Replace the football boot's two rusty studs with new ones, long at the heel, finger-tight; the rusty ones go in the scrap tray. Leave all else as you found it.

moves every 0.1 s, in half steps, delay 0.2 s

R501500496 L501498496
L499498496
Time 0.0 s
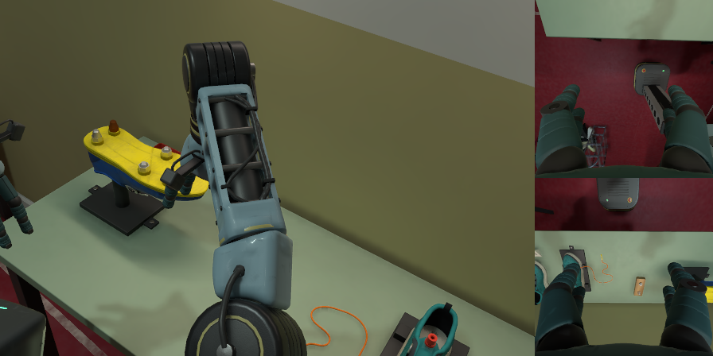C540 R486629383501600500416501555111t519434631i519566631m481566631r481434631e500610316 L400648395500600500584500445112t519566631i519434631m481434631r481566631e344606344

L497500496499502496500
L493502497499506492500
L491504495498512486500e480526499
L489508494497518480500e471538498
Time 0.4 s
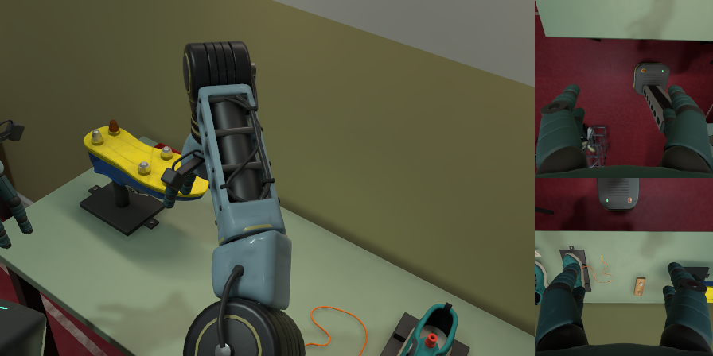C540 R487629383501600499416501555111t519434631i519566631m481566631r481434631e499610317 L400648395501600500583499445112t519566631i519434631m481434631r481566631e344607344

L489512494496524472500e465550499
L493516493495532466500
L501520492496540460500
L515522490498550458500e464588519
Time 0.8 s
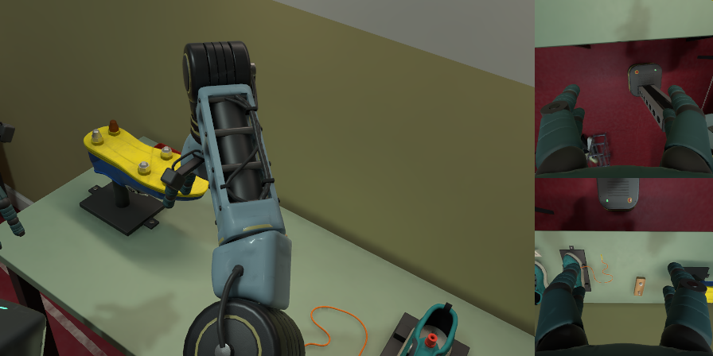C540 R487629383501600499416501555111t519434631i519566631m481566631r481434631e499610317 L398650395514599497576487436112t519566631i519434631m481434631r481566631e339613344

L528522488501558453500e472596530
L546520483505568453500e485598547
L564514480509578452500e499592559
R501500494 L579508474515586453500e513586571
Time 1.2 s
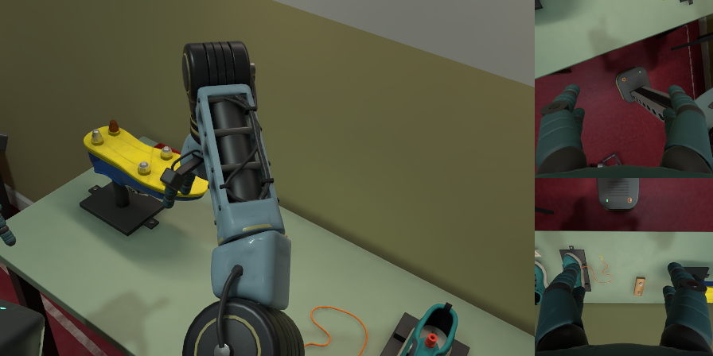C540 R486629383501600500416501555111t519434631i519566631m481566631r481434631e499610317 L401653394537592488548470418112t519566631i519434631m481434631r481566631e333627346

L585502473518588457500e526572579
L583500475521584467500e539552583
L576498483523576480500
L567498488527568494500e558512580
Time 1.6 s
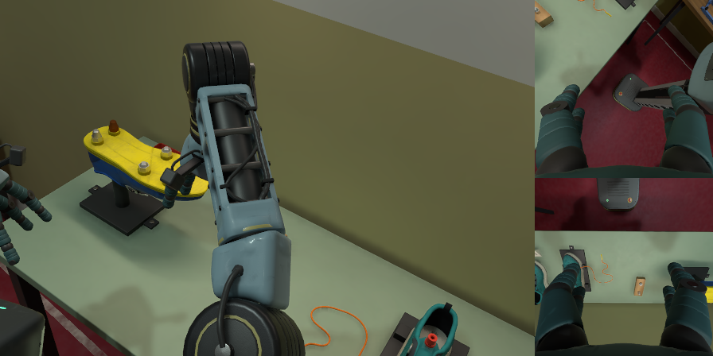C540 R486629383501600500416501555111t519434631i519566631m481566631r481434631e499610317 L414655390551582473494472404112t519566631i519434631m481434631r481566631e334642357

Re500500502 L560496493531560503500e559486570
L552494496532554511500e561462560
L543488502537550517500e558446548
L533482505540546522500e556432538
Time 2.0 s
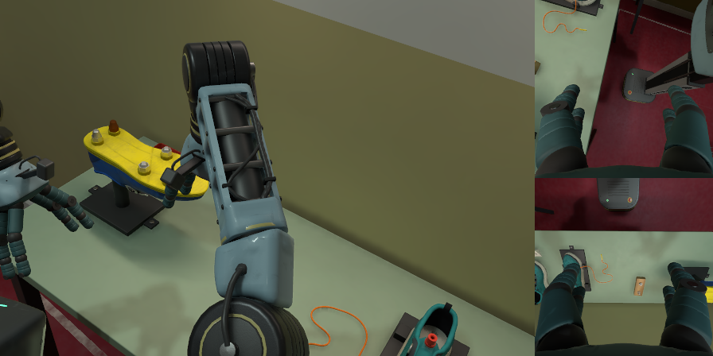C540 R487629384501600500416501555111t519434631i519566631m481566631r481434631e500609316 L425655388542584466456487411112t519566631i519434631m481434631r481566631e343645371

L522480509538538525500e548426521
L512478510536530527500e540426510
L502476514534524527500e532426499
L494474515532518526500e527432492
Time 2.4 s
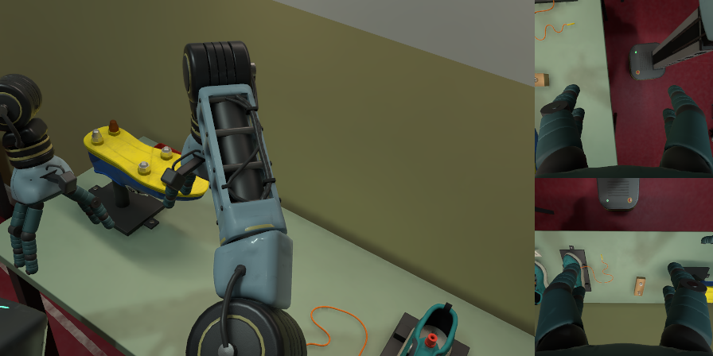C540 R487629383501600499416501555111t519434631i519566631m481566631r481434631e499610317 L430653390522595477434497425112t519566631i519434631m481434631r481566631e352635378

L490474516528514522500e520440487
L490476514523508519500e516450485
L489480510516504516500e512462488
L493486505512502510500e509474491
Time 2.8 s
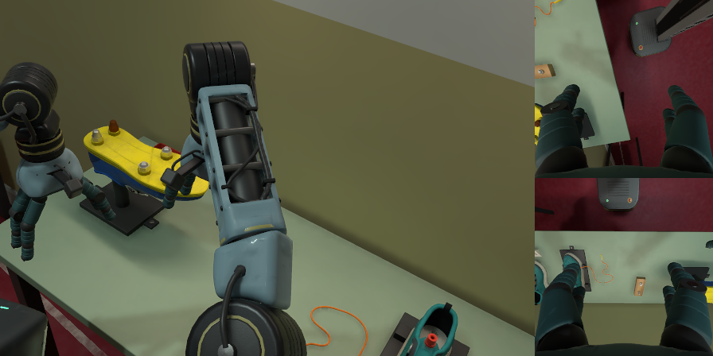C540 R487629383501600499416501555111t519434631i519566631m481566631r481434631e499610317 L429649393507600493427500432112t519566631i519434631m481434631r481566631e357624377

L496492501507502507500
L498496498
hold
hold
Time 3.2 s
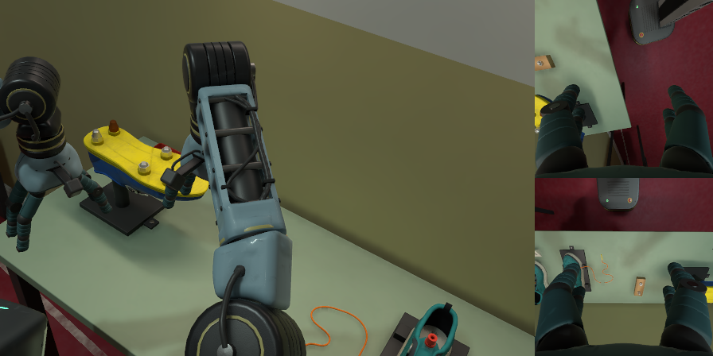C540 R486629383501600499416501555111t519434631i519566631m481566631r481434631e499610317 L427647395500600499426500433112t519566631i519434631m481434631r481566631e359618375

hold
hold
L501498496
L503498493
hold
L501498494
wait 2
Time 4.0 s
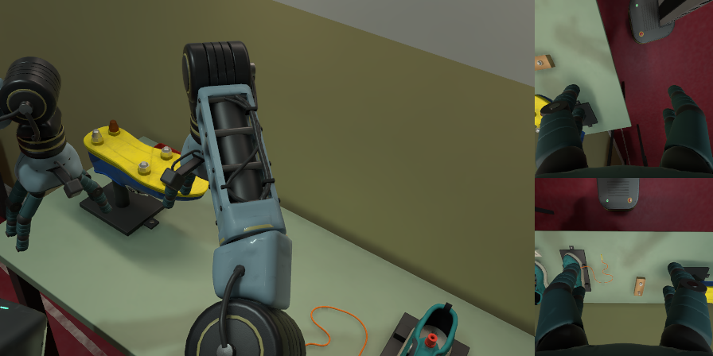C540 R486629383501600499416501555111t519434631i519566631m481566631r481434631e499610317 L427647395500600500425500433112t519566631i519434631m481434631r481566631e359618375

B501501499
B506505497
B514511493
B522518489
B530524486
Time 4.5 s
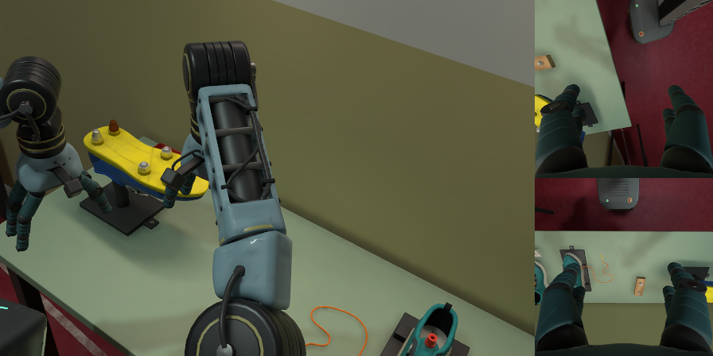C540 R487629383501600500416501555111t519434631i519566631m481566631r481434631e499610317 L428646395500600500425500434112t519566631i519434631m481434631r481566631e359618376

B537530483
B542534480
B547538477
B551540476
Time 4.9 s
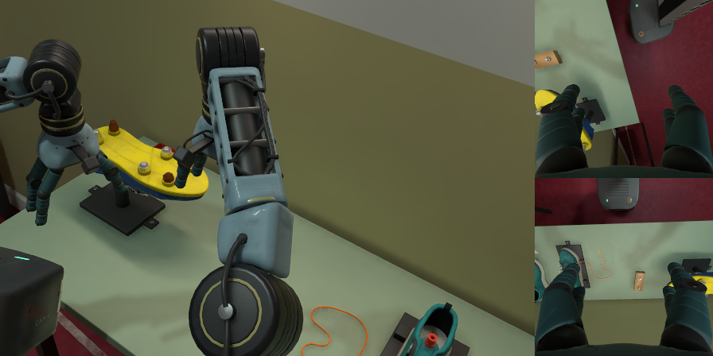C540 R490629397501600500419501558111t519434631i519566631m481566631r481434631e499610330 L431647411500600500423500437112t519566631i519434631m481434631r481566631e362618394

B553542474
B554543474
B555544473
B555543474
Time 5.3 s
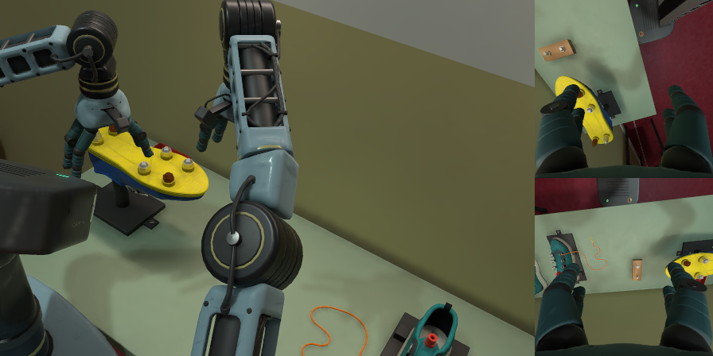C540 R495630420501600499423501564111t519434631i519566631m481566631r481434631e501610352 L438647438500600500418500442112t519566631i519434631m481434631r481566631e368618426

B552541475
B548539477
B544535479
B538531482
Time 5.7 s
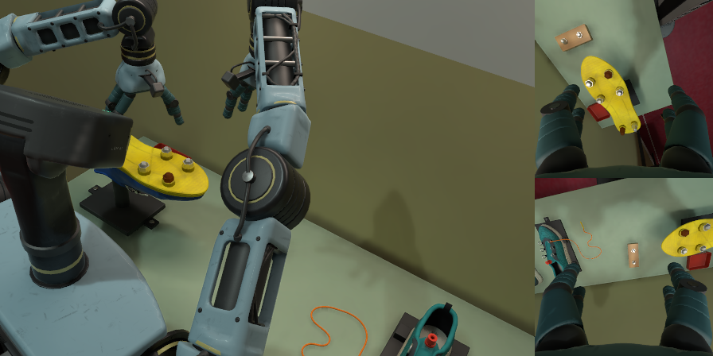C540 R504630445501600499428501569111t519434631i519566631m481566631r481434631e504610376 L448647467500600500414500449112t519566631i519434631m481434631r481566631e377618460

B532526485
B525520488
B517514491
B509507495
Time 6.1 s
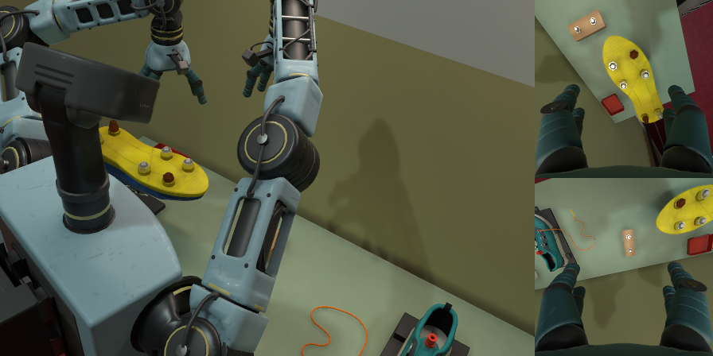C540 R511630462500600499432501573111t519434631i519566631m481566631r481434631e508610393 L457647487500600500411500454112t519566631i519434631m481434631r481566631e385618484

hold
hold
hold
hold
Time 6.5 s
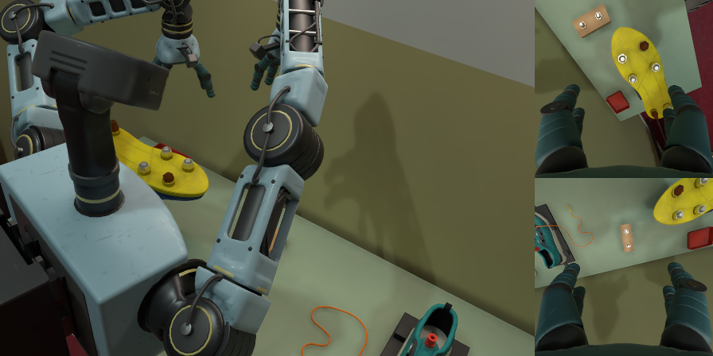C540 R514629467500600499433501574111t519434631i519566631m481566631r481434631e509609398 L460647493500600500411500455112t519566631i519434631m481434631r481566631e388618491

hold
hold
hold
hold
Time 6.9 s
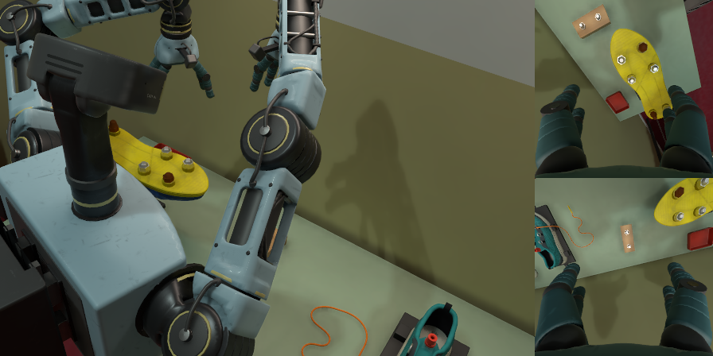C540 R514629466500600499433501575111t519434631i519566631m481566631r481434631e509610398 L460647492500600500411500455112t519566631i519434631m481434631r481566631e388618491

hold
hold
hold
hold
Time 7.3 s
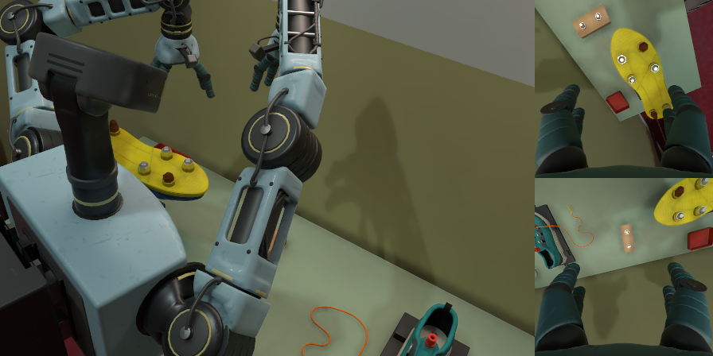C540 R514629466501600499433501574111t519434631i519566631m481566631r481434631e509610398 L460647492500600500411500455112t519566631i519434631m481434631r481566631e388618491

hold
hold
hold
hold
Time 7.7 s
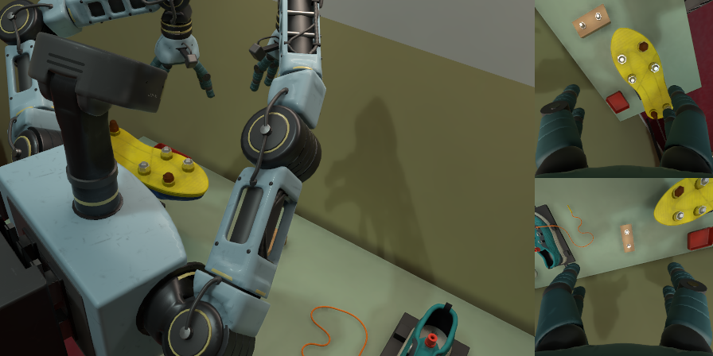C540 R514630466500600499433501574111t519434631i519566631m481566631r481434631e509610398 L460647492500600500411500455112t519566631i519434631m481434631r481566631e388618491

hold
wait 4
B499504500
B495514500
B490528500
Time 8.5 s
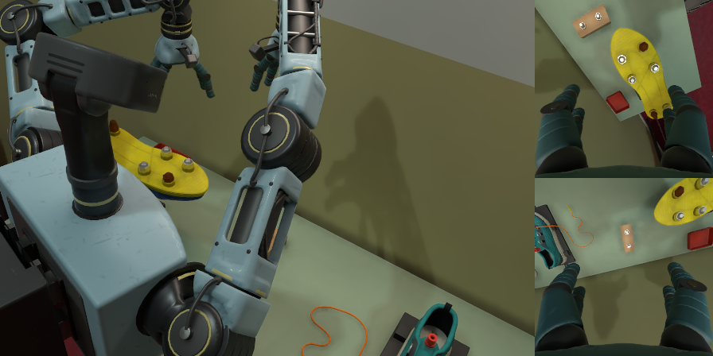C540 R514629466500600499433501574111t519434631i519566631m481566631r481434631e509610398 L460647492500600500411500455112t519566631i519434631m481434631r481566631e388618491

B486538500
B486541500
B488534500
B492521500
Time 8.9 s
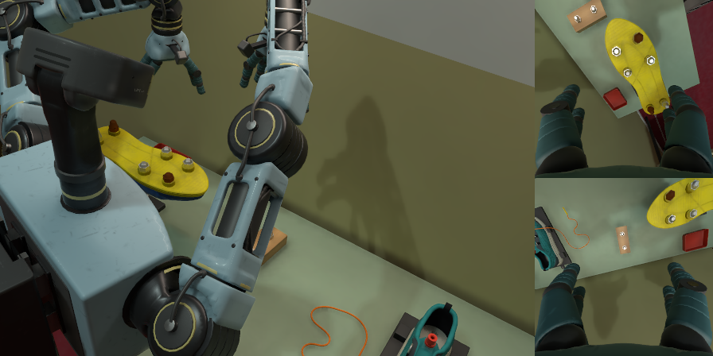C540 R506630470500600500433500574111t519434631i519566631m481566631r481434631e499610403 L452647496499600500411499455112t519566631i519434631m481434631r481566631e379618496

hold
hold
hold
hold
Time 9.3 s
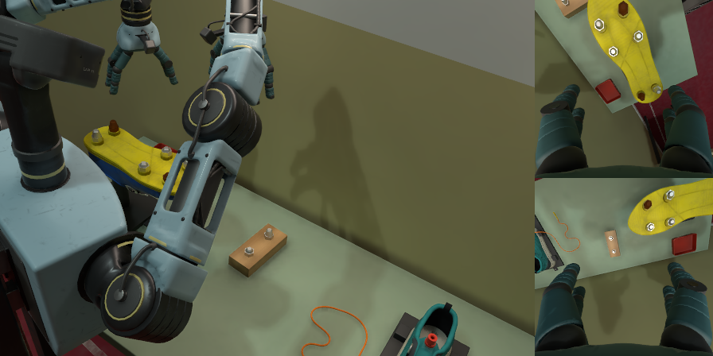C540 R493629477501600499433502574111t519434631i519566631m481566631r481434631e491610408 L439647503500600499411500455112t519566631i519434631m481434631r481566631e370617501

hold
hold
hold
hold
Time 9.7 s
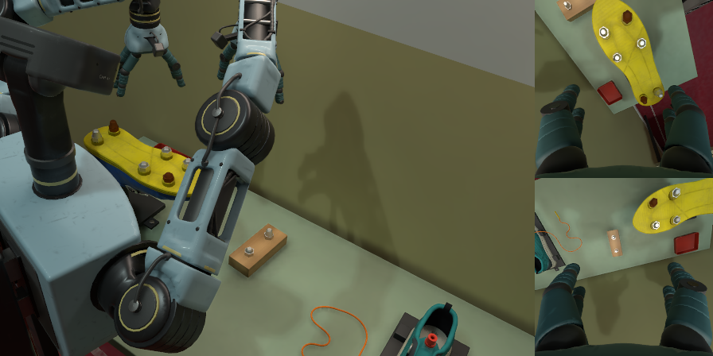C540 R496630475500600499433501575111t519434631i519566631m481566631r481434631e491610408 L442647502500600500411500455112t519566631i519434631m481434631r481566631e370618501

hold
hold
hold
hold
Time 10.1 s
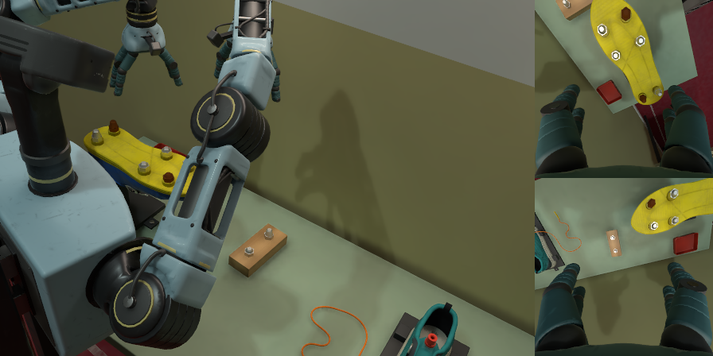C540 R496629476500600499433501574111t519434631i519566631m481566631r481434631e491610408 L442647502500600500411500455112t519566631i519434631m481434631r481566631e370618501

R509500474 L503508486500504500500t500489500i500511500m500511500r500489500
R523500448 L512518468500506500500t500488500i500512500m500512500r500488500
R541498414 L521530449500510500500t500489500i500511500m500511500r500488500
R550498393e603478396 L529538435500512500500t500489499i500510499m500510499r500489499
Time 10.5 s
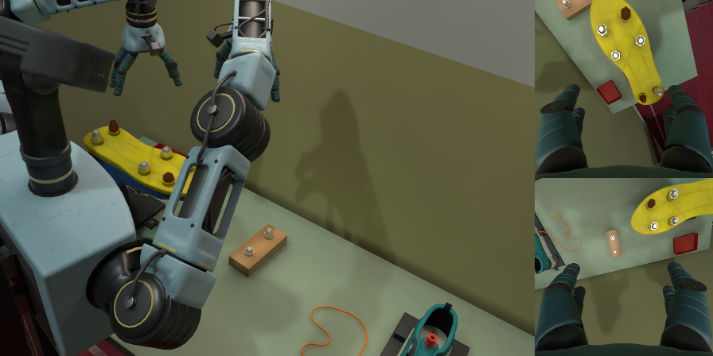C540 R495630475501600499433501574111t519434631i519566631m481566631r481434631e492610407 L441647502500600500410500456112t519564631i519435631m481435631r481565631e370618501

R551498382e587474384 L529544431500514500500t500489499i500511500m500511500r500489500
R548498381e572480384 L526548430500514500500t500489495i500511497m500511497r500489496
R548498381e562492386 L525550428499516498500t500486487i500512490m500512490r500488489
R551498382e557504390 L527550427499516498500t500484482i500514485m500514485r500485484
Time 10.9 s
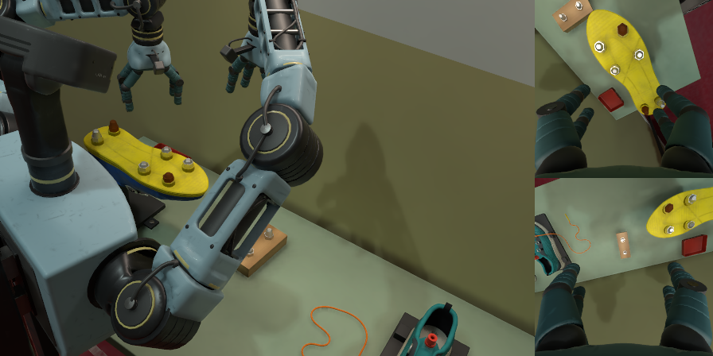C540 R503630460501600500433500574111t519434631i519566631m481566631r481434631e510605390 L446653493499600500408500461083t519548631i519450631m481450631r481550631e372617501

R555500380e549510392 L529550426499516498500t500486485i500515483m500515483r500485484
R556500382e535506389 L530550428500516500500t500490489i500513486m500513486r500488487
R553500381e525510391 L529550431498516501500t500496496i500510490m500510490r500491491
R552498384e520516395 L525546437497516499500t500498497i500504496m500504496r500497496
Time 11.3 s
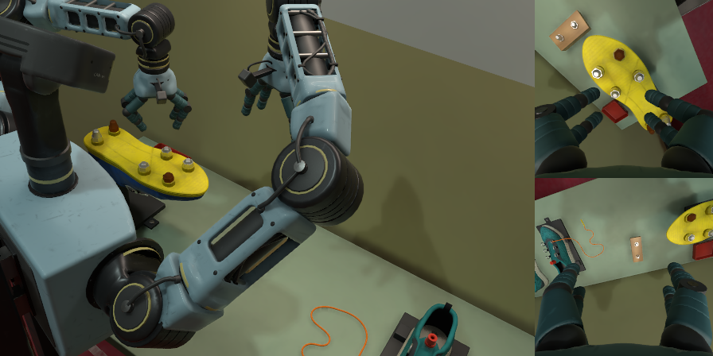C540 R512630441501600500433500574111t519434631i519566631m481566631r481434631e520604370 L450662481500600501405500470048t519530615i519466619m481466619r481533618e378615502

R546498390500500500500e515520404 L520542446497516499500t500498499i500502498m500502498r500498498
R542498401e504516413 L515538454499516498500i500503499m500503499r500498499
R536498417e499514428 L511534465499514498500t500493497i500510495m500510495r500490495
R530498433 L506530473499512498500t500498499i500503499m500503499r500497499
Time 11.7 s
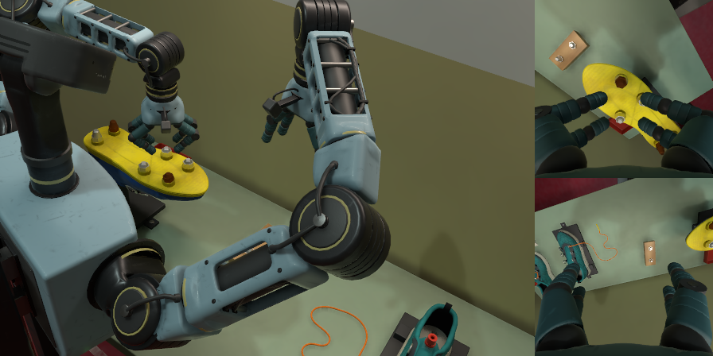C540 R521630421500600501433500575111t519434631i519566631m481566631r481434631e524607352 L455670470499600500402499479035t519525610i519474610m481474610r481526610e386612501

R522498451 L503522486499510498500t500501500i500499500m500499500r500501500
R513498466 L499518494r500504501
R506500480
R500498491 L497506499500502500500
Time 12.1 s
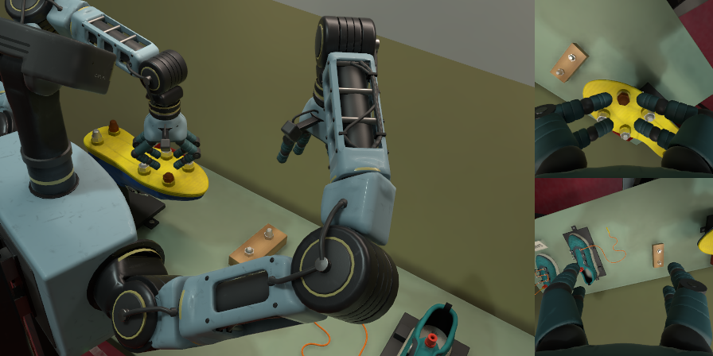C540 R527630409500600501433499574111t519434631i519566631m481566631r481434631e524609340 L457676465500600500401500487027t519522608i519479608m481479608r481521608e390612501

hold
R497498499
L497498499
hold
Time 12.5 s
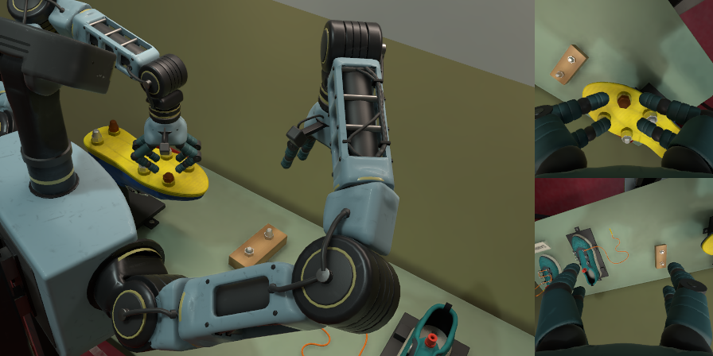C540 R528630406500600500433500574111t519434631i519566631m481566631r481434631e524610339 L457677465500600500401500489032t519524609i519476609m481476609r481524609e391612502

hold
hold
R495498498 L496500502
hold
L496500502
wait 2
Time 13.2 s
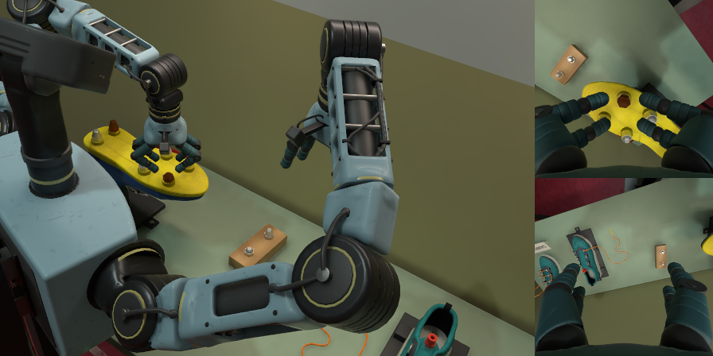C540 R527630406500600500433500574111t519434631i519566631m481566631r481434631e524610339 L457677465500600500401500489032t519524609i519476609m481476609r481524609e390613502

hold
Lm500506504r500494504
hold
Lm500506504r500494504
Lm500506504r500494504
Lm500507503r500493503
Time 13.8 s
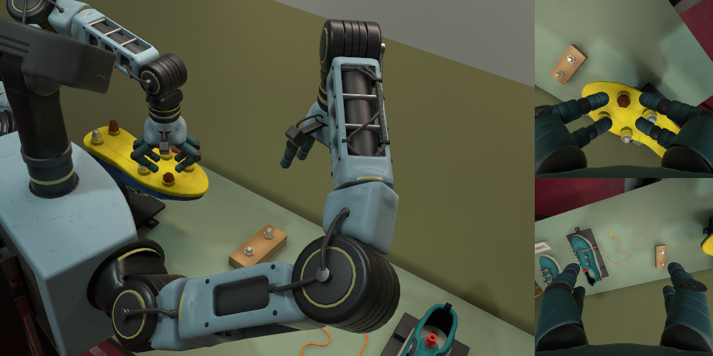C540 R527629406500600500433500574111t519434631i519566631m481566631r481434631e524610339 L457677465500600500401500489032t519524609i519476609m481479612r481521611e390613502

Lm500507503r500493503
Lm500507503r500493503
Lm500507503r500493503
Lm500505503r500494503
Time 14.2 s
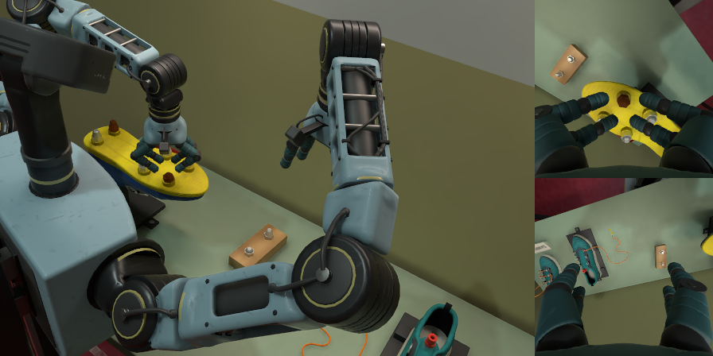C540 R527629406500600500433500574111t519434631i519566631m481566631r481434631e524610339 L457677465500600500401500489032t519524609i519476609m481486616r481514615e390613502

Lm500502504r500498504
Lm500499504r500501504
Lm500497505r500503505
Lm500496505r500504505
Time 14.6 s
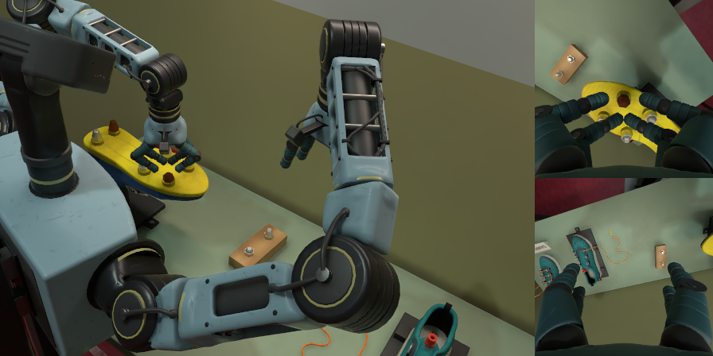C540 R527629406500600500433500574111t519434631i519566631m481566631r481434631e524610339 L457677465500600500401500489032t519524609i519476609m481492619r481508619e390613502

Lm500495505r500504505
L499506498500492500500m500494504r500505504
L501522497500476500500m500494504r500506504e507496497
L504534498500468500500m500494504r500506504e512496497
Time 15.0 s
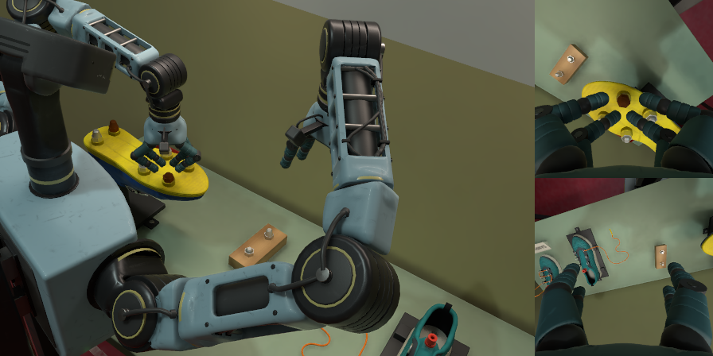C540 R527629406500600500433500574111t519434631i519566631m481566631r481434631e524610339 L457677465500600500401500489032t519524609i519476609m481488625r481512625e390613502

L504538498500470500500m500495504r500506504
L502530499499480498500m500496503r500505503
L499520498
L497510499
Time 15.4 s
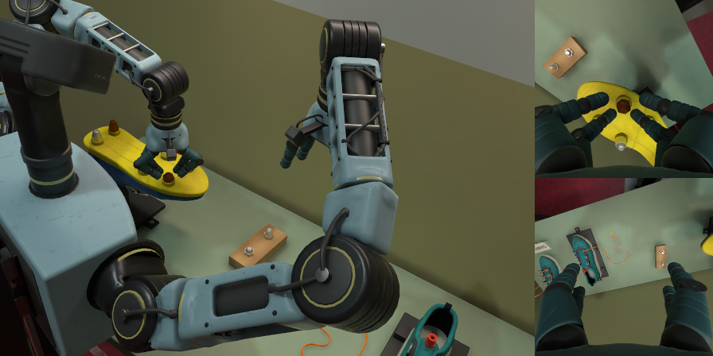C540 R527629406500600500433500574111t519434631i519566631m481566631r481434631e524610339 L458682465500600500403500474032t519524609i519476609m481481630r481518629e392612501

hold
hold
L497500499
hold
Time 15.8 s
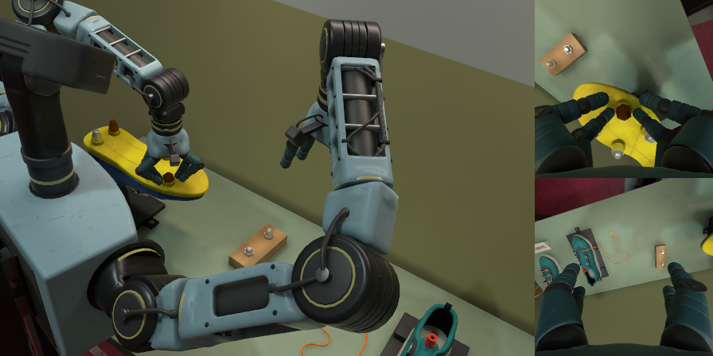C540 R527629406500600500433500574111t519434631i519566631m481566631r481434631e524610339 L458685465501600500405500470032t519524609i519476609m481479631r481521631e392613502

hold
Lm500513499r500487498
Lm500518493r500482493
Lm500518493r500482493
Lm500518493r500482492
Lm500518493
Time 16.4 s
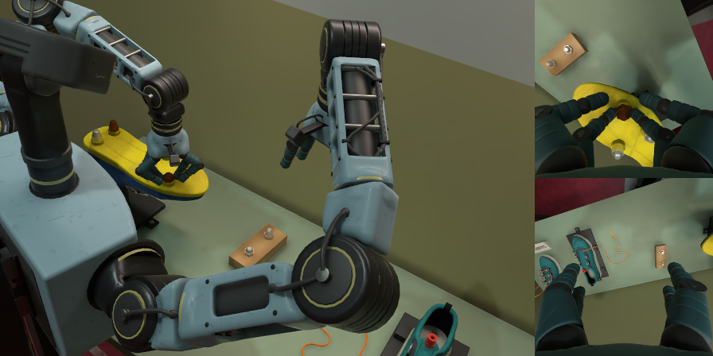C540 R527629406500600500433500574111t519434631i519566631m481566631r481434631e524610339 L458685465501600500405500470032t519524609i519476609m481483631r481516630e392613502

hold
Lm500518492
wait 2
L505498502500454500500
L511498506501408502500e511478486
L516498511501372502500e513470479
L513498516501362502500e507466477
L510498518502358499500e502470480
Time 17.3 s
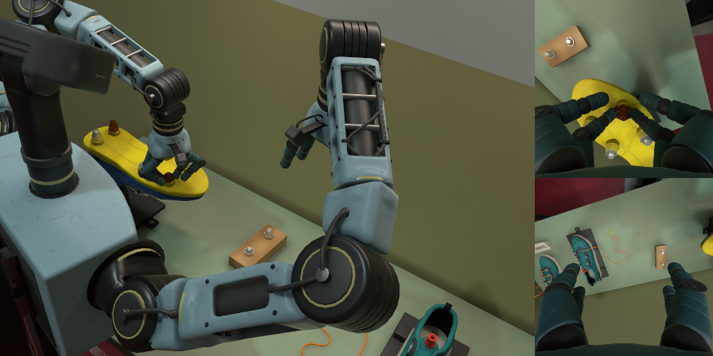C540 R527629406500600500433500574111t519434631i519566631m481566631r481434631e524610339 L459685466500600499413500450032t519524609i519476609m481484631r481516630e393612501

L504498520502358499500e498486490
L501498522502358499500e495496498
L496498521500358500500e490508507
L491498519500358500500e487518515
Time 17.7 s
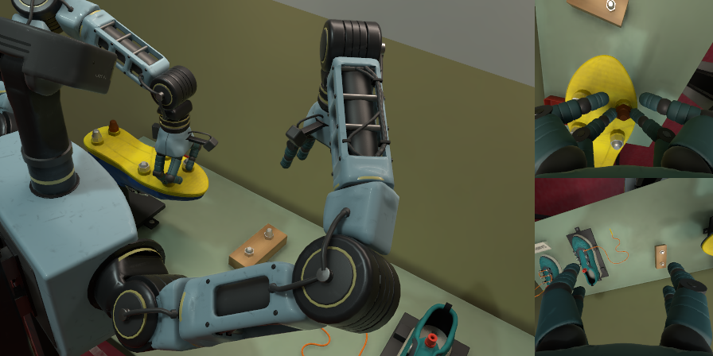C540 R527629406500600500433500574111t519434631i519566631m481566631r481434631e524610339 L461685469500600500477500403032t519524609i519476609m481483631r481516630e394607498

L486498517500358500500e484518513
L482498514501358502500e481518512
L479498511501358502500e481516511
L476498506501358502500e479514507
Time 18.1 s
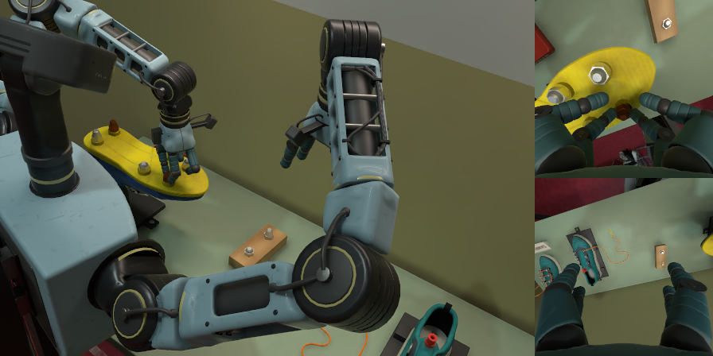C540 R527629407500600500433500574111t519434631i519566631m481566631r481434631e524610339 L460685473500600499557499418032t519524609i519476609m481483631r481515630e391609499

L475498502503358501500e478516510
L474498496503358501500e478510505
L474498491501358502500e482512508
L477498486500358500500e484504503
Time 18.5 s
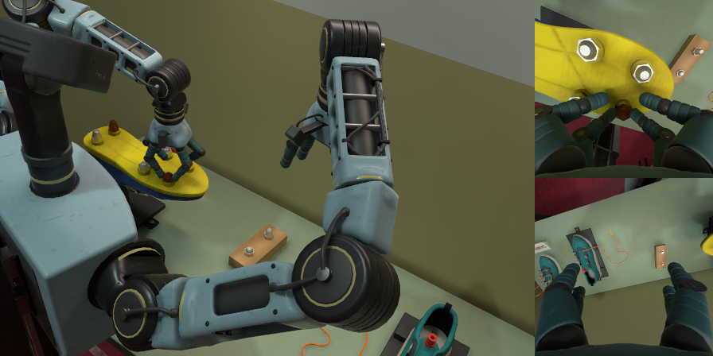C540 R527629407500600500433500574111t519434631i519566631m481566631r481434631e524610339 L457685475500600500599500487032t519524609i519476609m481483631r481515630e387612501

L479498483500358500500e489508505
L482498479500358500500e493500499
L487498475500358500500e500500500
L491498474500358500500e506496498
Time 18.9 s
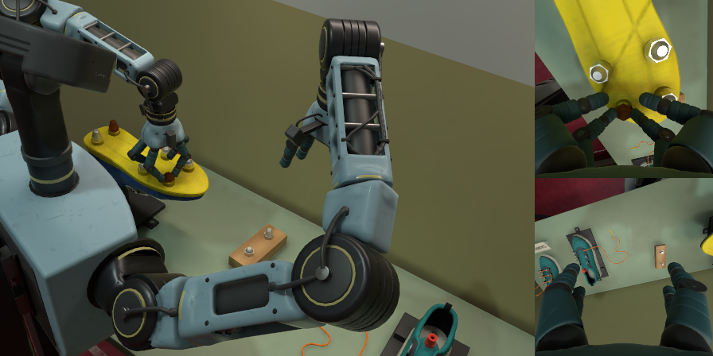C540 R527629407500600500433500574111t519434631i519566631m481566631r481434631e524610339 L453685474500600500576500565032t519524609i519476609m481484631r481516630e384613502

L497498473500358500500e509486492
L501498473500358500500e514472483
L505498476500366500500e516466478
L505498482500406500500e514474483
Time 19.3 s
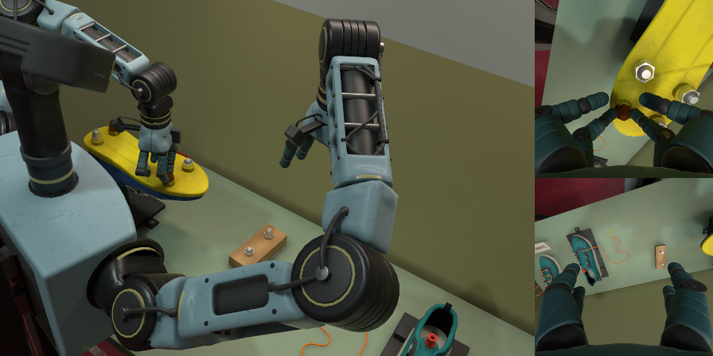C540 R527629407500600500433500574111t519434631i519566631m481566631r481434631e524610339 L452685470500600501502499600032t519524609i519476609m481484631r481516630e384612501

L504498489498450501500e507486491
hold
L499498498
hold
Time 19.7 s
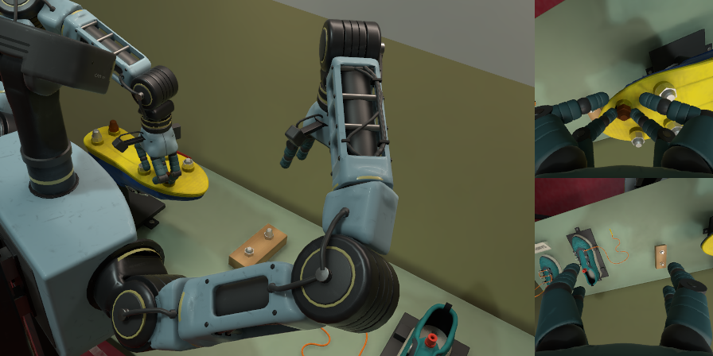C540 R527629406500600500433500575111t519434631i519566631m481566631r481434631e524610339 L452685467500600501444499583032t519524609i519476609m481484630r481516630e386608498

hold
Lm500493500r500507500
Lm500489500r500511500
Lm500489499r500510499
Lm500493500r500507500
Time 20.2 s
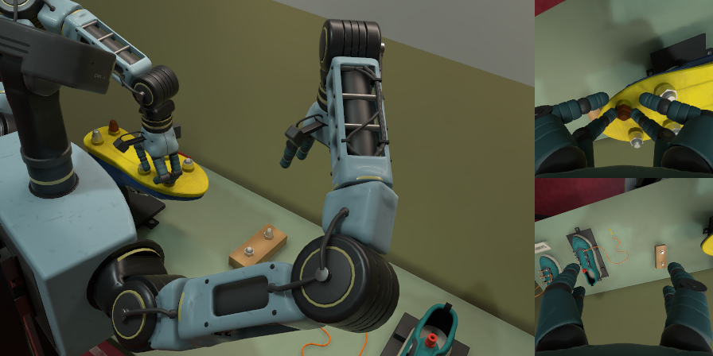C540 R527629406500600500433500574111t519434631i519566631m481566631r481434631e524610339 L452685467499600500442500582032t519524609i519476609m481484630r481517630e386608498

Lm500501500r500499500
Lm500504501r500496501
hold
Lm500503501r500497501
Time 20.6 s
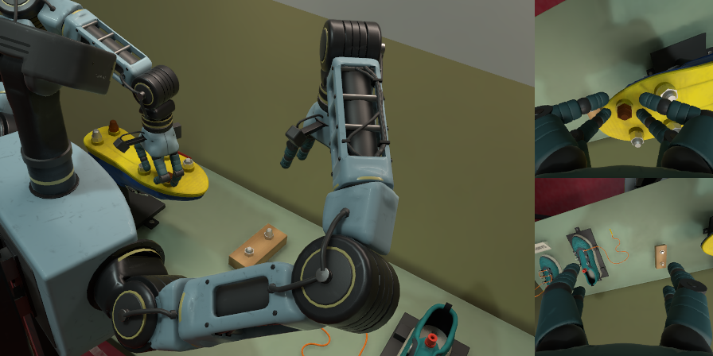C540 R527629406500600500433500574111t519434631i519566631m481566631r481434631e524610339 L453685467500600500443500582032t519524609i519476609m481474630r481526630e386608498

hold
hold
L493498505500548500500
L492500512499596498500
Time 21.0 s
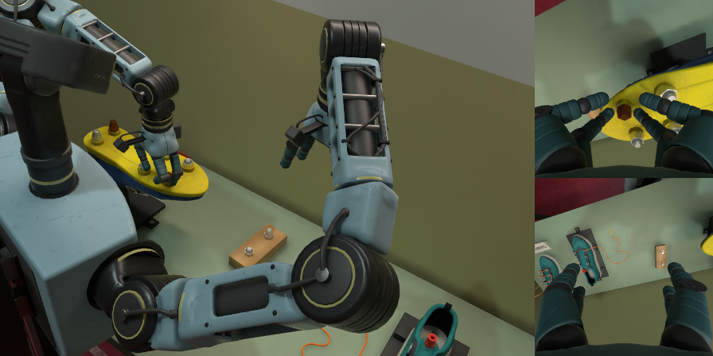C540 R527629406500600500433500574111t519434631i519566631m481566631r481434631e524610339 L453685467500600500443500582032t519524609i519476609m481478631r481522631e386608498

L492500521499634498500
L495500524499644498500e490536522
L501500523502648499500
L507500521502648499500
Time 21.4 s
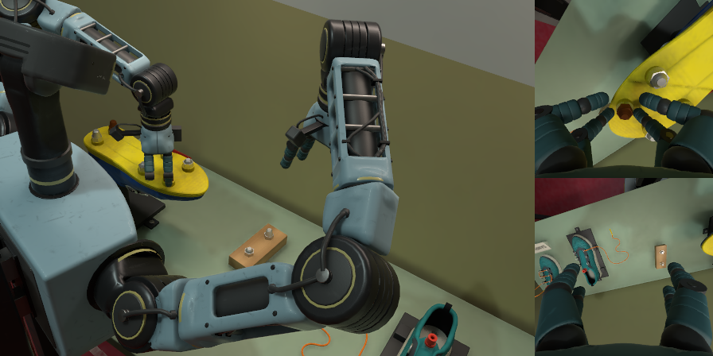C540 R527629406500600500433500574111t519434631i519566631m481566631r481434631e524610339 L452685469500600499493501600032t519524609i519476609m481479631r481521631e384612501

L512498517502648499500
L515498515500648500500e512522512
L518500512500648500500e517516510
L520500506500650500500e522514510
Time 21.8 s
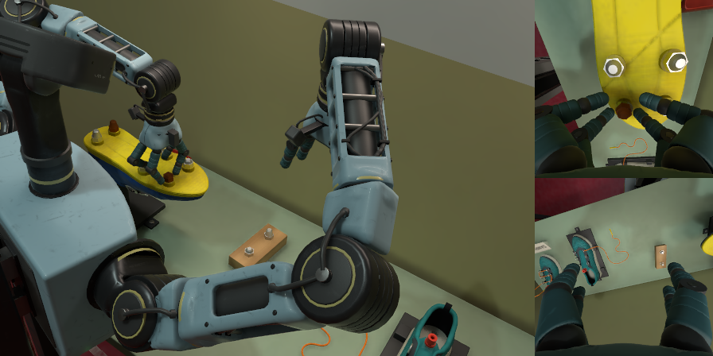C540 R527629406500600500433500574111t519434631i519566631m481566631r481434631e524610339 L453684473500600500572500570032t519524609i519476609m481479631r481521631e384617504

L522500501499650498500e526514509
L522500495499648498500e526514509
L520500491499648498500e527512506
L518498486499648498500e527512506
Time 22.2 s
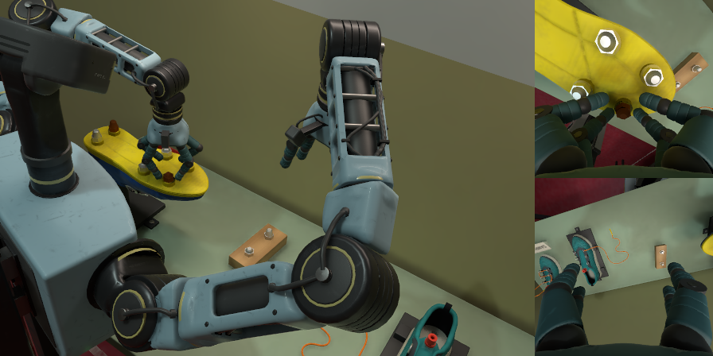C540 R527629406500600500433500574111t519434631i519566631m481566631r481434631e524610339 L457685474500600500599500489032t519524609i519476609m481479631r481521631e388620506

L514498483499648498500e526510504
L511498480499648498500
L507500477499648498500
L502500475499648498500
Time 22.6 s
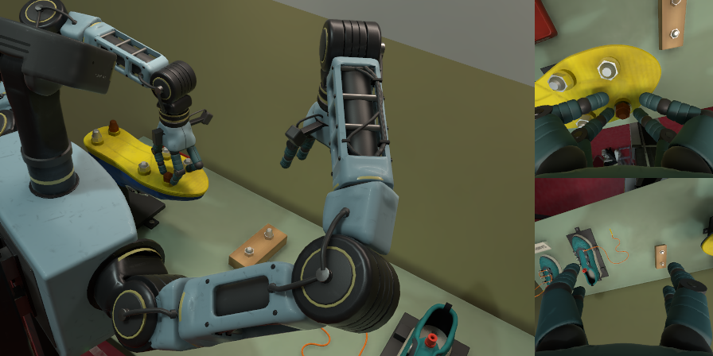C540 R527629406500600500433500574111t519434631i519566631m481566631r481434631e524610339 L460684472500600500555500417032t519524609i519476609m481479631r481521631e392622507

L496500476499648498500e515514504
L491500475500648500500e511512504
L486500478500648500500e504512505
L483500481500648500500e501518506
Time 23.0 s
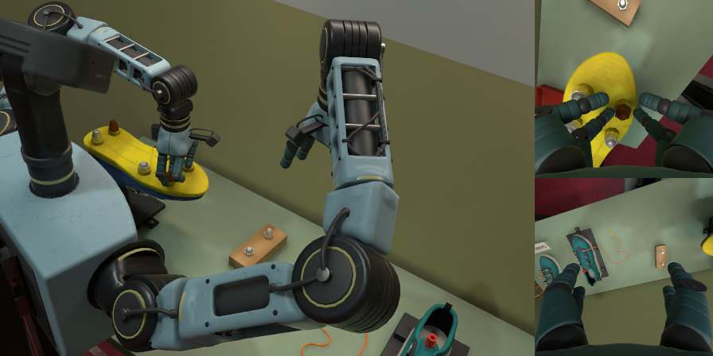C540 R527629406500600500433500574111t519434631i519566631m481566631r481434631e524610339 L461685468500600500472500404032t519524609i519476609m481479631r481521631e396625508

L478498485498648501500e494518507
L476498491498640501500e490518507
L482498495498600501500
hold
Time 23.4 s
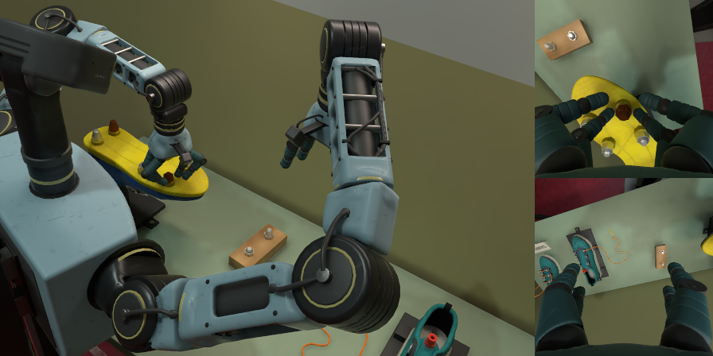C540 R527629406500600500433500574111t519434631i519566631m481566631r481434631e524610339 L458684465500600500408500460032t519524609i519476609m481479631r481521631e396627508

L497500497500518500500
hold
hold
L497500499
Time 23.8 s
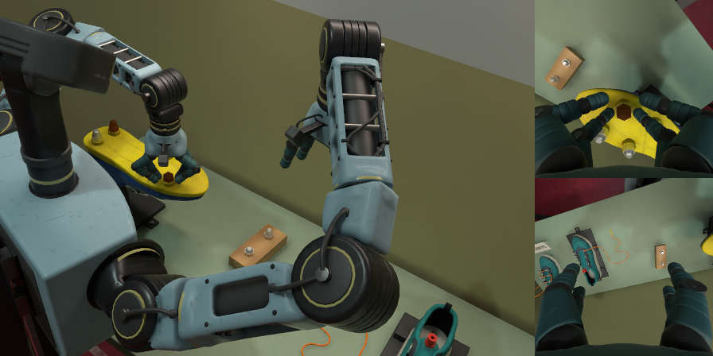C540 R527629406500600500433500574111t519434631i519566631m481566631r481434631e524610339 L457684465500600500400500492032t519524609i519476609m481479631r481521631e395629509

Lm500513499r500488499
Lm500518493r500482493
Lm500518493r500482493
Lm500518492r500482492
hold
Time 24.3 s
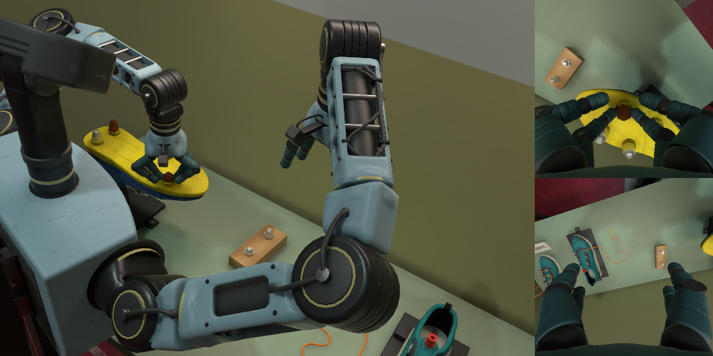C540 R527629406500600500433500574111t519434631i519566631m481566631r481434631e524610339 L457685465500600500400500493032t519524609i519476609m481484631r481517631e395629509

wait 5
L505498502500452500500
L513498505500402500500
L518498507500366500500e510482493
L516498513502354499500e508478492
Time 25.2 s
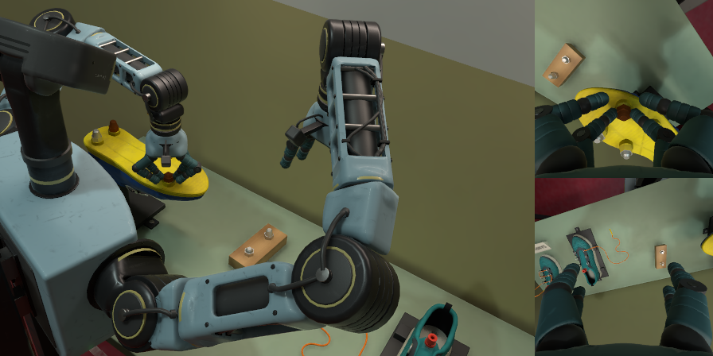C540 R527629406500600500433500574111t519434631i519566631m481566631r481434631e524610339 L457685465500600500402500479032t519524609i519476609m481484631r481516630e395629509

L513498516502350499500e501478493
L509498520502350499500e497480493
L503498523500350500500
R497498497 L499498522500352500500
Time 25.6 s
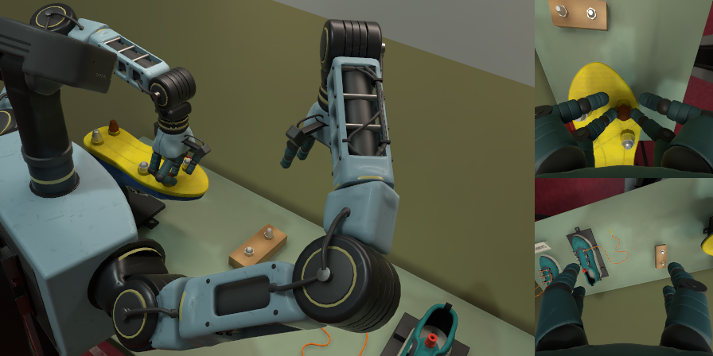C540 R528630407500600500433500574111t519434631i519566631m481566631r481434631e524610339 L461685467500600500451500413032t519524609i519476609m481484631r481516630e396626508

L492498521500352500500
L486498519503352501500e481486495
L483498516503350501500e478484494
L480498513501350502500e475482493
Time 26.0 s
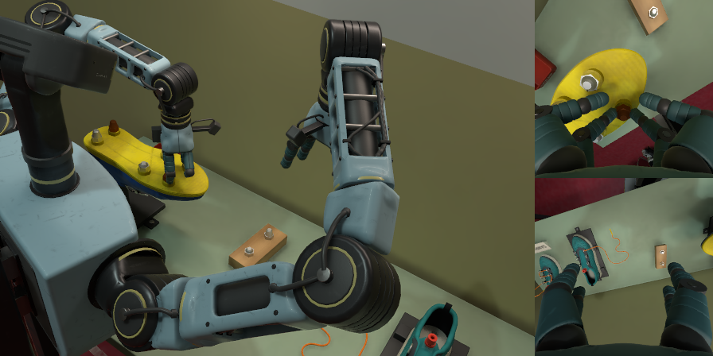C540 R528629406500600500433500574111t519434631i519566631m481566631r481434631e524610339 L461685472500600499536499407032t519524609i519476609m481484631r481516630e394624507

L475498509500352500500e473486492
L473498503500352500500e473486492
L473498499500352500500e474486491
L474498491501350502500
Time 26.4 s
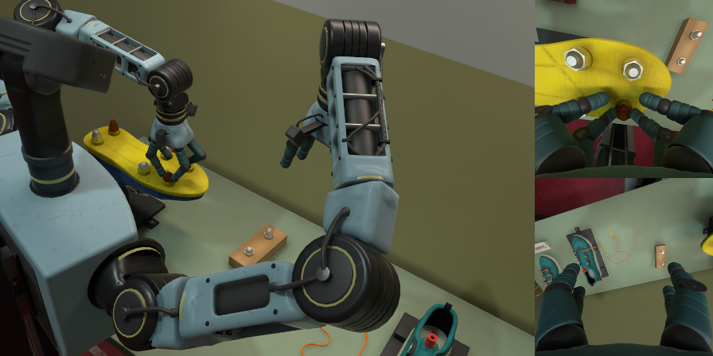C540 R527629407500600500433500574111t519434631i519566631m481566631r481434631e524610339 L458685475500600500595500468032t519524609i519476609m481484631r481516630e389621506

L475498487501350502500
L479498481501350502500
L481498478500352500500e492476486
L487498475500352500500e496468482
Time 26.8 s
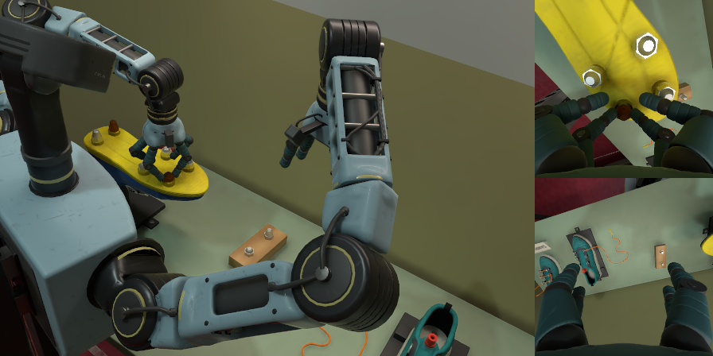C540 R527629407500600500433500574111t519434631i519566631m481566631r481434631e524610339 L454685474500600500585500553032t519524609i519476609m481484631r481516630e385619505

L491498474500352500500e502464480
L497498473501352502500e510464478
L503498472500352500500e516460476
L507498475500360500500e519460474
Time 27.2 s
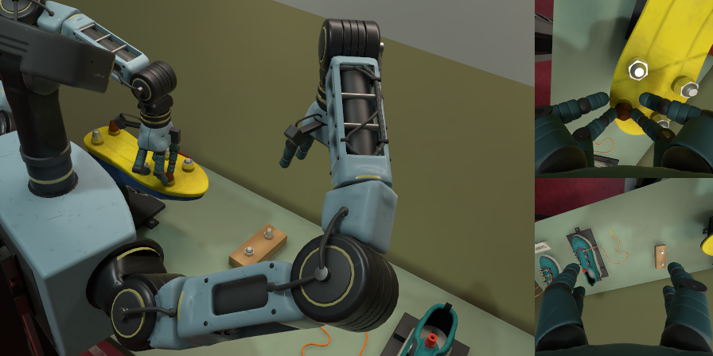C540 R527629406500600500433500574111t519434631i519566631m481566631r481434631e524610339 L451685471501600500514500599032t519524609i519476609m481484631r481516630e383614502

L507498482500400500500
L504498489498446501500
hold
hold
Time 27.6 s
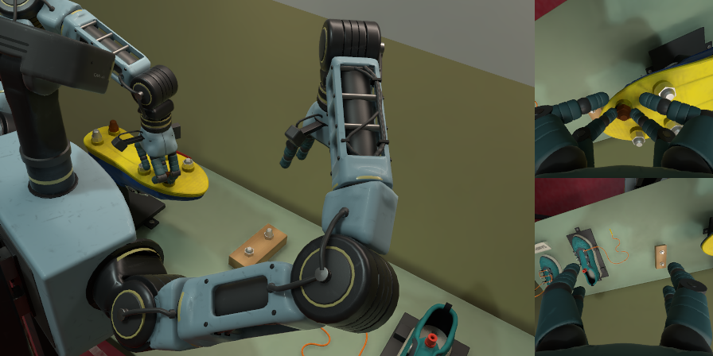C540 R527629406500600500433500574111t519434631i519566631m481566631r481434631e524610339 L452684467500600501444499583032t519524609i519476609m481484631r481516630e386608498

hold
Lm500497500r500503500
Lm500491500r500509500
Lm500489499r500511499
Lr500511499
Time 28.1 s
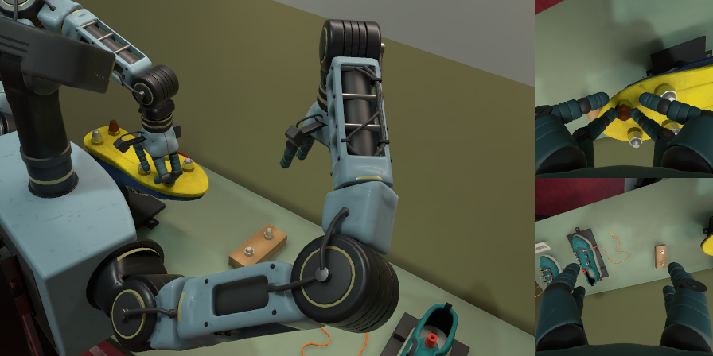C540 R527629406500600500433500574111t519434631i519566631m481566631r481434631e524610339 L452684467500600500440500580032t519524609i519476609m481484631r481517630e386607498

Lm500499500r500502500
Lm500503501r500496501
hold
Lm500503501
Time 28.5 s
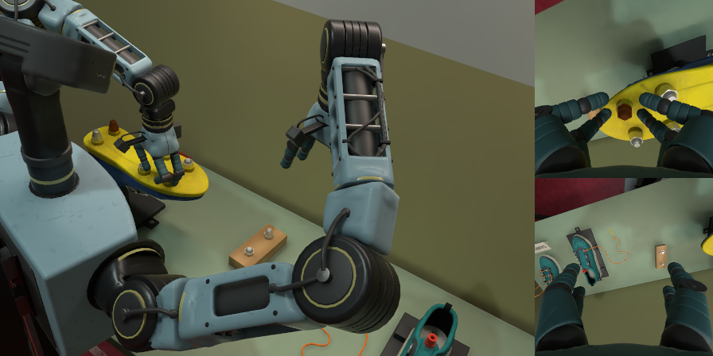C540 R528629406500600500433500574111t519434631i519566631m481566631r481434631e524610339 L453684467500600500441500581032t519524609i519476609m481474630r481527630e386607498

hold
hold
L494500507502548499500r500499500
L491500515499598498500
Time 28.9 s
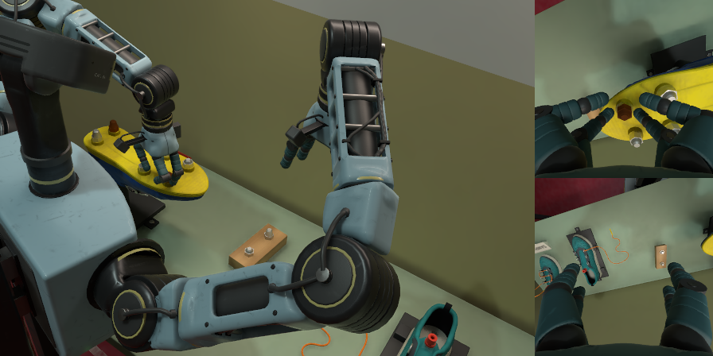C540 R527629406500600500433500574111t519434631i519566631m481566631r481434631e524610339 L453684467500600500441500581032t519524609i519476609m481478631r481522631e386607498

L491500519499634498500
L495498524500646500500e488538523
L501498523502648499500e496530517
L507498521500650500500e502526514
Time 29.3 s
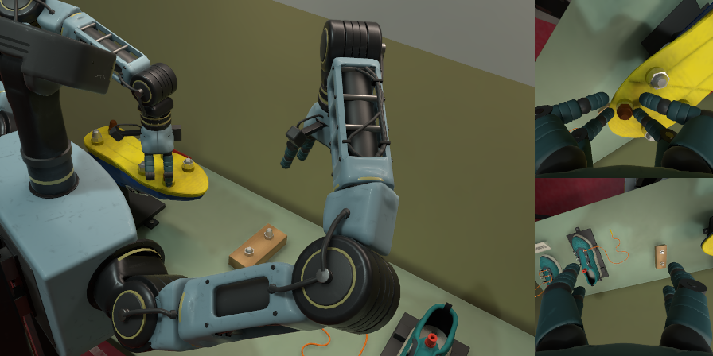C540 R527629406500600500433500574111t519434631i519566631m481566631r481434631e524610339 L452684469500600500491500600032t519524609i519476609m481479631r481521631e384612501

L512500517500650500500e506524515
L515500515500648500500e513522514
L518500512502648499500e516520513
L521500508501648497500e520518511
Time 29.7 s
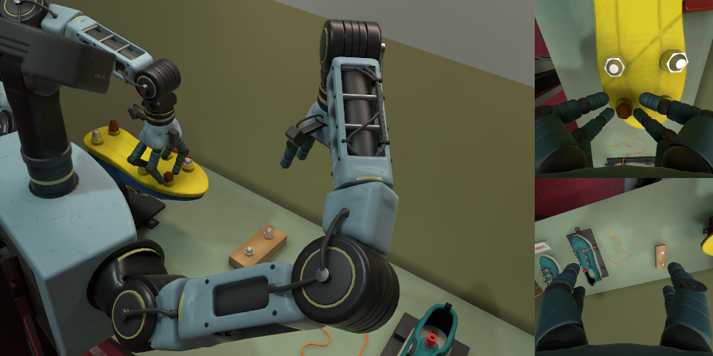C540 R527629406500600500433500574111t519434631i519566631m481566631r481434631e524610339 L453684473500600499571501570032t519524609i519476609m481479631r481521631e384617504

L520500502499650498500e524516509
L521498498499650498500e526514509
L520498491500650500500e529512507
L518500486499648498500e528512505
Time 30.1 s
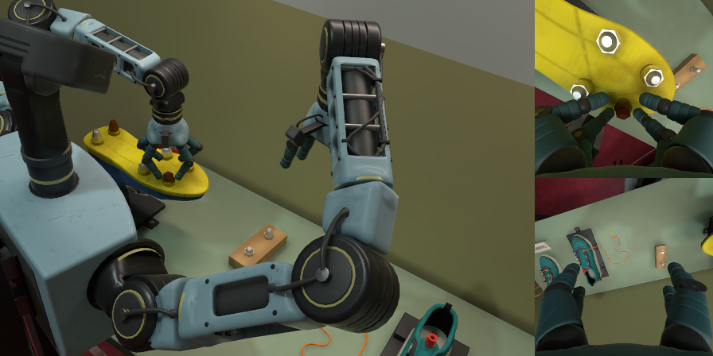C540 R527629406500600500433500574111t519434631i519566631m481566631r481434631e524610339 L457684475500600500600500490032t519524609i519476609m481479631r481521631e387620506

L515500480499648498500e528510503
L511500480499648498500
L507498477499648498500
L502500475500648500500
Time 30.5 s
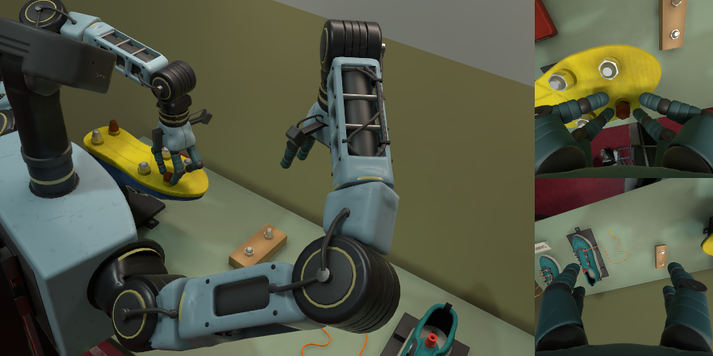C540 R527629406500600500433500574111t519434631i519566631m481566631r481434631e524610339 L460684472500600500556500417032t519524609i519476609m481479631r481521631e392622507

L498500475500650500500e516516506
L491500475500650500500e511512504
L486498478497650499500e502512504
L481500482498648501500e498514505
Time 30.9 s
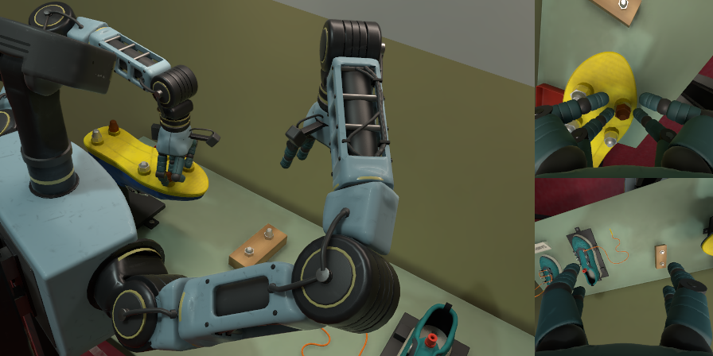C540 R527629406500600500433500574111t519434631i519566631m481566631r481434631e524610339 L461684468500600500472500404032t519524609i519476609m481479631r481521631e396625508

L478498485498648501500
L478500490500640500500
L484500494500600500500
L490500498
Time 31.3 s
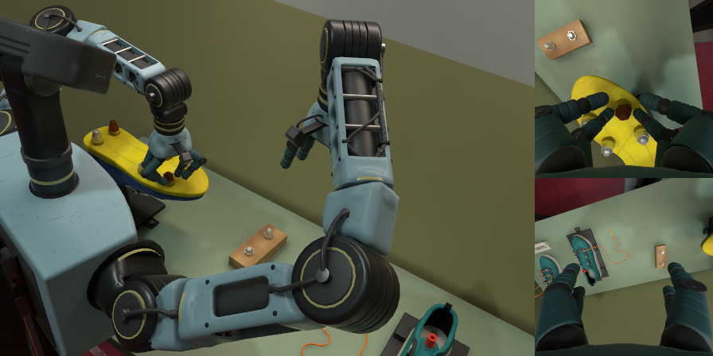C540 R527629406500600500433500574111t519434631i519566631m481566631r481434631e524610339 L458684465500600500408500460032t519524609i519476609m481479631r481521631e396627508

L495500498500518500500
hold
hold
hold
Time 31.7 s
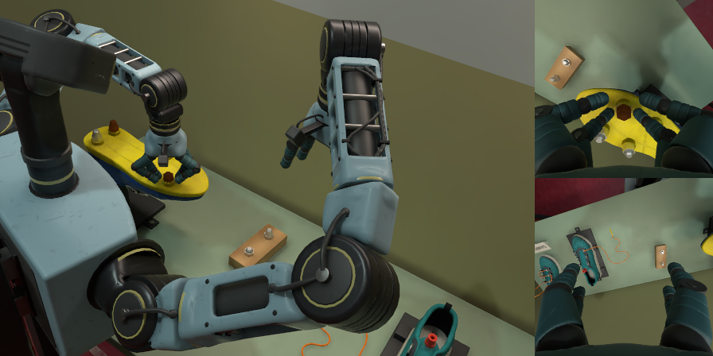C540 R527629406500600500433500574111t519434631i519566631m481566631r481434631e524610339 L457684465500600500400500492032t519524609i519476609m481479631r481521631e395629509

Lm500513499r500487499
Lm500518493r500482493
Lm500518493r500482493
Lm500518492r500482492
hold
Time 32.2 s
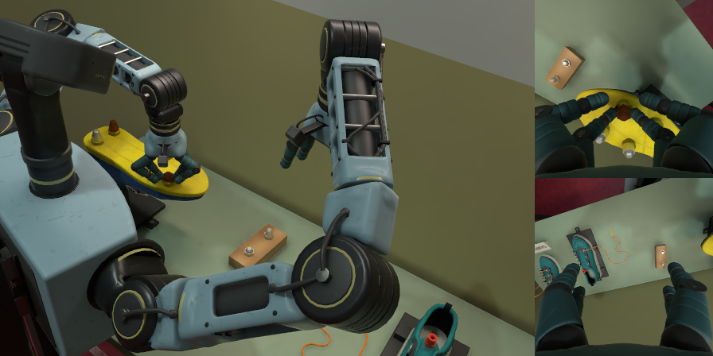C540 R527629406500600500433500574111t519434631i519566631m481566631r481434631e524610339 L457685465500600500400500492032t519524609i519476609m481484631r481516630e395629509

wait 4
L507498501500452500500e505486496
L513496505500402500500
L519496509500366500500
L516498513500354500500
L513498516500352500500e501482493
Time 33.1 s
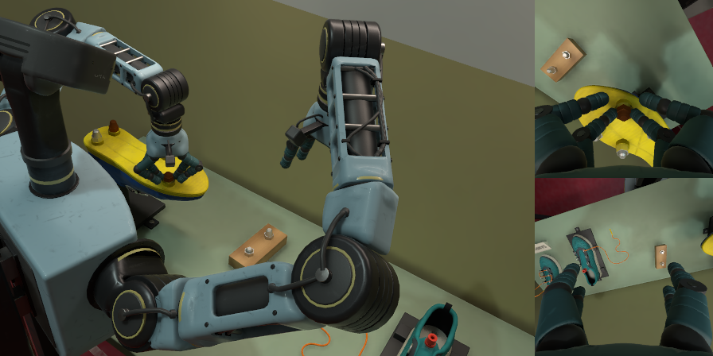C540 R527629406500600500433500574111t519434631i519566631m481566631r481434631e524610339 L458685465500600500405500470032t519524609i519476609m481484631r481516630e395628509

L509498520502350499500e497480493
L503498523502350499500e491480493
L497496523502350499500e487486495
L492496521500352500500e482486495
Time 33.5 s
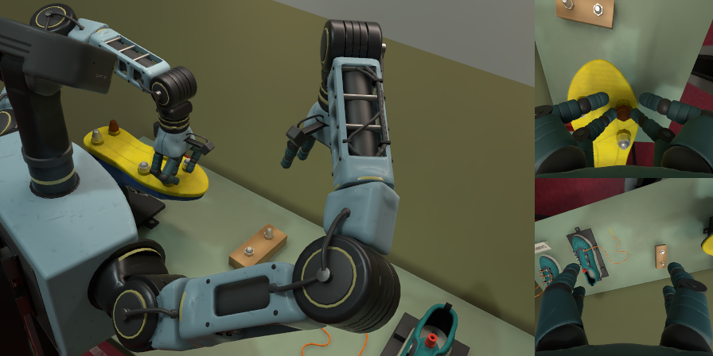C540 R528630406500600500433500574111t519434631i519566631m481566631r481434631e524610339 L461685468500600499461499408032t519524609i519476609m481484631r481516630e396625508

L486498519500352500500e480486494
L483498516500352500500
L480498513501350502500
L475498509501350502500
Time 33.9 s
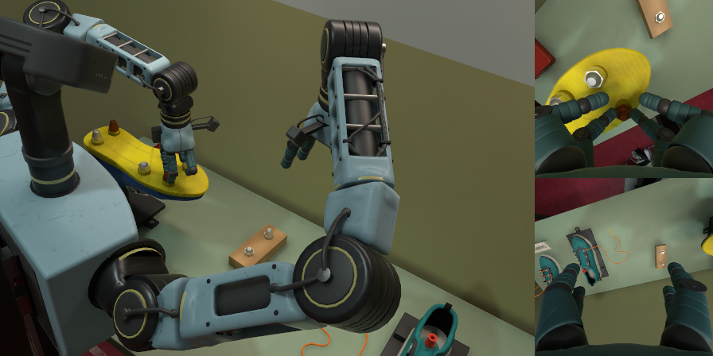C540 R528630407500600500433500574111t519434631i519566631m481566631r481434631e524610339 L461684472500600499546499411032t519524609i519476609m481484631r481516630e393623507

L473496503501350502500e475486493
L472496497501352502500e476482491
L474498491500352500500e478482490
L475498487500352500500e482480488
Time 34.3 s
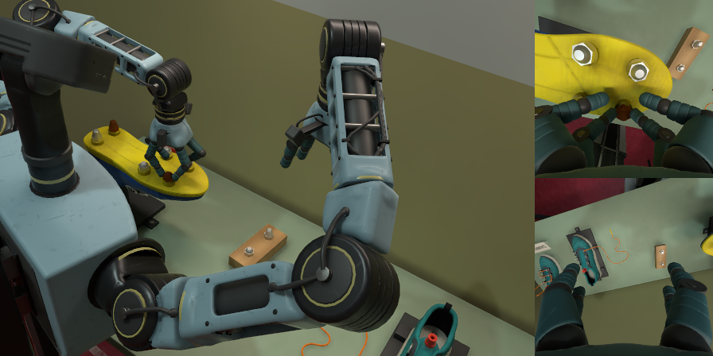C540 R527629407500600500433500574111t519434631i519566631m481566631r481434631e524610339 L457684475500600500598500479032t519524609i519476609m481484631r481516630e388621506

L477498482500352500500e485478487
L481496478501352502500
L487498475499352503500
L492498473500350500500
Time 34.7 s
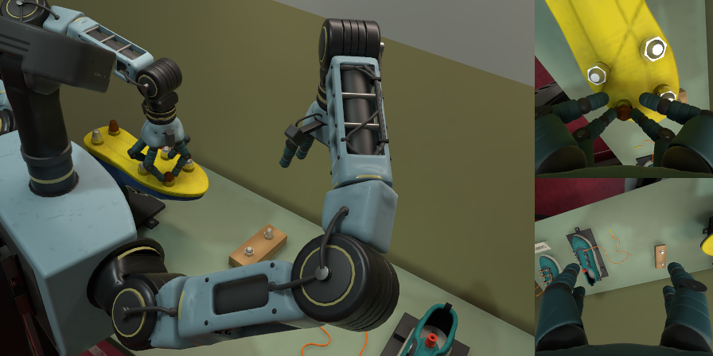C540 R527629407500600500433500574111t519434631i519566631m481566631r481434631e524610339 L453684474501600500579499562032t519524609i519476609m481484631r481516630e384618504

L496498471500350500500e508464479
L503498472500350500500e515456474
L507498475500360500500e518456472
L507498482500400500500
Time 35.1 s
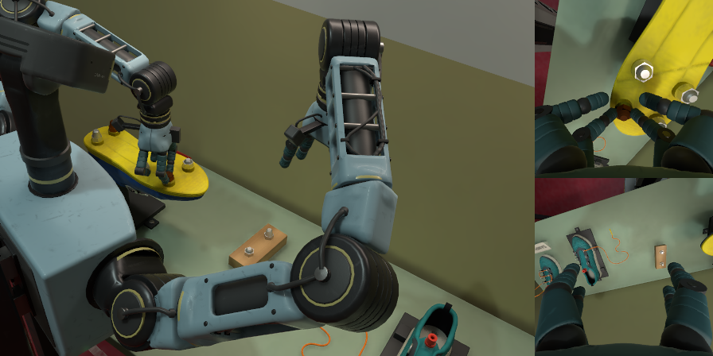C540 R527629407500600500433500574111t519434631i519566631m481566631r481434631e524610339 L451684470500600501503499600032t519524609i519476609m481484631r481516630e384614502

hold
hold
hold
hold
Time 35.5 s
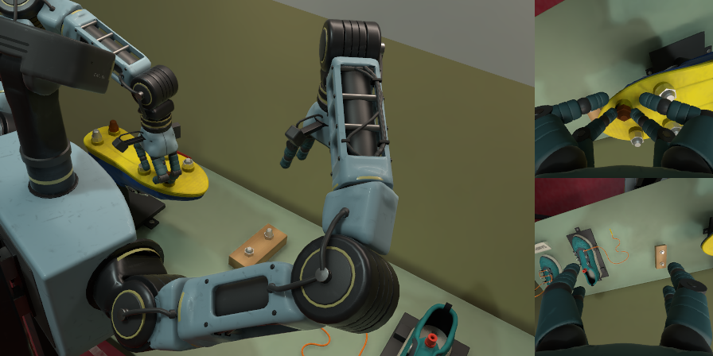C540 R527629406500600500433500574111t519434631i519566631m481566631r481434631e524610339 L452684467500600501442499581032t519524609i519476609m481484631r481516630e386608498

hold
Lm500493500r500507500
Lm500489500r500511500
Lm500490499r500510499
L499498498500500500500m500493500r500507500
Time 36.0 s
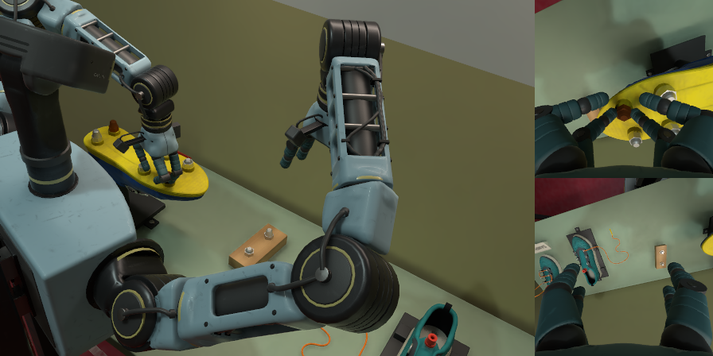C540 R527629406500600500433500574111t519434631i519566631m481566631r481434631e524610339 L452684467500600500441500580032t519524609i519476609m481482631r481518630e386608498

Lm500501500r500499500
Lm500504501r500496501
hold
L497500499
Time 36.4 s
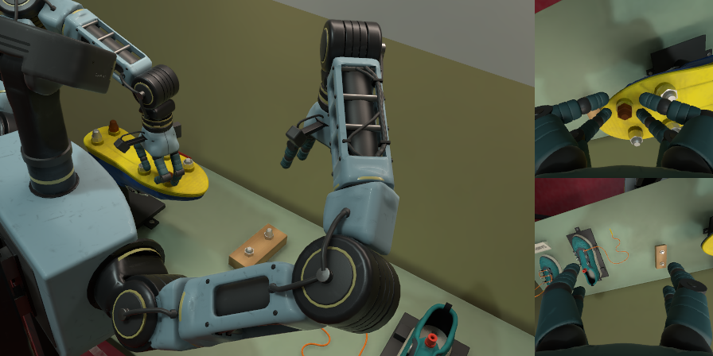C540 R527629406500600500433500574111t519434631i519566631m481566631r481434631e524610339 L453684467500600500441500580032t519524609i519476609m481475630r481525630e387607498

hold
Lr500499500
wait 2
L494498507500550500500
L491498515500600500500
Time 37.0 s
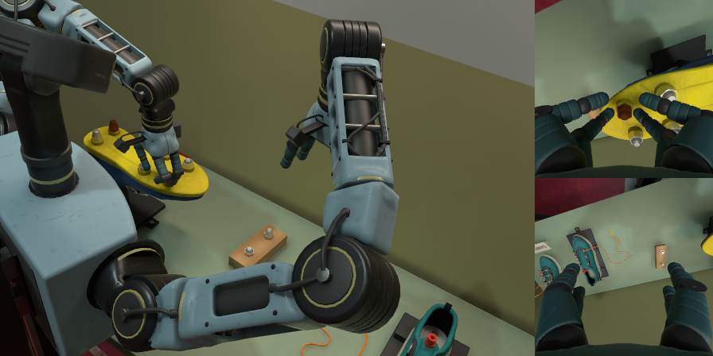C540 R527629406500600500433500574111t519434631i519566631m481566631r481434631e524610339 L453684467500600500441500580032t519524609i519476609m481479631r481521631e386608498

L492500521500636500500e484540524
L495500524500646500500e488538523
L501500523500650500500e494534520
L506500519500652500500e501530517
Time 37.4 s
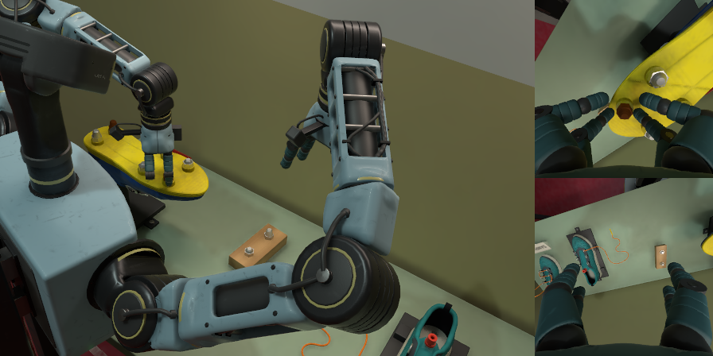C540 R527629406500600500433500575111t519434631i519566631m481566631r481434631e524610339 L452684469500600500492500600032t519524609i519476609m481479631r481521631e385612501

L512500517500652500500e507526517
L515500515500650500500e513522514
L518500512500650500500e516520513
L520500506499650498500e522518510
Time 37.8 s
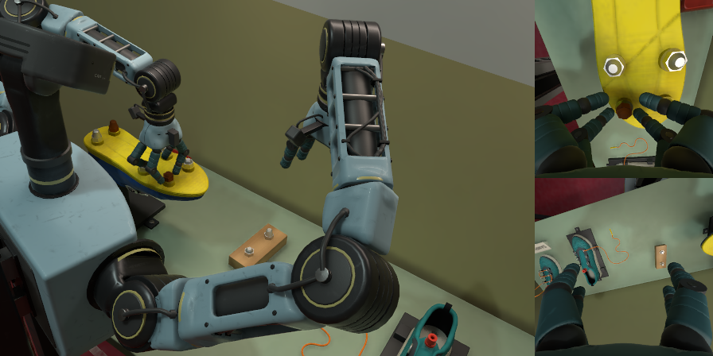C540 R527629406500600500433500574111t519434631i519566631m481566631r481434631e524610339 L453684473500600500572500569032t519524609i519476609m481479631r481521631e384617504

L522498501499652498500e524516509
L523498497499652498500e527512508
L520500491499652498500e528510505
L518500486499650498500
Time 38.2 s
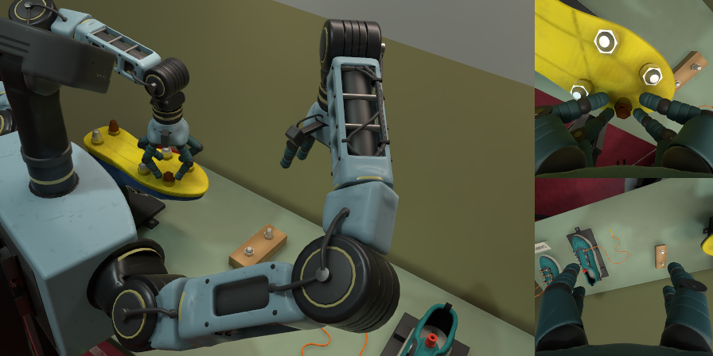C540 R527629406500600500433500574111t519434631i519566631m481566631r481434631e524610339 L457684474500600499599500487032t519524609i519476609m481479631r481521631e388620506

L514500481499650498500
L510498478499650498500
L505498476499650498500e521512504
L502498475499650498500e519510503
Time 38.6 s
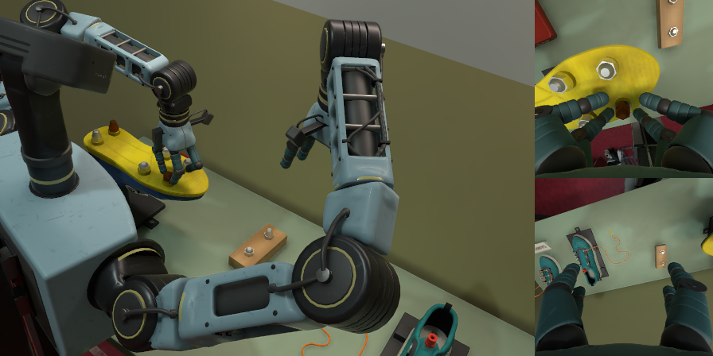C540 R527629406500600500433500574111t519434631i519566631m481566631r481434631e524610339 L460684472499600500553500415032t519524609i519476609m481479631r481521631e392622507

L496500476499650498500e514512503
L490500476500652500500e511514504
L484500479500652500500e505518507
L481500482500652500500e499518507
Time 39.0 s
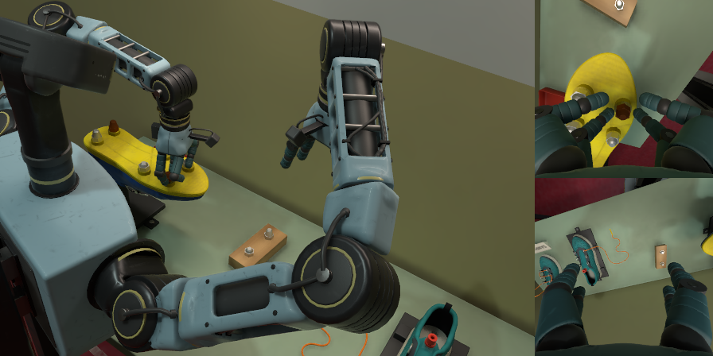C540 R527629406500600500433500574111t519434631i519566631m481566631r481434631e524610339 L461684468500600500467500405032t519524609i519476609m481479631r481521631e396624507

L478500485498650501500e495522509
L476500491498642501500e490520507
L482498495498600501500
L488500498500554500500
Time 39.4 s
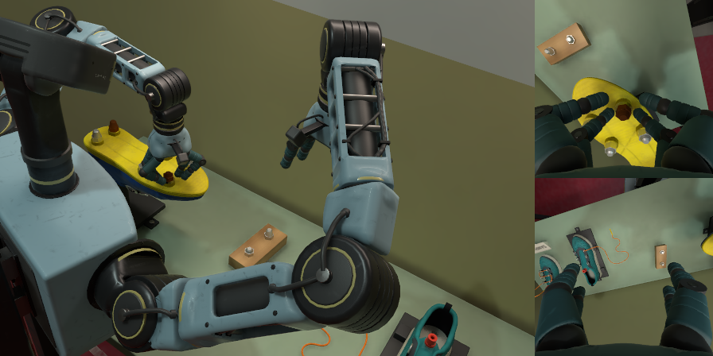C540 R527629406500600500433500574111t519434631i519566631m481566631r481434631e524610339 L458684465500600500406500466032t519524609i519476609m481479631r481521631e396627509

hold
hold
hold
hold
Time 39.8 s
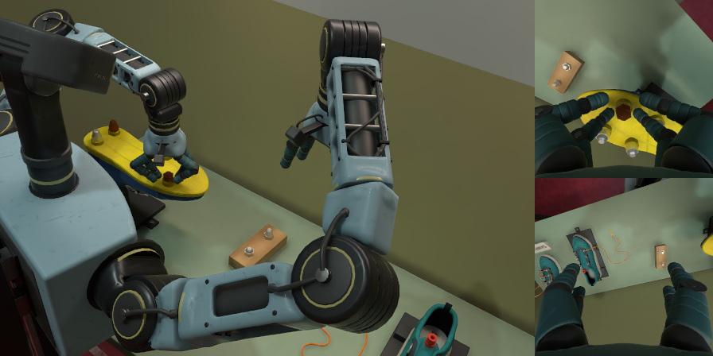C540 R527629406500600500433500574111t519434631i519566631m481566631r481434631e524611339 L456684465500600500400500500032t519524609i519476609m481479631r481521631e394629509

Lm500512499r500488499
Lm500518493r500482493
Lm500518493r500482493
Lm500518493r500482493
L499498498m500518492r500482492
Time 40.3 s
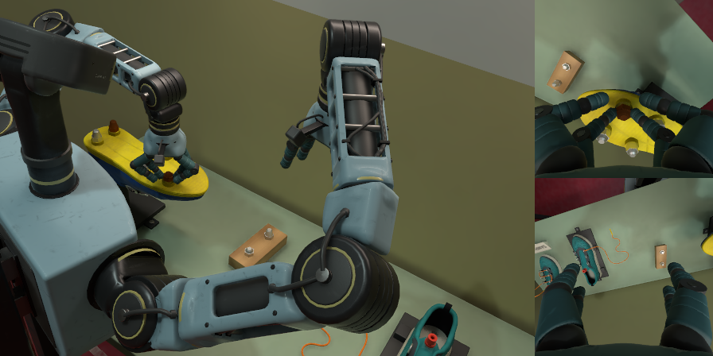C540 R527629406500600500433500574111t519434631i519566631m481566631r481434631e524610339 L456684465500600500400500499032t519524609i519476609m481483631r481516630e394629509

hold
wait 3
L506498499500452500500
L514498503500402500500
L518498507500364500500e510480493
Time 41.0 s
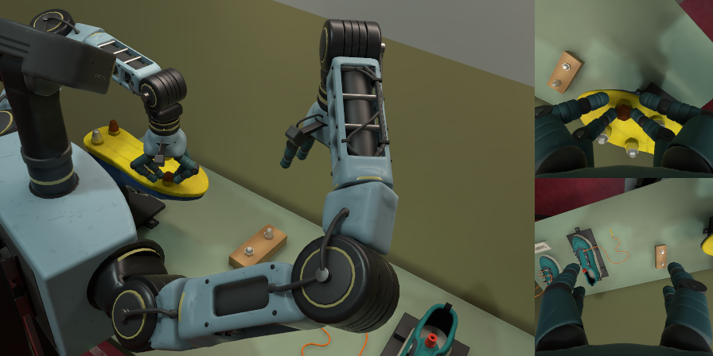C540 R527629406500600500433500574111t519434631i519566631m481566631r481434631e524610339 L457684465500600500400500498032t519524609i519476609m481484630r481516630e394629509

L518498512502352499500e508478492
L515498515502350499500e503478492
L511498519502348499500e498484494
L505498522500348500500e493484494
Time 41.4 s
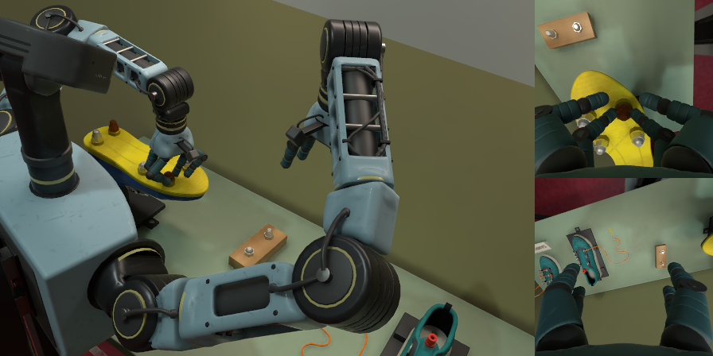C540 R528629406500600500433500574111t519434631i519566631m481566631r481434631e524610339 L460684466499600500429500430032t519524609i519476609m481484630r481516630e396627508

L501498522500348500500e487486495
L494496522502350499500e482486495
L489496520502350499500e481488495
L484496518502350499500e476488495
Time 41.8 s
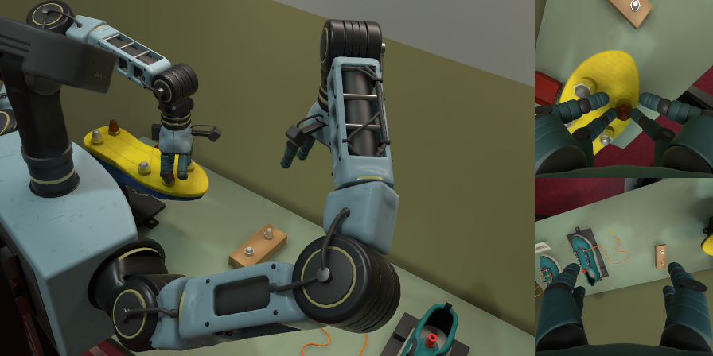C540 R527630406500600500433500575111t519434631i519566631m481566631r481434631e524610339 L461684470500600499510499401032t519524609i519476609m481484630r481516630e395624507

L480498513500348500500e475486493
L476498510501348502500
L474498505501348502500
L473498499501350502500
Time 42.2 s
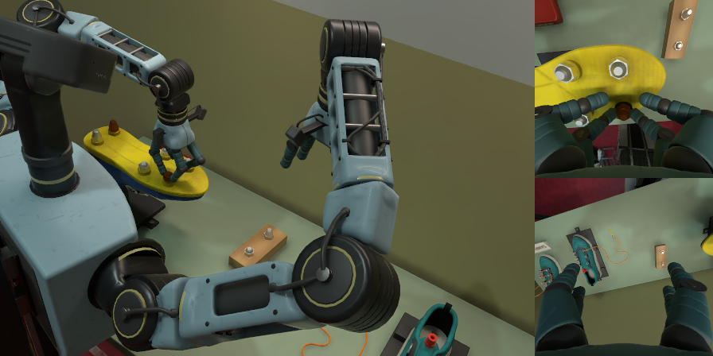C540 R527629407500600500433500574111t519434631i519566631m481566631r481434631e524610339 L459684474501600500584499445032t519524609i519476609m481484630r481516630e391622507

L473498494500350500500e478484490
L476498489500350500500e482478488
L478496484500350500500e485476487
L481496478501350502500e493476488
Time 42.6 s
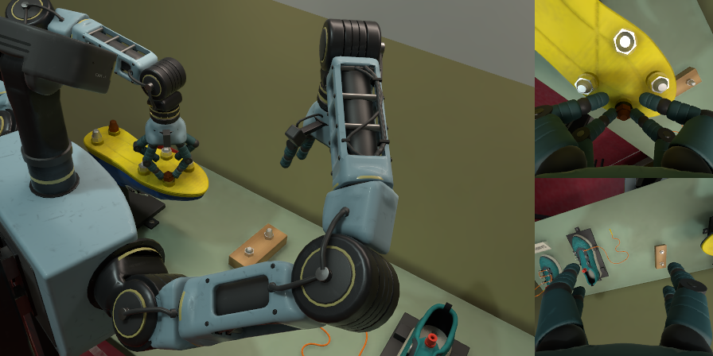C540 R527629407500600500433500574111t519434631i519566631m481566631r481434631e524610339 L455684475501600500595500531032t519524609i519476609m481484630r481516630e386620506

L485494476501350502500e497472484
L491494474500350500500e503468481
L496492471500348500500e506462478
L501492471500348500500e511460476
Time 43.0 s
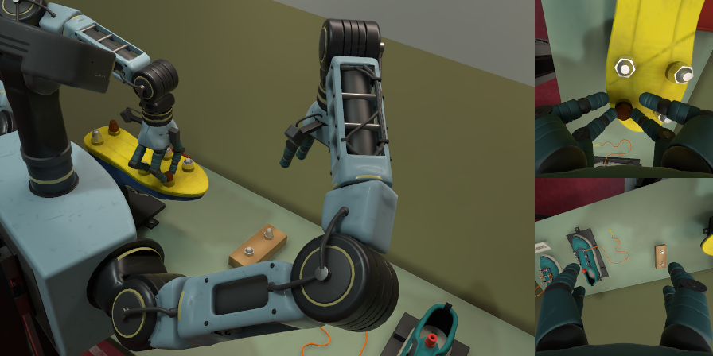C540 R527629407500600500433500575111t519434631i519566631m481566631r481434631e524610339 L452684472500600501537499593032t519524609i519476609m481484630r481516630e384616503

L506492473500356500500e516460476
L507494482499398498500e511470480
hold
L500494496499482498500
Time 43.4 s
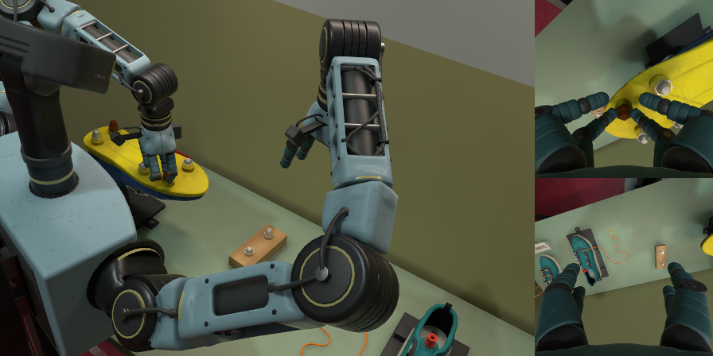C540 R527629407500600500433500574111t519434631i519566631m481566631r481434631e524610339 L452684468499600501453499588032t519524609i519476609m481484630r481516630e385610499

hold
hold
hold
Lm500493500r500507500
Lm500489500r500511500
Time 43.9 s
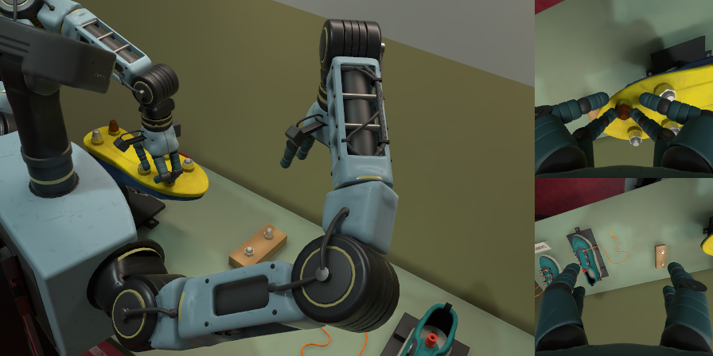C540 R527629406500600500433500574111t519434631i519566631m481566631r481434631e524610339 L453684467500600500440500580032t519524609i519476609m481484630r481516630e386608498

Lm500489499r500510499
Lm500493500
Lm500501500r500499500
Lm500504501r500496501
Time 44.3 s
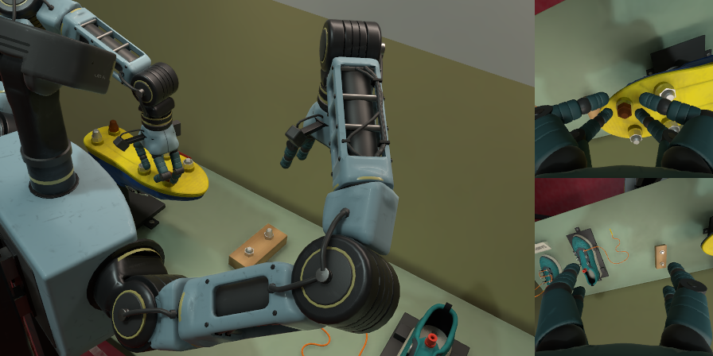C540 R527629406500600500433500574111t519434631i519566631m481566631r481434631e524610339 L453683467500600500440500580032t519524609i519476609m481475630r481525630e386607498

hold
Lm500503501r500497501
hold
hold
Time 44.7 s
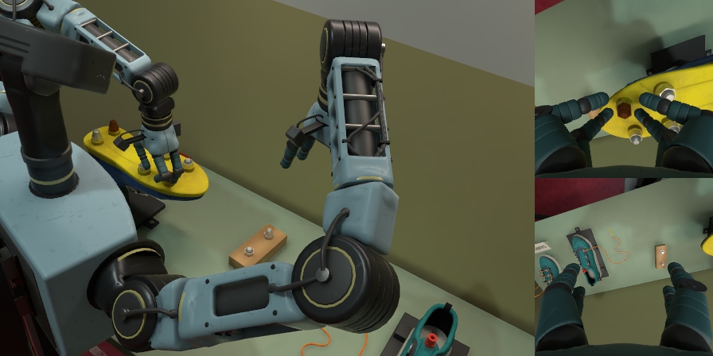C540 R527629406500600500433500574111t519434631i519566631m481566631r481434631e524610339 L453683467500600500441500580032t519524609i519476609m481478631r481522631e386608498

L493500505500548500500
L492500512500596500500
L492500521500634500500
L495500524500644500500e491538524
L500502524500646500500e495532519
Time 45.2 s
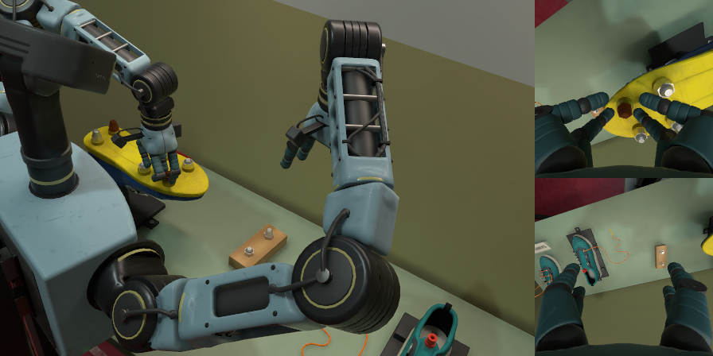C540 R527629406500600500433500574111t519434631i519566631m481566631r481434631e524610339 L452683468500600500460500592032t519524609i519476609m481479631r481522631e385610499

L504502520500648500500e500526515
L510500518500648500500
L515500515500648500500
L518500512500646500500
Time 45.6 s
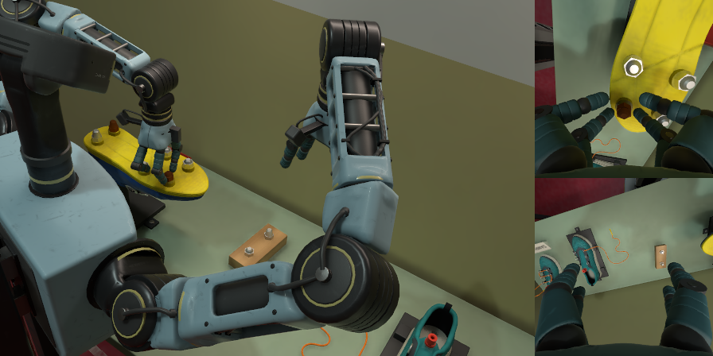C540 R527629406500600500433500574111t519434631i519566631m481566631r481434631e524610339 L452684472500600500543500590032t519524609i519476609m481479631r481522631e384616503

L521502508499646498500e522516510
L520502502499646498500e523512507
L521500498499648498500e525510507
L520500491501648497500e527512506
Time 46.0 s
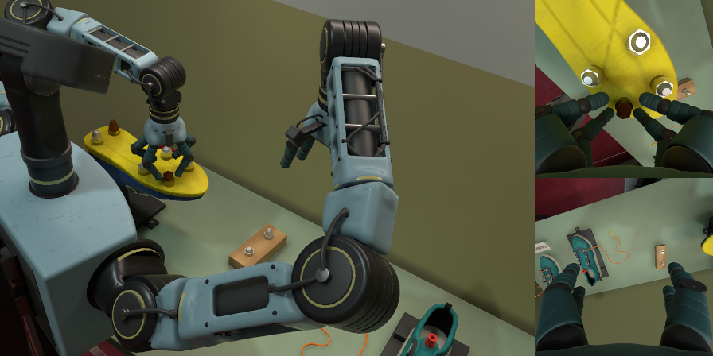C540 R527629406500600500433500574111t519434631i519566631m481566631r481434631e524610339 L455684474499600500597501526032t519524609i519476609m481479631r481522631e386620506

L519500488499640498500e527512506
L510500489499598498500
L504500494499552498500
hold
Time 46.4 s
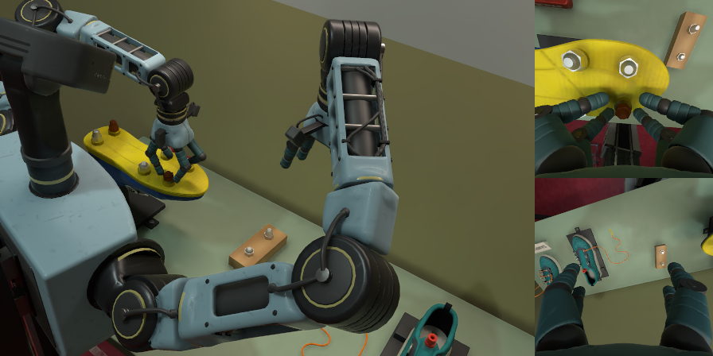C540 R527629406500600500433500574111t519434631i519566631m481566631r481434631e524610339 L459684474500600500582500443032t519524609i519476609m481479631r481522631e391622507

hold
L497498499
hold
Lm500512499r500488499
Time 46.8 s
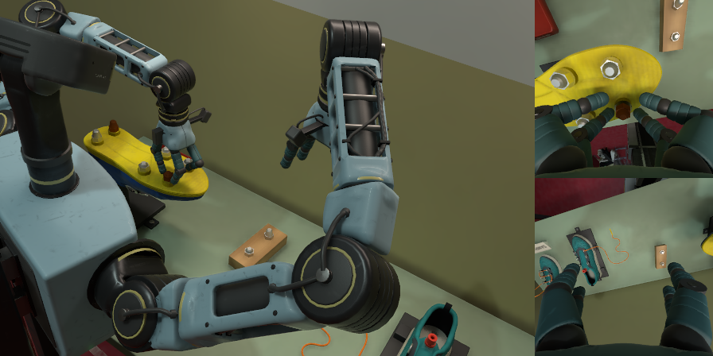C540 R527629406500600500433500574111t519434631i519566631m481566631r481434631e524610339 L460684473500600500567500426032t519524609i519476609m481479631r481522631e392623507

Lm500518493r500482493
Lm500518493r500482493
Lm500518493r500482492
Lm500518492
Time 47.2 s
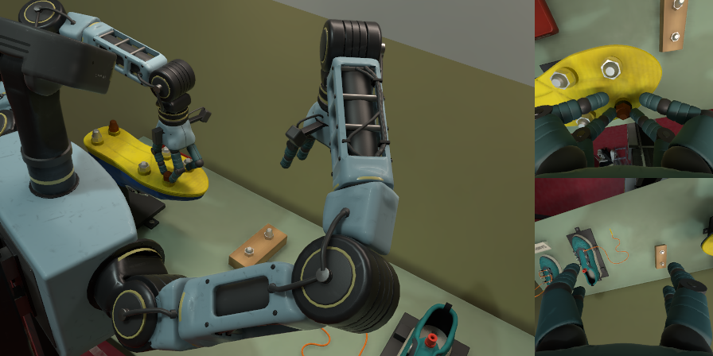C540 R527629406500600500433500574111t519434631i519566631m481566631r481434631e524610339 L460684473500600500567500426032t519524609i519476609m481483631r481516630e391623507

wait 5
L493498503500452500500
L485498506501406502500
L480498509501368502500e478488494
L476498504501358502500e475484493
L474498500500356500500e474482490
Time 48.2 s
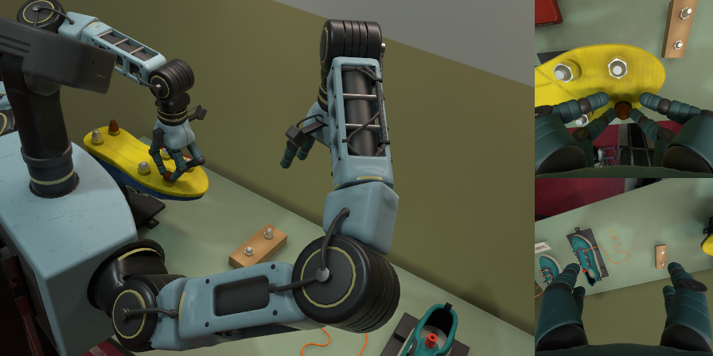C540 R527629406500600500433500574111t519434631i519566631m481566631r481434631e524610339 L459684474500600500582500443032t519524609i519476609m481483631r481515630e390622507

L473498494500354500500
L476498489500354500500
L478498485501354502500
L481496482501356502500e493476488
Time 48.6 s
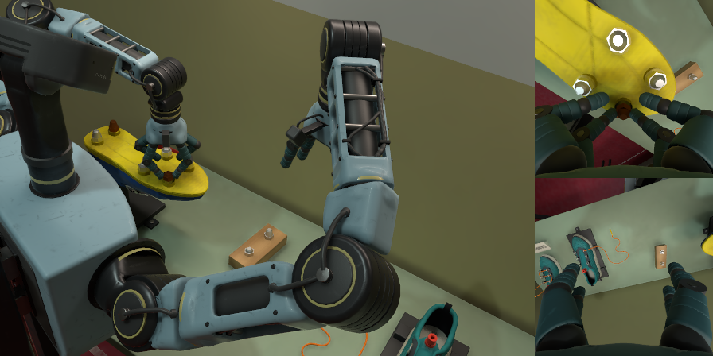C540 R527629406500600500433500574111t519434631i519566631m481566631r481434631e524610339 L455684474501600500597500523032t519524609i519476609m481484630r481516630e386620505

L486494478501356502500e498470486
L489494474500354500500e500464480
L495494474500354500500e506464480
L500492474500354500500e509462476
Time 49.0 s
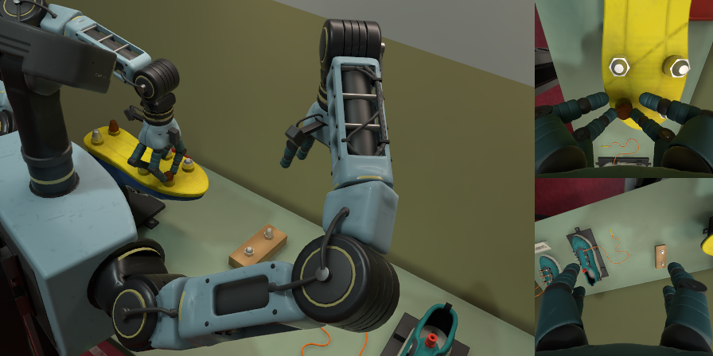C540 R527629407500600500433500574111t519434631i519566631m481566631r481434631e524610339 L452684472500600500546500589032t519524609i519476609m481484630r481516630e384616503

L504494474500362500500e514462477
L504494483500402500500e510472483
hold
L499500498
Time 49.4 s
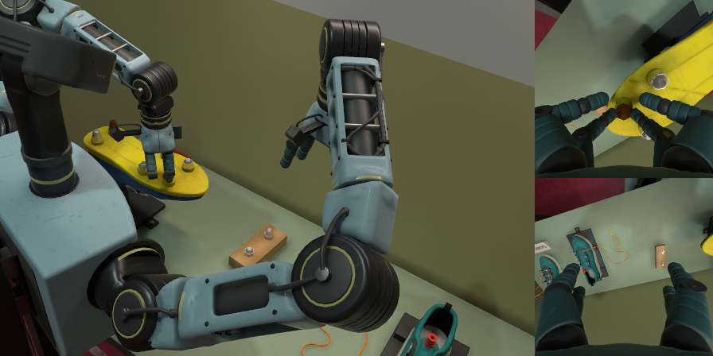C540 R527629406500600500433500574111t519434631i519566631m481566631r481434631e524610339 L452683468500600501463499593032t519524609i519476609m481484630r481516630e385610499

hold
hold
L497498499499500498500
hold
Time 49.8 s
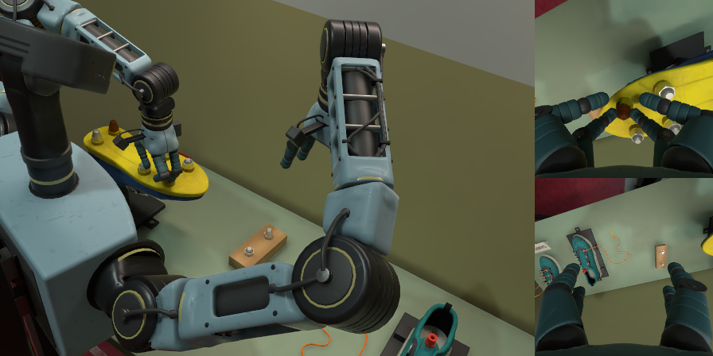C540 R527629406500600500433500574111t519434631i519566631m481566631r481434631e524610339 L453683467500600500444499583032t519524609i519476609m481484630r481516630e386608498

hold
L497500499500500500500
hold
hold
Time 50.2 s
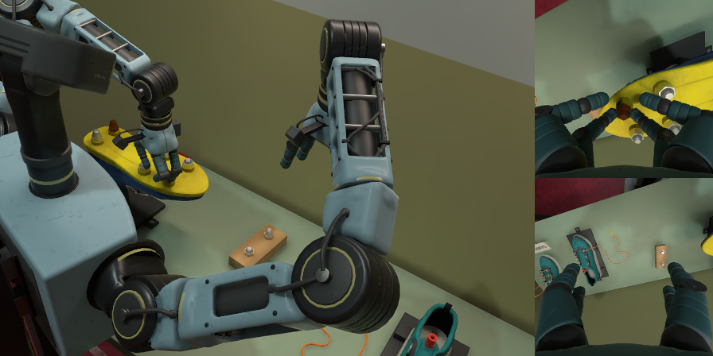C540 R527629406500600500433500574111t519434631i519566631m481566631r481434631e524610339 L453683467500600500444500583032t519524609i519476609m481484630r481516630e385608498

hold
L497500499
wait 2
L499474498
L497450503
L495436533
L488442567e457534517
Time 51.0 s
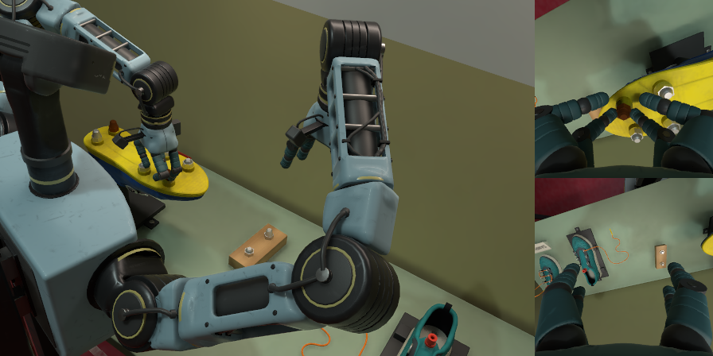C540 R527629406500600500433500574111t519434631i519566631m481566631r481434631e524610339 L453681467500600500444500583032t519524609i519476609m481484630r481516630e385608498

L482462599500498500500e452552525
L479482618e454566529
L479500627e459566527
L479512627503498501500
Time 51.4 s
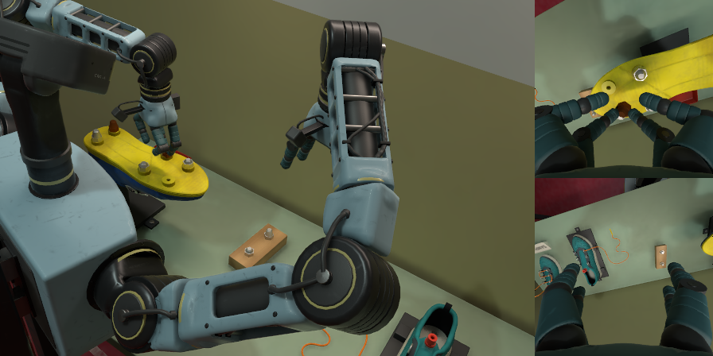C540 R527629406500600500433500574111t519434631i519566631m481566631r481434631e524610339 L451672478501600499443501582032t519524609i519476609m481486630r481514630e378612500

L480526624
L480540620503498501500e480554515
L480558614503498501500e485556515
L481572606
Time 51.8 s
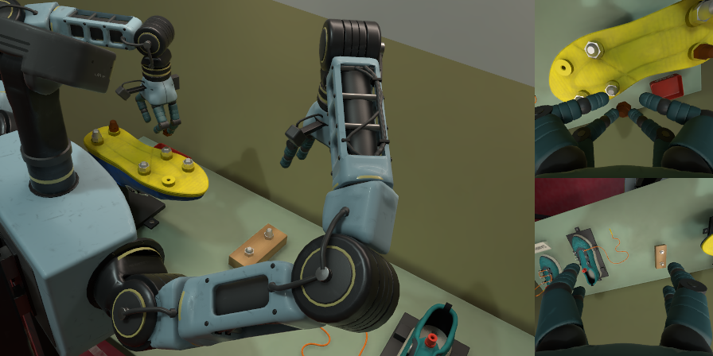C540 R527629407500600500433500574111t519434631i519566631m481566631r481434631e524610339 L448675500501600499443501582032t519524609i519476609m481486630r481514630e372623504

L482582599503496501500
L484588594
L483592590e505538511
L485592590504498500500e507544512
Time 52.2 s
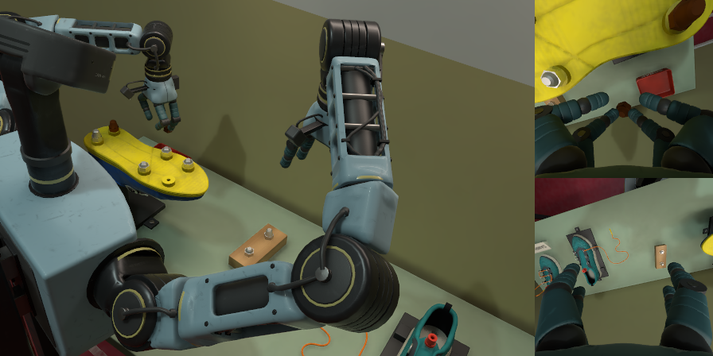C540 R527629407500600500433500574111t519434631i519566631m481566631r481434631e524610339 L445687518500600499441501581032t519524609i519476609m481486630r481514630e369631506

L485594590e514538511
L485594590504498498500
L486594583502498499500
L486596574
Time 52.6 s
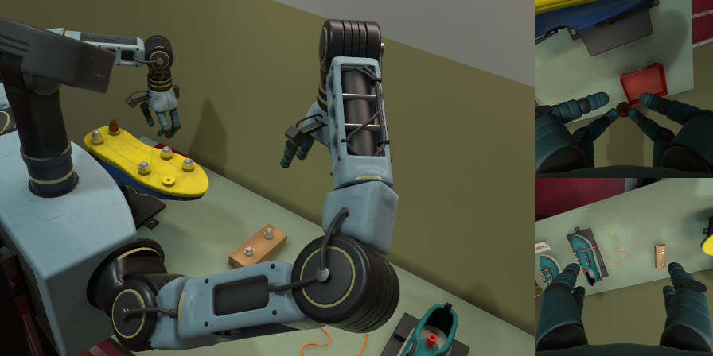C540 R527629406500600500433500575111t519434631i519566631m481566631r481434631e524610339 L443702534500600499440500580032t519524609i519476609m481486630r481514630e371638508

L489592555
L493584538
L495570519
L499554507
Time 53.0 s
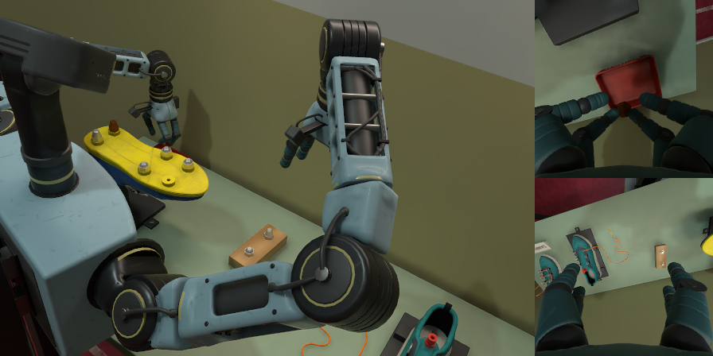C540 R527629407500600500433500574111t519434631i519566631m481566631r481434631e524610339 L441718546500600499440501580032t519524609i519476609m481486630r481514630e376642510

L500534500
L499518498502498499500
hold
hold
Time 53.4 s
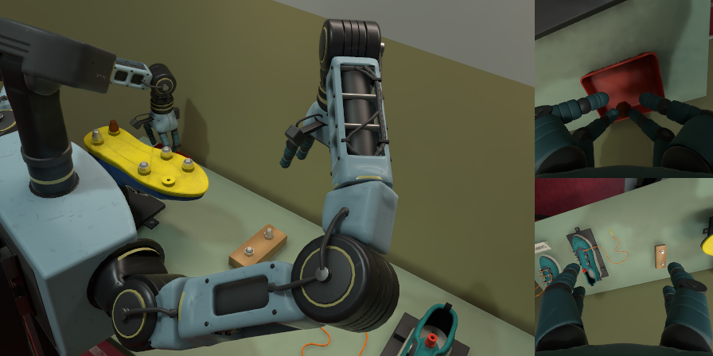C540 R527629407500600500433500574111t519434631i519566631m481566631r481434631e524610339 L440727548500600499440500580032t519524609i519476609m481486630r481514630e379645511

L498500496
hold
hold
hold
L499498498
L501496497
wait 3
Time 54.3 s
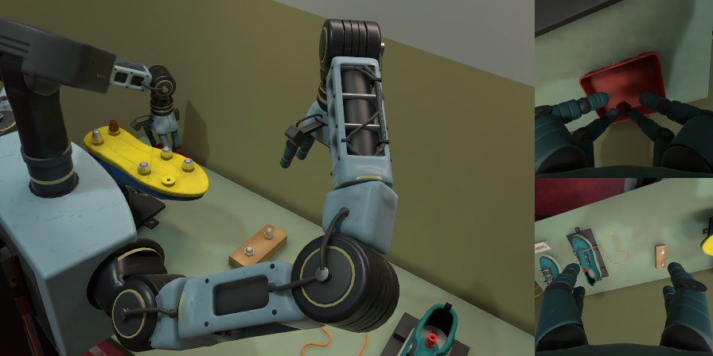C540 R527629407500600500433500574111t519434631i519566631m481566631r481434631e524610339 L440728548500600500439500579032t519524609i519476609m481486630r481514630e379645511

hold
L497502499
L496508500
L496510502
L496512502
L496510502
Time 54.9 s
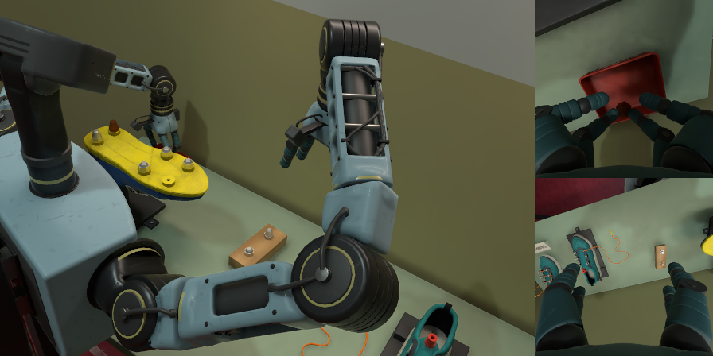C540 R527629407500600500433500574111t519434631i519566631m481566631r481434631e524610339 L440728548500600500439500579032t519524609i519476609m481486630r481514630e379646511

L496512502
L496512502
L497512499
L497510499
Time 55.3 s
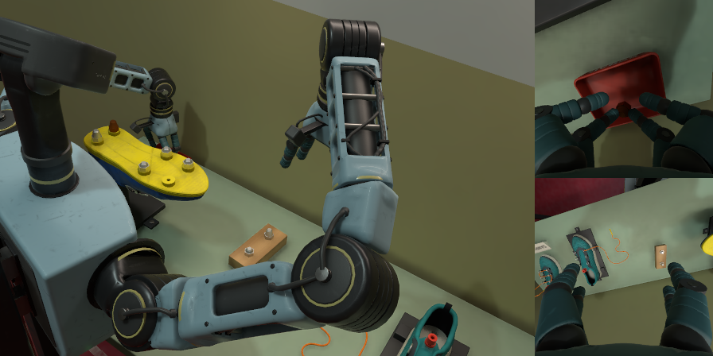C540 R527629407500600500433500574111t519434631i519566631m481566631r481434631e524610339 L440731549500600500439500579032t519524609i519476609m481486630r481514630e380646511

L499510498
L499512498502500499500
L499512498
L499512498
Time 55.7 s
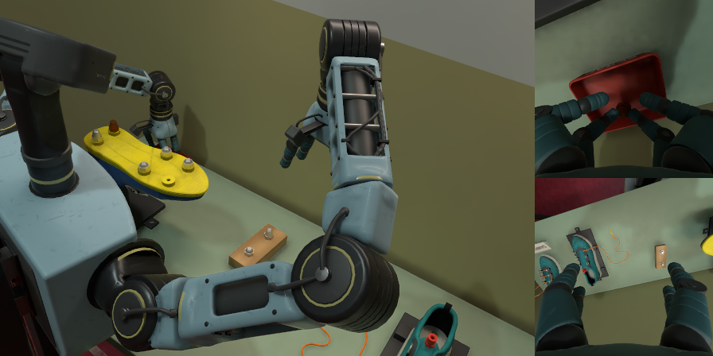C540 R527629407500600500433500574111t519434631i519566631m481566631r481434631e524610339 L440733549500600500439500579032t519524609i519476609m481486630r481514630e380647511

L499510498
L499510498
L499510498
L498512496
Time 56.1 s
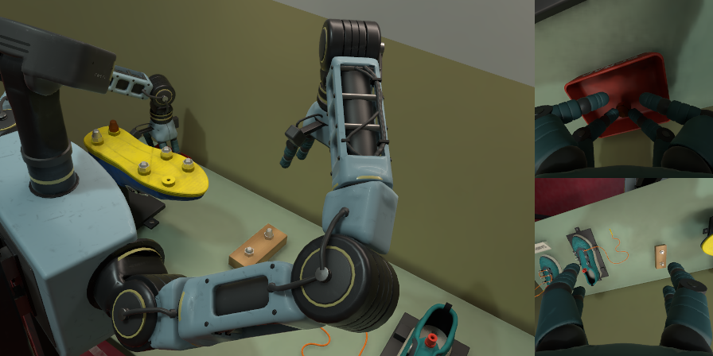C540 R527629407500600500433500574111t519434631i519566631m481566631r481434631e524610339 L440735549500600500439500579032t519524609i519476609m481486630r481514630e381648511

L498512496
L499498498
hold
hold
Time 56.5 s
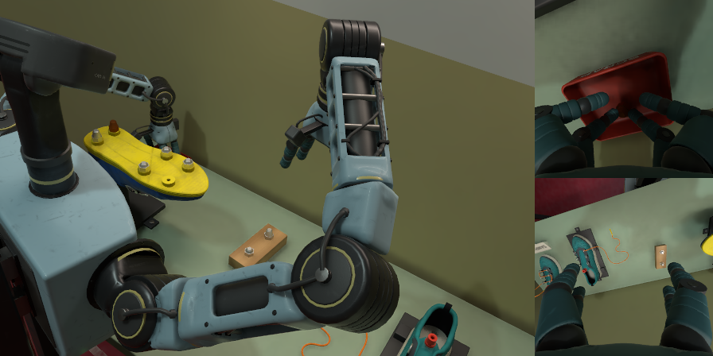C540 R527629406500600500433500574111t519434631i519566631m481566631r481434631e524610339 L440737549501600501439500579032t519524609i519476609m481486630r481514629e381648511

hold
hold
hold
L497498497m500496499r500503499
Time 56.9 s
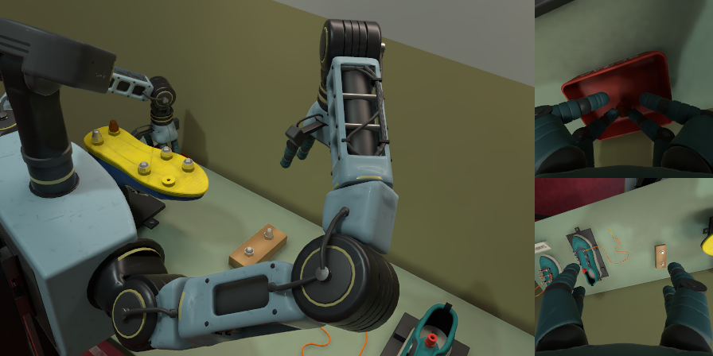C540 R527629407500600500433500575111t519434631i519566631m481566631r481434631e524610339 L440736549500600500439500579032t519524609i519476609m481486630r481513629e381648511

Lm500490499r500510499
Lm500491498r500509498
Lm500490499r500510499
Lm500497501r500503501
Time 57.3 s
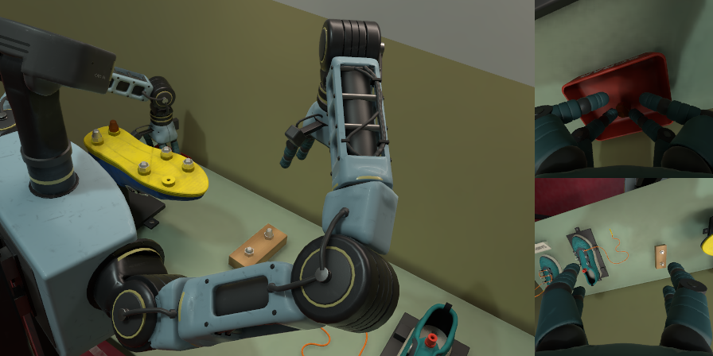C540 R527629406500600500433500574111t519434631i519566631m481566631r481434631e524610339 L440736549500600500439500579032t519524609i519476609m481483629r481516629e381648511

Lm500501502r500500502
Lm500503502r500498502
Lm500503502r500498502
hold
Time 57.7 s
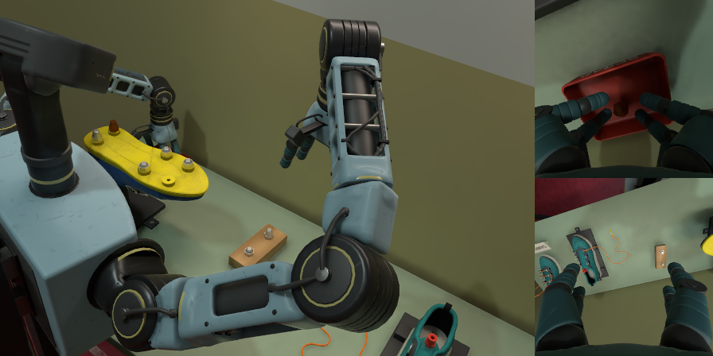C540 R527629406500600500433500574111t519434631i519566631m481566631r481434631e524610339 L440736549500600500439500579032t519524609i519476609m481475629r481523629e381648511

hold
L500472496t500499500i500501500m500488492r500509489
L505446491m500478500r500507482
L527422471
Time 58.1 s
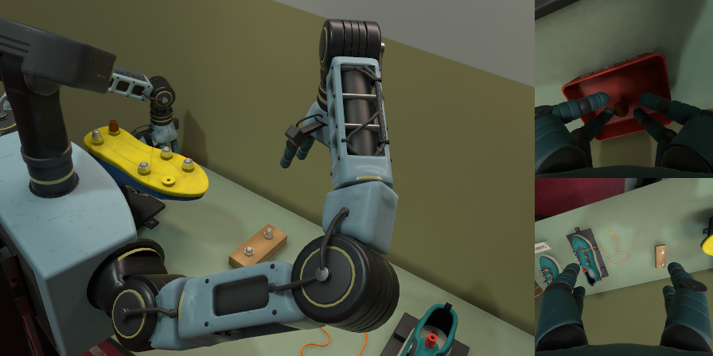C540 R527629406500600500433500574111t519434631i519566631m481566631r481434631e524610339 L440736549500600500439500579032t519524609i519476609m481478631r481522631e381648511

L550416450m500486503r500500487
L570418430r500496492
L578424423t500496498i500507497m500512498r500497500
L582428418498504501500t500500501i500500499m500503493r500499498
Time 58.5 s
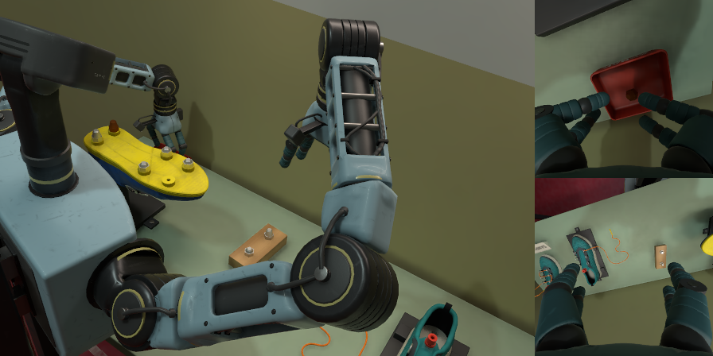C540 R527629407500600500433500574111t519434631i519566631m481566631r481434631e524610339 L445724544501600501439500579030t519523609i519477609m481458631r481527613e379645511

L581430417t500501500i500499500m500513482r500499498e550464500
L582434414498506501500t500502501m500509483r500500497
L582442412m500509486r500499498
L586454408500506500500m500507491r500499499
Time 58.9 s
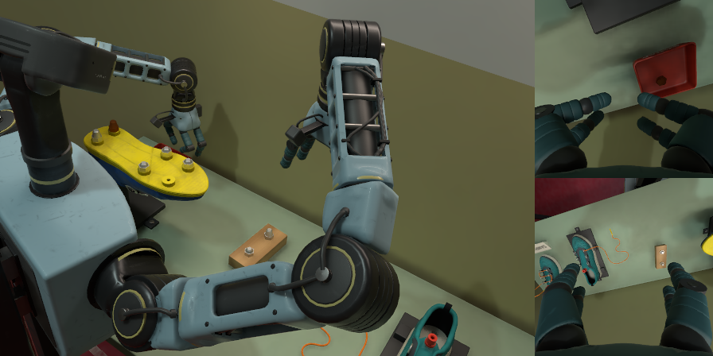C540 R527629407500600500433500574111t519434631i519566631m481566631r481434631e524610339 L459712530500600501440500580029t519523609i519478608m481466622r481525610e385640511

L587464405500506500500t500495498i500507497m500505500r500493497
L588476403499508498500t500490494i500515491m500514496r500485491
L588486403497508499500t500501500i500499500m500502498r500500501
L589492400497508499500m500498497r500504502e594488474
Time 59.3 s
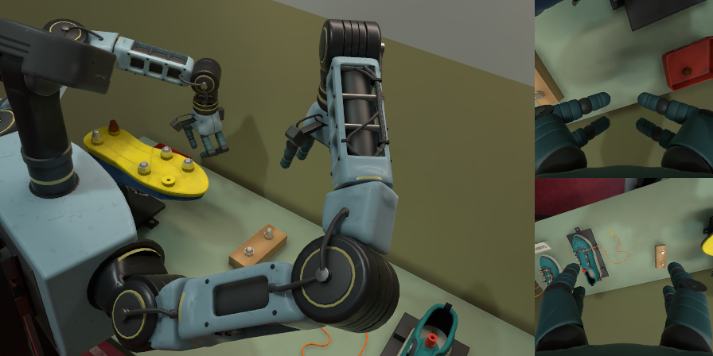C540 R527629406500600500433500574111t519434631i519566631m481566631r481434631e524610339 L474704515499600501443499582026t519521608i519479608m481475612r481521608e397635510

L589496400499506498500i500491505m500496499e598490468
L586498397499506498500e595492463
L578498394499506498500
L564500387499508498500
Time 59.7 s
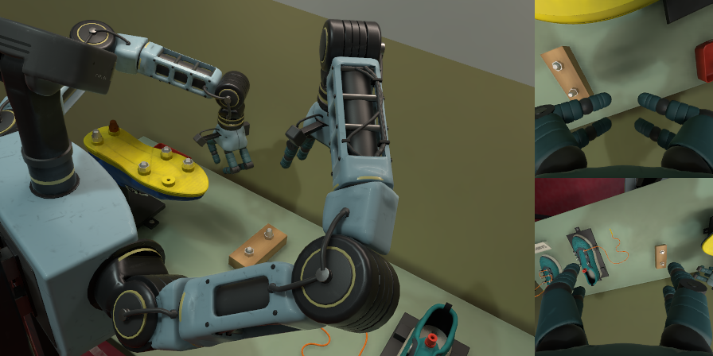C540 R527629406500600500433500574111t519434631i519566631m481566631r481434631e524611339 L490703498499600500446499584029t519523609i519478608m481477609r481522609e413633507

L546502380499508498500
L520508376499508498500
L498520376499506498500
L484548393499506498500
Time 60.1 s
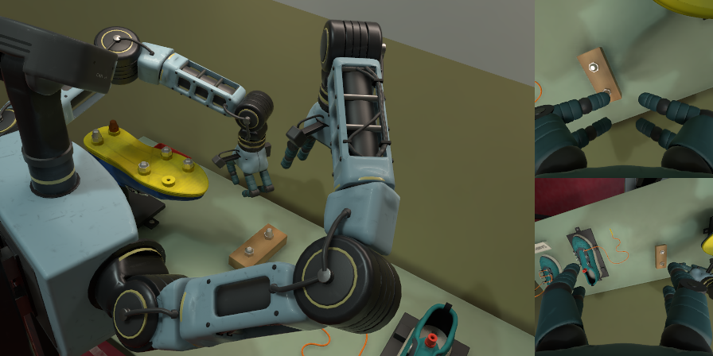C540 R528629406500600500433500574111t519434631i519566631m481566631r481434631e524610339 L501703479499600501450499587030t519523609i519477609m481477609r481523609e427632500

L481574417498506501500
L485590450498506501500
L491588474
L494576492499504498500
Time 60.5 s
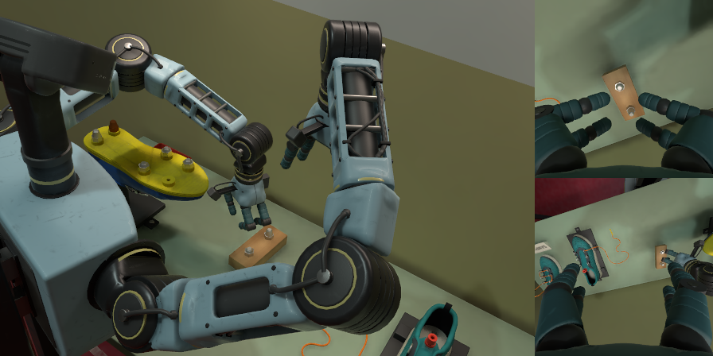C540 R527629406500600500433500574111t519434631i519566631m481566631r481434631e524610339 L499712461499600501453499588030t519523609i519477609m481477609r481523609e434633495

L495558498
L496536500
L496518502
L498508501
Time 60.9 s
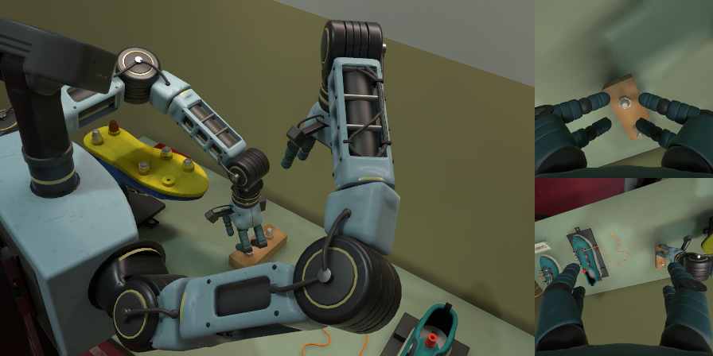C540 R528630406500600500433500574111t519434631i519566631m481566631r481434631e524610339 L499724459500600500455500589030t519523609i519477609m481477609r481523609e437640494

hold
hold
hold
hold
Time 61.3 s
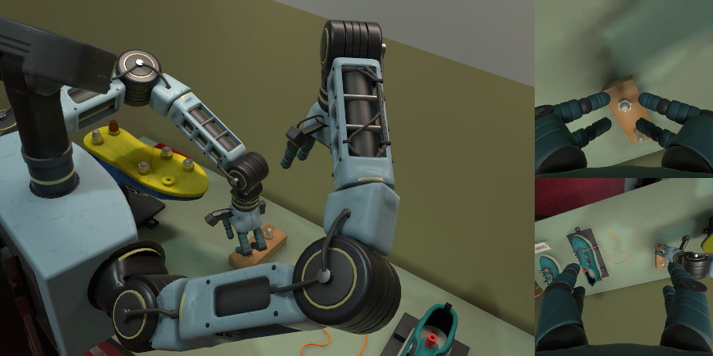C540 R528629406500600500433500574111t519434631i519566631m481566631r481434631e524610339 L499726459500600500455500589030t519523609i519477609m481477609r481523609e437641494

L496498500
L496508500
L496524502
L496538502
L497544503500498500500
L496542502
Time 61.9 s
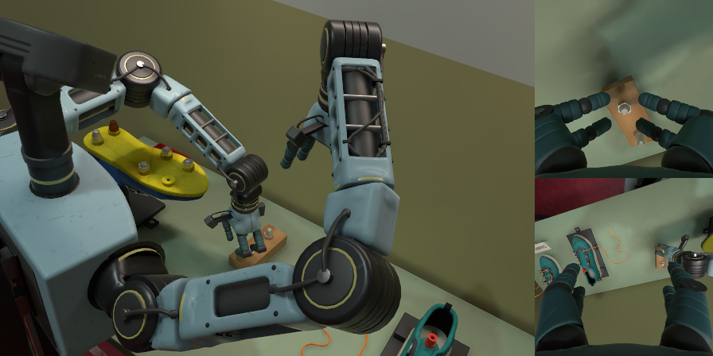C540 R528629406500600500433500574111t519434631i519566631m481566631r481434631e524610339 L499729460500600500455500589030t519523609i519477609m481477609r481523609e438642494

L496534502
L496522500
L497510499499500498500
hold
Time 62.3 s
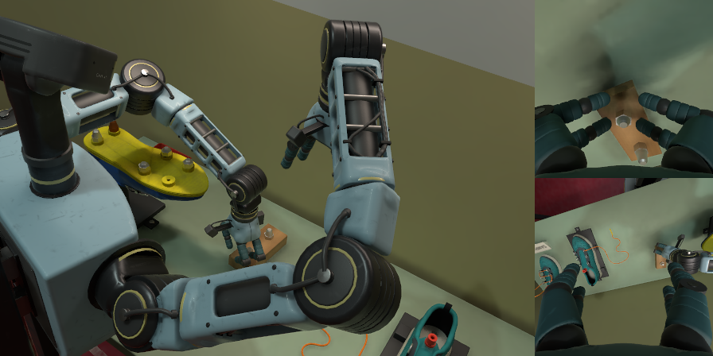C540 R528629406500600500433500574111t519434631i519566631m481566631r481434631e524610339 L499735460499600500454500589030t519523609i519477609m481477609r481523609e439646493

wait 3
L496498502
hold
L494498502
hold
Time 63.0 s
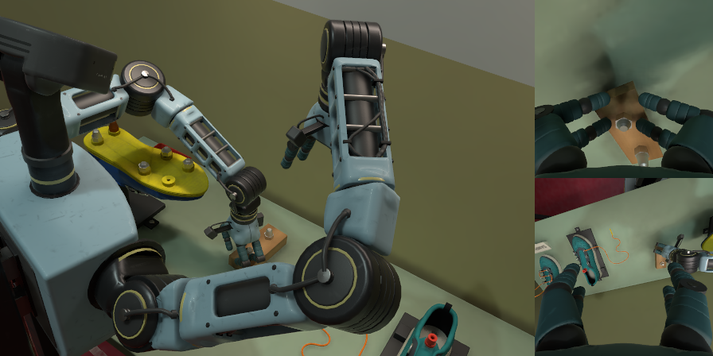C540 R528629406500600500433500574111t519434631i519566631m481566631r481434631e524610339 L499736460500600500454500589030t519523609i519477609m481477609r481523609e439647493

hold
hold
Lt500495500i500505500m500505500r500495500
hold
Li500505500m500505500
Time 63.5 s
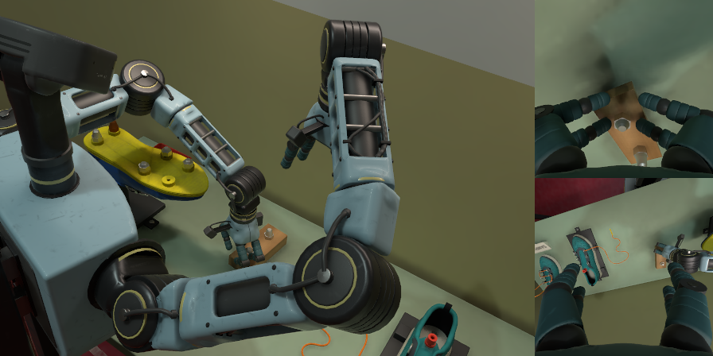C540 R528629406500600500433500574111t519434631i519566631m481566631r481434631e524610339 L498736460500600500454500589030t519523609i519477609m481477609r481523609e438647494

Lt500495500i500505500m500505500r500495500
Lt500495500i500505500m500505500r500495500
Li500505500m500505500
Lt500495500i500505500m500500499r500495500
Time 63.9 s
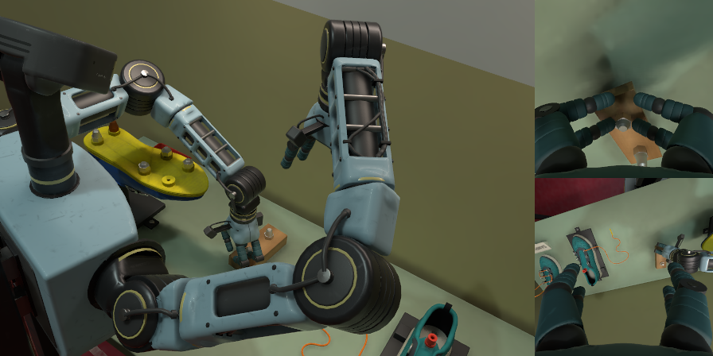C540 R528629406500600500433500574111t519434631i519566631m481566631r481434631e524610339 L498736460500600500454500589018t519517609i519483609m481483609r481517609e438647494

L498500501t500495500i500505500m500500499r500501500
Lt500495500i500505500r500501500
Lt500495500i500505500
Lt500495500i500505500
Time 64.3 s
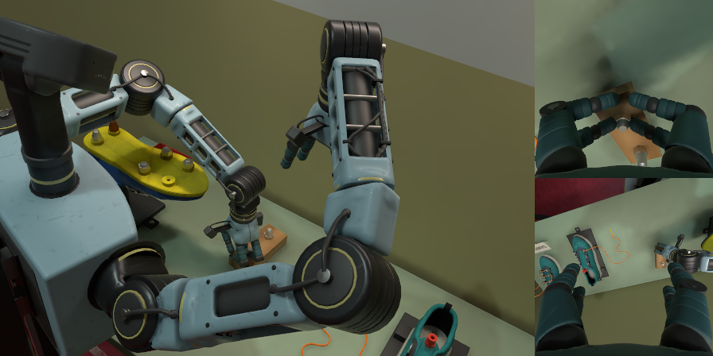C540 R528629406500600500433500574111t519434631i519566631m481566631r481434631e524610339 L498736460500600500454500589006t519511609i519489609m481483609r481515609e438647494

Lt500495500i500505500
Lt500500499i500501499m500502499r500498499
Li500501498m500503499r500497499
hold
Lt500498499i500503498m500505498r500495498
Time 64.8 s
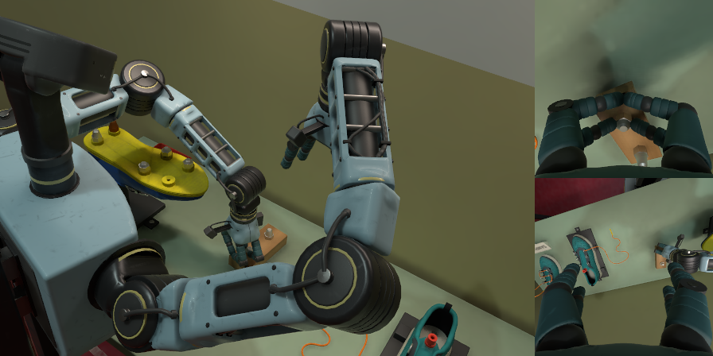C540 R528629406500600500433500574111t519434631i519566631m481566631r481434631e524610339 L498736460500600500454500589000t519507609i519493609m481484609r481516609e439647494

L497502499t500497499i500504498m500505498r500495498
hold
Lt500499500i500501499m500503499r500497499
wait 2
Li500502499
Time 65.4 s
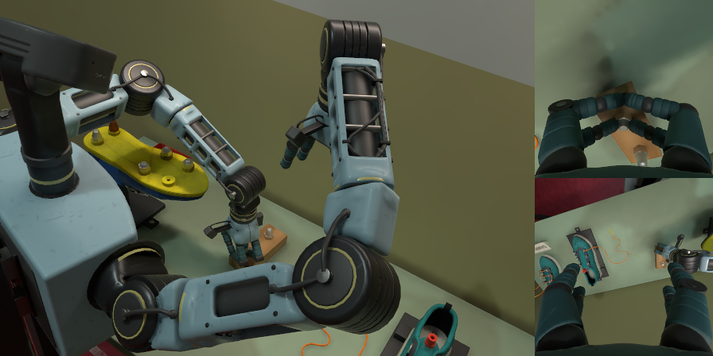C540 R527629406500600500433500574111t519434631i519566631m481566631r481434631e524610339 L498736460500600500454500589000t519507608i519493608m481486608r481513608e439647494

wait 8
L496478502
L496448502
L498412501500502500500
L496388500500506500500m500502499r500498499
L494376501500510500500
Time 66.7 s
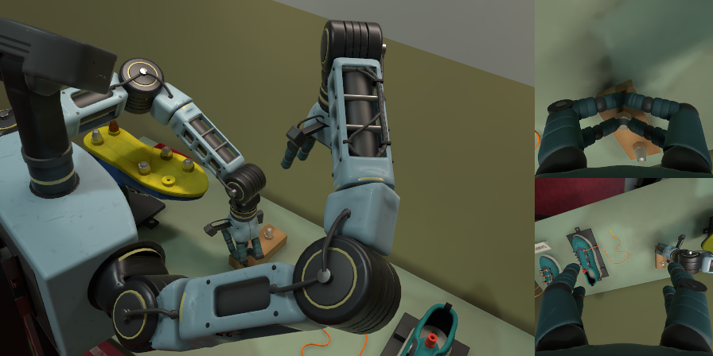C540 R528630406500600500433500574111t519434631i519566631m481566631r481434631e524610339 L498733460500600500454500589000t519507609i519494608m481486609r481513608e438645494

L490370502501512502500
L483372505499512503500
L470374506499514503500
L450382511498514501500
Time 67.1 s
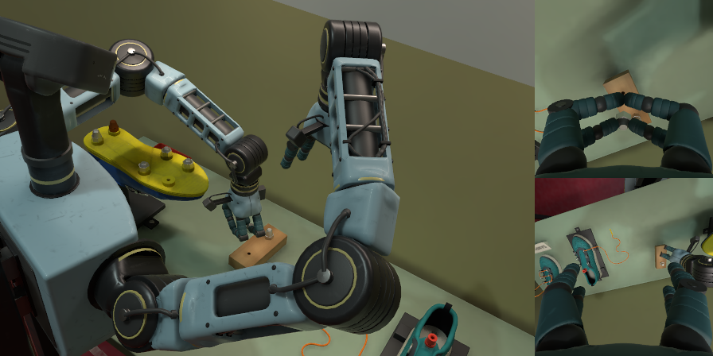C540 R527629406500600500433500574111t519434631i519566631m481566631r481434631e524610339 L498713460501600500458500591000t519507609i519494608m481486609r481513609e434635496

L429392513500516500500
L407412517501516502500
L391432519501516502500
L379456522501514502500
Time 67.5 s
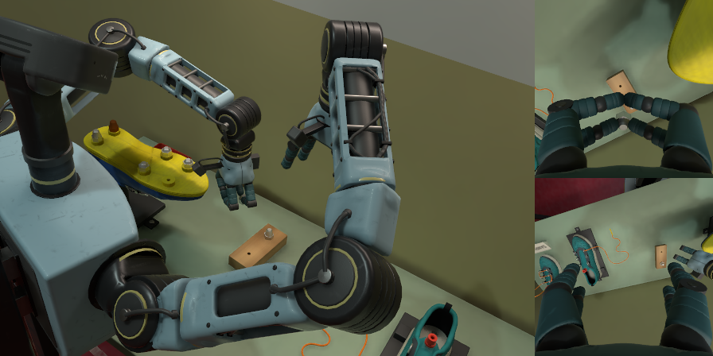C540 R528630406500600500433500574111t519434631i519566631m481566631r481434631e524610339 L491693462501600500466501594000t519507609i519494608m481486609r481513609e425626499

L374472522499514503500
L379488522499514503500
L386498519499514503500
L404506516501512502500e409516511
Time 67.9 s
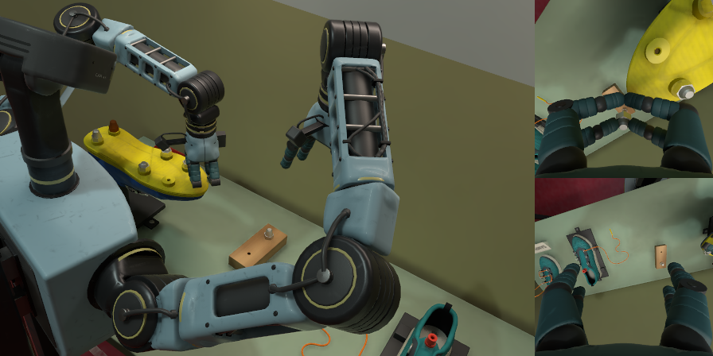C540 R527629406500600500433500574111t519434631i519566631m481566631r481434631e524610339 L472684465501600500474500597000t519507609i519494608m481486609r481513609e407623505

L422510512501510502500
L449516507
L469518505
L487514501
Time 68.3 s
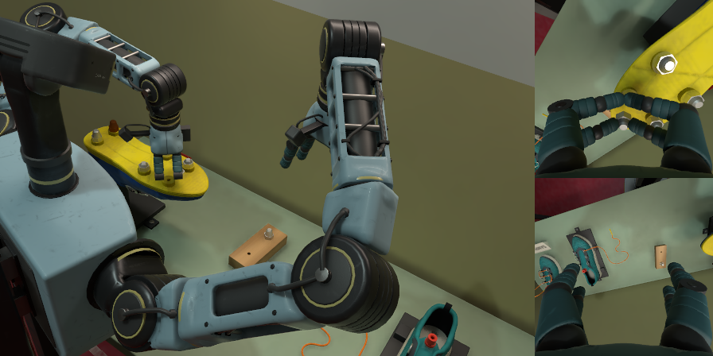C540 R527629406500600500433500575111t519434631i519566631m481566631r481434631e524611339 L455684468501600500482500598000t519507609i519494608m481486609r481513609e390626508

hold
Li500501499
hold
hold
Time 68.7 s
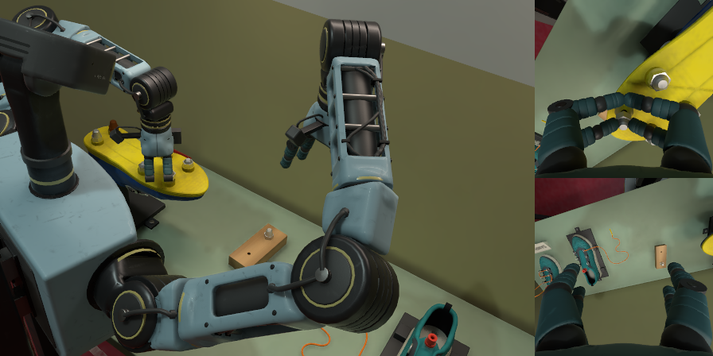C540 R527629406500600500433500575111t519434631i519566631m481566631r481434631e524611339 L452686469500600500483500599000t519507609i519494608m481486609r481513609e386628509

Li500502499
L497500499
L499502498500496500500
L501506497500490500500
L503510497500488500500
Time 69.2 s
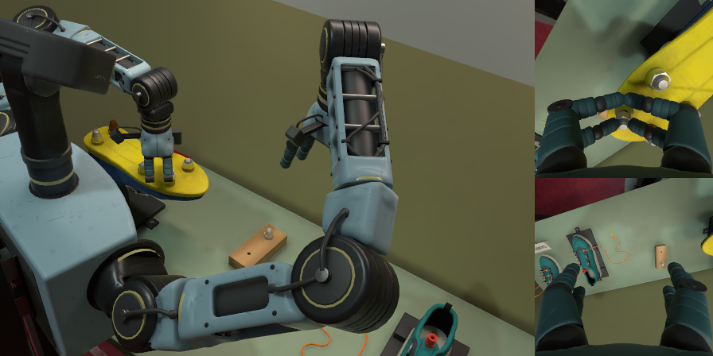C540 R527629406500600500433500574111t519434631i519566631m481566631r481434631e524611339 L452686469500600500483500598000t519507609i519493609m481486609r481513609e386628509

L504512498501488502500
L504514498
L502516499
L502516499
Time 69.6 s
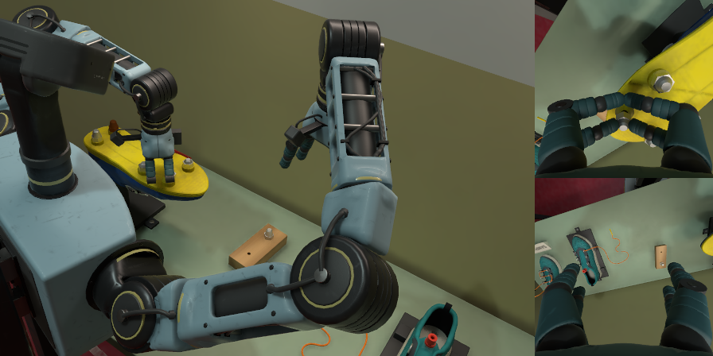C540 R527629406500600500433500574111t519434631i519566631m481566631r481434631e524611339 L452687469500600500477500597000t519507609i519494609m481486608r481513607e387628509

hold
hold
L501514508499546503500
L502514514499594503500
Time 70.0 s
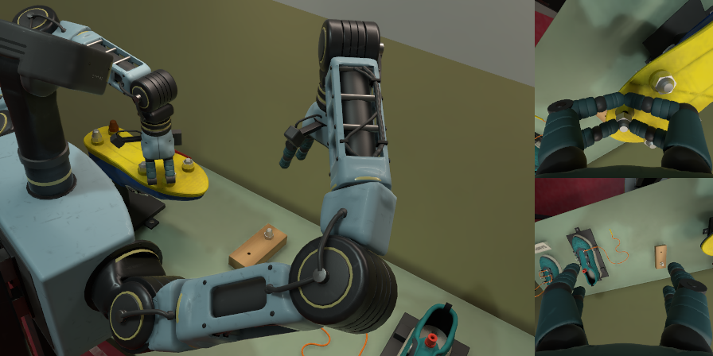C540 R527629406500600500433500574111t519434631i519566631m481566631r481434631e524611339 L452687468501600501475500597000t519507609i519494609m481486606r481514606e387628509

L504514518499630503500e500516504
L505514517500640504500
L508514514502642504500
L511512510502644504500
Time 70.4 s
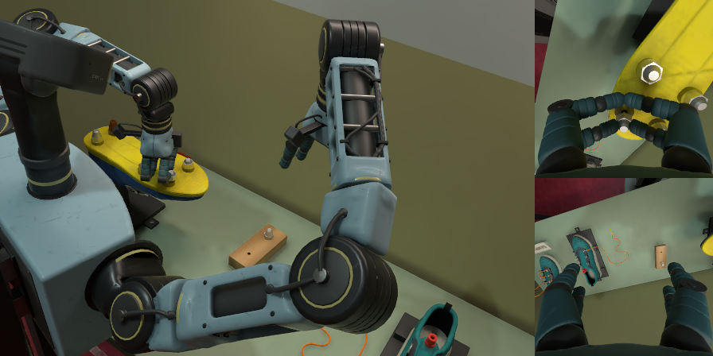C540 R527629406500600500433500574111t519434631i519566631m481566631r481434631e524611339 L452687471501600500516500599000t519507609i519494609m481486606r481514606e386630509

L511512506502644504500
L514512503502646504500e521508504
L515510500503644501500
L514510496503638501500
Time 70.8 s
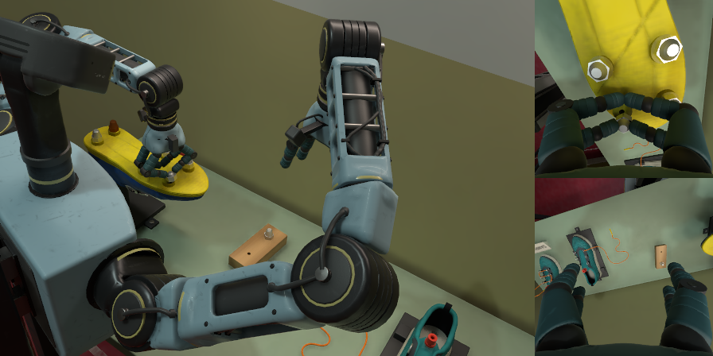C540 R527629407500600500433500575111t519434631i519566631m481566631r481434631e524610339 L455688473501600500584500555000t519507609i519494609m481486607r481514605e387632510

L507506497503598501500
hold
L498500501502518499500
hold
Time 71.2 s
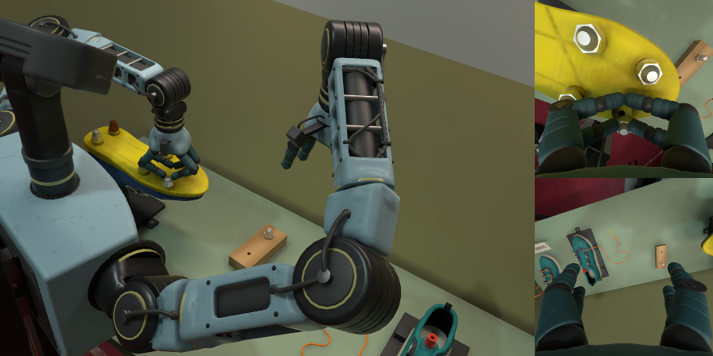C540 R528630406500600500433500575111t519434631i519566631m481566631r481434631e524611339 L458689473500600500598500481000t519507609i519494609m481487608r481513607e391634510

Lt500497501i500502501m500504502r500497502
hold
Lm500504501r500496501
Lt500498499i500503499m500505500r500495500
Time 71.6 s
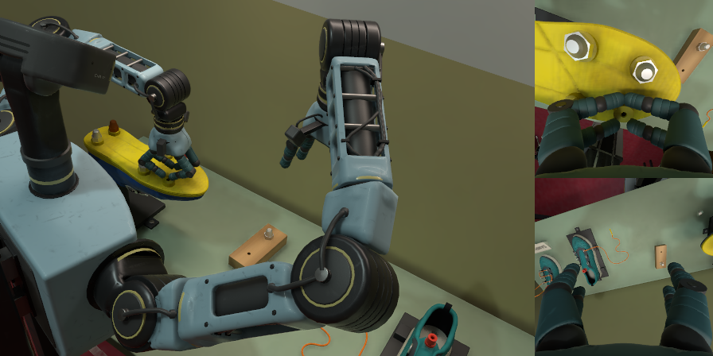C540 R527629406500600500433500574111t519434631i519566631m481566631r481434631e524610339 L457689474500600501596500473000t519506609i519493609m481488608r481511608e391634510

L498500496t500499498i500501498m500503499r500497500
Lt500498497i500504496m500502498r500498498
Lm500502498r500499498
Li500504497
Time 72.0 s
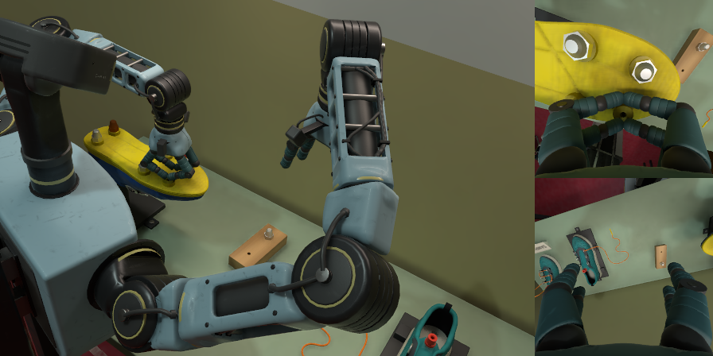C540 R527629406500600500433500574111t519434631i519566631m481566631r481434631e524610339 L458689473500600501596500473000t519506610i519493611m481493609r481507609e391634510

Lr500499499
Li500503498m500501499
hold
Lt500501499i500501498m500499499r500501500
Lt500509501i500493500m500493501r500507501
Lt500516500i500484500m500485501r500515501
Lt500518500i500482500m500484501r500516501
hold
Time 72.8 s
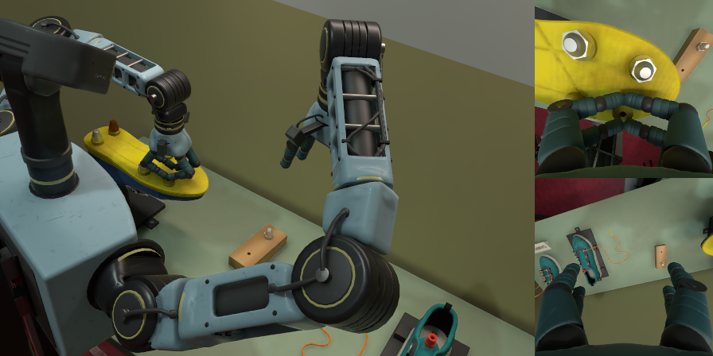C540 R527629406500600500433500574111t519434631i519566631m481566631r481434631e524610339 L458689473500600501596500473000t519508609i519493609m481492608r481508608e391634510

hold
Lt500502500i500497500
hold
L497490499
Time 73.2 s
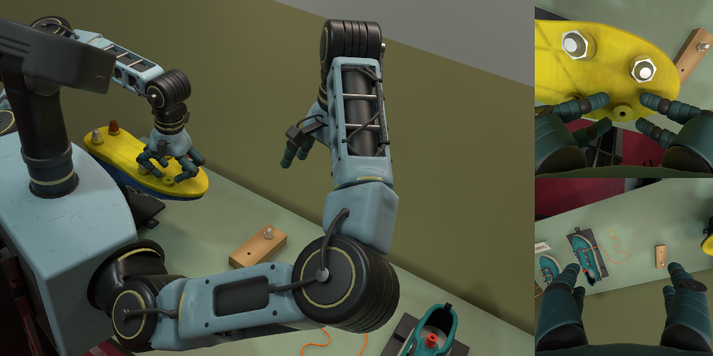C540 R527629406500600500433500574111t519434631i519566631m481566631r481434631e524610339 L458689473500600501596500473033t519525609i519476609m481477609r481523609e391634510

L498470501t500499500i500501500
L499452503
L499444503
L499450503
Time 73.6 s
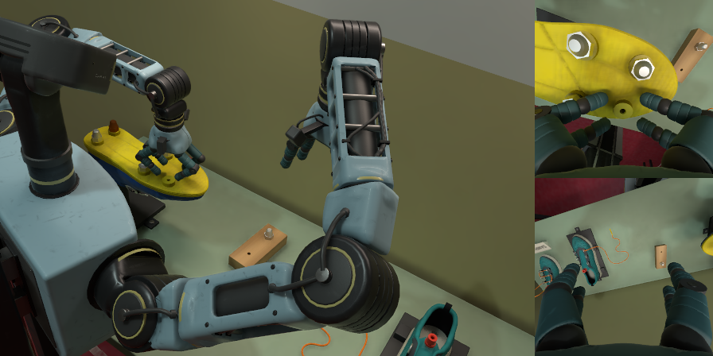C540 R527629406500600500433500574111t519434631i519566631m481566631r481434631e524610339 L458686473500600501596500473033t519525609i519475609m481476609r481524609e391633510

L498464501
L498480501
hold
hold
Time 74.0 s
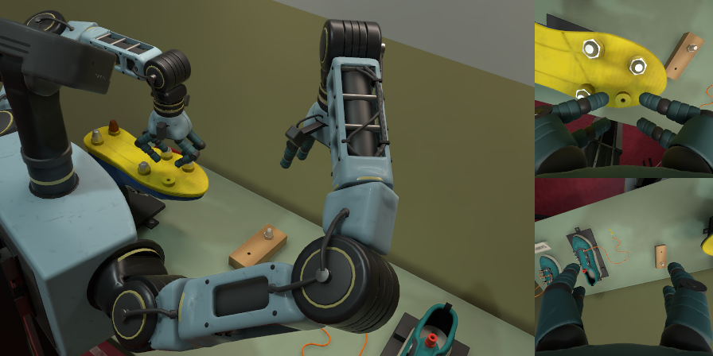C540 R527629406500600500433500574111t519434631i519566631m481566631r481434631e524610339 L458679474500600501596500473032t519524609i519476609m481476609r481524609e391631510

hold
Lm500506504r500494504
hold
Lm500506504r500494504
Lm500506504r500494504
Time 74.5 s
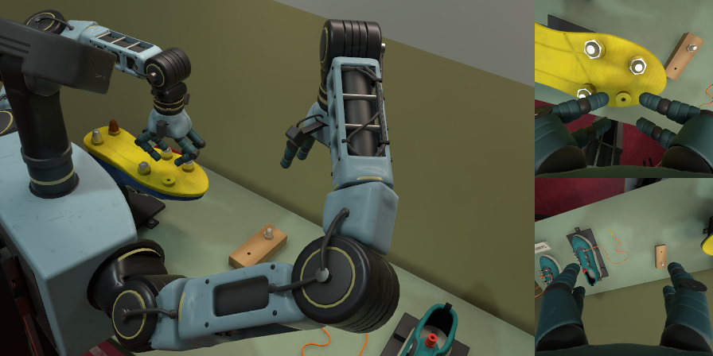C540 R527629406500600500433500574111t519434631i519566631m481566631r481434631e524610339 L458678474500600501596500473032t519524609i519476609m481478611r481522611e391630510

Lm500507503r500493503
Lm500507503r500493503
Lm500507503r500493503
Lm500507503r500493503
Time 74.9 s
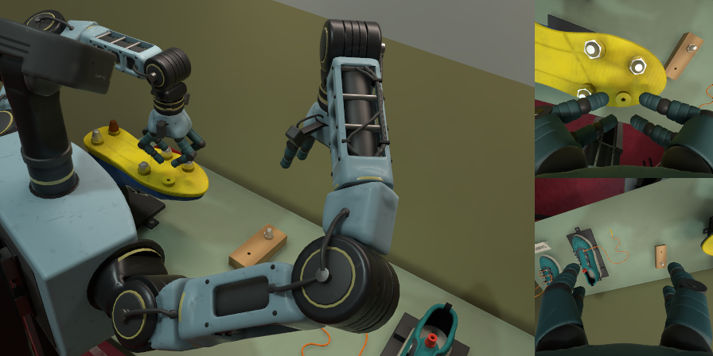C540 R527629406500600500433500574111t519434631i519566631m481566631r481434631e524610339 L458678474500600501596500473032t519524609i519476609m481485615r481515615e391630510

Lm500505503r500495503
Lm500502504r500498504
Lm500499504r500501504
Lm500497505r500503505
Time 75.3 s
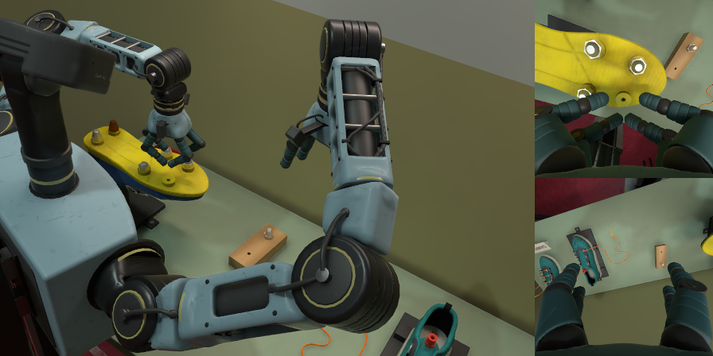C540 R527629406500600500433500574111t519434631i519566631m481566631r481434631e524610339 L458678474500600501596500473032t519524609i519476609m481492619r481508619e391630510

Lm500496505r500504505
Lm500495504r500505504
Lm500494504r500506504 E495509
Lm500494504r500506504 E483533
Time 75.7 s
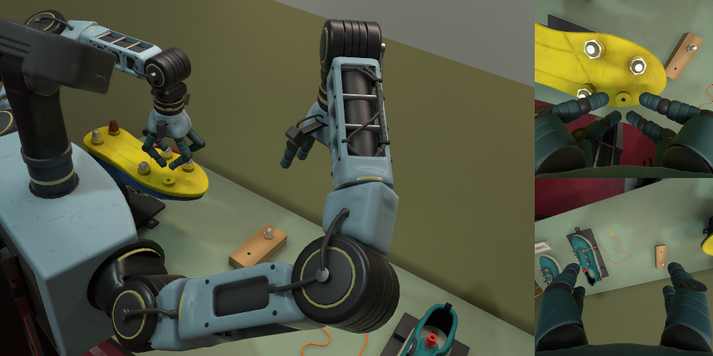C540 R527629406500600500433500574111t519434631i519566631m481566631r481434631e524610339 L458678474500600501596500473032t519524609i519476609m481489624r481511624e391630510

Lm500495504r500505504 E466564
Lm500495504r500505504 E453589
L499498498m500496503r500504503 E449595
E458579
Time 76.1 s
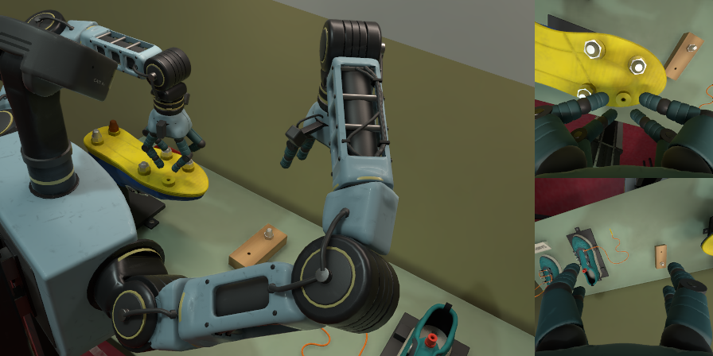C540 R527629406500600500433500574111t519434631i519566631m481566631r481434631e524610339 L458678474500600501596500473032t519524609i519476609m481482629r481518629e391630510

hold
hold
hold
hold
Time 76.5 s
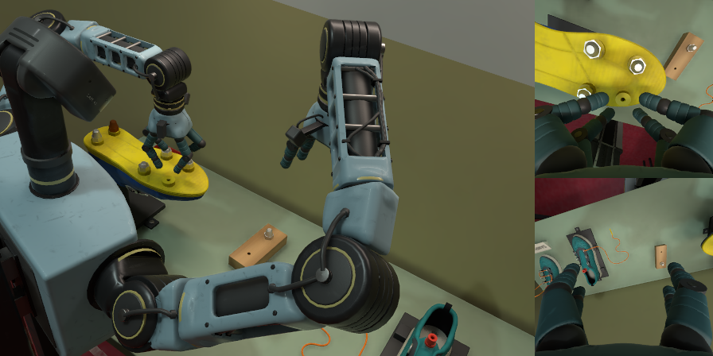C540 R527629406500600500433500574111t519434631i519566631m481566631r481434631e524610339 L458678474500600501596500473032t519524609i519476609m481479631r481521631e391630509

hold
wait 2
B498500500
B489500500
B475500500
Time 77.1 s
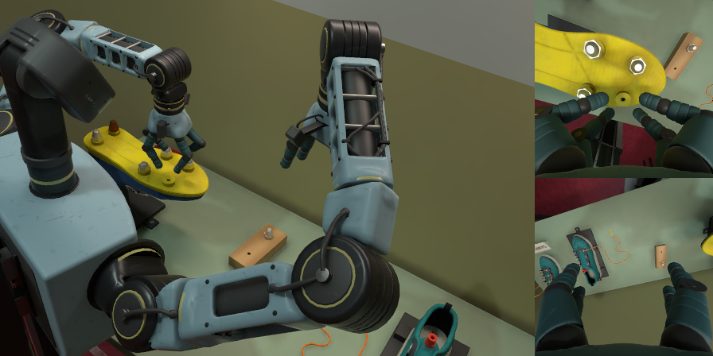C540 R527629406500600500433500574111t519434631i519566631m481566631r481434631e524610339 L458678474500600501596500473032t519524609i519476609m481479631r481521631e391630509

B460500500
B449500500
B442500501
B439500501
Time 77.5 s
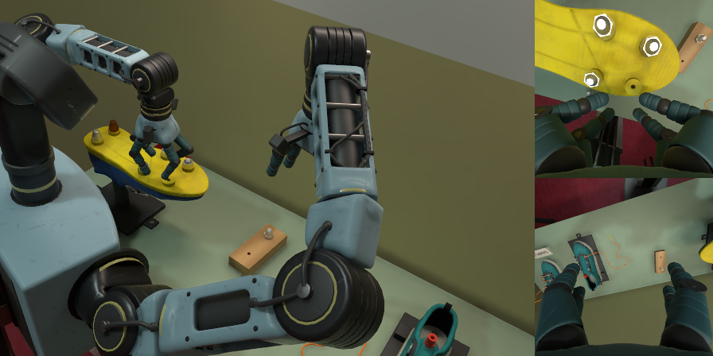C540 R519630399500600500433500574111t519434631i519566631m481566631r481434631e517611332 L450678467500600500596501473032t519524609i519476609m481479631r481521631e384630503

B441500501
B448500500
B458500500
B470500500
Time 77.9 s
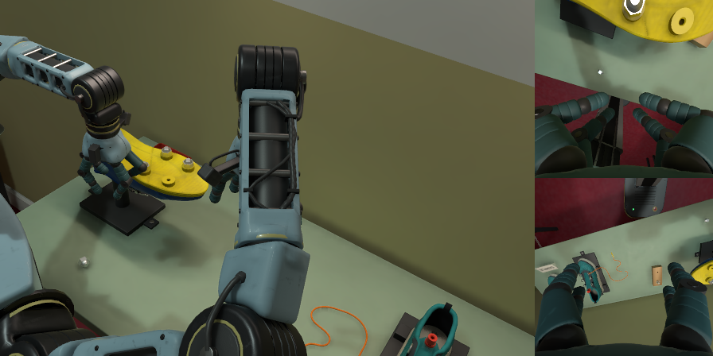C540 R499629381500600500433500574111t519434631i519566631m481566631r481434631e499610316 L429678449500600501596500473032t519524609i519476609m481479631r481521631e365630487

B485500500
hold
hold
hold
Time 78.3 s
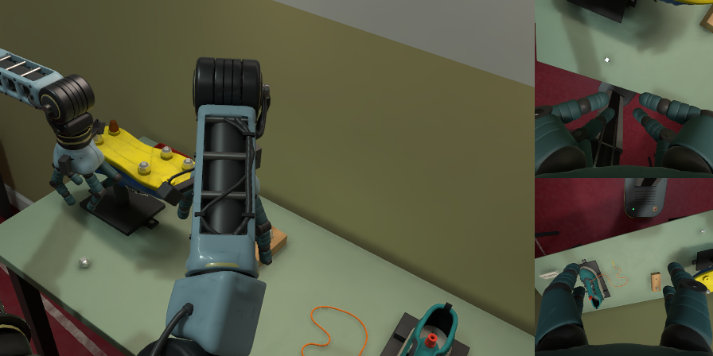C540 R490629374501600501433500574111t519434631i519566631m481566631r481434631e489610307 L421678441500600501596500473032t519524609i519476609m481479631r481521631e355630478

hold
hold
hold
hold
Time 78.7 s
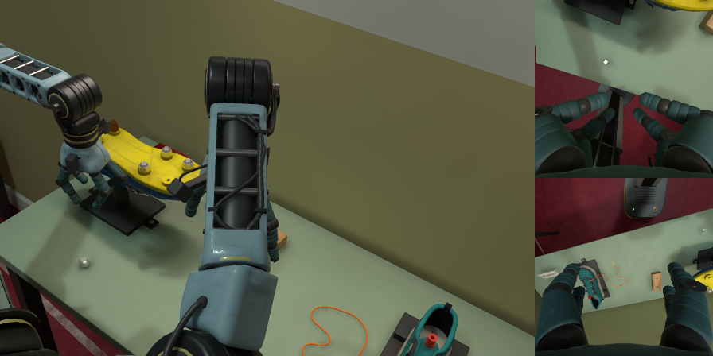C540 R492630375500600500433500574111t519434631i519566631m481566631r481434631e489611308 L423678443500600501596501473032t519524609i519476609m481479631r481521631e355630478

hold
hold
hold
hold
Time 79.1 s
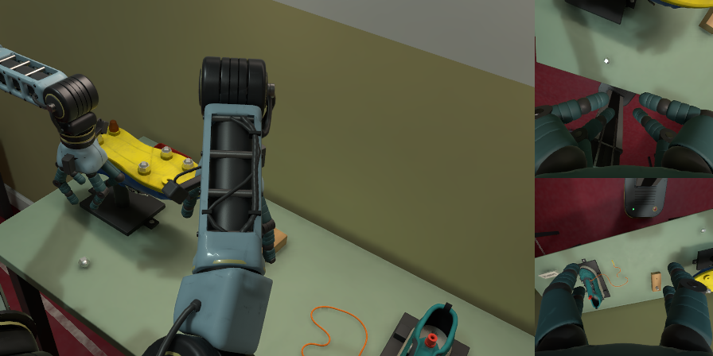C540 R492629375500600500433500574111t519434631i519566631m481566631r481434631e489610307 L422678442500600501596500473032t519524609i519476609m481479631r481521631e355630478

hold
hold
hold
hold
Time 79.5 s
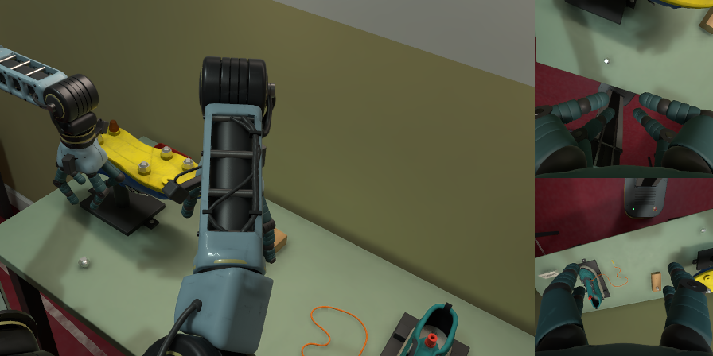C540 R492629375500600500433500574111t519434631i519566631m481566631r481434631e489610307 L422678442500600501596500473032t519524609i519476609m481479631r481521631e355630478

hold
hold
hold
L497504502500528500500
L497516505500556500500
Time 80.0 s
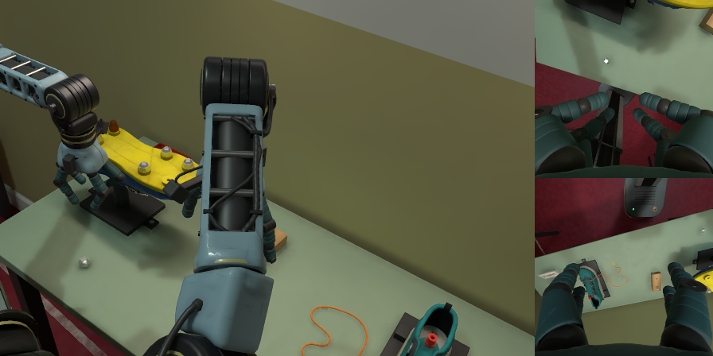C540 R492629375500600500433500574111t519434631i519566631m481566631r481434631e489610307 L422678442500600501596500473032t519524609i519476609m481479631r481521631e355630478

L493550513500586500500
L488582517499602498500
L482606519499614498500e476554509
L480616516499622498500e477550506
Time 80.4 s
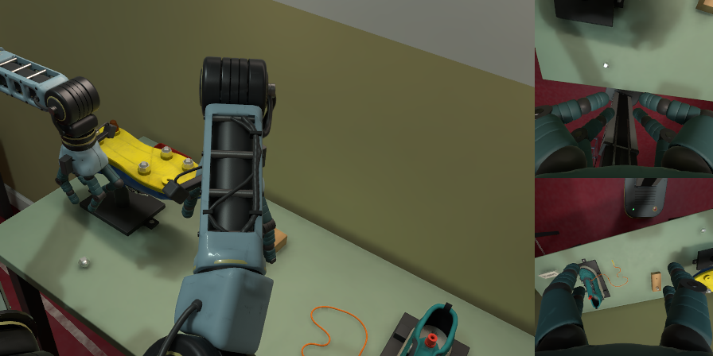C540 R492629375500600500433500574111t519434631i519566631m481566631r481434631e489610307 L422681443500600501586501449032t519524609i519476609m481479631r481521631e355633478

L475618514500628500500e474548505
L473618511500630500500e477546503
L470614511500630500500
L467608510499626498500
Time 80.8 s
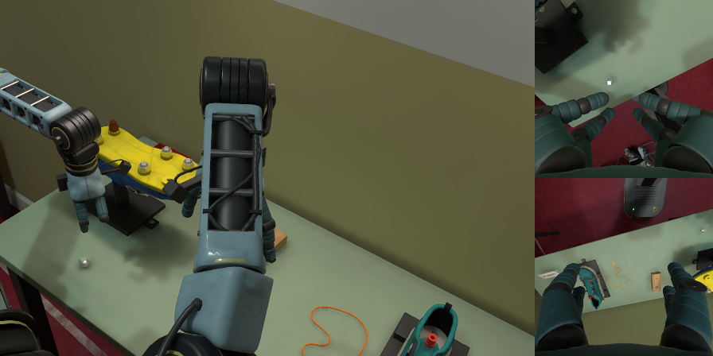C540 R492629375500600500433500574111t519434631i519566631m481566631r481434631e489610307 L419700447500600500534500406032t519524609i519476609m481479631r481521631e350642480

L468598507499618498500
L469584506500608497500
L475566504502590499500
L481550502502568499500
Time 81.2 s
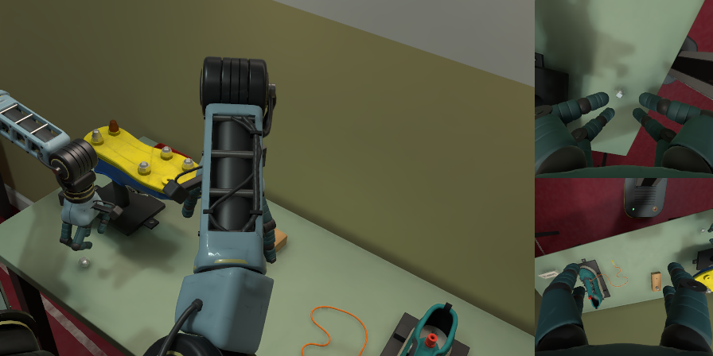C540 R492629375500600500433500574111t519434631i519566631m481566631r481434631e489610307 L414719449500600499461499408032t519524609i519476609m481479631r481521631e346649480

L489532499500542500500
L494518499
hold
hold
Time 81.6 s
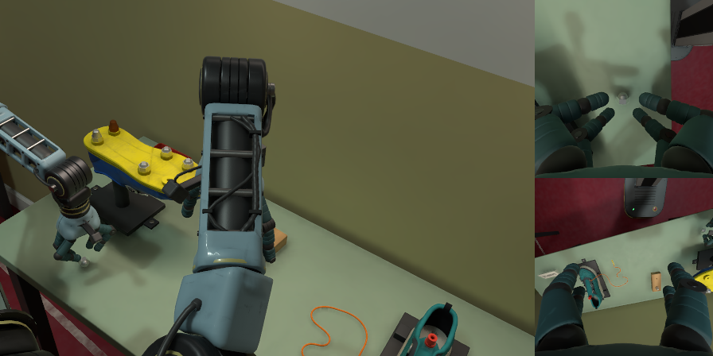C540 R492629375500600500433500574111t519434631i519566631m481566631r481434631e489610307 L411729449500600500425500434032t519524609i519476609m481479631r481521631e344652479

L499500498
hold
hold
Lm500497500r500503500
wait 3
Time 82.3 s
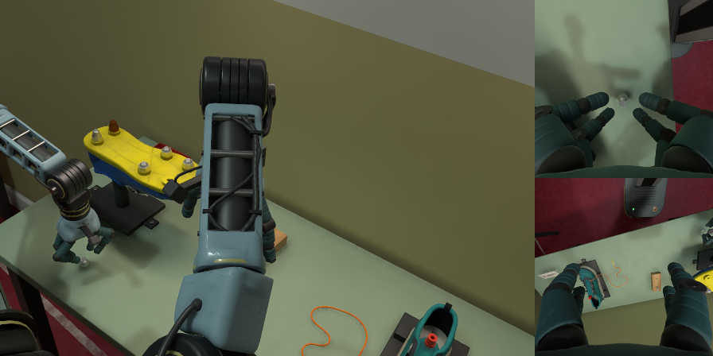C540 R492629375500600500433500574111t519434631i519566631m481566631r481434631e489610307 L411730449500600500423500436032t519524609i519476609m481478631r481522631e344653479

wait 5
L500510497509500505500e531498504
L503520498518500514500e559502507
L503532498526502520500e586506506
L503536498527502522500
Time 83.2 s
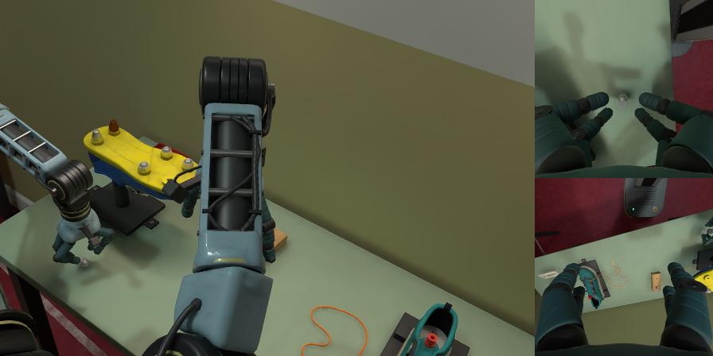C540 R492629375500600500433500574111t519434631i519566631m481566631r481434631e489610307 L411731449498600502423500436032t519524609i519476609m481476631r481524631e345653480

L502536496524502517500
L499532496516502510500
L498526497
L496518498504500502500
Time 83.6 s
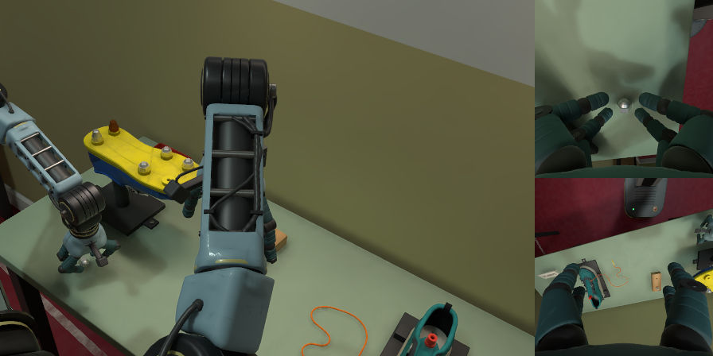C540 R492630375500600500433500574111t519434631i519566631m481566631r481434631e489611307 L411737450487598517423500437032t519524609i519476609m481476631r481524631e359654480

L497510500501500502500
hold
hold
hold
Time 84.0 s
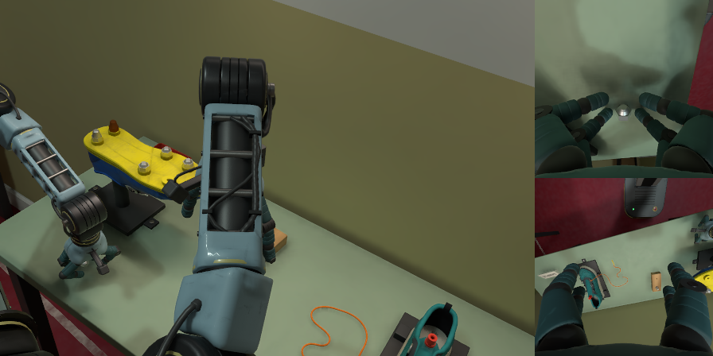C540 R492629375500600500433500574111t519434631i519566631m481566631r481434631e489611307 L411740449485597519422500437032t519524609i519476609m481476631r481524631e363656480

hold
Lm500511500r500489500
Lm500518494r500482494
Lm500518494r500482494
Lm500518493r500482493
Lm500518493r500482493
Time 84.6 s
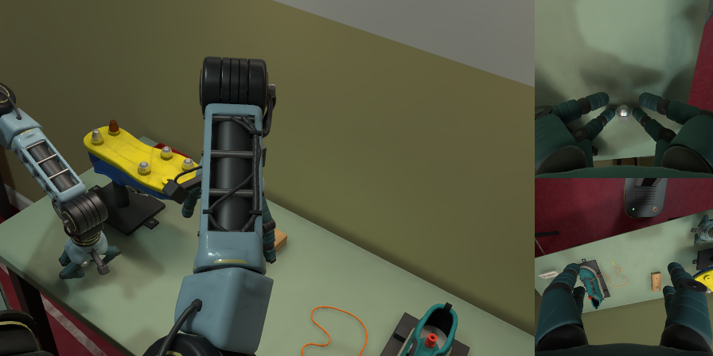C540 R492629375500600500433500574111t519434631i519566631m481566631r481434631e489611307 L411740449485597519422500437032t519524609i519476609m481482631r481518631e363656480

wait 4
Lm500510495r500490495
Lm500507496r500493496
Lm500504496r500496496
Lm500502497r500498497
Lm500501498r500499498
Lm500499500r500501500
hold
Lm500499502r500501502
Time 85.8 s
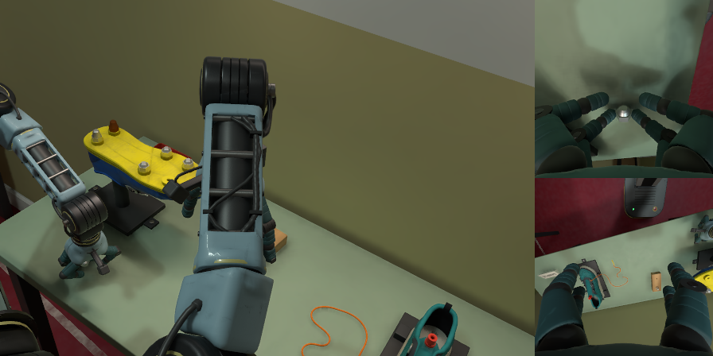C540 R492629375500600500433500574111t519434631i519566631m481566631r481434631e489611307 L411740449485597519422500437032t519524609i519476609m481481628r481519628e363656480

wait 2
L497500500m500500501r500500501
L497502500m500500501r500500501
L497504500
hold
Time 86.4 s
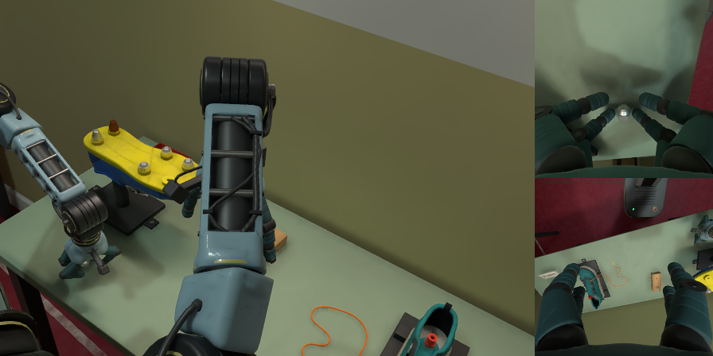C540 R492629375500600500433500574111t519434631i519566631m481566631r481434631e489611307 L411740449485597519422500437032t519524609i519476609m481480630r481520630e363656480

hold
hold
Lm500508500r500492500
Lm500518493r500482493
Lm500518493r500482493
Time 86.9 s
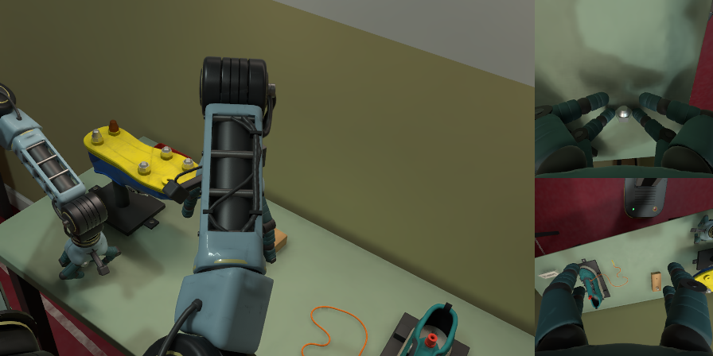C540 R492629375500600500433500574111t519434631i519566631m481566631r481434631e489611307 L411741450485597519422500437032t519524609i519476609m481480631r481520631e363657480

Lm500518493r500482493
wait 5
Le490514500
Le476542496
Le465564492
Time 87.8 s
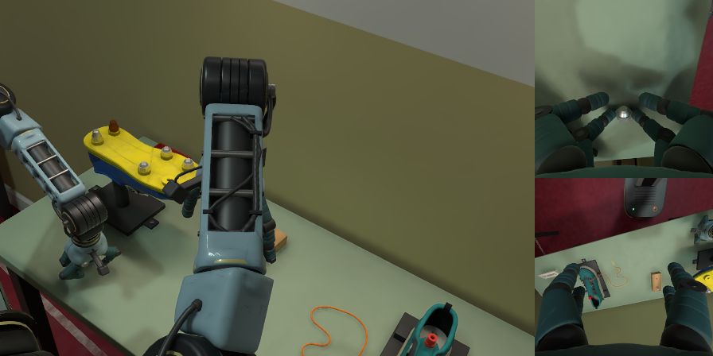C540 R492629375500600500433500574111t519434631i519566631m481566631r481434631e489611307 L411741450485597519422500437032t519524609i519476609m481482631r481518631e363657480

Le460578485
Le460580481
Le462580474
Le465578469
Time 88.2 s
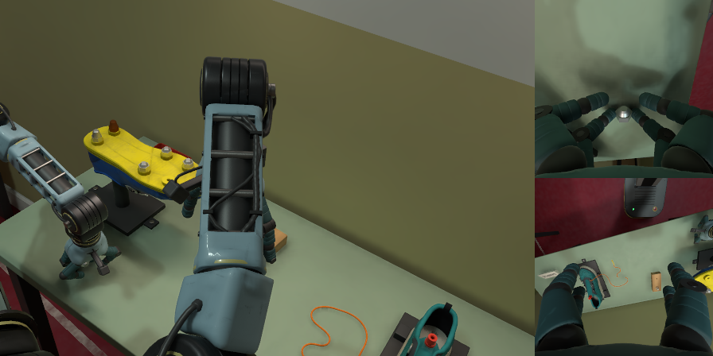C540 R492629375500600500433500574111t519434631i519566631m481566631r481434631e489611307 L411741449485597519422500437032t519524609i519476609m481482631r481518631e358665479

Le469578463
Le471578459
Le474578454
Le476578447
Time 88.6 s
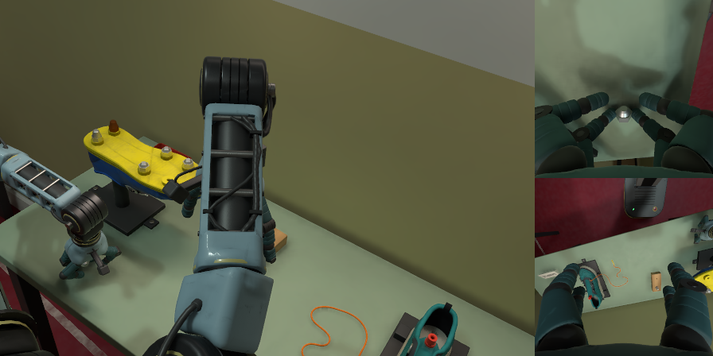C540 R492629375500600500433500574111t519434631i519566631m481566631r481434631e489610307 L411741450485597519422500437032t519524609i519476609m481482631r481518631e352679474

L499500498e480576439
L499498498e485560448
L499494498e493532472
L500488500495498494500e490500500
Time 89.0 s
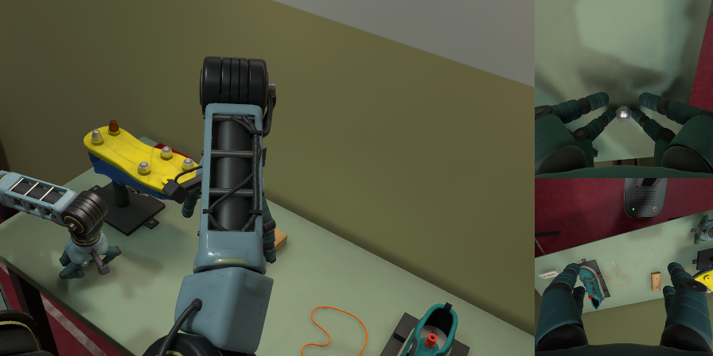C540 R492629375500600500433500574111t519434631i519566631m481566631r481434631e489610307 L411741450485597518422500437032t519524609i519476609m481482631r481518631e348692465

L498482501487494487500e476474519
L498478504480488478500e459462522
L498476504476486473500e448460518
L500476503475484471500
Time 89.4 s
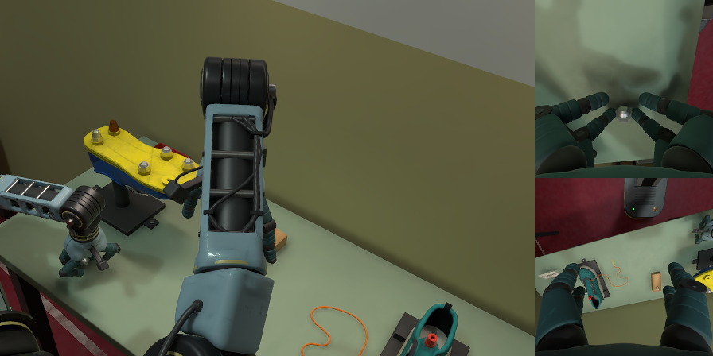C540 R492629375500600500433500574111t519434631i519566631m481566631r481434631e489611307 L411739450489598514423501436032t519524609i519476609m481482631r481518631e345694463

L502474503475482471500
L507476502475480471500
L511478501477478470500
L514480502477478470500
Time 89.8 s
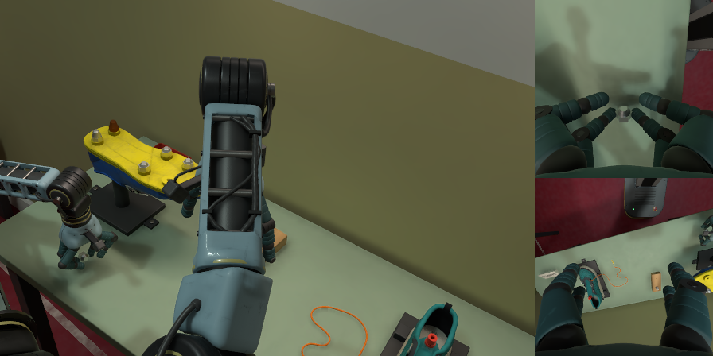C540 R492629375500600500433500574111t519434631i519566631m481566631r481434631e489611307 L412735450504600500431503428032t519524609i519476609m481482631r481518631e336688465

L517484502477476467500
L517488502477476467500
L518490501478476466500e453468489
L518492501478476466500e453470486
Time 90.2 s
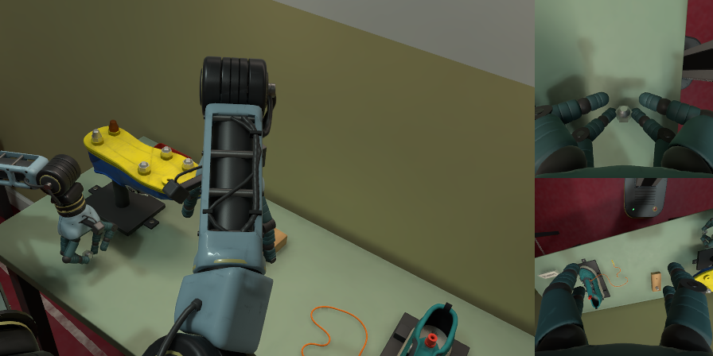C540 R492629375500600500433500574111t519434631i519566631m481566631r481434631e489611307 L415732450523597488441504419032t519524609i519476609m481482631r481518631e327682465

L518492501480476465500e456468486
L517494502480476465500
L516494500482478464500
L517496499480478462500
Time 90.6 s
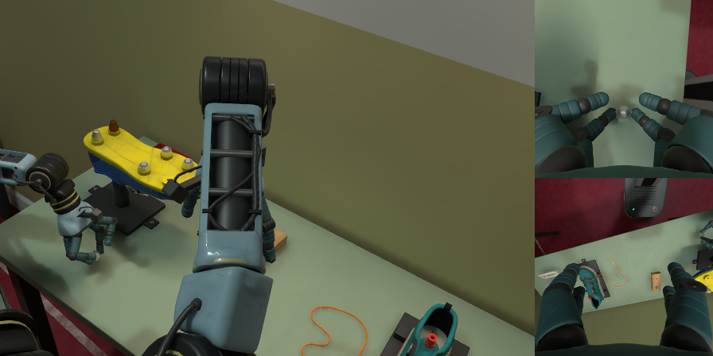C540 R492629375500600500433500574111t519434631i519566631m481566631r481434631e489610307 L419731451544588481454503411032t519524609i519476609m481482631r481518631e319676463

L517496499482478461500
L516498498484480460500
L514498499486480460500
L513500497489480460500
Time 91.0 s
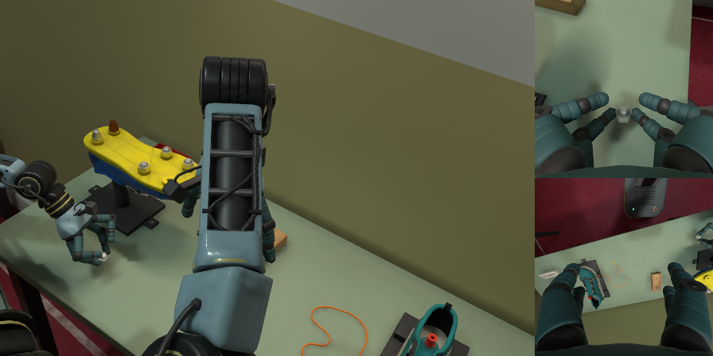C540 R492629375500600500433500574111t519434631i519566631m481566631r481434631e489610307 L422730451564573478467501406032t519524609i519476609m481482631r481518631e314669462

L513502497489478460500
L513506497490476462500
L509508498492474463500e490530477
L508512497494472467500
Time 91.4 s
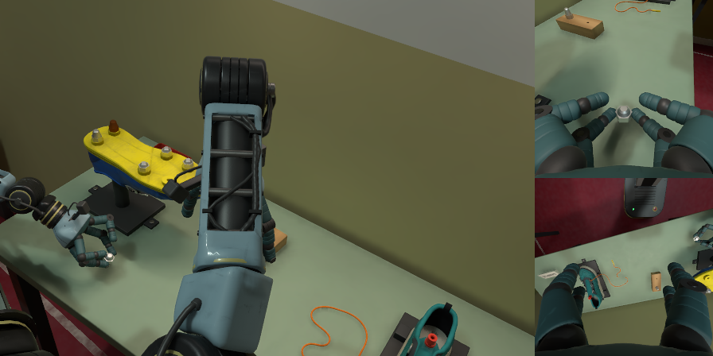C540 R492629375500600500433500574111t519434631i519566631m481566631r481434631e489610307 L425729450582555482478501402032t519524609i519476609m481482631r481518631e311668460

L505514496497472467500e488548461
L502516496498470471500e484560444
L498516494499470473500e483562432
L495516494501472479500e486558430
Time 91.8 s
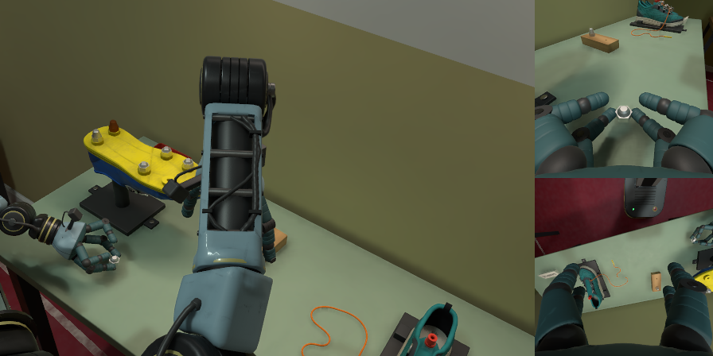C540 R492629375500600500433500574111t519434631i519566631m481566631r481434631e489611307 L427731451593537495494500400032t519524609i519476609m481482631r481518631e308675455

L495514497500478484500e491544443
L496510495501484492500e497528464
L498506497e498516481
L499502498e499506493
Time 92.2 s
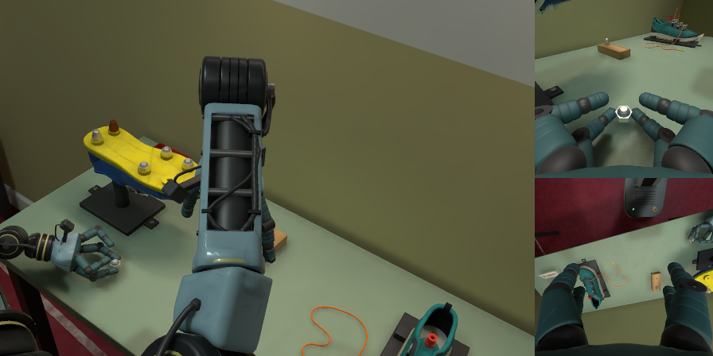C540 R492629375500600500433500574111t519434631i519566631m481566631r481434631e489610307 L427734450596525509510500400032t519524609i519476609m481482631r481518631e306684444

Le500502497
hold
hold
hold
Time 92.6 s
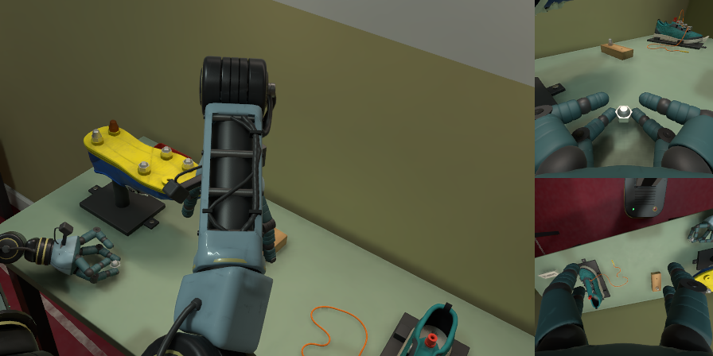C540 R492629375500600500433500574111t519434631i519566631m481566631r481434631e489610308 L427734450596524512512500401032t519524609i519476609m481482631r481518631e306686442

L499502498
L500504500
L500504500
L499504498
L499504498
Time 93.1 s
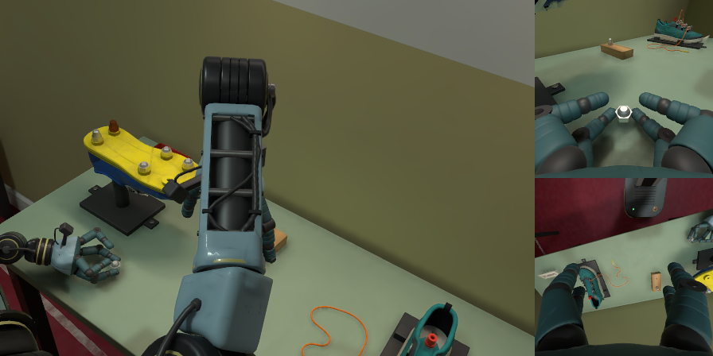C540 R492629375500600500433500574111t519434631i519566631m481566631r481434631e489610307 L427735450596524512512500401032t519524609i519476609m481482631r481518631e306686442

hold
L497502500
hold
L499502498
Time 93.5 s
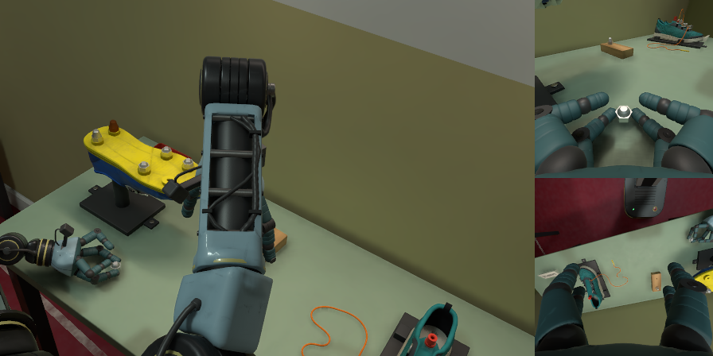C540 R492629375500600500433500574111t519434631i519566631m481566631r481434631e489610307 L427735450596524512512500401032t519524609i519476609m481482631r481518631e307686442

hold
hold
L499500498
hold
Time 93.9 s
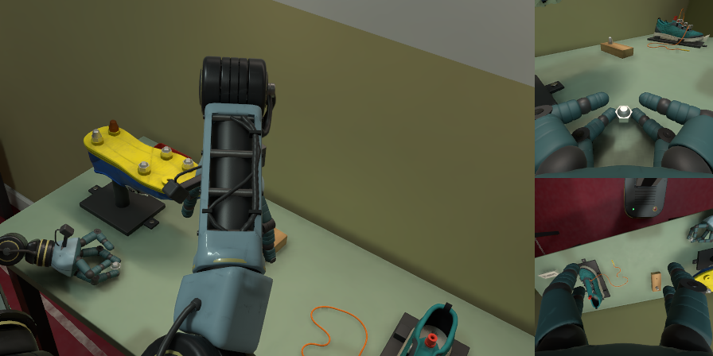C540 R492629375500600500433500574111t519434631i519566631m481566631r481434631e489610307 L427736450596524512512500401032t519524609i519476609m481482631r481518631e307686443

L499502498
hold
hold
L499500498
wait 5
Lm500497500r500503500
Lm500494500r500506500
Lm500492500r500508500
Lm500493500r500507500
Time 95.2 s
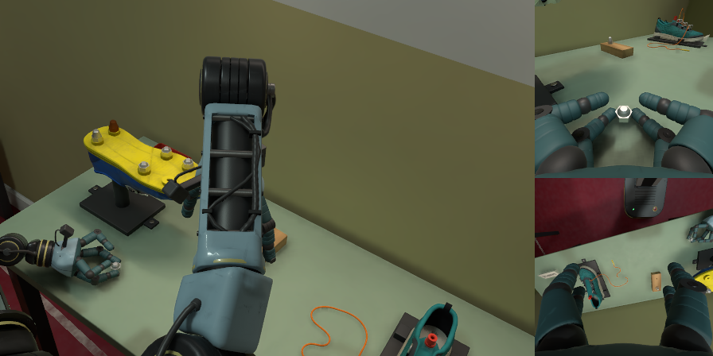C540 R492629375500600500433500574111t519434631i519566631m481566631r481434631e489610307 L427736450596524512512500401032t519524609i519476609m481482631r481518631e307686443

Lm500499500r500501500
Lm500503500r500498500
Lr500496500
hold
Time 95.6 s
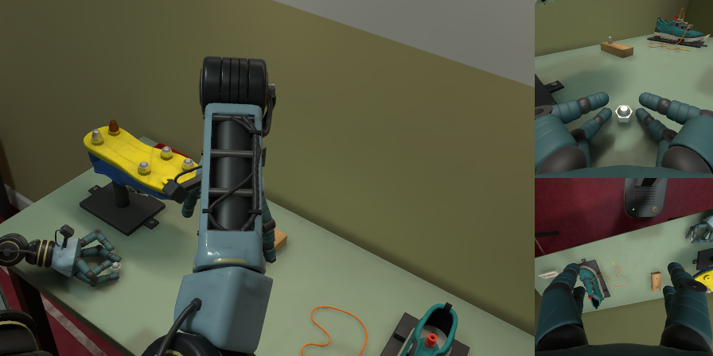C540 R492629375500600500433500574111t519434631i519566631m481566631r481434631e489610307 L427736450596524512512500401032t519524609i519476609m481475631r481525631e307686443

hold
L499496498
hold
L499494498498502501500
L500494500497506505500
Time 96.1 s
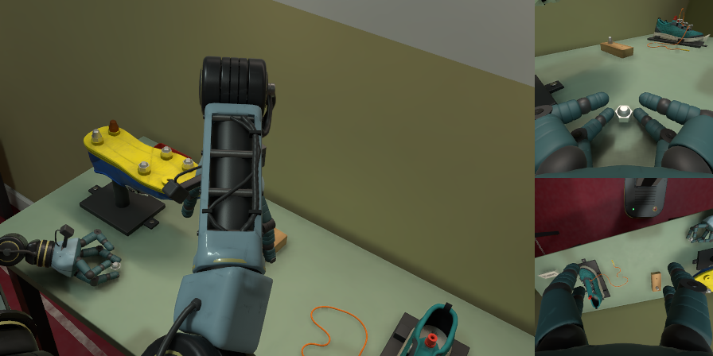C540 R492629375500600500433500574111t519434631i519566631m481566631r481434631e489610307 L427736450596524512512500401032t519524609i519476609m481479631r481521631e307686443

L501494502491510512500
L504492505486516518500
L504492505480518523500
L504490505477518526500
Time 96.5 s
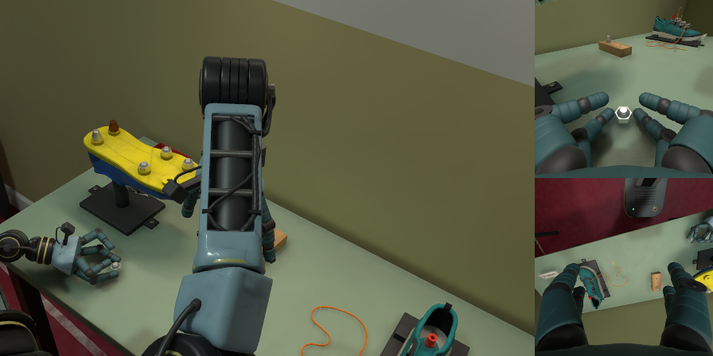C540 R492629375500600500433500574111t519434631i519566631m481566631r481434631e489610307 L427735450596527509510498400032t519524609i519476609m481479631r481521631e307685444

L505490503475516527500
L504492505475514530500e512514503
L504492505473510531500
L504494505471506531500
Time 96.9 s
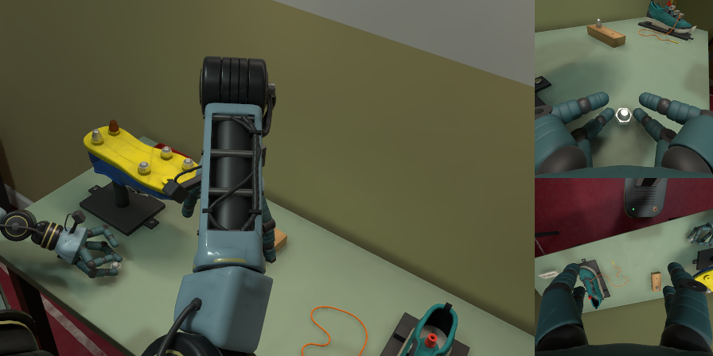C540 R492629375500600500433500574111t519434631i519566631m481566631r481434631e489610307 L428734451591541495500486401032t519524609i519476609m481479631r481521631e307684445

L504492505471504531500
L505492503475504530500
L506492501489512529500
L506492498505520529500
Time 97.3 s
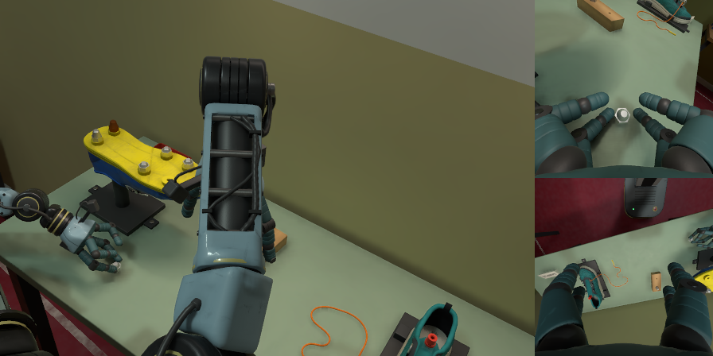C540 R492629375500600500433500574111t519434631i519566631m481566631r481434631e489610307 L429734452582555482500470405032t519524609i519476609m481479631r481521631e310686448

L506490495513528530500
L506490495518530529500
L506490495518530529500
L505492493519528531500
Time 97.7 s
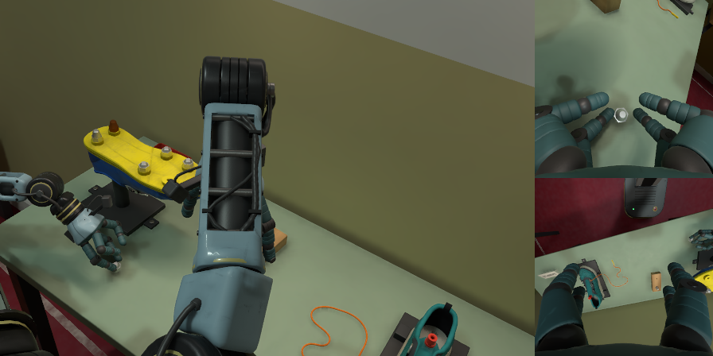C540 R492629375500600500433500574111t519434631i519566631m481566631r481434631e489610307 L430733452569567474496468405032t519524609i519476609m481479631r481521631e316686455

L507492492519528531500
L507492492521526530500
L507492492521526530500
L504494492522524531500
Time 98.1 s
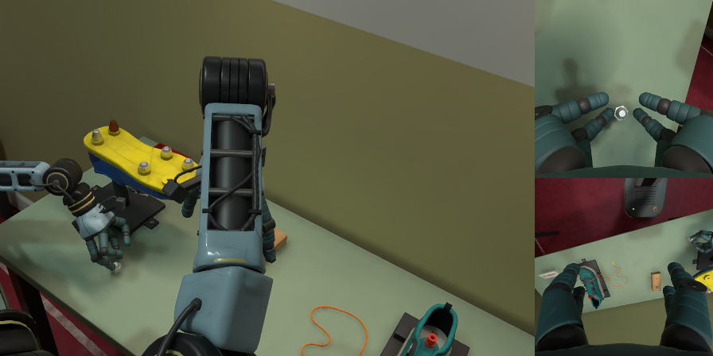C540 R492629375500600500433500574111t519434631i519566631m481566631r481434631e489610307 L430732451551581472485476404032t519524609i519476609m481479631r481521631e326688460

L504494492522522531500
L504496492523520530500
L504496492523520530500
L502496493525518529500
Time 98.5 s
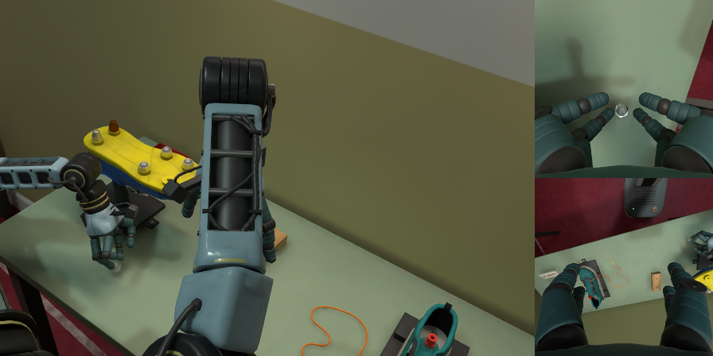C540 R492629375500600500433500574111t519434631i519566631m481566631r481434631e489610307 L431731450532592477475485404032t519524609i519476609m481479631r481521631e338691464

L502496493525518529500
L502496493524516527500
L502496493521512524500
L501496494518510519500e549488510
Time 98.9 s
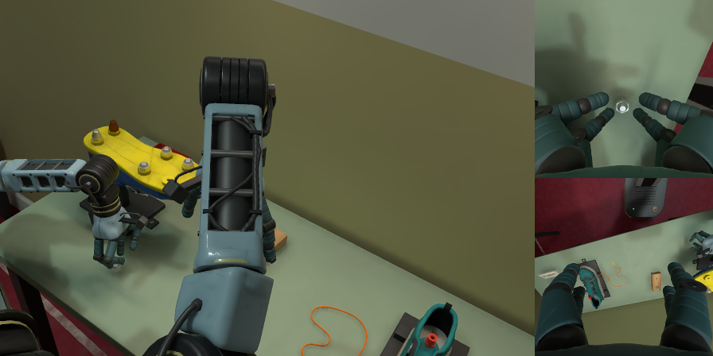C540 R492629375500600500433500574111t519434631i519566631m481566631r481434631e489610307 L431731449513598488466493406032t519524609i519476609m481479631r481521631e350692465

L499498496511506511500
L499500498
hold
hold
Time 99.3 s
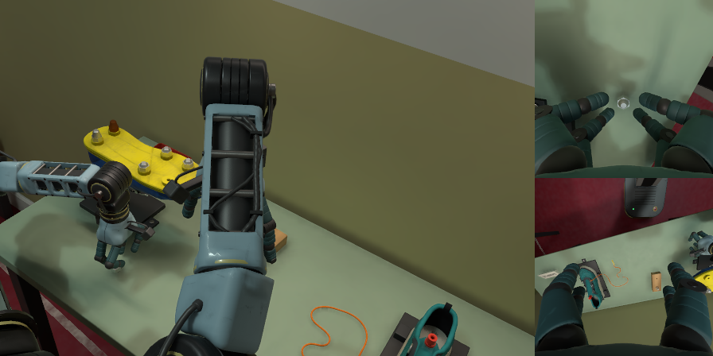C540 R492629375500600500433500574111t519434631i519566631m481566631r481434631e489610307 L432731449501600499460499408032t519524609i519476609m481479631r481521631e358691467

hold
hold
L496520501500496500500
L496540501503494500500
L496550501503494500500
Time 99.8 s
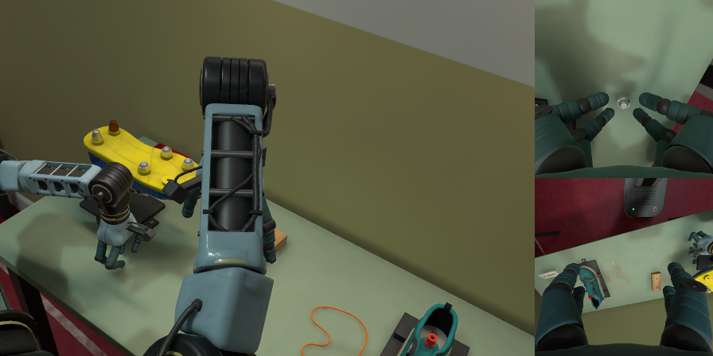C540 R492629375500600500433500574111t519434631i519566631m481566631r481434631e489610307 L432731449500600499460499408032t519524609i519476609m481479631r481521631e359690467

L496542501
L497526500
hold
hold
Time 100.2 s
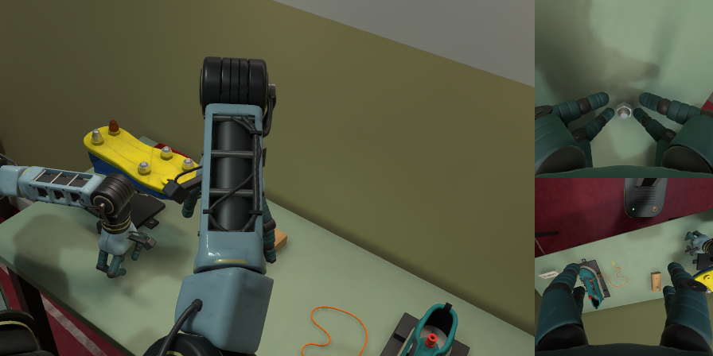C540 R492629375500600500433500574111t519434631i519566631m481566631r481434631e489610307 L431738449500600500463500407032t519524609i519476609m481479631r481521631e357692466

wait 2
Lm500512499r500488499
Lm500518494r500482494
Lm500518493r500482493
Lm500518493r500482493
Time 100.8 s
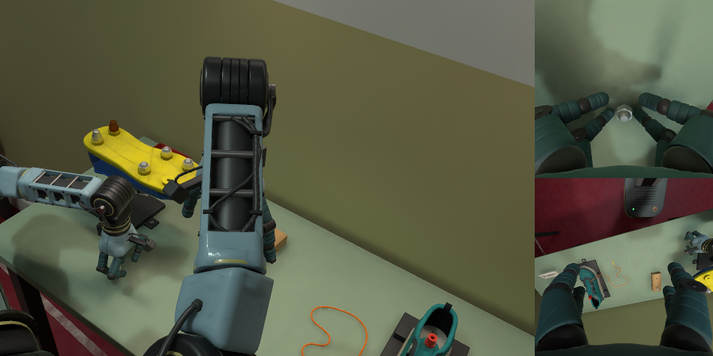C540 R492629375500600500433500574111t519434631i519566631m481566631r481434631e489610307 L431739449500600500463500407032t519524609i519476609m481480631r481520631e357692466

Lm500518492r500482492
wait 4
L499486498
L498470497
L499452493
L500440490500498500500e517478515
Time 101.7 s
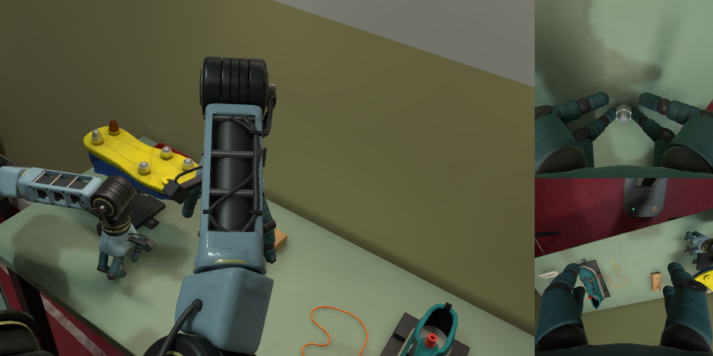C540 R492629375500600500433500574111t519434631i519566631m481566631r481434631e489610307 L431739449500600500463500407032t519524609i519476609m481484630r481516630e357692466

L501430489500496500500e521464524
L503424488500490500500e525448531
L504422489500470500500e526438536
L504420492498446501500e526430536
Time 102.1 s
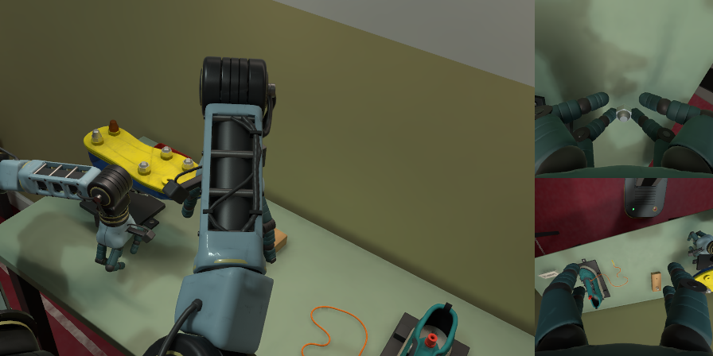C540 R492629375500600500433500574111t519434631i519566631m481566631r481434631e489610307 L431730448500600500464501407032t519524609i519476609m481484630r481516630e359689468

L502420496498424501500e523422536
L502418499498410501500e519412534
L500420500500400500500e515414529
L499420498500392500500e513416523
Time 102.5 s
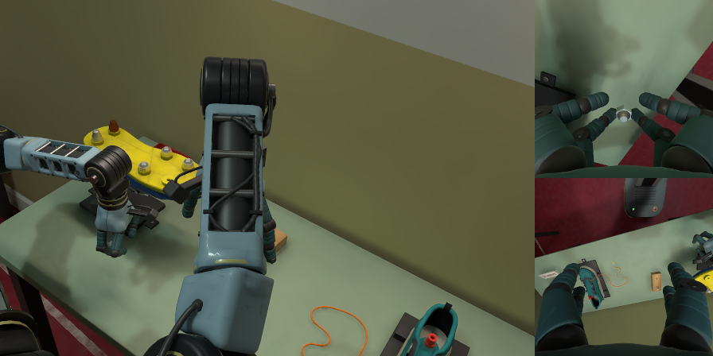C540 R492629375500600500433500574111t519434631i519566631m481566631r481434631e489610307 L432716446500600500489500401032t519524609i519476609m481484630r481516630e363677474

L494420499498386501500e506422518
L492420499498382501500e503428513
L488420497498376501500e502432509
L488420497500372500500e498432507
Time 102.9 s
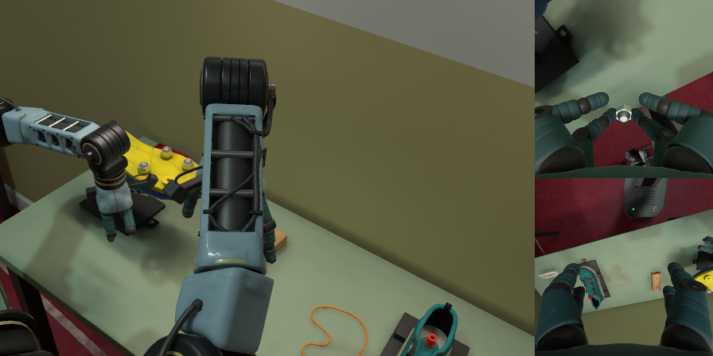C540 R492629375500600500433500574111t519434631i519566631m481566631r481434631e489610307 L433703446500600501548500412032t519524609i519476609m481484630r481516630e365663479

L489420499501368502500e499436506
L494422502501366502500e503440500
L503428510498366501500e503438498
L513436520498364501500e505444496
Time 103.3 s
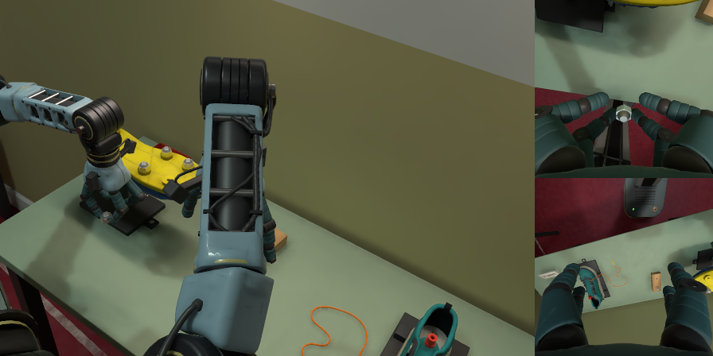C540 R492629375500600500433500574111t519434631i519566631m481566631r481434631e489610307 L431689446500600500595500468032t519524609i519476609m481484630r481516630e364651480

L523450530500364500500
L528466536500364500500
L534480540500368500500
L538490542500370500500
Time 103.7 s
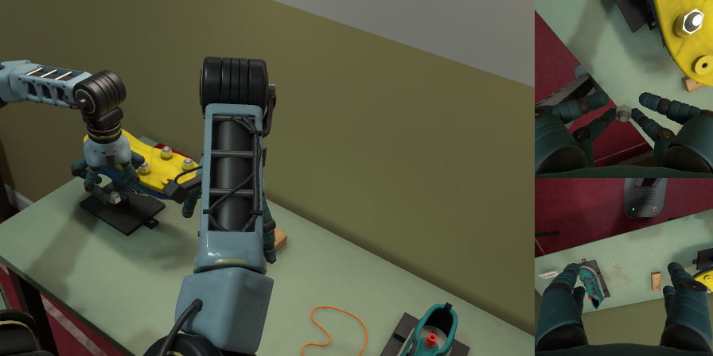C540 R492629375500600500433500574111t519434631i519566631m481566631r481434631e489610307 L433678449500600500589500546032t519524609i519476609m481484630r481516630e365642479

L541496542500374500500
L545498541503376500500
L545500538503382500500
L546502535502386499500
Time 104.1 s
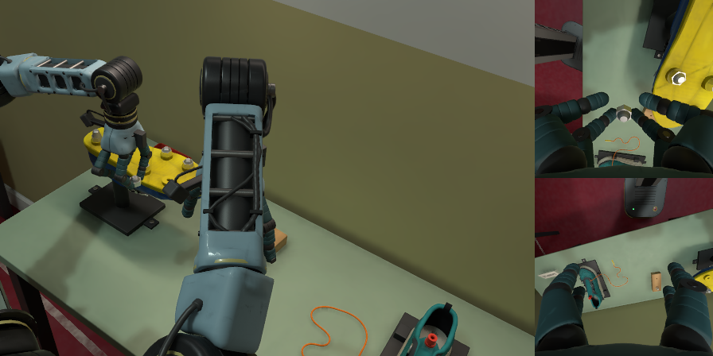C540 R492629375500600500433500574111t519434631i519566631m481566631r481434631e489610307 L439675456500600499531501595032t519524609i519476609m481484630r481516630e369639479

L543506532502394499500
L542508528502400499500e530492489
L534514521502410499500
L528518516502420499500
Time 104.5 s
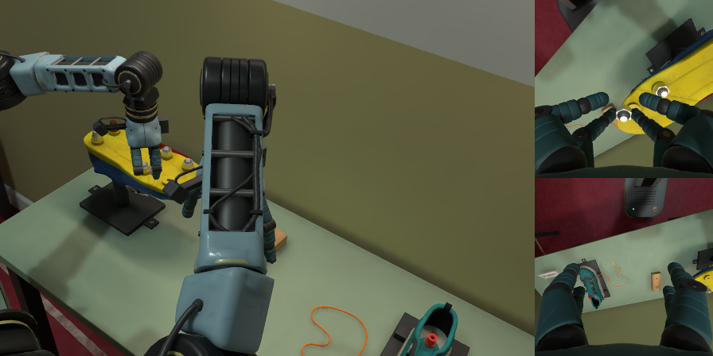C540 R492629375500600500433500574111t519434631i519566631m481566631r481434631e489610307 L447676463500600500464500593032t519524609i519476609m481484630r481516630e374638477

L517520509502446499500
L508518504
L501514502
L497510500
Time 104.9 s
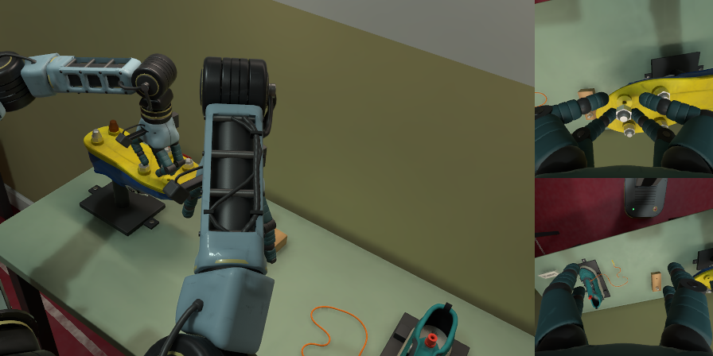C540 R492629375500600500433500574111t519434631i519566631m481566631r481434631e489610307 L453679466500600500425500566032t519524609i519476609m481484630r481516630e378638476

L497506500
hold
hold
hold
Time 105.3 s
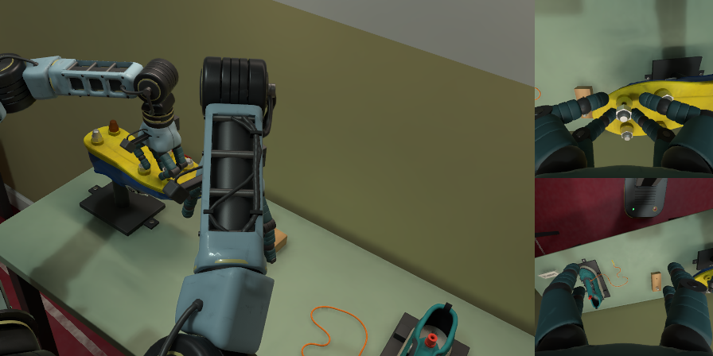C540 R492629375500600500433500574111t519434631i519566631m481566631r481434631e489610307 L453681466500600500423500563032t519524609i519476609m481484630r481516630e378639476

L496504498499506498500
L494510499499510498500
L493514501499514498500
L493516501500512500500
L496514501500508500500
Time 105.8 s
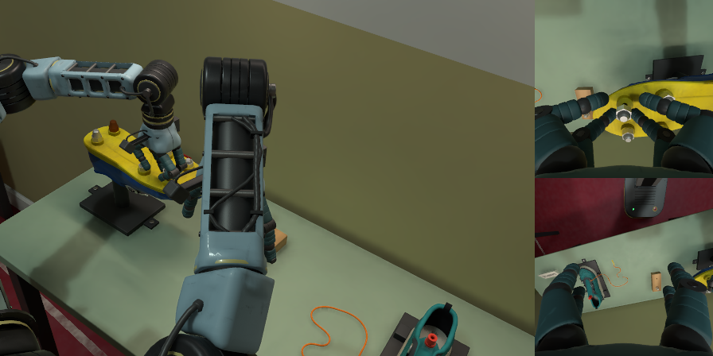C540 R492629375500600500433500574111t519434631i519566631m481566631r481434631e489610307 L453682466500600500425500566032t519524609i519476609m481484630r481516630e378639476

L497514500
hold
hold
hold
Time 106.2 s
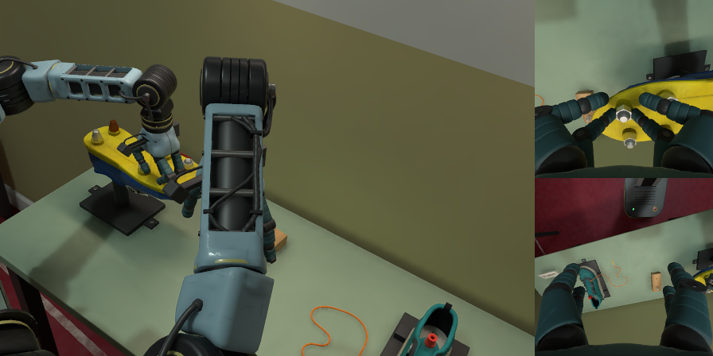C540 R492629375500600500433500574111t519434631i519566631m481566631r481434631e489610307 L453685467500600500428501570032t519524609i519476609m481484630r481516630e377641476

L491502505500548500500
L489502511500598500500
L488502517500634500500
L492502522500646500500
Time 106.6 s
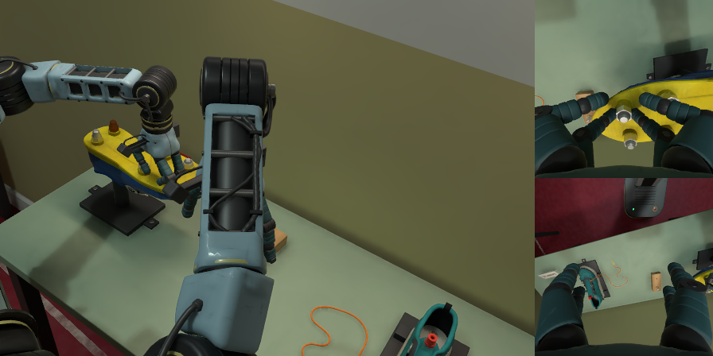C540 R492629375500600500433500574111t519434631i519566631m481566631r481434631e489610307 L453685467501600500432501573032t519524609i519476609m481484630r481516630e377641477

L497502522500648500500
L502502522501650502500
L506502521501650502500
L512502519501650502500
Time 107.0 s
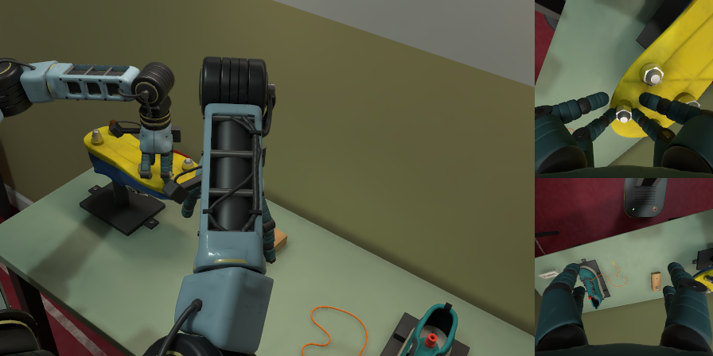C540 R492629375500600500433500574111t519434631i519566631m481566631r481434631e489610307 L451685470501600499506501600032t519524609i519476609m481484630r481516630e376642477

L517502515500650500500
L519502511500648500500
L519502505500648500500e521498491
L523502500502650499500e523494490
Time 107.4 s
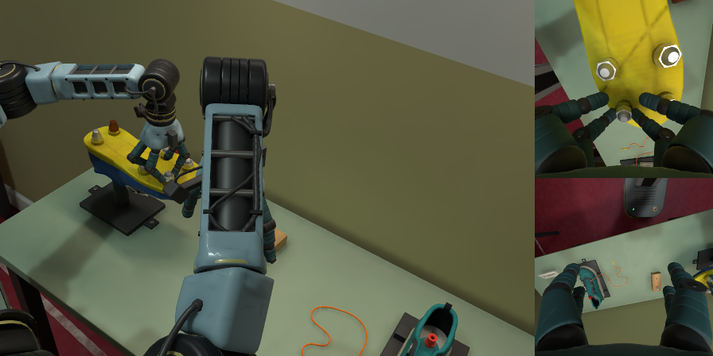C540 R492629375500600500433500574111t519434631i519566631m481566631r481434631e489610307 L453685474499600500581501559032t519524609i519476609m481484630r481516630e378643476

L522502496502650499500
L521502488500650497500
L518502484500650500500
L515502480500650500500
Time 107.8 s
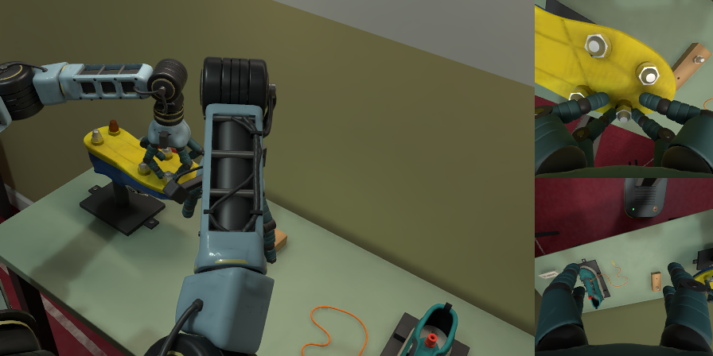C540 R492629375500600500433500574111t519434631i519566631m481566631r481434631e489611307 L457685475499600500597501476032t519524609i519476609m481484630r481516630e382642475

L510502477500650500500
L506502475499648498500
L500500474499648498500
L495498474499648498500
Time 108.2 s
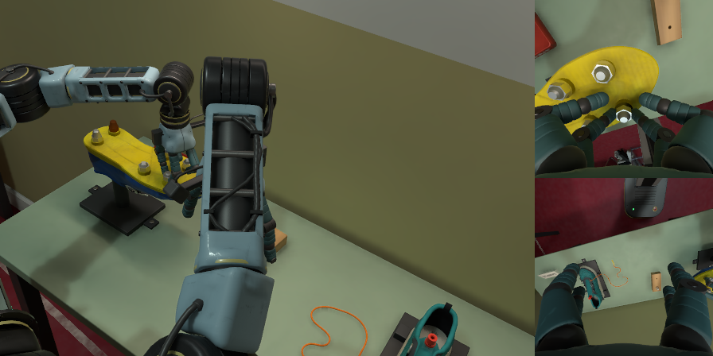C540 R492629375500600500433500574111t519434631i519566631m481566631r481434631e489611307 L461685472499600501544501410032t519524609i519476609m481484630r481516630e385642474

L490496475499650498500
L484494477499650498500
L481494479500648500500
L478496484500640500500
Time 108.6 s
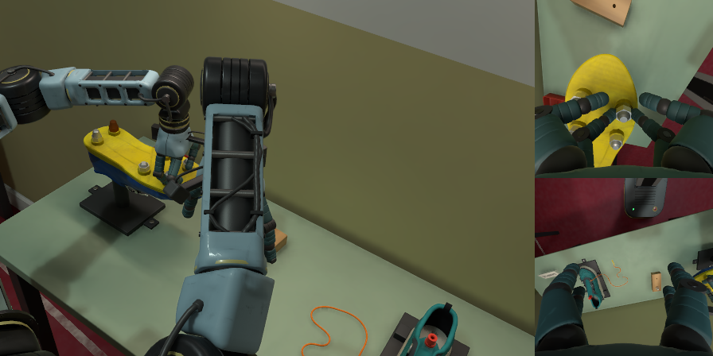C540 R492629375500600500433500574111t519434631i519566631m481566631r481434631e489611307 L461685468500600500460500409032t519524609i519476609m481484630r481516630e385643474

L483496491500598500500
L489496493498552501500
L495496497
hold
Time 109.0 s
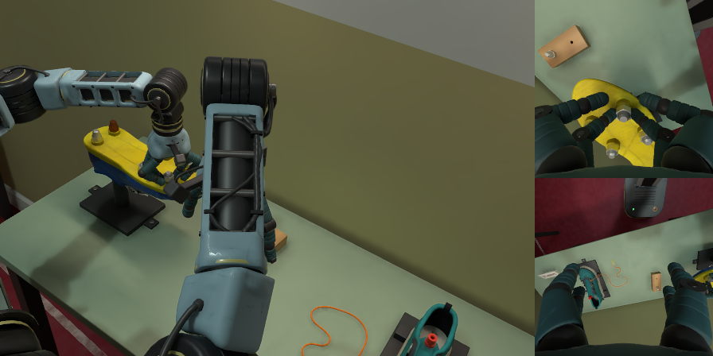C540 R492629375500600500433500574111t519434631i519566631m481566631r481434631e489611307 L458685466501600500406501465032t519524609i519476609m481484630r481516630e383644475

hold
hold
Lm500493500r500507500
Lm500489500r500511500
Lm500490499r500510499
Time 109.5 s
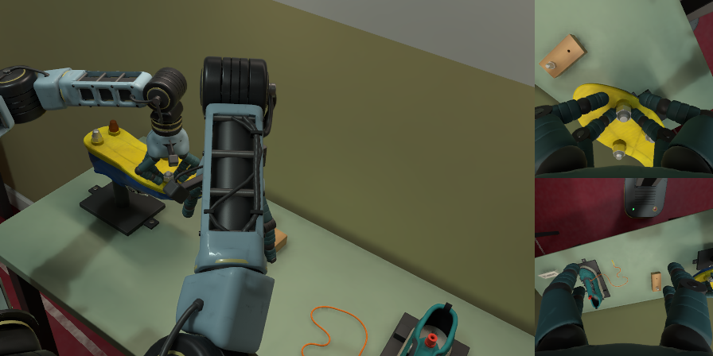C540 R492629375500600500433500574111t519434631i519566631m481566631r481434631e489611307 L458685465500600499404500473032t519524609i519476609m481484630r481516630e383644475

L496498498502500499500m500493500r500507500
L497500500m500501500r500499500
Lm500504501r500496501
hold
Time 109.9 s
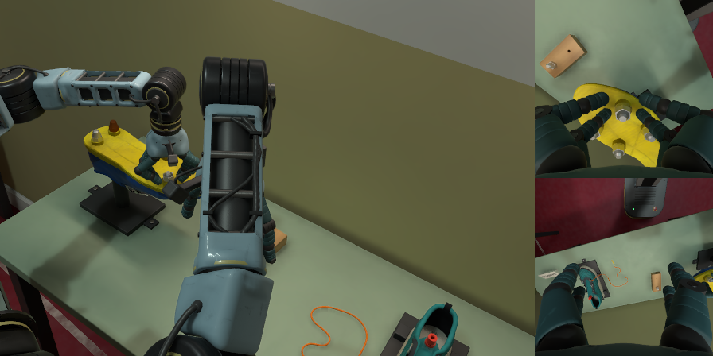C540 R492629375500600500433500574111t519434631i519566631m481566631r481434631e489611307 L457684465500600500404500473032t519524609i519476609m481474630r481526630e383644475

Lm500503501
hold
hold
L505500503500452500500
L512500509500404500500
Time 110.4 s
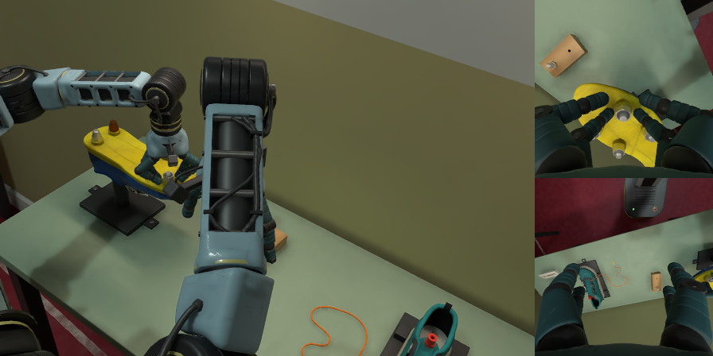C540 R492629375500600500433500574111t519434631i519566631m481566631r481434631e489611307 L457684465501600500404501473032t519524609i519476609m481478631r481522631e382644475

L517498512500366500500
L514498515500356500500e517488492
L509498518500354500500
L503498520502352499500
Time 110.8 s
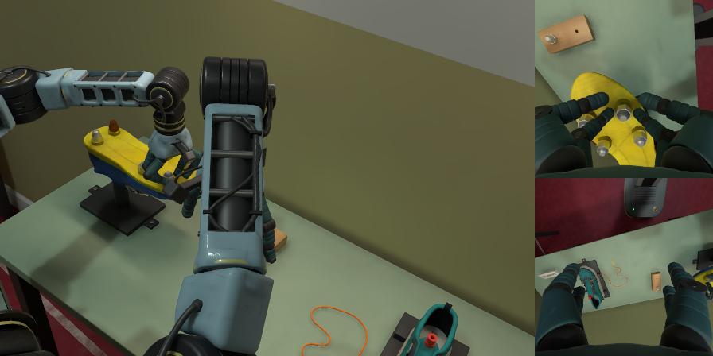C540 R492629375500600500433500574111t519434631i519566631m481566631r481434631e489611307 L459685466500600500424500435032t519524609i519476609m481479631r481521631e384644474

L500498523502352499500
L494498522502352499500
L490500523500352500500
L485500520500352500500
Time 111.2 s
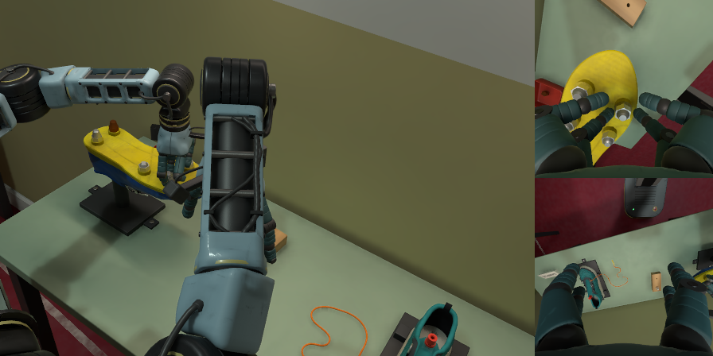C540 R492629375500600500433500574111t519434631i519566631m481566631r481434631e489610307 L461684470500600500501500400032t519524609i519476609m481479631r481521631e385642473

L482500516500352500500
L479500512501352502500
L475498507501352502500
L474498503501352502500
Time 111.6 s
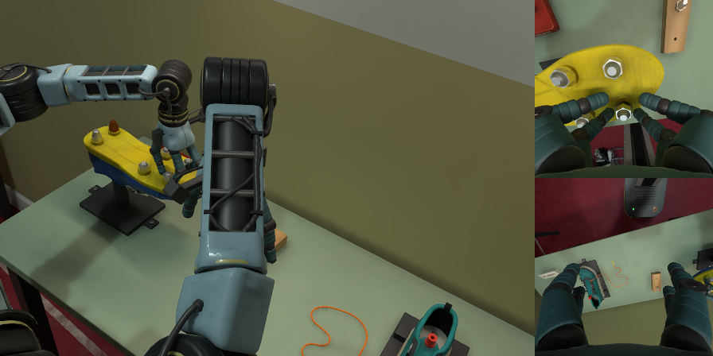C540 R492629375500600500433500574111t519434631i519566631m481566631r481434631e489610307 L459685474500600500577500436032t519524609i519476609m481479631r481521631e384642474

L473498498500352500500
L474500493500352500500
L477500487500352500500
L481500482500352500500e485492504
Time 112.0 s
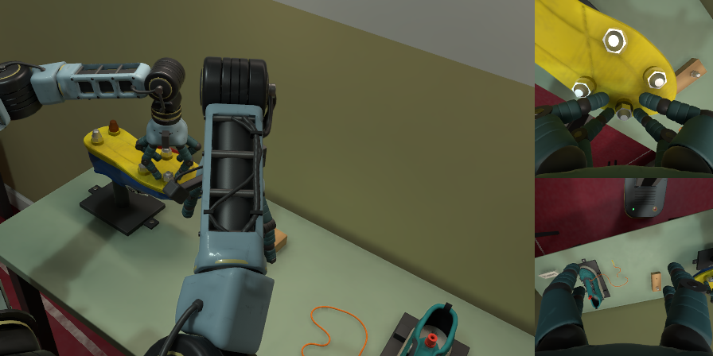C540 R492629375500600500433500574111t519434631i519566631m481566631r481434631e489610307 L455684475500600500598500518032t519524609i519476609m481479631r481521631e380642476

L484498480500352500500
L487498477498352501500
L493498475498354501500
L499500476498352501500
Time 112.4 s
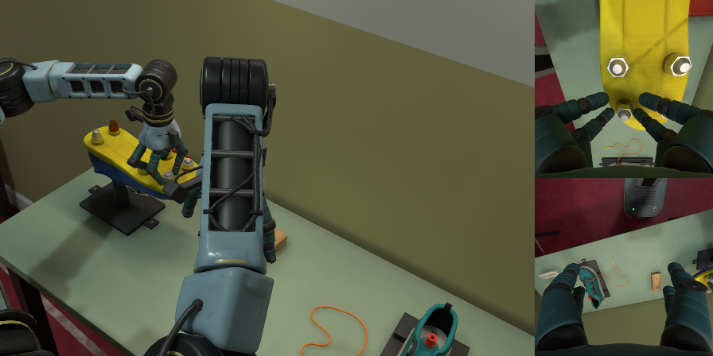C540 R492629375500600500433500574111t519434631i519566631m481566631r481434631e489611307 L452685472500600500549500587032t519524609i519476609m481479631r481521631e376642477

L504500476500352500500
L507500479500360500500
L506498485500400500500
hold
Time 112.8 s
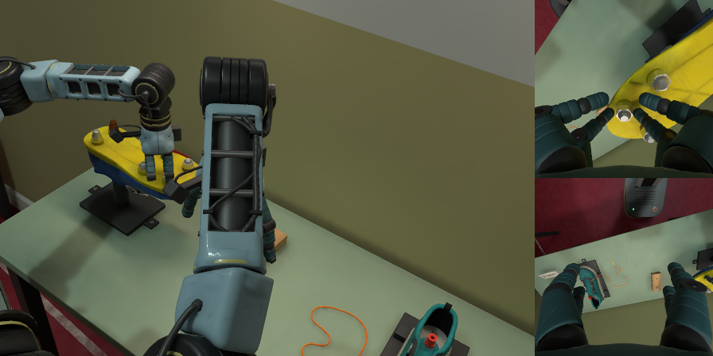C540 R492629375500600500433500574111t519434631i519566631m481566631r481434631e489611307 L452685468500600500465500594032t519524609i519476609m481479631r481521631e376641477

hold
hold
L497500500
hold
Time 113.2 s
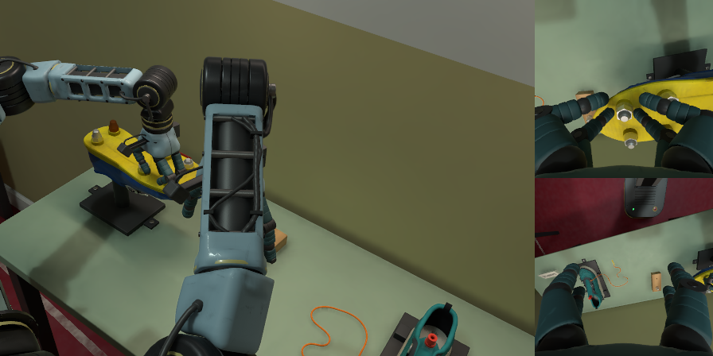C540 R492629375500600500433500574111t519434631i519566631m481566631r481434631e489611307 L453685466500600500429500570032t519524609i519476609m481479631r481521631e377641476

hold
Lm500507500r500492500
Lm500518494r500482494
Lm500518493r500482493
Lm500518493r500482493
Lm500518492r500482492
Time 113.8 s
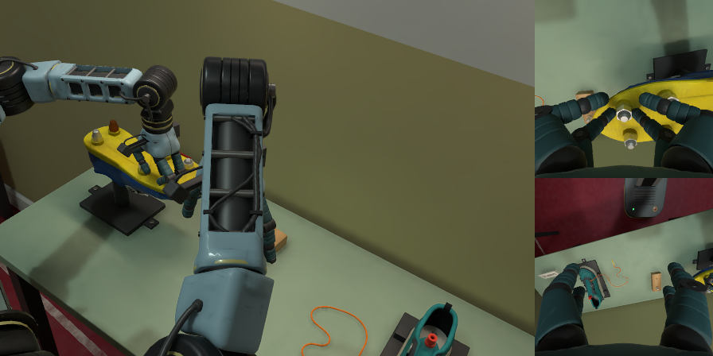C540 R492629375500600500433500574111t519434631i519566631m481566631r481434631e489611307 L453685467500600500429500570032t519524609i519476609m481483631r481517631e377641476

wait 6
L496496498
hold
hold
L491496505500548500500
L489496511500596500500
L488496517500634500500
L492496522500644500500
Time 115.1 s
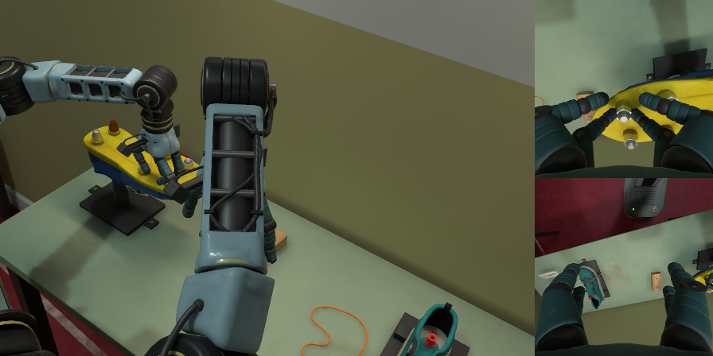C540 R492629375500600500433500574111t519434631i519566631m481566631r481434631e489611307 L453685467500600500433500574032t519524609i519476609m481484630r481516630e377641477

L497496522500648500500
L502496522500648500500e506498498
L508498519500648497500e510496497
L511498517500648497500
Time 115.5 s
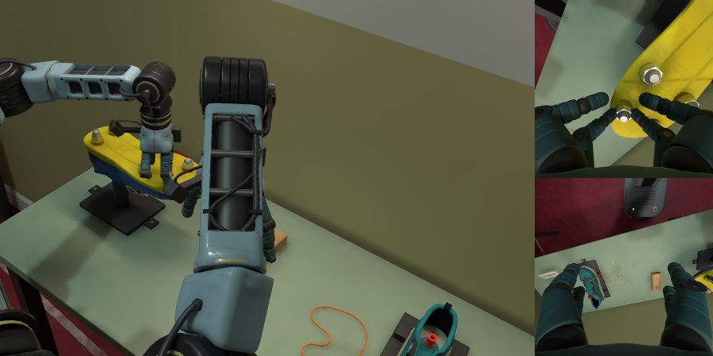C540 R492629375500600500433500574111t519434631i519566631m481566631r481434631e489611307 L451685470499600499507501600032t519524609i519476609m481484630r481516630e376642477

L515496513500648497500
L519496508502648499500
L521496504500648500500
L522496498500648500500
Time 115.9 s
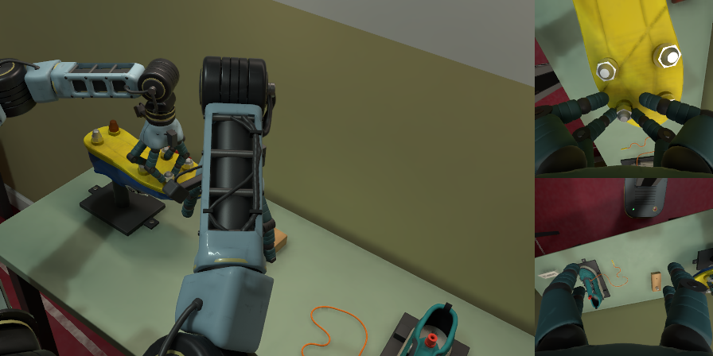C540 R492629375500600500433500574111t519434631i519566631m481566631r481434631e489610307 L453685474499600499581501559032t519524609i519476609m481484630r481516630e378642476

L521496494499648498500
L519498488499648498500
L516498482499648498500
L514496479499650498500
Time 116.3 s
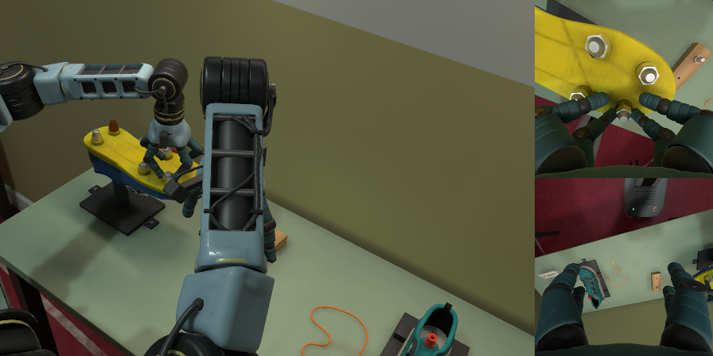C540 R492629375500600500433500574111t519434631i519566631m481566631r481434631e489610307 L457685475499600500597501476032t519524609i519476609m481484630r481516630e382642475

L509496475499650498500
L505496473499648498500
L499496473499648498500
L493496472500648500500
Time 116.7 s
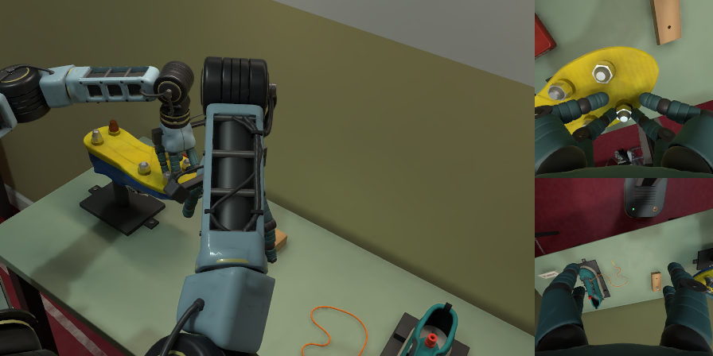C540 R492629375500600500433500574111t519434631i519566631m481566631r481434631e489610307 L461685472499600500544501410032t519524609i519476609m481484630r481516630e385643474

L487496474500648500500
L483496475500648500500
L480498480500648500500
L478496484498640501500
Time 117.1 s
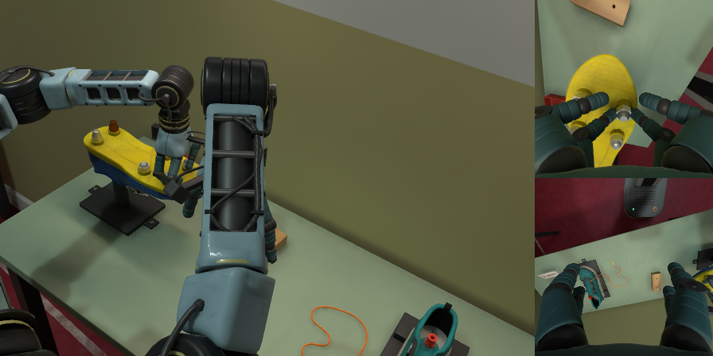C540 R492629375500600500433500574111t519434631i519566631m481566631r481434631e489610307 L461685468500600501459501409032t519524609i519476609m481484630r481516630e385643474

L483496491498598501500
L488496494498552501500
hold
hold
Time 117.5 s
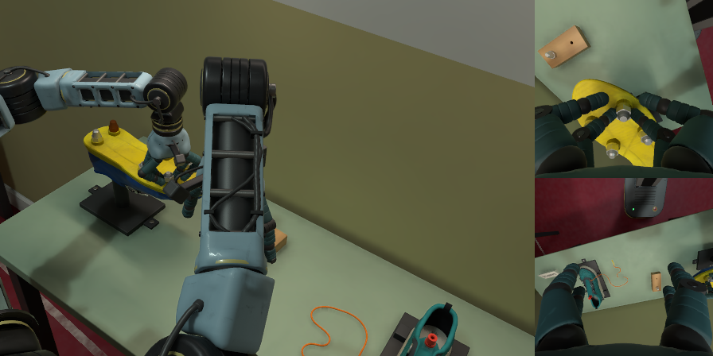C540 R492629375500600500433500574111t519434631i519566631m481566631r481434631e489610307 L458685465501600500406501466032t519524609i519476609m481484630r481516630e383644475

hold
hold
Lm500493500r500507500
Lm500489500r500511500
Lm500490499r500510499
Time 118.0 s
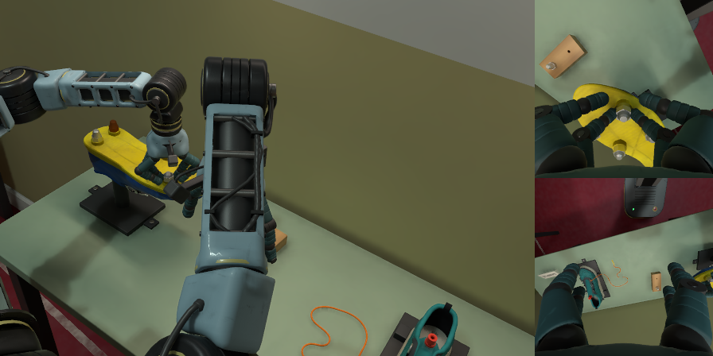C540 R492629375500600500433500574111t519434631i519566631m481566631r481434631e489610307 L458685465500600500404500473032t519524609i519476609m481484630r481516630e382644475

Lr500507500
Lm500501500r500499500
Lm500504501r500497501
Lr500496501
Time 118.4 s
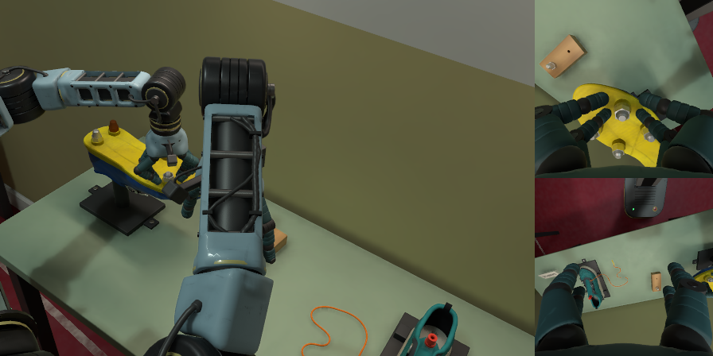C540 R492629375500600500433500574111t519434631i519566631m481566631r481434631e489610307 L457684465500600500404500473032t519524609i519476609m481474630r481525630e382644475

L497500500m500503501
hold
hold
hold
hold
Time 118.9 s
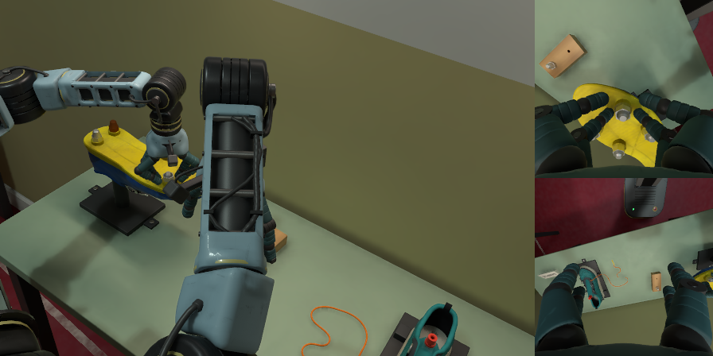C540 R492629375500600500433500574111t519434631i519566631m481566631r481434631e489610307 L457685465500600500404500473032t519524609i519476609m481478631r481522631e383644475

hold
L504498502500452500500e505490496
L512498506500404500500
L516498510500366500500
L515498516502356499500
L510500520502352499500
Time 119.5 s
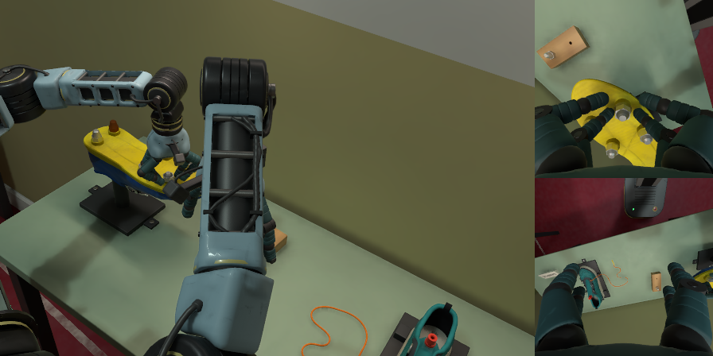C540 R492629375500600500433500574111t519434631i519566631m481566631r481434631e489611307 L458685466500600500412500452032t519524609i519476609m481479631r481521631e383643474

L504500522502352499500
L500498523500352500500
L494498522500352500500
L489498521500352500500
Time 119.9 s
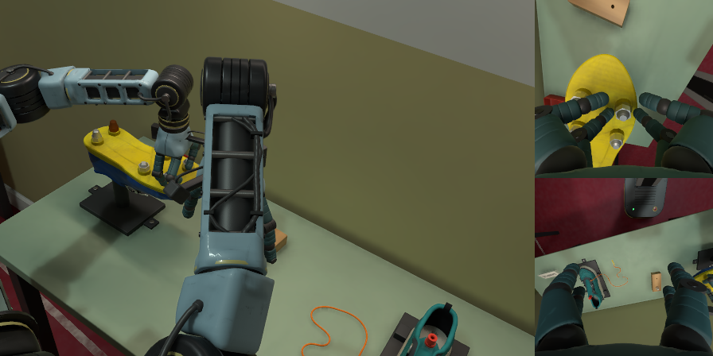C540 R492629375500600500433500574111t519434631i519566631m481566631r481434631e489611307 L461685469500600500479500402032t519524609i519476609m481479631r481521631e385643474

L485500520501352502500
L481500515501352502500
L479500512501352502500
L475498507502352499500
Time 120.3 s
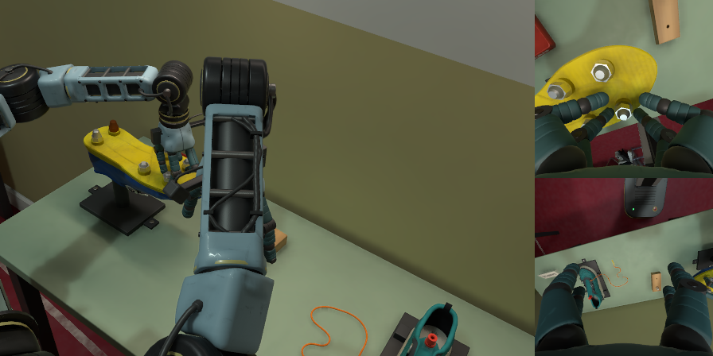C540 R492629375500600500433500574111t519434631i519566631m481566631r481434631e489611307 L460685473500600500561500421032t519524609i519476609m481479631r481521631e384643474

L474498503502354499500
L473498498500352500500
L474498493498352501500
L477500487498352501500e484492505
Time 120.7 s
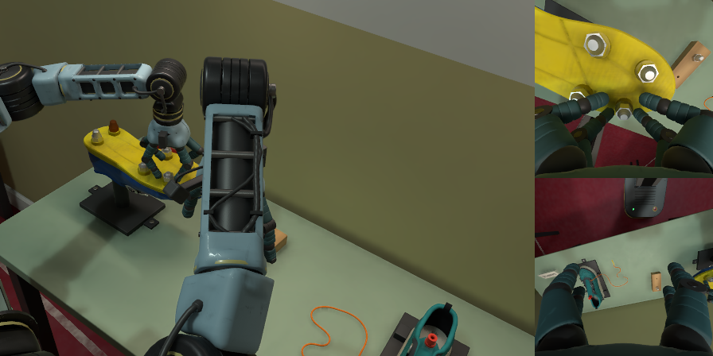C540 R492629375500600500433500574111t519434631i519566631m481566631r481434631e489611307 L456685474500600500600500496032t519524609i519476609m481479631r481521631e381643475

L481500482500352500500
L484498480501352502500
L488498479500352503500
L491498476498352501500
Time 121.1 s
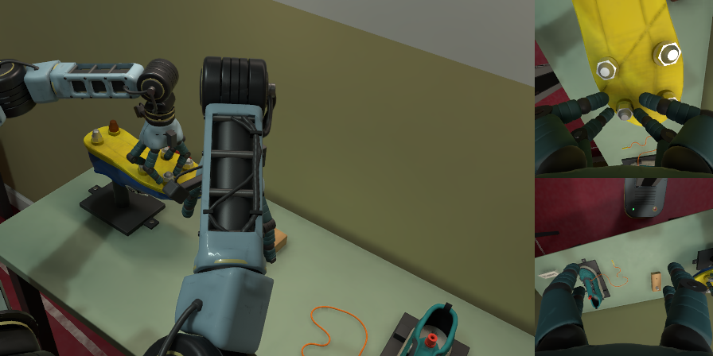C540 R492629375500600500433500574111t519434631i519566631m481566631r481434631e489611307 L453685473500600500567500574032t519524609i519476609m481479631r481521631e377642477

L499500476500352500500
L503500475500352500500
L507500479500360500500
L506498485500400500500
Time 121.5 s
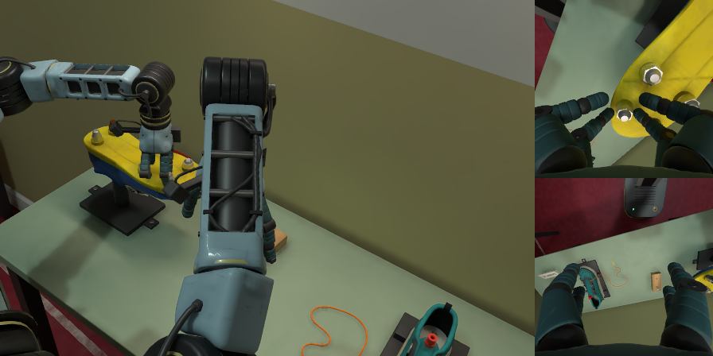C540 R492629375500600500433500574111t519434631i519566631m481566631r481434631e489611307 L451685469500600500486500599032t519524609i519476609m481479631r481521631e376641477

hold
L500498497499482498500
L497500500
hold
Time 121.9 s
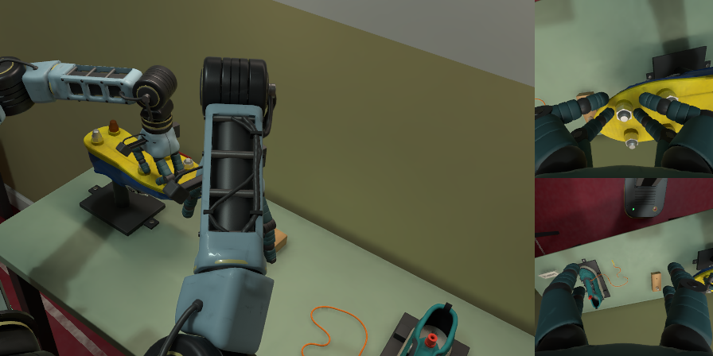C540 R492629375500600500433500574111t519434631i519566631m481566631r481434631e489611307 L453685466500600500430500571032t519524609i519476609m481479631r481521631e378641476

hold
Lm500512499r500489500
Lm500518494r500482494
Lm500518493r500482493
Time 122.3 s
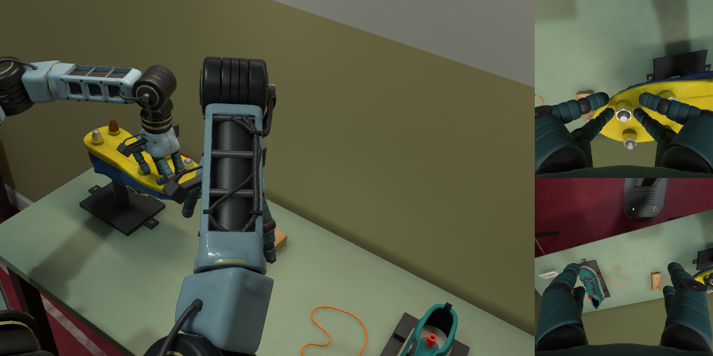C540 R492629375500600500433500574111t519434631i519566631m481566631r481434631e489611307 L453685466501600499429501570032t519524609i519476609m481479631r481521631e377641477

Lm500518493r500482493
Lm500518492r500482492
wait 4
L494498505500548500500
L489498511500596500500
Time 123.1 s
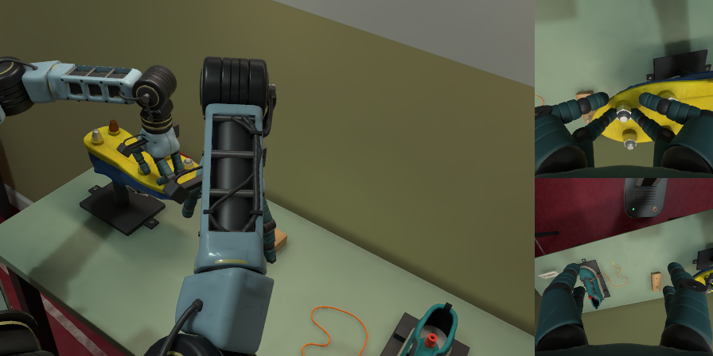C540 R492629375500600500433500574111t519434631i519566631m481566631r481434631e489611307 L453685466501600499429501570032t519524609i519476609m481484630r481516630e377641477

L489498519500634500500
L492498522500646500500
L497498522500648500500e504498499
L503498520502648499500
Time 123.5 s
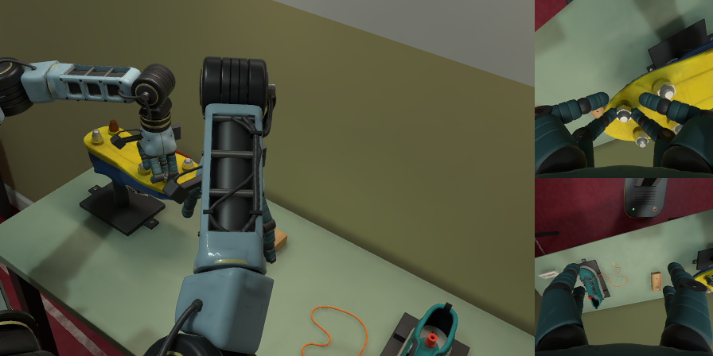C540 R492629375500600500433500574111t519434631i519566631m481566631r481434631e489611307 L452685468500600499464501593032t519524609i519476609m481484630r481516630e376642477

L508498519502648499500
L512498516502648499500
L515498513500648500500
L519498508500648500500
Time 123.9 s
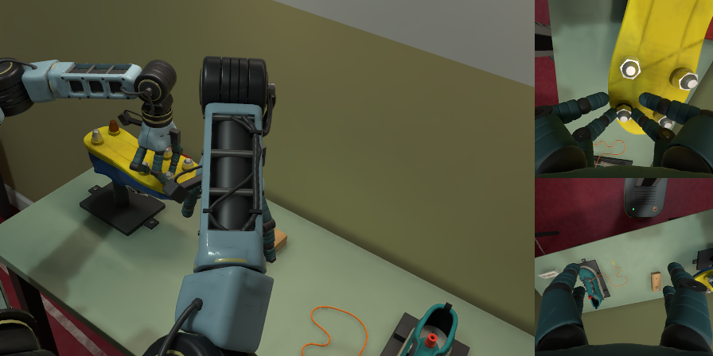C540 R492629375500600500433500574111t519434631i519566631m481566631r481434631e489610307 L452685472499600499548501588032t519524609i519476609m481484630r481516630e377642477

L520498502499648498500
L522498496500650497500
L521498491500650497500
L520498487500650497500
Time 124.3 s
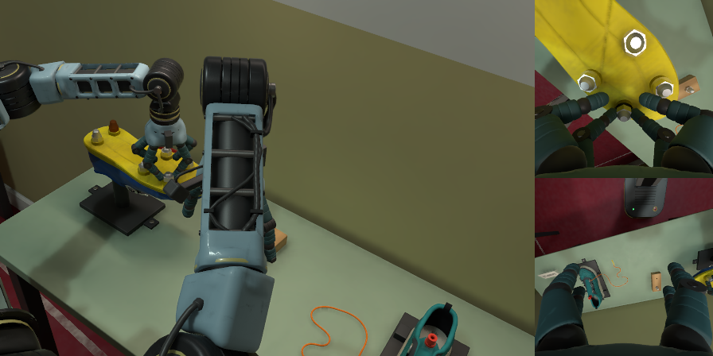C540 R492629375500600500433500574111t519434631i519566631m481566631r481434631e489610307 L455685475499600500598501519032t519524609i519476609m481484630r481516630e380642476

L516498482500648500500
L513498477500648500500
L509498475500648500500
L505498473499648498500
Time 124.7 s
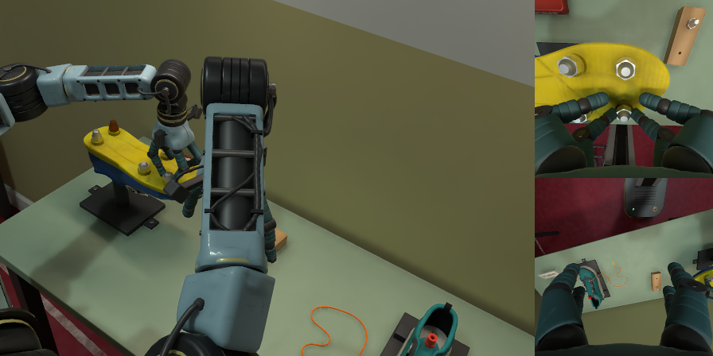C540 R492629375500600500433500574111t519434631i519566631m481566631r481434631e489610307 L459685474500600500578501437032t519524609i519476609m481484630r481516630e384643474

L498498471499648498500
L493498472499648498500
L487498474500648500500
L481498476500648500500
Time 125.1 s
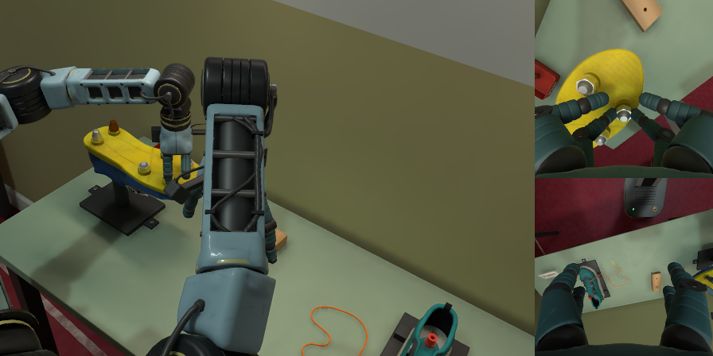C540 R492629375500600500433500574111t519434631i519566631m481566631r481434631e489610307 L461685470500600501502501400032t519524609i519476609m481484630r481516630e385643474

L480498480500648500500
L476498486498640501500e487498505
L481498492498600501500
L486498495498554501500
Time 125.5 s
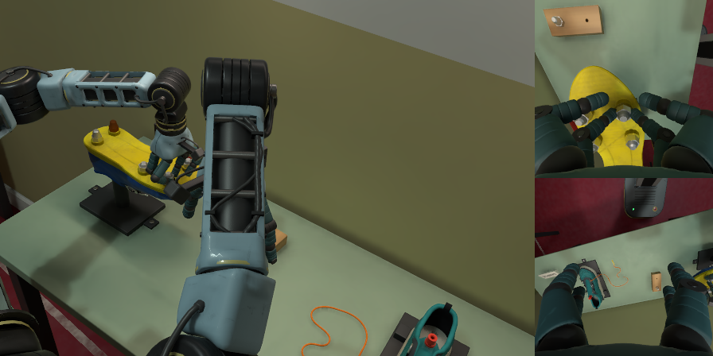C540 R492629375500600500433500574111t519434631i519566631m481566631r481434631e489610307 L460685466501600501425501434032t519524609i519476609m481484630r481516630e384644474

L493498498
hold
hold
hold
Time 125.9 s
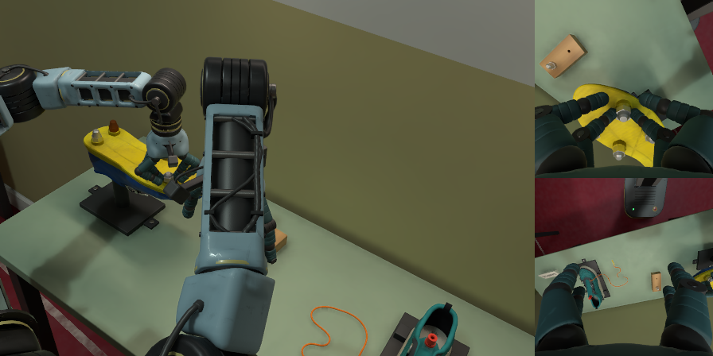C540 R492629375500600500433500574111t519434631i519566631m481566631r481434631e489610307 L458685465500600500404500474032t519524609i519476609m481484630r481516630e382644475

Lm500493500r500507500
Lm500489500r500511500
Lm500490499r500511499
L497498500r500507500
Lm500501500r500499500
Lm500504501r500496501
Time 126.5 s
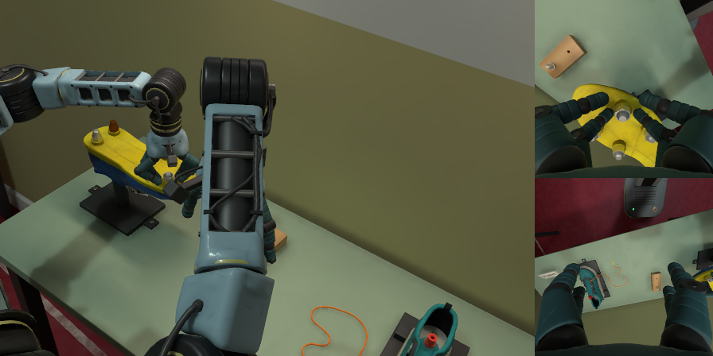C540 R492629375500600500433500574111t519434631i519566631m481566631r481434631e489610307 L457685465500600500404500473032t519524609i519476609m481476630r481523630e382644475

hold
Lm500503501
hold
hold
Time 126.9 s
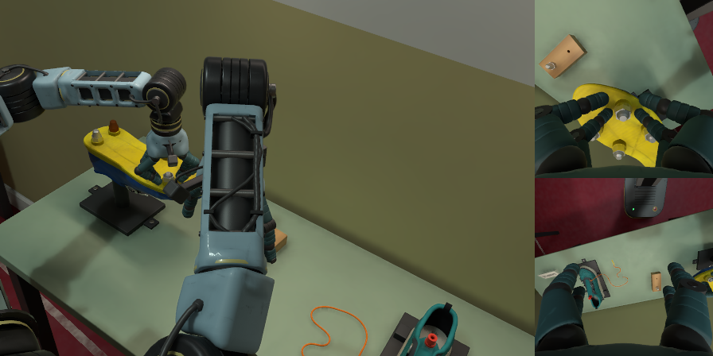C540 R492629375500600500433500574111t519434631i519566631m481566631r481434631e489610307 L457685465500600500404500473032t519524609i519476609m481477631r481522631e382644475

L504498502502452499500
L511498507502402499500
L516500510500366500500
L515500516500356500500
L510500520500354500500
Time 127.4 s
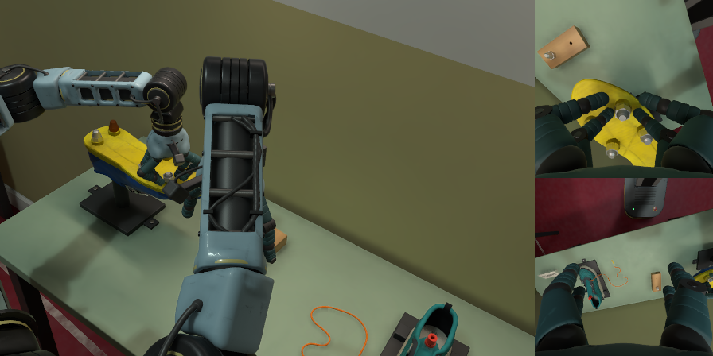C540 R492629375500600500433500574111t519434631i519566631m481566631r481434631e489610307 L458685466501600500412501452032t519524609i519476609m481478631r481522631e383643475

L504498522500352500500
L499498521502352499500
L494498522502352499500
L489500521501352502500
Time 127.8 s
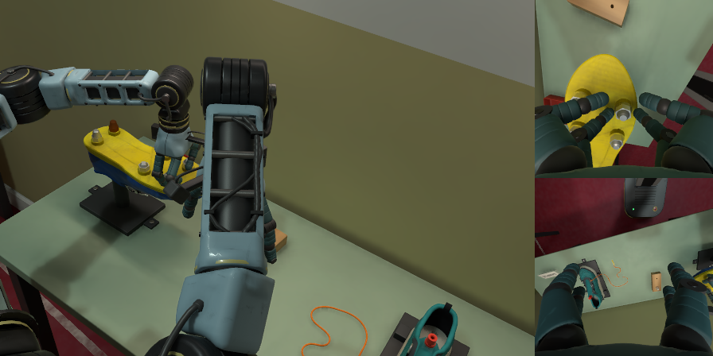C540 R492629375500600500433500574111t519434631i519566631m481566631r481434631e489610307 L461685469500600500479500402032t519524609i519476609m481478631r481522631e385643474

L485500520500352500500
L482500516500352500500
L479498512500352500500e485494507
L475498507501352502500e482492506
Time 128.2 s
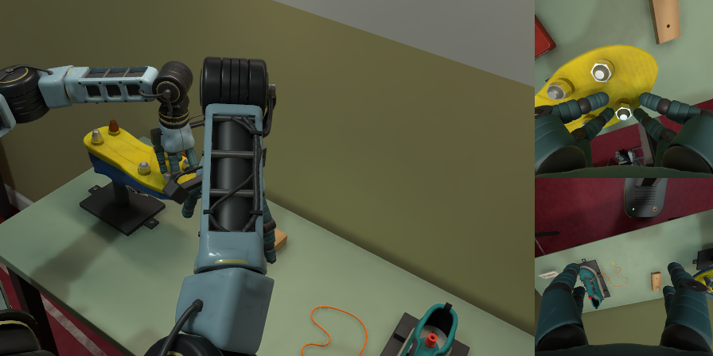C540 R492629375500600500433500574111t519434631i519566631m481566631r481434631e489610307 L460685473500600500561500421032t519524609i519476609m481478631r481522631e384643474

L474498503501352502500
L473498498501352502500
L474500493500352500500
L477500487500352500500
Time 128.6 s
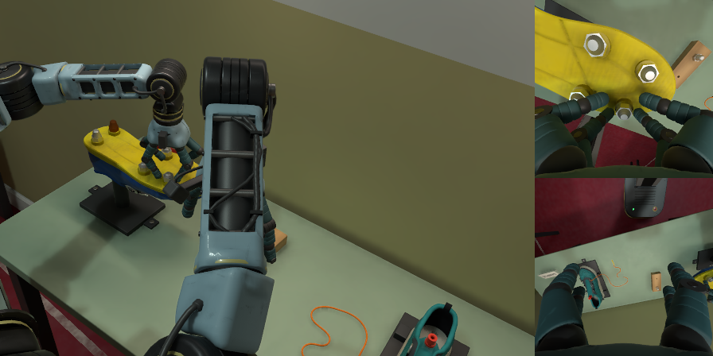C540 R492629375500600500433500574111t519434631i519566631m481566631r481434631e489610307 L456685474500600500600500496032t519524609i519476609m481478631r481522631e381642475

L479500483500352500500
L484498480500352500500
L488498479498352501500
L494498477498352501500
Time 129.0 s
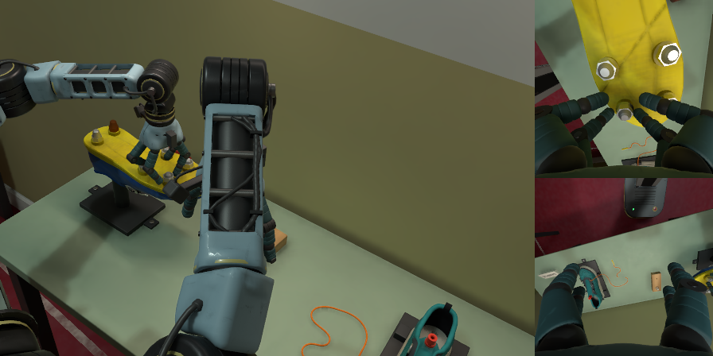C540 R492629375500600500433500574111t519434631i519566631m481566631r481434631e489610307 L453685473500600500567500574032t519524609i519476609m481478631r481522631e377642477

L499498476498352501500e503490498
L503500475500352500500
L506500478500360500500
L506500485500400500500
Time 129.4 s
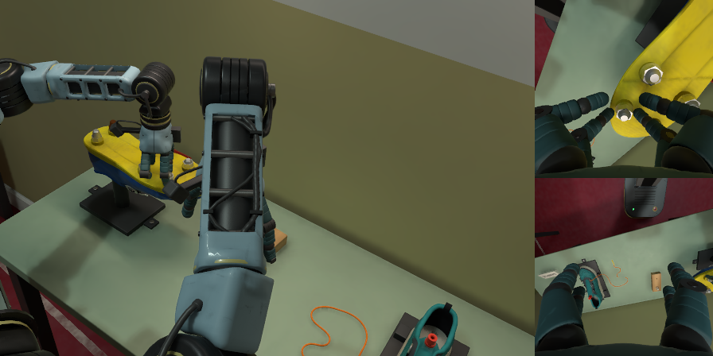C540 R492629375500600500433500574111t519434631i519566631m481566631r481434631e489610307 L451685469500600500487500599032t519524609i519476609m481478631r481522631e376642477

hold
L500498497500482500500
hold
hold
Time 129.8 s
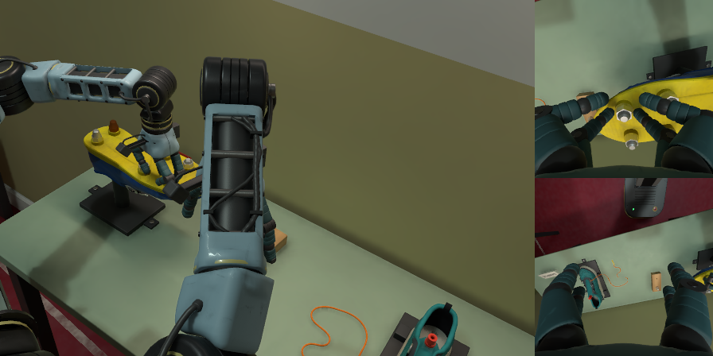C540 R492629375500600500433500574111t519434631i519566631m481566631r481434631e489610307 L453685466500600500430500571032t519524609i519476609m481478631r481522631e377641476

hold
Lm500512499r500489499
Lm500518494r500482494
Lm500518493r500482493
Lm500518493r500482493
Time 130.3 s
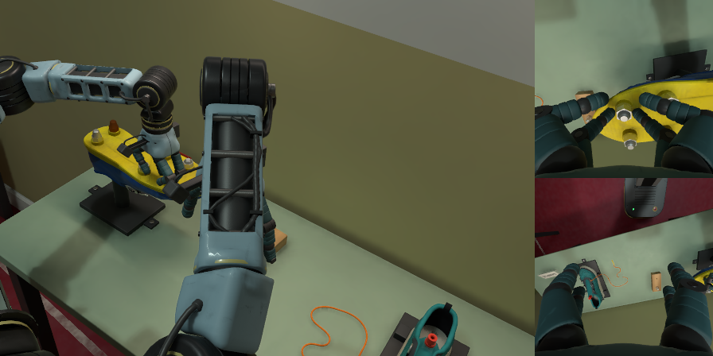C540 R492629375500600500433500574111t519434631i519566631m481566631r481434631e489610307 L453685466500600500429500570032t519524609i519476609m481483631r481518631e377640476

Lm500518492r500482492
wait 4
L492498506500548500500
L489498511500596500500
L489498519500634500500
L492498522500644500500
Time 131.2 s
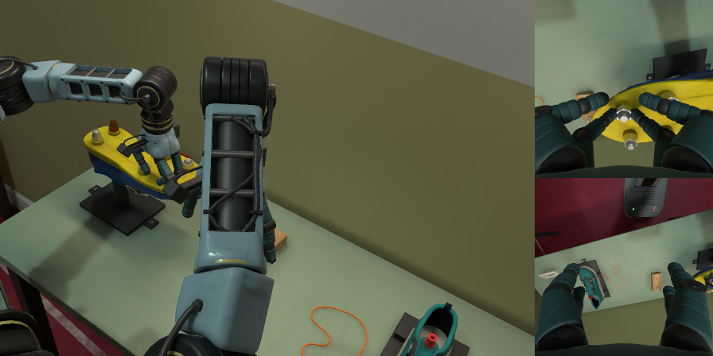C540 R492629375500600500433500574111t519434631i519566631m481566631r481434631e489610307 L453685467500600500433500574032t519524609i519476609m481484630r481516630e377641476

L497498522500648500500
L502498522500648500500
L508498519500648500500
L512498516499648498500
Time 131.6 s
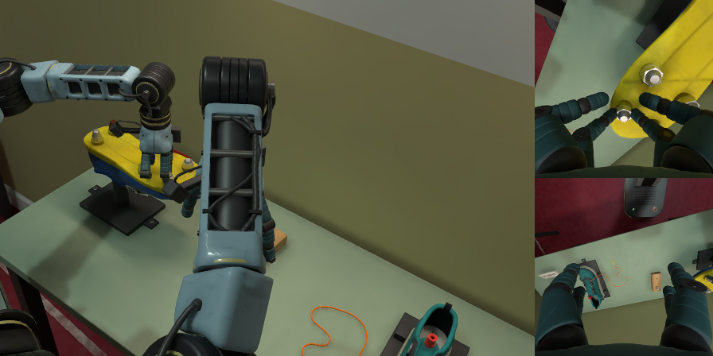C540 R492629375500600500433500574111t519434631i519566631m481566631r481434631e489610307 L451685470500600499507501600032t519524609i519476609m481484630r481516630e376642477

L515498513500648497500
L519498508500648497500
L520498502502648499500
L522498498502648499500e525496490
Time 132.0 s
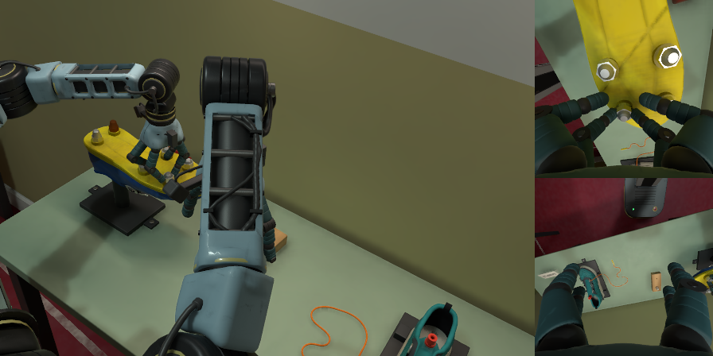C540 R492629375500600500433500574111t519434631i519566631m481566631r481434631e489610307 L453685474499600499581501559032t519524609i519476609m481484630r481516630e378643476

L521498491500648500500e524492489
L520498487500648500500
L516498482499648498500
L514498479499648498500
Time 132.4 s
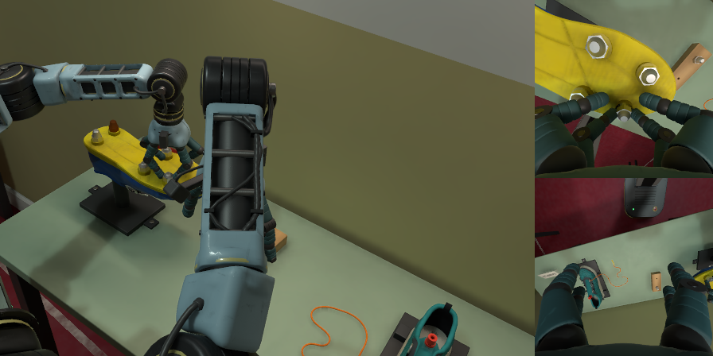C540 R492629375500600500433500574111t519434631i519566631m481566631r481434631e489610307 L457685475499600500597501477032t519524609i519476609m481484630r481516630e382642475

L509498475499648498500
L503498472499648498500
L498498471500648500500
L493498472500646500500
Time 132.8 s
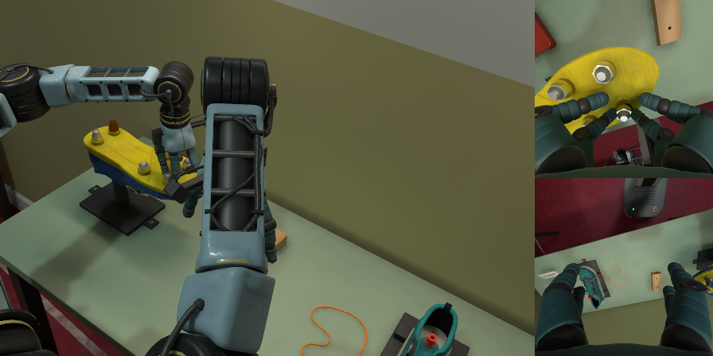C540 R492629375500600500433500574111t519434631i519566631m481566631r481434631e489611307 L461685472500600500545500411032t519524609i519476609m481484630r481516630e385642474

L487498474500646500500
L484498477499644498500
L481498482499626498500
L482498486498604501500
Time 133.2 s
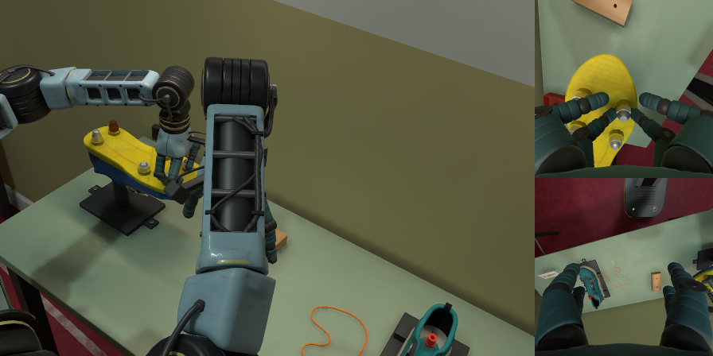C540 R492630375500600500433500574111t519434631i519566631m481566631r481434631e489611307 L461685468500600501461501408032t519524609i519476609m481484630r481516630e385643474

L483498491498584501500
L485498494498572501500
L486498495500568500500
L486498495500562500500
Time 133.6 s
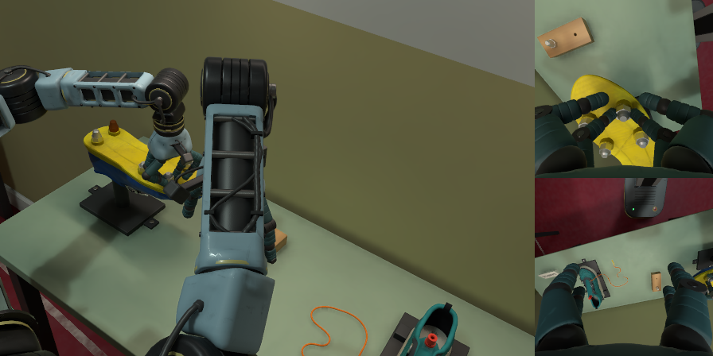C540 R492629375500600500433500574111t519434631i519566631m481566631r481434631e489611307 L459685466501600500412501452032t519524609i519476609m481484630r481516630e383644475

L489498499500544500500
hold
hold
hold
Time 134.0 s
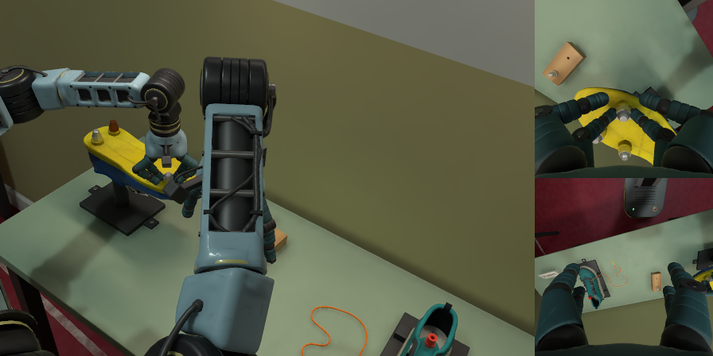C540 R492629375500600500433500574111t519434631i519566631m481566631r481434631e489611307 L457685465501600500401501487032t519524609i519476609m481484630r481516630e382644475

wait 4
L496498501
hold
hold
Lm500493500r500509500
Lm500489499r500510499
hold
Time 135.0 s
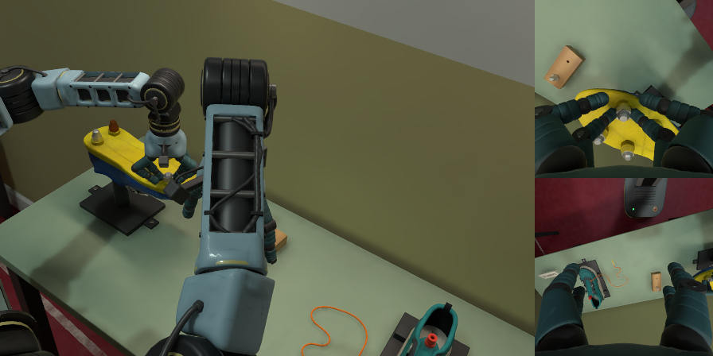C540 R492629375500600500433500574111t519434631i519566631m481566631r481434631e489611307 L457685465500600500401500490032t519524609i519476609m481484630r481516630e382644475

Lm500493500
Lm500501501r500500501
Lm500504501r500497502
Lm500505501
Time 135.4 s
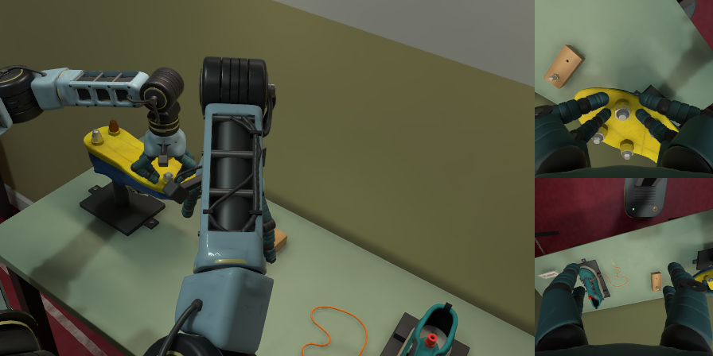C540 R492629375500600500433500574111t519434631i519566631m481566631r481434631e489611307 L456685465500600500401500490032t519524609i519476609m481474630r481525629e381644475

Lr500497501
hold
hold
L504500499500454500500
L512500503500408500500
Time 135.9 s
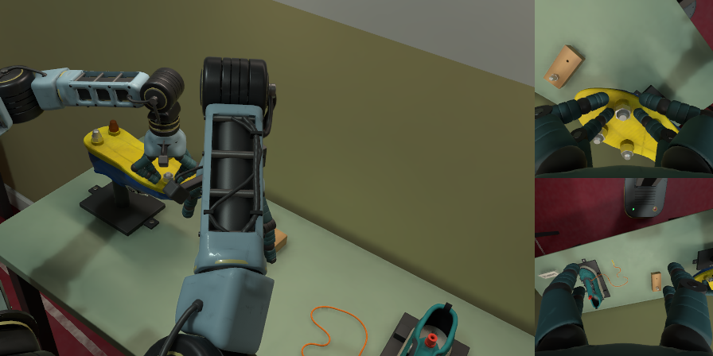C540 R492629375500600500433500574111t519434631i519566631m481566631r481434631e489611307 L456685465500600500401500490032t519524609i519476609m481479631r481522631e381644475

L516500508500372500500
L515498513500362500500
L512498516500358500500e515492493
L509498518502358499500e513490495
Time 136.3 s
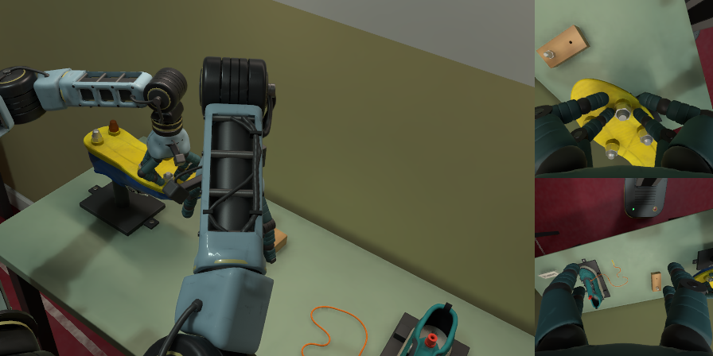C540 R492629375500600500433500574111t519434631i519566631m481566631r481434631e489611307 L458685466500600500413500451032t519524609i519476609m481479631r481521631e383644475

L505498519503358500500e506488495
L500498520503358500500e500494497
L496500521500358500500
L492500519500366500500
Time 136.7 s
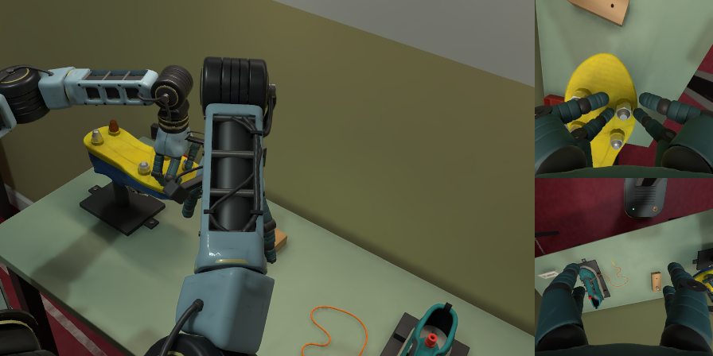C540 R492629375500600500433500574111t519434631i519566631m481566631r481434631e489610307 L461685469500600500478500402032t519524609i519476609m481479631r481521631e385643474

L491500515500406500500
L492498506502450499500
hold
hold
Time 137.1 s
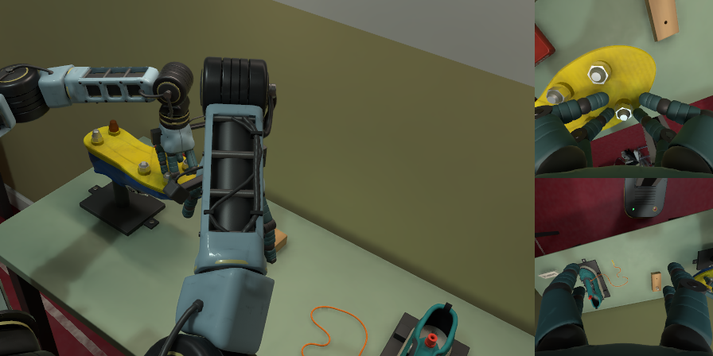C540 R492629375500600500433500574111t519434631i519566631m481566631r481434631e489611307 L460685472499600500552500414032t519524609i519476609m481479631r481521631e384643474

L497498500500500500500
hold
hold
L499500498m500512499r500489499
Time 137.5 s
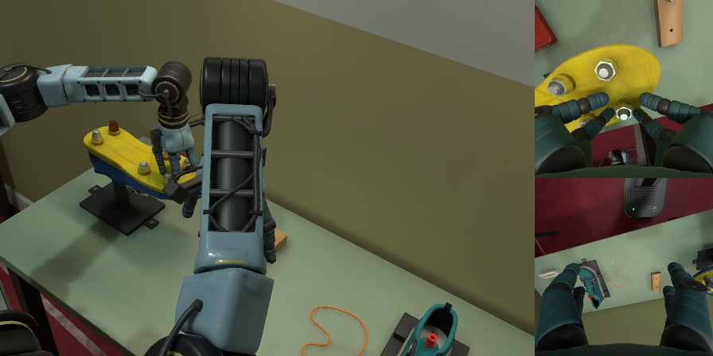C540 R492629375500600500433500574111t519434631i519566631m481566631r481434631e489611307 L460685473500600501558500419032t519524609i519476609m481479631r481521631e384642474

Lm500518493r500482493
Lm500518493r500482493
Lm500518493r500482493
Lm500518492r500482492
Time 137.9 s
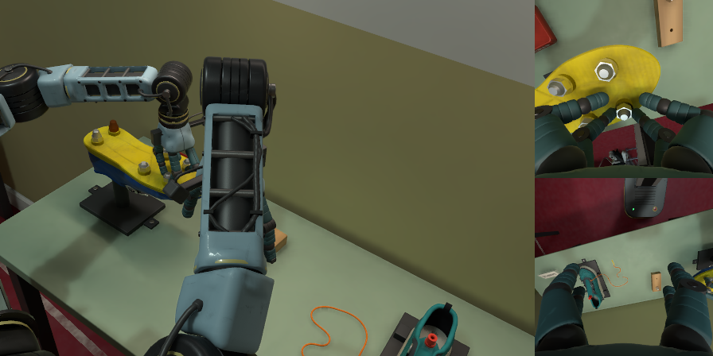C540 R492629375500600500433500574111t519434631i519566631m481566631r481434631e489611307 L460685473500600500558500419032t519524609i519476609m481484631r481517631e384642474

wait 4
L499498496500522500500
L499498493500542500500
L501498492500558500500
L501498489500564500500
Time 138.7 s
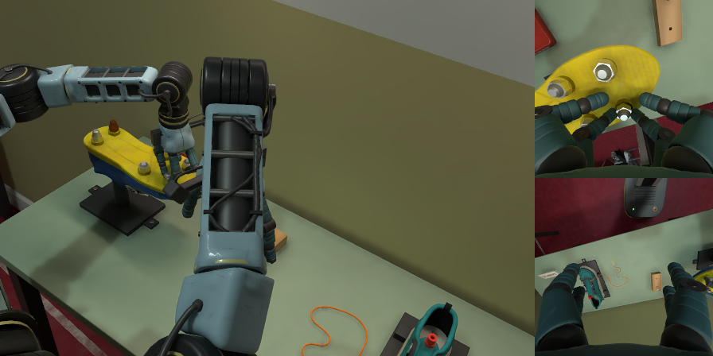C540 R492629375500600500433500574111t519434631i519566631m481566631r481434631e489611307 L460685472500600500553500415032t519524609i519476609m481484630r481516630e384643474

L501498489500566500500
L499498488500566500500
L499498488500564500500
L497498487500564500500
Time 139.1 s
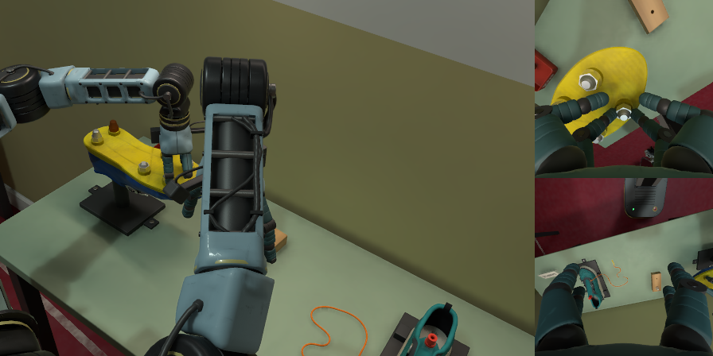C540 R492629375500600500433500574111t519434631i519566631m481566631r481434631e489611307 L461685471500600501518501402032t519524609i519476609m481484630r481516630e385643474

L496498488500564500500
L496498488499564498500
L493498488499564498500
L493498488500564500500
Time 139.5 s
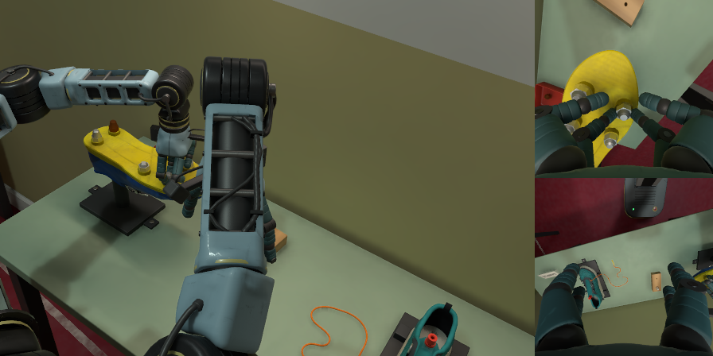C540 R492629375500600500433500574111t519434631i519566631m481566631r481434631e489611307 L461685469500600501480501402032t519524609i519476609m481484630r481516630e385643474

L491498489500564500500
L491498489500564500500
L491498489498564501500
L490498490500564500500
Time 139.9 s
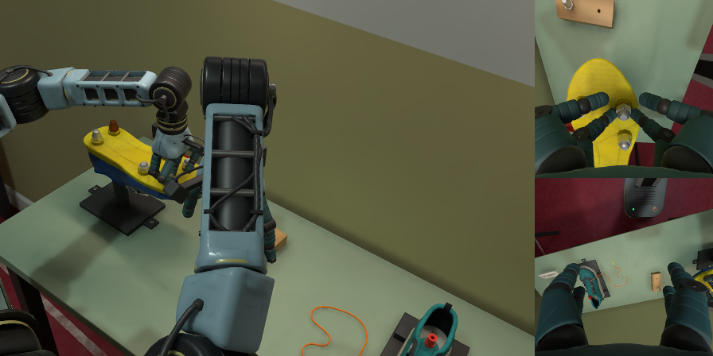C540 R492629375500600500433500574111t519434631i519566631m481566631r481434631e489611307 L460685468501600501445501416032t519524609i519476609m481484630r481516630e384643474

L490498490500564500500
L488498491500564500500
L488498491500564500500
L487498493500560500500
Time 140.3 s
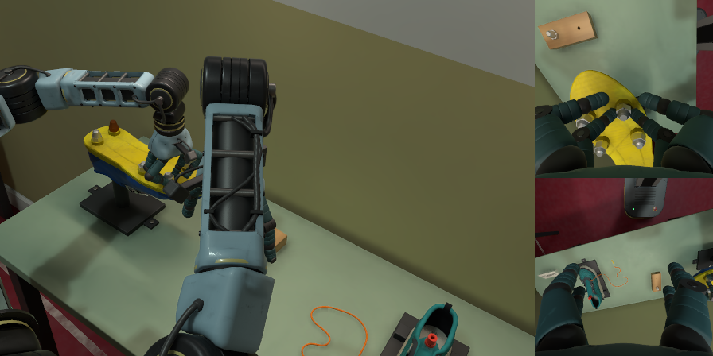C540 R492629375500600500433500574111t519434631i519566631m481566631r481434631e489611307 L459685466501600500418501443032t519524609i519476609m481484630r481516630e383644474

L489498493500544500500
hold
L495498497
hold
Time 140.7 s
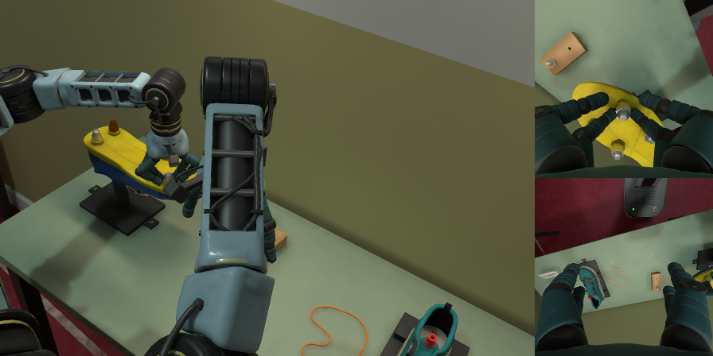C540 R492629375500600500433500574111t519434631i519566631m481566631r481434631e489611307 L457685466501600500404501472032t519524609i519476609m481484630r481516630e382644475

hold
L495498497500512500500
L492498496500526500500
L491498495500536500500
L489498496500536500500
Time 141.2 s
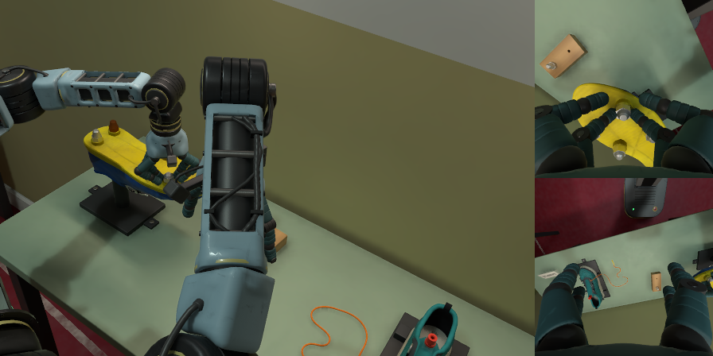C540 R492629375500600500433500574111t519434631i519566631m481566631r481434631e489611307 L457685466501600500403501475032t519524609i519476609m481484630r481516630e382644475

L492498496501526502500
hold
hold
hold
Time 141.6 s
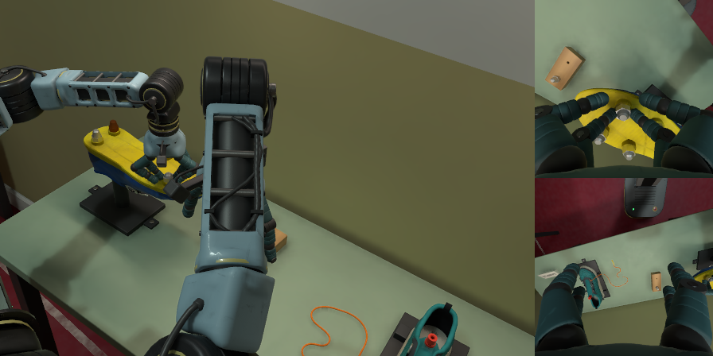C540 R492629375500600500433500574111t519434631i519566631m481566631r481434631e489611307 L456685466501600500400501495032t519524609i519476609m481483630r481516630e381645476

L498498497500500500500
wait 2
Lm500493500r500509500
Lm500489499r500510499
hold
L496498498r500507500
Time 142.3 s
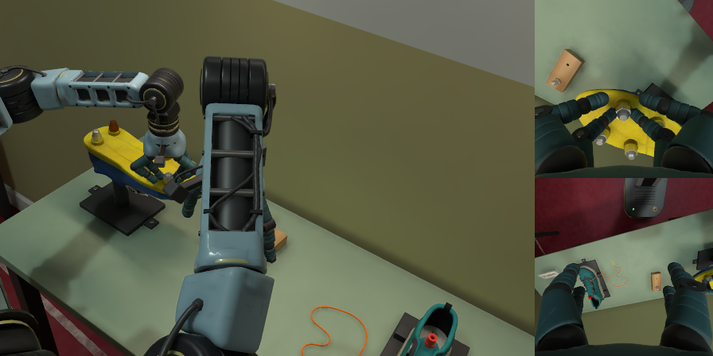C540 R492629375500600500433500574111t519434631i519566631m481566631r481434631e489611307 L456685466501600500400501497032t519524609i519476609m481483630r481516630e381645475

Lm500501501r500500501
Lm500504501r500497502
Lm500505501
Lr500497501
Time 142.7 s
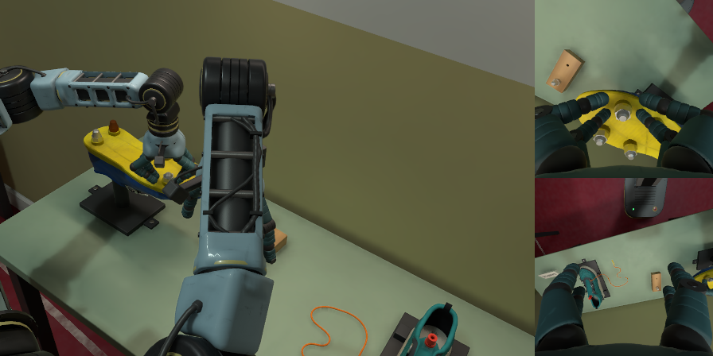C540 R492629375500600500433500574111t519434631i519566631m481566631r481434631e489611307 L456685465500600500400501497032t519524609i519476609m481474630r481525629e381645475

Lm500502501
hold
hold
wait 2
L499500498
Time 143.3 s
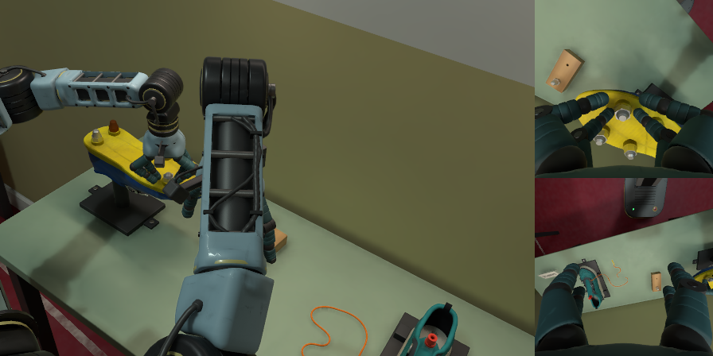C540 R492629375500600500433500574111t519434631i519566631m481566631r481434631e489611307 L456685465500600500400500497032t519524609i519476609m481479631r481521631e381644475

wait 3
L503500500500462500500
L510500503500422500500
L514498505500392500500
L515498506500384500500e517490492
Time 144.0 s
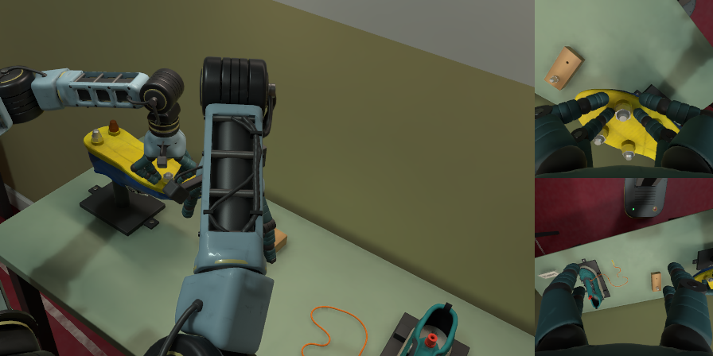C540 R492629375500600500433500574111t519434631i519566631m481566631r481434631e489611307 L457685465500600500401500486032t519524609i519476609m481479631r481521631e381645475

L513498510500382500500
L511498511502388499500
L506498511502420499500
hold
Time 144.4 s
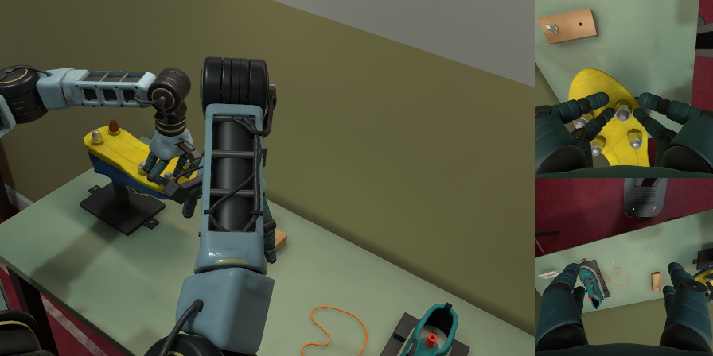C540 R492629375500600500433500574111t519434631i519566631m481566631r481434631e489610307 L460685467500600500431500427032t519524609i519476609m481479631r481521631e384643474

L498500501
hold
hold
hold
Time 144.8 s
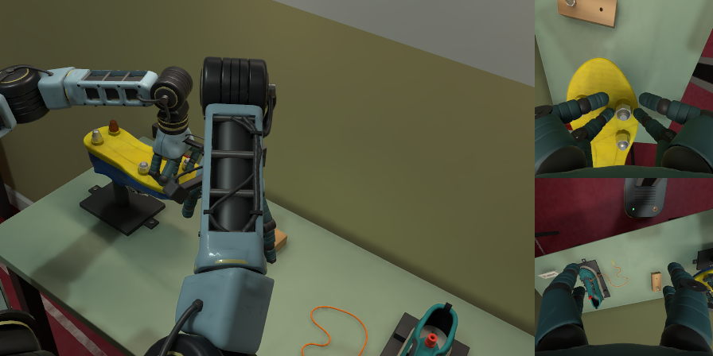C540 R492629375500600500433500574111t519434631i519566631m481566631r481434631e489610307 L460685468500600501453501412032t519524609i519476609m481479631r481521631e385643474

Lm500513499r500488499
Lm500518494r500482494
Lm500518493r500482493
Lm500518493r500482493
Lm500518492r500482492
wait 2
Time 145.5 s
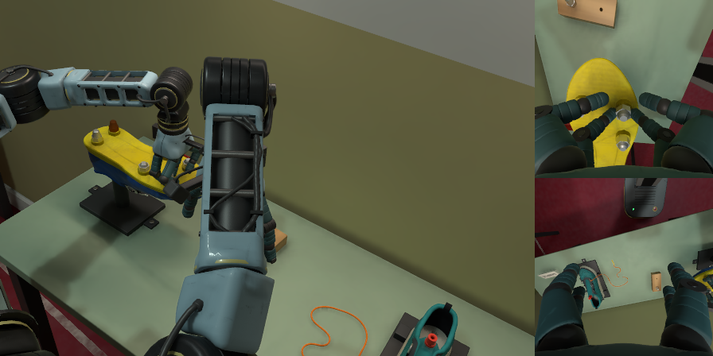C540 R492629375500600500433500574111t519434631i519566631m481566631r481434631e489610307 L460685468500600501453501412032t519524609i519476609m481484631r481516630e385643474

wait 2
L495498494500522500500
L494498492500544500500
L490498490500560500500
L490498490500566500500
L488498491500566500500
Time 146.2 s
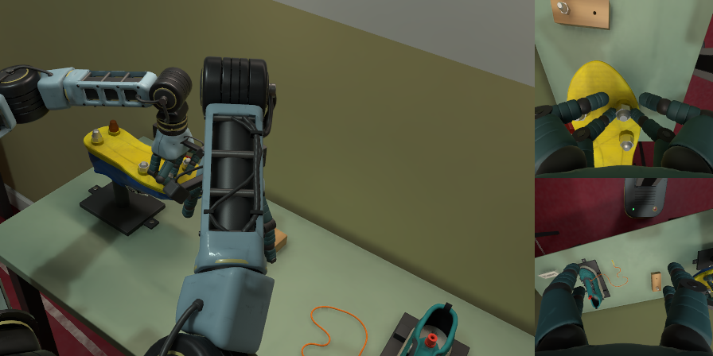C540 R492629375500600500433500574111t519434631i519566631m481566631r481434631e489610307 L460685467500600501440501420032t519524609i519476609m481483631r481516630e385643474

L500498500500484500500
hold
L508498497500462500500r500484493
hold
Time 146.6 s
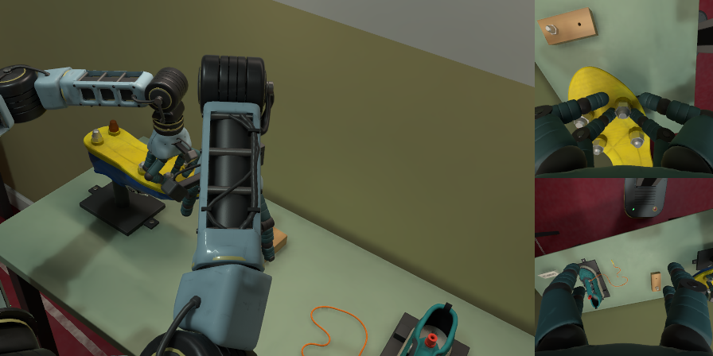C540 R491629375500600500433500574111t519434631i519566631m481566631r481434631e489610307 L459685467500600501428501431032t519524609i519476609m481483631r481515630e383644474

hold
Lm500493500r500508500
Lm500489499r500511499
Lr500510499
Lm500491499r500508499
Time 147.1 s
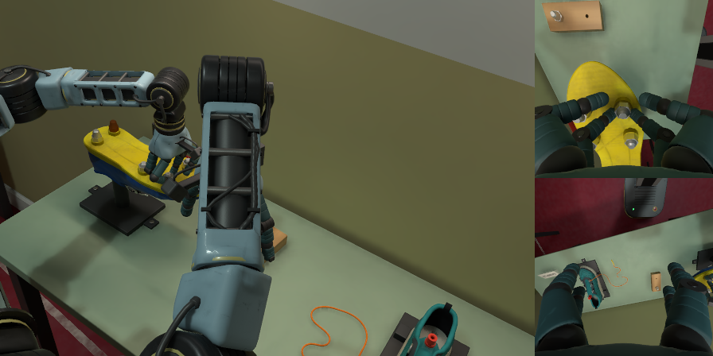C540 R491629375500600500433500574111t519434631i519566631m481566631r481434631e489610307 L459685468500600501434501425032t519524609i519476609m481483631r481516630e384644474

Lm500500501r500500501
Lm500504501r500497502
Lm500506501r500495502
hold
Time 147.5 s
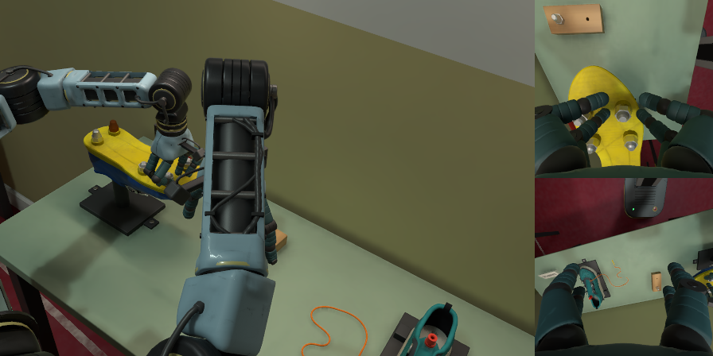C540 R492630374500600500433500574111t519434631i519566631m481566631r481434631e489610307 L460685466500600501434501425032t519524609i519476609m481472630r481526629e384643474

Lm500503500
hold
hold
hold
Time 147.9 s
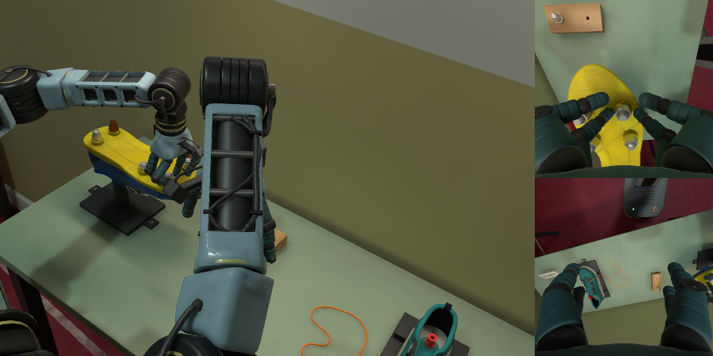C540 R492629375500600500433500574111t519434631i519566631m481566631r481434631e489610307 L460685467500600501434501424032t519524609i519476609m481478631r481521631e384643474

L500500503500476500500
L503500508500452500500
L505500509500434500500
L505498509500434500500
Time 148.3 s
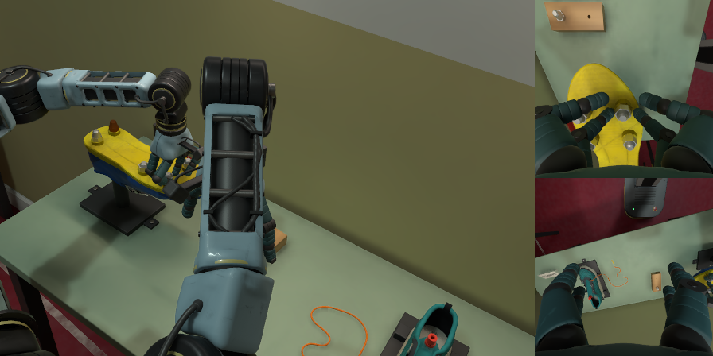C540 R492629375500600500433500574111t519434631i519566631m481566631r481434631e489610307 L460685467500600501440501420032t519524609i519476609m481479631r481521631e384643474

L501498504500452500500
hold
hold
hold
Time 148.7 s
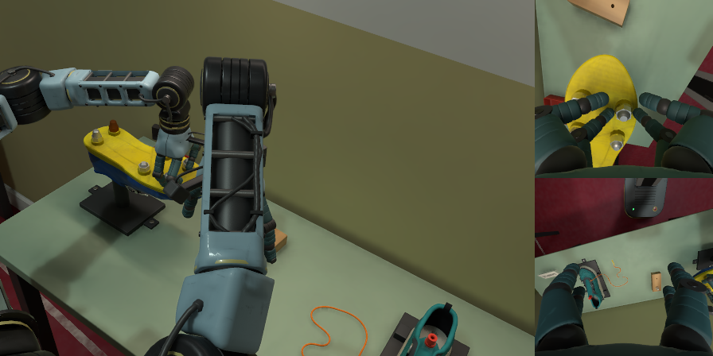C540 R492629375500600500433500574111t519434631i519566631m481566631r481434631e489610307 L461685469500600500470500405032t519524609i519476609m481479631r481521631e385643473

hold
Lm500512499r500487498
Lm500518493r500482493
Lm500518493r500482493
L497498500m500518493r500482492
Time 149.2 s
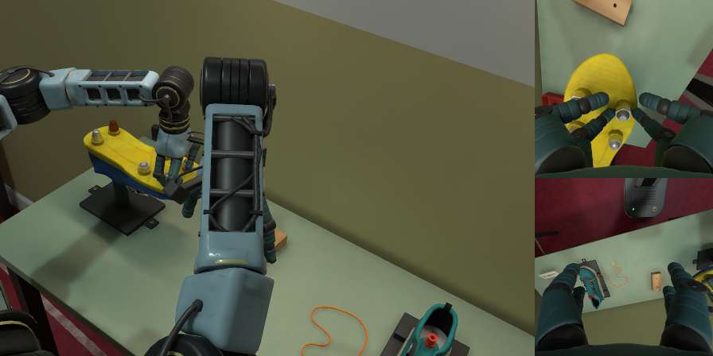C540 R492629375500600500433500574111t519434631i519566631m481566631r481434631e489610307 L461685469500600500472500404032t519524609i519476609m481482631r481517631e385643473

L497498500m500518492
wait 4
L496498498499516498500
L495498494499532498500
L494498492500546500500
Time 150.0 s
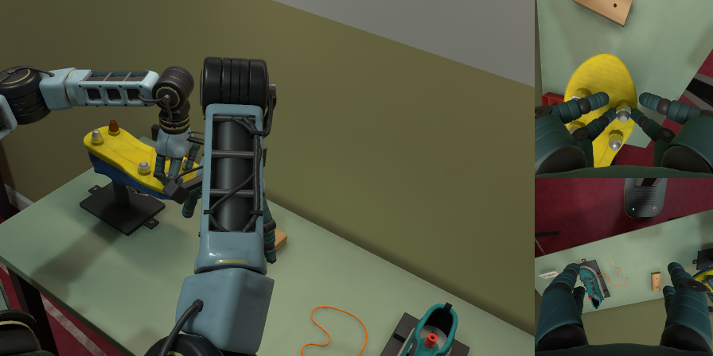C540 R492629375500600500433500574111t519434631i519566631m481566631r481434631e489610307 L461685469500600500471500404032t519524609i519476609m481484630r481516630e385643474

L494498492500548500500
L495498494500534500500
L495498497500518500500
hold
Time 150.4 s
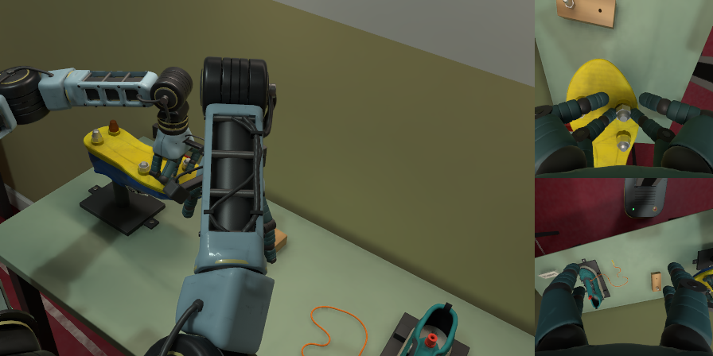C540 R492629375500600500433500574111t519434631i519566631m481566631r481434631e489610307 L460685468500600500449500414032t519524609i519476609m481484630r481516630e385644474

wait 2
Lm500493500r500507500
Lm500489500r500511500
Lm500490499r500511499
Lr500508500
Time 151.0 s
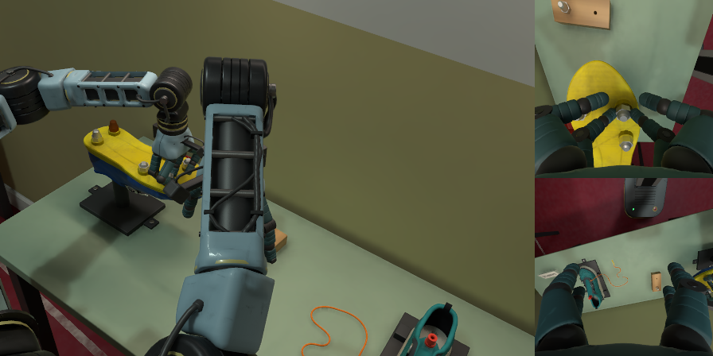C540 R492629375500600500433500574111t519434631i519566631m481566631r481434631e489610307 L460685467500600500445500416032t519524609i519476609m481483630r481516630e385644474

Lm500501500r500500501
Lm500504501r500496501
Lm500505501r500495501
hold
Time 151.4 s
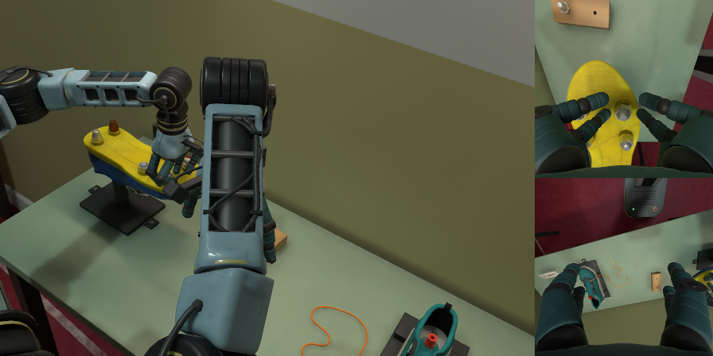C540 R492629375500600500433500574111t519434631i519566631m481566631r481434631e489610307 L460685467500600500445500417032t519524609i519476609m481474630r481526630e385644474

Lm500502501
hold
hold
L497474500500506500500
L490450497500512500500
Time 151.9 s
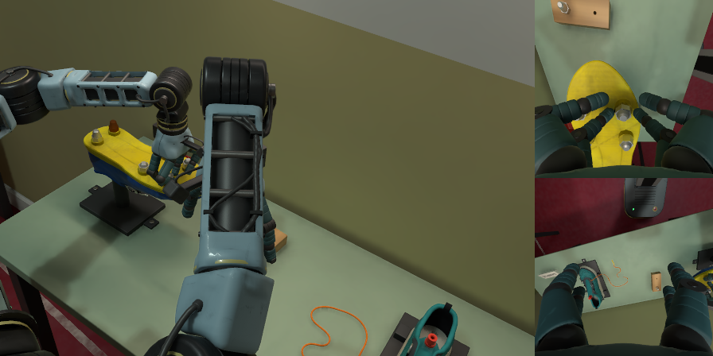C540 R492629375500600500433500574111t519434631i519566631m481566631r481434631e489610307 L460685467500600500445500417032t519524609i519476609m481478631r481521631e385644474

L456442502500518500500
L417454507500522500500
L383472513500524500500
L370484516500526500500
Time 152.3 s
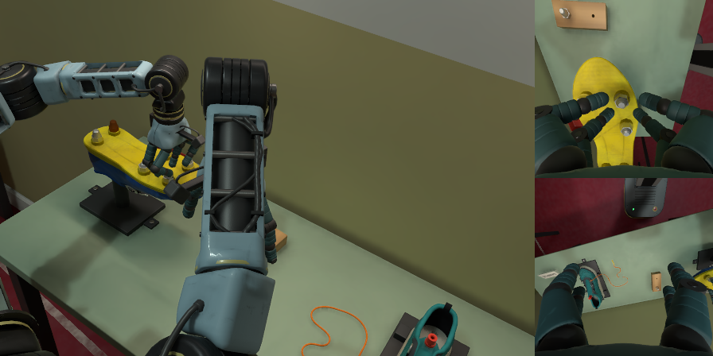C540 R492630375500600500433500574111t519434631i519566631m481566631r481434631e489610307 L457678467500600500439500421032t519524609i519476609m481479631r481521631e384641474

L364492515498526501500
L364494515500528503500
L366496514500528503500
L366496514500528503500
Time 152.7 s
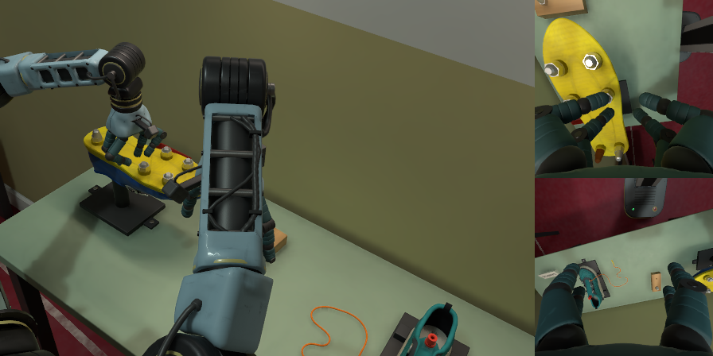C540 R492629375500600500433500574111t519434631i519566631m481566631r481434631e489611307 L436675470501600500428501431032t519524609i519476609m481479631r481521631e365642479

L364496515500528503500
L364496515500528503500
L369496514498528504500
L375496512497526502500
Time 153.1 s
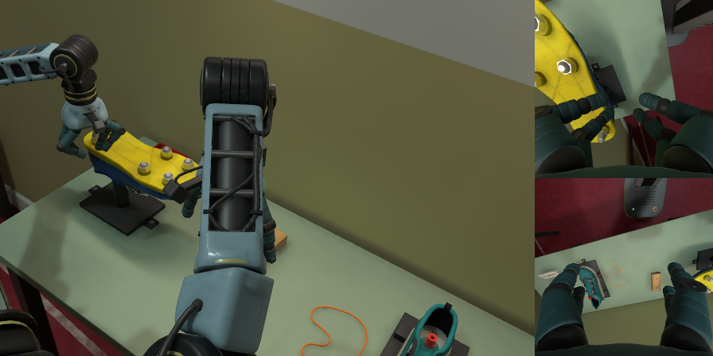C540 R492629375500600500433500574111t519434631i519566631m481566631r481434631e489611307 L413675473501600501417502444032t519524609i519476609m481479631r481521631e343644479

L388496509498524501500
L403496510500522503500
L424498506500518503500
L442498504500514503500
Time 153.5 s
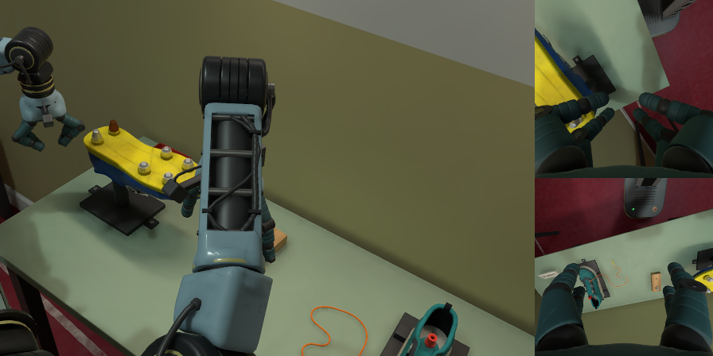C540 R492629375500600500433500574111t519434631i519566631m481566631r481434631e489611307 L393674475501600500410501457032t519524609i519476609m481479631r481521631e323646472

L466500502
hold
hold
L499498498
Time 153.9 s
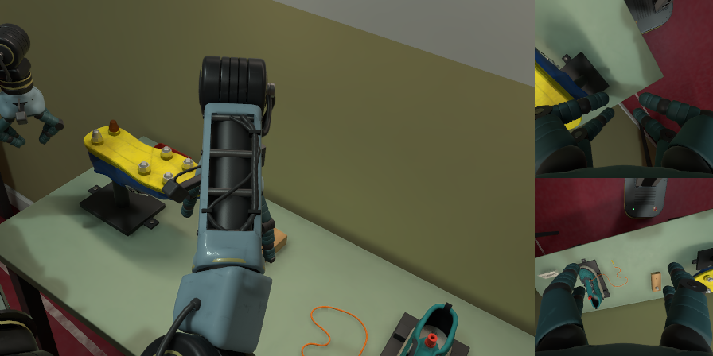C540 R492629375500600500433500574111t519434631i519566631m481566631r481434631e489610307 L384674476501600500407501464032t519524609i519476609m481479631r481521631e313646466

hold
hold
hold
hold
hold
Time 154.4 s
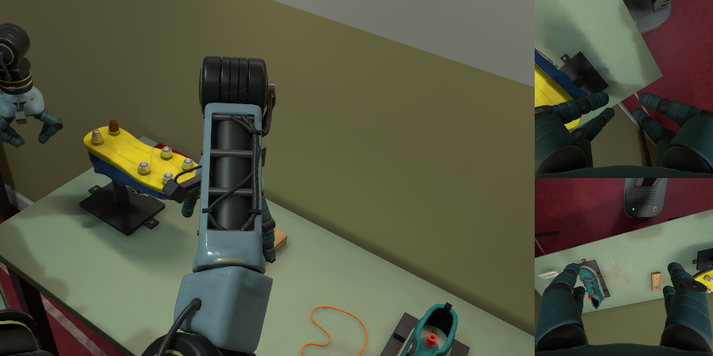C540 R492629375500600500433500574111t519434631i519566631m481566631r481434631e489610307 L383674476500600500407500464032t519524609i519476609m481479631r481521631e313646465

hold
L499500496 B503500500
B511500500
B522500500
L505500503 B534501500
B543501500
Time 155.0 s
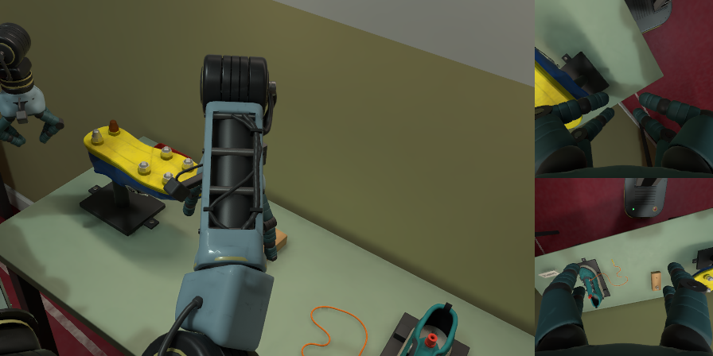C540 R493629376501600500433500574111t519434631i519566631m481566631r481434631e490610309 L385674477500600500407500464032t519524609i519476609m481479631r481521631e314646467

B550501500
B554501499
B555501499
B552501500
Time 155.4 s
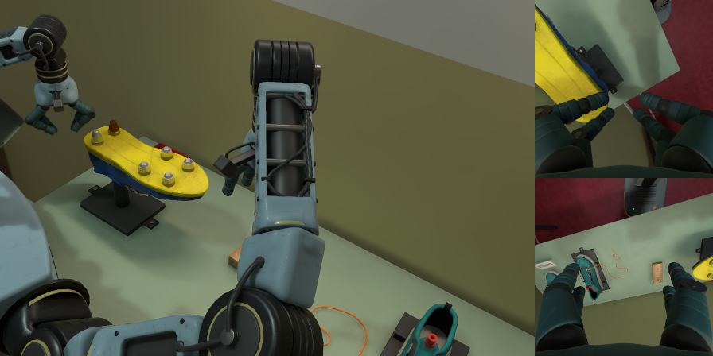C540 R508629390500600500433500574111t519434631i519566631m481566631r481434631e503610320 L399674491500600500407500464032t519524609i519476609m481479631r481521631e327646478

B547501500
L495498494 B539501500
B530501500
B519500500
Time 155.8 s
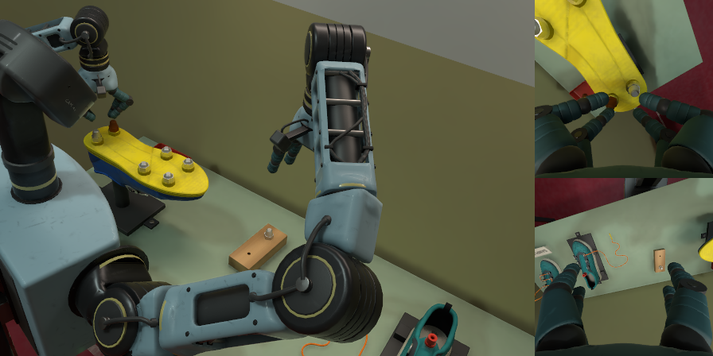C540 R524630405500600500433500574111t519434631i519566631m481566631r481434631e519610335 L416674506500600500406500465032t519524609i519476609m481479631r481521631e343646493

hold
hold
hold
hold
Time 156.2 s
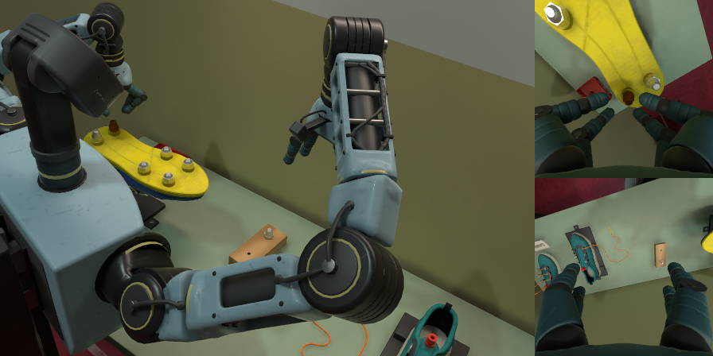C540 R529630409500600500433500574111t519434631i519566631m481566631r481434631e525610341 L421674510500600500406500465032t519524609i519476609m481479631r481521631e349646499

hold
hold
hold
hold
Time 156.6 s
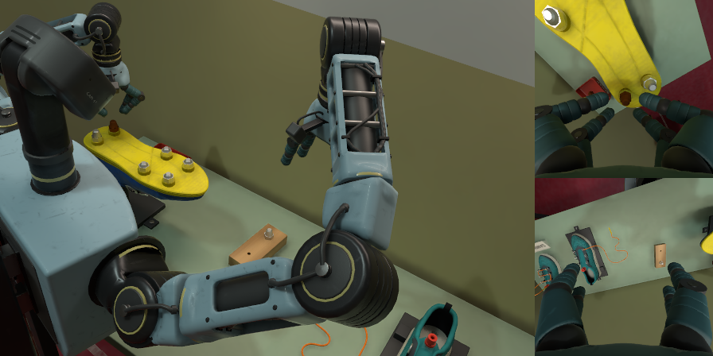C540 R528629408500600500433500574111t519434631i519566631m481566631r481434631e525610341 L420674510500600500406500465032t519524609i519476609m481479631r481521631e349646499

hold
hold
hold
hold
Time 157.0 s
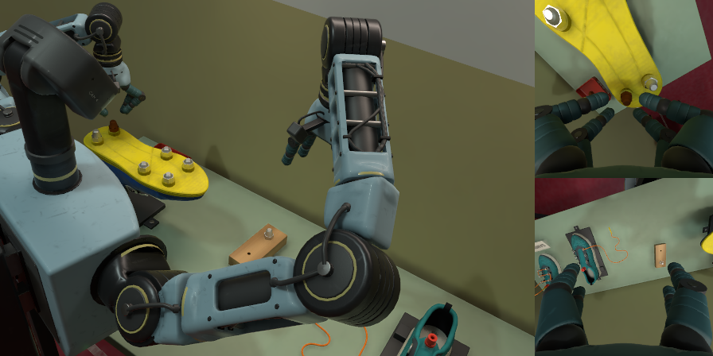C540 R528629408500600500433500574111t519434631i519566631m481566631r481434631e525610341 L420674509500600500406500465032t519524609i519476609m481479631r481521631e349646499

L495522497500496500500
L489544493500492500500
L489558493500490500500
L493554495
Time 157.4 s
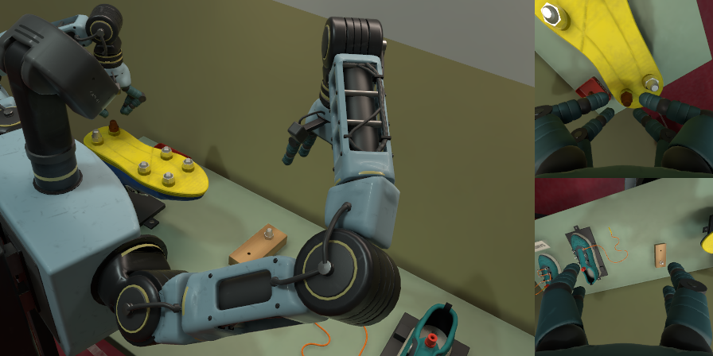C540 R528629409500600500433500574111t519434631i519566631m481566631r481434631e525610341 L420676510500600500407500464032t519524609i519476609m481479631r481521631e349647499

L498538497500496500500
L499522498
hold
hold
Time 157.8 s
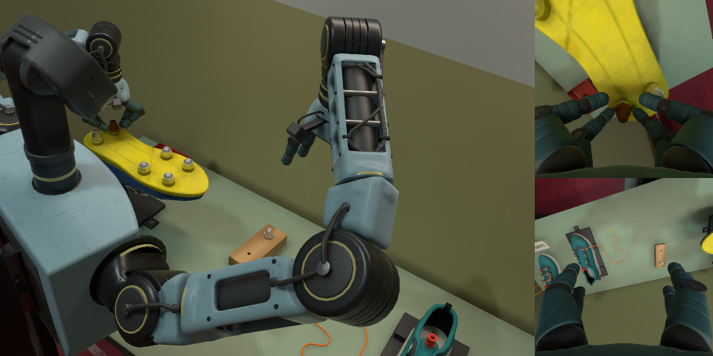C540 R528629408500600500433500574111t519434631i519566631m481566631r481434631e525610341 L419684509500600500408500460032t519524609i519476609m481479631r481521631e346647496

hold
Lm500507500r500493500
Lm500518494r500482494
L500500497m500518493r500482493
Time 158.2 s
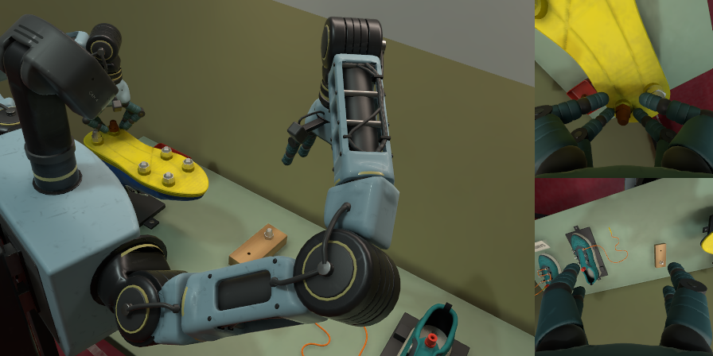C540 R528629408500600500433500574111t519434631i519566631m481566631r481434631e525610341 L419685509500600500408500460032t519524609i519476609m481479631r481521631e346647496

Lm500518493r500482493
Lm500518492r500482492
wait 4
L506498501502450499500
L512498506502400499500
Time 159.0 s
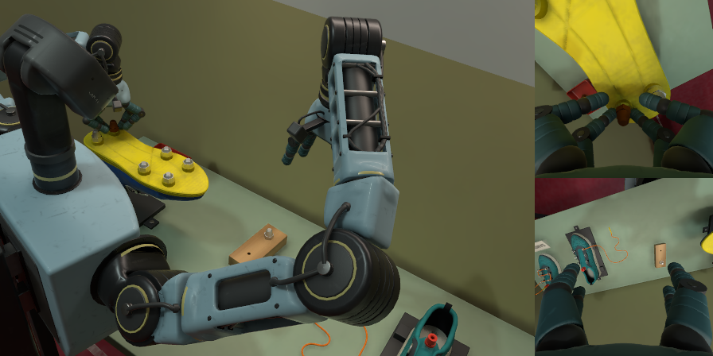C540 R528629409500600500433500574111t519434631i519566631m481566631r481434631e525610341 L419685509500600500408500460032t519524609i519476609m481483631r481515630e346647496

L514498512500364500500
L512498516500352500500
L506498518500350500500
L502498519501348502500
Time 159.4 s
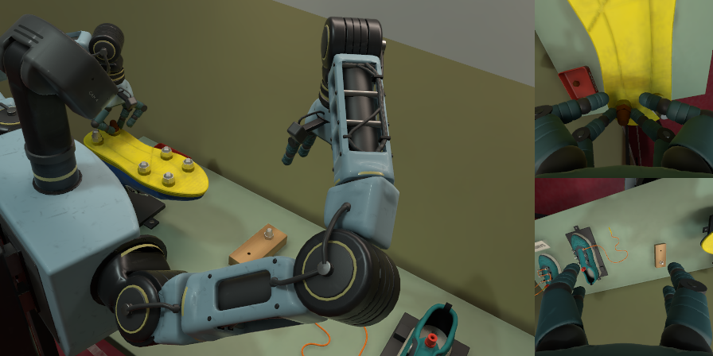C540 R528629408500600500433500574111t519434631i519566631m481566631r481434631e525610341 L421685510500600500434500425032t519524609i519476609m481483631r481515630e347647497

L496498518501350502500
L492498519501350502500
L485498517503350500500
L481498515503348500500
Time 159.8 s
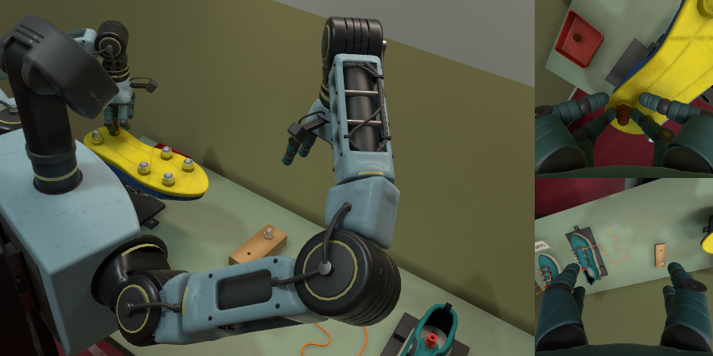C540 R528629409500600500433500574111t519434631i519566631m481566631r481434631e525610341 L422685514500600499517500401032t519524609i519476609m481483631r481515630e349647499

L477498510501348502500
L474498505500350500500e484502490
L473498501500350500500e483504488
L471498495501350502500
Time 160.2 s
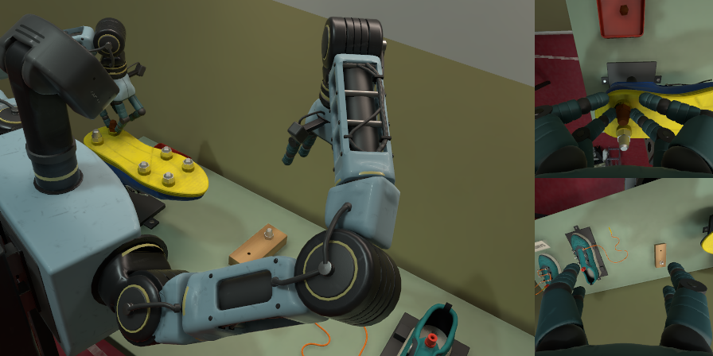C540 R528629409500600500433500574111t519434631i519566631m481566631r481434631e525610341 L420685517500600500587500451032t519524609i519476609m481483631r481515630e347647497

L471498489501350502500
L475498484500350503500
L478498479498350501500
L481498476498350501500
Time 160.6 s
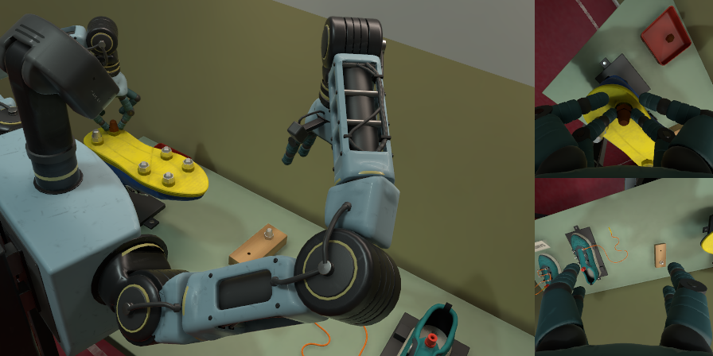C540 R528629409500600500433500574111t519434631i519566631m481566631r481434631e525610341 L415685518500600500593500537032t519524609i519476609m481484630r481516630e344647494

L486498473500350500500e487502487
L492498473500358500500
L495498478498400501500
L497498487498446501500
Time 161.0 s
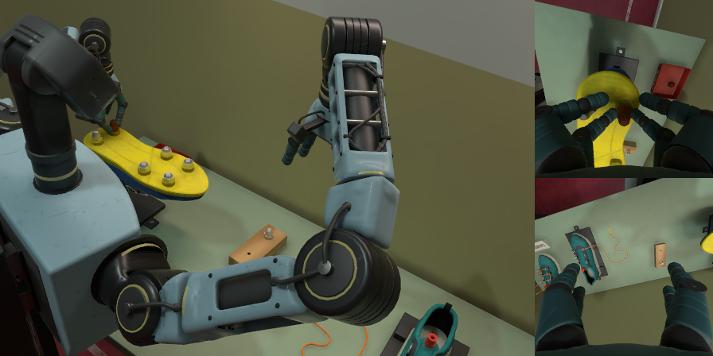C540 R528629409500600500433500574111t519434631i519566631m481566631r481434631e525610341 L413685515500600500530500595032t519524609i519476609m481484630r481516630e341646491

L497498492
hold
hold
hold
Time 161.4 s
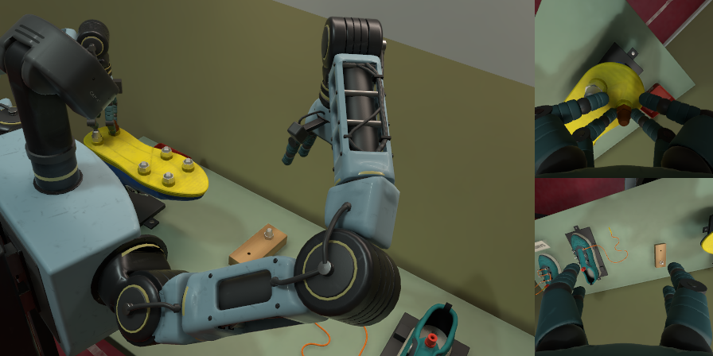C540 R528629409500600500433500574111t519434631i519566631m481566631r481434631e525610341 L412685513500600500486500599032t519524609i519476609m481484630r481516630e341646491

Lm500491500r500507500
Lm500490499r500511500
Lr500511499
Lm500493500
Lm500500501r500499501
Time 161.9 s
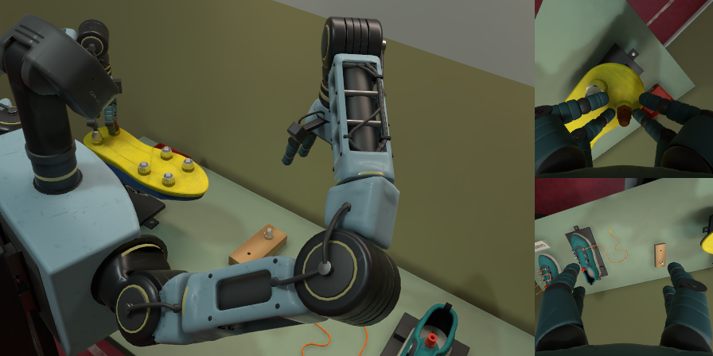C540 R528629408500600500433500574111t519434631i519566631m481566631r481434631e525610341 L412685512500600499486501599032t519524609i519476609m481478630r481522630e341646491

Lm500503501r500496501
Lm500504501r500495501
hold
hold
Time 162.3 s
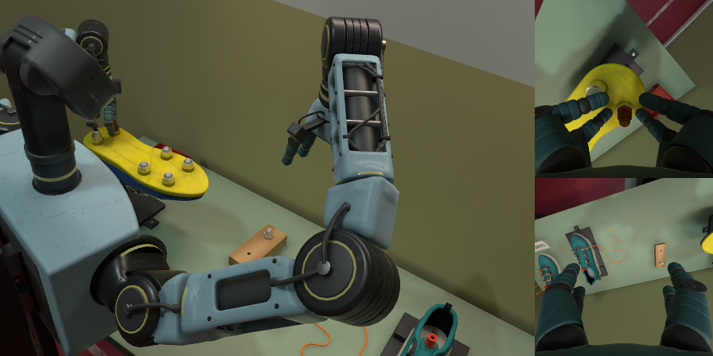C540 R528629409500600500433500574111t519434631i519566631m481566631r481434631e525610341 L412685512500600499486501599032t519524609i519476609m481476630r481524630e341646491

L498498504500546500500
L500496513500592500500
L504496518500628500500
L508496519500638500500
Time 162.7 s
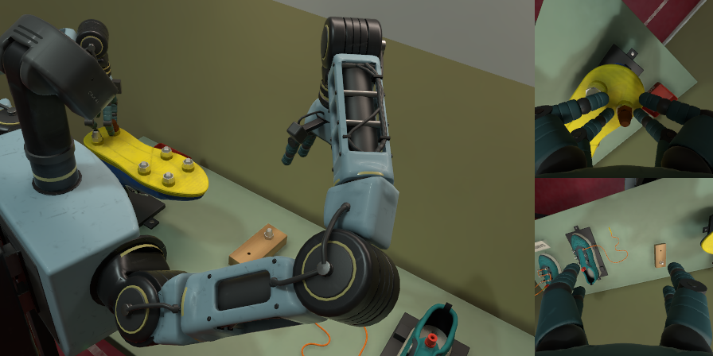C540 R528629408500600500433500574111t519434631i519566631m481566631r481434631e525610341 L412685513500600499499501600032t519524609i519476609m481478631r481522631e341646491

L511498517502640499500
L516498513502640499500r500499501
L517498509502640499500
L519496505500642500500
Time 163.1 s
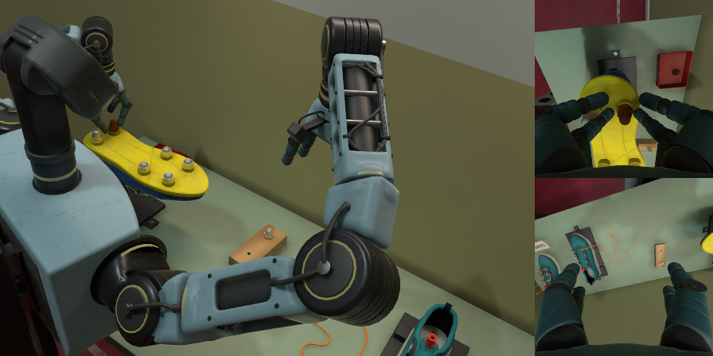C540 R528629409500600500433500574111t519434631i519566631m481566631r481434631e525611341 L413685517500600499571501570032t519524609i519476609m481478631r481522631e343646493

L521496501500642500500
L522496495500642500500
L521498491499640498500r500500499
L519498488499640498500
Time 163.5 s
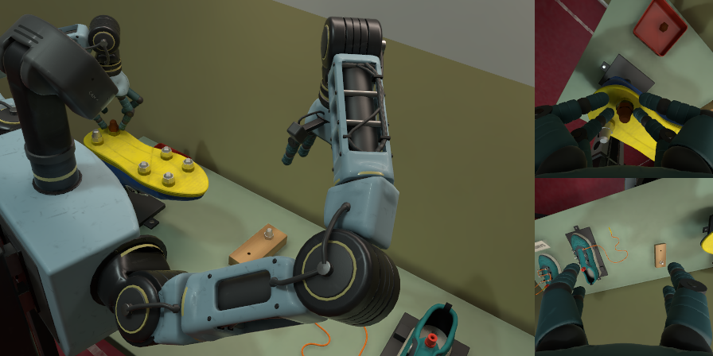C540 R528629409500600500433500574111t519434631i519566631m481566631r481434631e525610341 L417684518499600500600501495032t519524609i519476609m481478631r481521632e346646496

L516496485499640498500
L514496482502640499500
L510496477502640499500
L506498475500640500500
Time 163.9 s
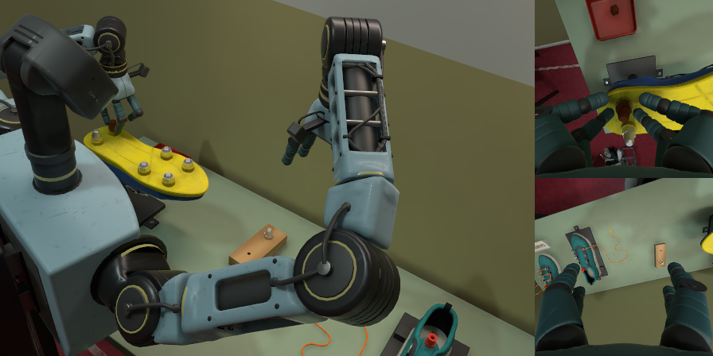C540 R528629408500600500433500574111t519434631i519566631m481566631r481434631e525610341 L420684516499600500564500423032t519524609i519476609m481478631r481521631e348647498

L500496474499640498500
L496498475499642498500
L491496476499642498500e489502493
L488496479500634500500e489504493
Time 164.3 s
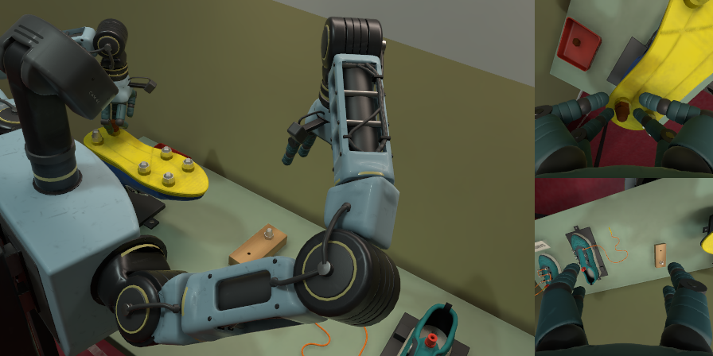C540 R528629408500600500433500574111t519434631i519566631m481566631r481434631e525610341 L421684512500600501486501401032t519524609i519476609m481478631r481521631e349647499

L489498486500594500500e492504496
Le497502500
L498500497498516501500
hold
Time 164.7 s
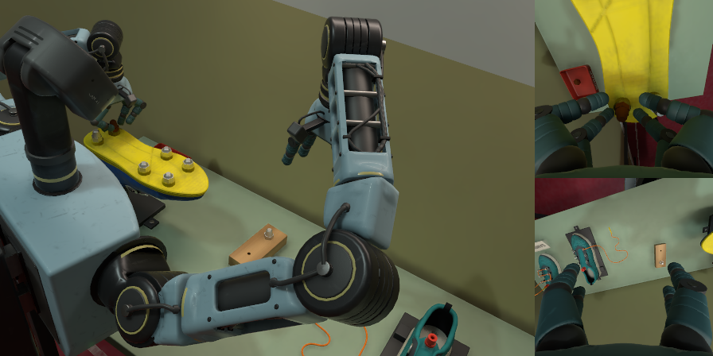C540 R528629408500600500433500574111t519434631i519566631m481566631r481434631e525611341 L420683509501600501426501433032t519524609i519476609m481478631r481521631e347647497

hold
hold
Lm500511500r500489500
Lm500518494r500482494
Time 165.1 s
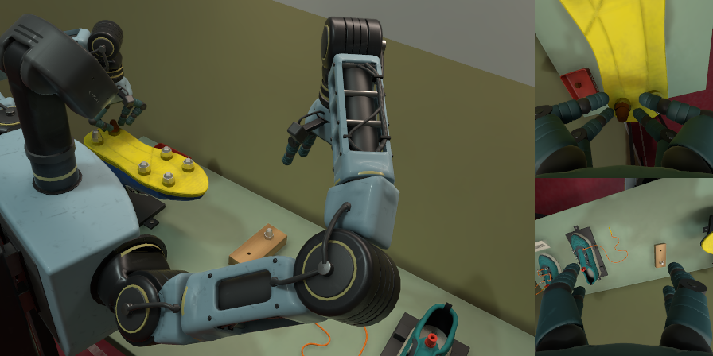C540 R528629409500600500433500574111t519434631i519566631m481566631r481434631e525610341 L420683509500600500423500436032t519524609i519476609m481478631r481521631e347647497

Lm500518493r500482493
Lm500518493r500482492
Lm500518493r500483492
Lm500518492r500483492
hold
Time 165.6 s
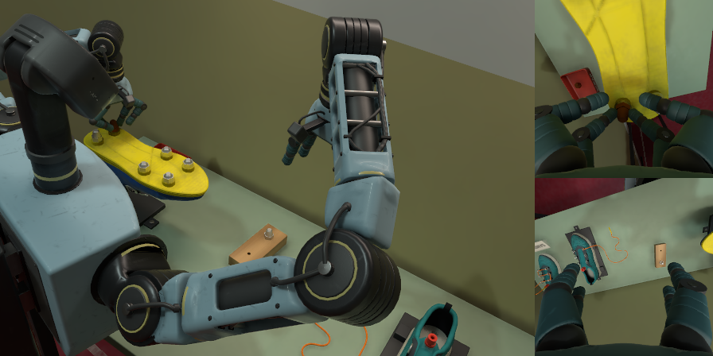C540 R528629409500600500433500574111t519434631i519566631m481566631r481434631e525610341 L420683509500600500424500436032t519524609i519476609m481484630r481513629e347647497

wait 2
L502498503500452500500
L507498509500404500500
L510498515501366502500
L506498521501352502500
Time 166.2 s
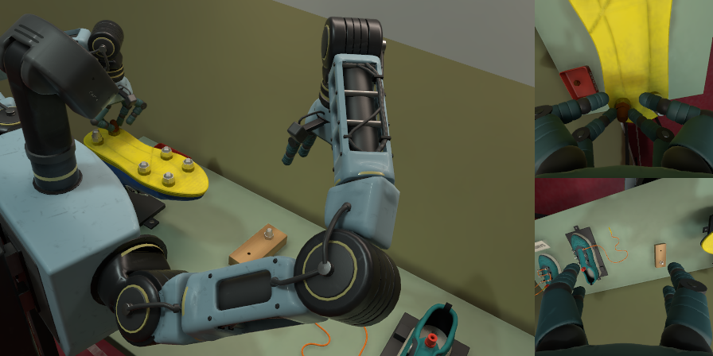C540 R528629408500600500433500574111t519434631i519566631m481566631r481434631e525610341 L420683510500600500432500426032t519524609i519476609m481484630r481513629e347647497

L499498521501350502500
L495498522502348499500
L488498520502350499500
L484498518500348500500
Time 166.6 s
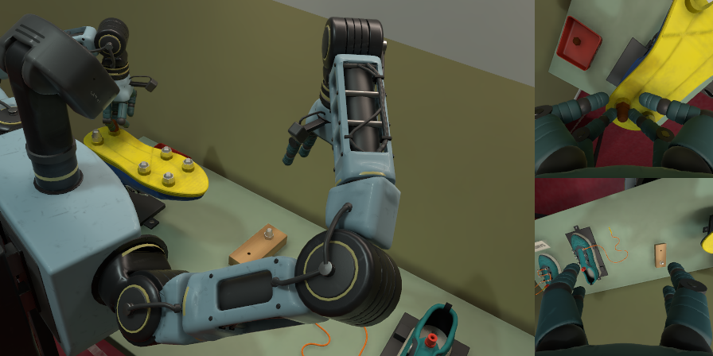C540 R528629408500600500433500574111t519434631i519566631m481566631r481434631e525610341 L422683514499600500510500401032t519524609i519476609m481484630r481513629e349647499

L478498515501350502500
L475498510501350502500
L472498504501350502500
L472498499500350500500e483502488
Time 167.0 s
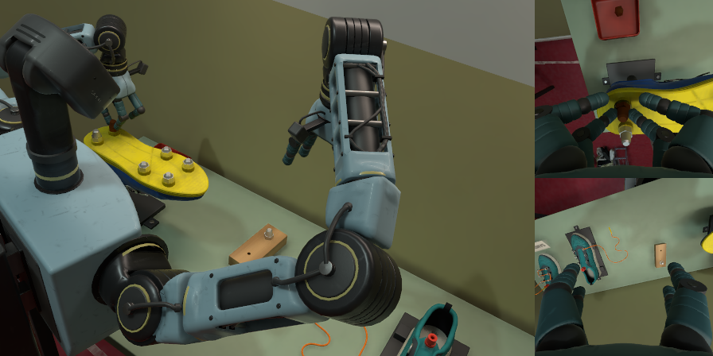C540 R528629409500600500433500574111t519434631i519566631m481566631r481434631e525610341 L420683517500600500583500444032t519524609i519476609m481484630r481513629e348647498

L472498494500350500500e482506486
L473498488500350500500
L475498484498350501500
L478498479498350501500
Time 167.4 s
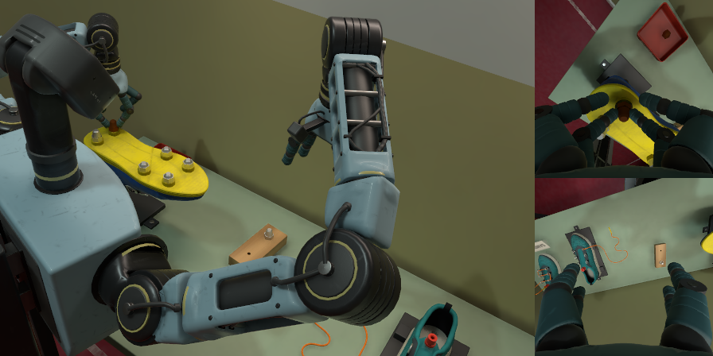C540 R528629409500600500433500574111t519434631i519566631m481566631r481434631e525611341 L416683518500600500596500528032t519524609i519476609m481486630r481514630e345647495

L483498475498350501500
L486498473500350503500
L492498471500350503500
L498498471498350501500e496504498
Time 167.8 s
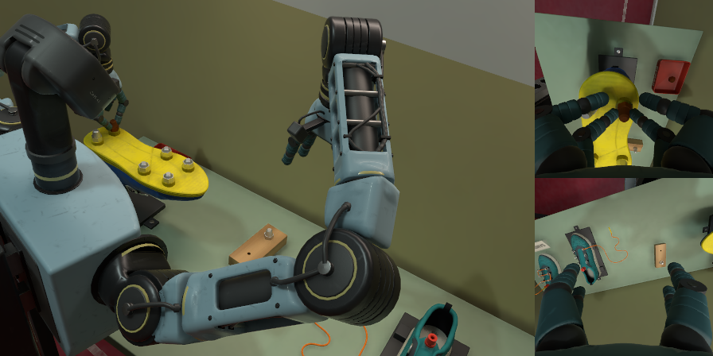C540 R528629409500600500433500574111t519434631i519566631m481566631r481434631e525611341 L413683515501600500539500592032t519524609i519476609m481486630r481515630e342646492

L503498472500350500500
L507498474500350500500
L511498476500350500500
L515498480497358500500
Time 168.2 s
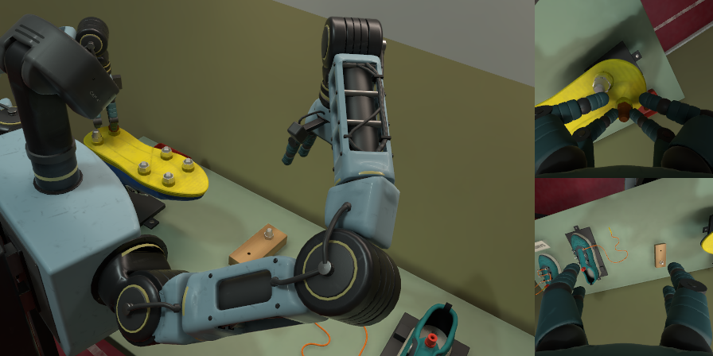C540 R528629409500600500433500574111t519434631i519566631m481566631r481434631e525610341 L413683511501600500454500589032t519524609i519476609m481486630r481515630e341646491

L512498486497398500500
hold
L499498493500480500500
hold
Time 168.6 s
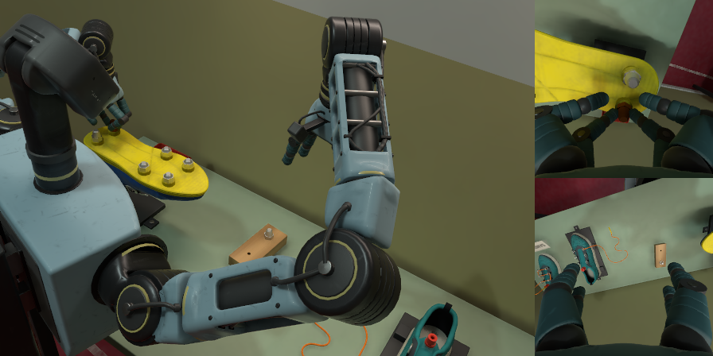C540 R528629409500600500433500574111t519434631i519566631m481566631r481434631e525610341 L415683509500600500406500535032t519524609i519476609m481486630r481514629e342646492

hold
hold
Lm500491500r500511500
Lm500490499r500509499
Lr500508498
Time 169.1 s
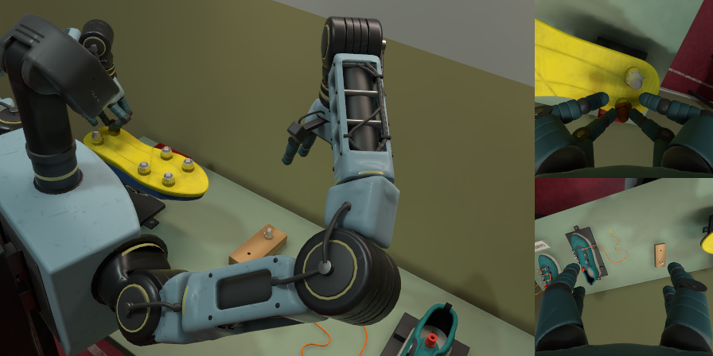C540 R528629409500600500433500574111t519434631i519566631m481566631r481434631e525610341 L416683509500600500405500531032t519524609i519476609m481485630r481514629e342646493

Lm500493500r500507500
Lm500499501r500502501
Lm500502502r500500503
Lm500503502r500498502
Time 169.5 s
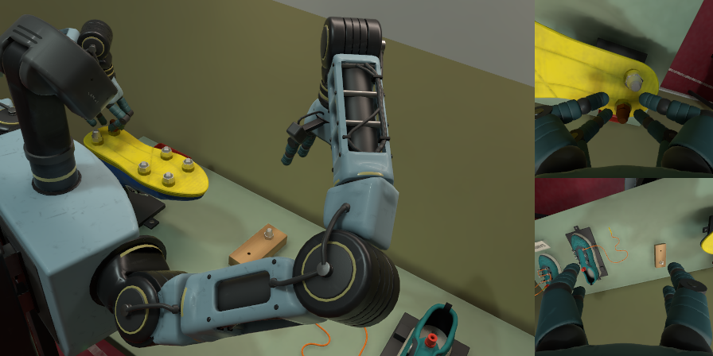C540 R528629408500600500433500574111t519434631i519566631m481566631r481434631e525610341 L415683508500600500405500531032t519524609i519476609m481476629r481523628e342646493

Lm500503501
hold
hold
hold
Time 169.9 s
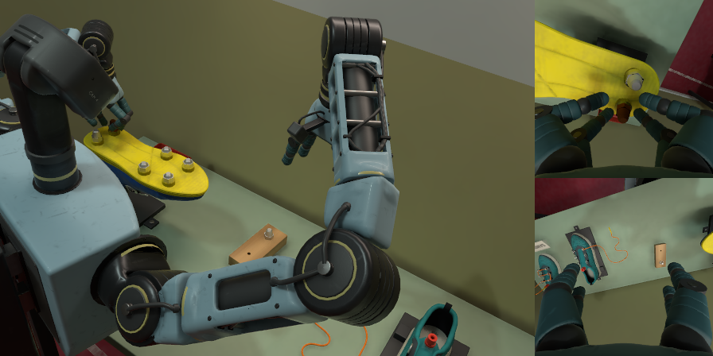C540 R528629409500600500433500574111t519434631i519566631m481566631r481434631e525610341 L415683508500600500405500531032t519524609i519476609m481478631r481522631e342646493

hold
L492500503500550500500
L485500507500600500500
L481498512500636500500e488506491
L484498515500646500500
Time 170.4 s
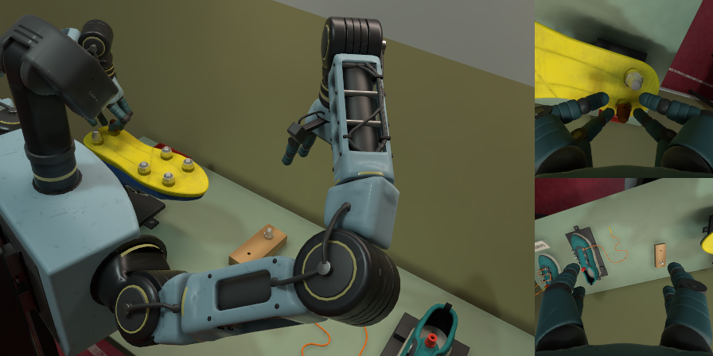C540 R528629409500600500433500574111t519434631i519566631m481566631r481434631e525610341 L415683509500600500407500536032t519524609i519476609m481479631r481521631e342646492

L486498518500648500500
L493500521500650500500
L499500521500650500500
L503500520502650499500
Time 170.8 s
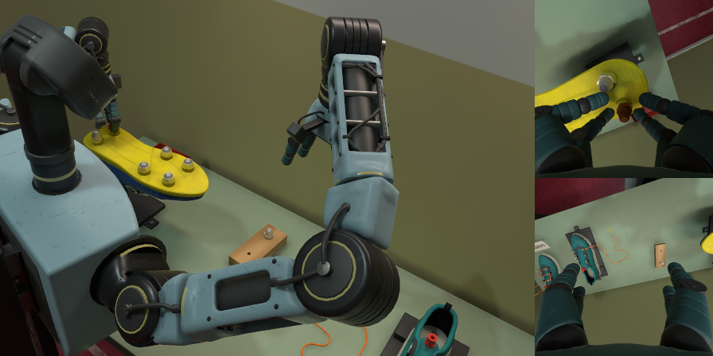C540 R528629408500600500433500574111t519434631i519566631m481566631r481434631e525611341 L412683511500600499463501593032t519524609i519476609m481479631r481521631e341646491

L508498519502650499500
L512498516502650499500
L516498513500650500500
L520500510500650500500
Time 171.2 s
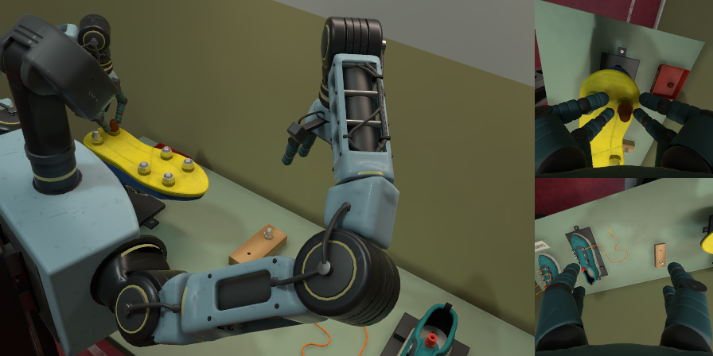C540 R528629409500600500433500574111t519434631i519566631m481566631r481434631e525611341 L413683515500600499548501588032t519524609i519476609m481479631r481521631e342646492

L522500505500650500500
L523500500502650499500
L523498494500650497500
L521498488500650497500
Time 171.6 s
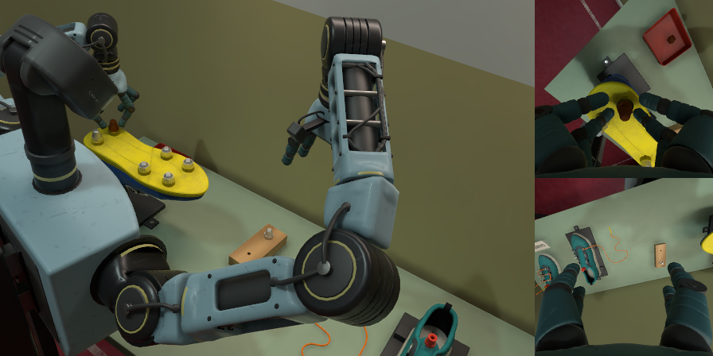C540 R528629409500600500433500574111t519434631i519566631m481566631r481434631e525610341 L416683518499600499598501518032t519524609i519476609m481479631r481521631e346646496

L519498482500650500500
L515500480500650500500
L511498479500650500500
L506498475499650498500
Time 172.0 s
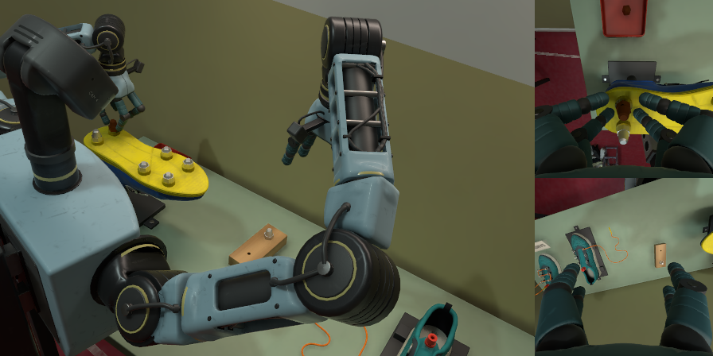C540 R528629408500600500433500574111t519434631i519566631m481566631r481434631e525610341 L420683517499600500576501435032t519524609i519476609m481479631r481521631e348647498

L500498474499650498500
L495498474499650498500
Re501500502 L490500475500650500500e491504492
L487500477500642500500e488506491
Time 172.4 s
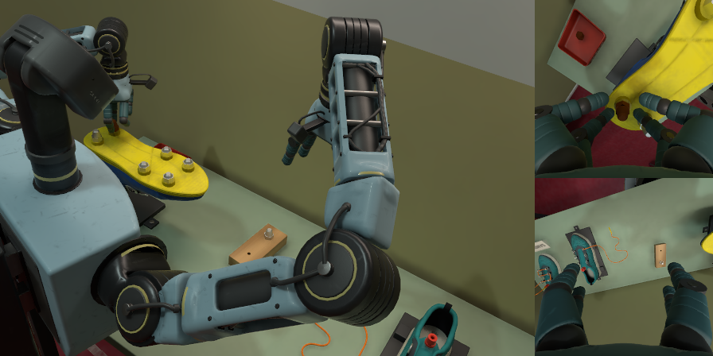C540 R528629408500600500433500574111t519434631i519566631m481566631r481434631e525610341 L421683513500600501498501400032t519524609i519476609m481479631r481521631e349647499

L490498485500600500500
hold
L498498497500518500500
L499500498
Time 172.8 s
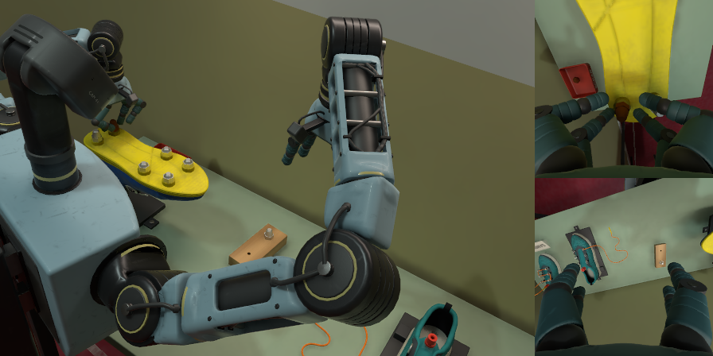C540 R528629408500600500433500574111t519434631i519566631m481566631r481434631e525611341 L420683509500600501426501432032t519524609i519476609m481479631r481521631e347647497

hold
hold
Lm500512499r500489500
Lm500518493r500482493
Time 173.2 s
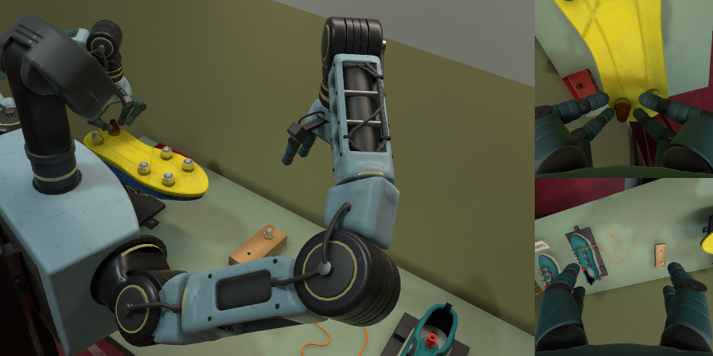C540 R528629408500600500433500574111t519434631i519566631m481566631r481434631e525611341 L420683509500600501421501439032t519524609i519476609m481479631r481521631e346647497

Lm500518493r500482493
Lm500518493r500482492
Lm500518492r500483492
hold
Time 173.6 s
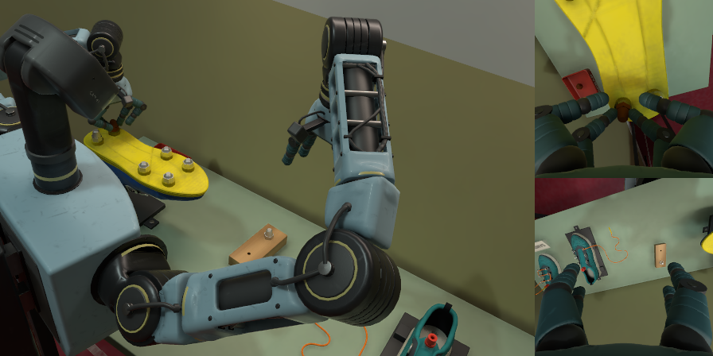C540 R528629409500600500433500574111t519434631i519566631m481566631r481434631e525611341 L420683509500600501421501439032t519524609i519476609m481484630r481513629e347647497

hold
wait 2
L504498502500452500500
L507498509500402500500
L510498515500364500500
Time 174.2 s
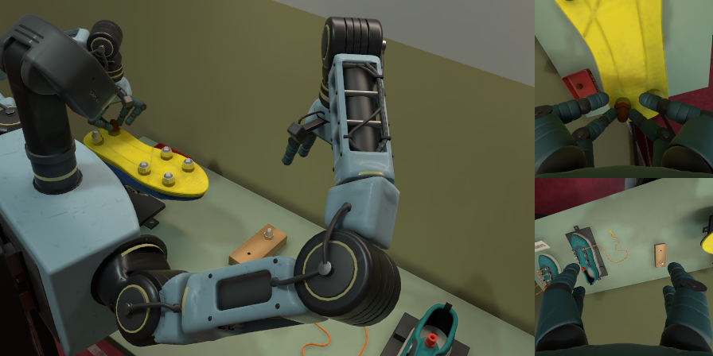C540 R528629409500600500433500574111t519434631i519566631m481566631r481434631e525611341 L420683509500600501422501438032t519524609i519476609m481484630r481513629e346647497

L506498521500352500500
L502498522500350500500
L495498522500350500500
L489498521500350500500
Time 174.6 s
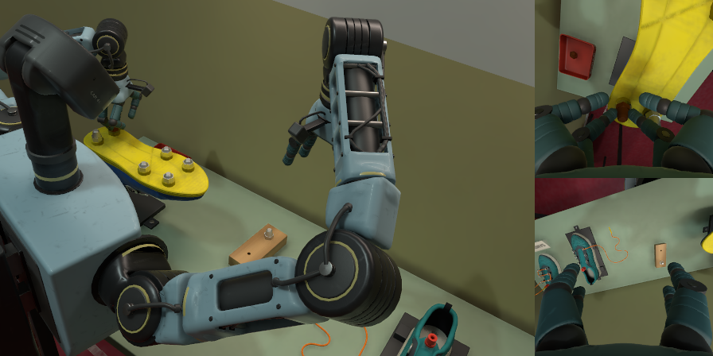C540 R528630408500600500433500574111t519434631i519566631m481566631r481434631e525611341 L422683512500600500485500401032t519524609i519476609m481484630r481513629e348647498

L484498518500350500500
L478498515501350502500
L475498510501350502500
L474498505501350502500
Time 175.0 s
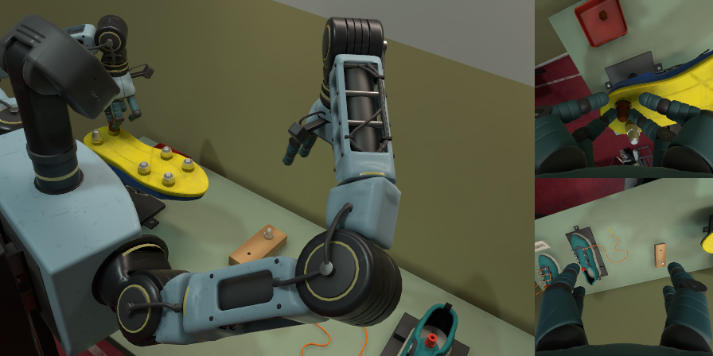C540 R528630409500600500433500574111t519434631i519566631m481566631r481434631e525611341 L421683516500600500566500425032t519524609i519476609m481484630r481513629e349647499

L472498499500350500500e483502488
L472498494500350500500e483502485
L473498488500350500500e482504484
L475498484501350502500e482502484
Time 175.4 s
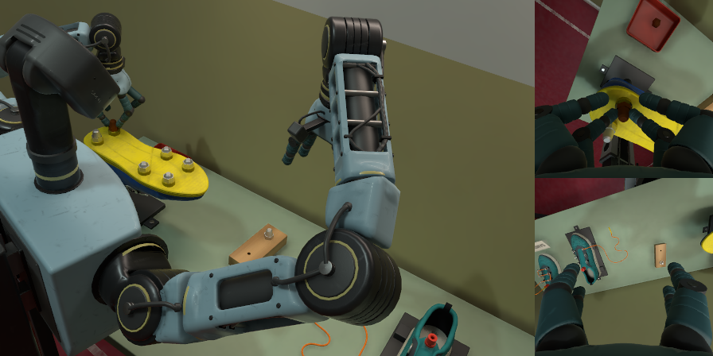C540 R528629409500600500433500574111t519434631i519566631m481566631r481434631e525611341 L417683518500600500600500503032t519524609i519476609m481485630r481514629e346646496

L478498479500350503500m500516493
L483498475498350501500
L486498473498350501500m500515493
L492498471500350500500
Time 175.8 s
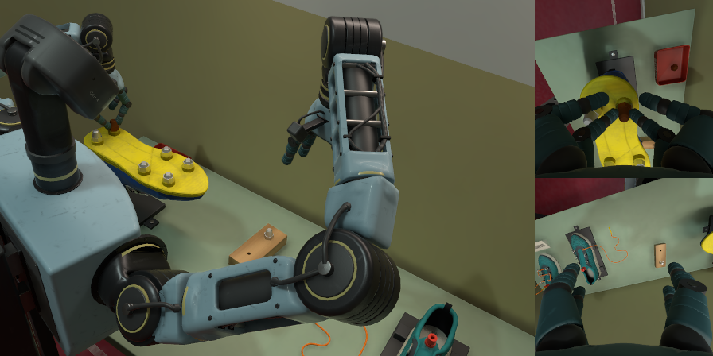C540 R528629409500600500433500574111t519434631i519566631m481566631r481434631e525611341 L413683516500600500561500579032t519524609i519476609m481486630r481515629e343647493

L498498471500350500500
L503498472500350500500e498504501
L507498474498350501500
L511498476498352501500
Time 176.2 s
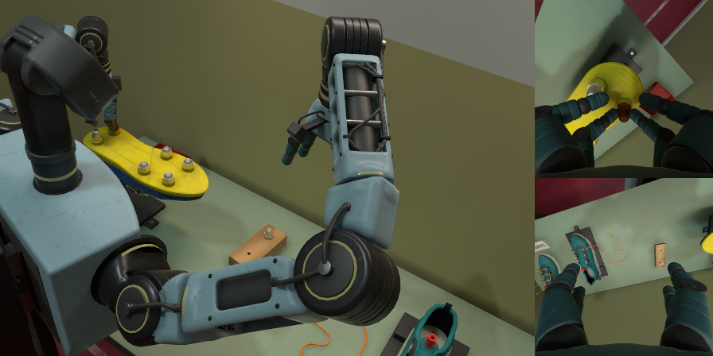C540 R528629409500600500433500574111t519434631i519566631m481566631r481434631e525611341 L412683512501600500477500597032t519524609i519476609m481486630r481514629e341646491

L515498480497360500500
L512498486499400498500
L505498491500446500500
hold
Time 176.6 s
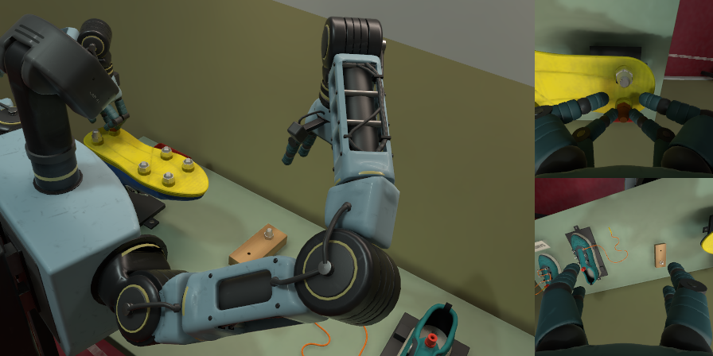C540 R528629409500600500433500574111t519434631i519566631m481566631r481434631e525611341 L415683509500600500412500548032t519524609i519476609m481485630r481514629e342646492

L498498494500496500500
hold
hold
Lm500491500r500511500
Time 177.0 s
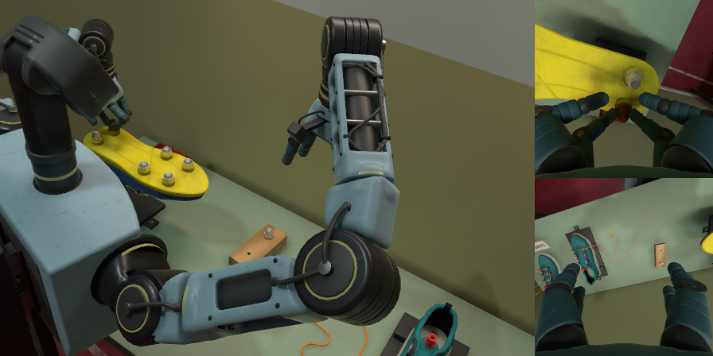C540 R528629409500600500433500574111t519434631i519566631m481566631r481434631e525611341 L415683509500600500406500534032t519524609i519476609m481485630r481514629e342646493

Lm500490499r500509499
Lr500508498
Lm500493500r500507500
L500500500m500500501r500502502
Lm500502502r500500503
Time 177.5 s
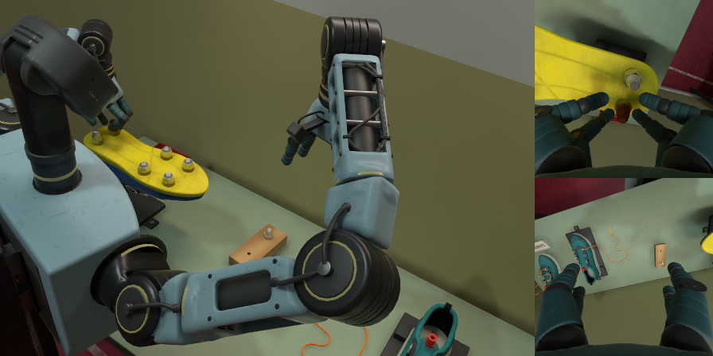C540 R528629408500600500433500574111t519434631i519566631m481566631r481434631e525611341 L415683508501600500406500534032t519524609i519476609m481478629r481521628e342646492

Lm500503502r500498502
Lm500503501
hold
Lm500501500r500499501
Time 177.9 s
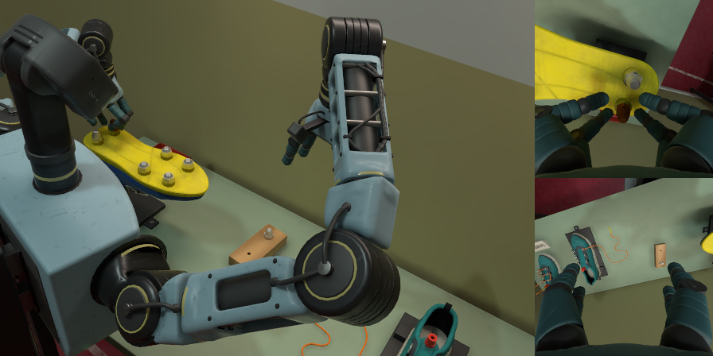C540 R528629409500600500433500574111t519434631i519566631m481566631r481434631e525611341 L415683509500600500406500534032t519524609i519476609m481477631r481523630e342646493

hold
hold
L493500501500548500500
L485500507500598500500
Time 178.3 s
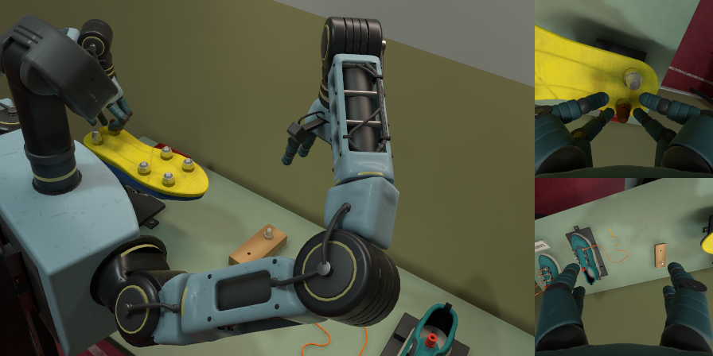C540 R528629408500600500433500574111t519434631i519566631m481566631r481434631e525611341 L415683509501600500406500534032t519524609i519476609m481479631r481521631e342646493

L481498512500636500500
L484498515500646500500e493502495
L489498519500648500500e501504502
L495500522500648500500e502508506
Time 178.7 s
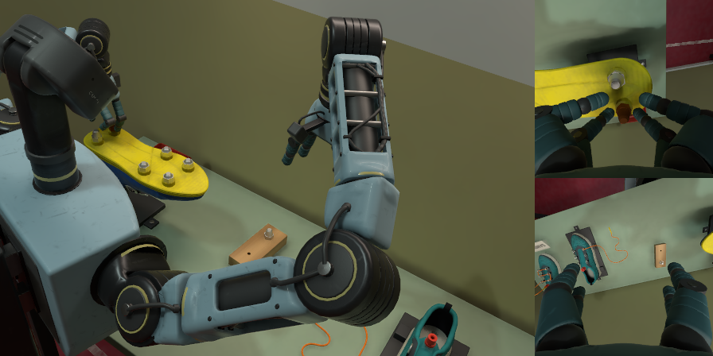C540 R528629408500600500433500574111t519434631i519566631m481566631r481434631e525611341 L413683510500600499438501578032t519524609i519476609m481479631r481521631e341646491

L500500523502650499500
L503500520502650499500
L509500518502650499500
L512500516500648500500
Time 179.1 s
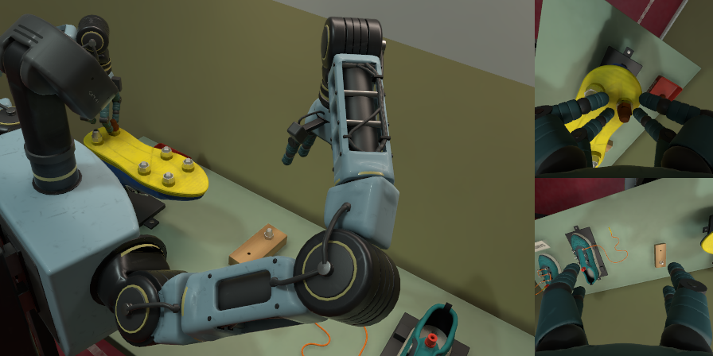C540 R528629409500600500433500574111t519434631i519566631m481566631r481434631e525611341 L412683514500600499520501598032t519524609i519476609m481479631r481521631e341647492

L517500512500648500500r500500499
L520500510500648500500
L522498505502650499500
L522498498502650499500
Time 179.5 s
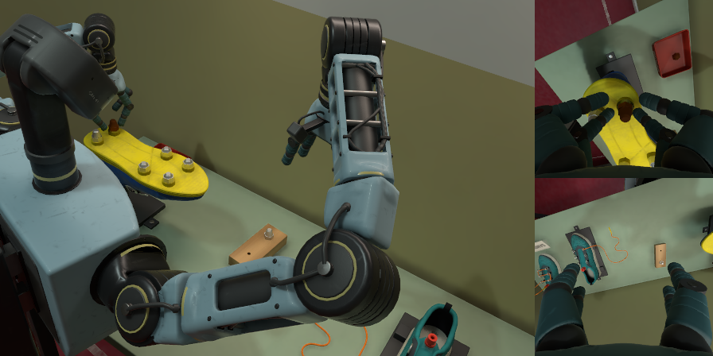C540 R528629408500600500433500574111t519434631i519566631m481566631r481434631e525611341 L415683517499600499588501547032t519524609i519476609m481479631r481521631e344647494

L522500493500648497500
L521500488499648498500
L519500485499648498500
L515498480500650500500
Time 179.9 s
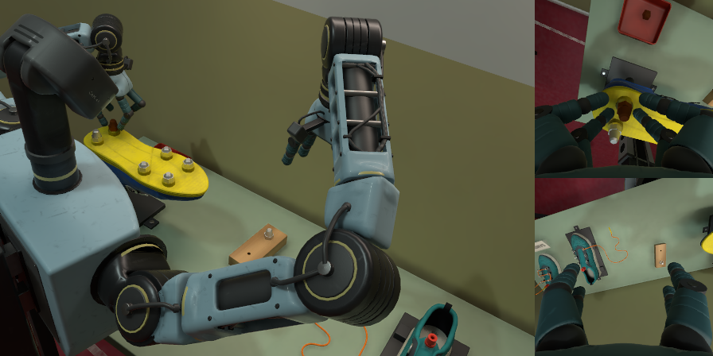C540 R528629408500600500433500574111t519434631i519566631m481566631r481434631e525611341 L419683517499600500593501462032t519524609i519476609m481479631r481521631e347647497

L510498477502650499500
L506498475502648499500
L500498474499648498500
L495500474499648498500
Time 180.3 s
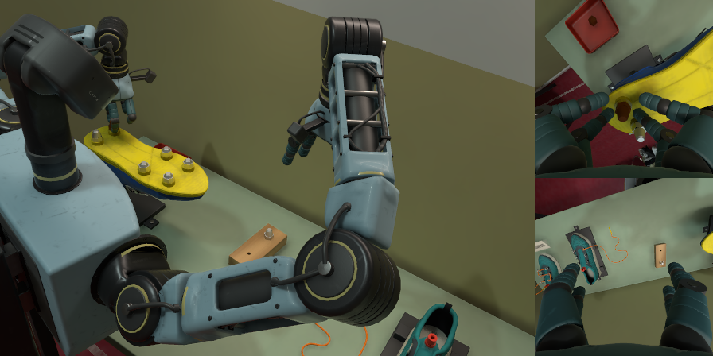C540 R528629409500600500433500574111t519434631i519566631m481566631r481434631e525611341 L421683514499600501530501405032t519524609i519476609m481479631r481521631e349647499

L490500475498650501500e489502493
L487502477500642500500e488504491
L490500485500600500500e491504495
L494500492500552500500m500501500e496502498
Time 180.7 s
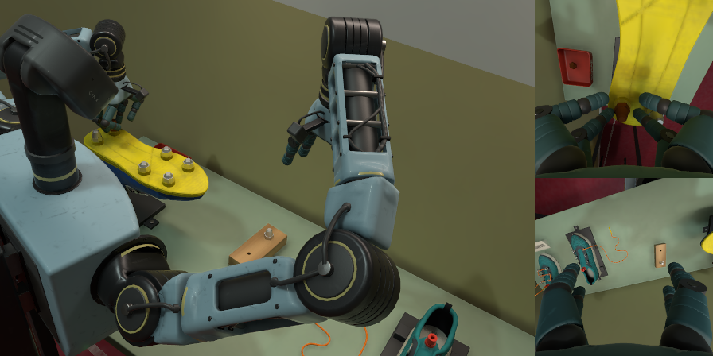C540 R528629408500600500433500574111t519434631i519566631m481566631r481434631e525611341 L421684510500600501446501416032t519524609i519476609m481478631r481521631e348646498

Le501502502
Lr500500501
hold
hold
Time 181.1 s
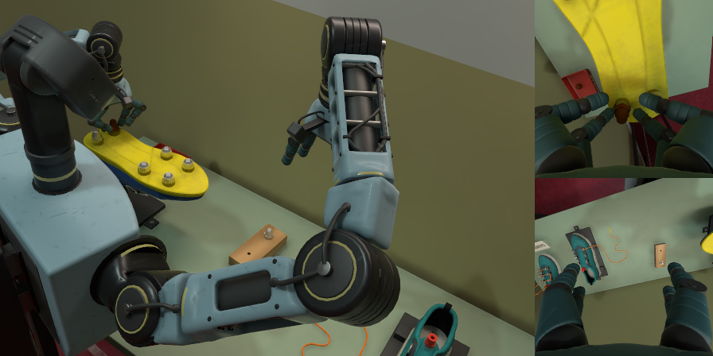C540 R528629408500600500433500574111t519434631i519566631m481566631r481434631e525611341 L420684509500600501421501439032t519524609i519476609m481479631r481521631e346647497

Lm500513498r500487498
Lm500518493r500482493
Lm500518493r500482493
Lm500518493r500482492
Lm500518493
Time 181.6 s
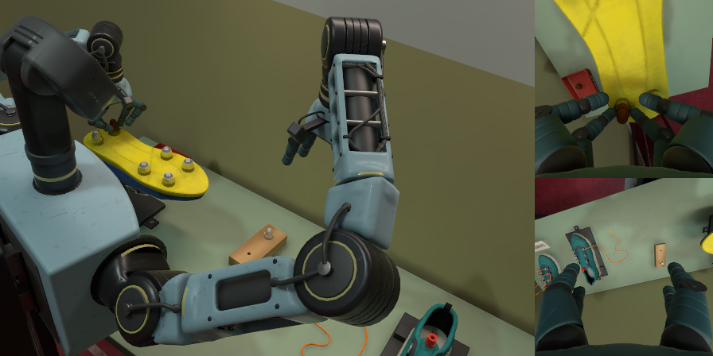C540 R528629409500600500433500574111t519434631i519566631m481566631r481434631e525611341 L420684509500600501421501438032t519524609i519476609m481482631r481515631e346647497

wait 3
Lm500519492
hold
hold
L504498502500452500500
L507498509500402500500
L510498515500366500500
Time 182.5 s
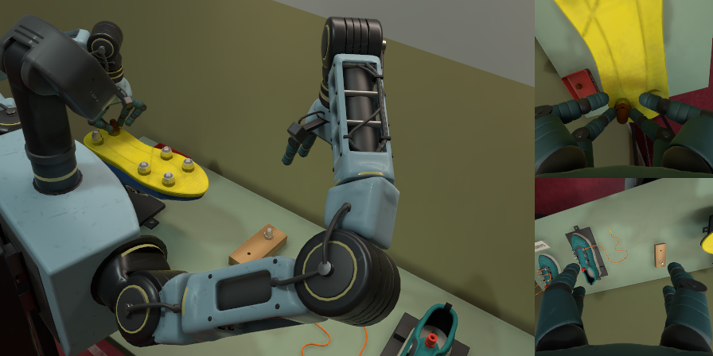C540 R528629409500600500433500574111t519434631i519566631m481566631r481434631e525611341 L420684509500600501421501438032t519524609i519476609m481482631r481514630e346647497

L508498519500354500500
L502498522500350500500
L495498522500350500500
L489498521500348500500
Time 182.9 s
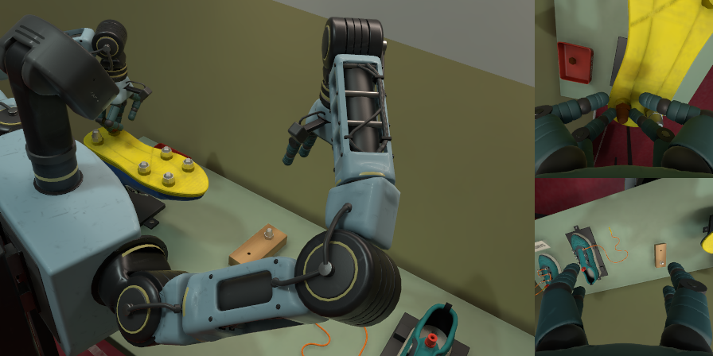C540 R528629408500600500433500574111t519434631i519566631m481566631r481434631e525611341 L422684512500600500474500403032t519524609i519476609m481482631r481514630e348647498

L484498518501348502500
L480498516501350502500
L476498511501350502500
L474498505501350502500
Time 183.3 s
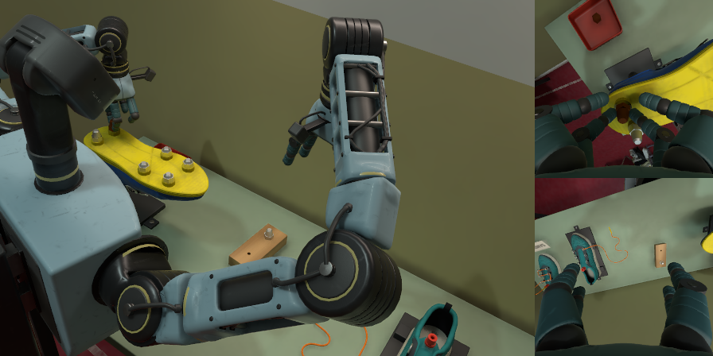C540 R528630409500600500433500574111t519434631i519566631m481566631r481434631e525611341 L421684516500600499558500419032t519524609i519476609m481483631r481514630e349647499

L472498499501350502500e482500486
L471498495501350502500e480502485
L473498488501350502500e480504485
L475498484501350502500e482502484
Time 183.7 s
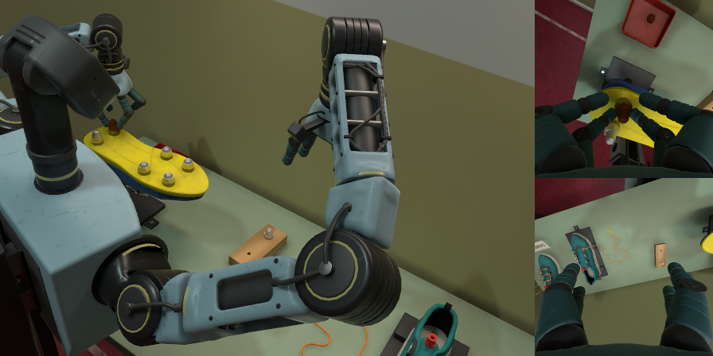C540 R528629409500600500433500574111t519434631i519566631m481566631r481434631e525611341 L418684518500600499600500493032t519524609i519476609m481484630r481515630e346646496

L478498479500350500500e481502482
L483498475500350500500
L486498473498350501500
L492498471498350501500
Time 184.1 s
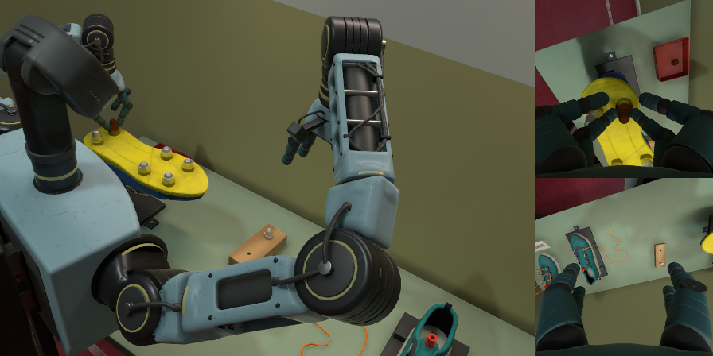C540 R528629409500600500433500574111t519434631i519566631m481566631r481434631e525611341 L414684517500600500569500572032t519524609i519476609m481485630r481516631e343647493

L498498471498350501500
L503498472500350500500
L507498474500352500500
L511498476499352498500e507504509
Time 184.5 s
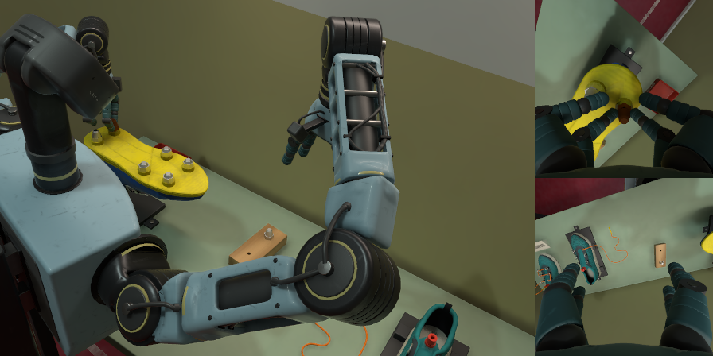C540 R528629409500600500433500574111t519434631i519566631m481566631r481434631e525611341 L412684513500600500488500599032t519524609i519476609m481485630r481516631e341646491

L515500480499360498500
L510500487499400498500
L505498491498446501500
L501498494
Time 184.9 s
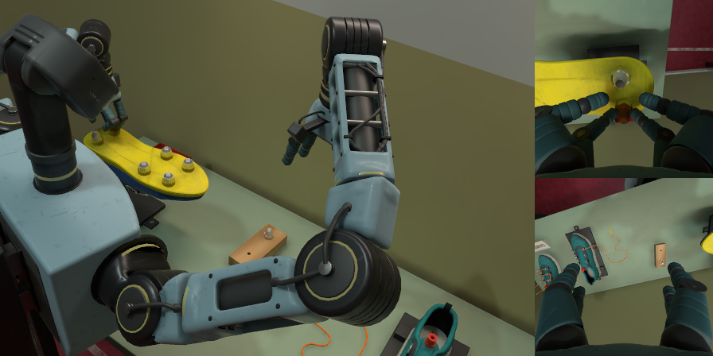C540 R528629409500600500433500574111t519434631i519566631m481566631r481434631e525610341 L414683509501600501417500555032t519524609i519476609m481484630r481516630e341646492

hold
hold
hold
Lm500493500r500509500
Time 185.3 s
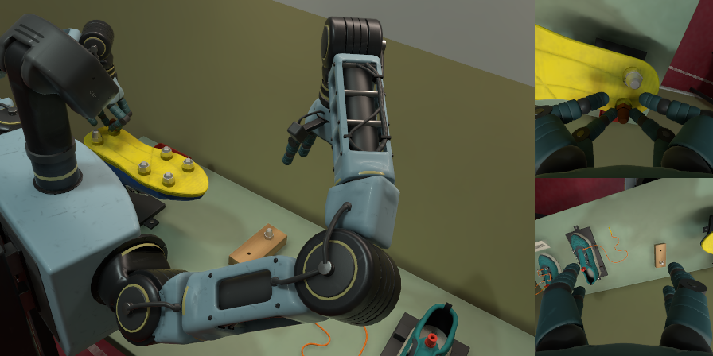C540 R528629409500600500433500574111t519434631i519566631m481566631r481434631e525611341 L415683509500600500406500534032t519524609i519476609m481484630r481515630e342646493

Lm500489499r500510499
hold
Lm500493500r500507500
Lm500501501r500500501
Lm500504501r500497501
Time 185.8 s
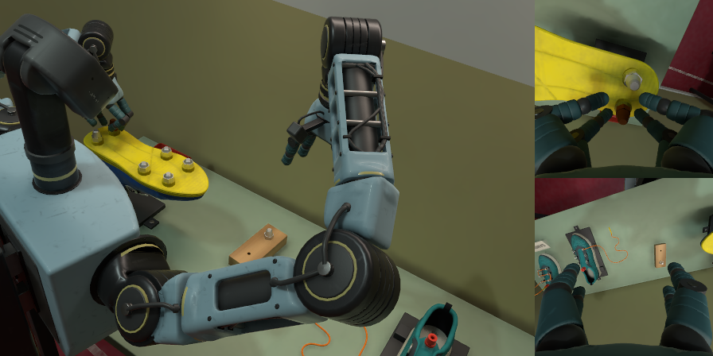C540 R528629408500600500433500574111t519434631i519566631m481566631r481434631e525611341 L415683508500600500406500534032t519524609i519476609m481475630r481524630e342646493

Lm500505501
hold
hold
L491498502502548499500
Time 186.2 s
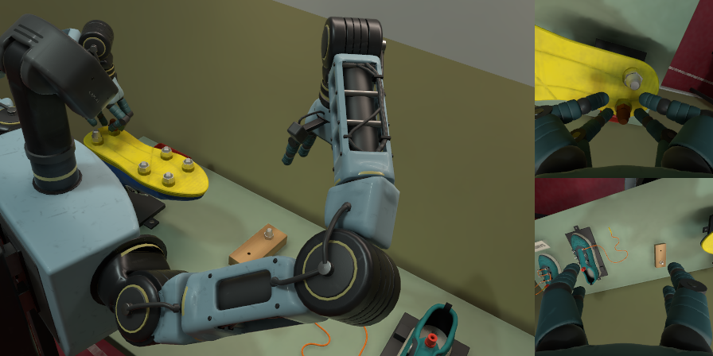C540 R528629409500600500433500574111t519434631i519566631m481566631r481434631e525610341 L415683509500600500406500534032t519524609i519476609m481478631r481522631e343646493

L485498507499598498500
L481498512499636498500
L484498515500646500500
L489498519502648499500
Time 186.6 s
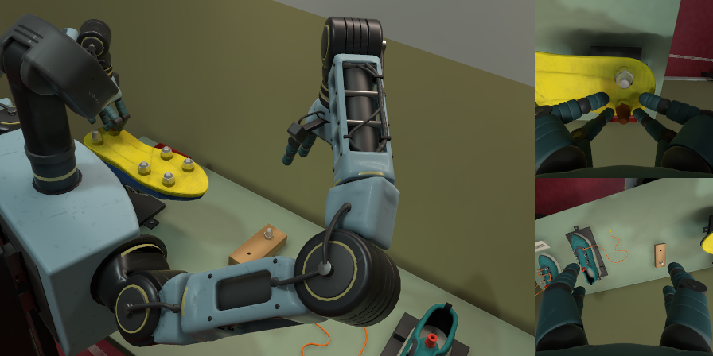C540 R528629408500600500433500574111t519434631i519566631m481566631r481434631e525610341 L414683509500600499422501563032t519524609i519476609m481479631r481522631e342646492

L493498521502650499500e504506505
L499500521500650500500
L505500522500650500500
L510500520500650500500
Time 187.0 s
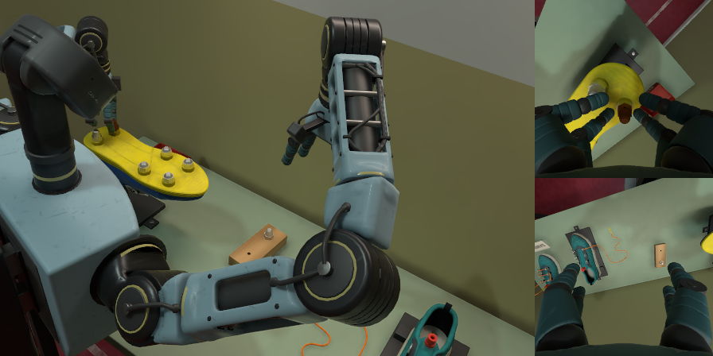C540 R528629408500600500433500574111t519434631i519566631m481566631r481434631e525611341 L412683513501600499499501600032t519524609i519476609m481479631r481521631e341646491

L514498517502650499500
L517498512502650499500
L519498508502650499500
L522498503502650499500
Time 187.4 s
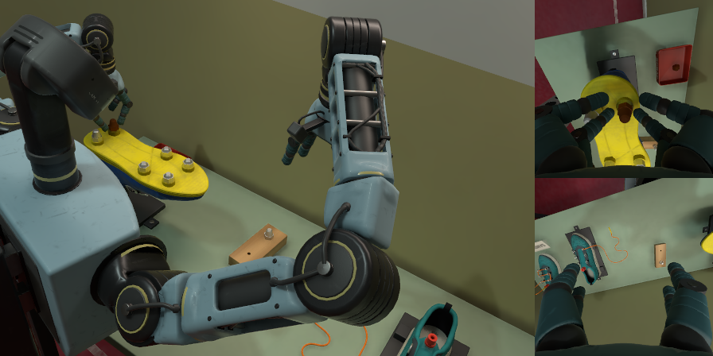C540 R528629409500600500433500574111t519434631i519566631m481566631r481434631e525611341 L414683517500600499576501564032t519524609i519476609m481479631r481522631e343647494

L523498497502650499500
L522498493500650497500
L521500488500650500500
L518500484500650500500
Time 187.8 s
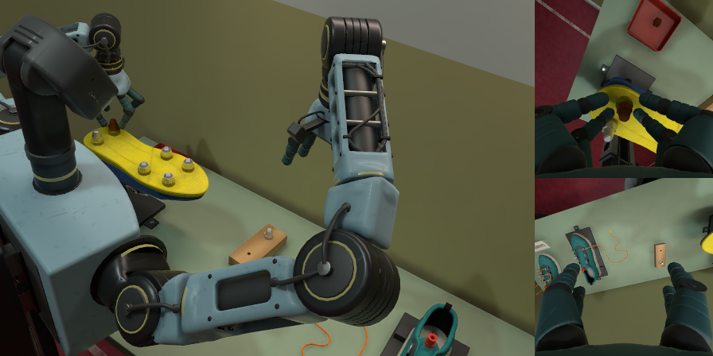C540 R528629409500600500433500574111t519434631i519566631m481566631r481434631e525611341 L418683518499600500598501482032t519524609i519476609m481479631r481522631e347647497

L515500480500650500500
L510498477499650498500
L506498475499650498500
L500498474499650498500
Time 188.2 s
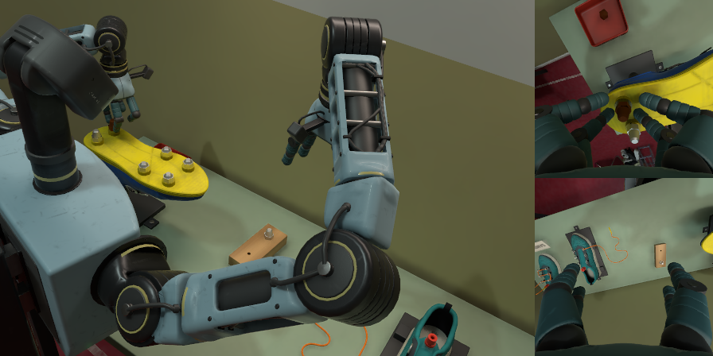C540 R528629408500600500433500574111t519434631i519566631m481566631r481434631e525611341 L421683515499600501548501412032t519524609i519476609m481479631r481522631e349647499

L495500474500650500500
L490504475500650500500
Re501500502 L485508478500642500500e486506488
L489508486500600500500
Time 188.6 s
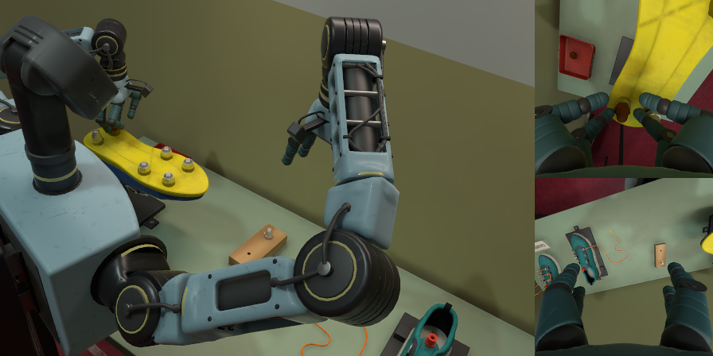C540 R528629408500600500433500574111t519434631i519566631m481566631r481434631e525611341 L421683511500600501462501407032t519524609i519476609m481479631r481522631e348647498

L494504492500554500500
hold
hold
L499498498
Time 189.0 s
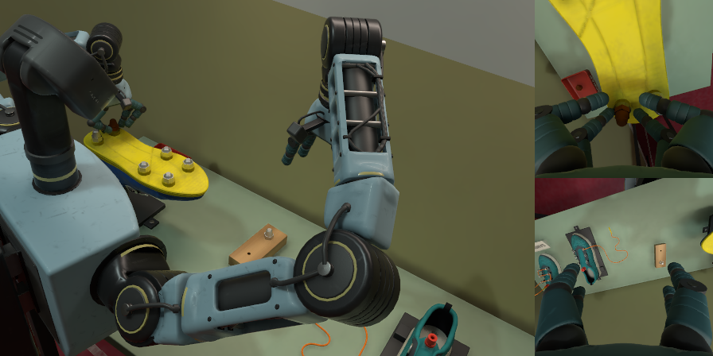C540 R528629408500600500433500574111t519434631i519566631m481566631r481434631e525611341 L420685509500600501419501441032t519524609i519476609m481479631r481522631e346647496

hold
Lm500512499r500489500
Lm500518494r500482494
Lm500518493r500482493
Lm500518493r500482492
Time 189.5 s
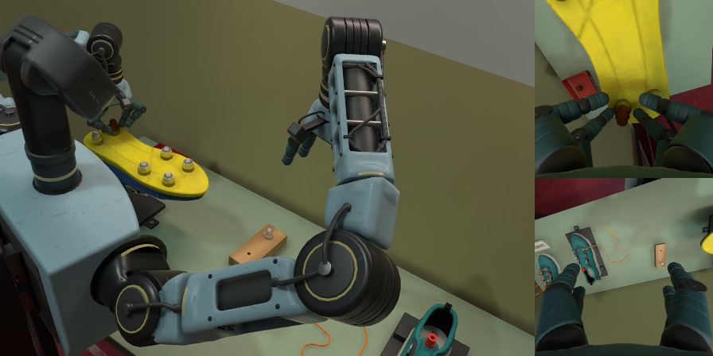C540 R528629408500600500433500574111t519434631i519566631m481566631r481434631e525611341 L420685509500600501419501442032t519524609i519476609m481480631r481520631e346647496

Lm500518493
hold
Lm500518492r500483492
hold
hold
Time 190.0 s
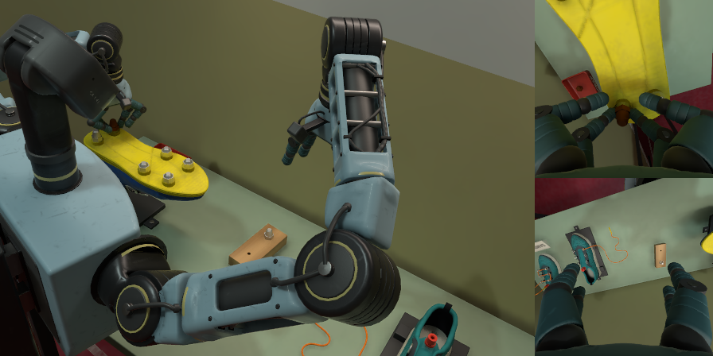C540 R528629409500600500433500574111t519434631i519566631m481566631r481434631e525611341 L420685509500600501419501441032t519524609i519476609m481483631r481514630e346647496

hold
L504498502500454500500
L509498508500408500500
L511498514500372500500
L506498518500360500500
L502498519500358500500
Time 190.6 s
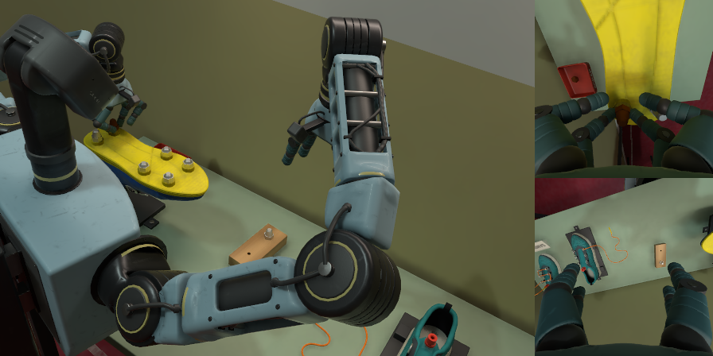C540 R528629408500600500433500574111t519434631i519566631m481566631r481434631e525611341 L421685510500600501440500420032t519524609i519476609m481482631r481514630e347647497

L498498520500358500500
L492498519501358502500
L486498518501358502500
L482498516501360502500
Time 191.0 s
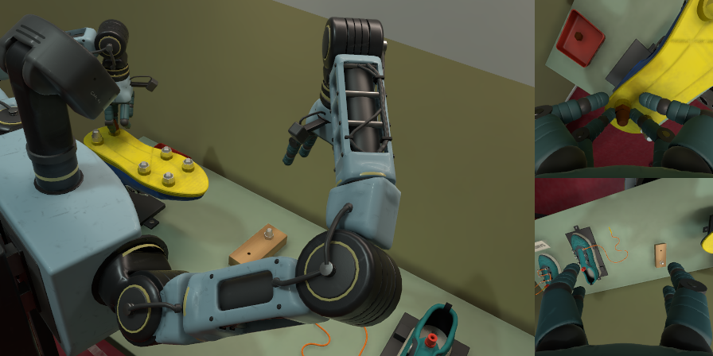C540 R528630409500600500433500574111t519434631i519566631m481566631r481434631e525611341 L422685514500600500519500402032t519524609i519476609m481482631r481514630e349647499

L479498512503360500500
L476498509501360502500
L474498503500358500500
L473498498500358500500e483500488
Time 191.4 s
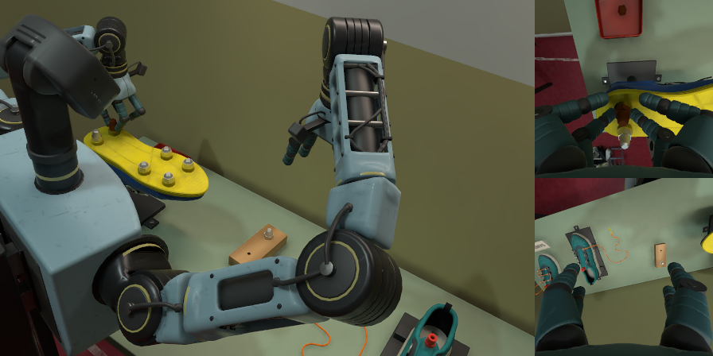C540 R528629409500600500433500574111t519434631i519566631m481566631r481434631e525611341 L420685517499600500585501448032t519524609i519476609m481483630r481515630e348647498

L472496494501358502500e482504486
L473496488501360502500
L476494483501360502500
L480494480500360500500
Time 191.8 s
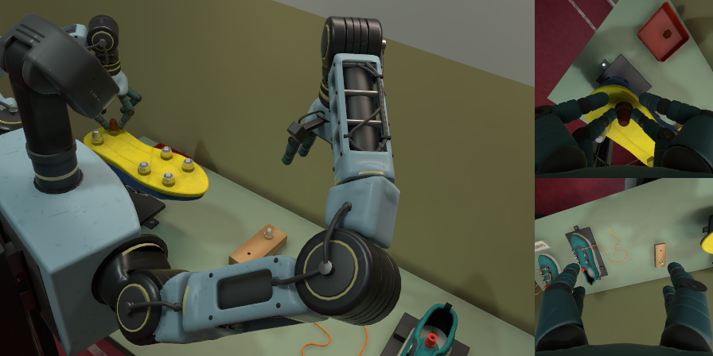C540 R528629409500600500433500574111t519434631i519566631m481566631r481434631e525611341 L416685518500600500596500528032t519524609i519476609m481484630r481516630e345647495

L484492477498358501500
L487494474498360501500
L494496477498368501500e493502495
L498498484500406500500
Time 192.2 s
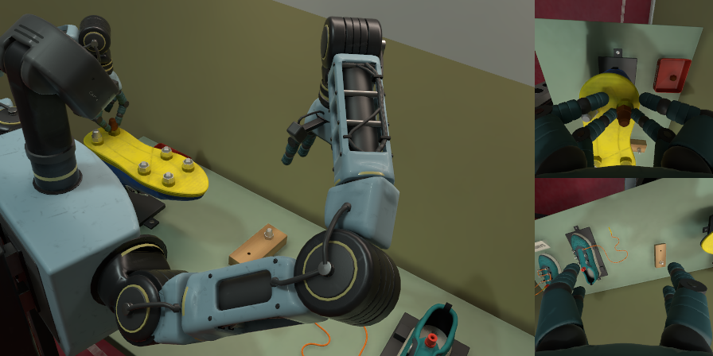C540 R528629408500600500433500574111t519434631i519566631m481566631r481434631e525611341 L412684515500600500544500590032t519524609i519476609m481484630r481516630e342646492

L500500490500450500500
L499498496500482500500
hold
hold
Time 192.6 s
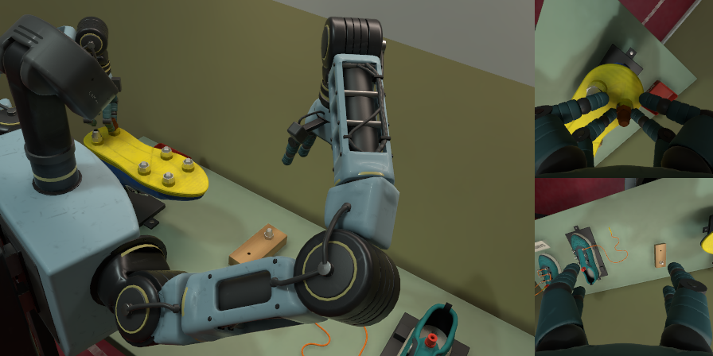C540 R528629409500600500433500574111t519434631i519566631m481566631r481434631e525611341 L412684513500600500494500600032t519524609i519476609m481484630r481516630e341646491

hold
L500474500
L502454506
L517456538
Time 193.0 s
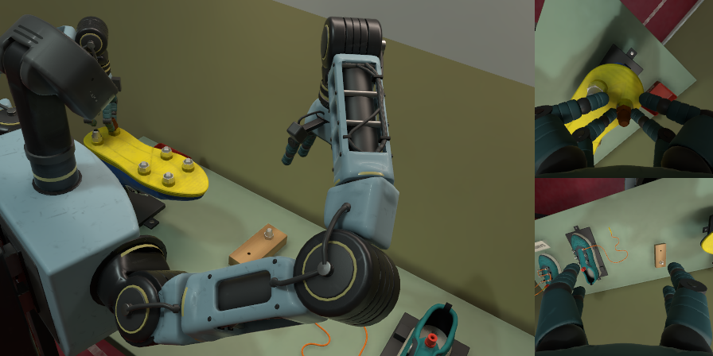C540 R528629408500600500433500574111t519434631i519566631m481566631r481434631e525611341 L412683513500600500493500600032t519524609i519476609m481484630r481516630e341646491

L532482569500502500500
L543520591
L544550595
L542572592502502499500
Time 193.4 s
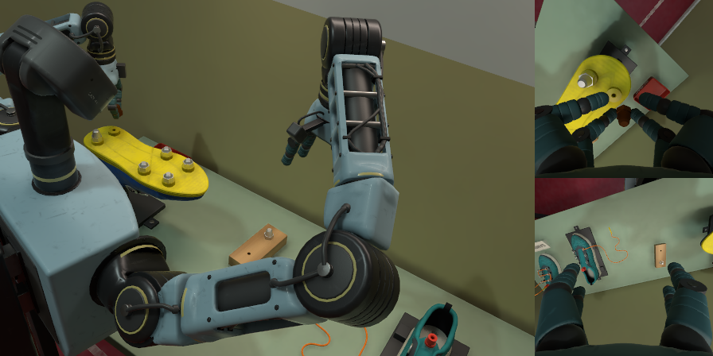C540 R528629408500600500433500574111t519434631i519566631m481566631r481434631e525611341 L415678520500600499493501600032t519524609i519476609m481484630r481516630e345646496

L537582586
L536586584503504500500
L536590581
L535596577
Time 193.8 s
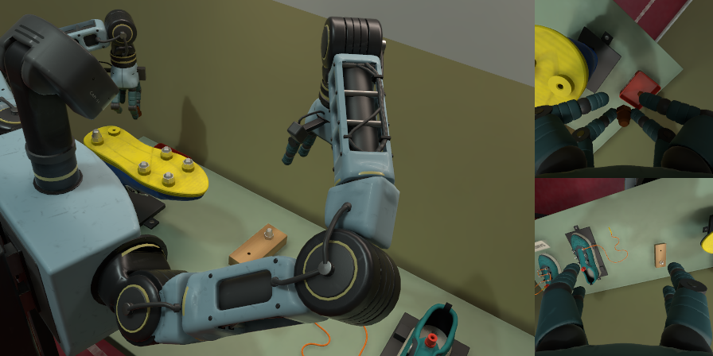C540 R528629409500600500433500574111t519434631i519566631m481566631r481434631e525611341 L423690536500600498494502600032t519524609i519476609m481484630r481516630e354648503

L532600569504502499500
L523606555e543520519
L517608540
L510600525504502499500
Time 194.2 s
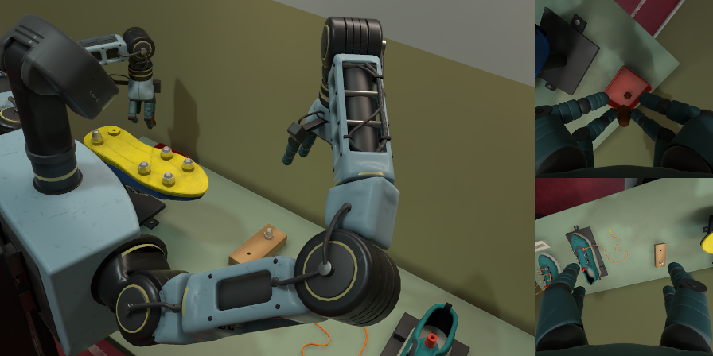C540 R528629409500600500433500574111t519434631i519566631m481566631r481434631e525611341 L429706549500600498496502600032t519524609i519476609m481484630r481516630e363652508

L504588512
L501572504502502499500
L500556500502502499500
L499534498
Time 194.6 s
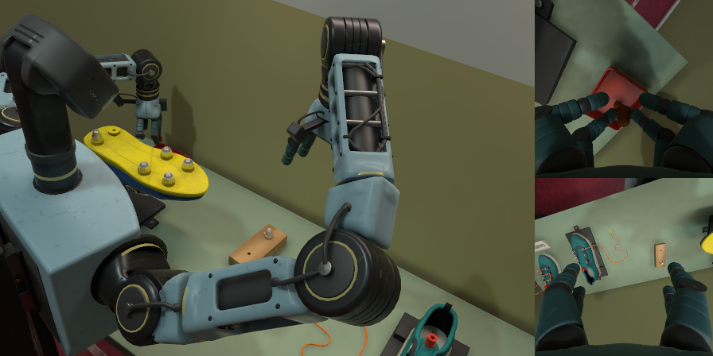C540 R528629409500600500433500574111t519434631i519566631m481566631r481434631e525611341 L430723554500600499497501600032t519524609i519476609m481484630r481516630e369656510

L498518497
hold
hold
L500500497
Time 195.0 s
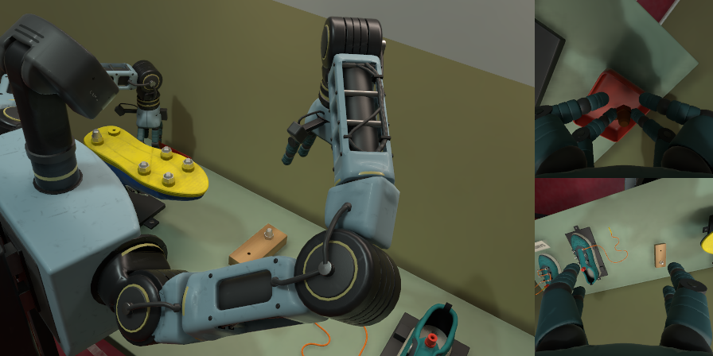C540 R528629409500600500433500574111t519434631i519566631m481566631r481434631e525611341 L430729554500600499497501600032t519524609i519476609m481484630r481516630e370658510

hold
hold
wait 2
L500502497
L502506499500502500500
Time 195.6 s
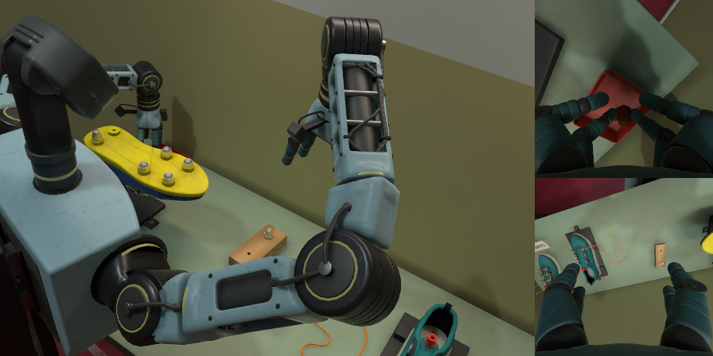C540 R528629409500600500433500574111t519434631i519566631m481566631r481434631e525611341 L430729554500600499497501600032t519524609i519476609m481484630r481516630e370658510

L503510498500504500500
L503512498502504499500
L503512498502504499500
L503510498502504499500
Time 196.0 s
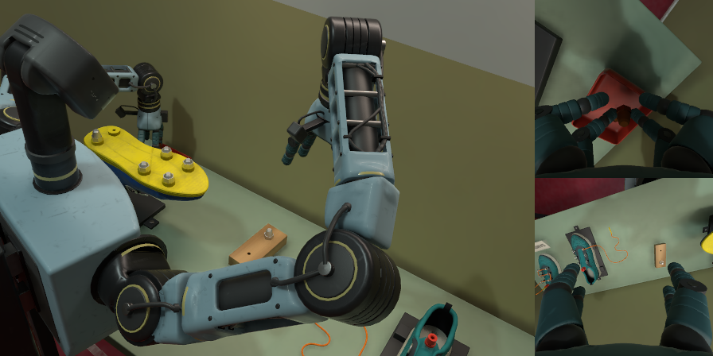C540 R528629409500600500433500574111t519434631i519566631m481566631r481434631e525611341 L431730554500600499499501600032t519524609i519476609m481484630r481516630e370658510

L503510498500504500500
L503510498501504502500
L502510496501504502500
L500510497502506499500
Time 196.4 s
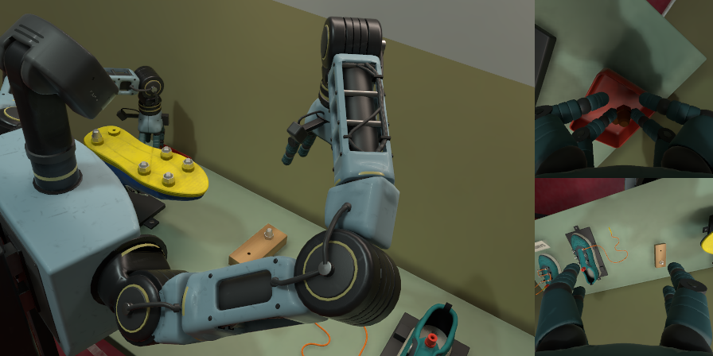C540 R528629409500600500433500574111t519434631i519566631m481566631r481434631e525611341 L432733554500600500501500600032t519524609i519476609m481484630r481516630e371659510

L500512497
L499512498
L499512498
L499510498
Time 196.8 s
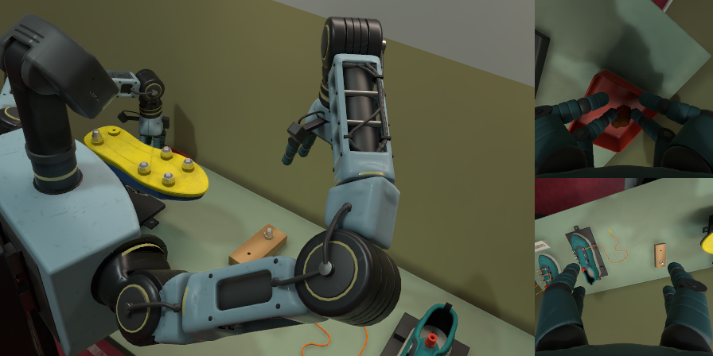C540 R528629409500600500433500574111t519434631i519566631m481566631r481434631e525611341 L432735554501600500504500600032t519524609i519476609m481484630r481516630e372660510

L500510497
L500510497
L500512497
L499510498
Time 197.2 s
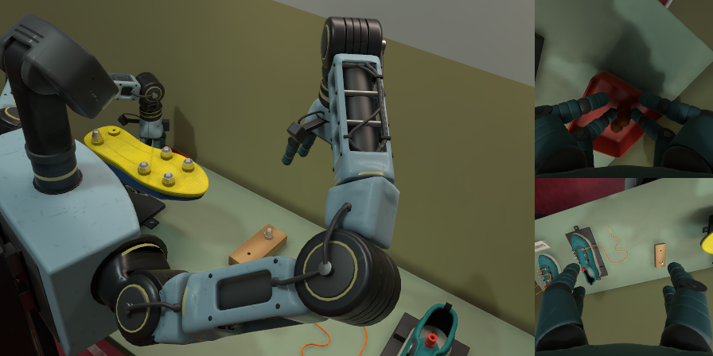C540 R528629409500600500433500574111t519434631i519566631m481566631r481434631e525611341 L432737554501600500504500600032t519524609i519476609m481484630r481516630e372661510

L499508498
L499498498
hold
hold
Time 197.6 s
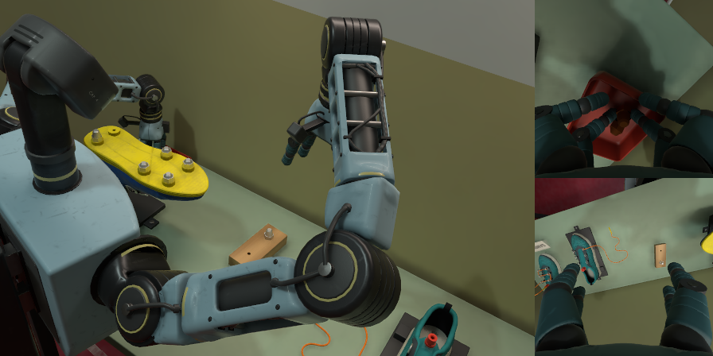C540 R528629408500600500433500574111t519434631i519566631m481566631r481434631e525611341 L432738554501600500504500600032t519524609i519476609m481484630r481516630e373661510

hold
hold
hold
Lm500495500r500505500
Lm500491500r500511499
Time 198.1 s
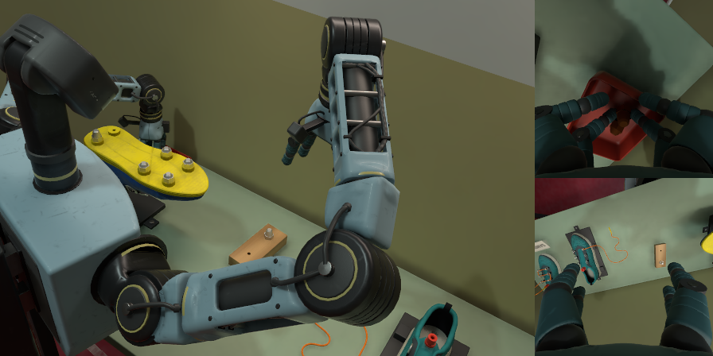C540 R528629408500600500433500574111t519434631i519566631m481566631r481434631e525611341 L432738554501600500504500600032t519524609i519476609m481484630r481516630e372661510

Lm500489499r500510499
Lr500510499
Lm500499500r500501500
Lm500504501r500497501
Lm500506501
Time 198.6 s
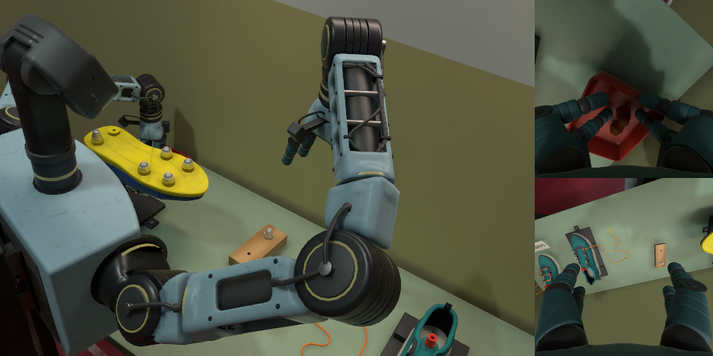C540 R528629409500600500433500574111t519434631i519566631m481566631r481434631e525611341 L432738554501600500504500600032t519524609i519476609m481475630r481525629e372661510

hold
Lr500498500
hold
hold
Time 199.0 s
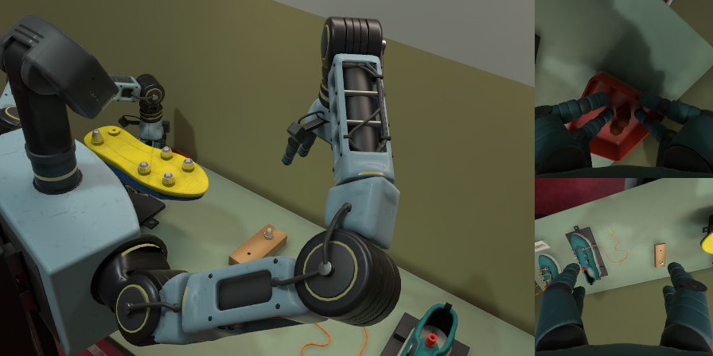C540 R528629409500600500433500574111t519434631i519566631m481566631r481434631e525611341 L432738554501600500504500600032t519524609i519476609m481479630r481523630e372661510

hold
Le507484505
Le512472509
Le516464510
Le515464509
Le517466509
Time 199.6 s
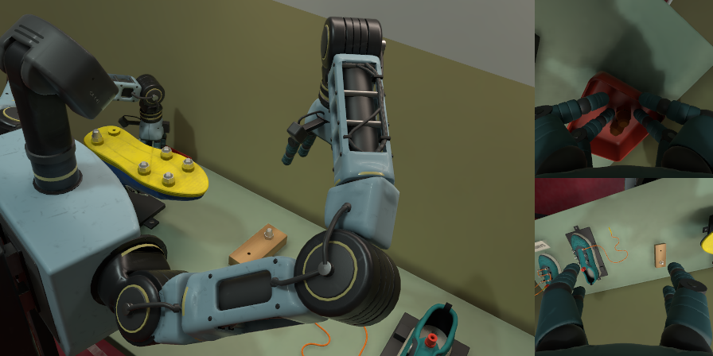C540 R528629409500600500433500574111t519434631i519566631m481566631r481434631e525611341 L432738554501600500504500600032t519524609i519476609m481479630r481522630e373659511

Re501502502 Le518464506
Re502500503 Le521462507
Re502500503 Le525460506
Le521466504
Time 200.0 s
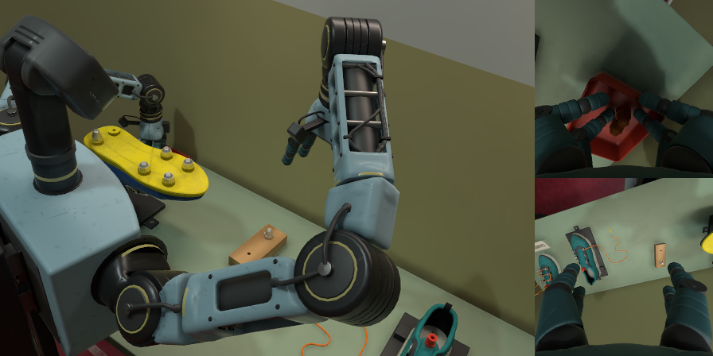C540 R528629408500600500433500574111t519434631i519566631m481566631r481434631e525611341 L432738554501600500504500600032t519524609i519476609m481479630r481522630e375653512

hold
Lr500499501
L498498497
hold
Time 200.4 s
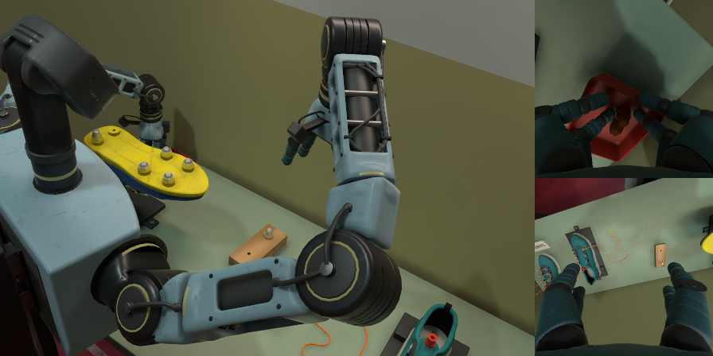C540 R528629409500600500433500574111t519434631i519566631m481566631r481434631e525611341 L432738554501600500504500600032t519524609i519476609m481480630r481522630e378647513

Lm500499501
Lr500500501
L500488497
L500464497e489500499
L506438488e475498494
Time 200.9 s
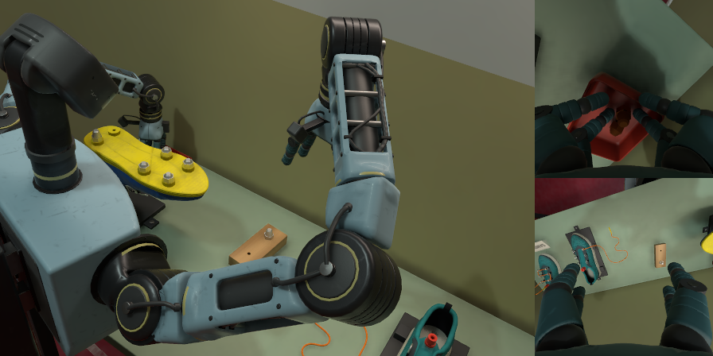C540 R528629409500600500433500574111t519434631i519566631m481566631r481434631e525611341 L432738554501600500504500600032t519524609i519476609m481479631r481521631e378647513

L518420465e472498494
L541416445e486486496
L569424433500502503500e514480502
L591438431e549476510
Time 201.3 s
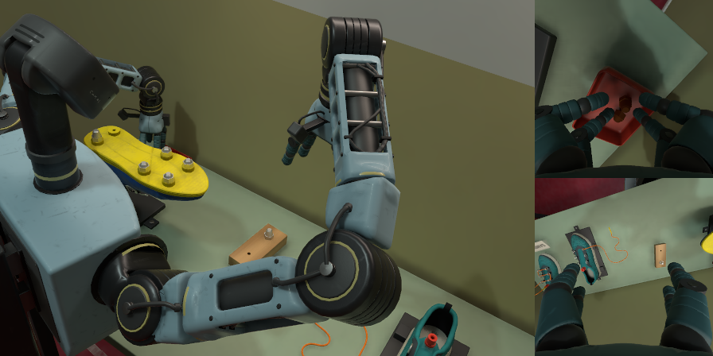C540 R528629409500600500433500574111t519434631i519566631m481566631r481434631e525611341 L433730552501600500504500600032t519524609i519476609m481478631r481521631e374646512

L608450433498504501500
L612456435
L611460431500506500500
L605466423500506500500
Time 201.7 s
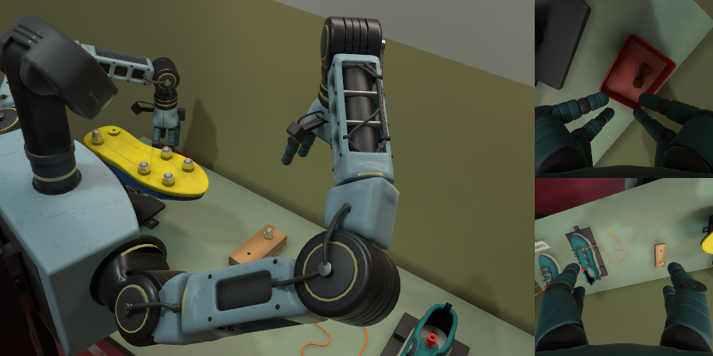C540 R528629408500600500433500574111t519434631i519566631m481566631r481434631e525611341 L447719542500600501505499600032t519524609i519476609m481478631r481521631e379643513

L601472415499508498500
L596480409499508498500e585482494
L593484404499508498500
L589490400500508500500
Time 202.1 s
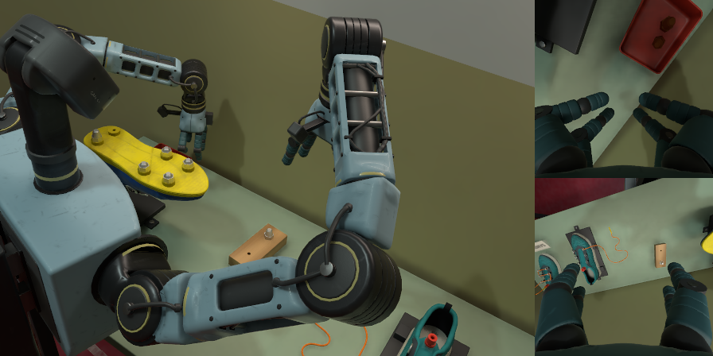C540 R528629408500600500433500574111t519434631i519566631m481566631r481434631e525611341 L465713529499600501509499600032t519524609i519476609m481478631r481521631e393639513

L586492396500508500500
L585494395499508498500
L584492396499506498500
L584492396499506498500
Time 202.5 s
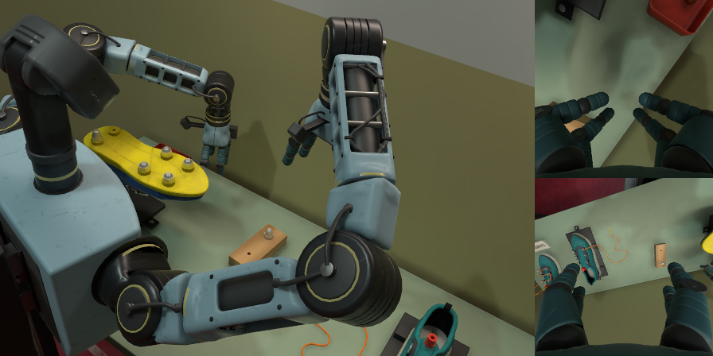C540 R528629408500600500433500574111t519434631i519566631m481566631r481434631e525611341 L481711513499600501513500599032t519524609i519476609m481478631r481521631e407637511

L584494396499508498500
L583500399499508498500e594502449
L580514401499508498500
L569532413499506498500
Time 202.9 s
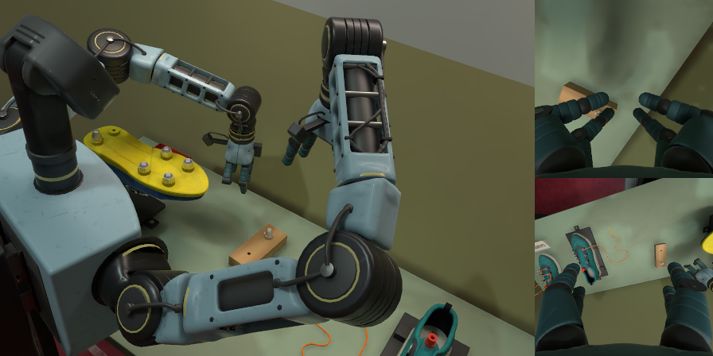C540 R528629408500600500433500574111t519434631i519566631m481566631r481434631e525611341 L496710495499600500517500599032t519524609i519476609m481478631r481521631e423637506

L550554435499506498500
L530564461
L513562484500504497500
L502550496
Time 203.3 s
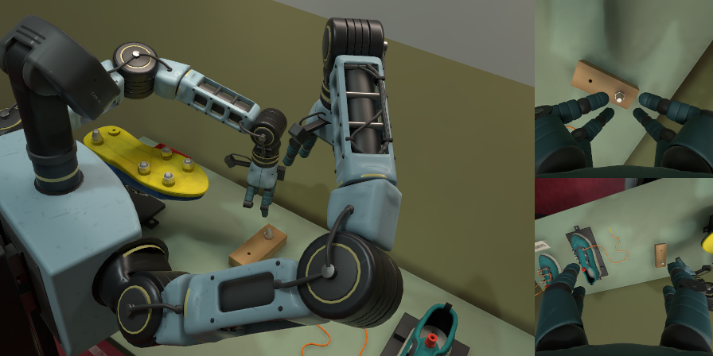C540 R528629408500600500433500574111t519434631i519566631m481566631r481434631e525611341 L509714480499600500521500598032t519524609i519476609m481478631r481521631e437640497

L497532502
L496516501
hold
hold
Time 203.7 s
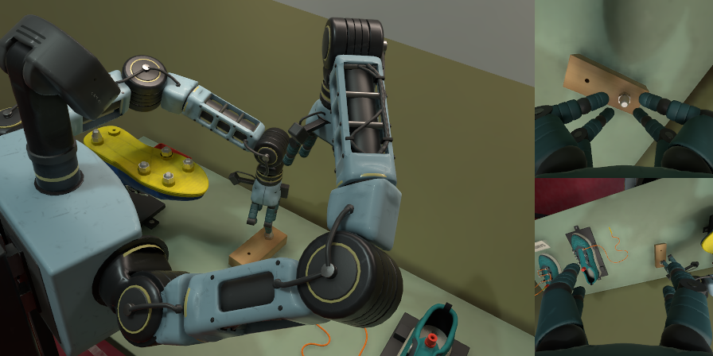C540 R528629408500600500433500574111t519434631i519566631m481566631r481434631e525611341 L511723478499600500523500597032t519524609i519476609m481478631r481521631e440645494

hold
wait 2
L494500502
hold
hold
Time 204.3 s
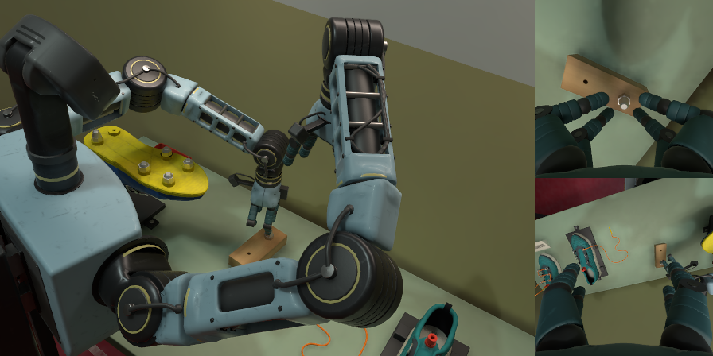C540 R528629408500600500433500574111t519434631i519566631m481566631r481434631e525611341 L511724478500600500523500597032t519524609i519476609m481478631r481521631e440645495

hold
L497514502500502500500
L497530502500504500500
L497536502
L497530502502504499500
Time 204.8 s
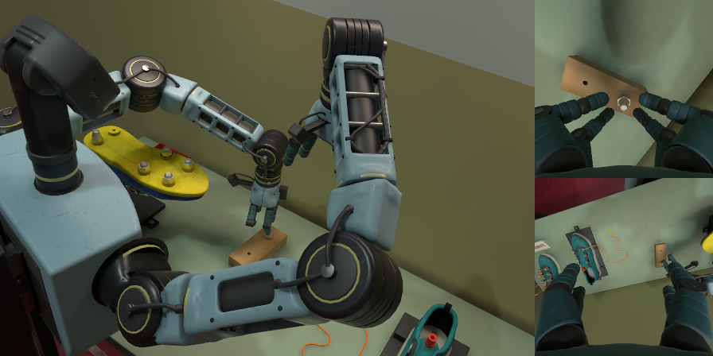C540 R528629408500600500433500574111t519434631i519566631m481566631r481434631e525611341 L511725478500600500523500597032t519524609i519476609m481478631r481521631e440645495

L497518500
hold
L497502500500500500500
hold
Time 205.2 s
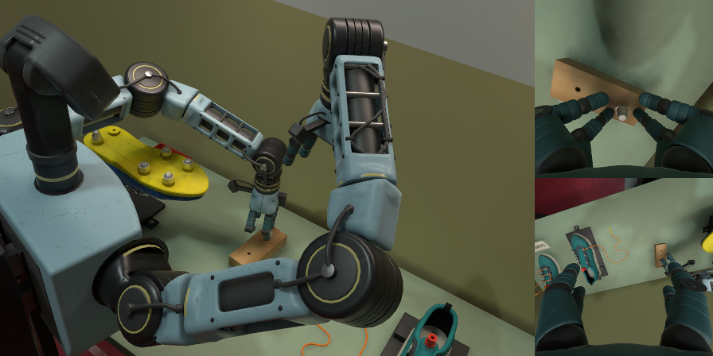C540 R528629408500600500433500574111t519434631i519566631m481566631r481434631e525611341 L511730479500600500525500597032t519524609i519476609m481478631r481521631e441648494

hold
L497498500
Lm500512499r500488499
Lm500518494r500482494
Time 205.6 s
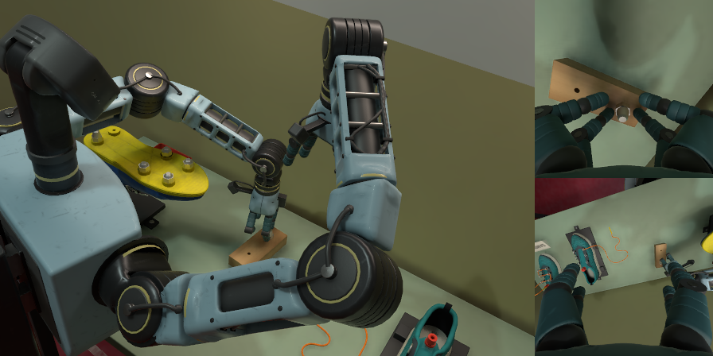C540 R528629408500600500433500574111t519434631i519566631m481566631r481434631e525611341 L511731479500600500525500597032t519524609i519476609m481478631r481521631e441649494

Lm500518493r500482493
Lm500518492r500482492
hold
Lm500518492r500482492
hold
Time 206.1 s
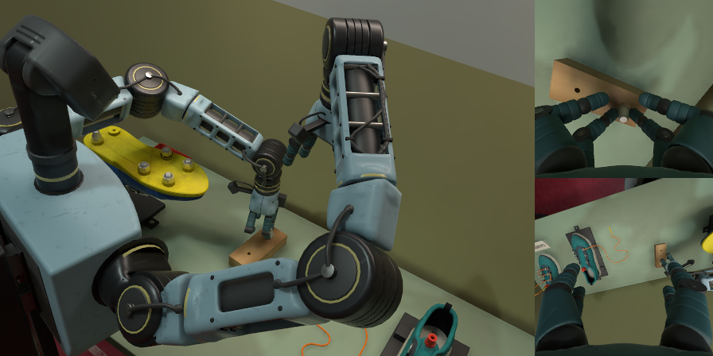C540 R528629408500600500433500574111t519434631i519566631m481566631r481434631e525611341 L511731479500600500525500597032t519524609i519476609m481485630r481514630e441648494

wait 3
L497470500
L493440501
L482406504500492500500
L466390509500484500500
L447384516500474500500
L429386520500468500500
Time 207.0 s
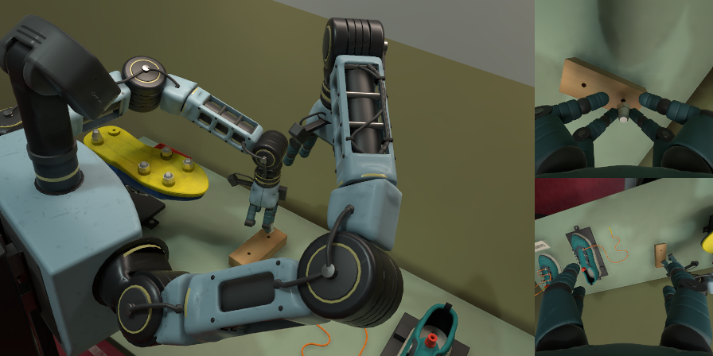C540 R528630408500600500433500574111t519434631i519566631m481566631r481434631e525611341 L510723479500600500525500597032t519524609i519476609m481485630r481514630e439644496

L417390524498462501500
L412394524498456501500
L410396525498452501500
L409398523500450503500e411448519
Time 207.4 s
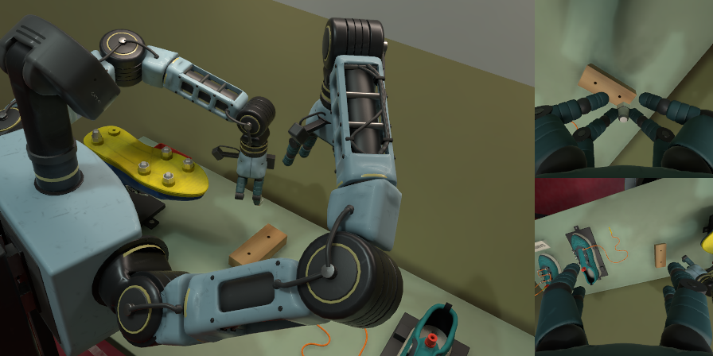C540 R528629408500600500433500574111t519434631i519566631m481566631r481434631e525611341 L500704482501600501508499600032t519524609i519476609m481485630r481514630e427633502

L406404526500448503500e407454515
L400412528500448503500e400462512
L392430531500446503500
L385446535500444503500
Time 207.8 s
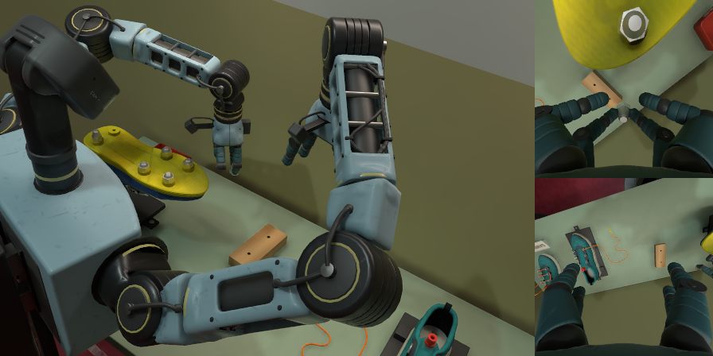C540 R528629408500600500433500574111t519434631i519566631m481566631r481434631e525611341 L485686486501600501479500598032t519524609i519476609m481485630r481514630e411624506

L377466538500444503500
L374480538498444501500
L373492539498446501500
L374496541500448503500
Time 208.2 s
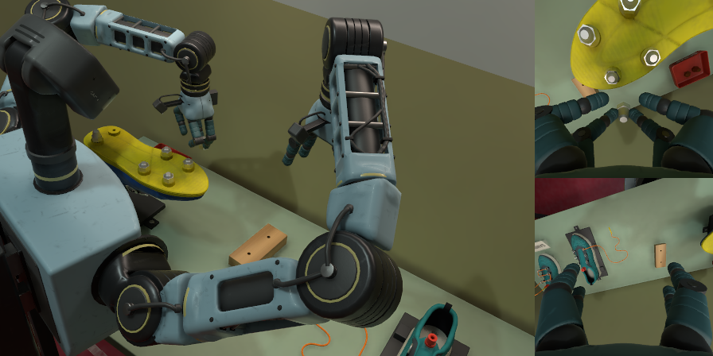C540 R528629408500600500433500574111t519434631i519566631m481566631r481434631e525611341 L466676492501600501450500586032t519524609i519476609m481485630r481514630e391622508

L374500541500450503500
L375500542500452503500
L376500539500454503500
L380502538500458503500
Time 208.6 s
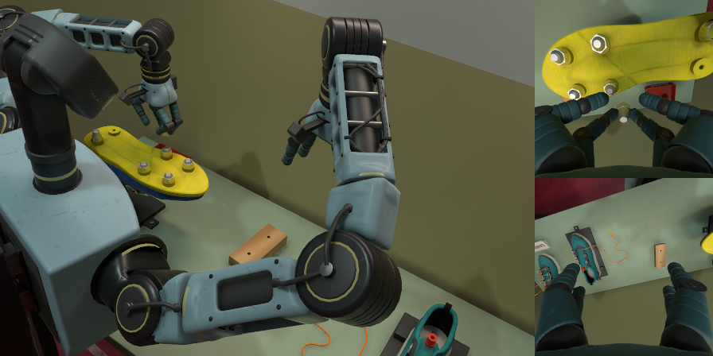C540 R528629408500600500433500574111t519434631i519566631m481566631r481434631e525611341 L445675499501600500426500567032t519524609i519476609m481485630r481514630e370630508

L390504535500466503500
L405508531500472503500
L427512524
L450516517
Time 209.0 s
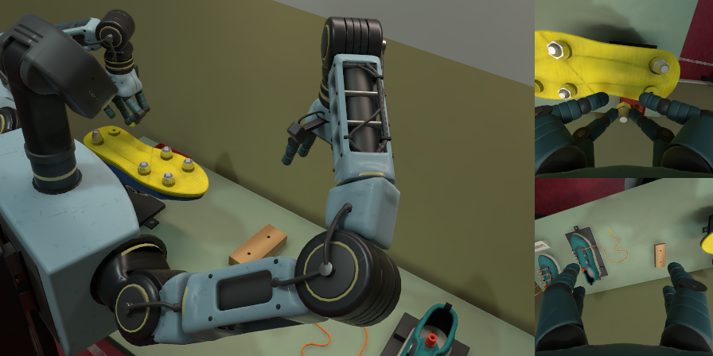C540 R528629408500600500433500574111t519434631i519566631m481566631r481434631e525611341 L425675505501600500412501547032t519524609i519476609m481486630r481514630e353645501

L472516509
L487512503
hold
L498502497
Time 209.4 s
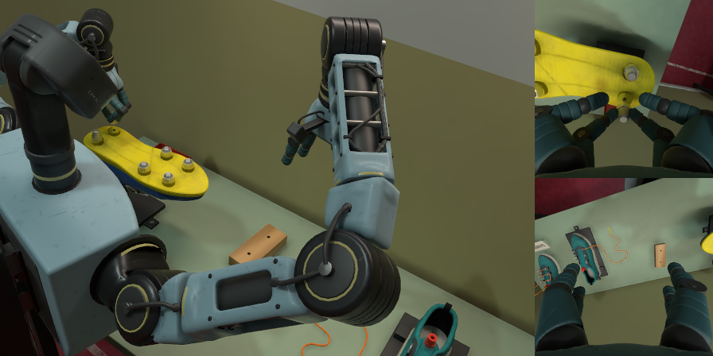C540 R528629408500600500433500574111t519434631i519566631m481566631r481434631e525611341 L415678509500600499409501541032t519524609i519476609m481485630r481514630e346653496

Le504506502
hold
hold
hold
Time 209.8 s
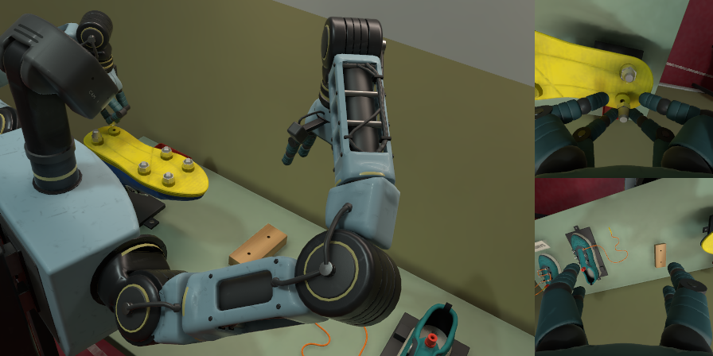C540 R528629408500600500433500574111t519434631i519566631m481566631r481434631e525611341 L415679509500600500409500541032t519524609i519476609m481485630r481514630e346654496

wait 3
L500498497
L502498496
hold
hold
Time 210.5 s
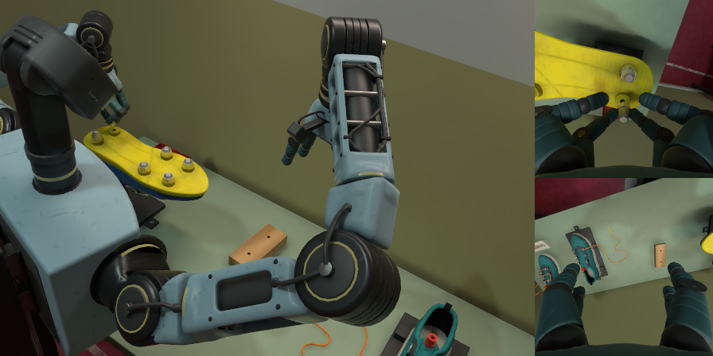C540 R528629408500600500433500574111t519434631i519566631m481566631r481434631e525611341 L415679509500600500409500541032t519524609i519476609m481485630r481514630e346654496

L499500496
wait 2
L498504497500502500500
L498508497500504500500
L498514497502506499500
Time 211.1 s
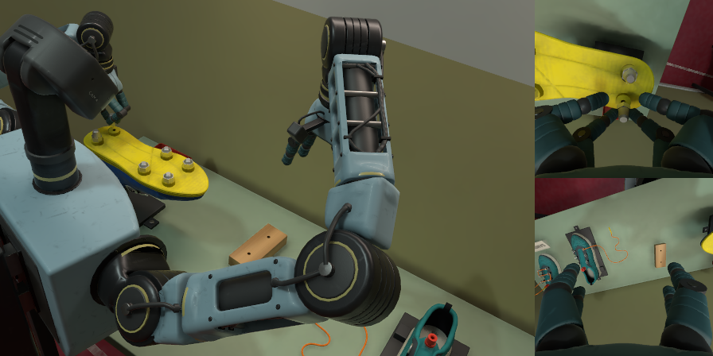C540 R528629408500600500433500574111t519434631i519566631m481566631r481434631e525611341 L415679509500600500409500541032t519524609i519476609m481485630r481514630e346654496

L499514496502506499500
L500514497
L500514497
hold
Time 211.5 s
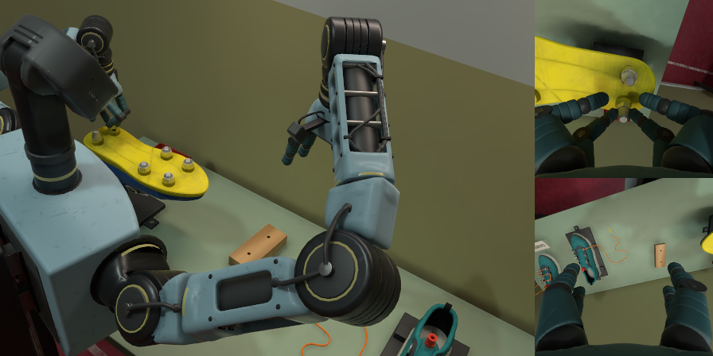C540 R528629408500600500433500574111t519434631i519566631m481566631r481434631e525611341 L415681509500600500410500543032t519524609i519476609m481485630r481514630e346655496

hold
hold
L491502502500550500500
L485502507500598500500
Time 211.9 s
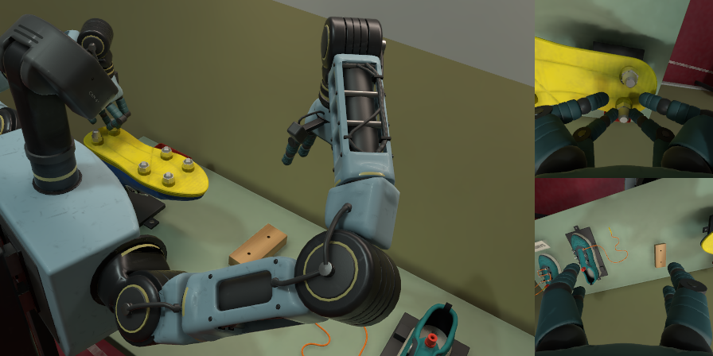C540 R528629408500600500433500574111t519434631i519566631m481566631r481434631e525611341 L415683509500600500410500544032t519524609i519476609m481486630r481514630e345656495

L483502514500636500500
L485502517500646500500
L490500520500648500500
L496500521501648502500
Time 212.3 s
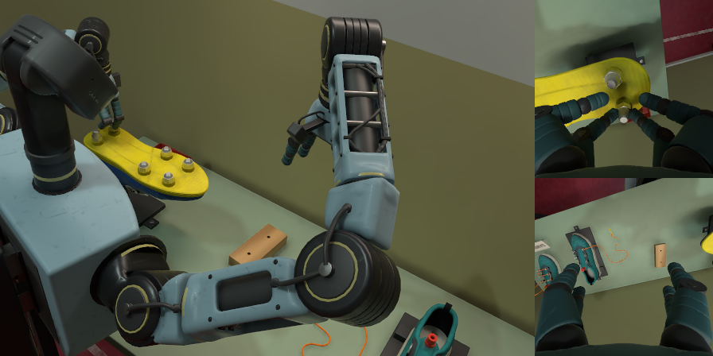C540 R528629408500600500433500574111t519434631i519566631m481566631r481434631e525611341 L413683511501600500446500584032t519524609i519476609m481486630r481514630e344657494

L502500522501650502500e509494508
L508500519501650502500e509494511
L512502516500650500500e513492513
L516500513500650500500
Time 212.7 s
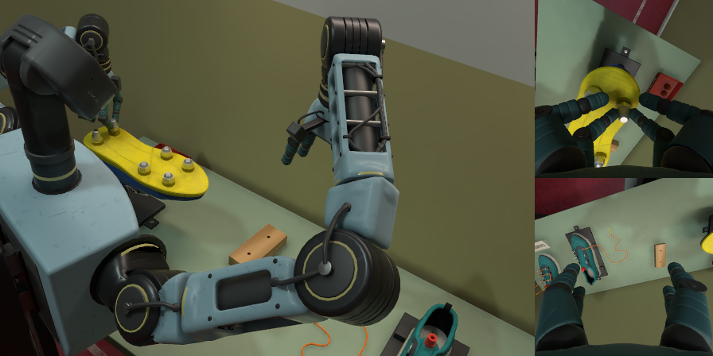C540 R528629409500600500433500574111t519434631i519566631m481566631r481434631e525611341 L412683515500600500529500596032t519524609i519476609m481486630r481514630e344656494

L520500510500650500500
L522500503502650499500
L524500499502650499500
L525500493502650499500
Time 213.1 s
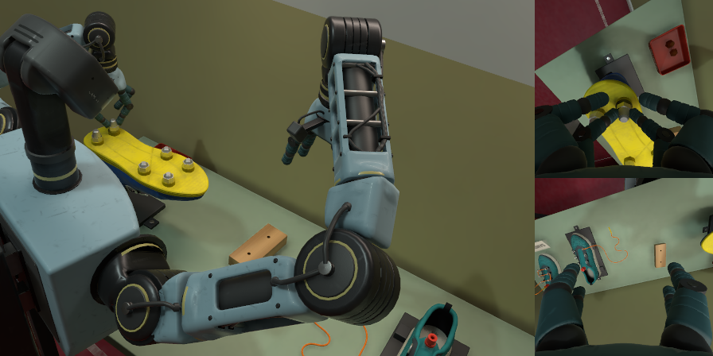C540 R528629409500600500433500574111t519434631i519566631m481566631r481434631e525611341 L415683518500600499592500539032t519524609i519476609m481486630r481514630e346654496

L523500487500650500500
L521500481500650500500
L518500478500650500500
L513500474499650498500
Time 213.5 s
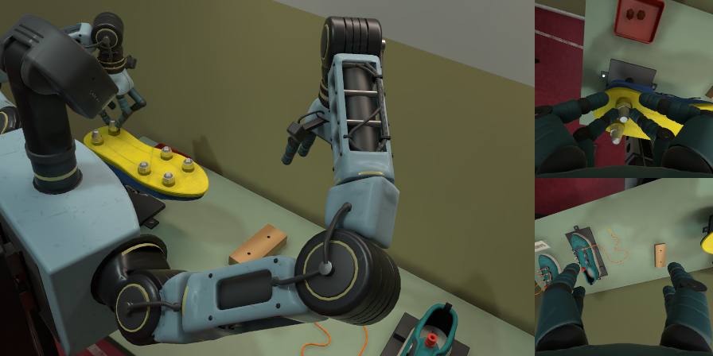C540 R528629409500600500433500574111t519434631i519566631m481566631r481434631e525611341 L419683518500600500589500455032t519524609i519476609m481486630r481514630e349650499

L508498471499648498500
L502496470499648498500
L496496470500648500500
L491494472500650500500
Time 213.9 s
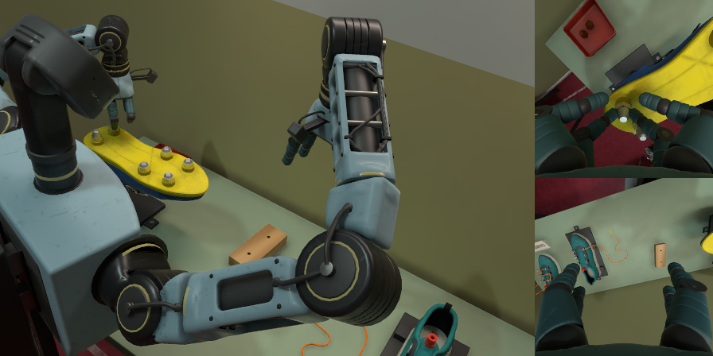C540 R528629409500600500433500574111t519434631i519566631m481566631r481434631e525611341 L422683514500600500523500403032t519524609i519476609m481485630r481514630e350649500

Re501500502 L486494473500650500500e495512497
L483494478498642501500e493516495
L486494486498600501500
L491496492498552501500
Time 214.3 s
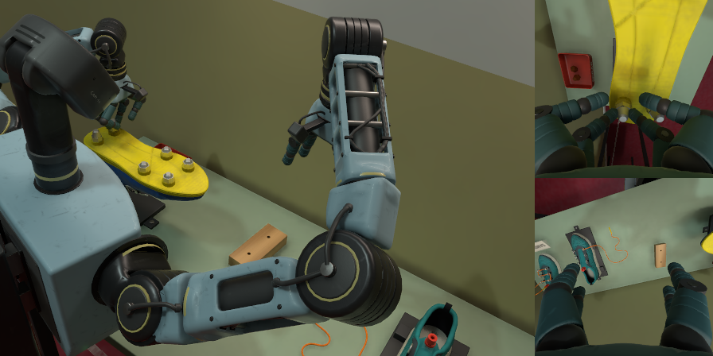C540 R528629408500600500433500574111t519434631i519566631m481566631r481434631e525611341 L421683510500600501440501420032t519524609i519476609m481485630r481513630e349650499

L496496495500518500500
hold
hold
hold
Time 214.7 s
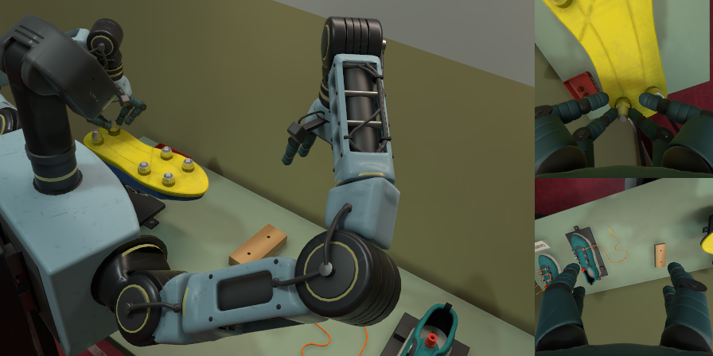C540 R528629409500600500433500574111t519434631i519566631m481566631r481434631e525611341 L420682509500600500417500445032t519524609i519476609m481485630r481513630e348652498

Lm500491500r500511500
Lm500490499r500509499
Lr500508498
Lm500493500r500507500
Lm500500501r500502501
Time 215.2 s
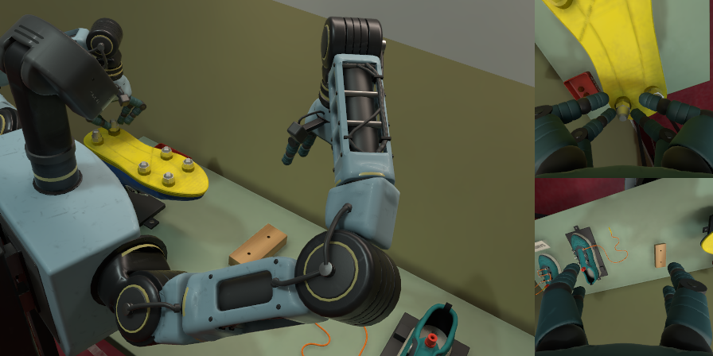C540 R528629408500600500433500574111t519434631i519566631m481566631r481434631e525611341 L420682509500600500417500445032t519524609i519476609m481479630r481519629e348652498

Lm500502501r500500502
Lm500503501
hold
Lr500499501
Lm500501500
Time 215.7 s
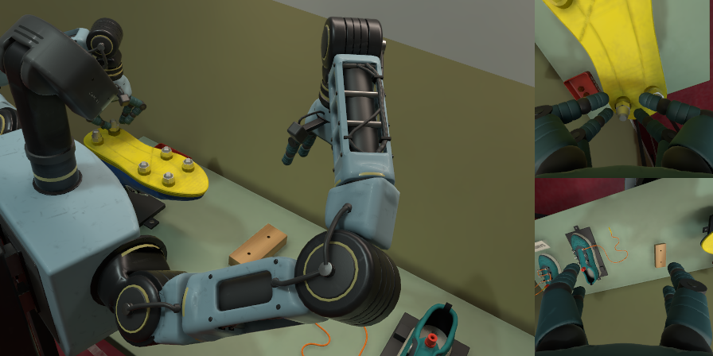C540 R528629409500600500433500574111t519434631i519566631m481566631r481434631e525611341 L420682509500600500417500445032t519524609i519476609m481477631r481522630e348652498

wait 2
L505498503500452500500
L509500508500404500500
L512500516500366500500
L509500518500356500500
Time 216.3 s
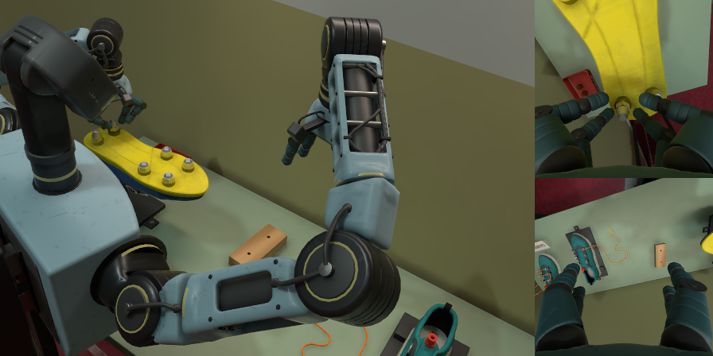C540 R528629408500600500433500574111t519434631i519566631m481566631r481434631e525611341 L420682509500600500425500434032t519524609i519476609m481478631r481521631e348651498

L506500521500354500500
L499500521500352500500
L493500521503352500500
L488500520503352500500
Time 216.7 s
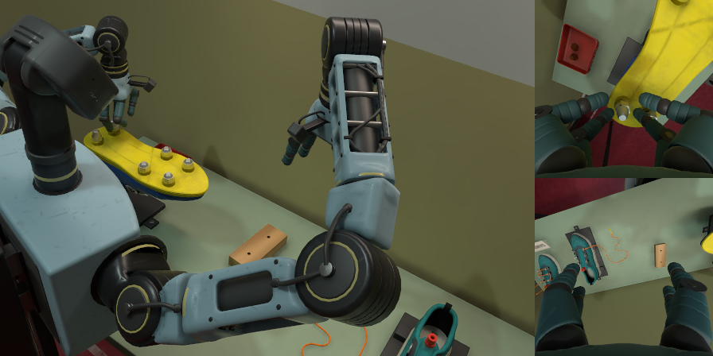C540 R528629409500600500433500574111t519434631i519566631m481566631r481434631e525611341 L422682513500600499499499400032t519524609i519476609m481478631r481521631e350649500

L485500517501354502500
L483500514500354500500
Re502500503 L479500509500354500500e491516492
L475500504501354502500e490522490
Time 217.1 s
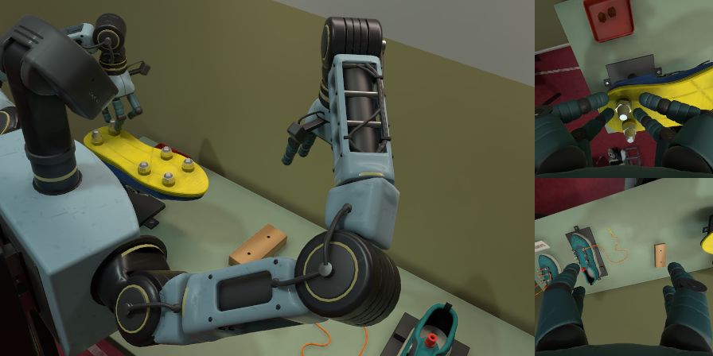C540 R528629408500600500433500574111t519434631i519566631m481566631r481434631e525611341 L420683517500600499576500434032t519524609i519476609m481478631r481521631e349649499

L476500499501352502500
L475500494501352502500
L479500489501352502500
L480500485501354502500
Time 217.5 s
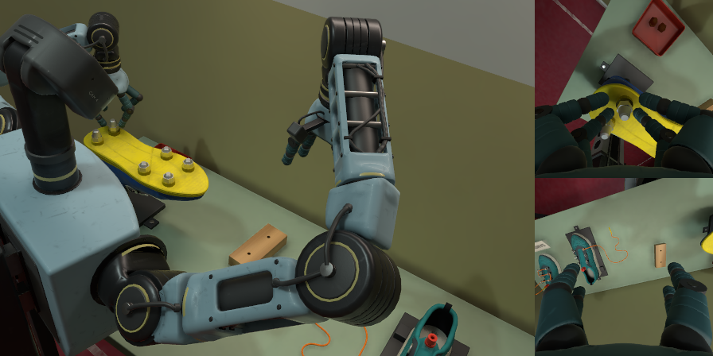C540 R528629409500600500433500574111t519434631i519566631m481566631r481434631e526611341 L416683518500600499599500515032t519524609i519476609m481478631r481521631e347653497

L482500481500354500500e490516487
L485500478500354500500e495516491
L491500476500354500500
L497502474500352500500
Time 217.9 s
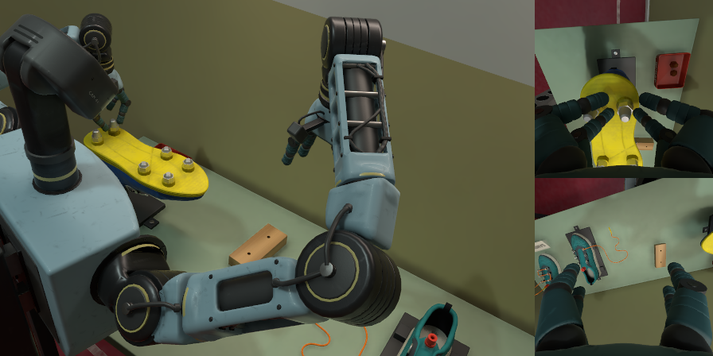C540 R528629408500600500433500574111t519434631i519566631m481566631r481434631e526611341 L413683516500600500552500585032t519524609i519476609m481478631r481521631e345655495

L502500473500352500500
L506500475500352500500e501494502
L510500477498354501500e509494508
L514500482500362500500
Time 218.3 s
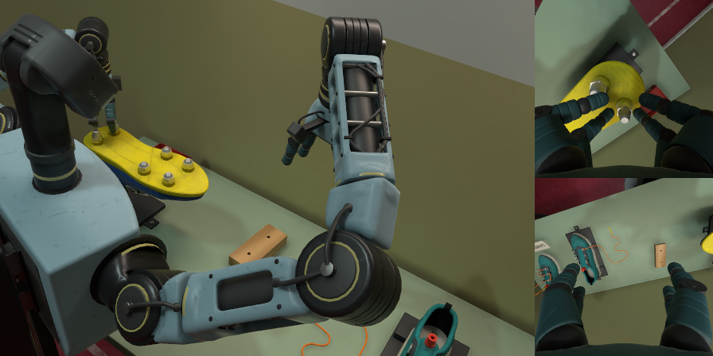C540 R528629408500600500433500574111t519434631i519566631m481566631r481434631e526611341 L413683512500600501469500595032t519524609i519476609m481478631r481521631e344657493

L511500489500402500500
L507500492499446498500
hold
hold
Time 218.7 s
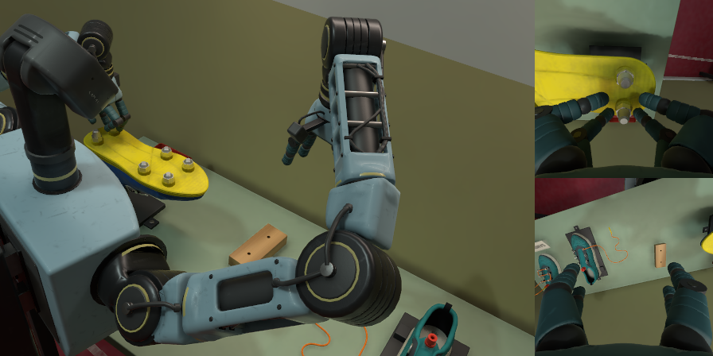C540 R528629409500600500433500574111t519434631i519566631m481566631r481434631e526611341 L415683509500600501414499551032t519524609i519476609m481478631r481521631e345656495

L499498498500500500500
hold
Lm500511500r500488499
Lm500518494r500482494
L498500497m500518493r500482493
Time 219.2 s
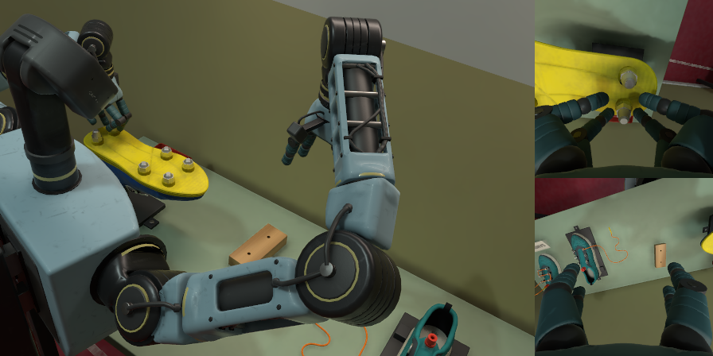C540 R528629408500600500433500574111t519434631i519566631m481566631r481434631e526611341 L415683509500600500412500547032t519524609i519476609m481478631r481521631e345655495

Lm500518492r500482492
hold
Lm500518492r500482492
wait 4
L493500501500548500500
L488500507500598500500
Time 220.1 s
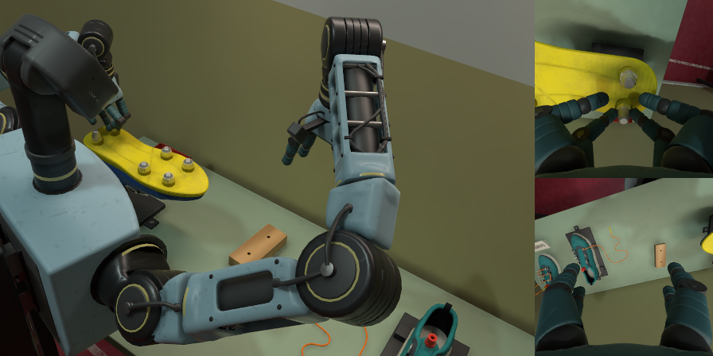C540 R528629409500600500433500574111t519434631i519566631m481566631r481434631e526611341 L415683509500600500412500547032t519524609i519476609m481484630r481515630e345656495

L486500514500634500500e496510495
L488498517500646500500e499510498
L492498519500648500500
L498500520500650500500
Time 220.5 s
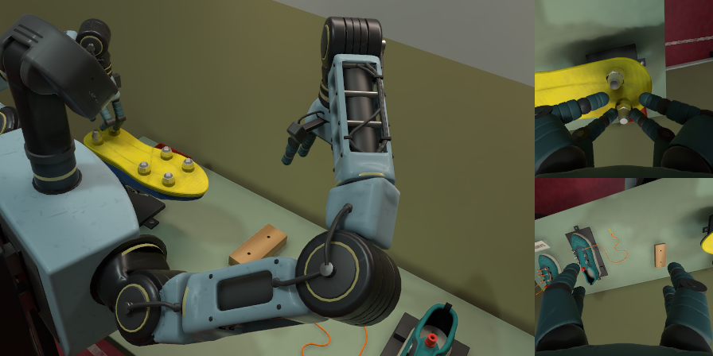C540 R528629409500600500433500574111t519434631i519566631m481566631r481434631e526611341 L413683510500600500439500579032t519524609i519476609m481485630r481516630e344656494

L503500520500650500500
L508500519500650500500
L512500516502648499500
L517500512502648499500e511488511
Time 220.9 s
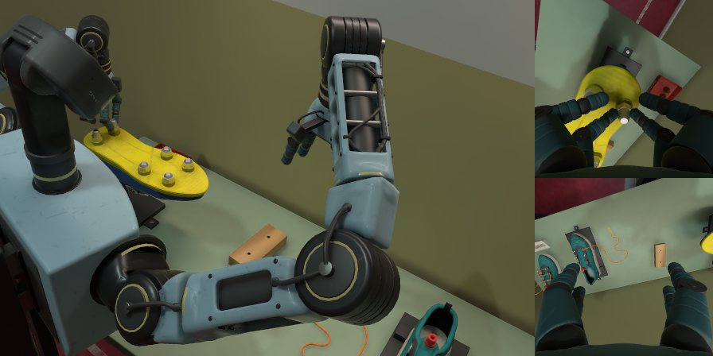C540 R528629409500600500433500574111t519434631i519566631m481566631r481434631e526611341 L412683514500600499522501598032t519524609i519476609m481485630r481516630e344656494

L519500508502650499500e513490513
L522500503502650499500e517486515
L523500497502650499500e517484515
L524500491500650500500e516484513
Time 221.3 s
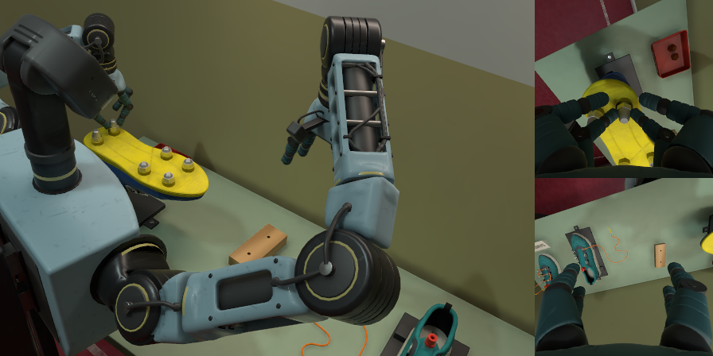C540 R528629409500600500433500574111t519434631i519566631m481566631r481434631e526611341 L415684518500600499589500546032t519524609i519476609m481486629r481516630e346654496

L523500487500650500500
L519500482500648500500
L515500478499648498500
L512500473499648498500
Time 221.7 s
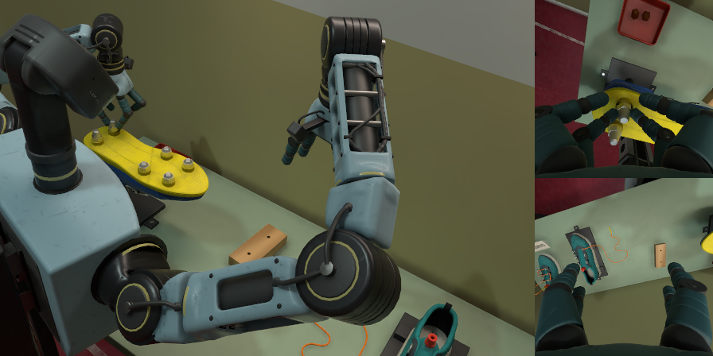C540 R528629409500600500433500574111t519434631i519566631m481566631r481434631e526611341 L419684518499600499592500461032t519524609i519476609m481485629r481516630e349651499

L508500471499650498500
L502500470499650498500
L495500471499648498500
L491500472499648498500
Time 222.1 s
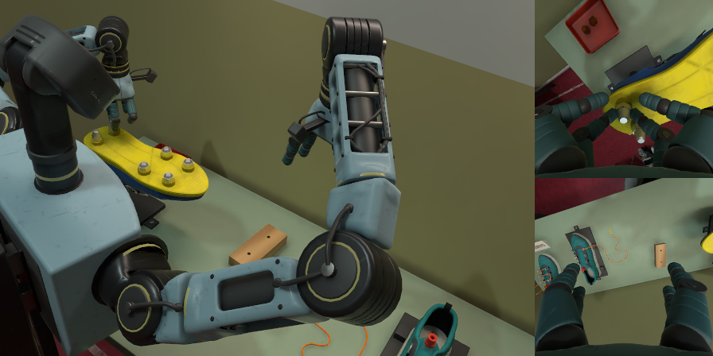C540 R528629409500600500433500574111t519434631i519566631m481566631r481434631e526611341 L422684515499600500530500405032t519524609i519476609m481485630r481515630e350649500

L486500476500648500500
Re502500503 L484500480500640500500e491516492
Re497494500 L486500486500600500500
hold
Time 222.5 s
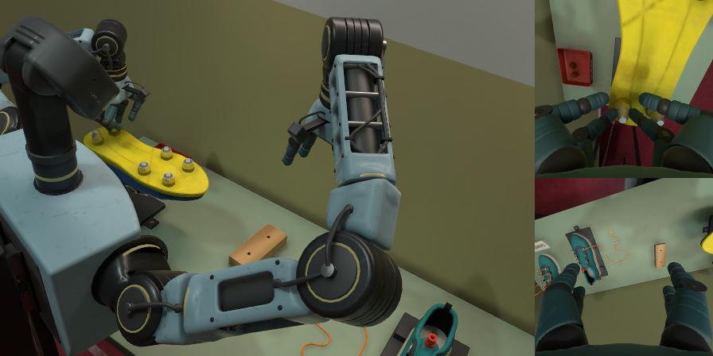C540 R528629408500600500433500574111t519434631i519566631m481566631r481434631e526611341 L421683511500600500446500416032t519524609i519476609m481484630r481514630e349650499

L496500495498518501500
hold
hold
hold
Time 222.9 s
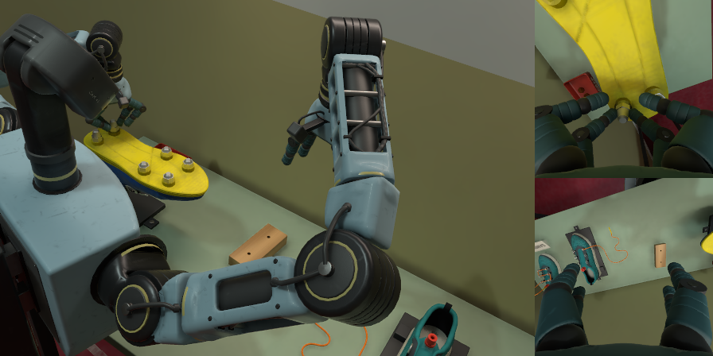C540 R528629408500600500433500574111t519434631i519566631m481566631r481434631e525611341 L420683509500600500415500447032t519524609i519476609m481484630r481514630e348652498

Lm500491500r500511500
Lm500490499r500509499
Lr500508498
Lm500492499r500507499
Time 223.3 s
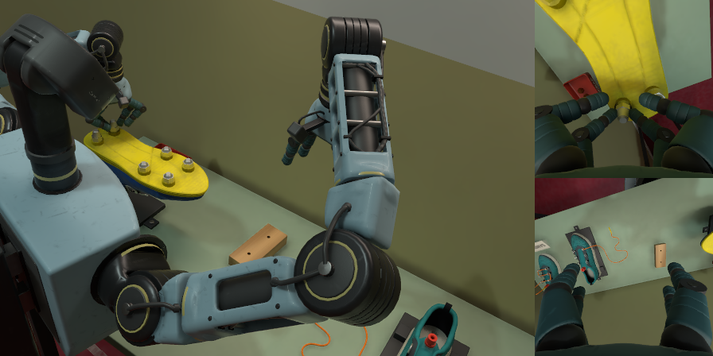C540 R528629409500600500433500574111t519434631i519566631m481566631r481434631e525611341 L420683509499600500415500447032t519524609i519476609m481482630r481516630e348652498

Lm500500501r500502501
L499500498m500503502r500499502
Lr500498502
Lm500503501
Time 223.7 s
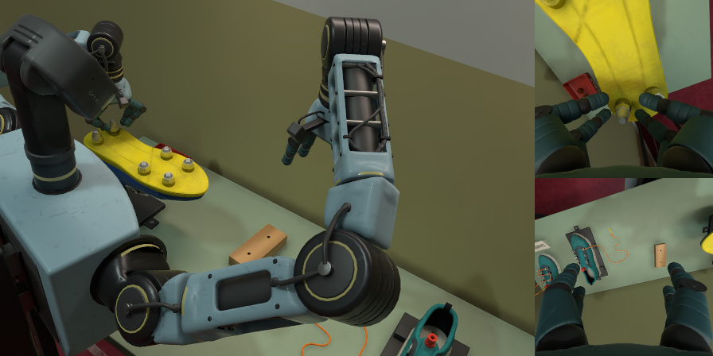C540 R528629408500600500433500574111t519434631i519566631m481566631r481434631e525611341 L420684509499600500415499447032t519524609i519476609m481475629r481524629e348652498

Lm500502501r500499501
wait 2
L505496503502452499500
L510494510502404499500
L512496516500366500500
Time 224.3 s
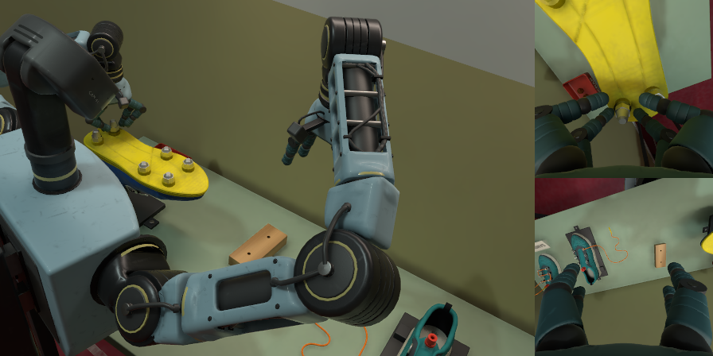C540 R528629408500600500433500574111t519434631i519566631m481566631r481434631e525611341 L420684509499600500415499447032t519524609i519476609m481478631r481522631e348652498

L511498517500356500500
L505498519500352500500
L500498520502352499500
L493498521502352499500
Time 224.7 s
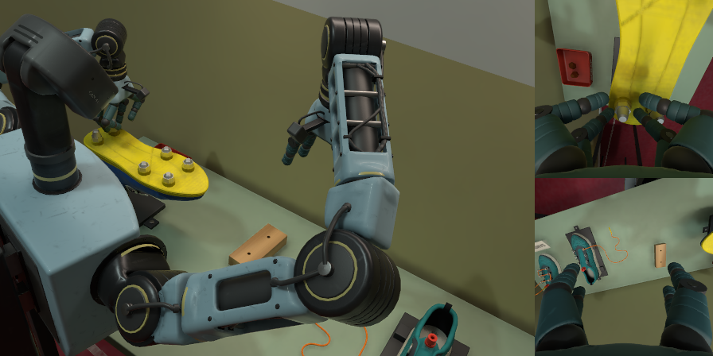C540 R528629408500600500433500574111t519434631i519566631m481566631r481434631e525611341 L421683511500600500464499407032t519524609i519476609m481479631r481522631e349650499

L490500520501352502500
L486498518501352502500
Re500500500 L483500514501352502500e493512495
L479498509502352499500e491518492
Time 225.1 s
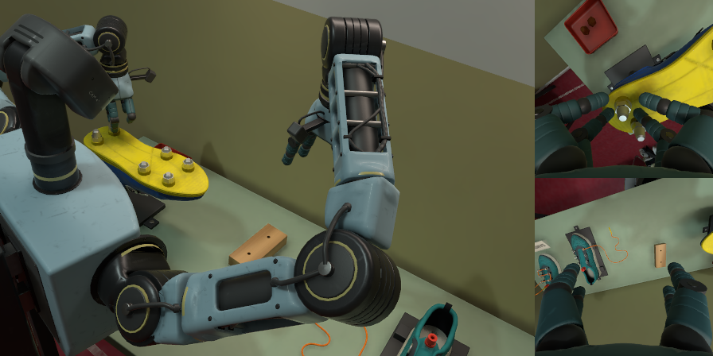C540 R528629408500600500433500574111t519434631i519566631m481566631r481434631e525611341 L421683515500600500549500413032t519524609i519476609m481479631r481522631e349649499

L475498504502352499500e489520489
L474500500500352500500e489518489
L475500494501352502500e489516489
L477498490501352502500e489516489
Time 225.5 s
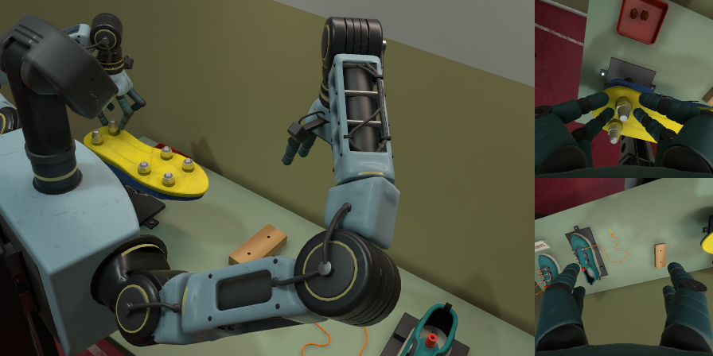C540 R528629409500600500433500574111t519434631i519566631m481566631r481434631e525611341 L418683518501600500598499481032t519524609i519476609m481479631r481522631e348652498

L480498485501352502500e489514489
L482498481500352500500e491514489
L487500477500352500500e493512491
L491498476500354500500e491508492
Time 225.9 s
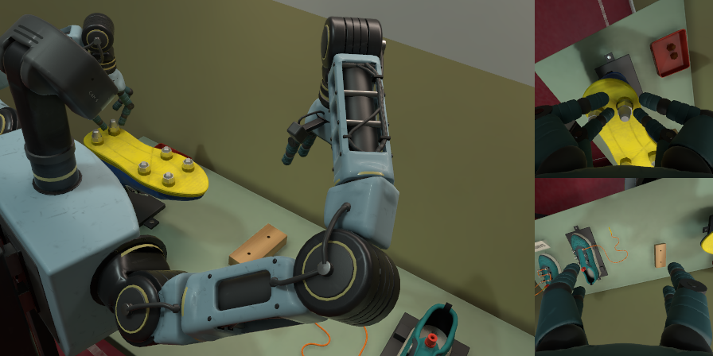C540 R528629409500600500433500574111t519434631i519566631m481566631r481434631e525611341 L414683517500600500577500563032t519524609i519476609m481479631r481521631e345655495

L496498475498354501500e498502497
L500498474498352501500e500498500
L506498475500352500500e505496503
L511498476500352500500
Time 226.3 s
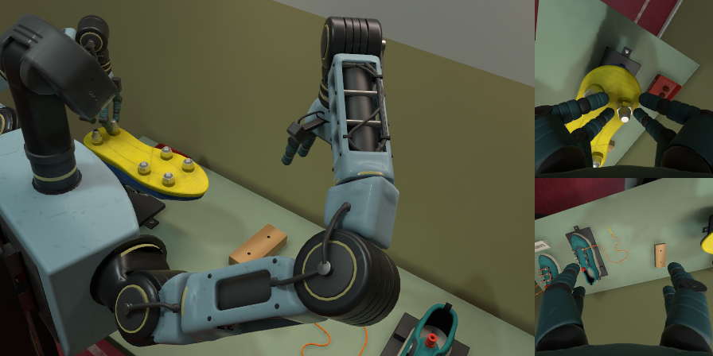C540 R528629408500600500433500574111t519434631i519566631m481566631r481434631e525611341 L412683513500600501502499600032t519524609i519476609m481479631r481521631e344657494

L515498480500360500500
L510498487499400498500
L507500492499446498500
hold
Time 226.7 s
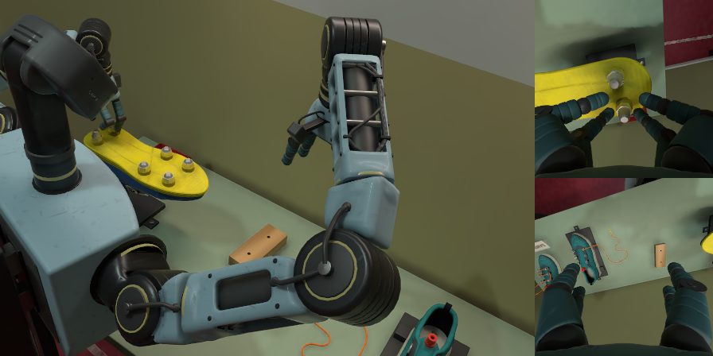C540 R528629408500600500433500574111t519434631i519566631m481566631r481434631e525610341 L414683510500600501425499566032t519524609i519476609m481479631r481521631e345656494

L499500498500496500500
L499498498
hold
Lm500512499r500488499
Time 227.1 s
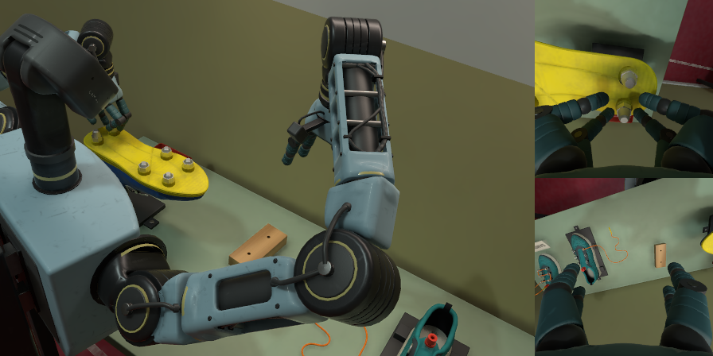C540 R528629408500600500433500574111t519434631i519566631m481566631r481434631e525610341 L415683509500600500412500547032t519524609i519476609m481479631r481521631e345655495

Lm500518494r500482494
Lm500518493r500482493
Lm500518492r500482492
Lm500518492
Lr500482492
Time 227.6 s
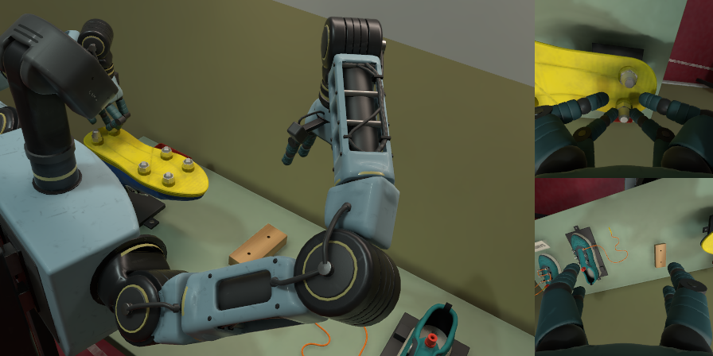C540 R528629408500600500433500574111t519434631i519566631m481566631r481434631e525610341 L415683509500600500412500547032t519524609i519476609m481486630r481515630e345655495

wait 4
L491498502500548500500
L486498508500598500500e496512495
L484498515500634500500e496512495
L488498517500644500500e499512498
L492498519500646500500
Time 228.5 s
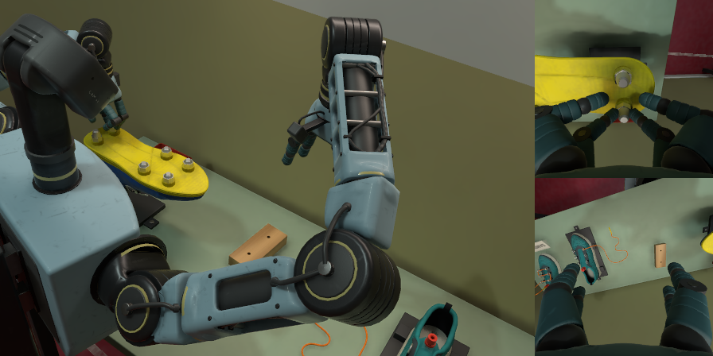C540 R528629408500600500433500574111t519434631i519566631m481566631r481434631e525611341 L414683510500600500425500566032t519524609i519476609m481486630r481514630e344656494

L498498520502648499500
L503498520502648499500
L509498518502650499500
L512498516500648500500
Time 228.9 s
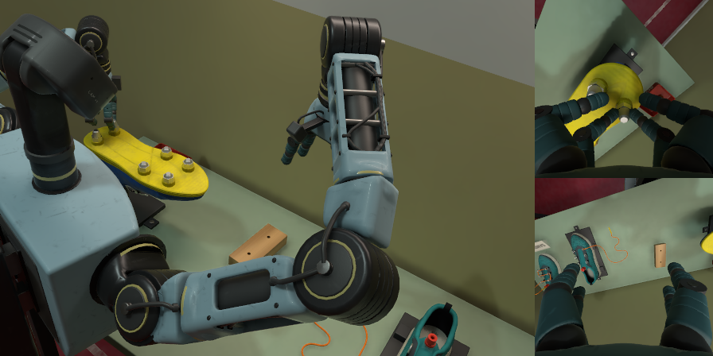C540 R528629409500600500433500574111t519434631i519566631m481566631r481434631e525611341 L412683513500600499500501600032t519524609i519476609m481486630r481515630e344657494

L517498512500648500500
L521498507502648499500e516488513
L524498501502650499500e517488515
L525498496502650499500
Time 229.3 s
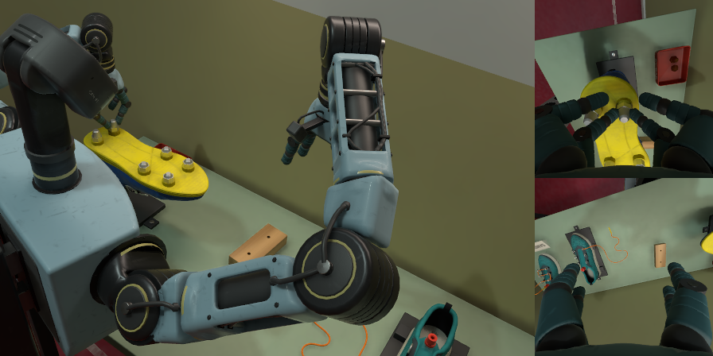C540 R528629409500600500433500574111t519434631i519566631m481566631r481434631e525611341 L414683517500600499576501564032t519524609i519476609m481486630r481515630e345654496

L524498491500650500500
L522498485500648500500
L520498480500648500500
L516498475499648498500
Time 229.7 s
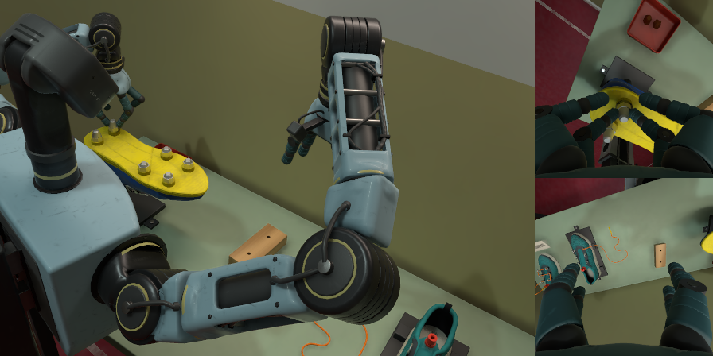C540 R528629409500600500433500574111t519434631i519566631m481566631r481434631e525611341 L418683518500600500598500482032t519524609i519476609m481486630r481515630e348652498

L512498473499648498500
L505498471499648498500
L501498469500648500500
L496500470498648501500
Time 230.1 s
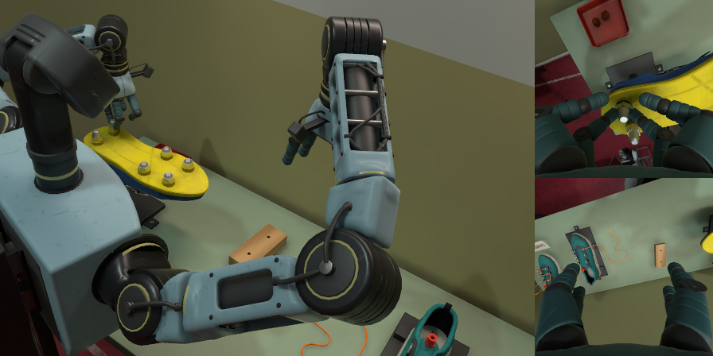C540 R528629409500600500433500574111t519434631i519566631m481566631r481434631e525611341 L421683516500600500550500413032t519524609i519476609m481486630r481514630e350649499

L491500472498648501500
Re501500504 L485500474498648501500e493514495
L483500478498640501500
L483498485500600500500
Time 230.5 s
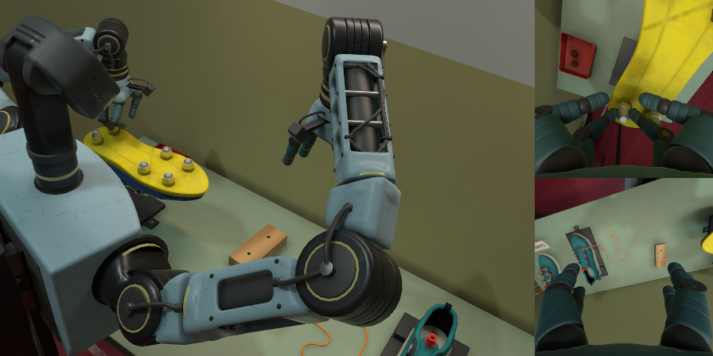C540 R528629408500600500433500574111t519434631i519566631m481566631r481434631e525611341 L422683512500600500465500406032t519524609i519476609m481485630r481514630e349649499

L488498491498554501500
hold
hold
hold
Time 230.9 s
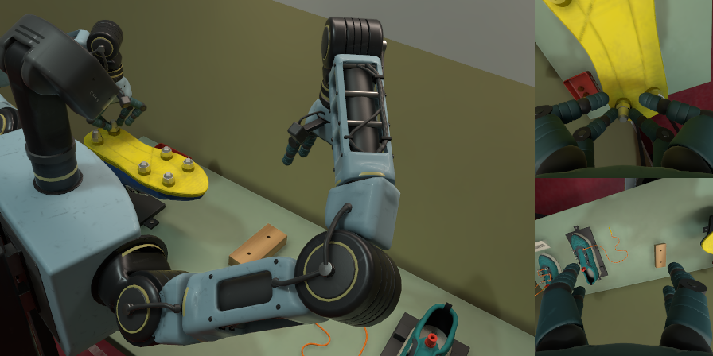C540 R528629408500600500433500574111t519434631i519566631m481566631r481434631e525611341 L420683509500600501416501446032t519524609i519476609m481485630r481513630e348652498

L498500497500498500500
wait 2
Lm500491500r500511500
Lm500490499r500509499
Lr500508498
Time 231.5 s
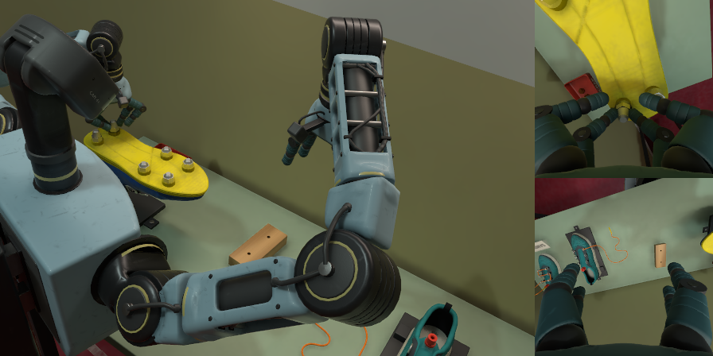C540 R528629408500600500433500574111t519434631i519566631m481566631r481434631e525611341 L420683509500600500415500448032t519524609i519476609m481485630r481513630e348652498

L499498498m500491500r500507500
Lm500499501r500502501
Lm500502501r500500502
Lm500504501r500498502
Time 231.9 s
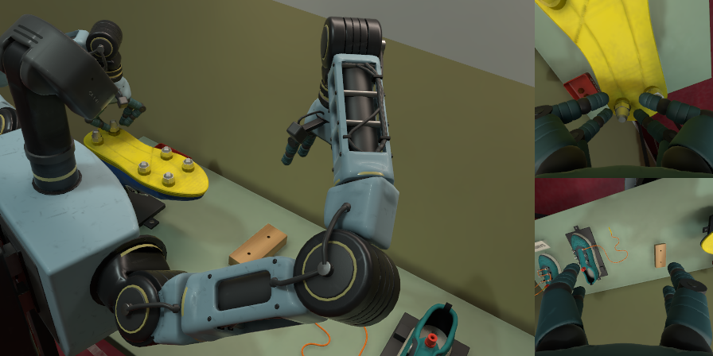C540 R528629408500600500433500574111t519434631i519566631m481566631r481434631e525611341 L419683509500600500415500447032t519524609i519476609m481475630r481522629e348652498

hold
hold
L504500502500452500500
L510500510500402500500
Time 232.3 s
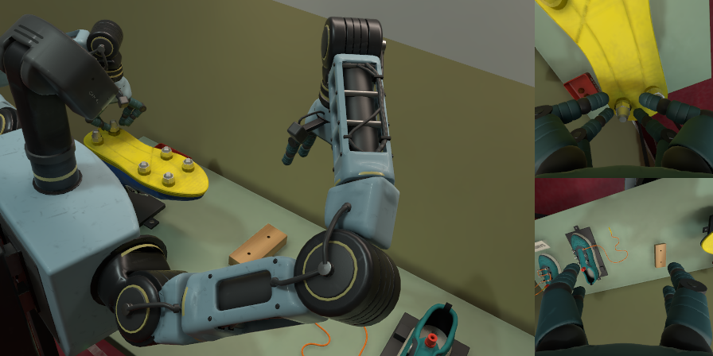C540 R528629408500600500433500574111t519434631i519566631m481566631r481434631e525611341 L420683509500600500415500447032t519524609i519476609m481478631r481522631e348652498

L512500516500366500500
L510498520500356500500
L505498519502354499500
L500498520503352500500
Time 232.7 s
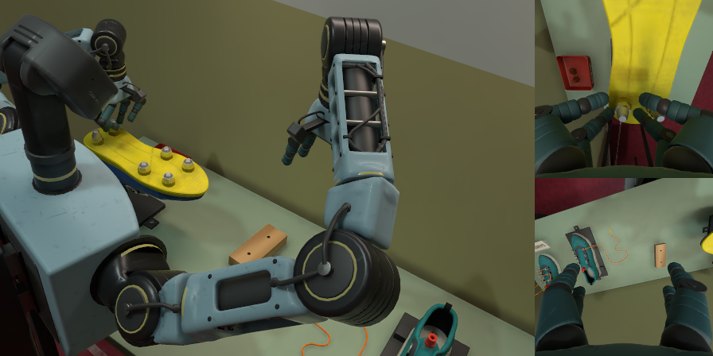C540 R528629408500600500433500574111t519434631i519566631m481566631r481434631e525611341 L421683511500600500454499411032t519524609i519476609m481478631r481521631e349650499

L495500519503352500500
L490498520500352500500
L486498518500352500500
Re500500500 L481500515500352500500e492514493
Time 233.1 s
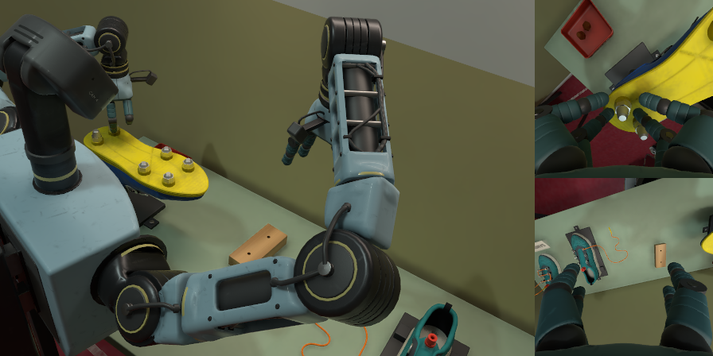C540 R528629408500600500433500574111t519434631i519566631m481566631r481434631e525611341 L421683515500600500539500408032t519524609i519476609m481478631r481521631e350649499

L477500510501352502500e491518492
L475498504501352502500
L476498499501352502500
L477498493501352502500
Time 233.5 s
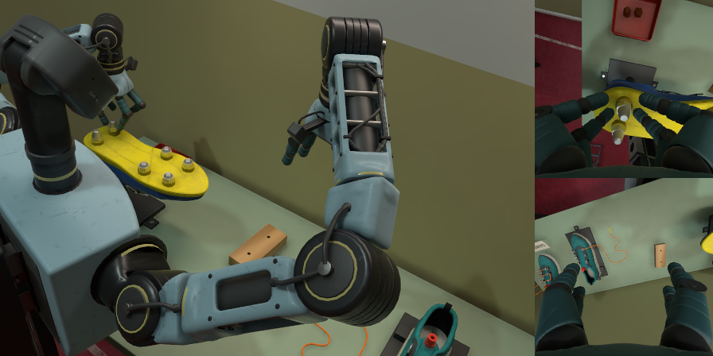C540 R528629409500600500433500574111t519434631i519566631m481566631r481434631e525611341 L418683518500600499596500470032t519524609i519476609m481478631r481521631e348651498

L477498490501352502500
L480500485500352500500e490520487
L482500481500352500500
L487500477500352500500
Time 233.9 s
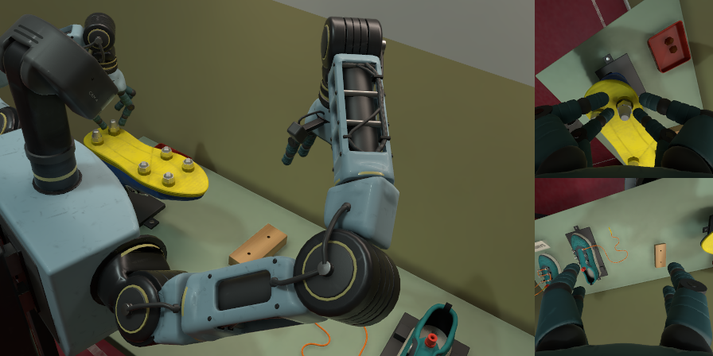C540 R528629408500600500433500574111t519434631i519566631m481566631r481434631e525611341 L414683517500600500584500554032t519524609i519476609m481478631r481521631e346654496

L491498476501352502500
L496498475498352501500e498508497
L500498474498352501500
L506500475500352500500
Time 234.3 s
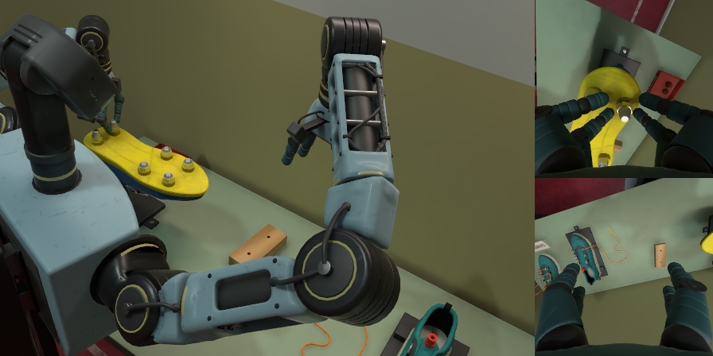C540 R528629409500600500433500574111t519434631i519566631m481566631r481434631e525610341 L412683514500600501512499599032t519524609i519476609m481478631r481521631e344656494

L510500477500352500500
L515498480500360500500
L512498486500400500500
hold
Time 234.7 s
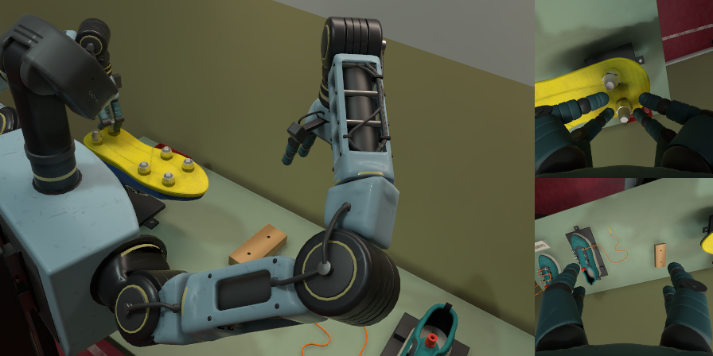C540 R528629409500600500433500574111t519434631i519566631m481566631r481434631e525611341 L413683510500600501432500573032t519524609i519476609m481478631r481521631e344656494

hold
L499500498499496498500
hold
hold
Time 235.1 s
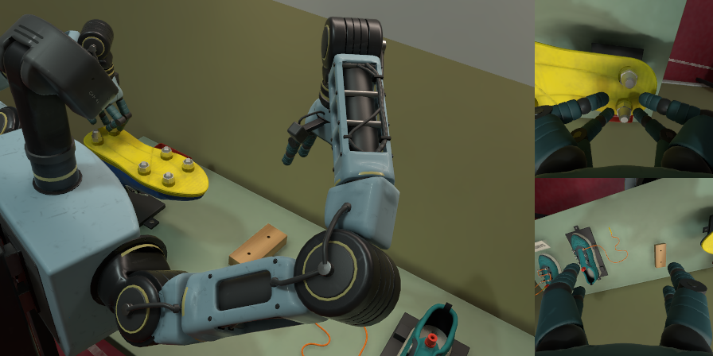C540 R528629408500600500433500574111t519434631i519566631m481566631r481434631e525611341 L415683509500600501412499547032t519524609i519476609m481478631r481521631e345655495

Lm500512499r500487498
Lm500518493r500482493
Lm500518493r500482493
Lm500518492r500482492
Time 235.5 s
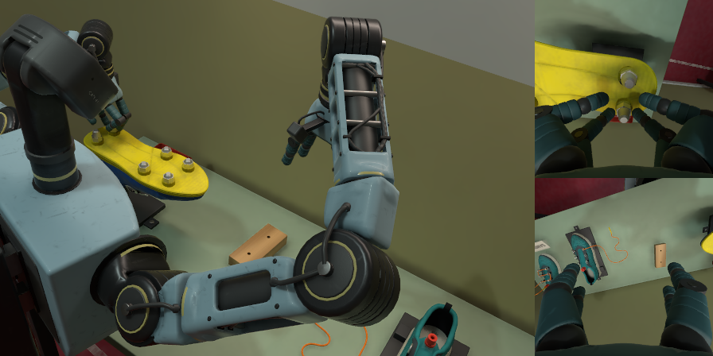C540 R528629408500600500433500574111t519434631i519566631m481566631r481434631e525611341 L415683509500600500412500547032t519524609i519476609m481483631r481517630e344655495

Lm500518492
Lr500483492
Lm500517492
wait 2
L492498503500548500500e499510498
L486498508500598500500e496512495
L486498514500634500500e496510495
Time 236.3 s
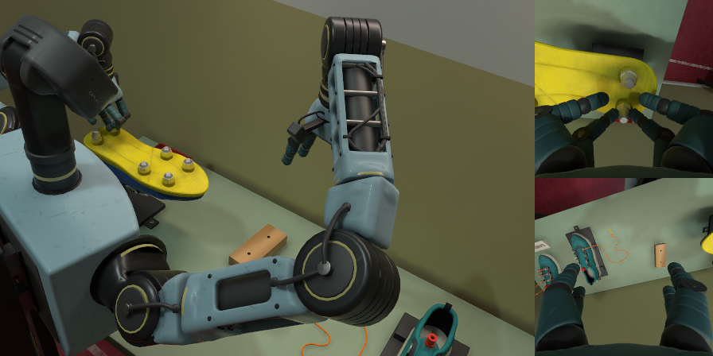C540 R528629408500600500433500574111t519434631i519566631m481566631r481434631e525611341 L415683509500600500412500548032t519524609i519476609m481486629r481514630e344655495

L488498517500644500500e499504498
L492498519502648499500e503504500
L498498520502648499500e505500503
L503498520502648499500e508494507
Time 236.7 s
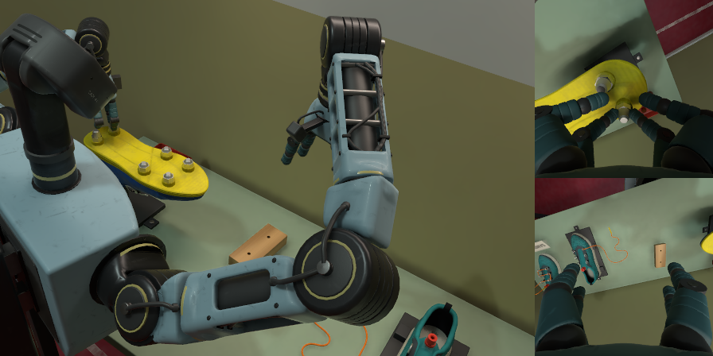C540 R528629409500600500433500574111t519434631i519566631m481566631r481434631e525610341 L412683512500600499468501595032t519524609i519476609m481486629r481514630e344657494

L509498518500648500500e509488511
L514498514500648500500
L517498512502650499500
L521498507502650499500
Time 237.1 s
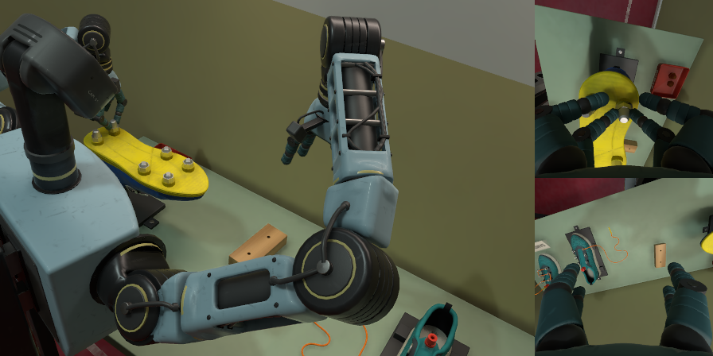C540 R528629409500600500433500574111t519434631i519566631m481566631r481434631e525610341 L413683516500600499552501586032t519524609i519476609m481486629r481515630e345656495

L521498501502648499500
L525498496500648500500
L524498491500648500500
L522498485500650500500
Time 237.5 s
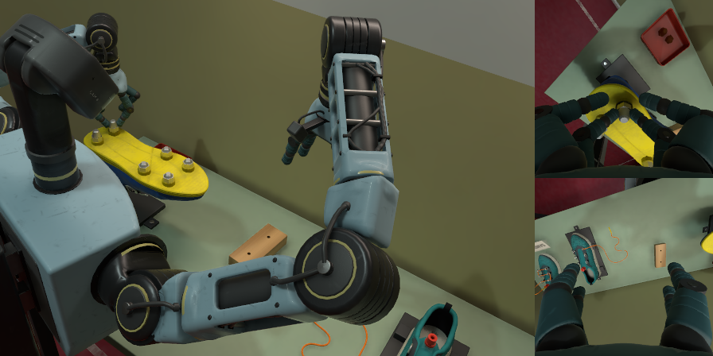C540 R528629409500600500433500574111t519434631i519566631m481566631r481434631e525611341 L416683518500600500599500515032t519524609i519476609m481486629r481515630e347653497

L520498480499650498500
L516498475499648498500
L512498473499648498500
L505498471500648500500
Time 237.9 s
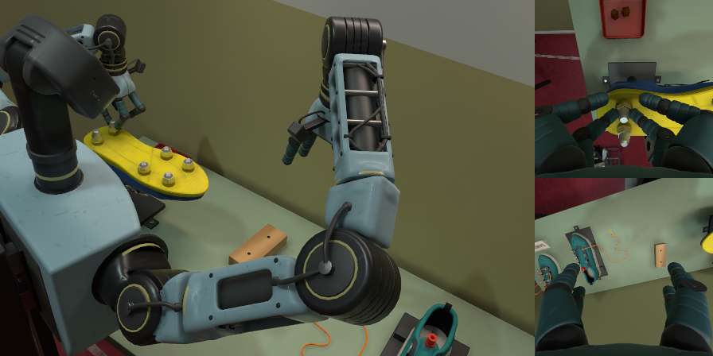C540 R528629409500600500433500574111t519434631i519566631m481566631r481434631e525611341 L420683517500600500575500434032t519524609i519476609m481486629r481514629e349650499

L501498469500648500500
L495498471500648500500
Re501500502 L491498472498648501500e498510497
L485498474498648501500
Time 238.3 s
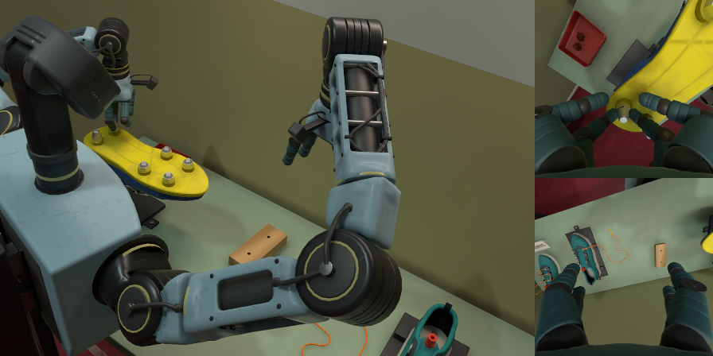C540 R528629409500600500433500574111t519434631i519566631m481566631r481434631e525611341 L422683513500600501497501400032t519524609i519476609m481486629r481514629e350649499

L483498478498640501500
L483498485498600501500
hold
hold
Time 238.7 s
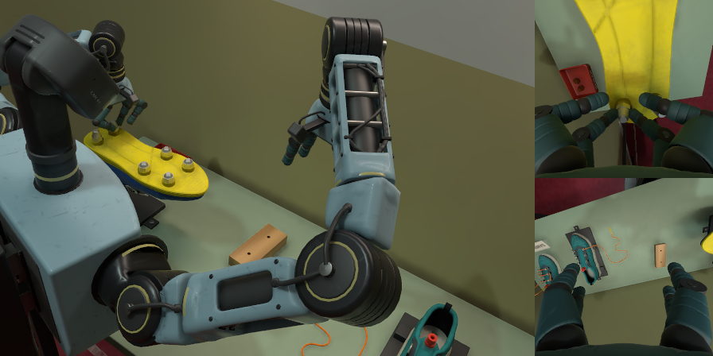C540 R528629408500600500433500574111t519434631i519566631m481566631r481434631e525611341 L420684509500600501423500436032t519524609i519476609m481485629r481514629e348651498

hold
L496498498500500500500
hold
hold
hold
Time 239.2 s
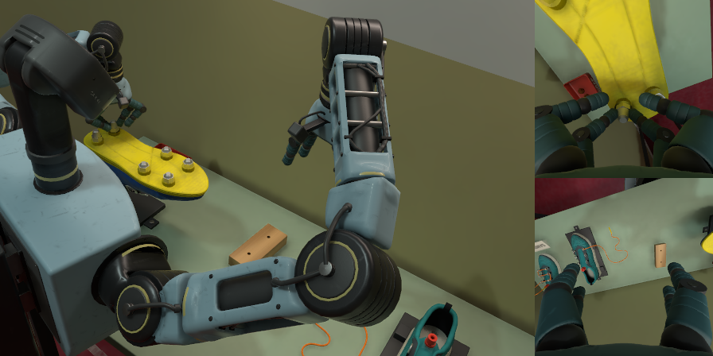C540 R528629408500600500433500574111t519434631i519566631m481566631r481434631e525611341 L420684509500600500415500448032t519524609i519476609m481485629r481513629e348652498

Lm500491500r500511500
Lm500490499r500509499
Lr500508498
L499498498m500492500r500507500
Lm500499501r500502501
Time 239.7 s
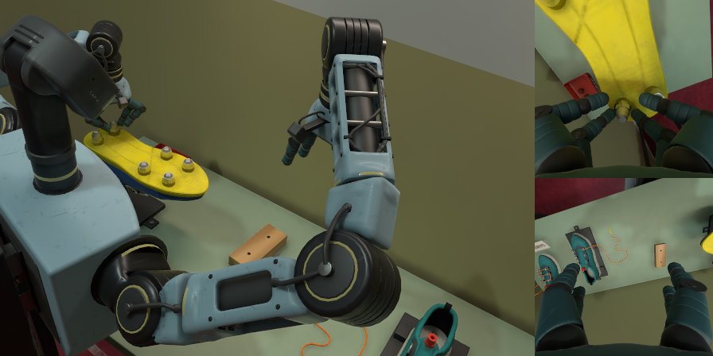C540 R528629408500600500433500574111t519434631i519566631m481566631r481434631e525611341 L419683509500600500415500448032t519524609i519476609m481479629r481520629e348652498

Lm500502502r500500503
Lm500504502r500498502
Lr500498502
hold
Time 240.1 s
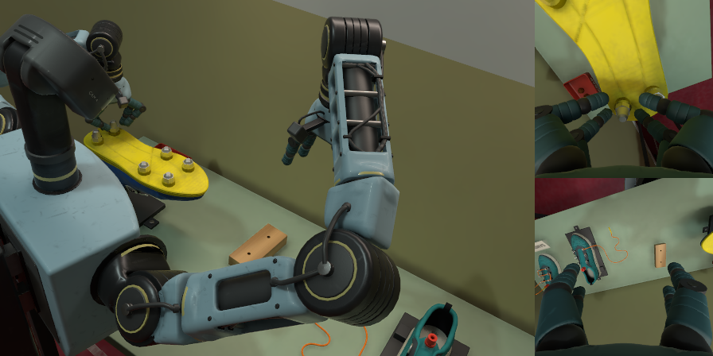C540 R528629409500600500433500574111t519434631i519566631m481566631r481434631e525611341 L419683509500600500415500447032t519524609i519476609m481476630r481523630e348652498

hold
L504500502500456500500
L511500507500412500500
L513502513500380500500
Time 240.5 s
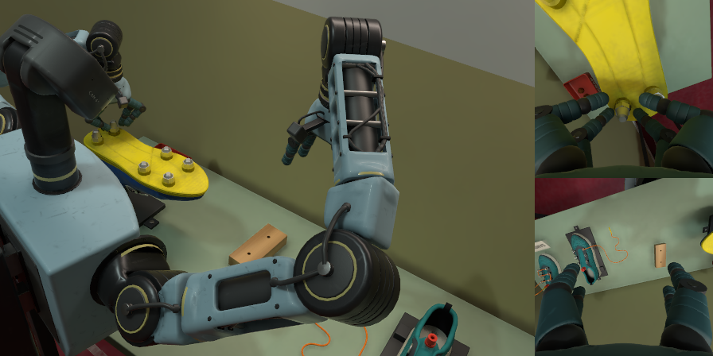C540 R528629408500600500433500574111t519434631i519566631m481566631r481434631e525611341 L419683509500600500416500446032t519524609i519476609m481479631r481521631e348652498

L511502517500370500500
L506502518500368500500
L502500519502366499500
L496502518503366500500
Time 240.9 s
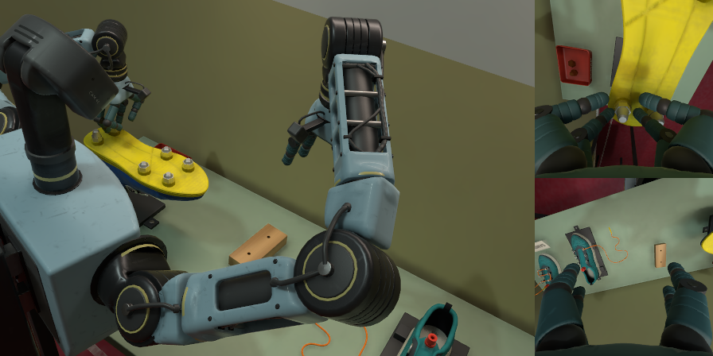C540 R528629408500600500433500574111t519434631i519566631m481566631r481434631e525611341 L422684512500600500467499405032t519524609i519476609m481479631r481521631e349650499

L494502518503368500500
L490502516500368500500
L487500516500368500500
Re501500502 L483500511500366500500e493514495
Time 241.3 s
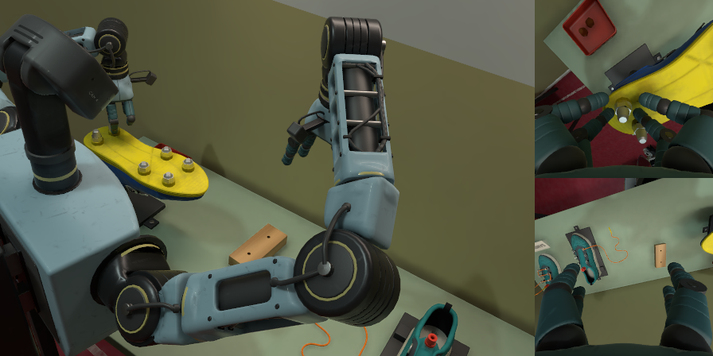C540 R528629408500600500433500574111t519434631i519566631m481566631r481434631e525611341 L421684515500600500544500410032t519524609i519476609m481479631r481521631e350649499

L481502508501366502500e492518493
L479502506503368500500
L478502502501368502500
L478500497500368500500
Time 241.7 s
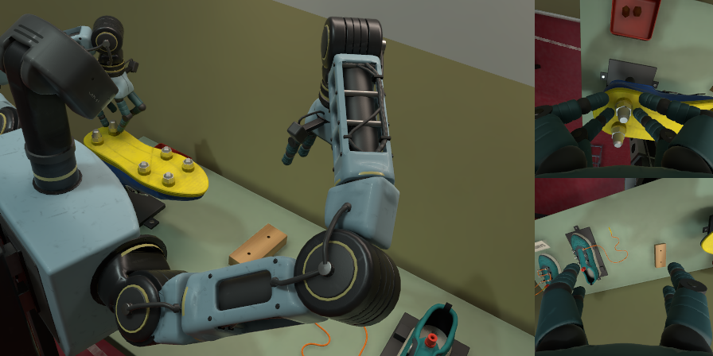C540 R528629408500600500433500574111t519434631i519566631m481566631r481434631e525611341 L418685517500600499595500468032t519524609i519476609m481479631r481521631e348651498

L479500493500374500500
L485500491500410500500
L492500493
hold
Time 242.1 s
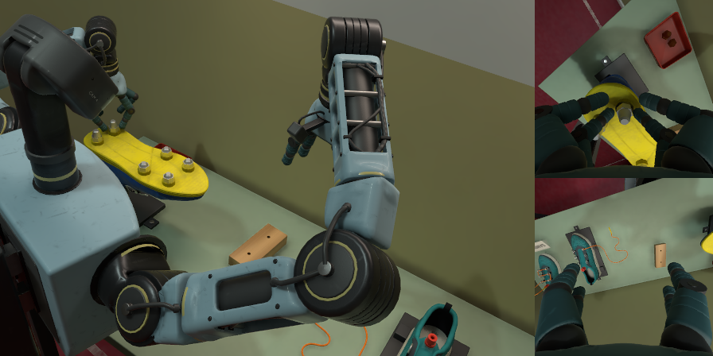C540 R528629408500600500433500574111t519434631i519566631m481566631r481434631e525611341 L415685517501600500591500542032t519524609i519476609m481479631r481521631e346654496

hold
hold
hold
Lm500512499r500488499
Lm500518493r500482493
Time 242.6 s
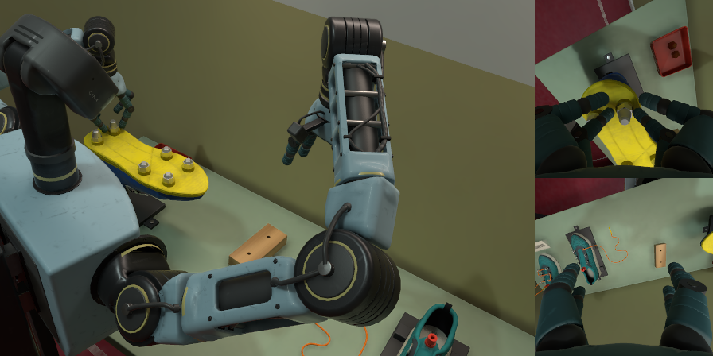C540 R528629409500600500433500574111t519434631i519566631m481566631r481434631e525611341 L415685517500600500585500553032t519524609i519476609m481479631r481521631e345655495

Lm500518493r500482493
Lm500518492r500482493
Lr500482493
hold
Lr500482492
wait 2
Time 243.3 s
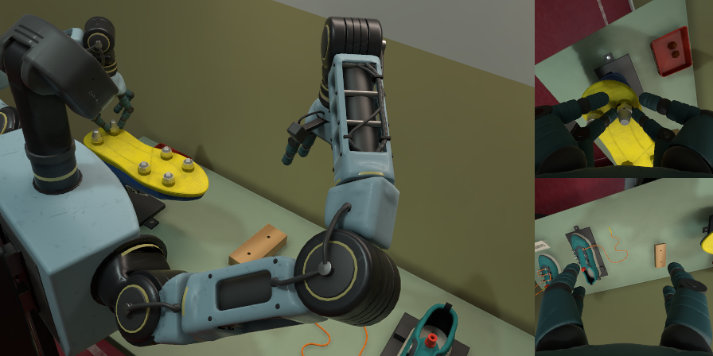C540 R528629409500600500433500574111t519434631i519566631m481566631r481434631e525611341 L415685517500600500585500553032t519524609i519476609m481485630r481517631e345655495

L506498501500548500500
L514498502500598500500
L521498501500636500500
L523498497500648500500
L524498491500650500500
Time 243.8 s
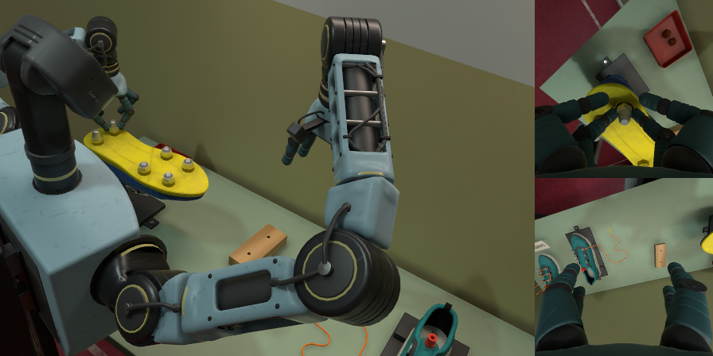C540 R528629409500600500433500574111t519434631i519566631m481566631r481434631e525611341 L416685518500600499598500522032t519524609i519476609m481485630r481517631e346653496

L520498487500648500500
L518498484499638498500
L514498482499624498500
L508498481499602498500
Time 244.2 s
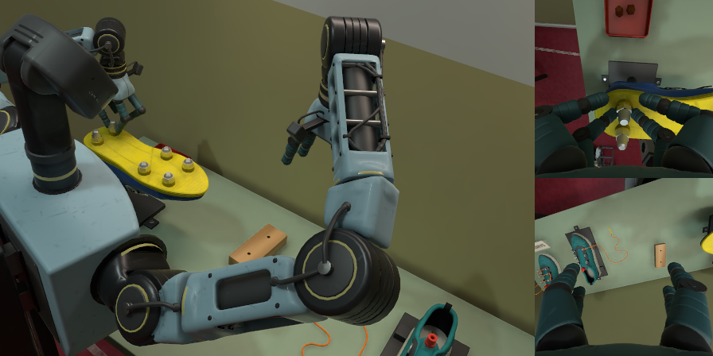C540 R528629409500600500433500574111t519434631i519566631m481566631r481434631e525611341 L420685517499600500580501439032t519524609i519476609m481485630r481517630e349650499

L506498482500584497500
L505498483500574500500
L502498483500570500500
L500498484500568500500
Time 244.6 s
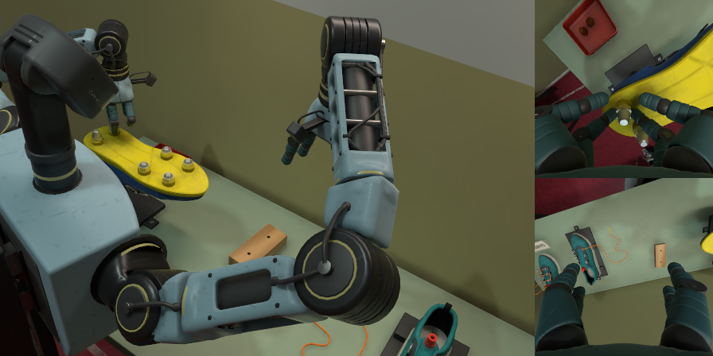C540 R528629409500600500433500574111t519434631i519566631m481566631r481434631e525611341 L421685515500600500531500405032t519524609i519476609m481484630r481516630e349649499

L500498484499564498500
L500498487500544500500e500504500
Re501502502 L500498490500524500500e502506503
L499498493
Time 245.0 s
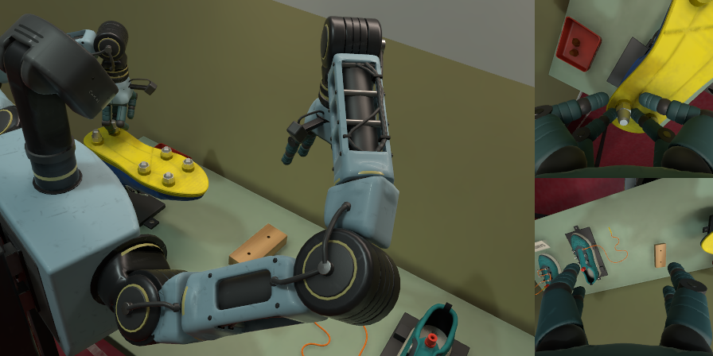C540 R528629409500600500433500574111t519434631i519566631m481566631r481434631e525611341 L422685513500600500492500400032t519524609i519476609m481484630r481516630e349649499

hold
hold
hold
hold
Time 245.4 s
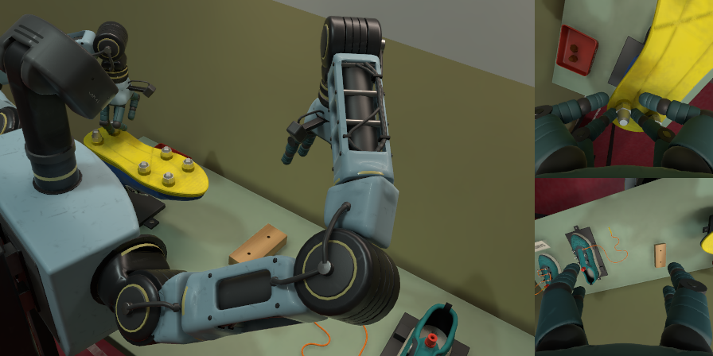C540 R528629409500600500433500574111t519434631i519566631m481566631r481434631e525611341 L422685513500600500485500401032t519524609i519476609m481484630r481516630e349650499

L499498493498510501500
L498498491498522501500
L499498488500530500500
L499498488500532500500
L498498491500522500500
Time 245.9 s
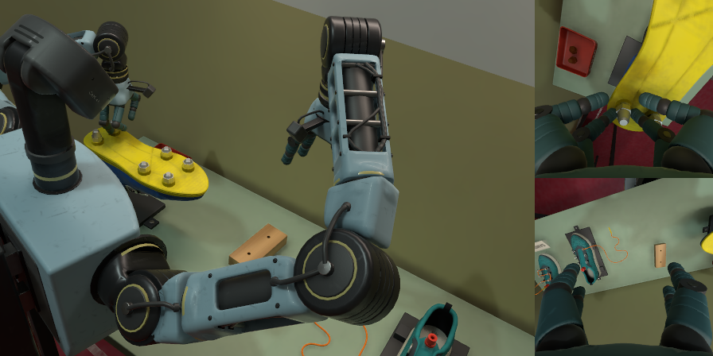C540 R528629409500600500433500574111t519434631i519566631m481566631r481434631e525611341 L422685513500600500480500402032t519524609i519476609m481484630r481516630e349650499

hold
hold
L501498494500502500500
hold
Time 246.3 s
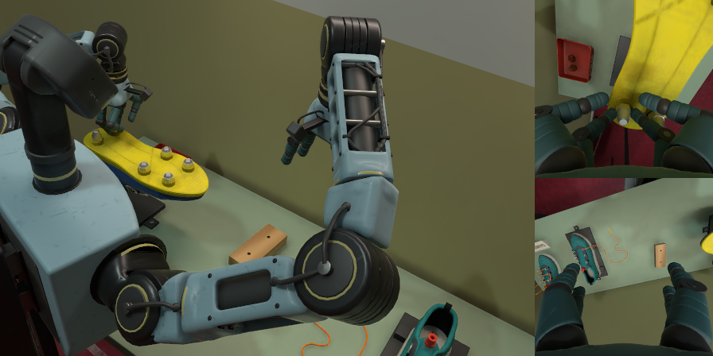C540 R528629409500600500433500574111t519434631i519566631m481566631r481434631e525611341 L421685512500600500466500406032t519524609i519476609m481483631r481516630e349651499

hold
Lm500493500r500507500
Lm500489500r500511500
Lm500490499r500511499
Lm500492499r500507500
Lm500501500r500499500
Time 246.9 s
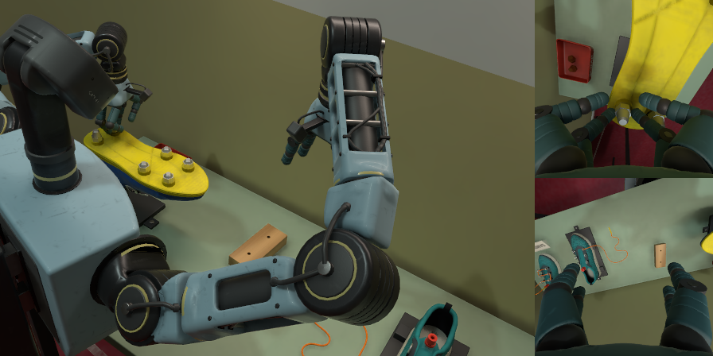C540 R528629409500600500433500574111t519434631i519566631m481566631r481434631e525611341 L421685512500600500466500406032t519524609i519476609m481479631r481520630e349651499

Lm500504501r500496501
Lm500506501r500495501
hold
hold
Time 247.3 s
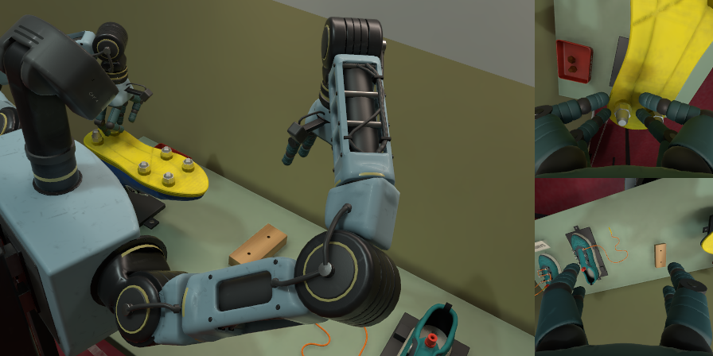C540 R528629408500600500433500574111t519434631i519566631m481566631r481434631e525611341 L422685511500600500466500406032t519524609i519476609m481475630r481524630e349650499

hold
hold
hold
Re501500502 Le499488498
hold
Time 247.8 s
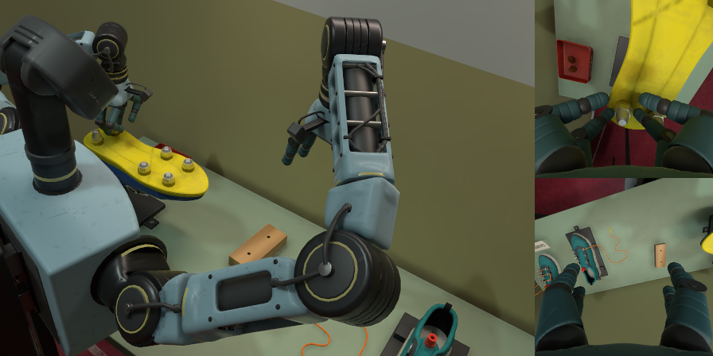C540 R528629408500600500433500574111t519434631i519566631m481566631r481434631e525611341 L421685511500600500466500406032t519524609i519476609m481479631r481521631e349650499

hold
Re501502502 Le499488498
hold
hold
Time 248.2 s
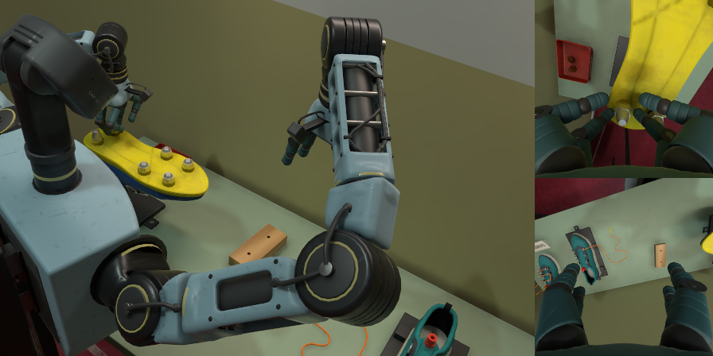C540 R528629408500600500433500574111t519434631i519566631m481566631r481434631e525611341 L421685511500600500466500406032t519524609i519476609m481479631r481521631e349649499

Re501502502 Le499488498
hold
Le498484497
hold
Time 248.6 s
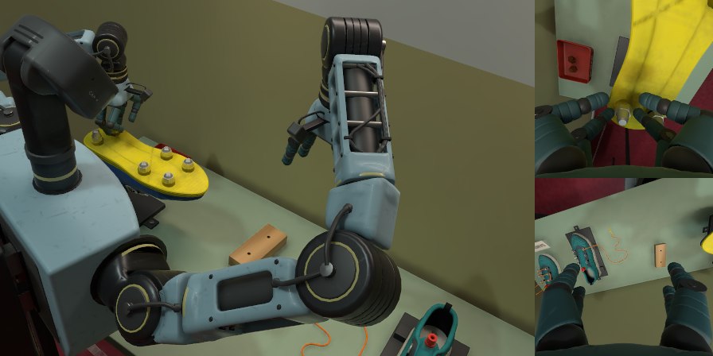C540 R528629408500600500433500574111t519434631i519566631m481566631r481434631e526611341 L421685511500600500466500406032t519524609i519476609m481479631r481521631e348648498

Re500496500 Le498480497
Le498478494
Le497472492
Le495462491
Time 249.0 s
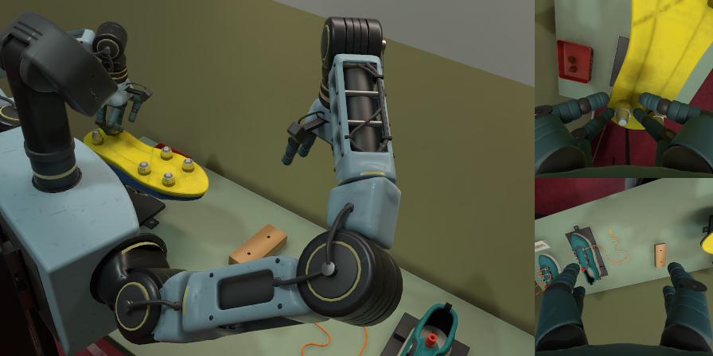C540 R528629408500600500433500574111t519434631i519566631m481566631r481434631e526611341 L421685512500600500466500406032t519524609i519476609m481479631r481521631e348645498

Le496452488
Le499434483
L500500497499500498500e503414475
Le508394465
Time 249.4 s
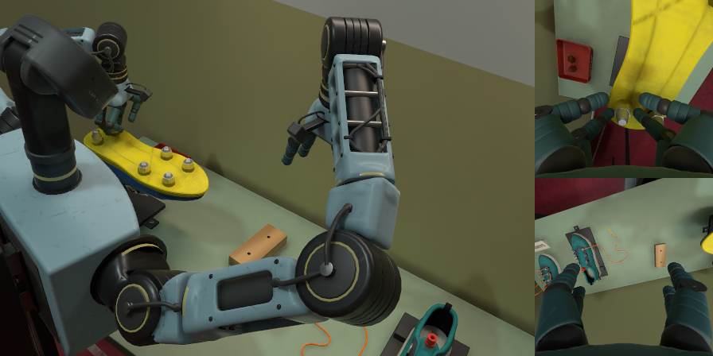C540 R528629409500600500433500574111t519434631i519566631m481566631r481434631e526611341 L421685512499600500466500406032t519524609i519476609m481479631r481521631e347639496

L500494497t500509507i500488509m500494494r500506494e516388459
L499476498t500518518i500476522m500473500r500527500e516414465
L498452497t500532521i500465521m500461501r500539501e508448471
L491426492t500533515i500469514m500464503r500536503
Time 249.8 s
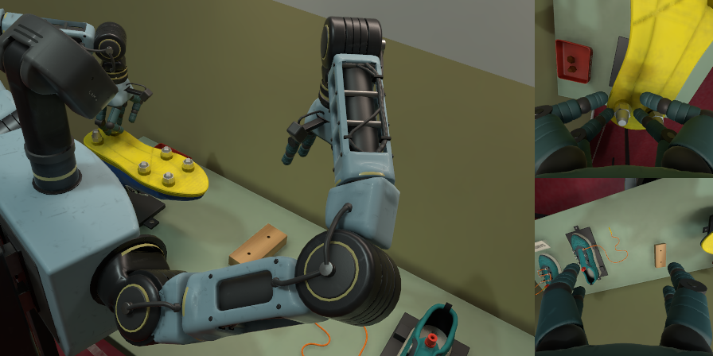C540 R528629409500600500433500574111t519434631i519566631m481566631r481434631e526611341 L421685511500600500466500406040t519528613i519472613m481477629r481523629e348623491

L483412485m500474500r500526500
L465416469500500500500t500513501i500488501r500516499
L451430457i500494500r500507499
L446450451t500502500
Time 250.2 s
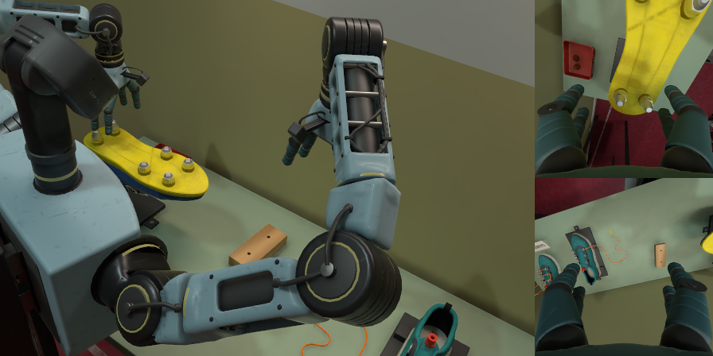C540 R528629409500600500433500574111t519434631i519566631m481566631r481434631e526611341 L420673510500600500466500406109t519563631i519438631m481438632r481562632e348615486

L449464454
L456476461e470502452
L466484470e477500462
L478492482
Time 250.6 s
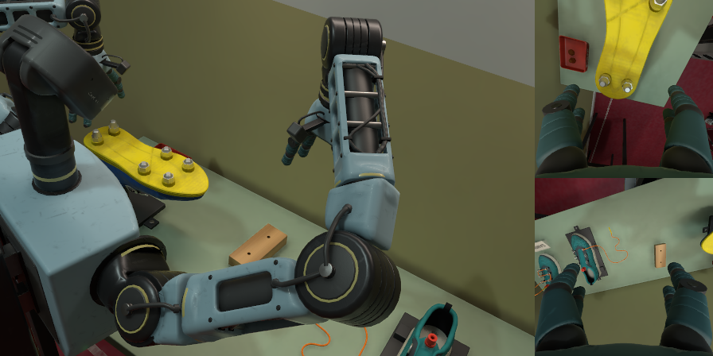C540 R528629408500600500433500574111t519434631i519566631m481566631r481434631e526611341 L412664503501600500466501406112t519566631i519434631m481434631r481566631e341616476

L490496490
hold
hold
hold
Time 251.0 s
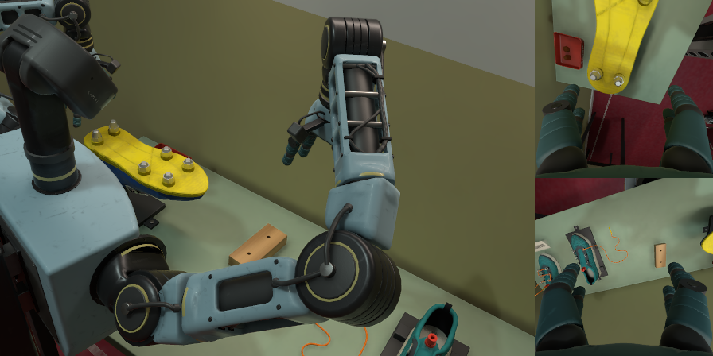C540 R528629408500600500433500574111t519434631i519566631m481566631r481434631e526611341 L408663500500600500466500406112t519566631i519434631m481434631r481566631e338616471

hold
hold
hold
hold
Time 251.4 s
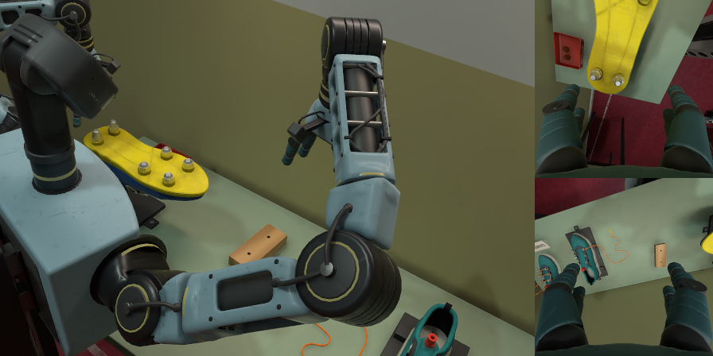C540 R528629408500600500433500574111t519434631i519566631m481566631r481434631e526611341 L408663500500600500466500406112t519566631i519434631m481434631r481566631e338616471

hold
hold
hold
hold
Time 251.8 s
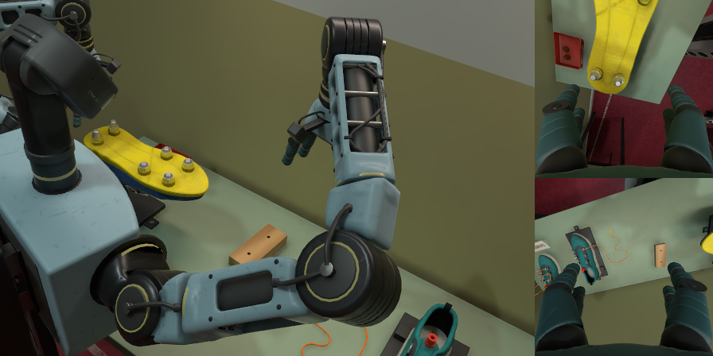C540 R528629408500600500433500574111t519434631i519566631m481566631r481434631e526611341 L409663500500600500466500406112t519566631i519434631m481434631r481566631e338616471

done
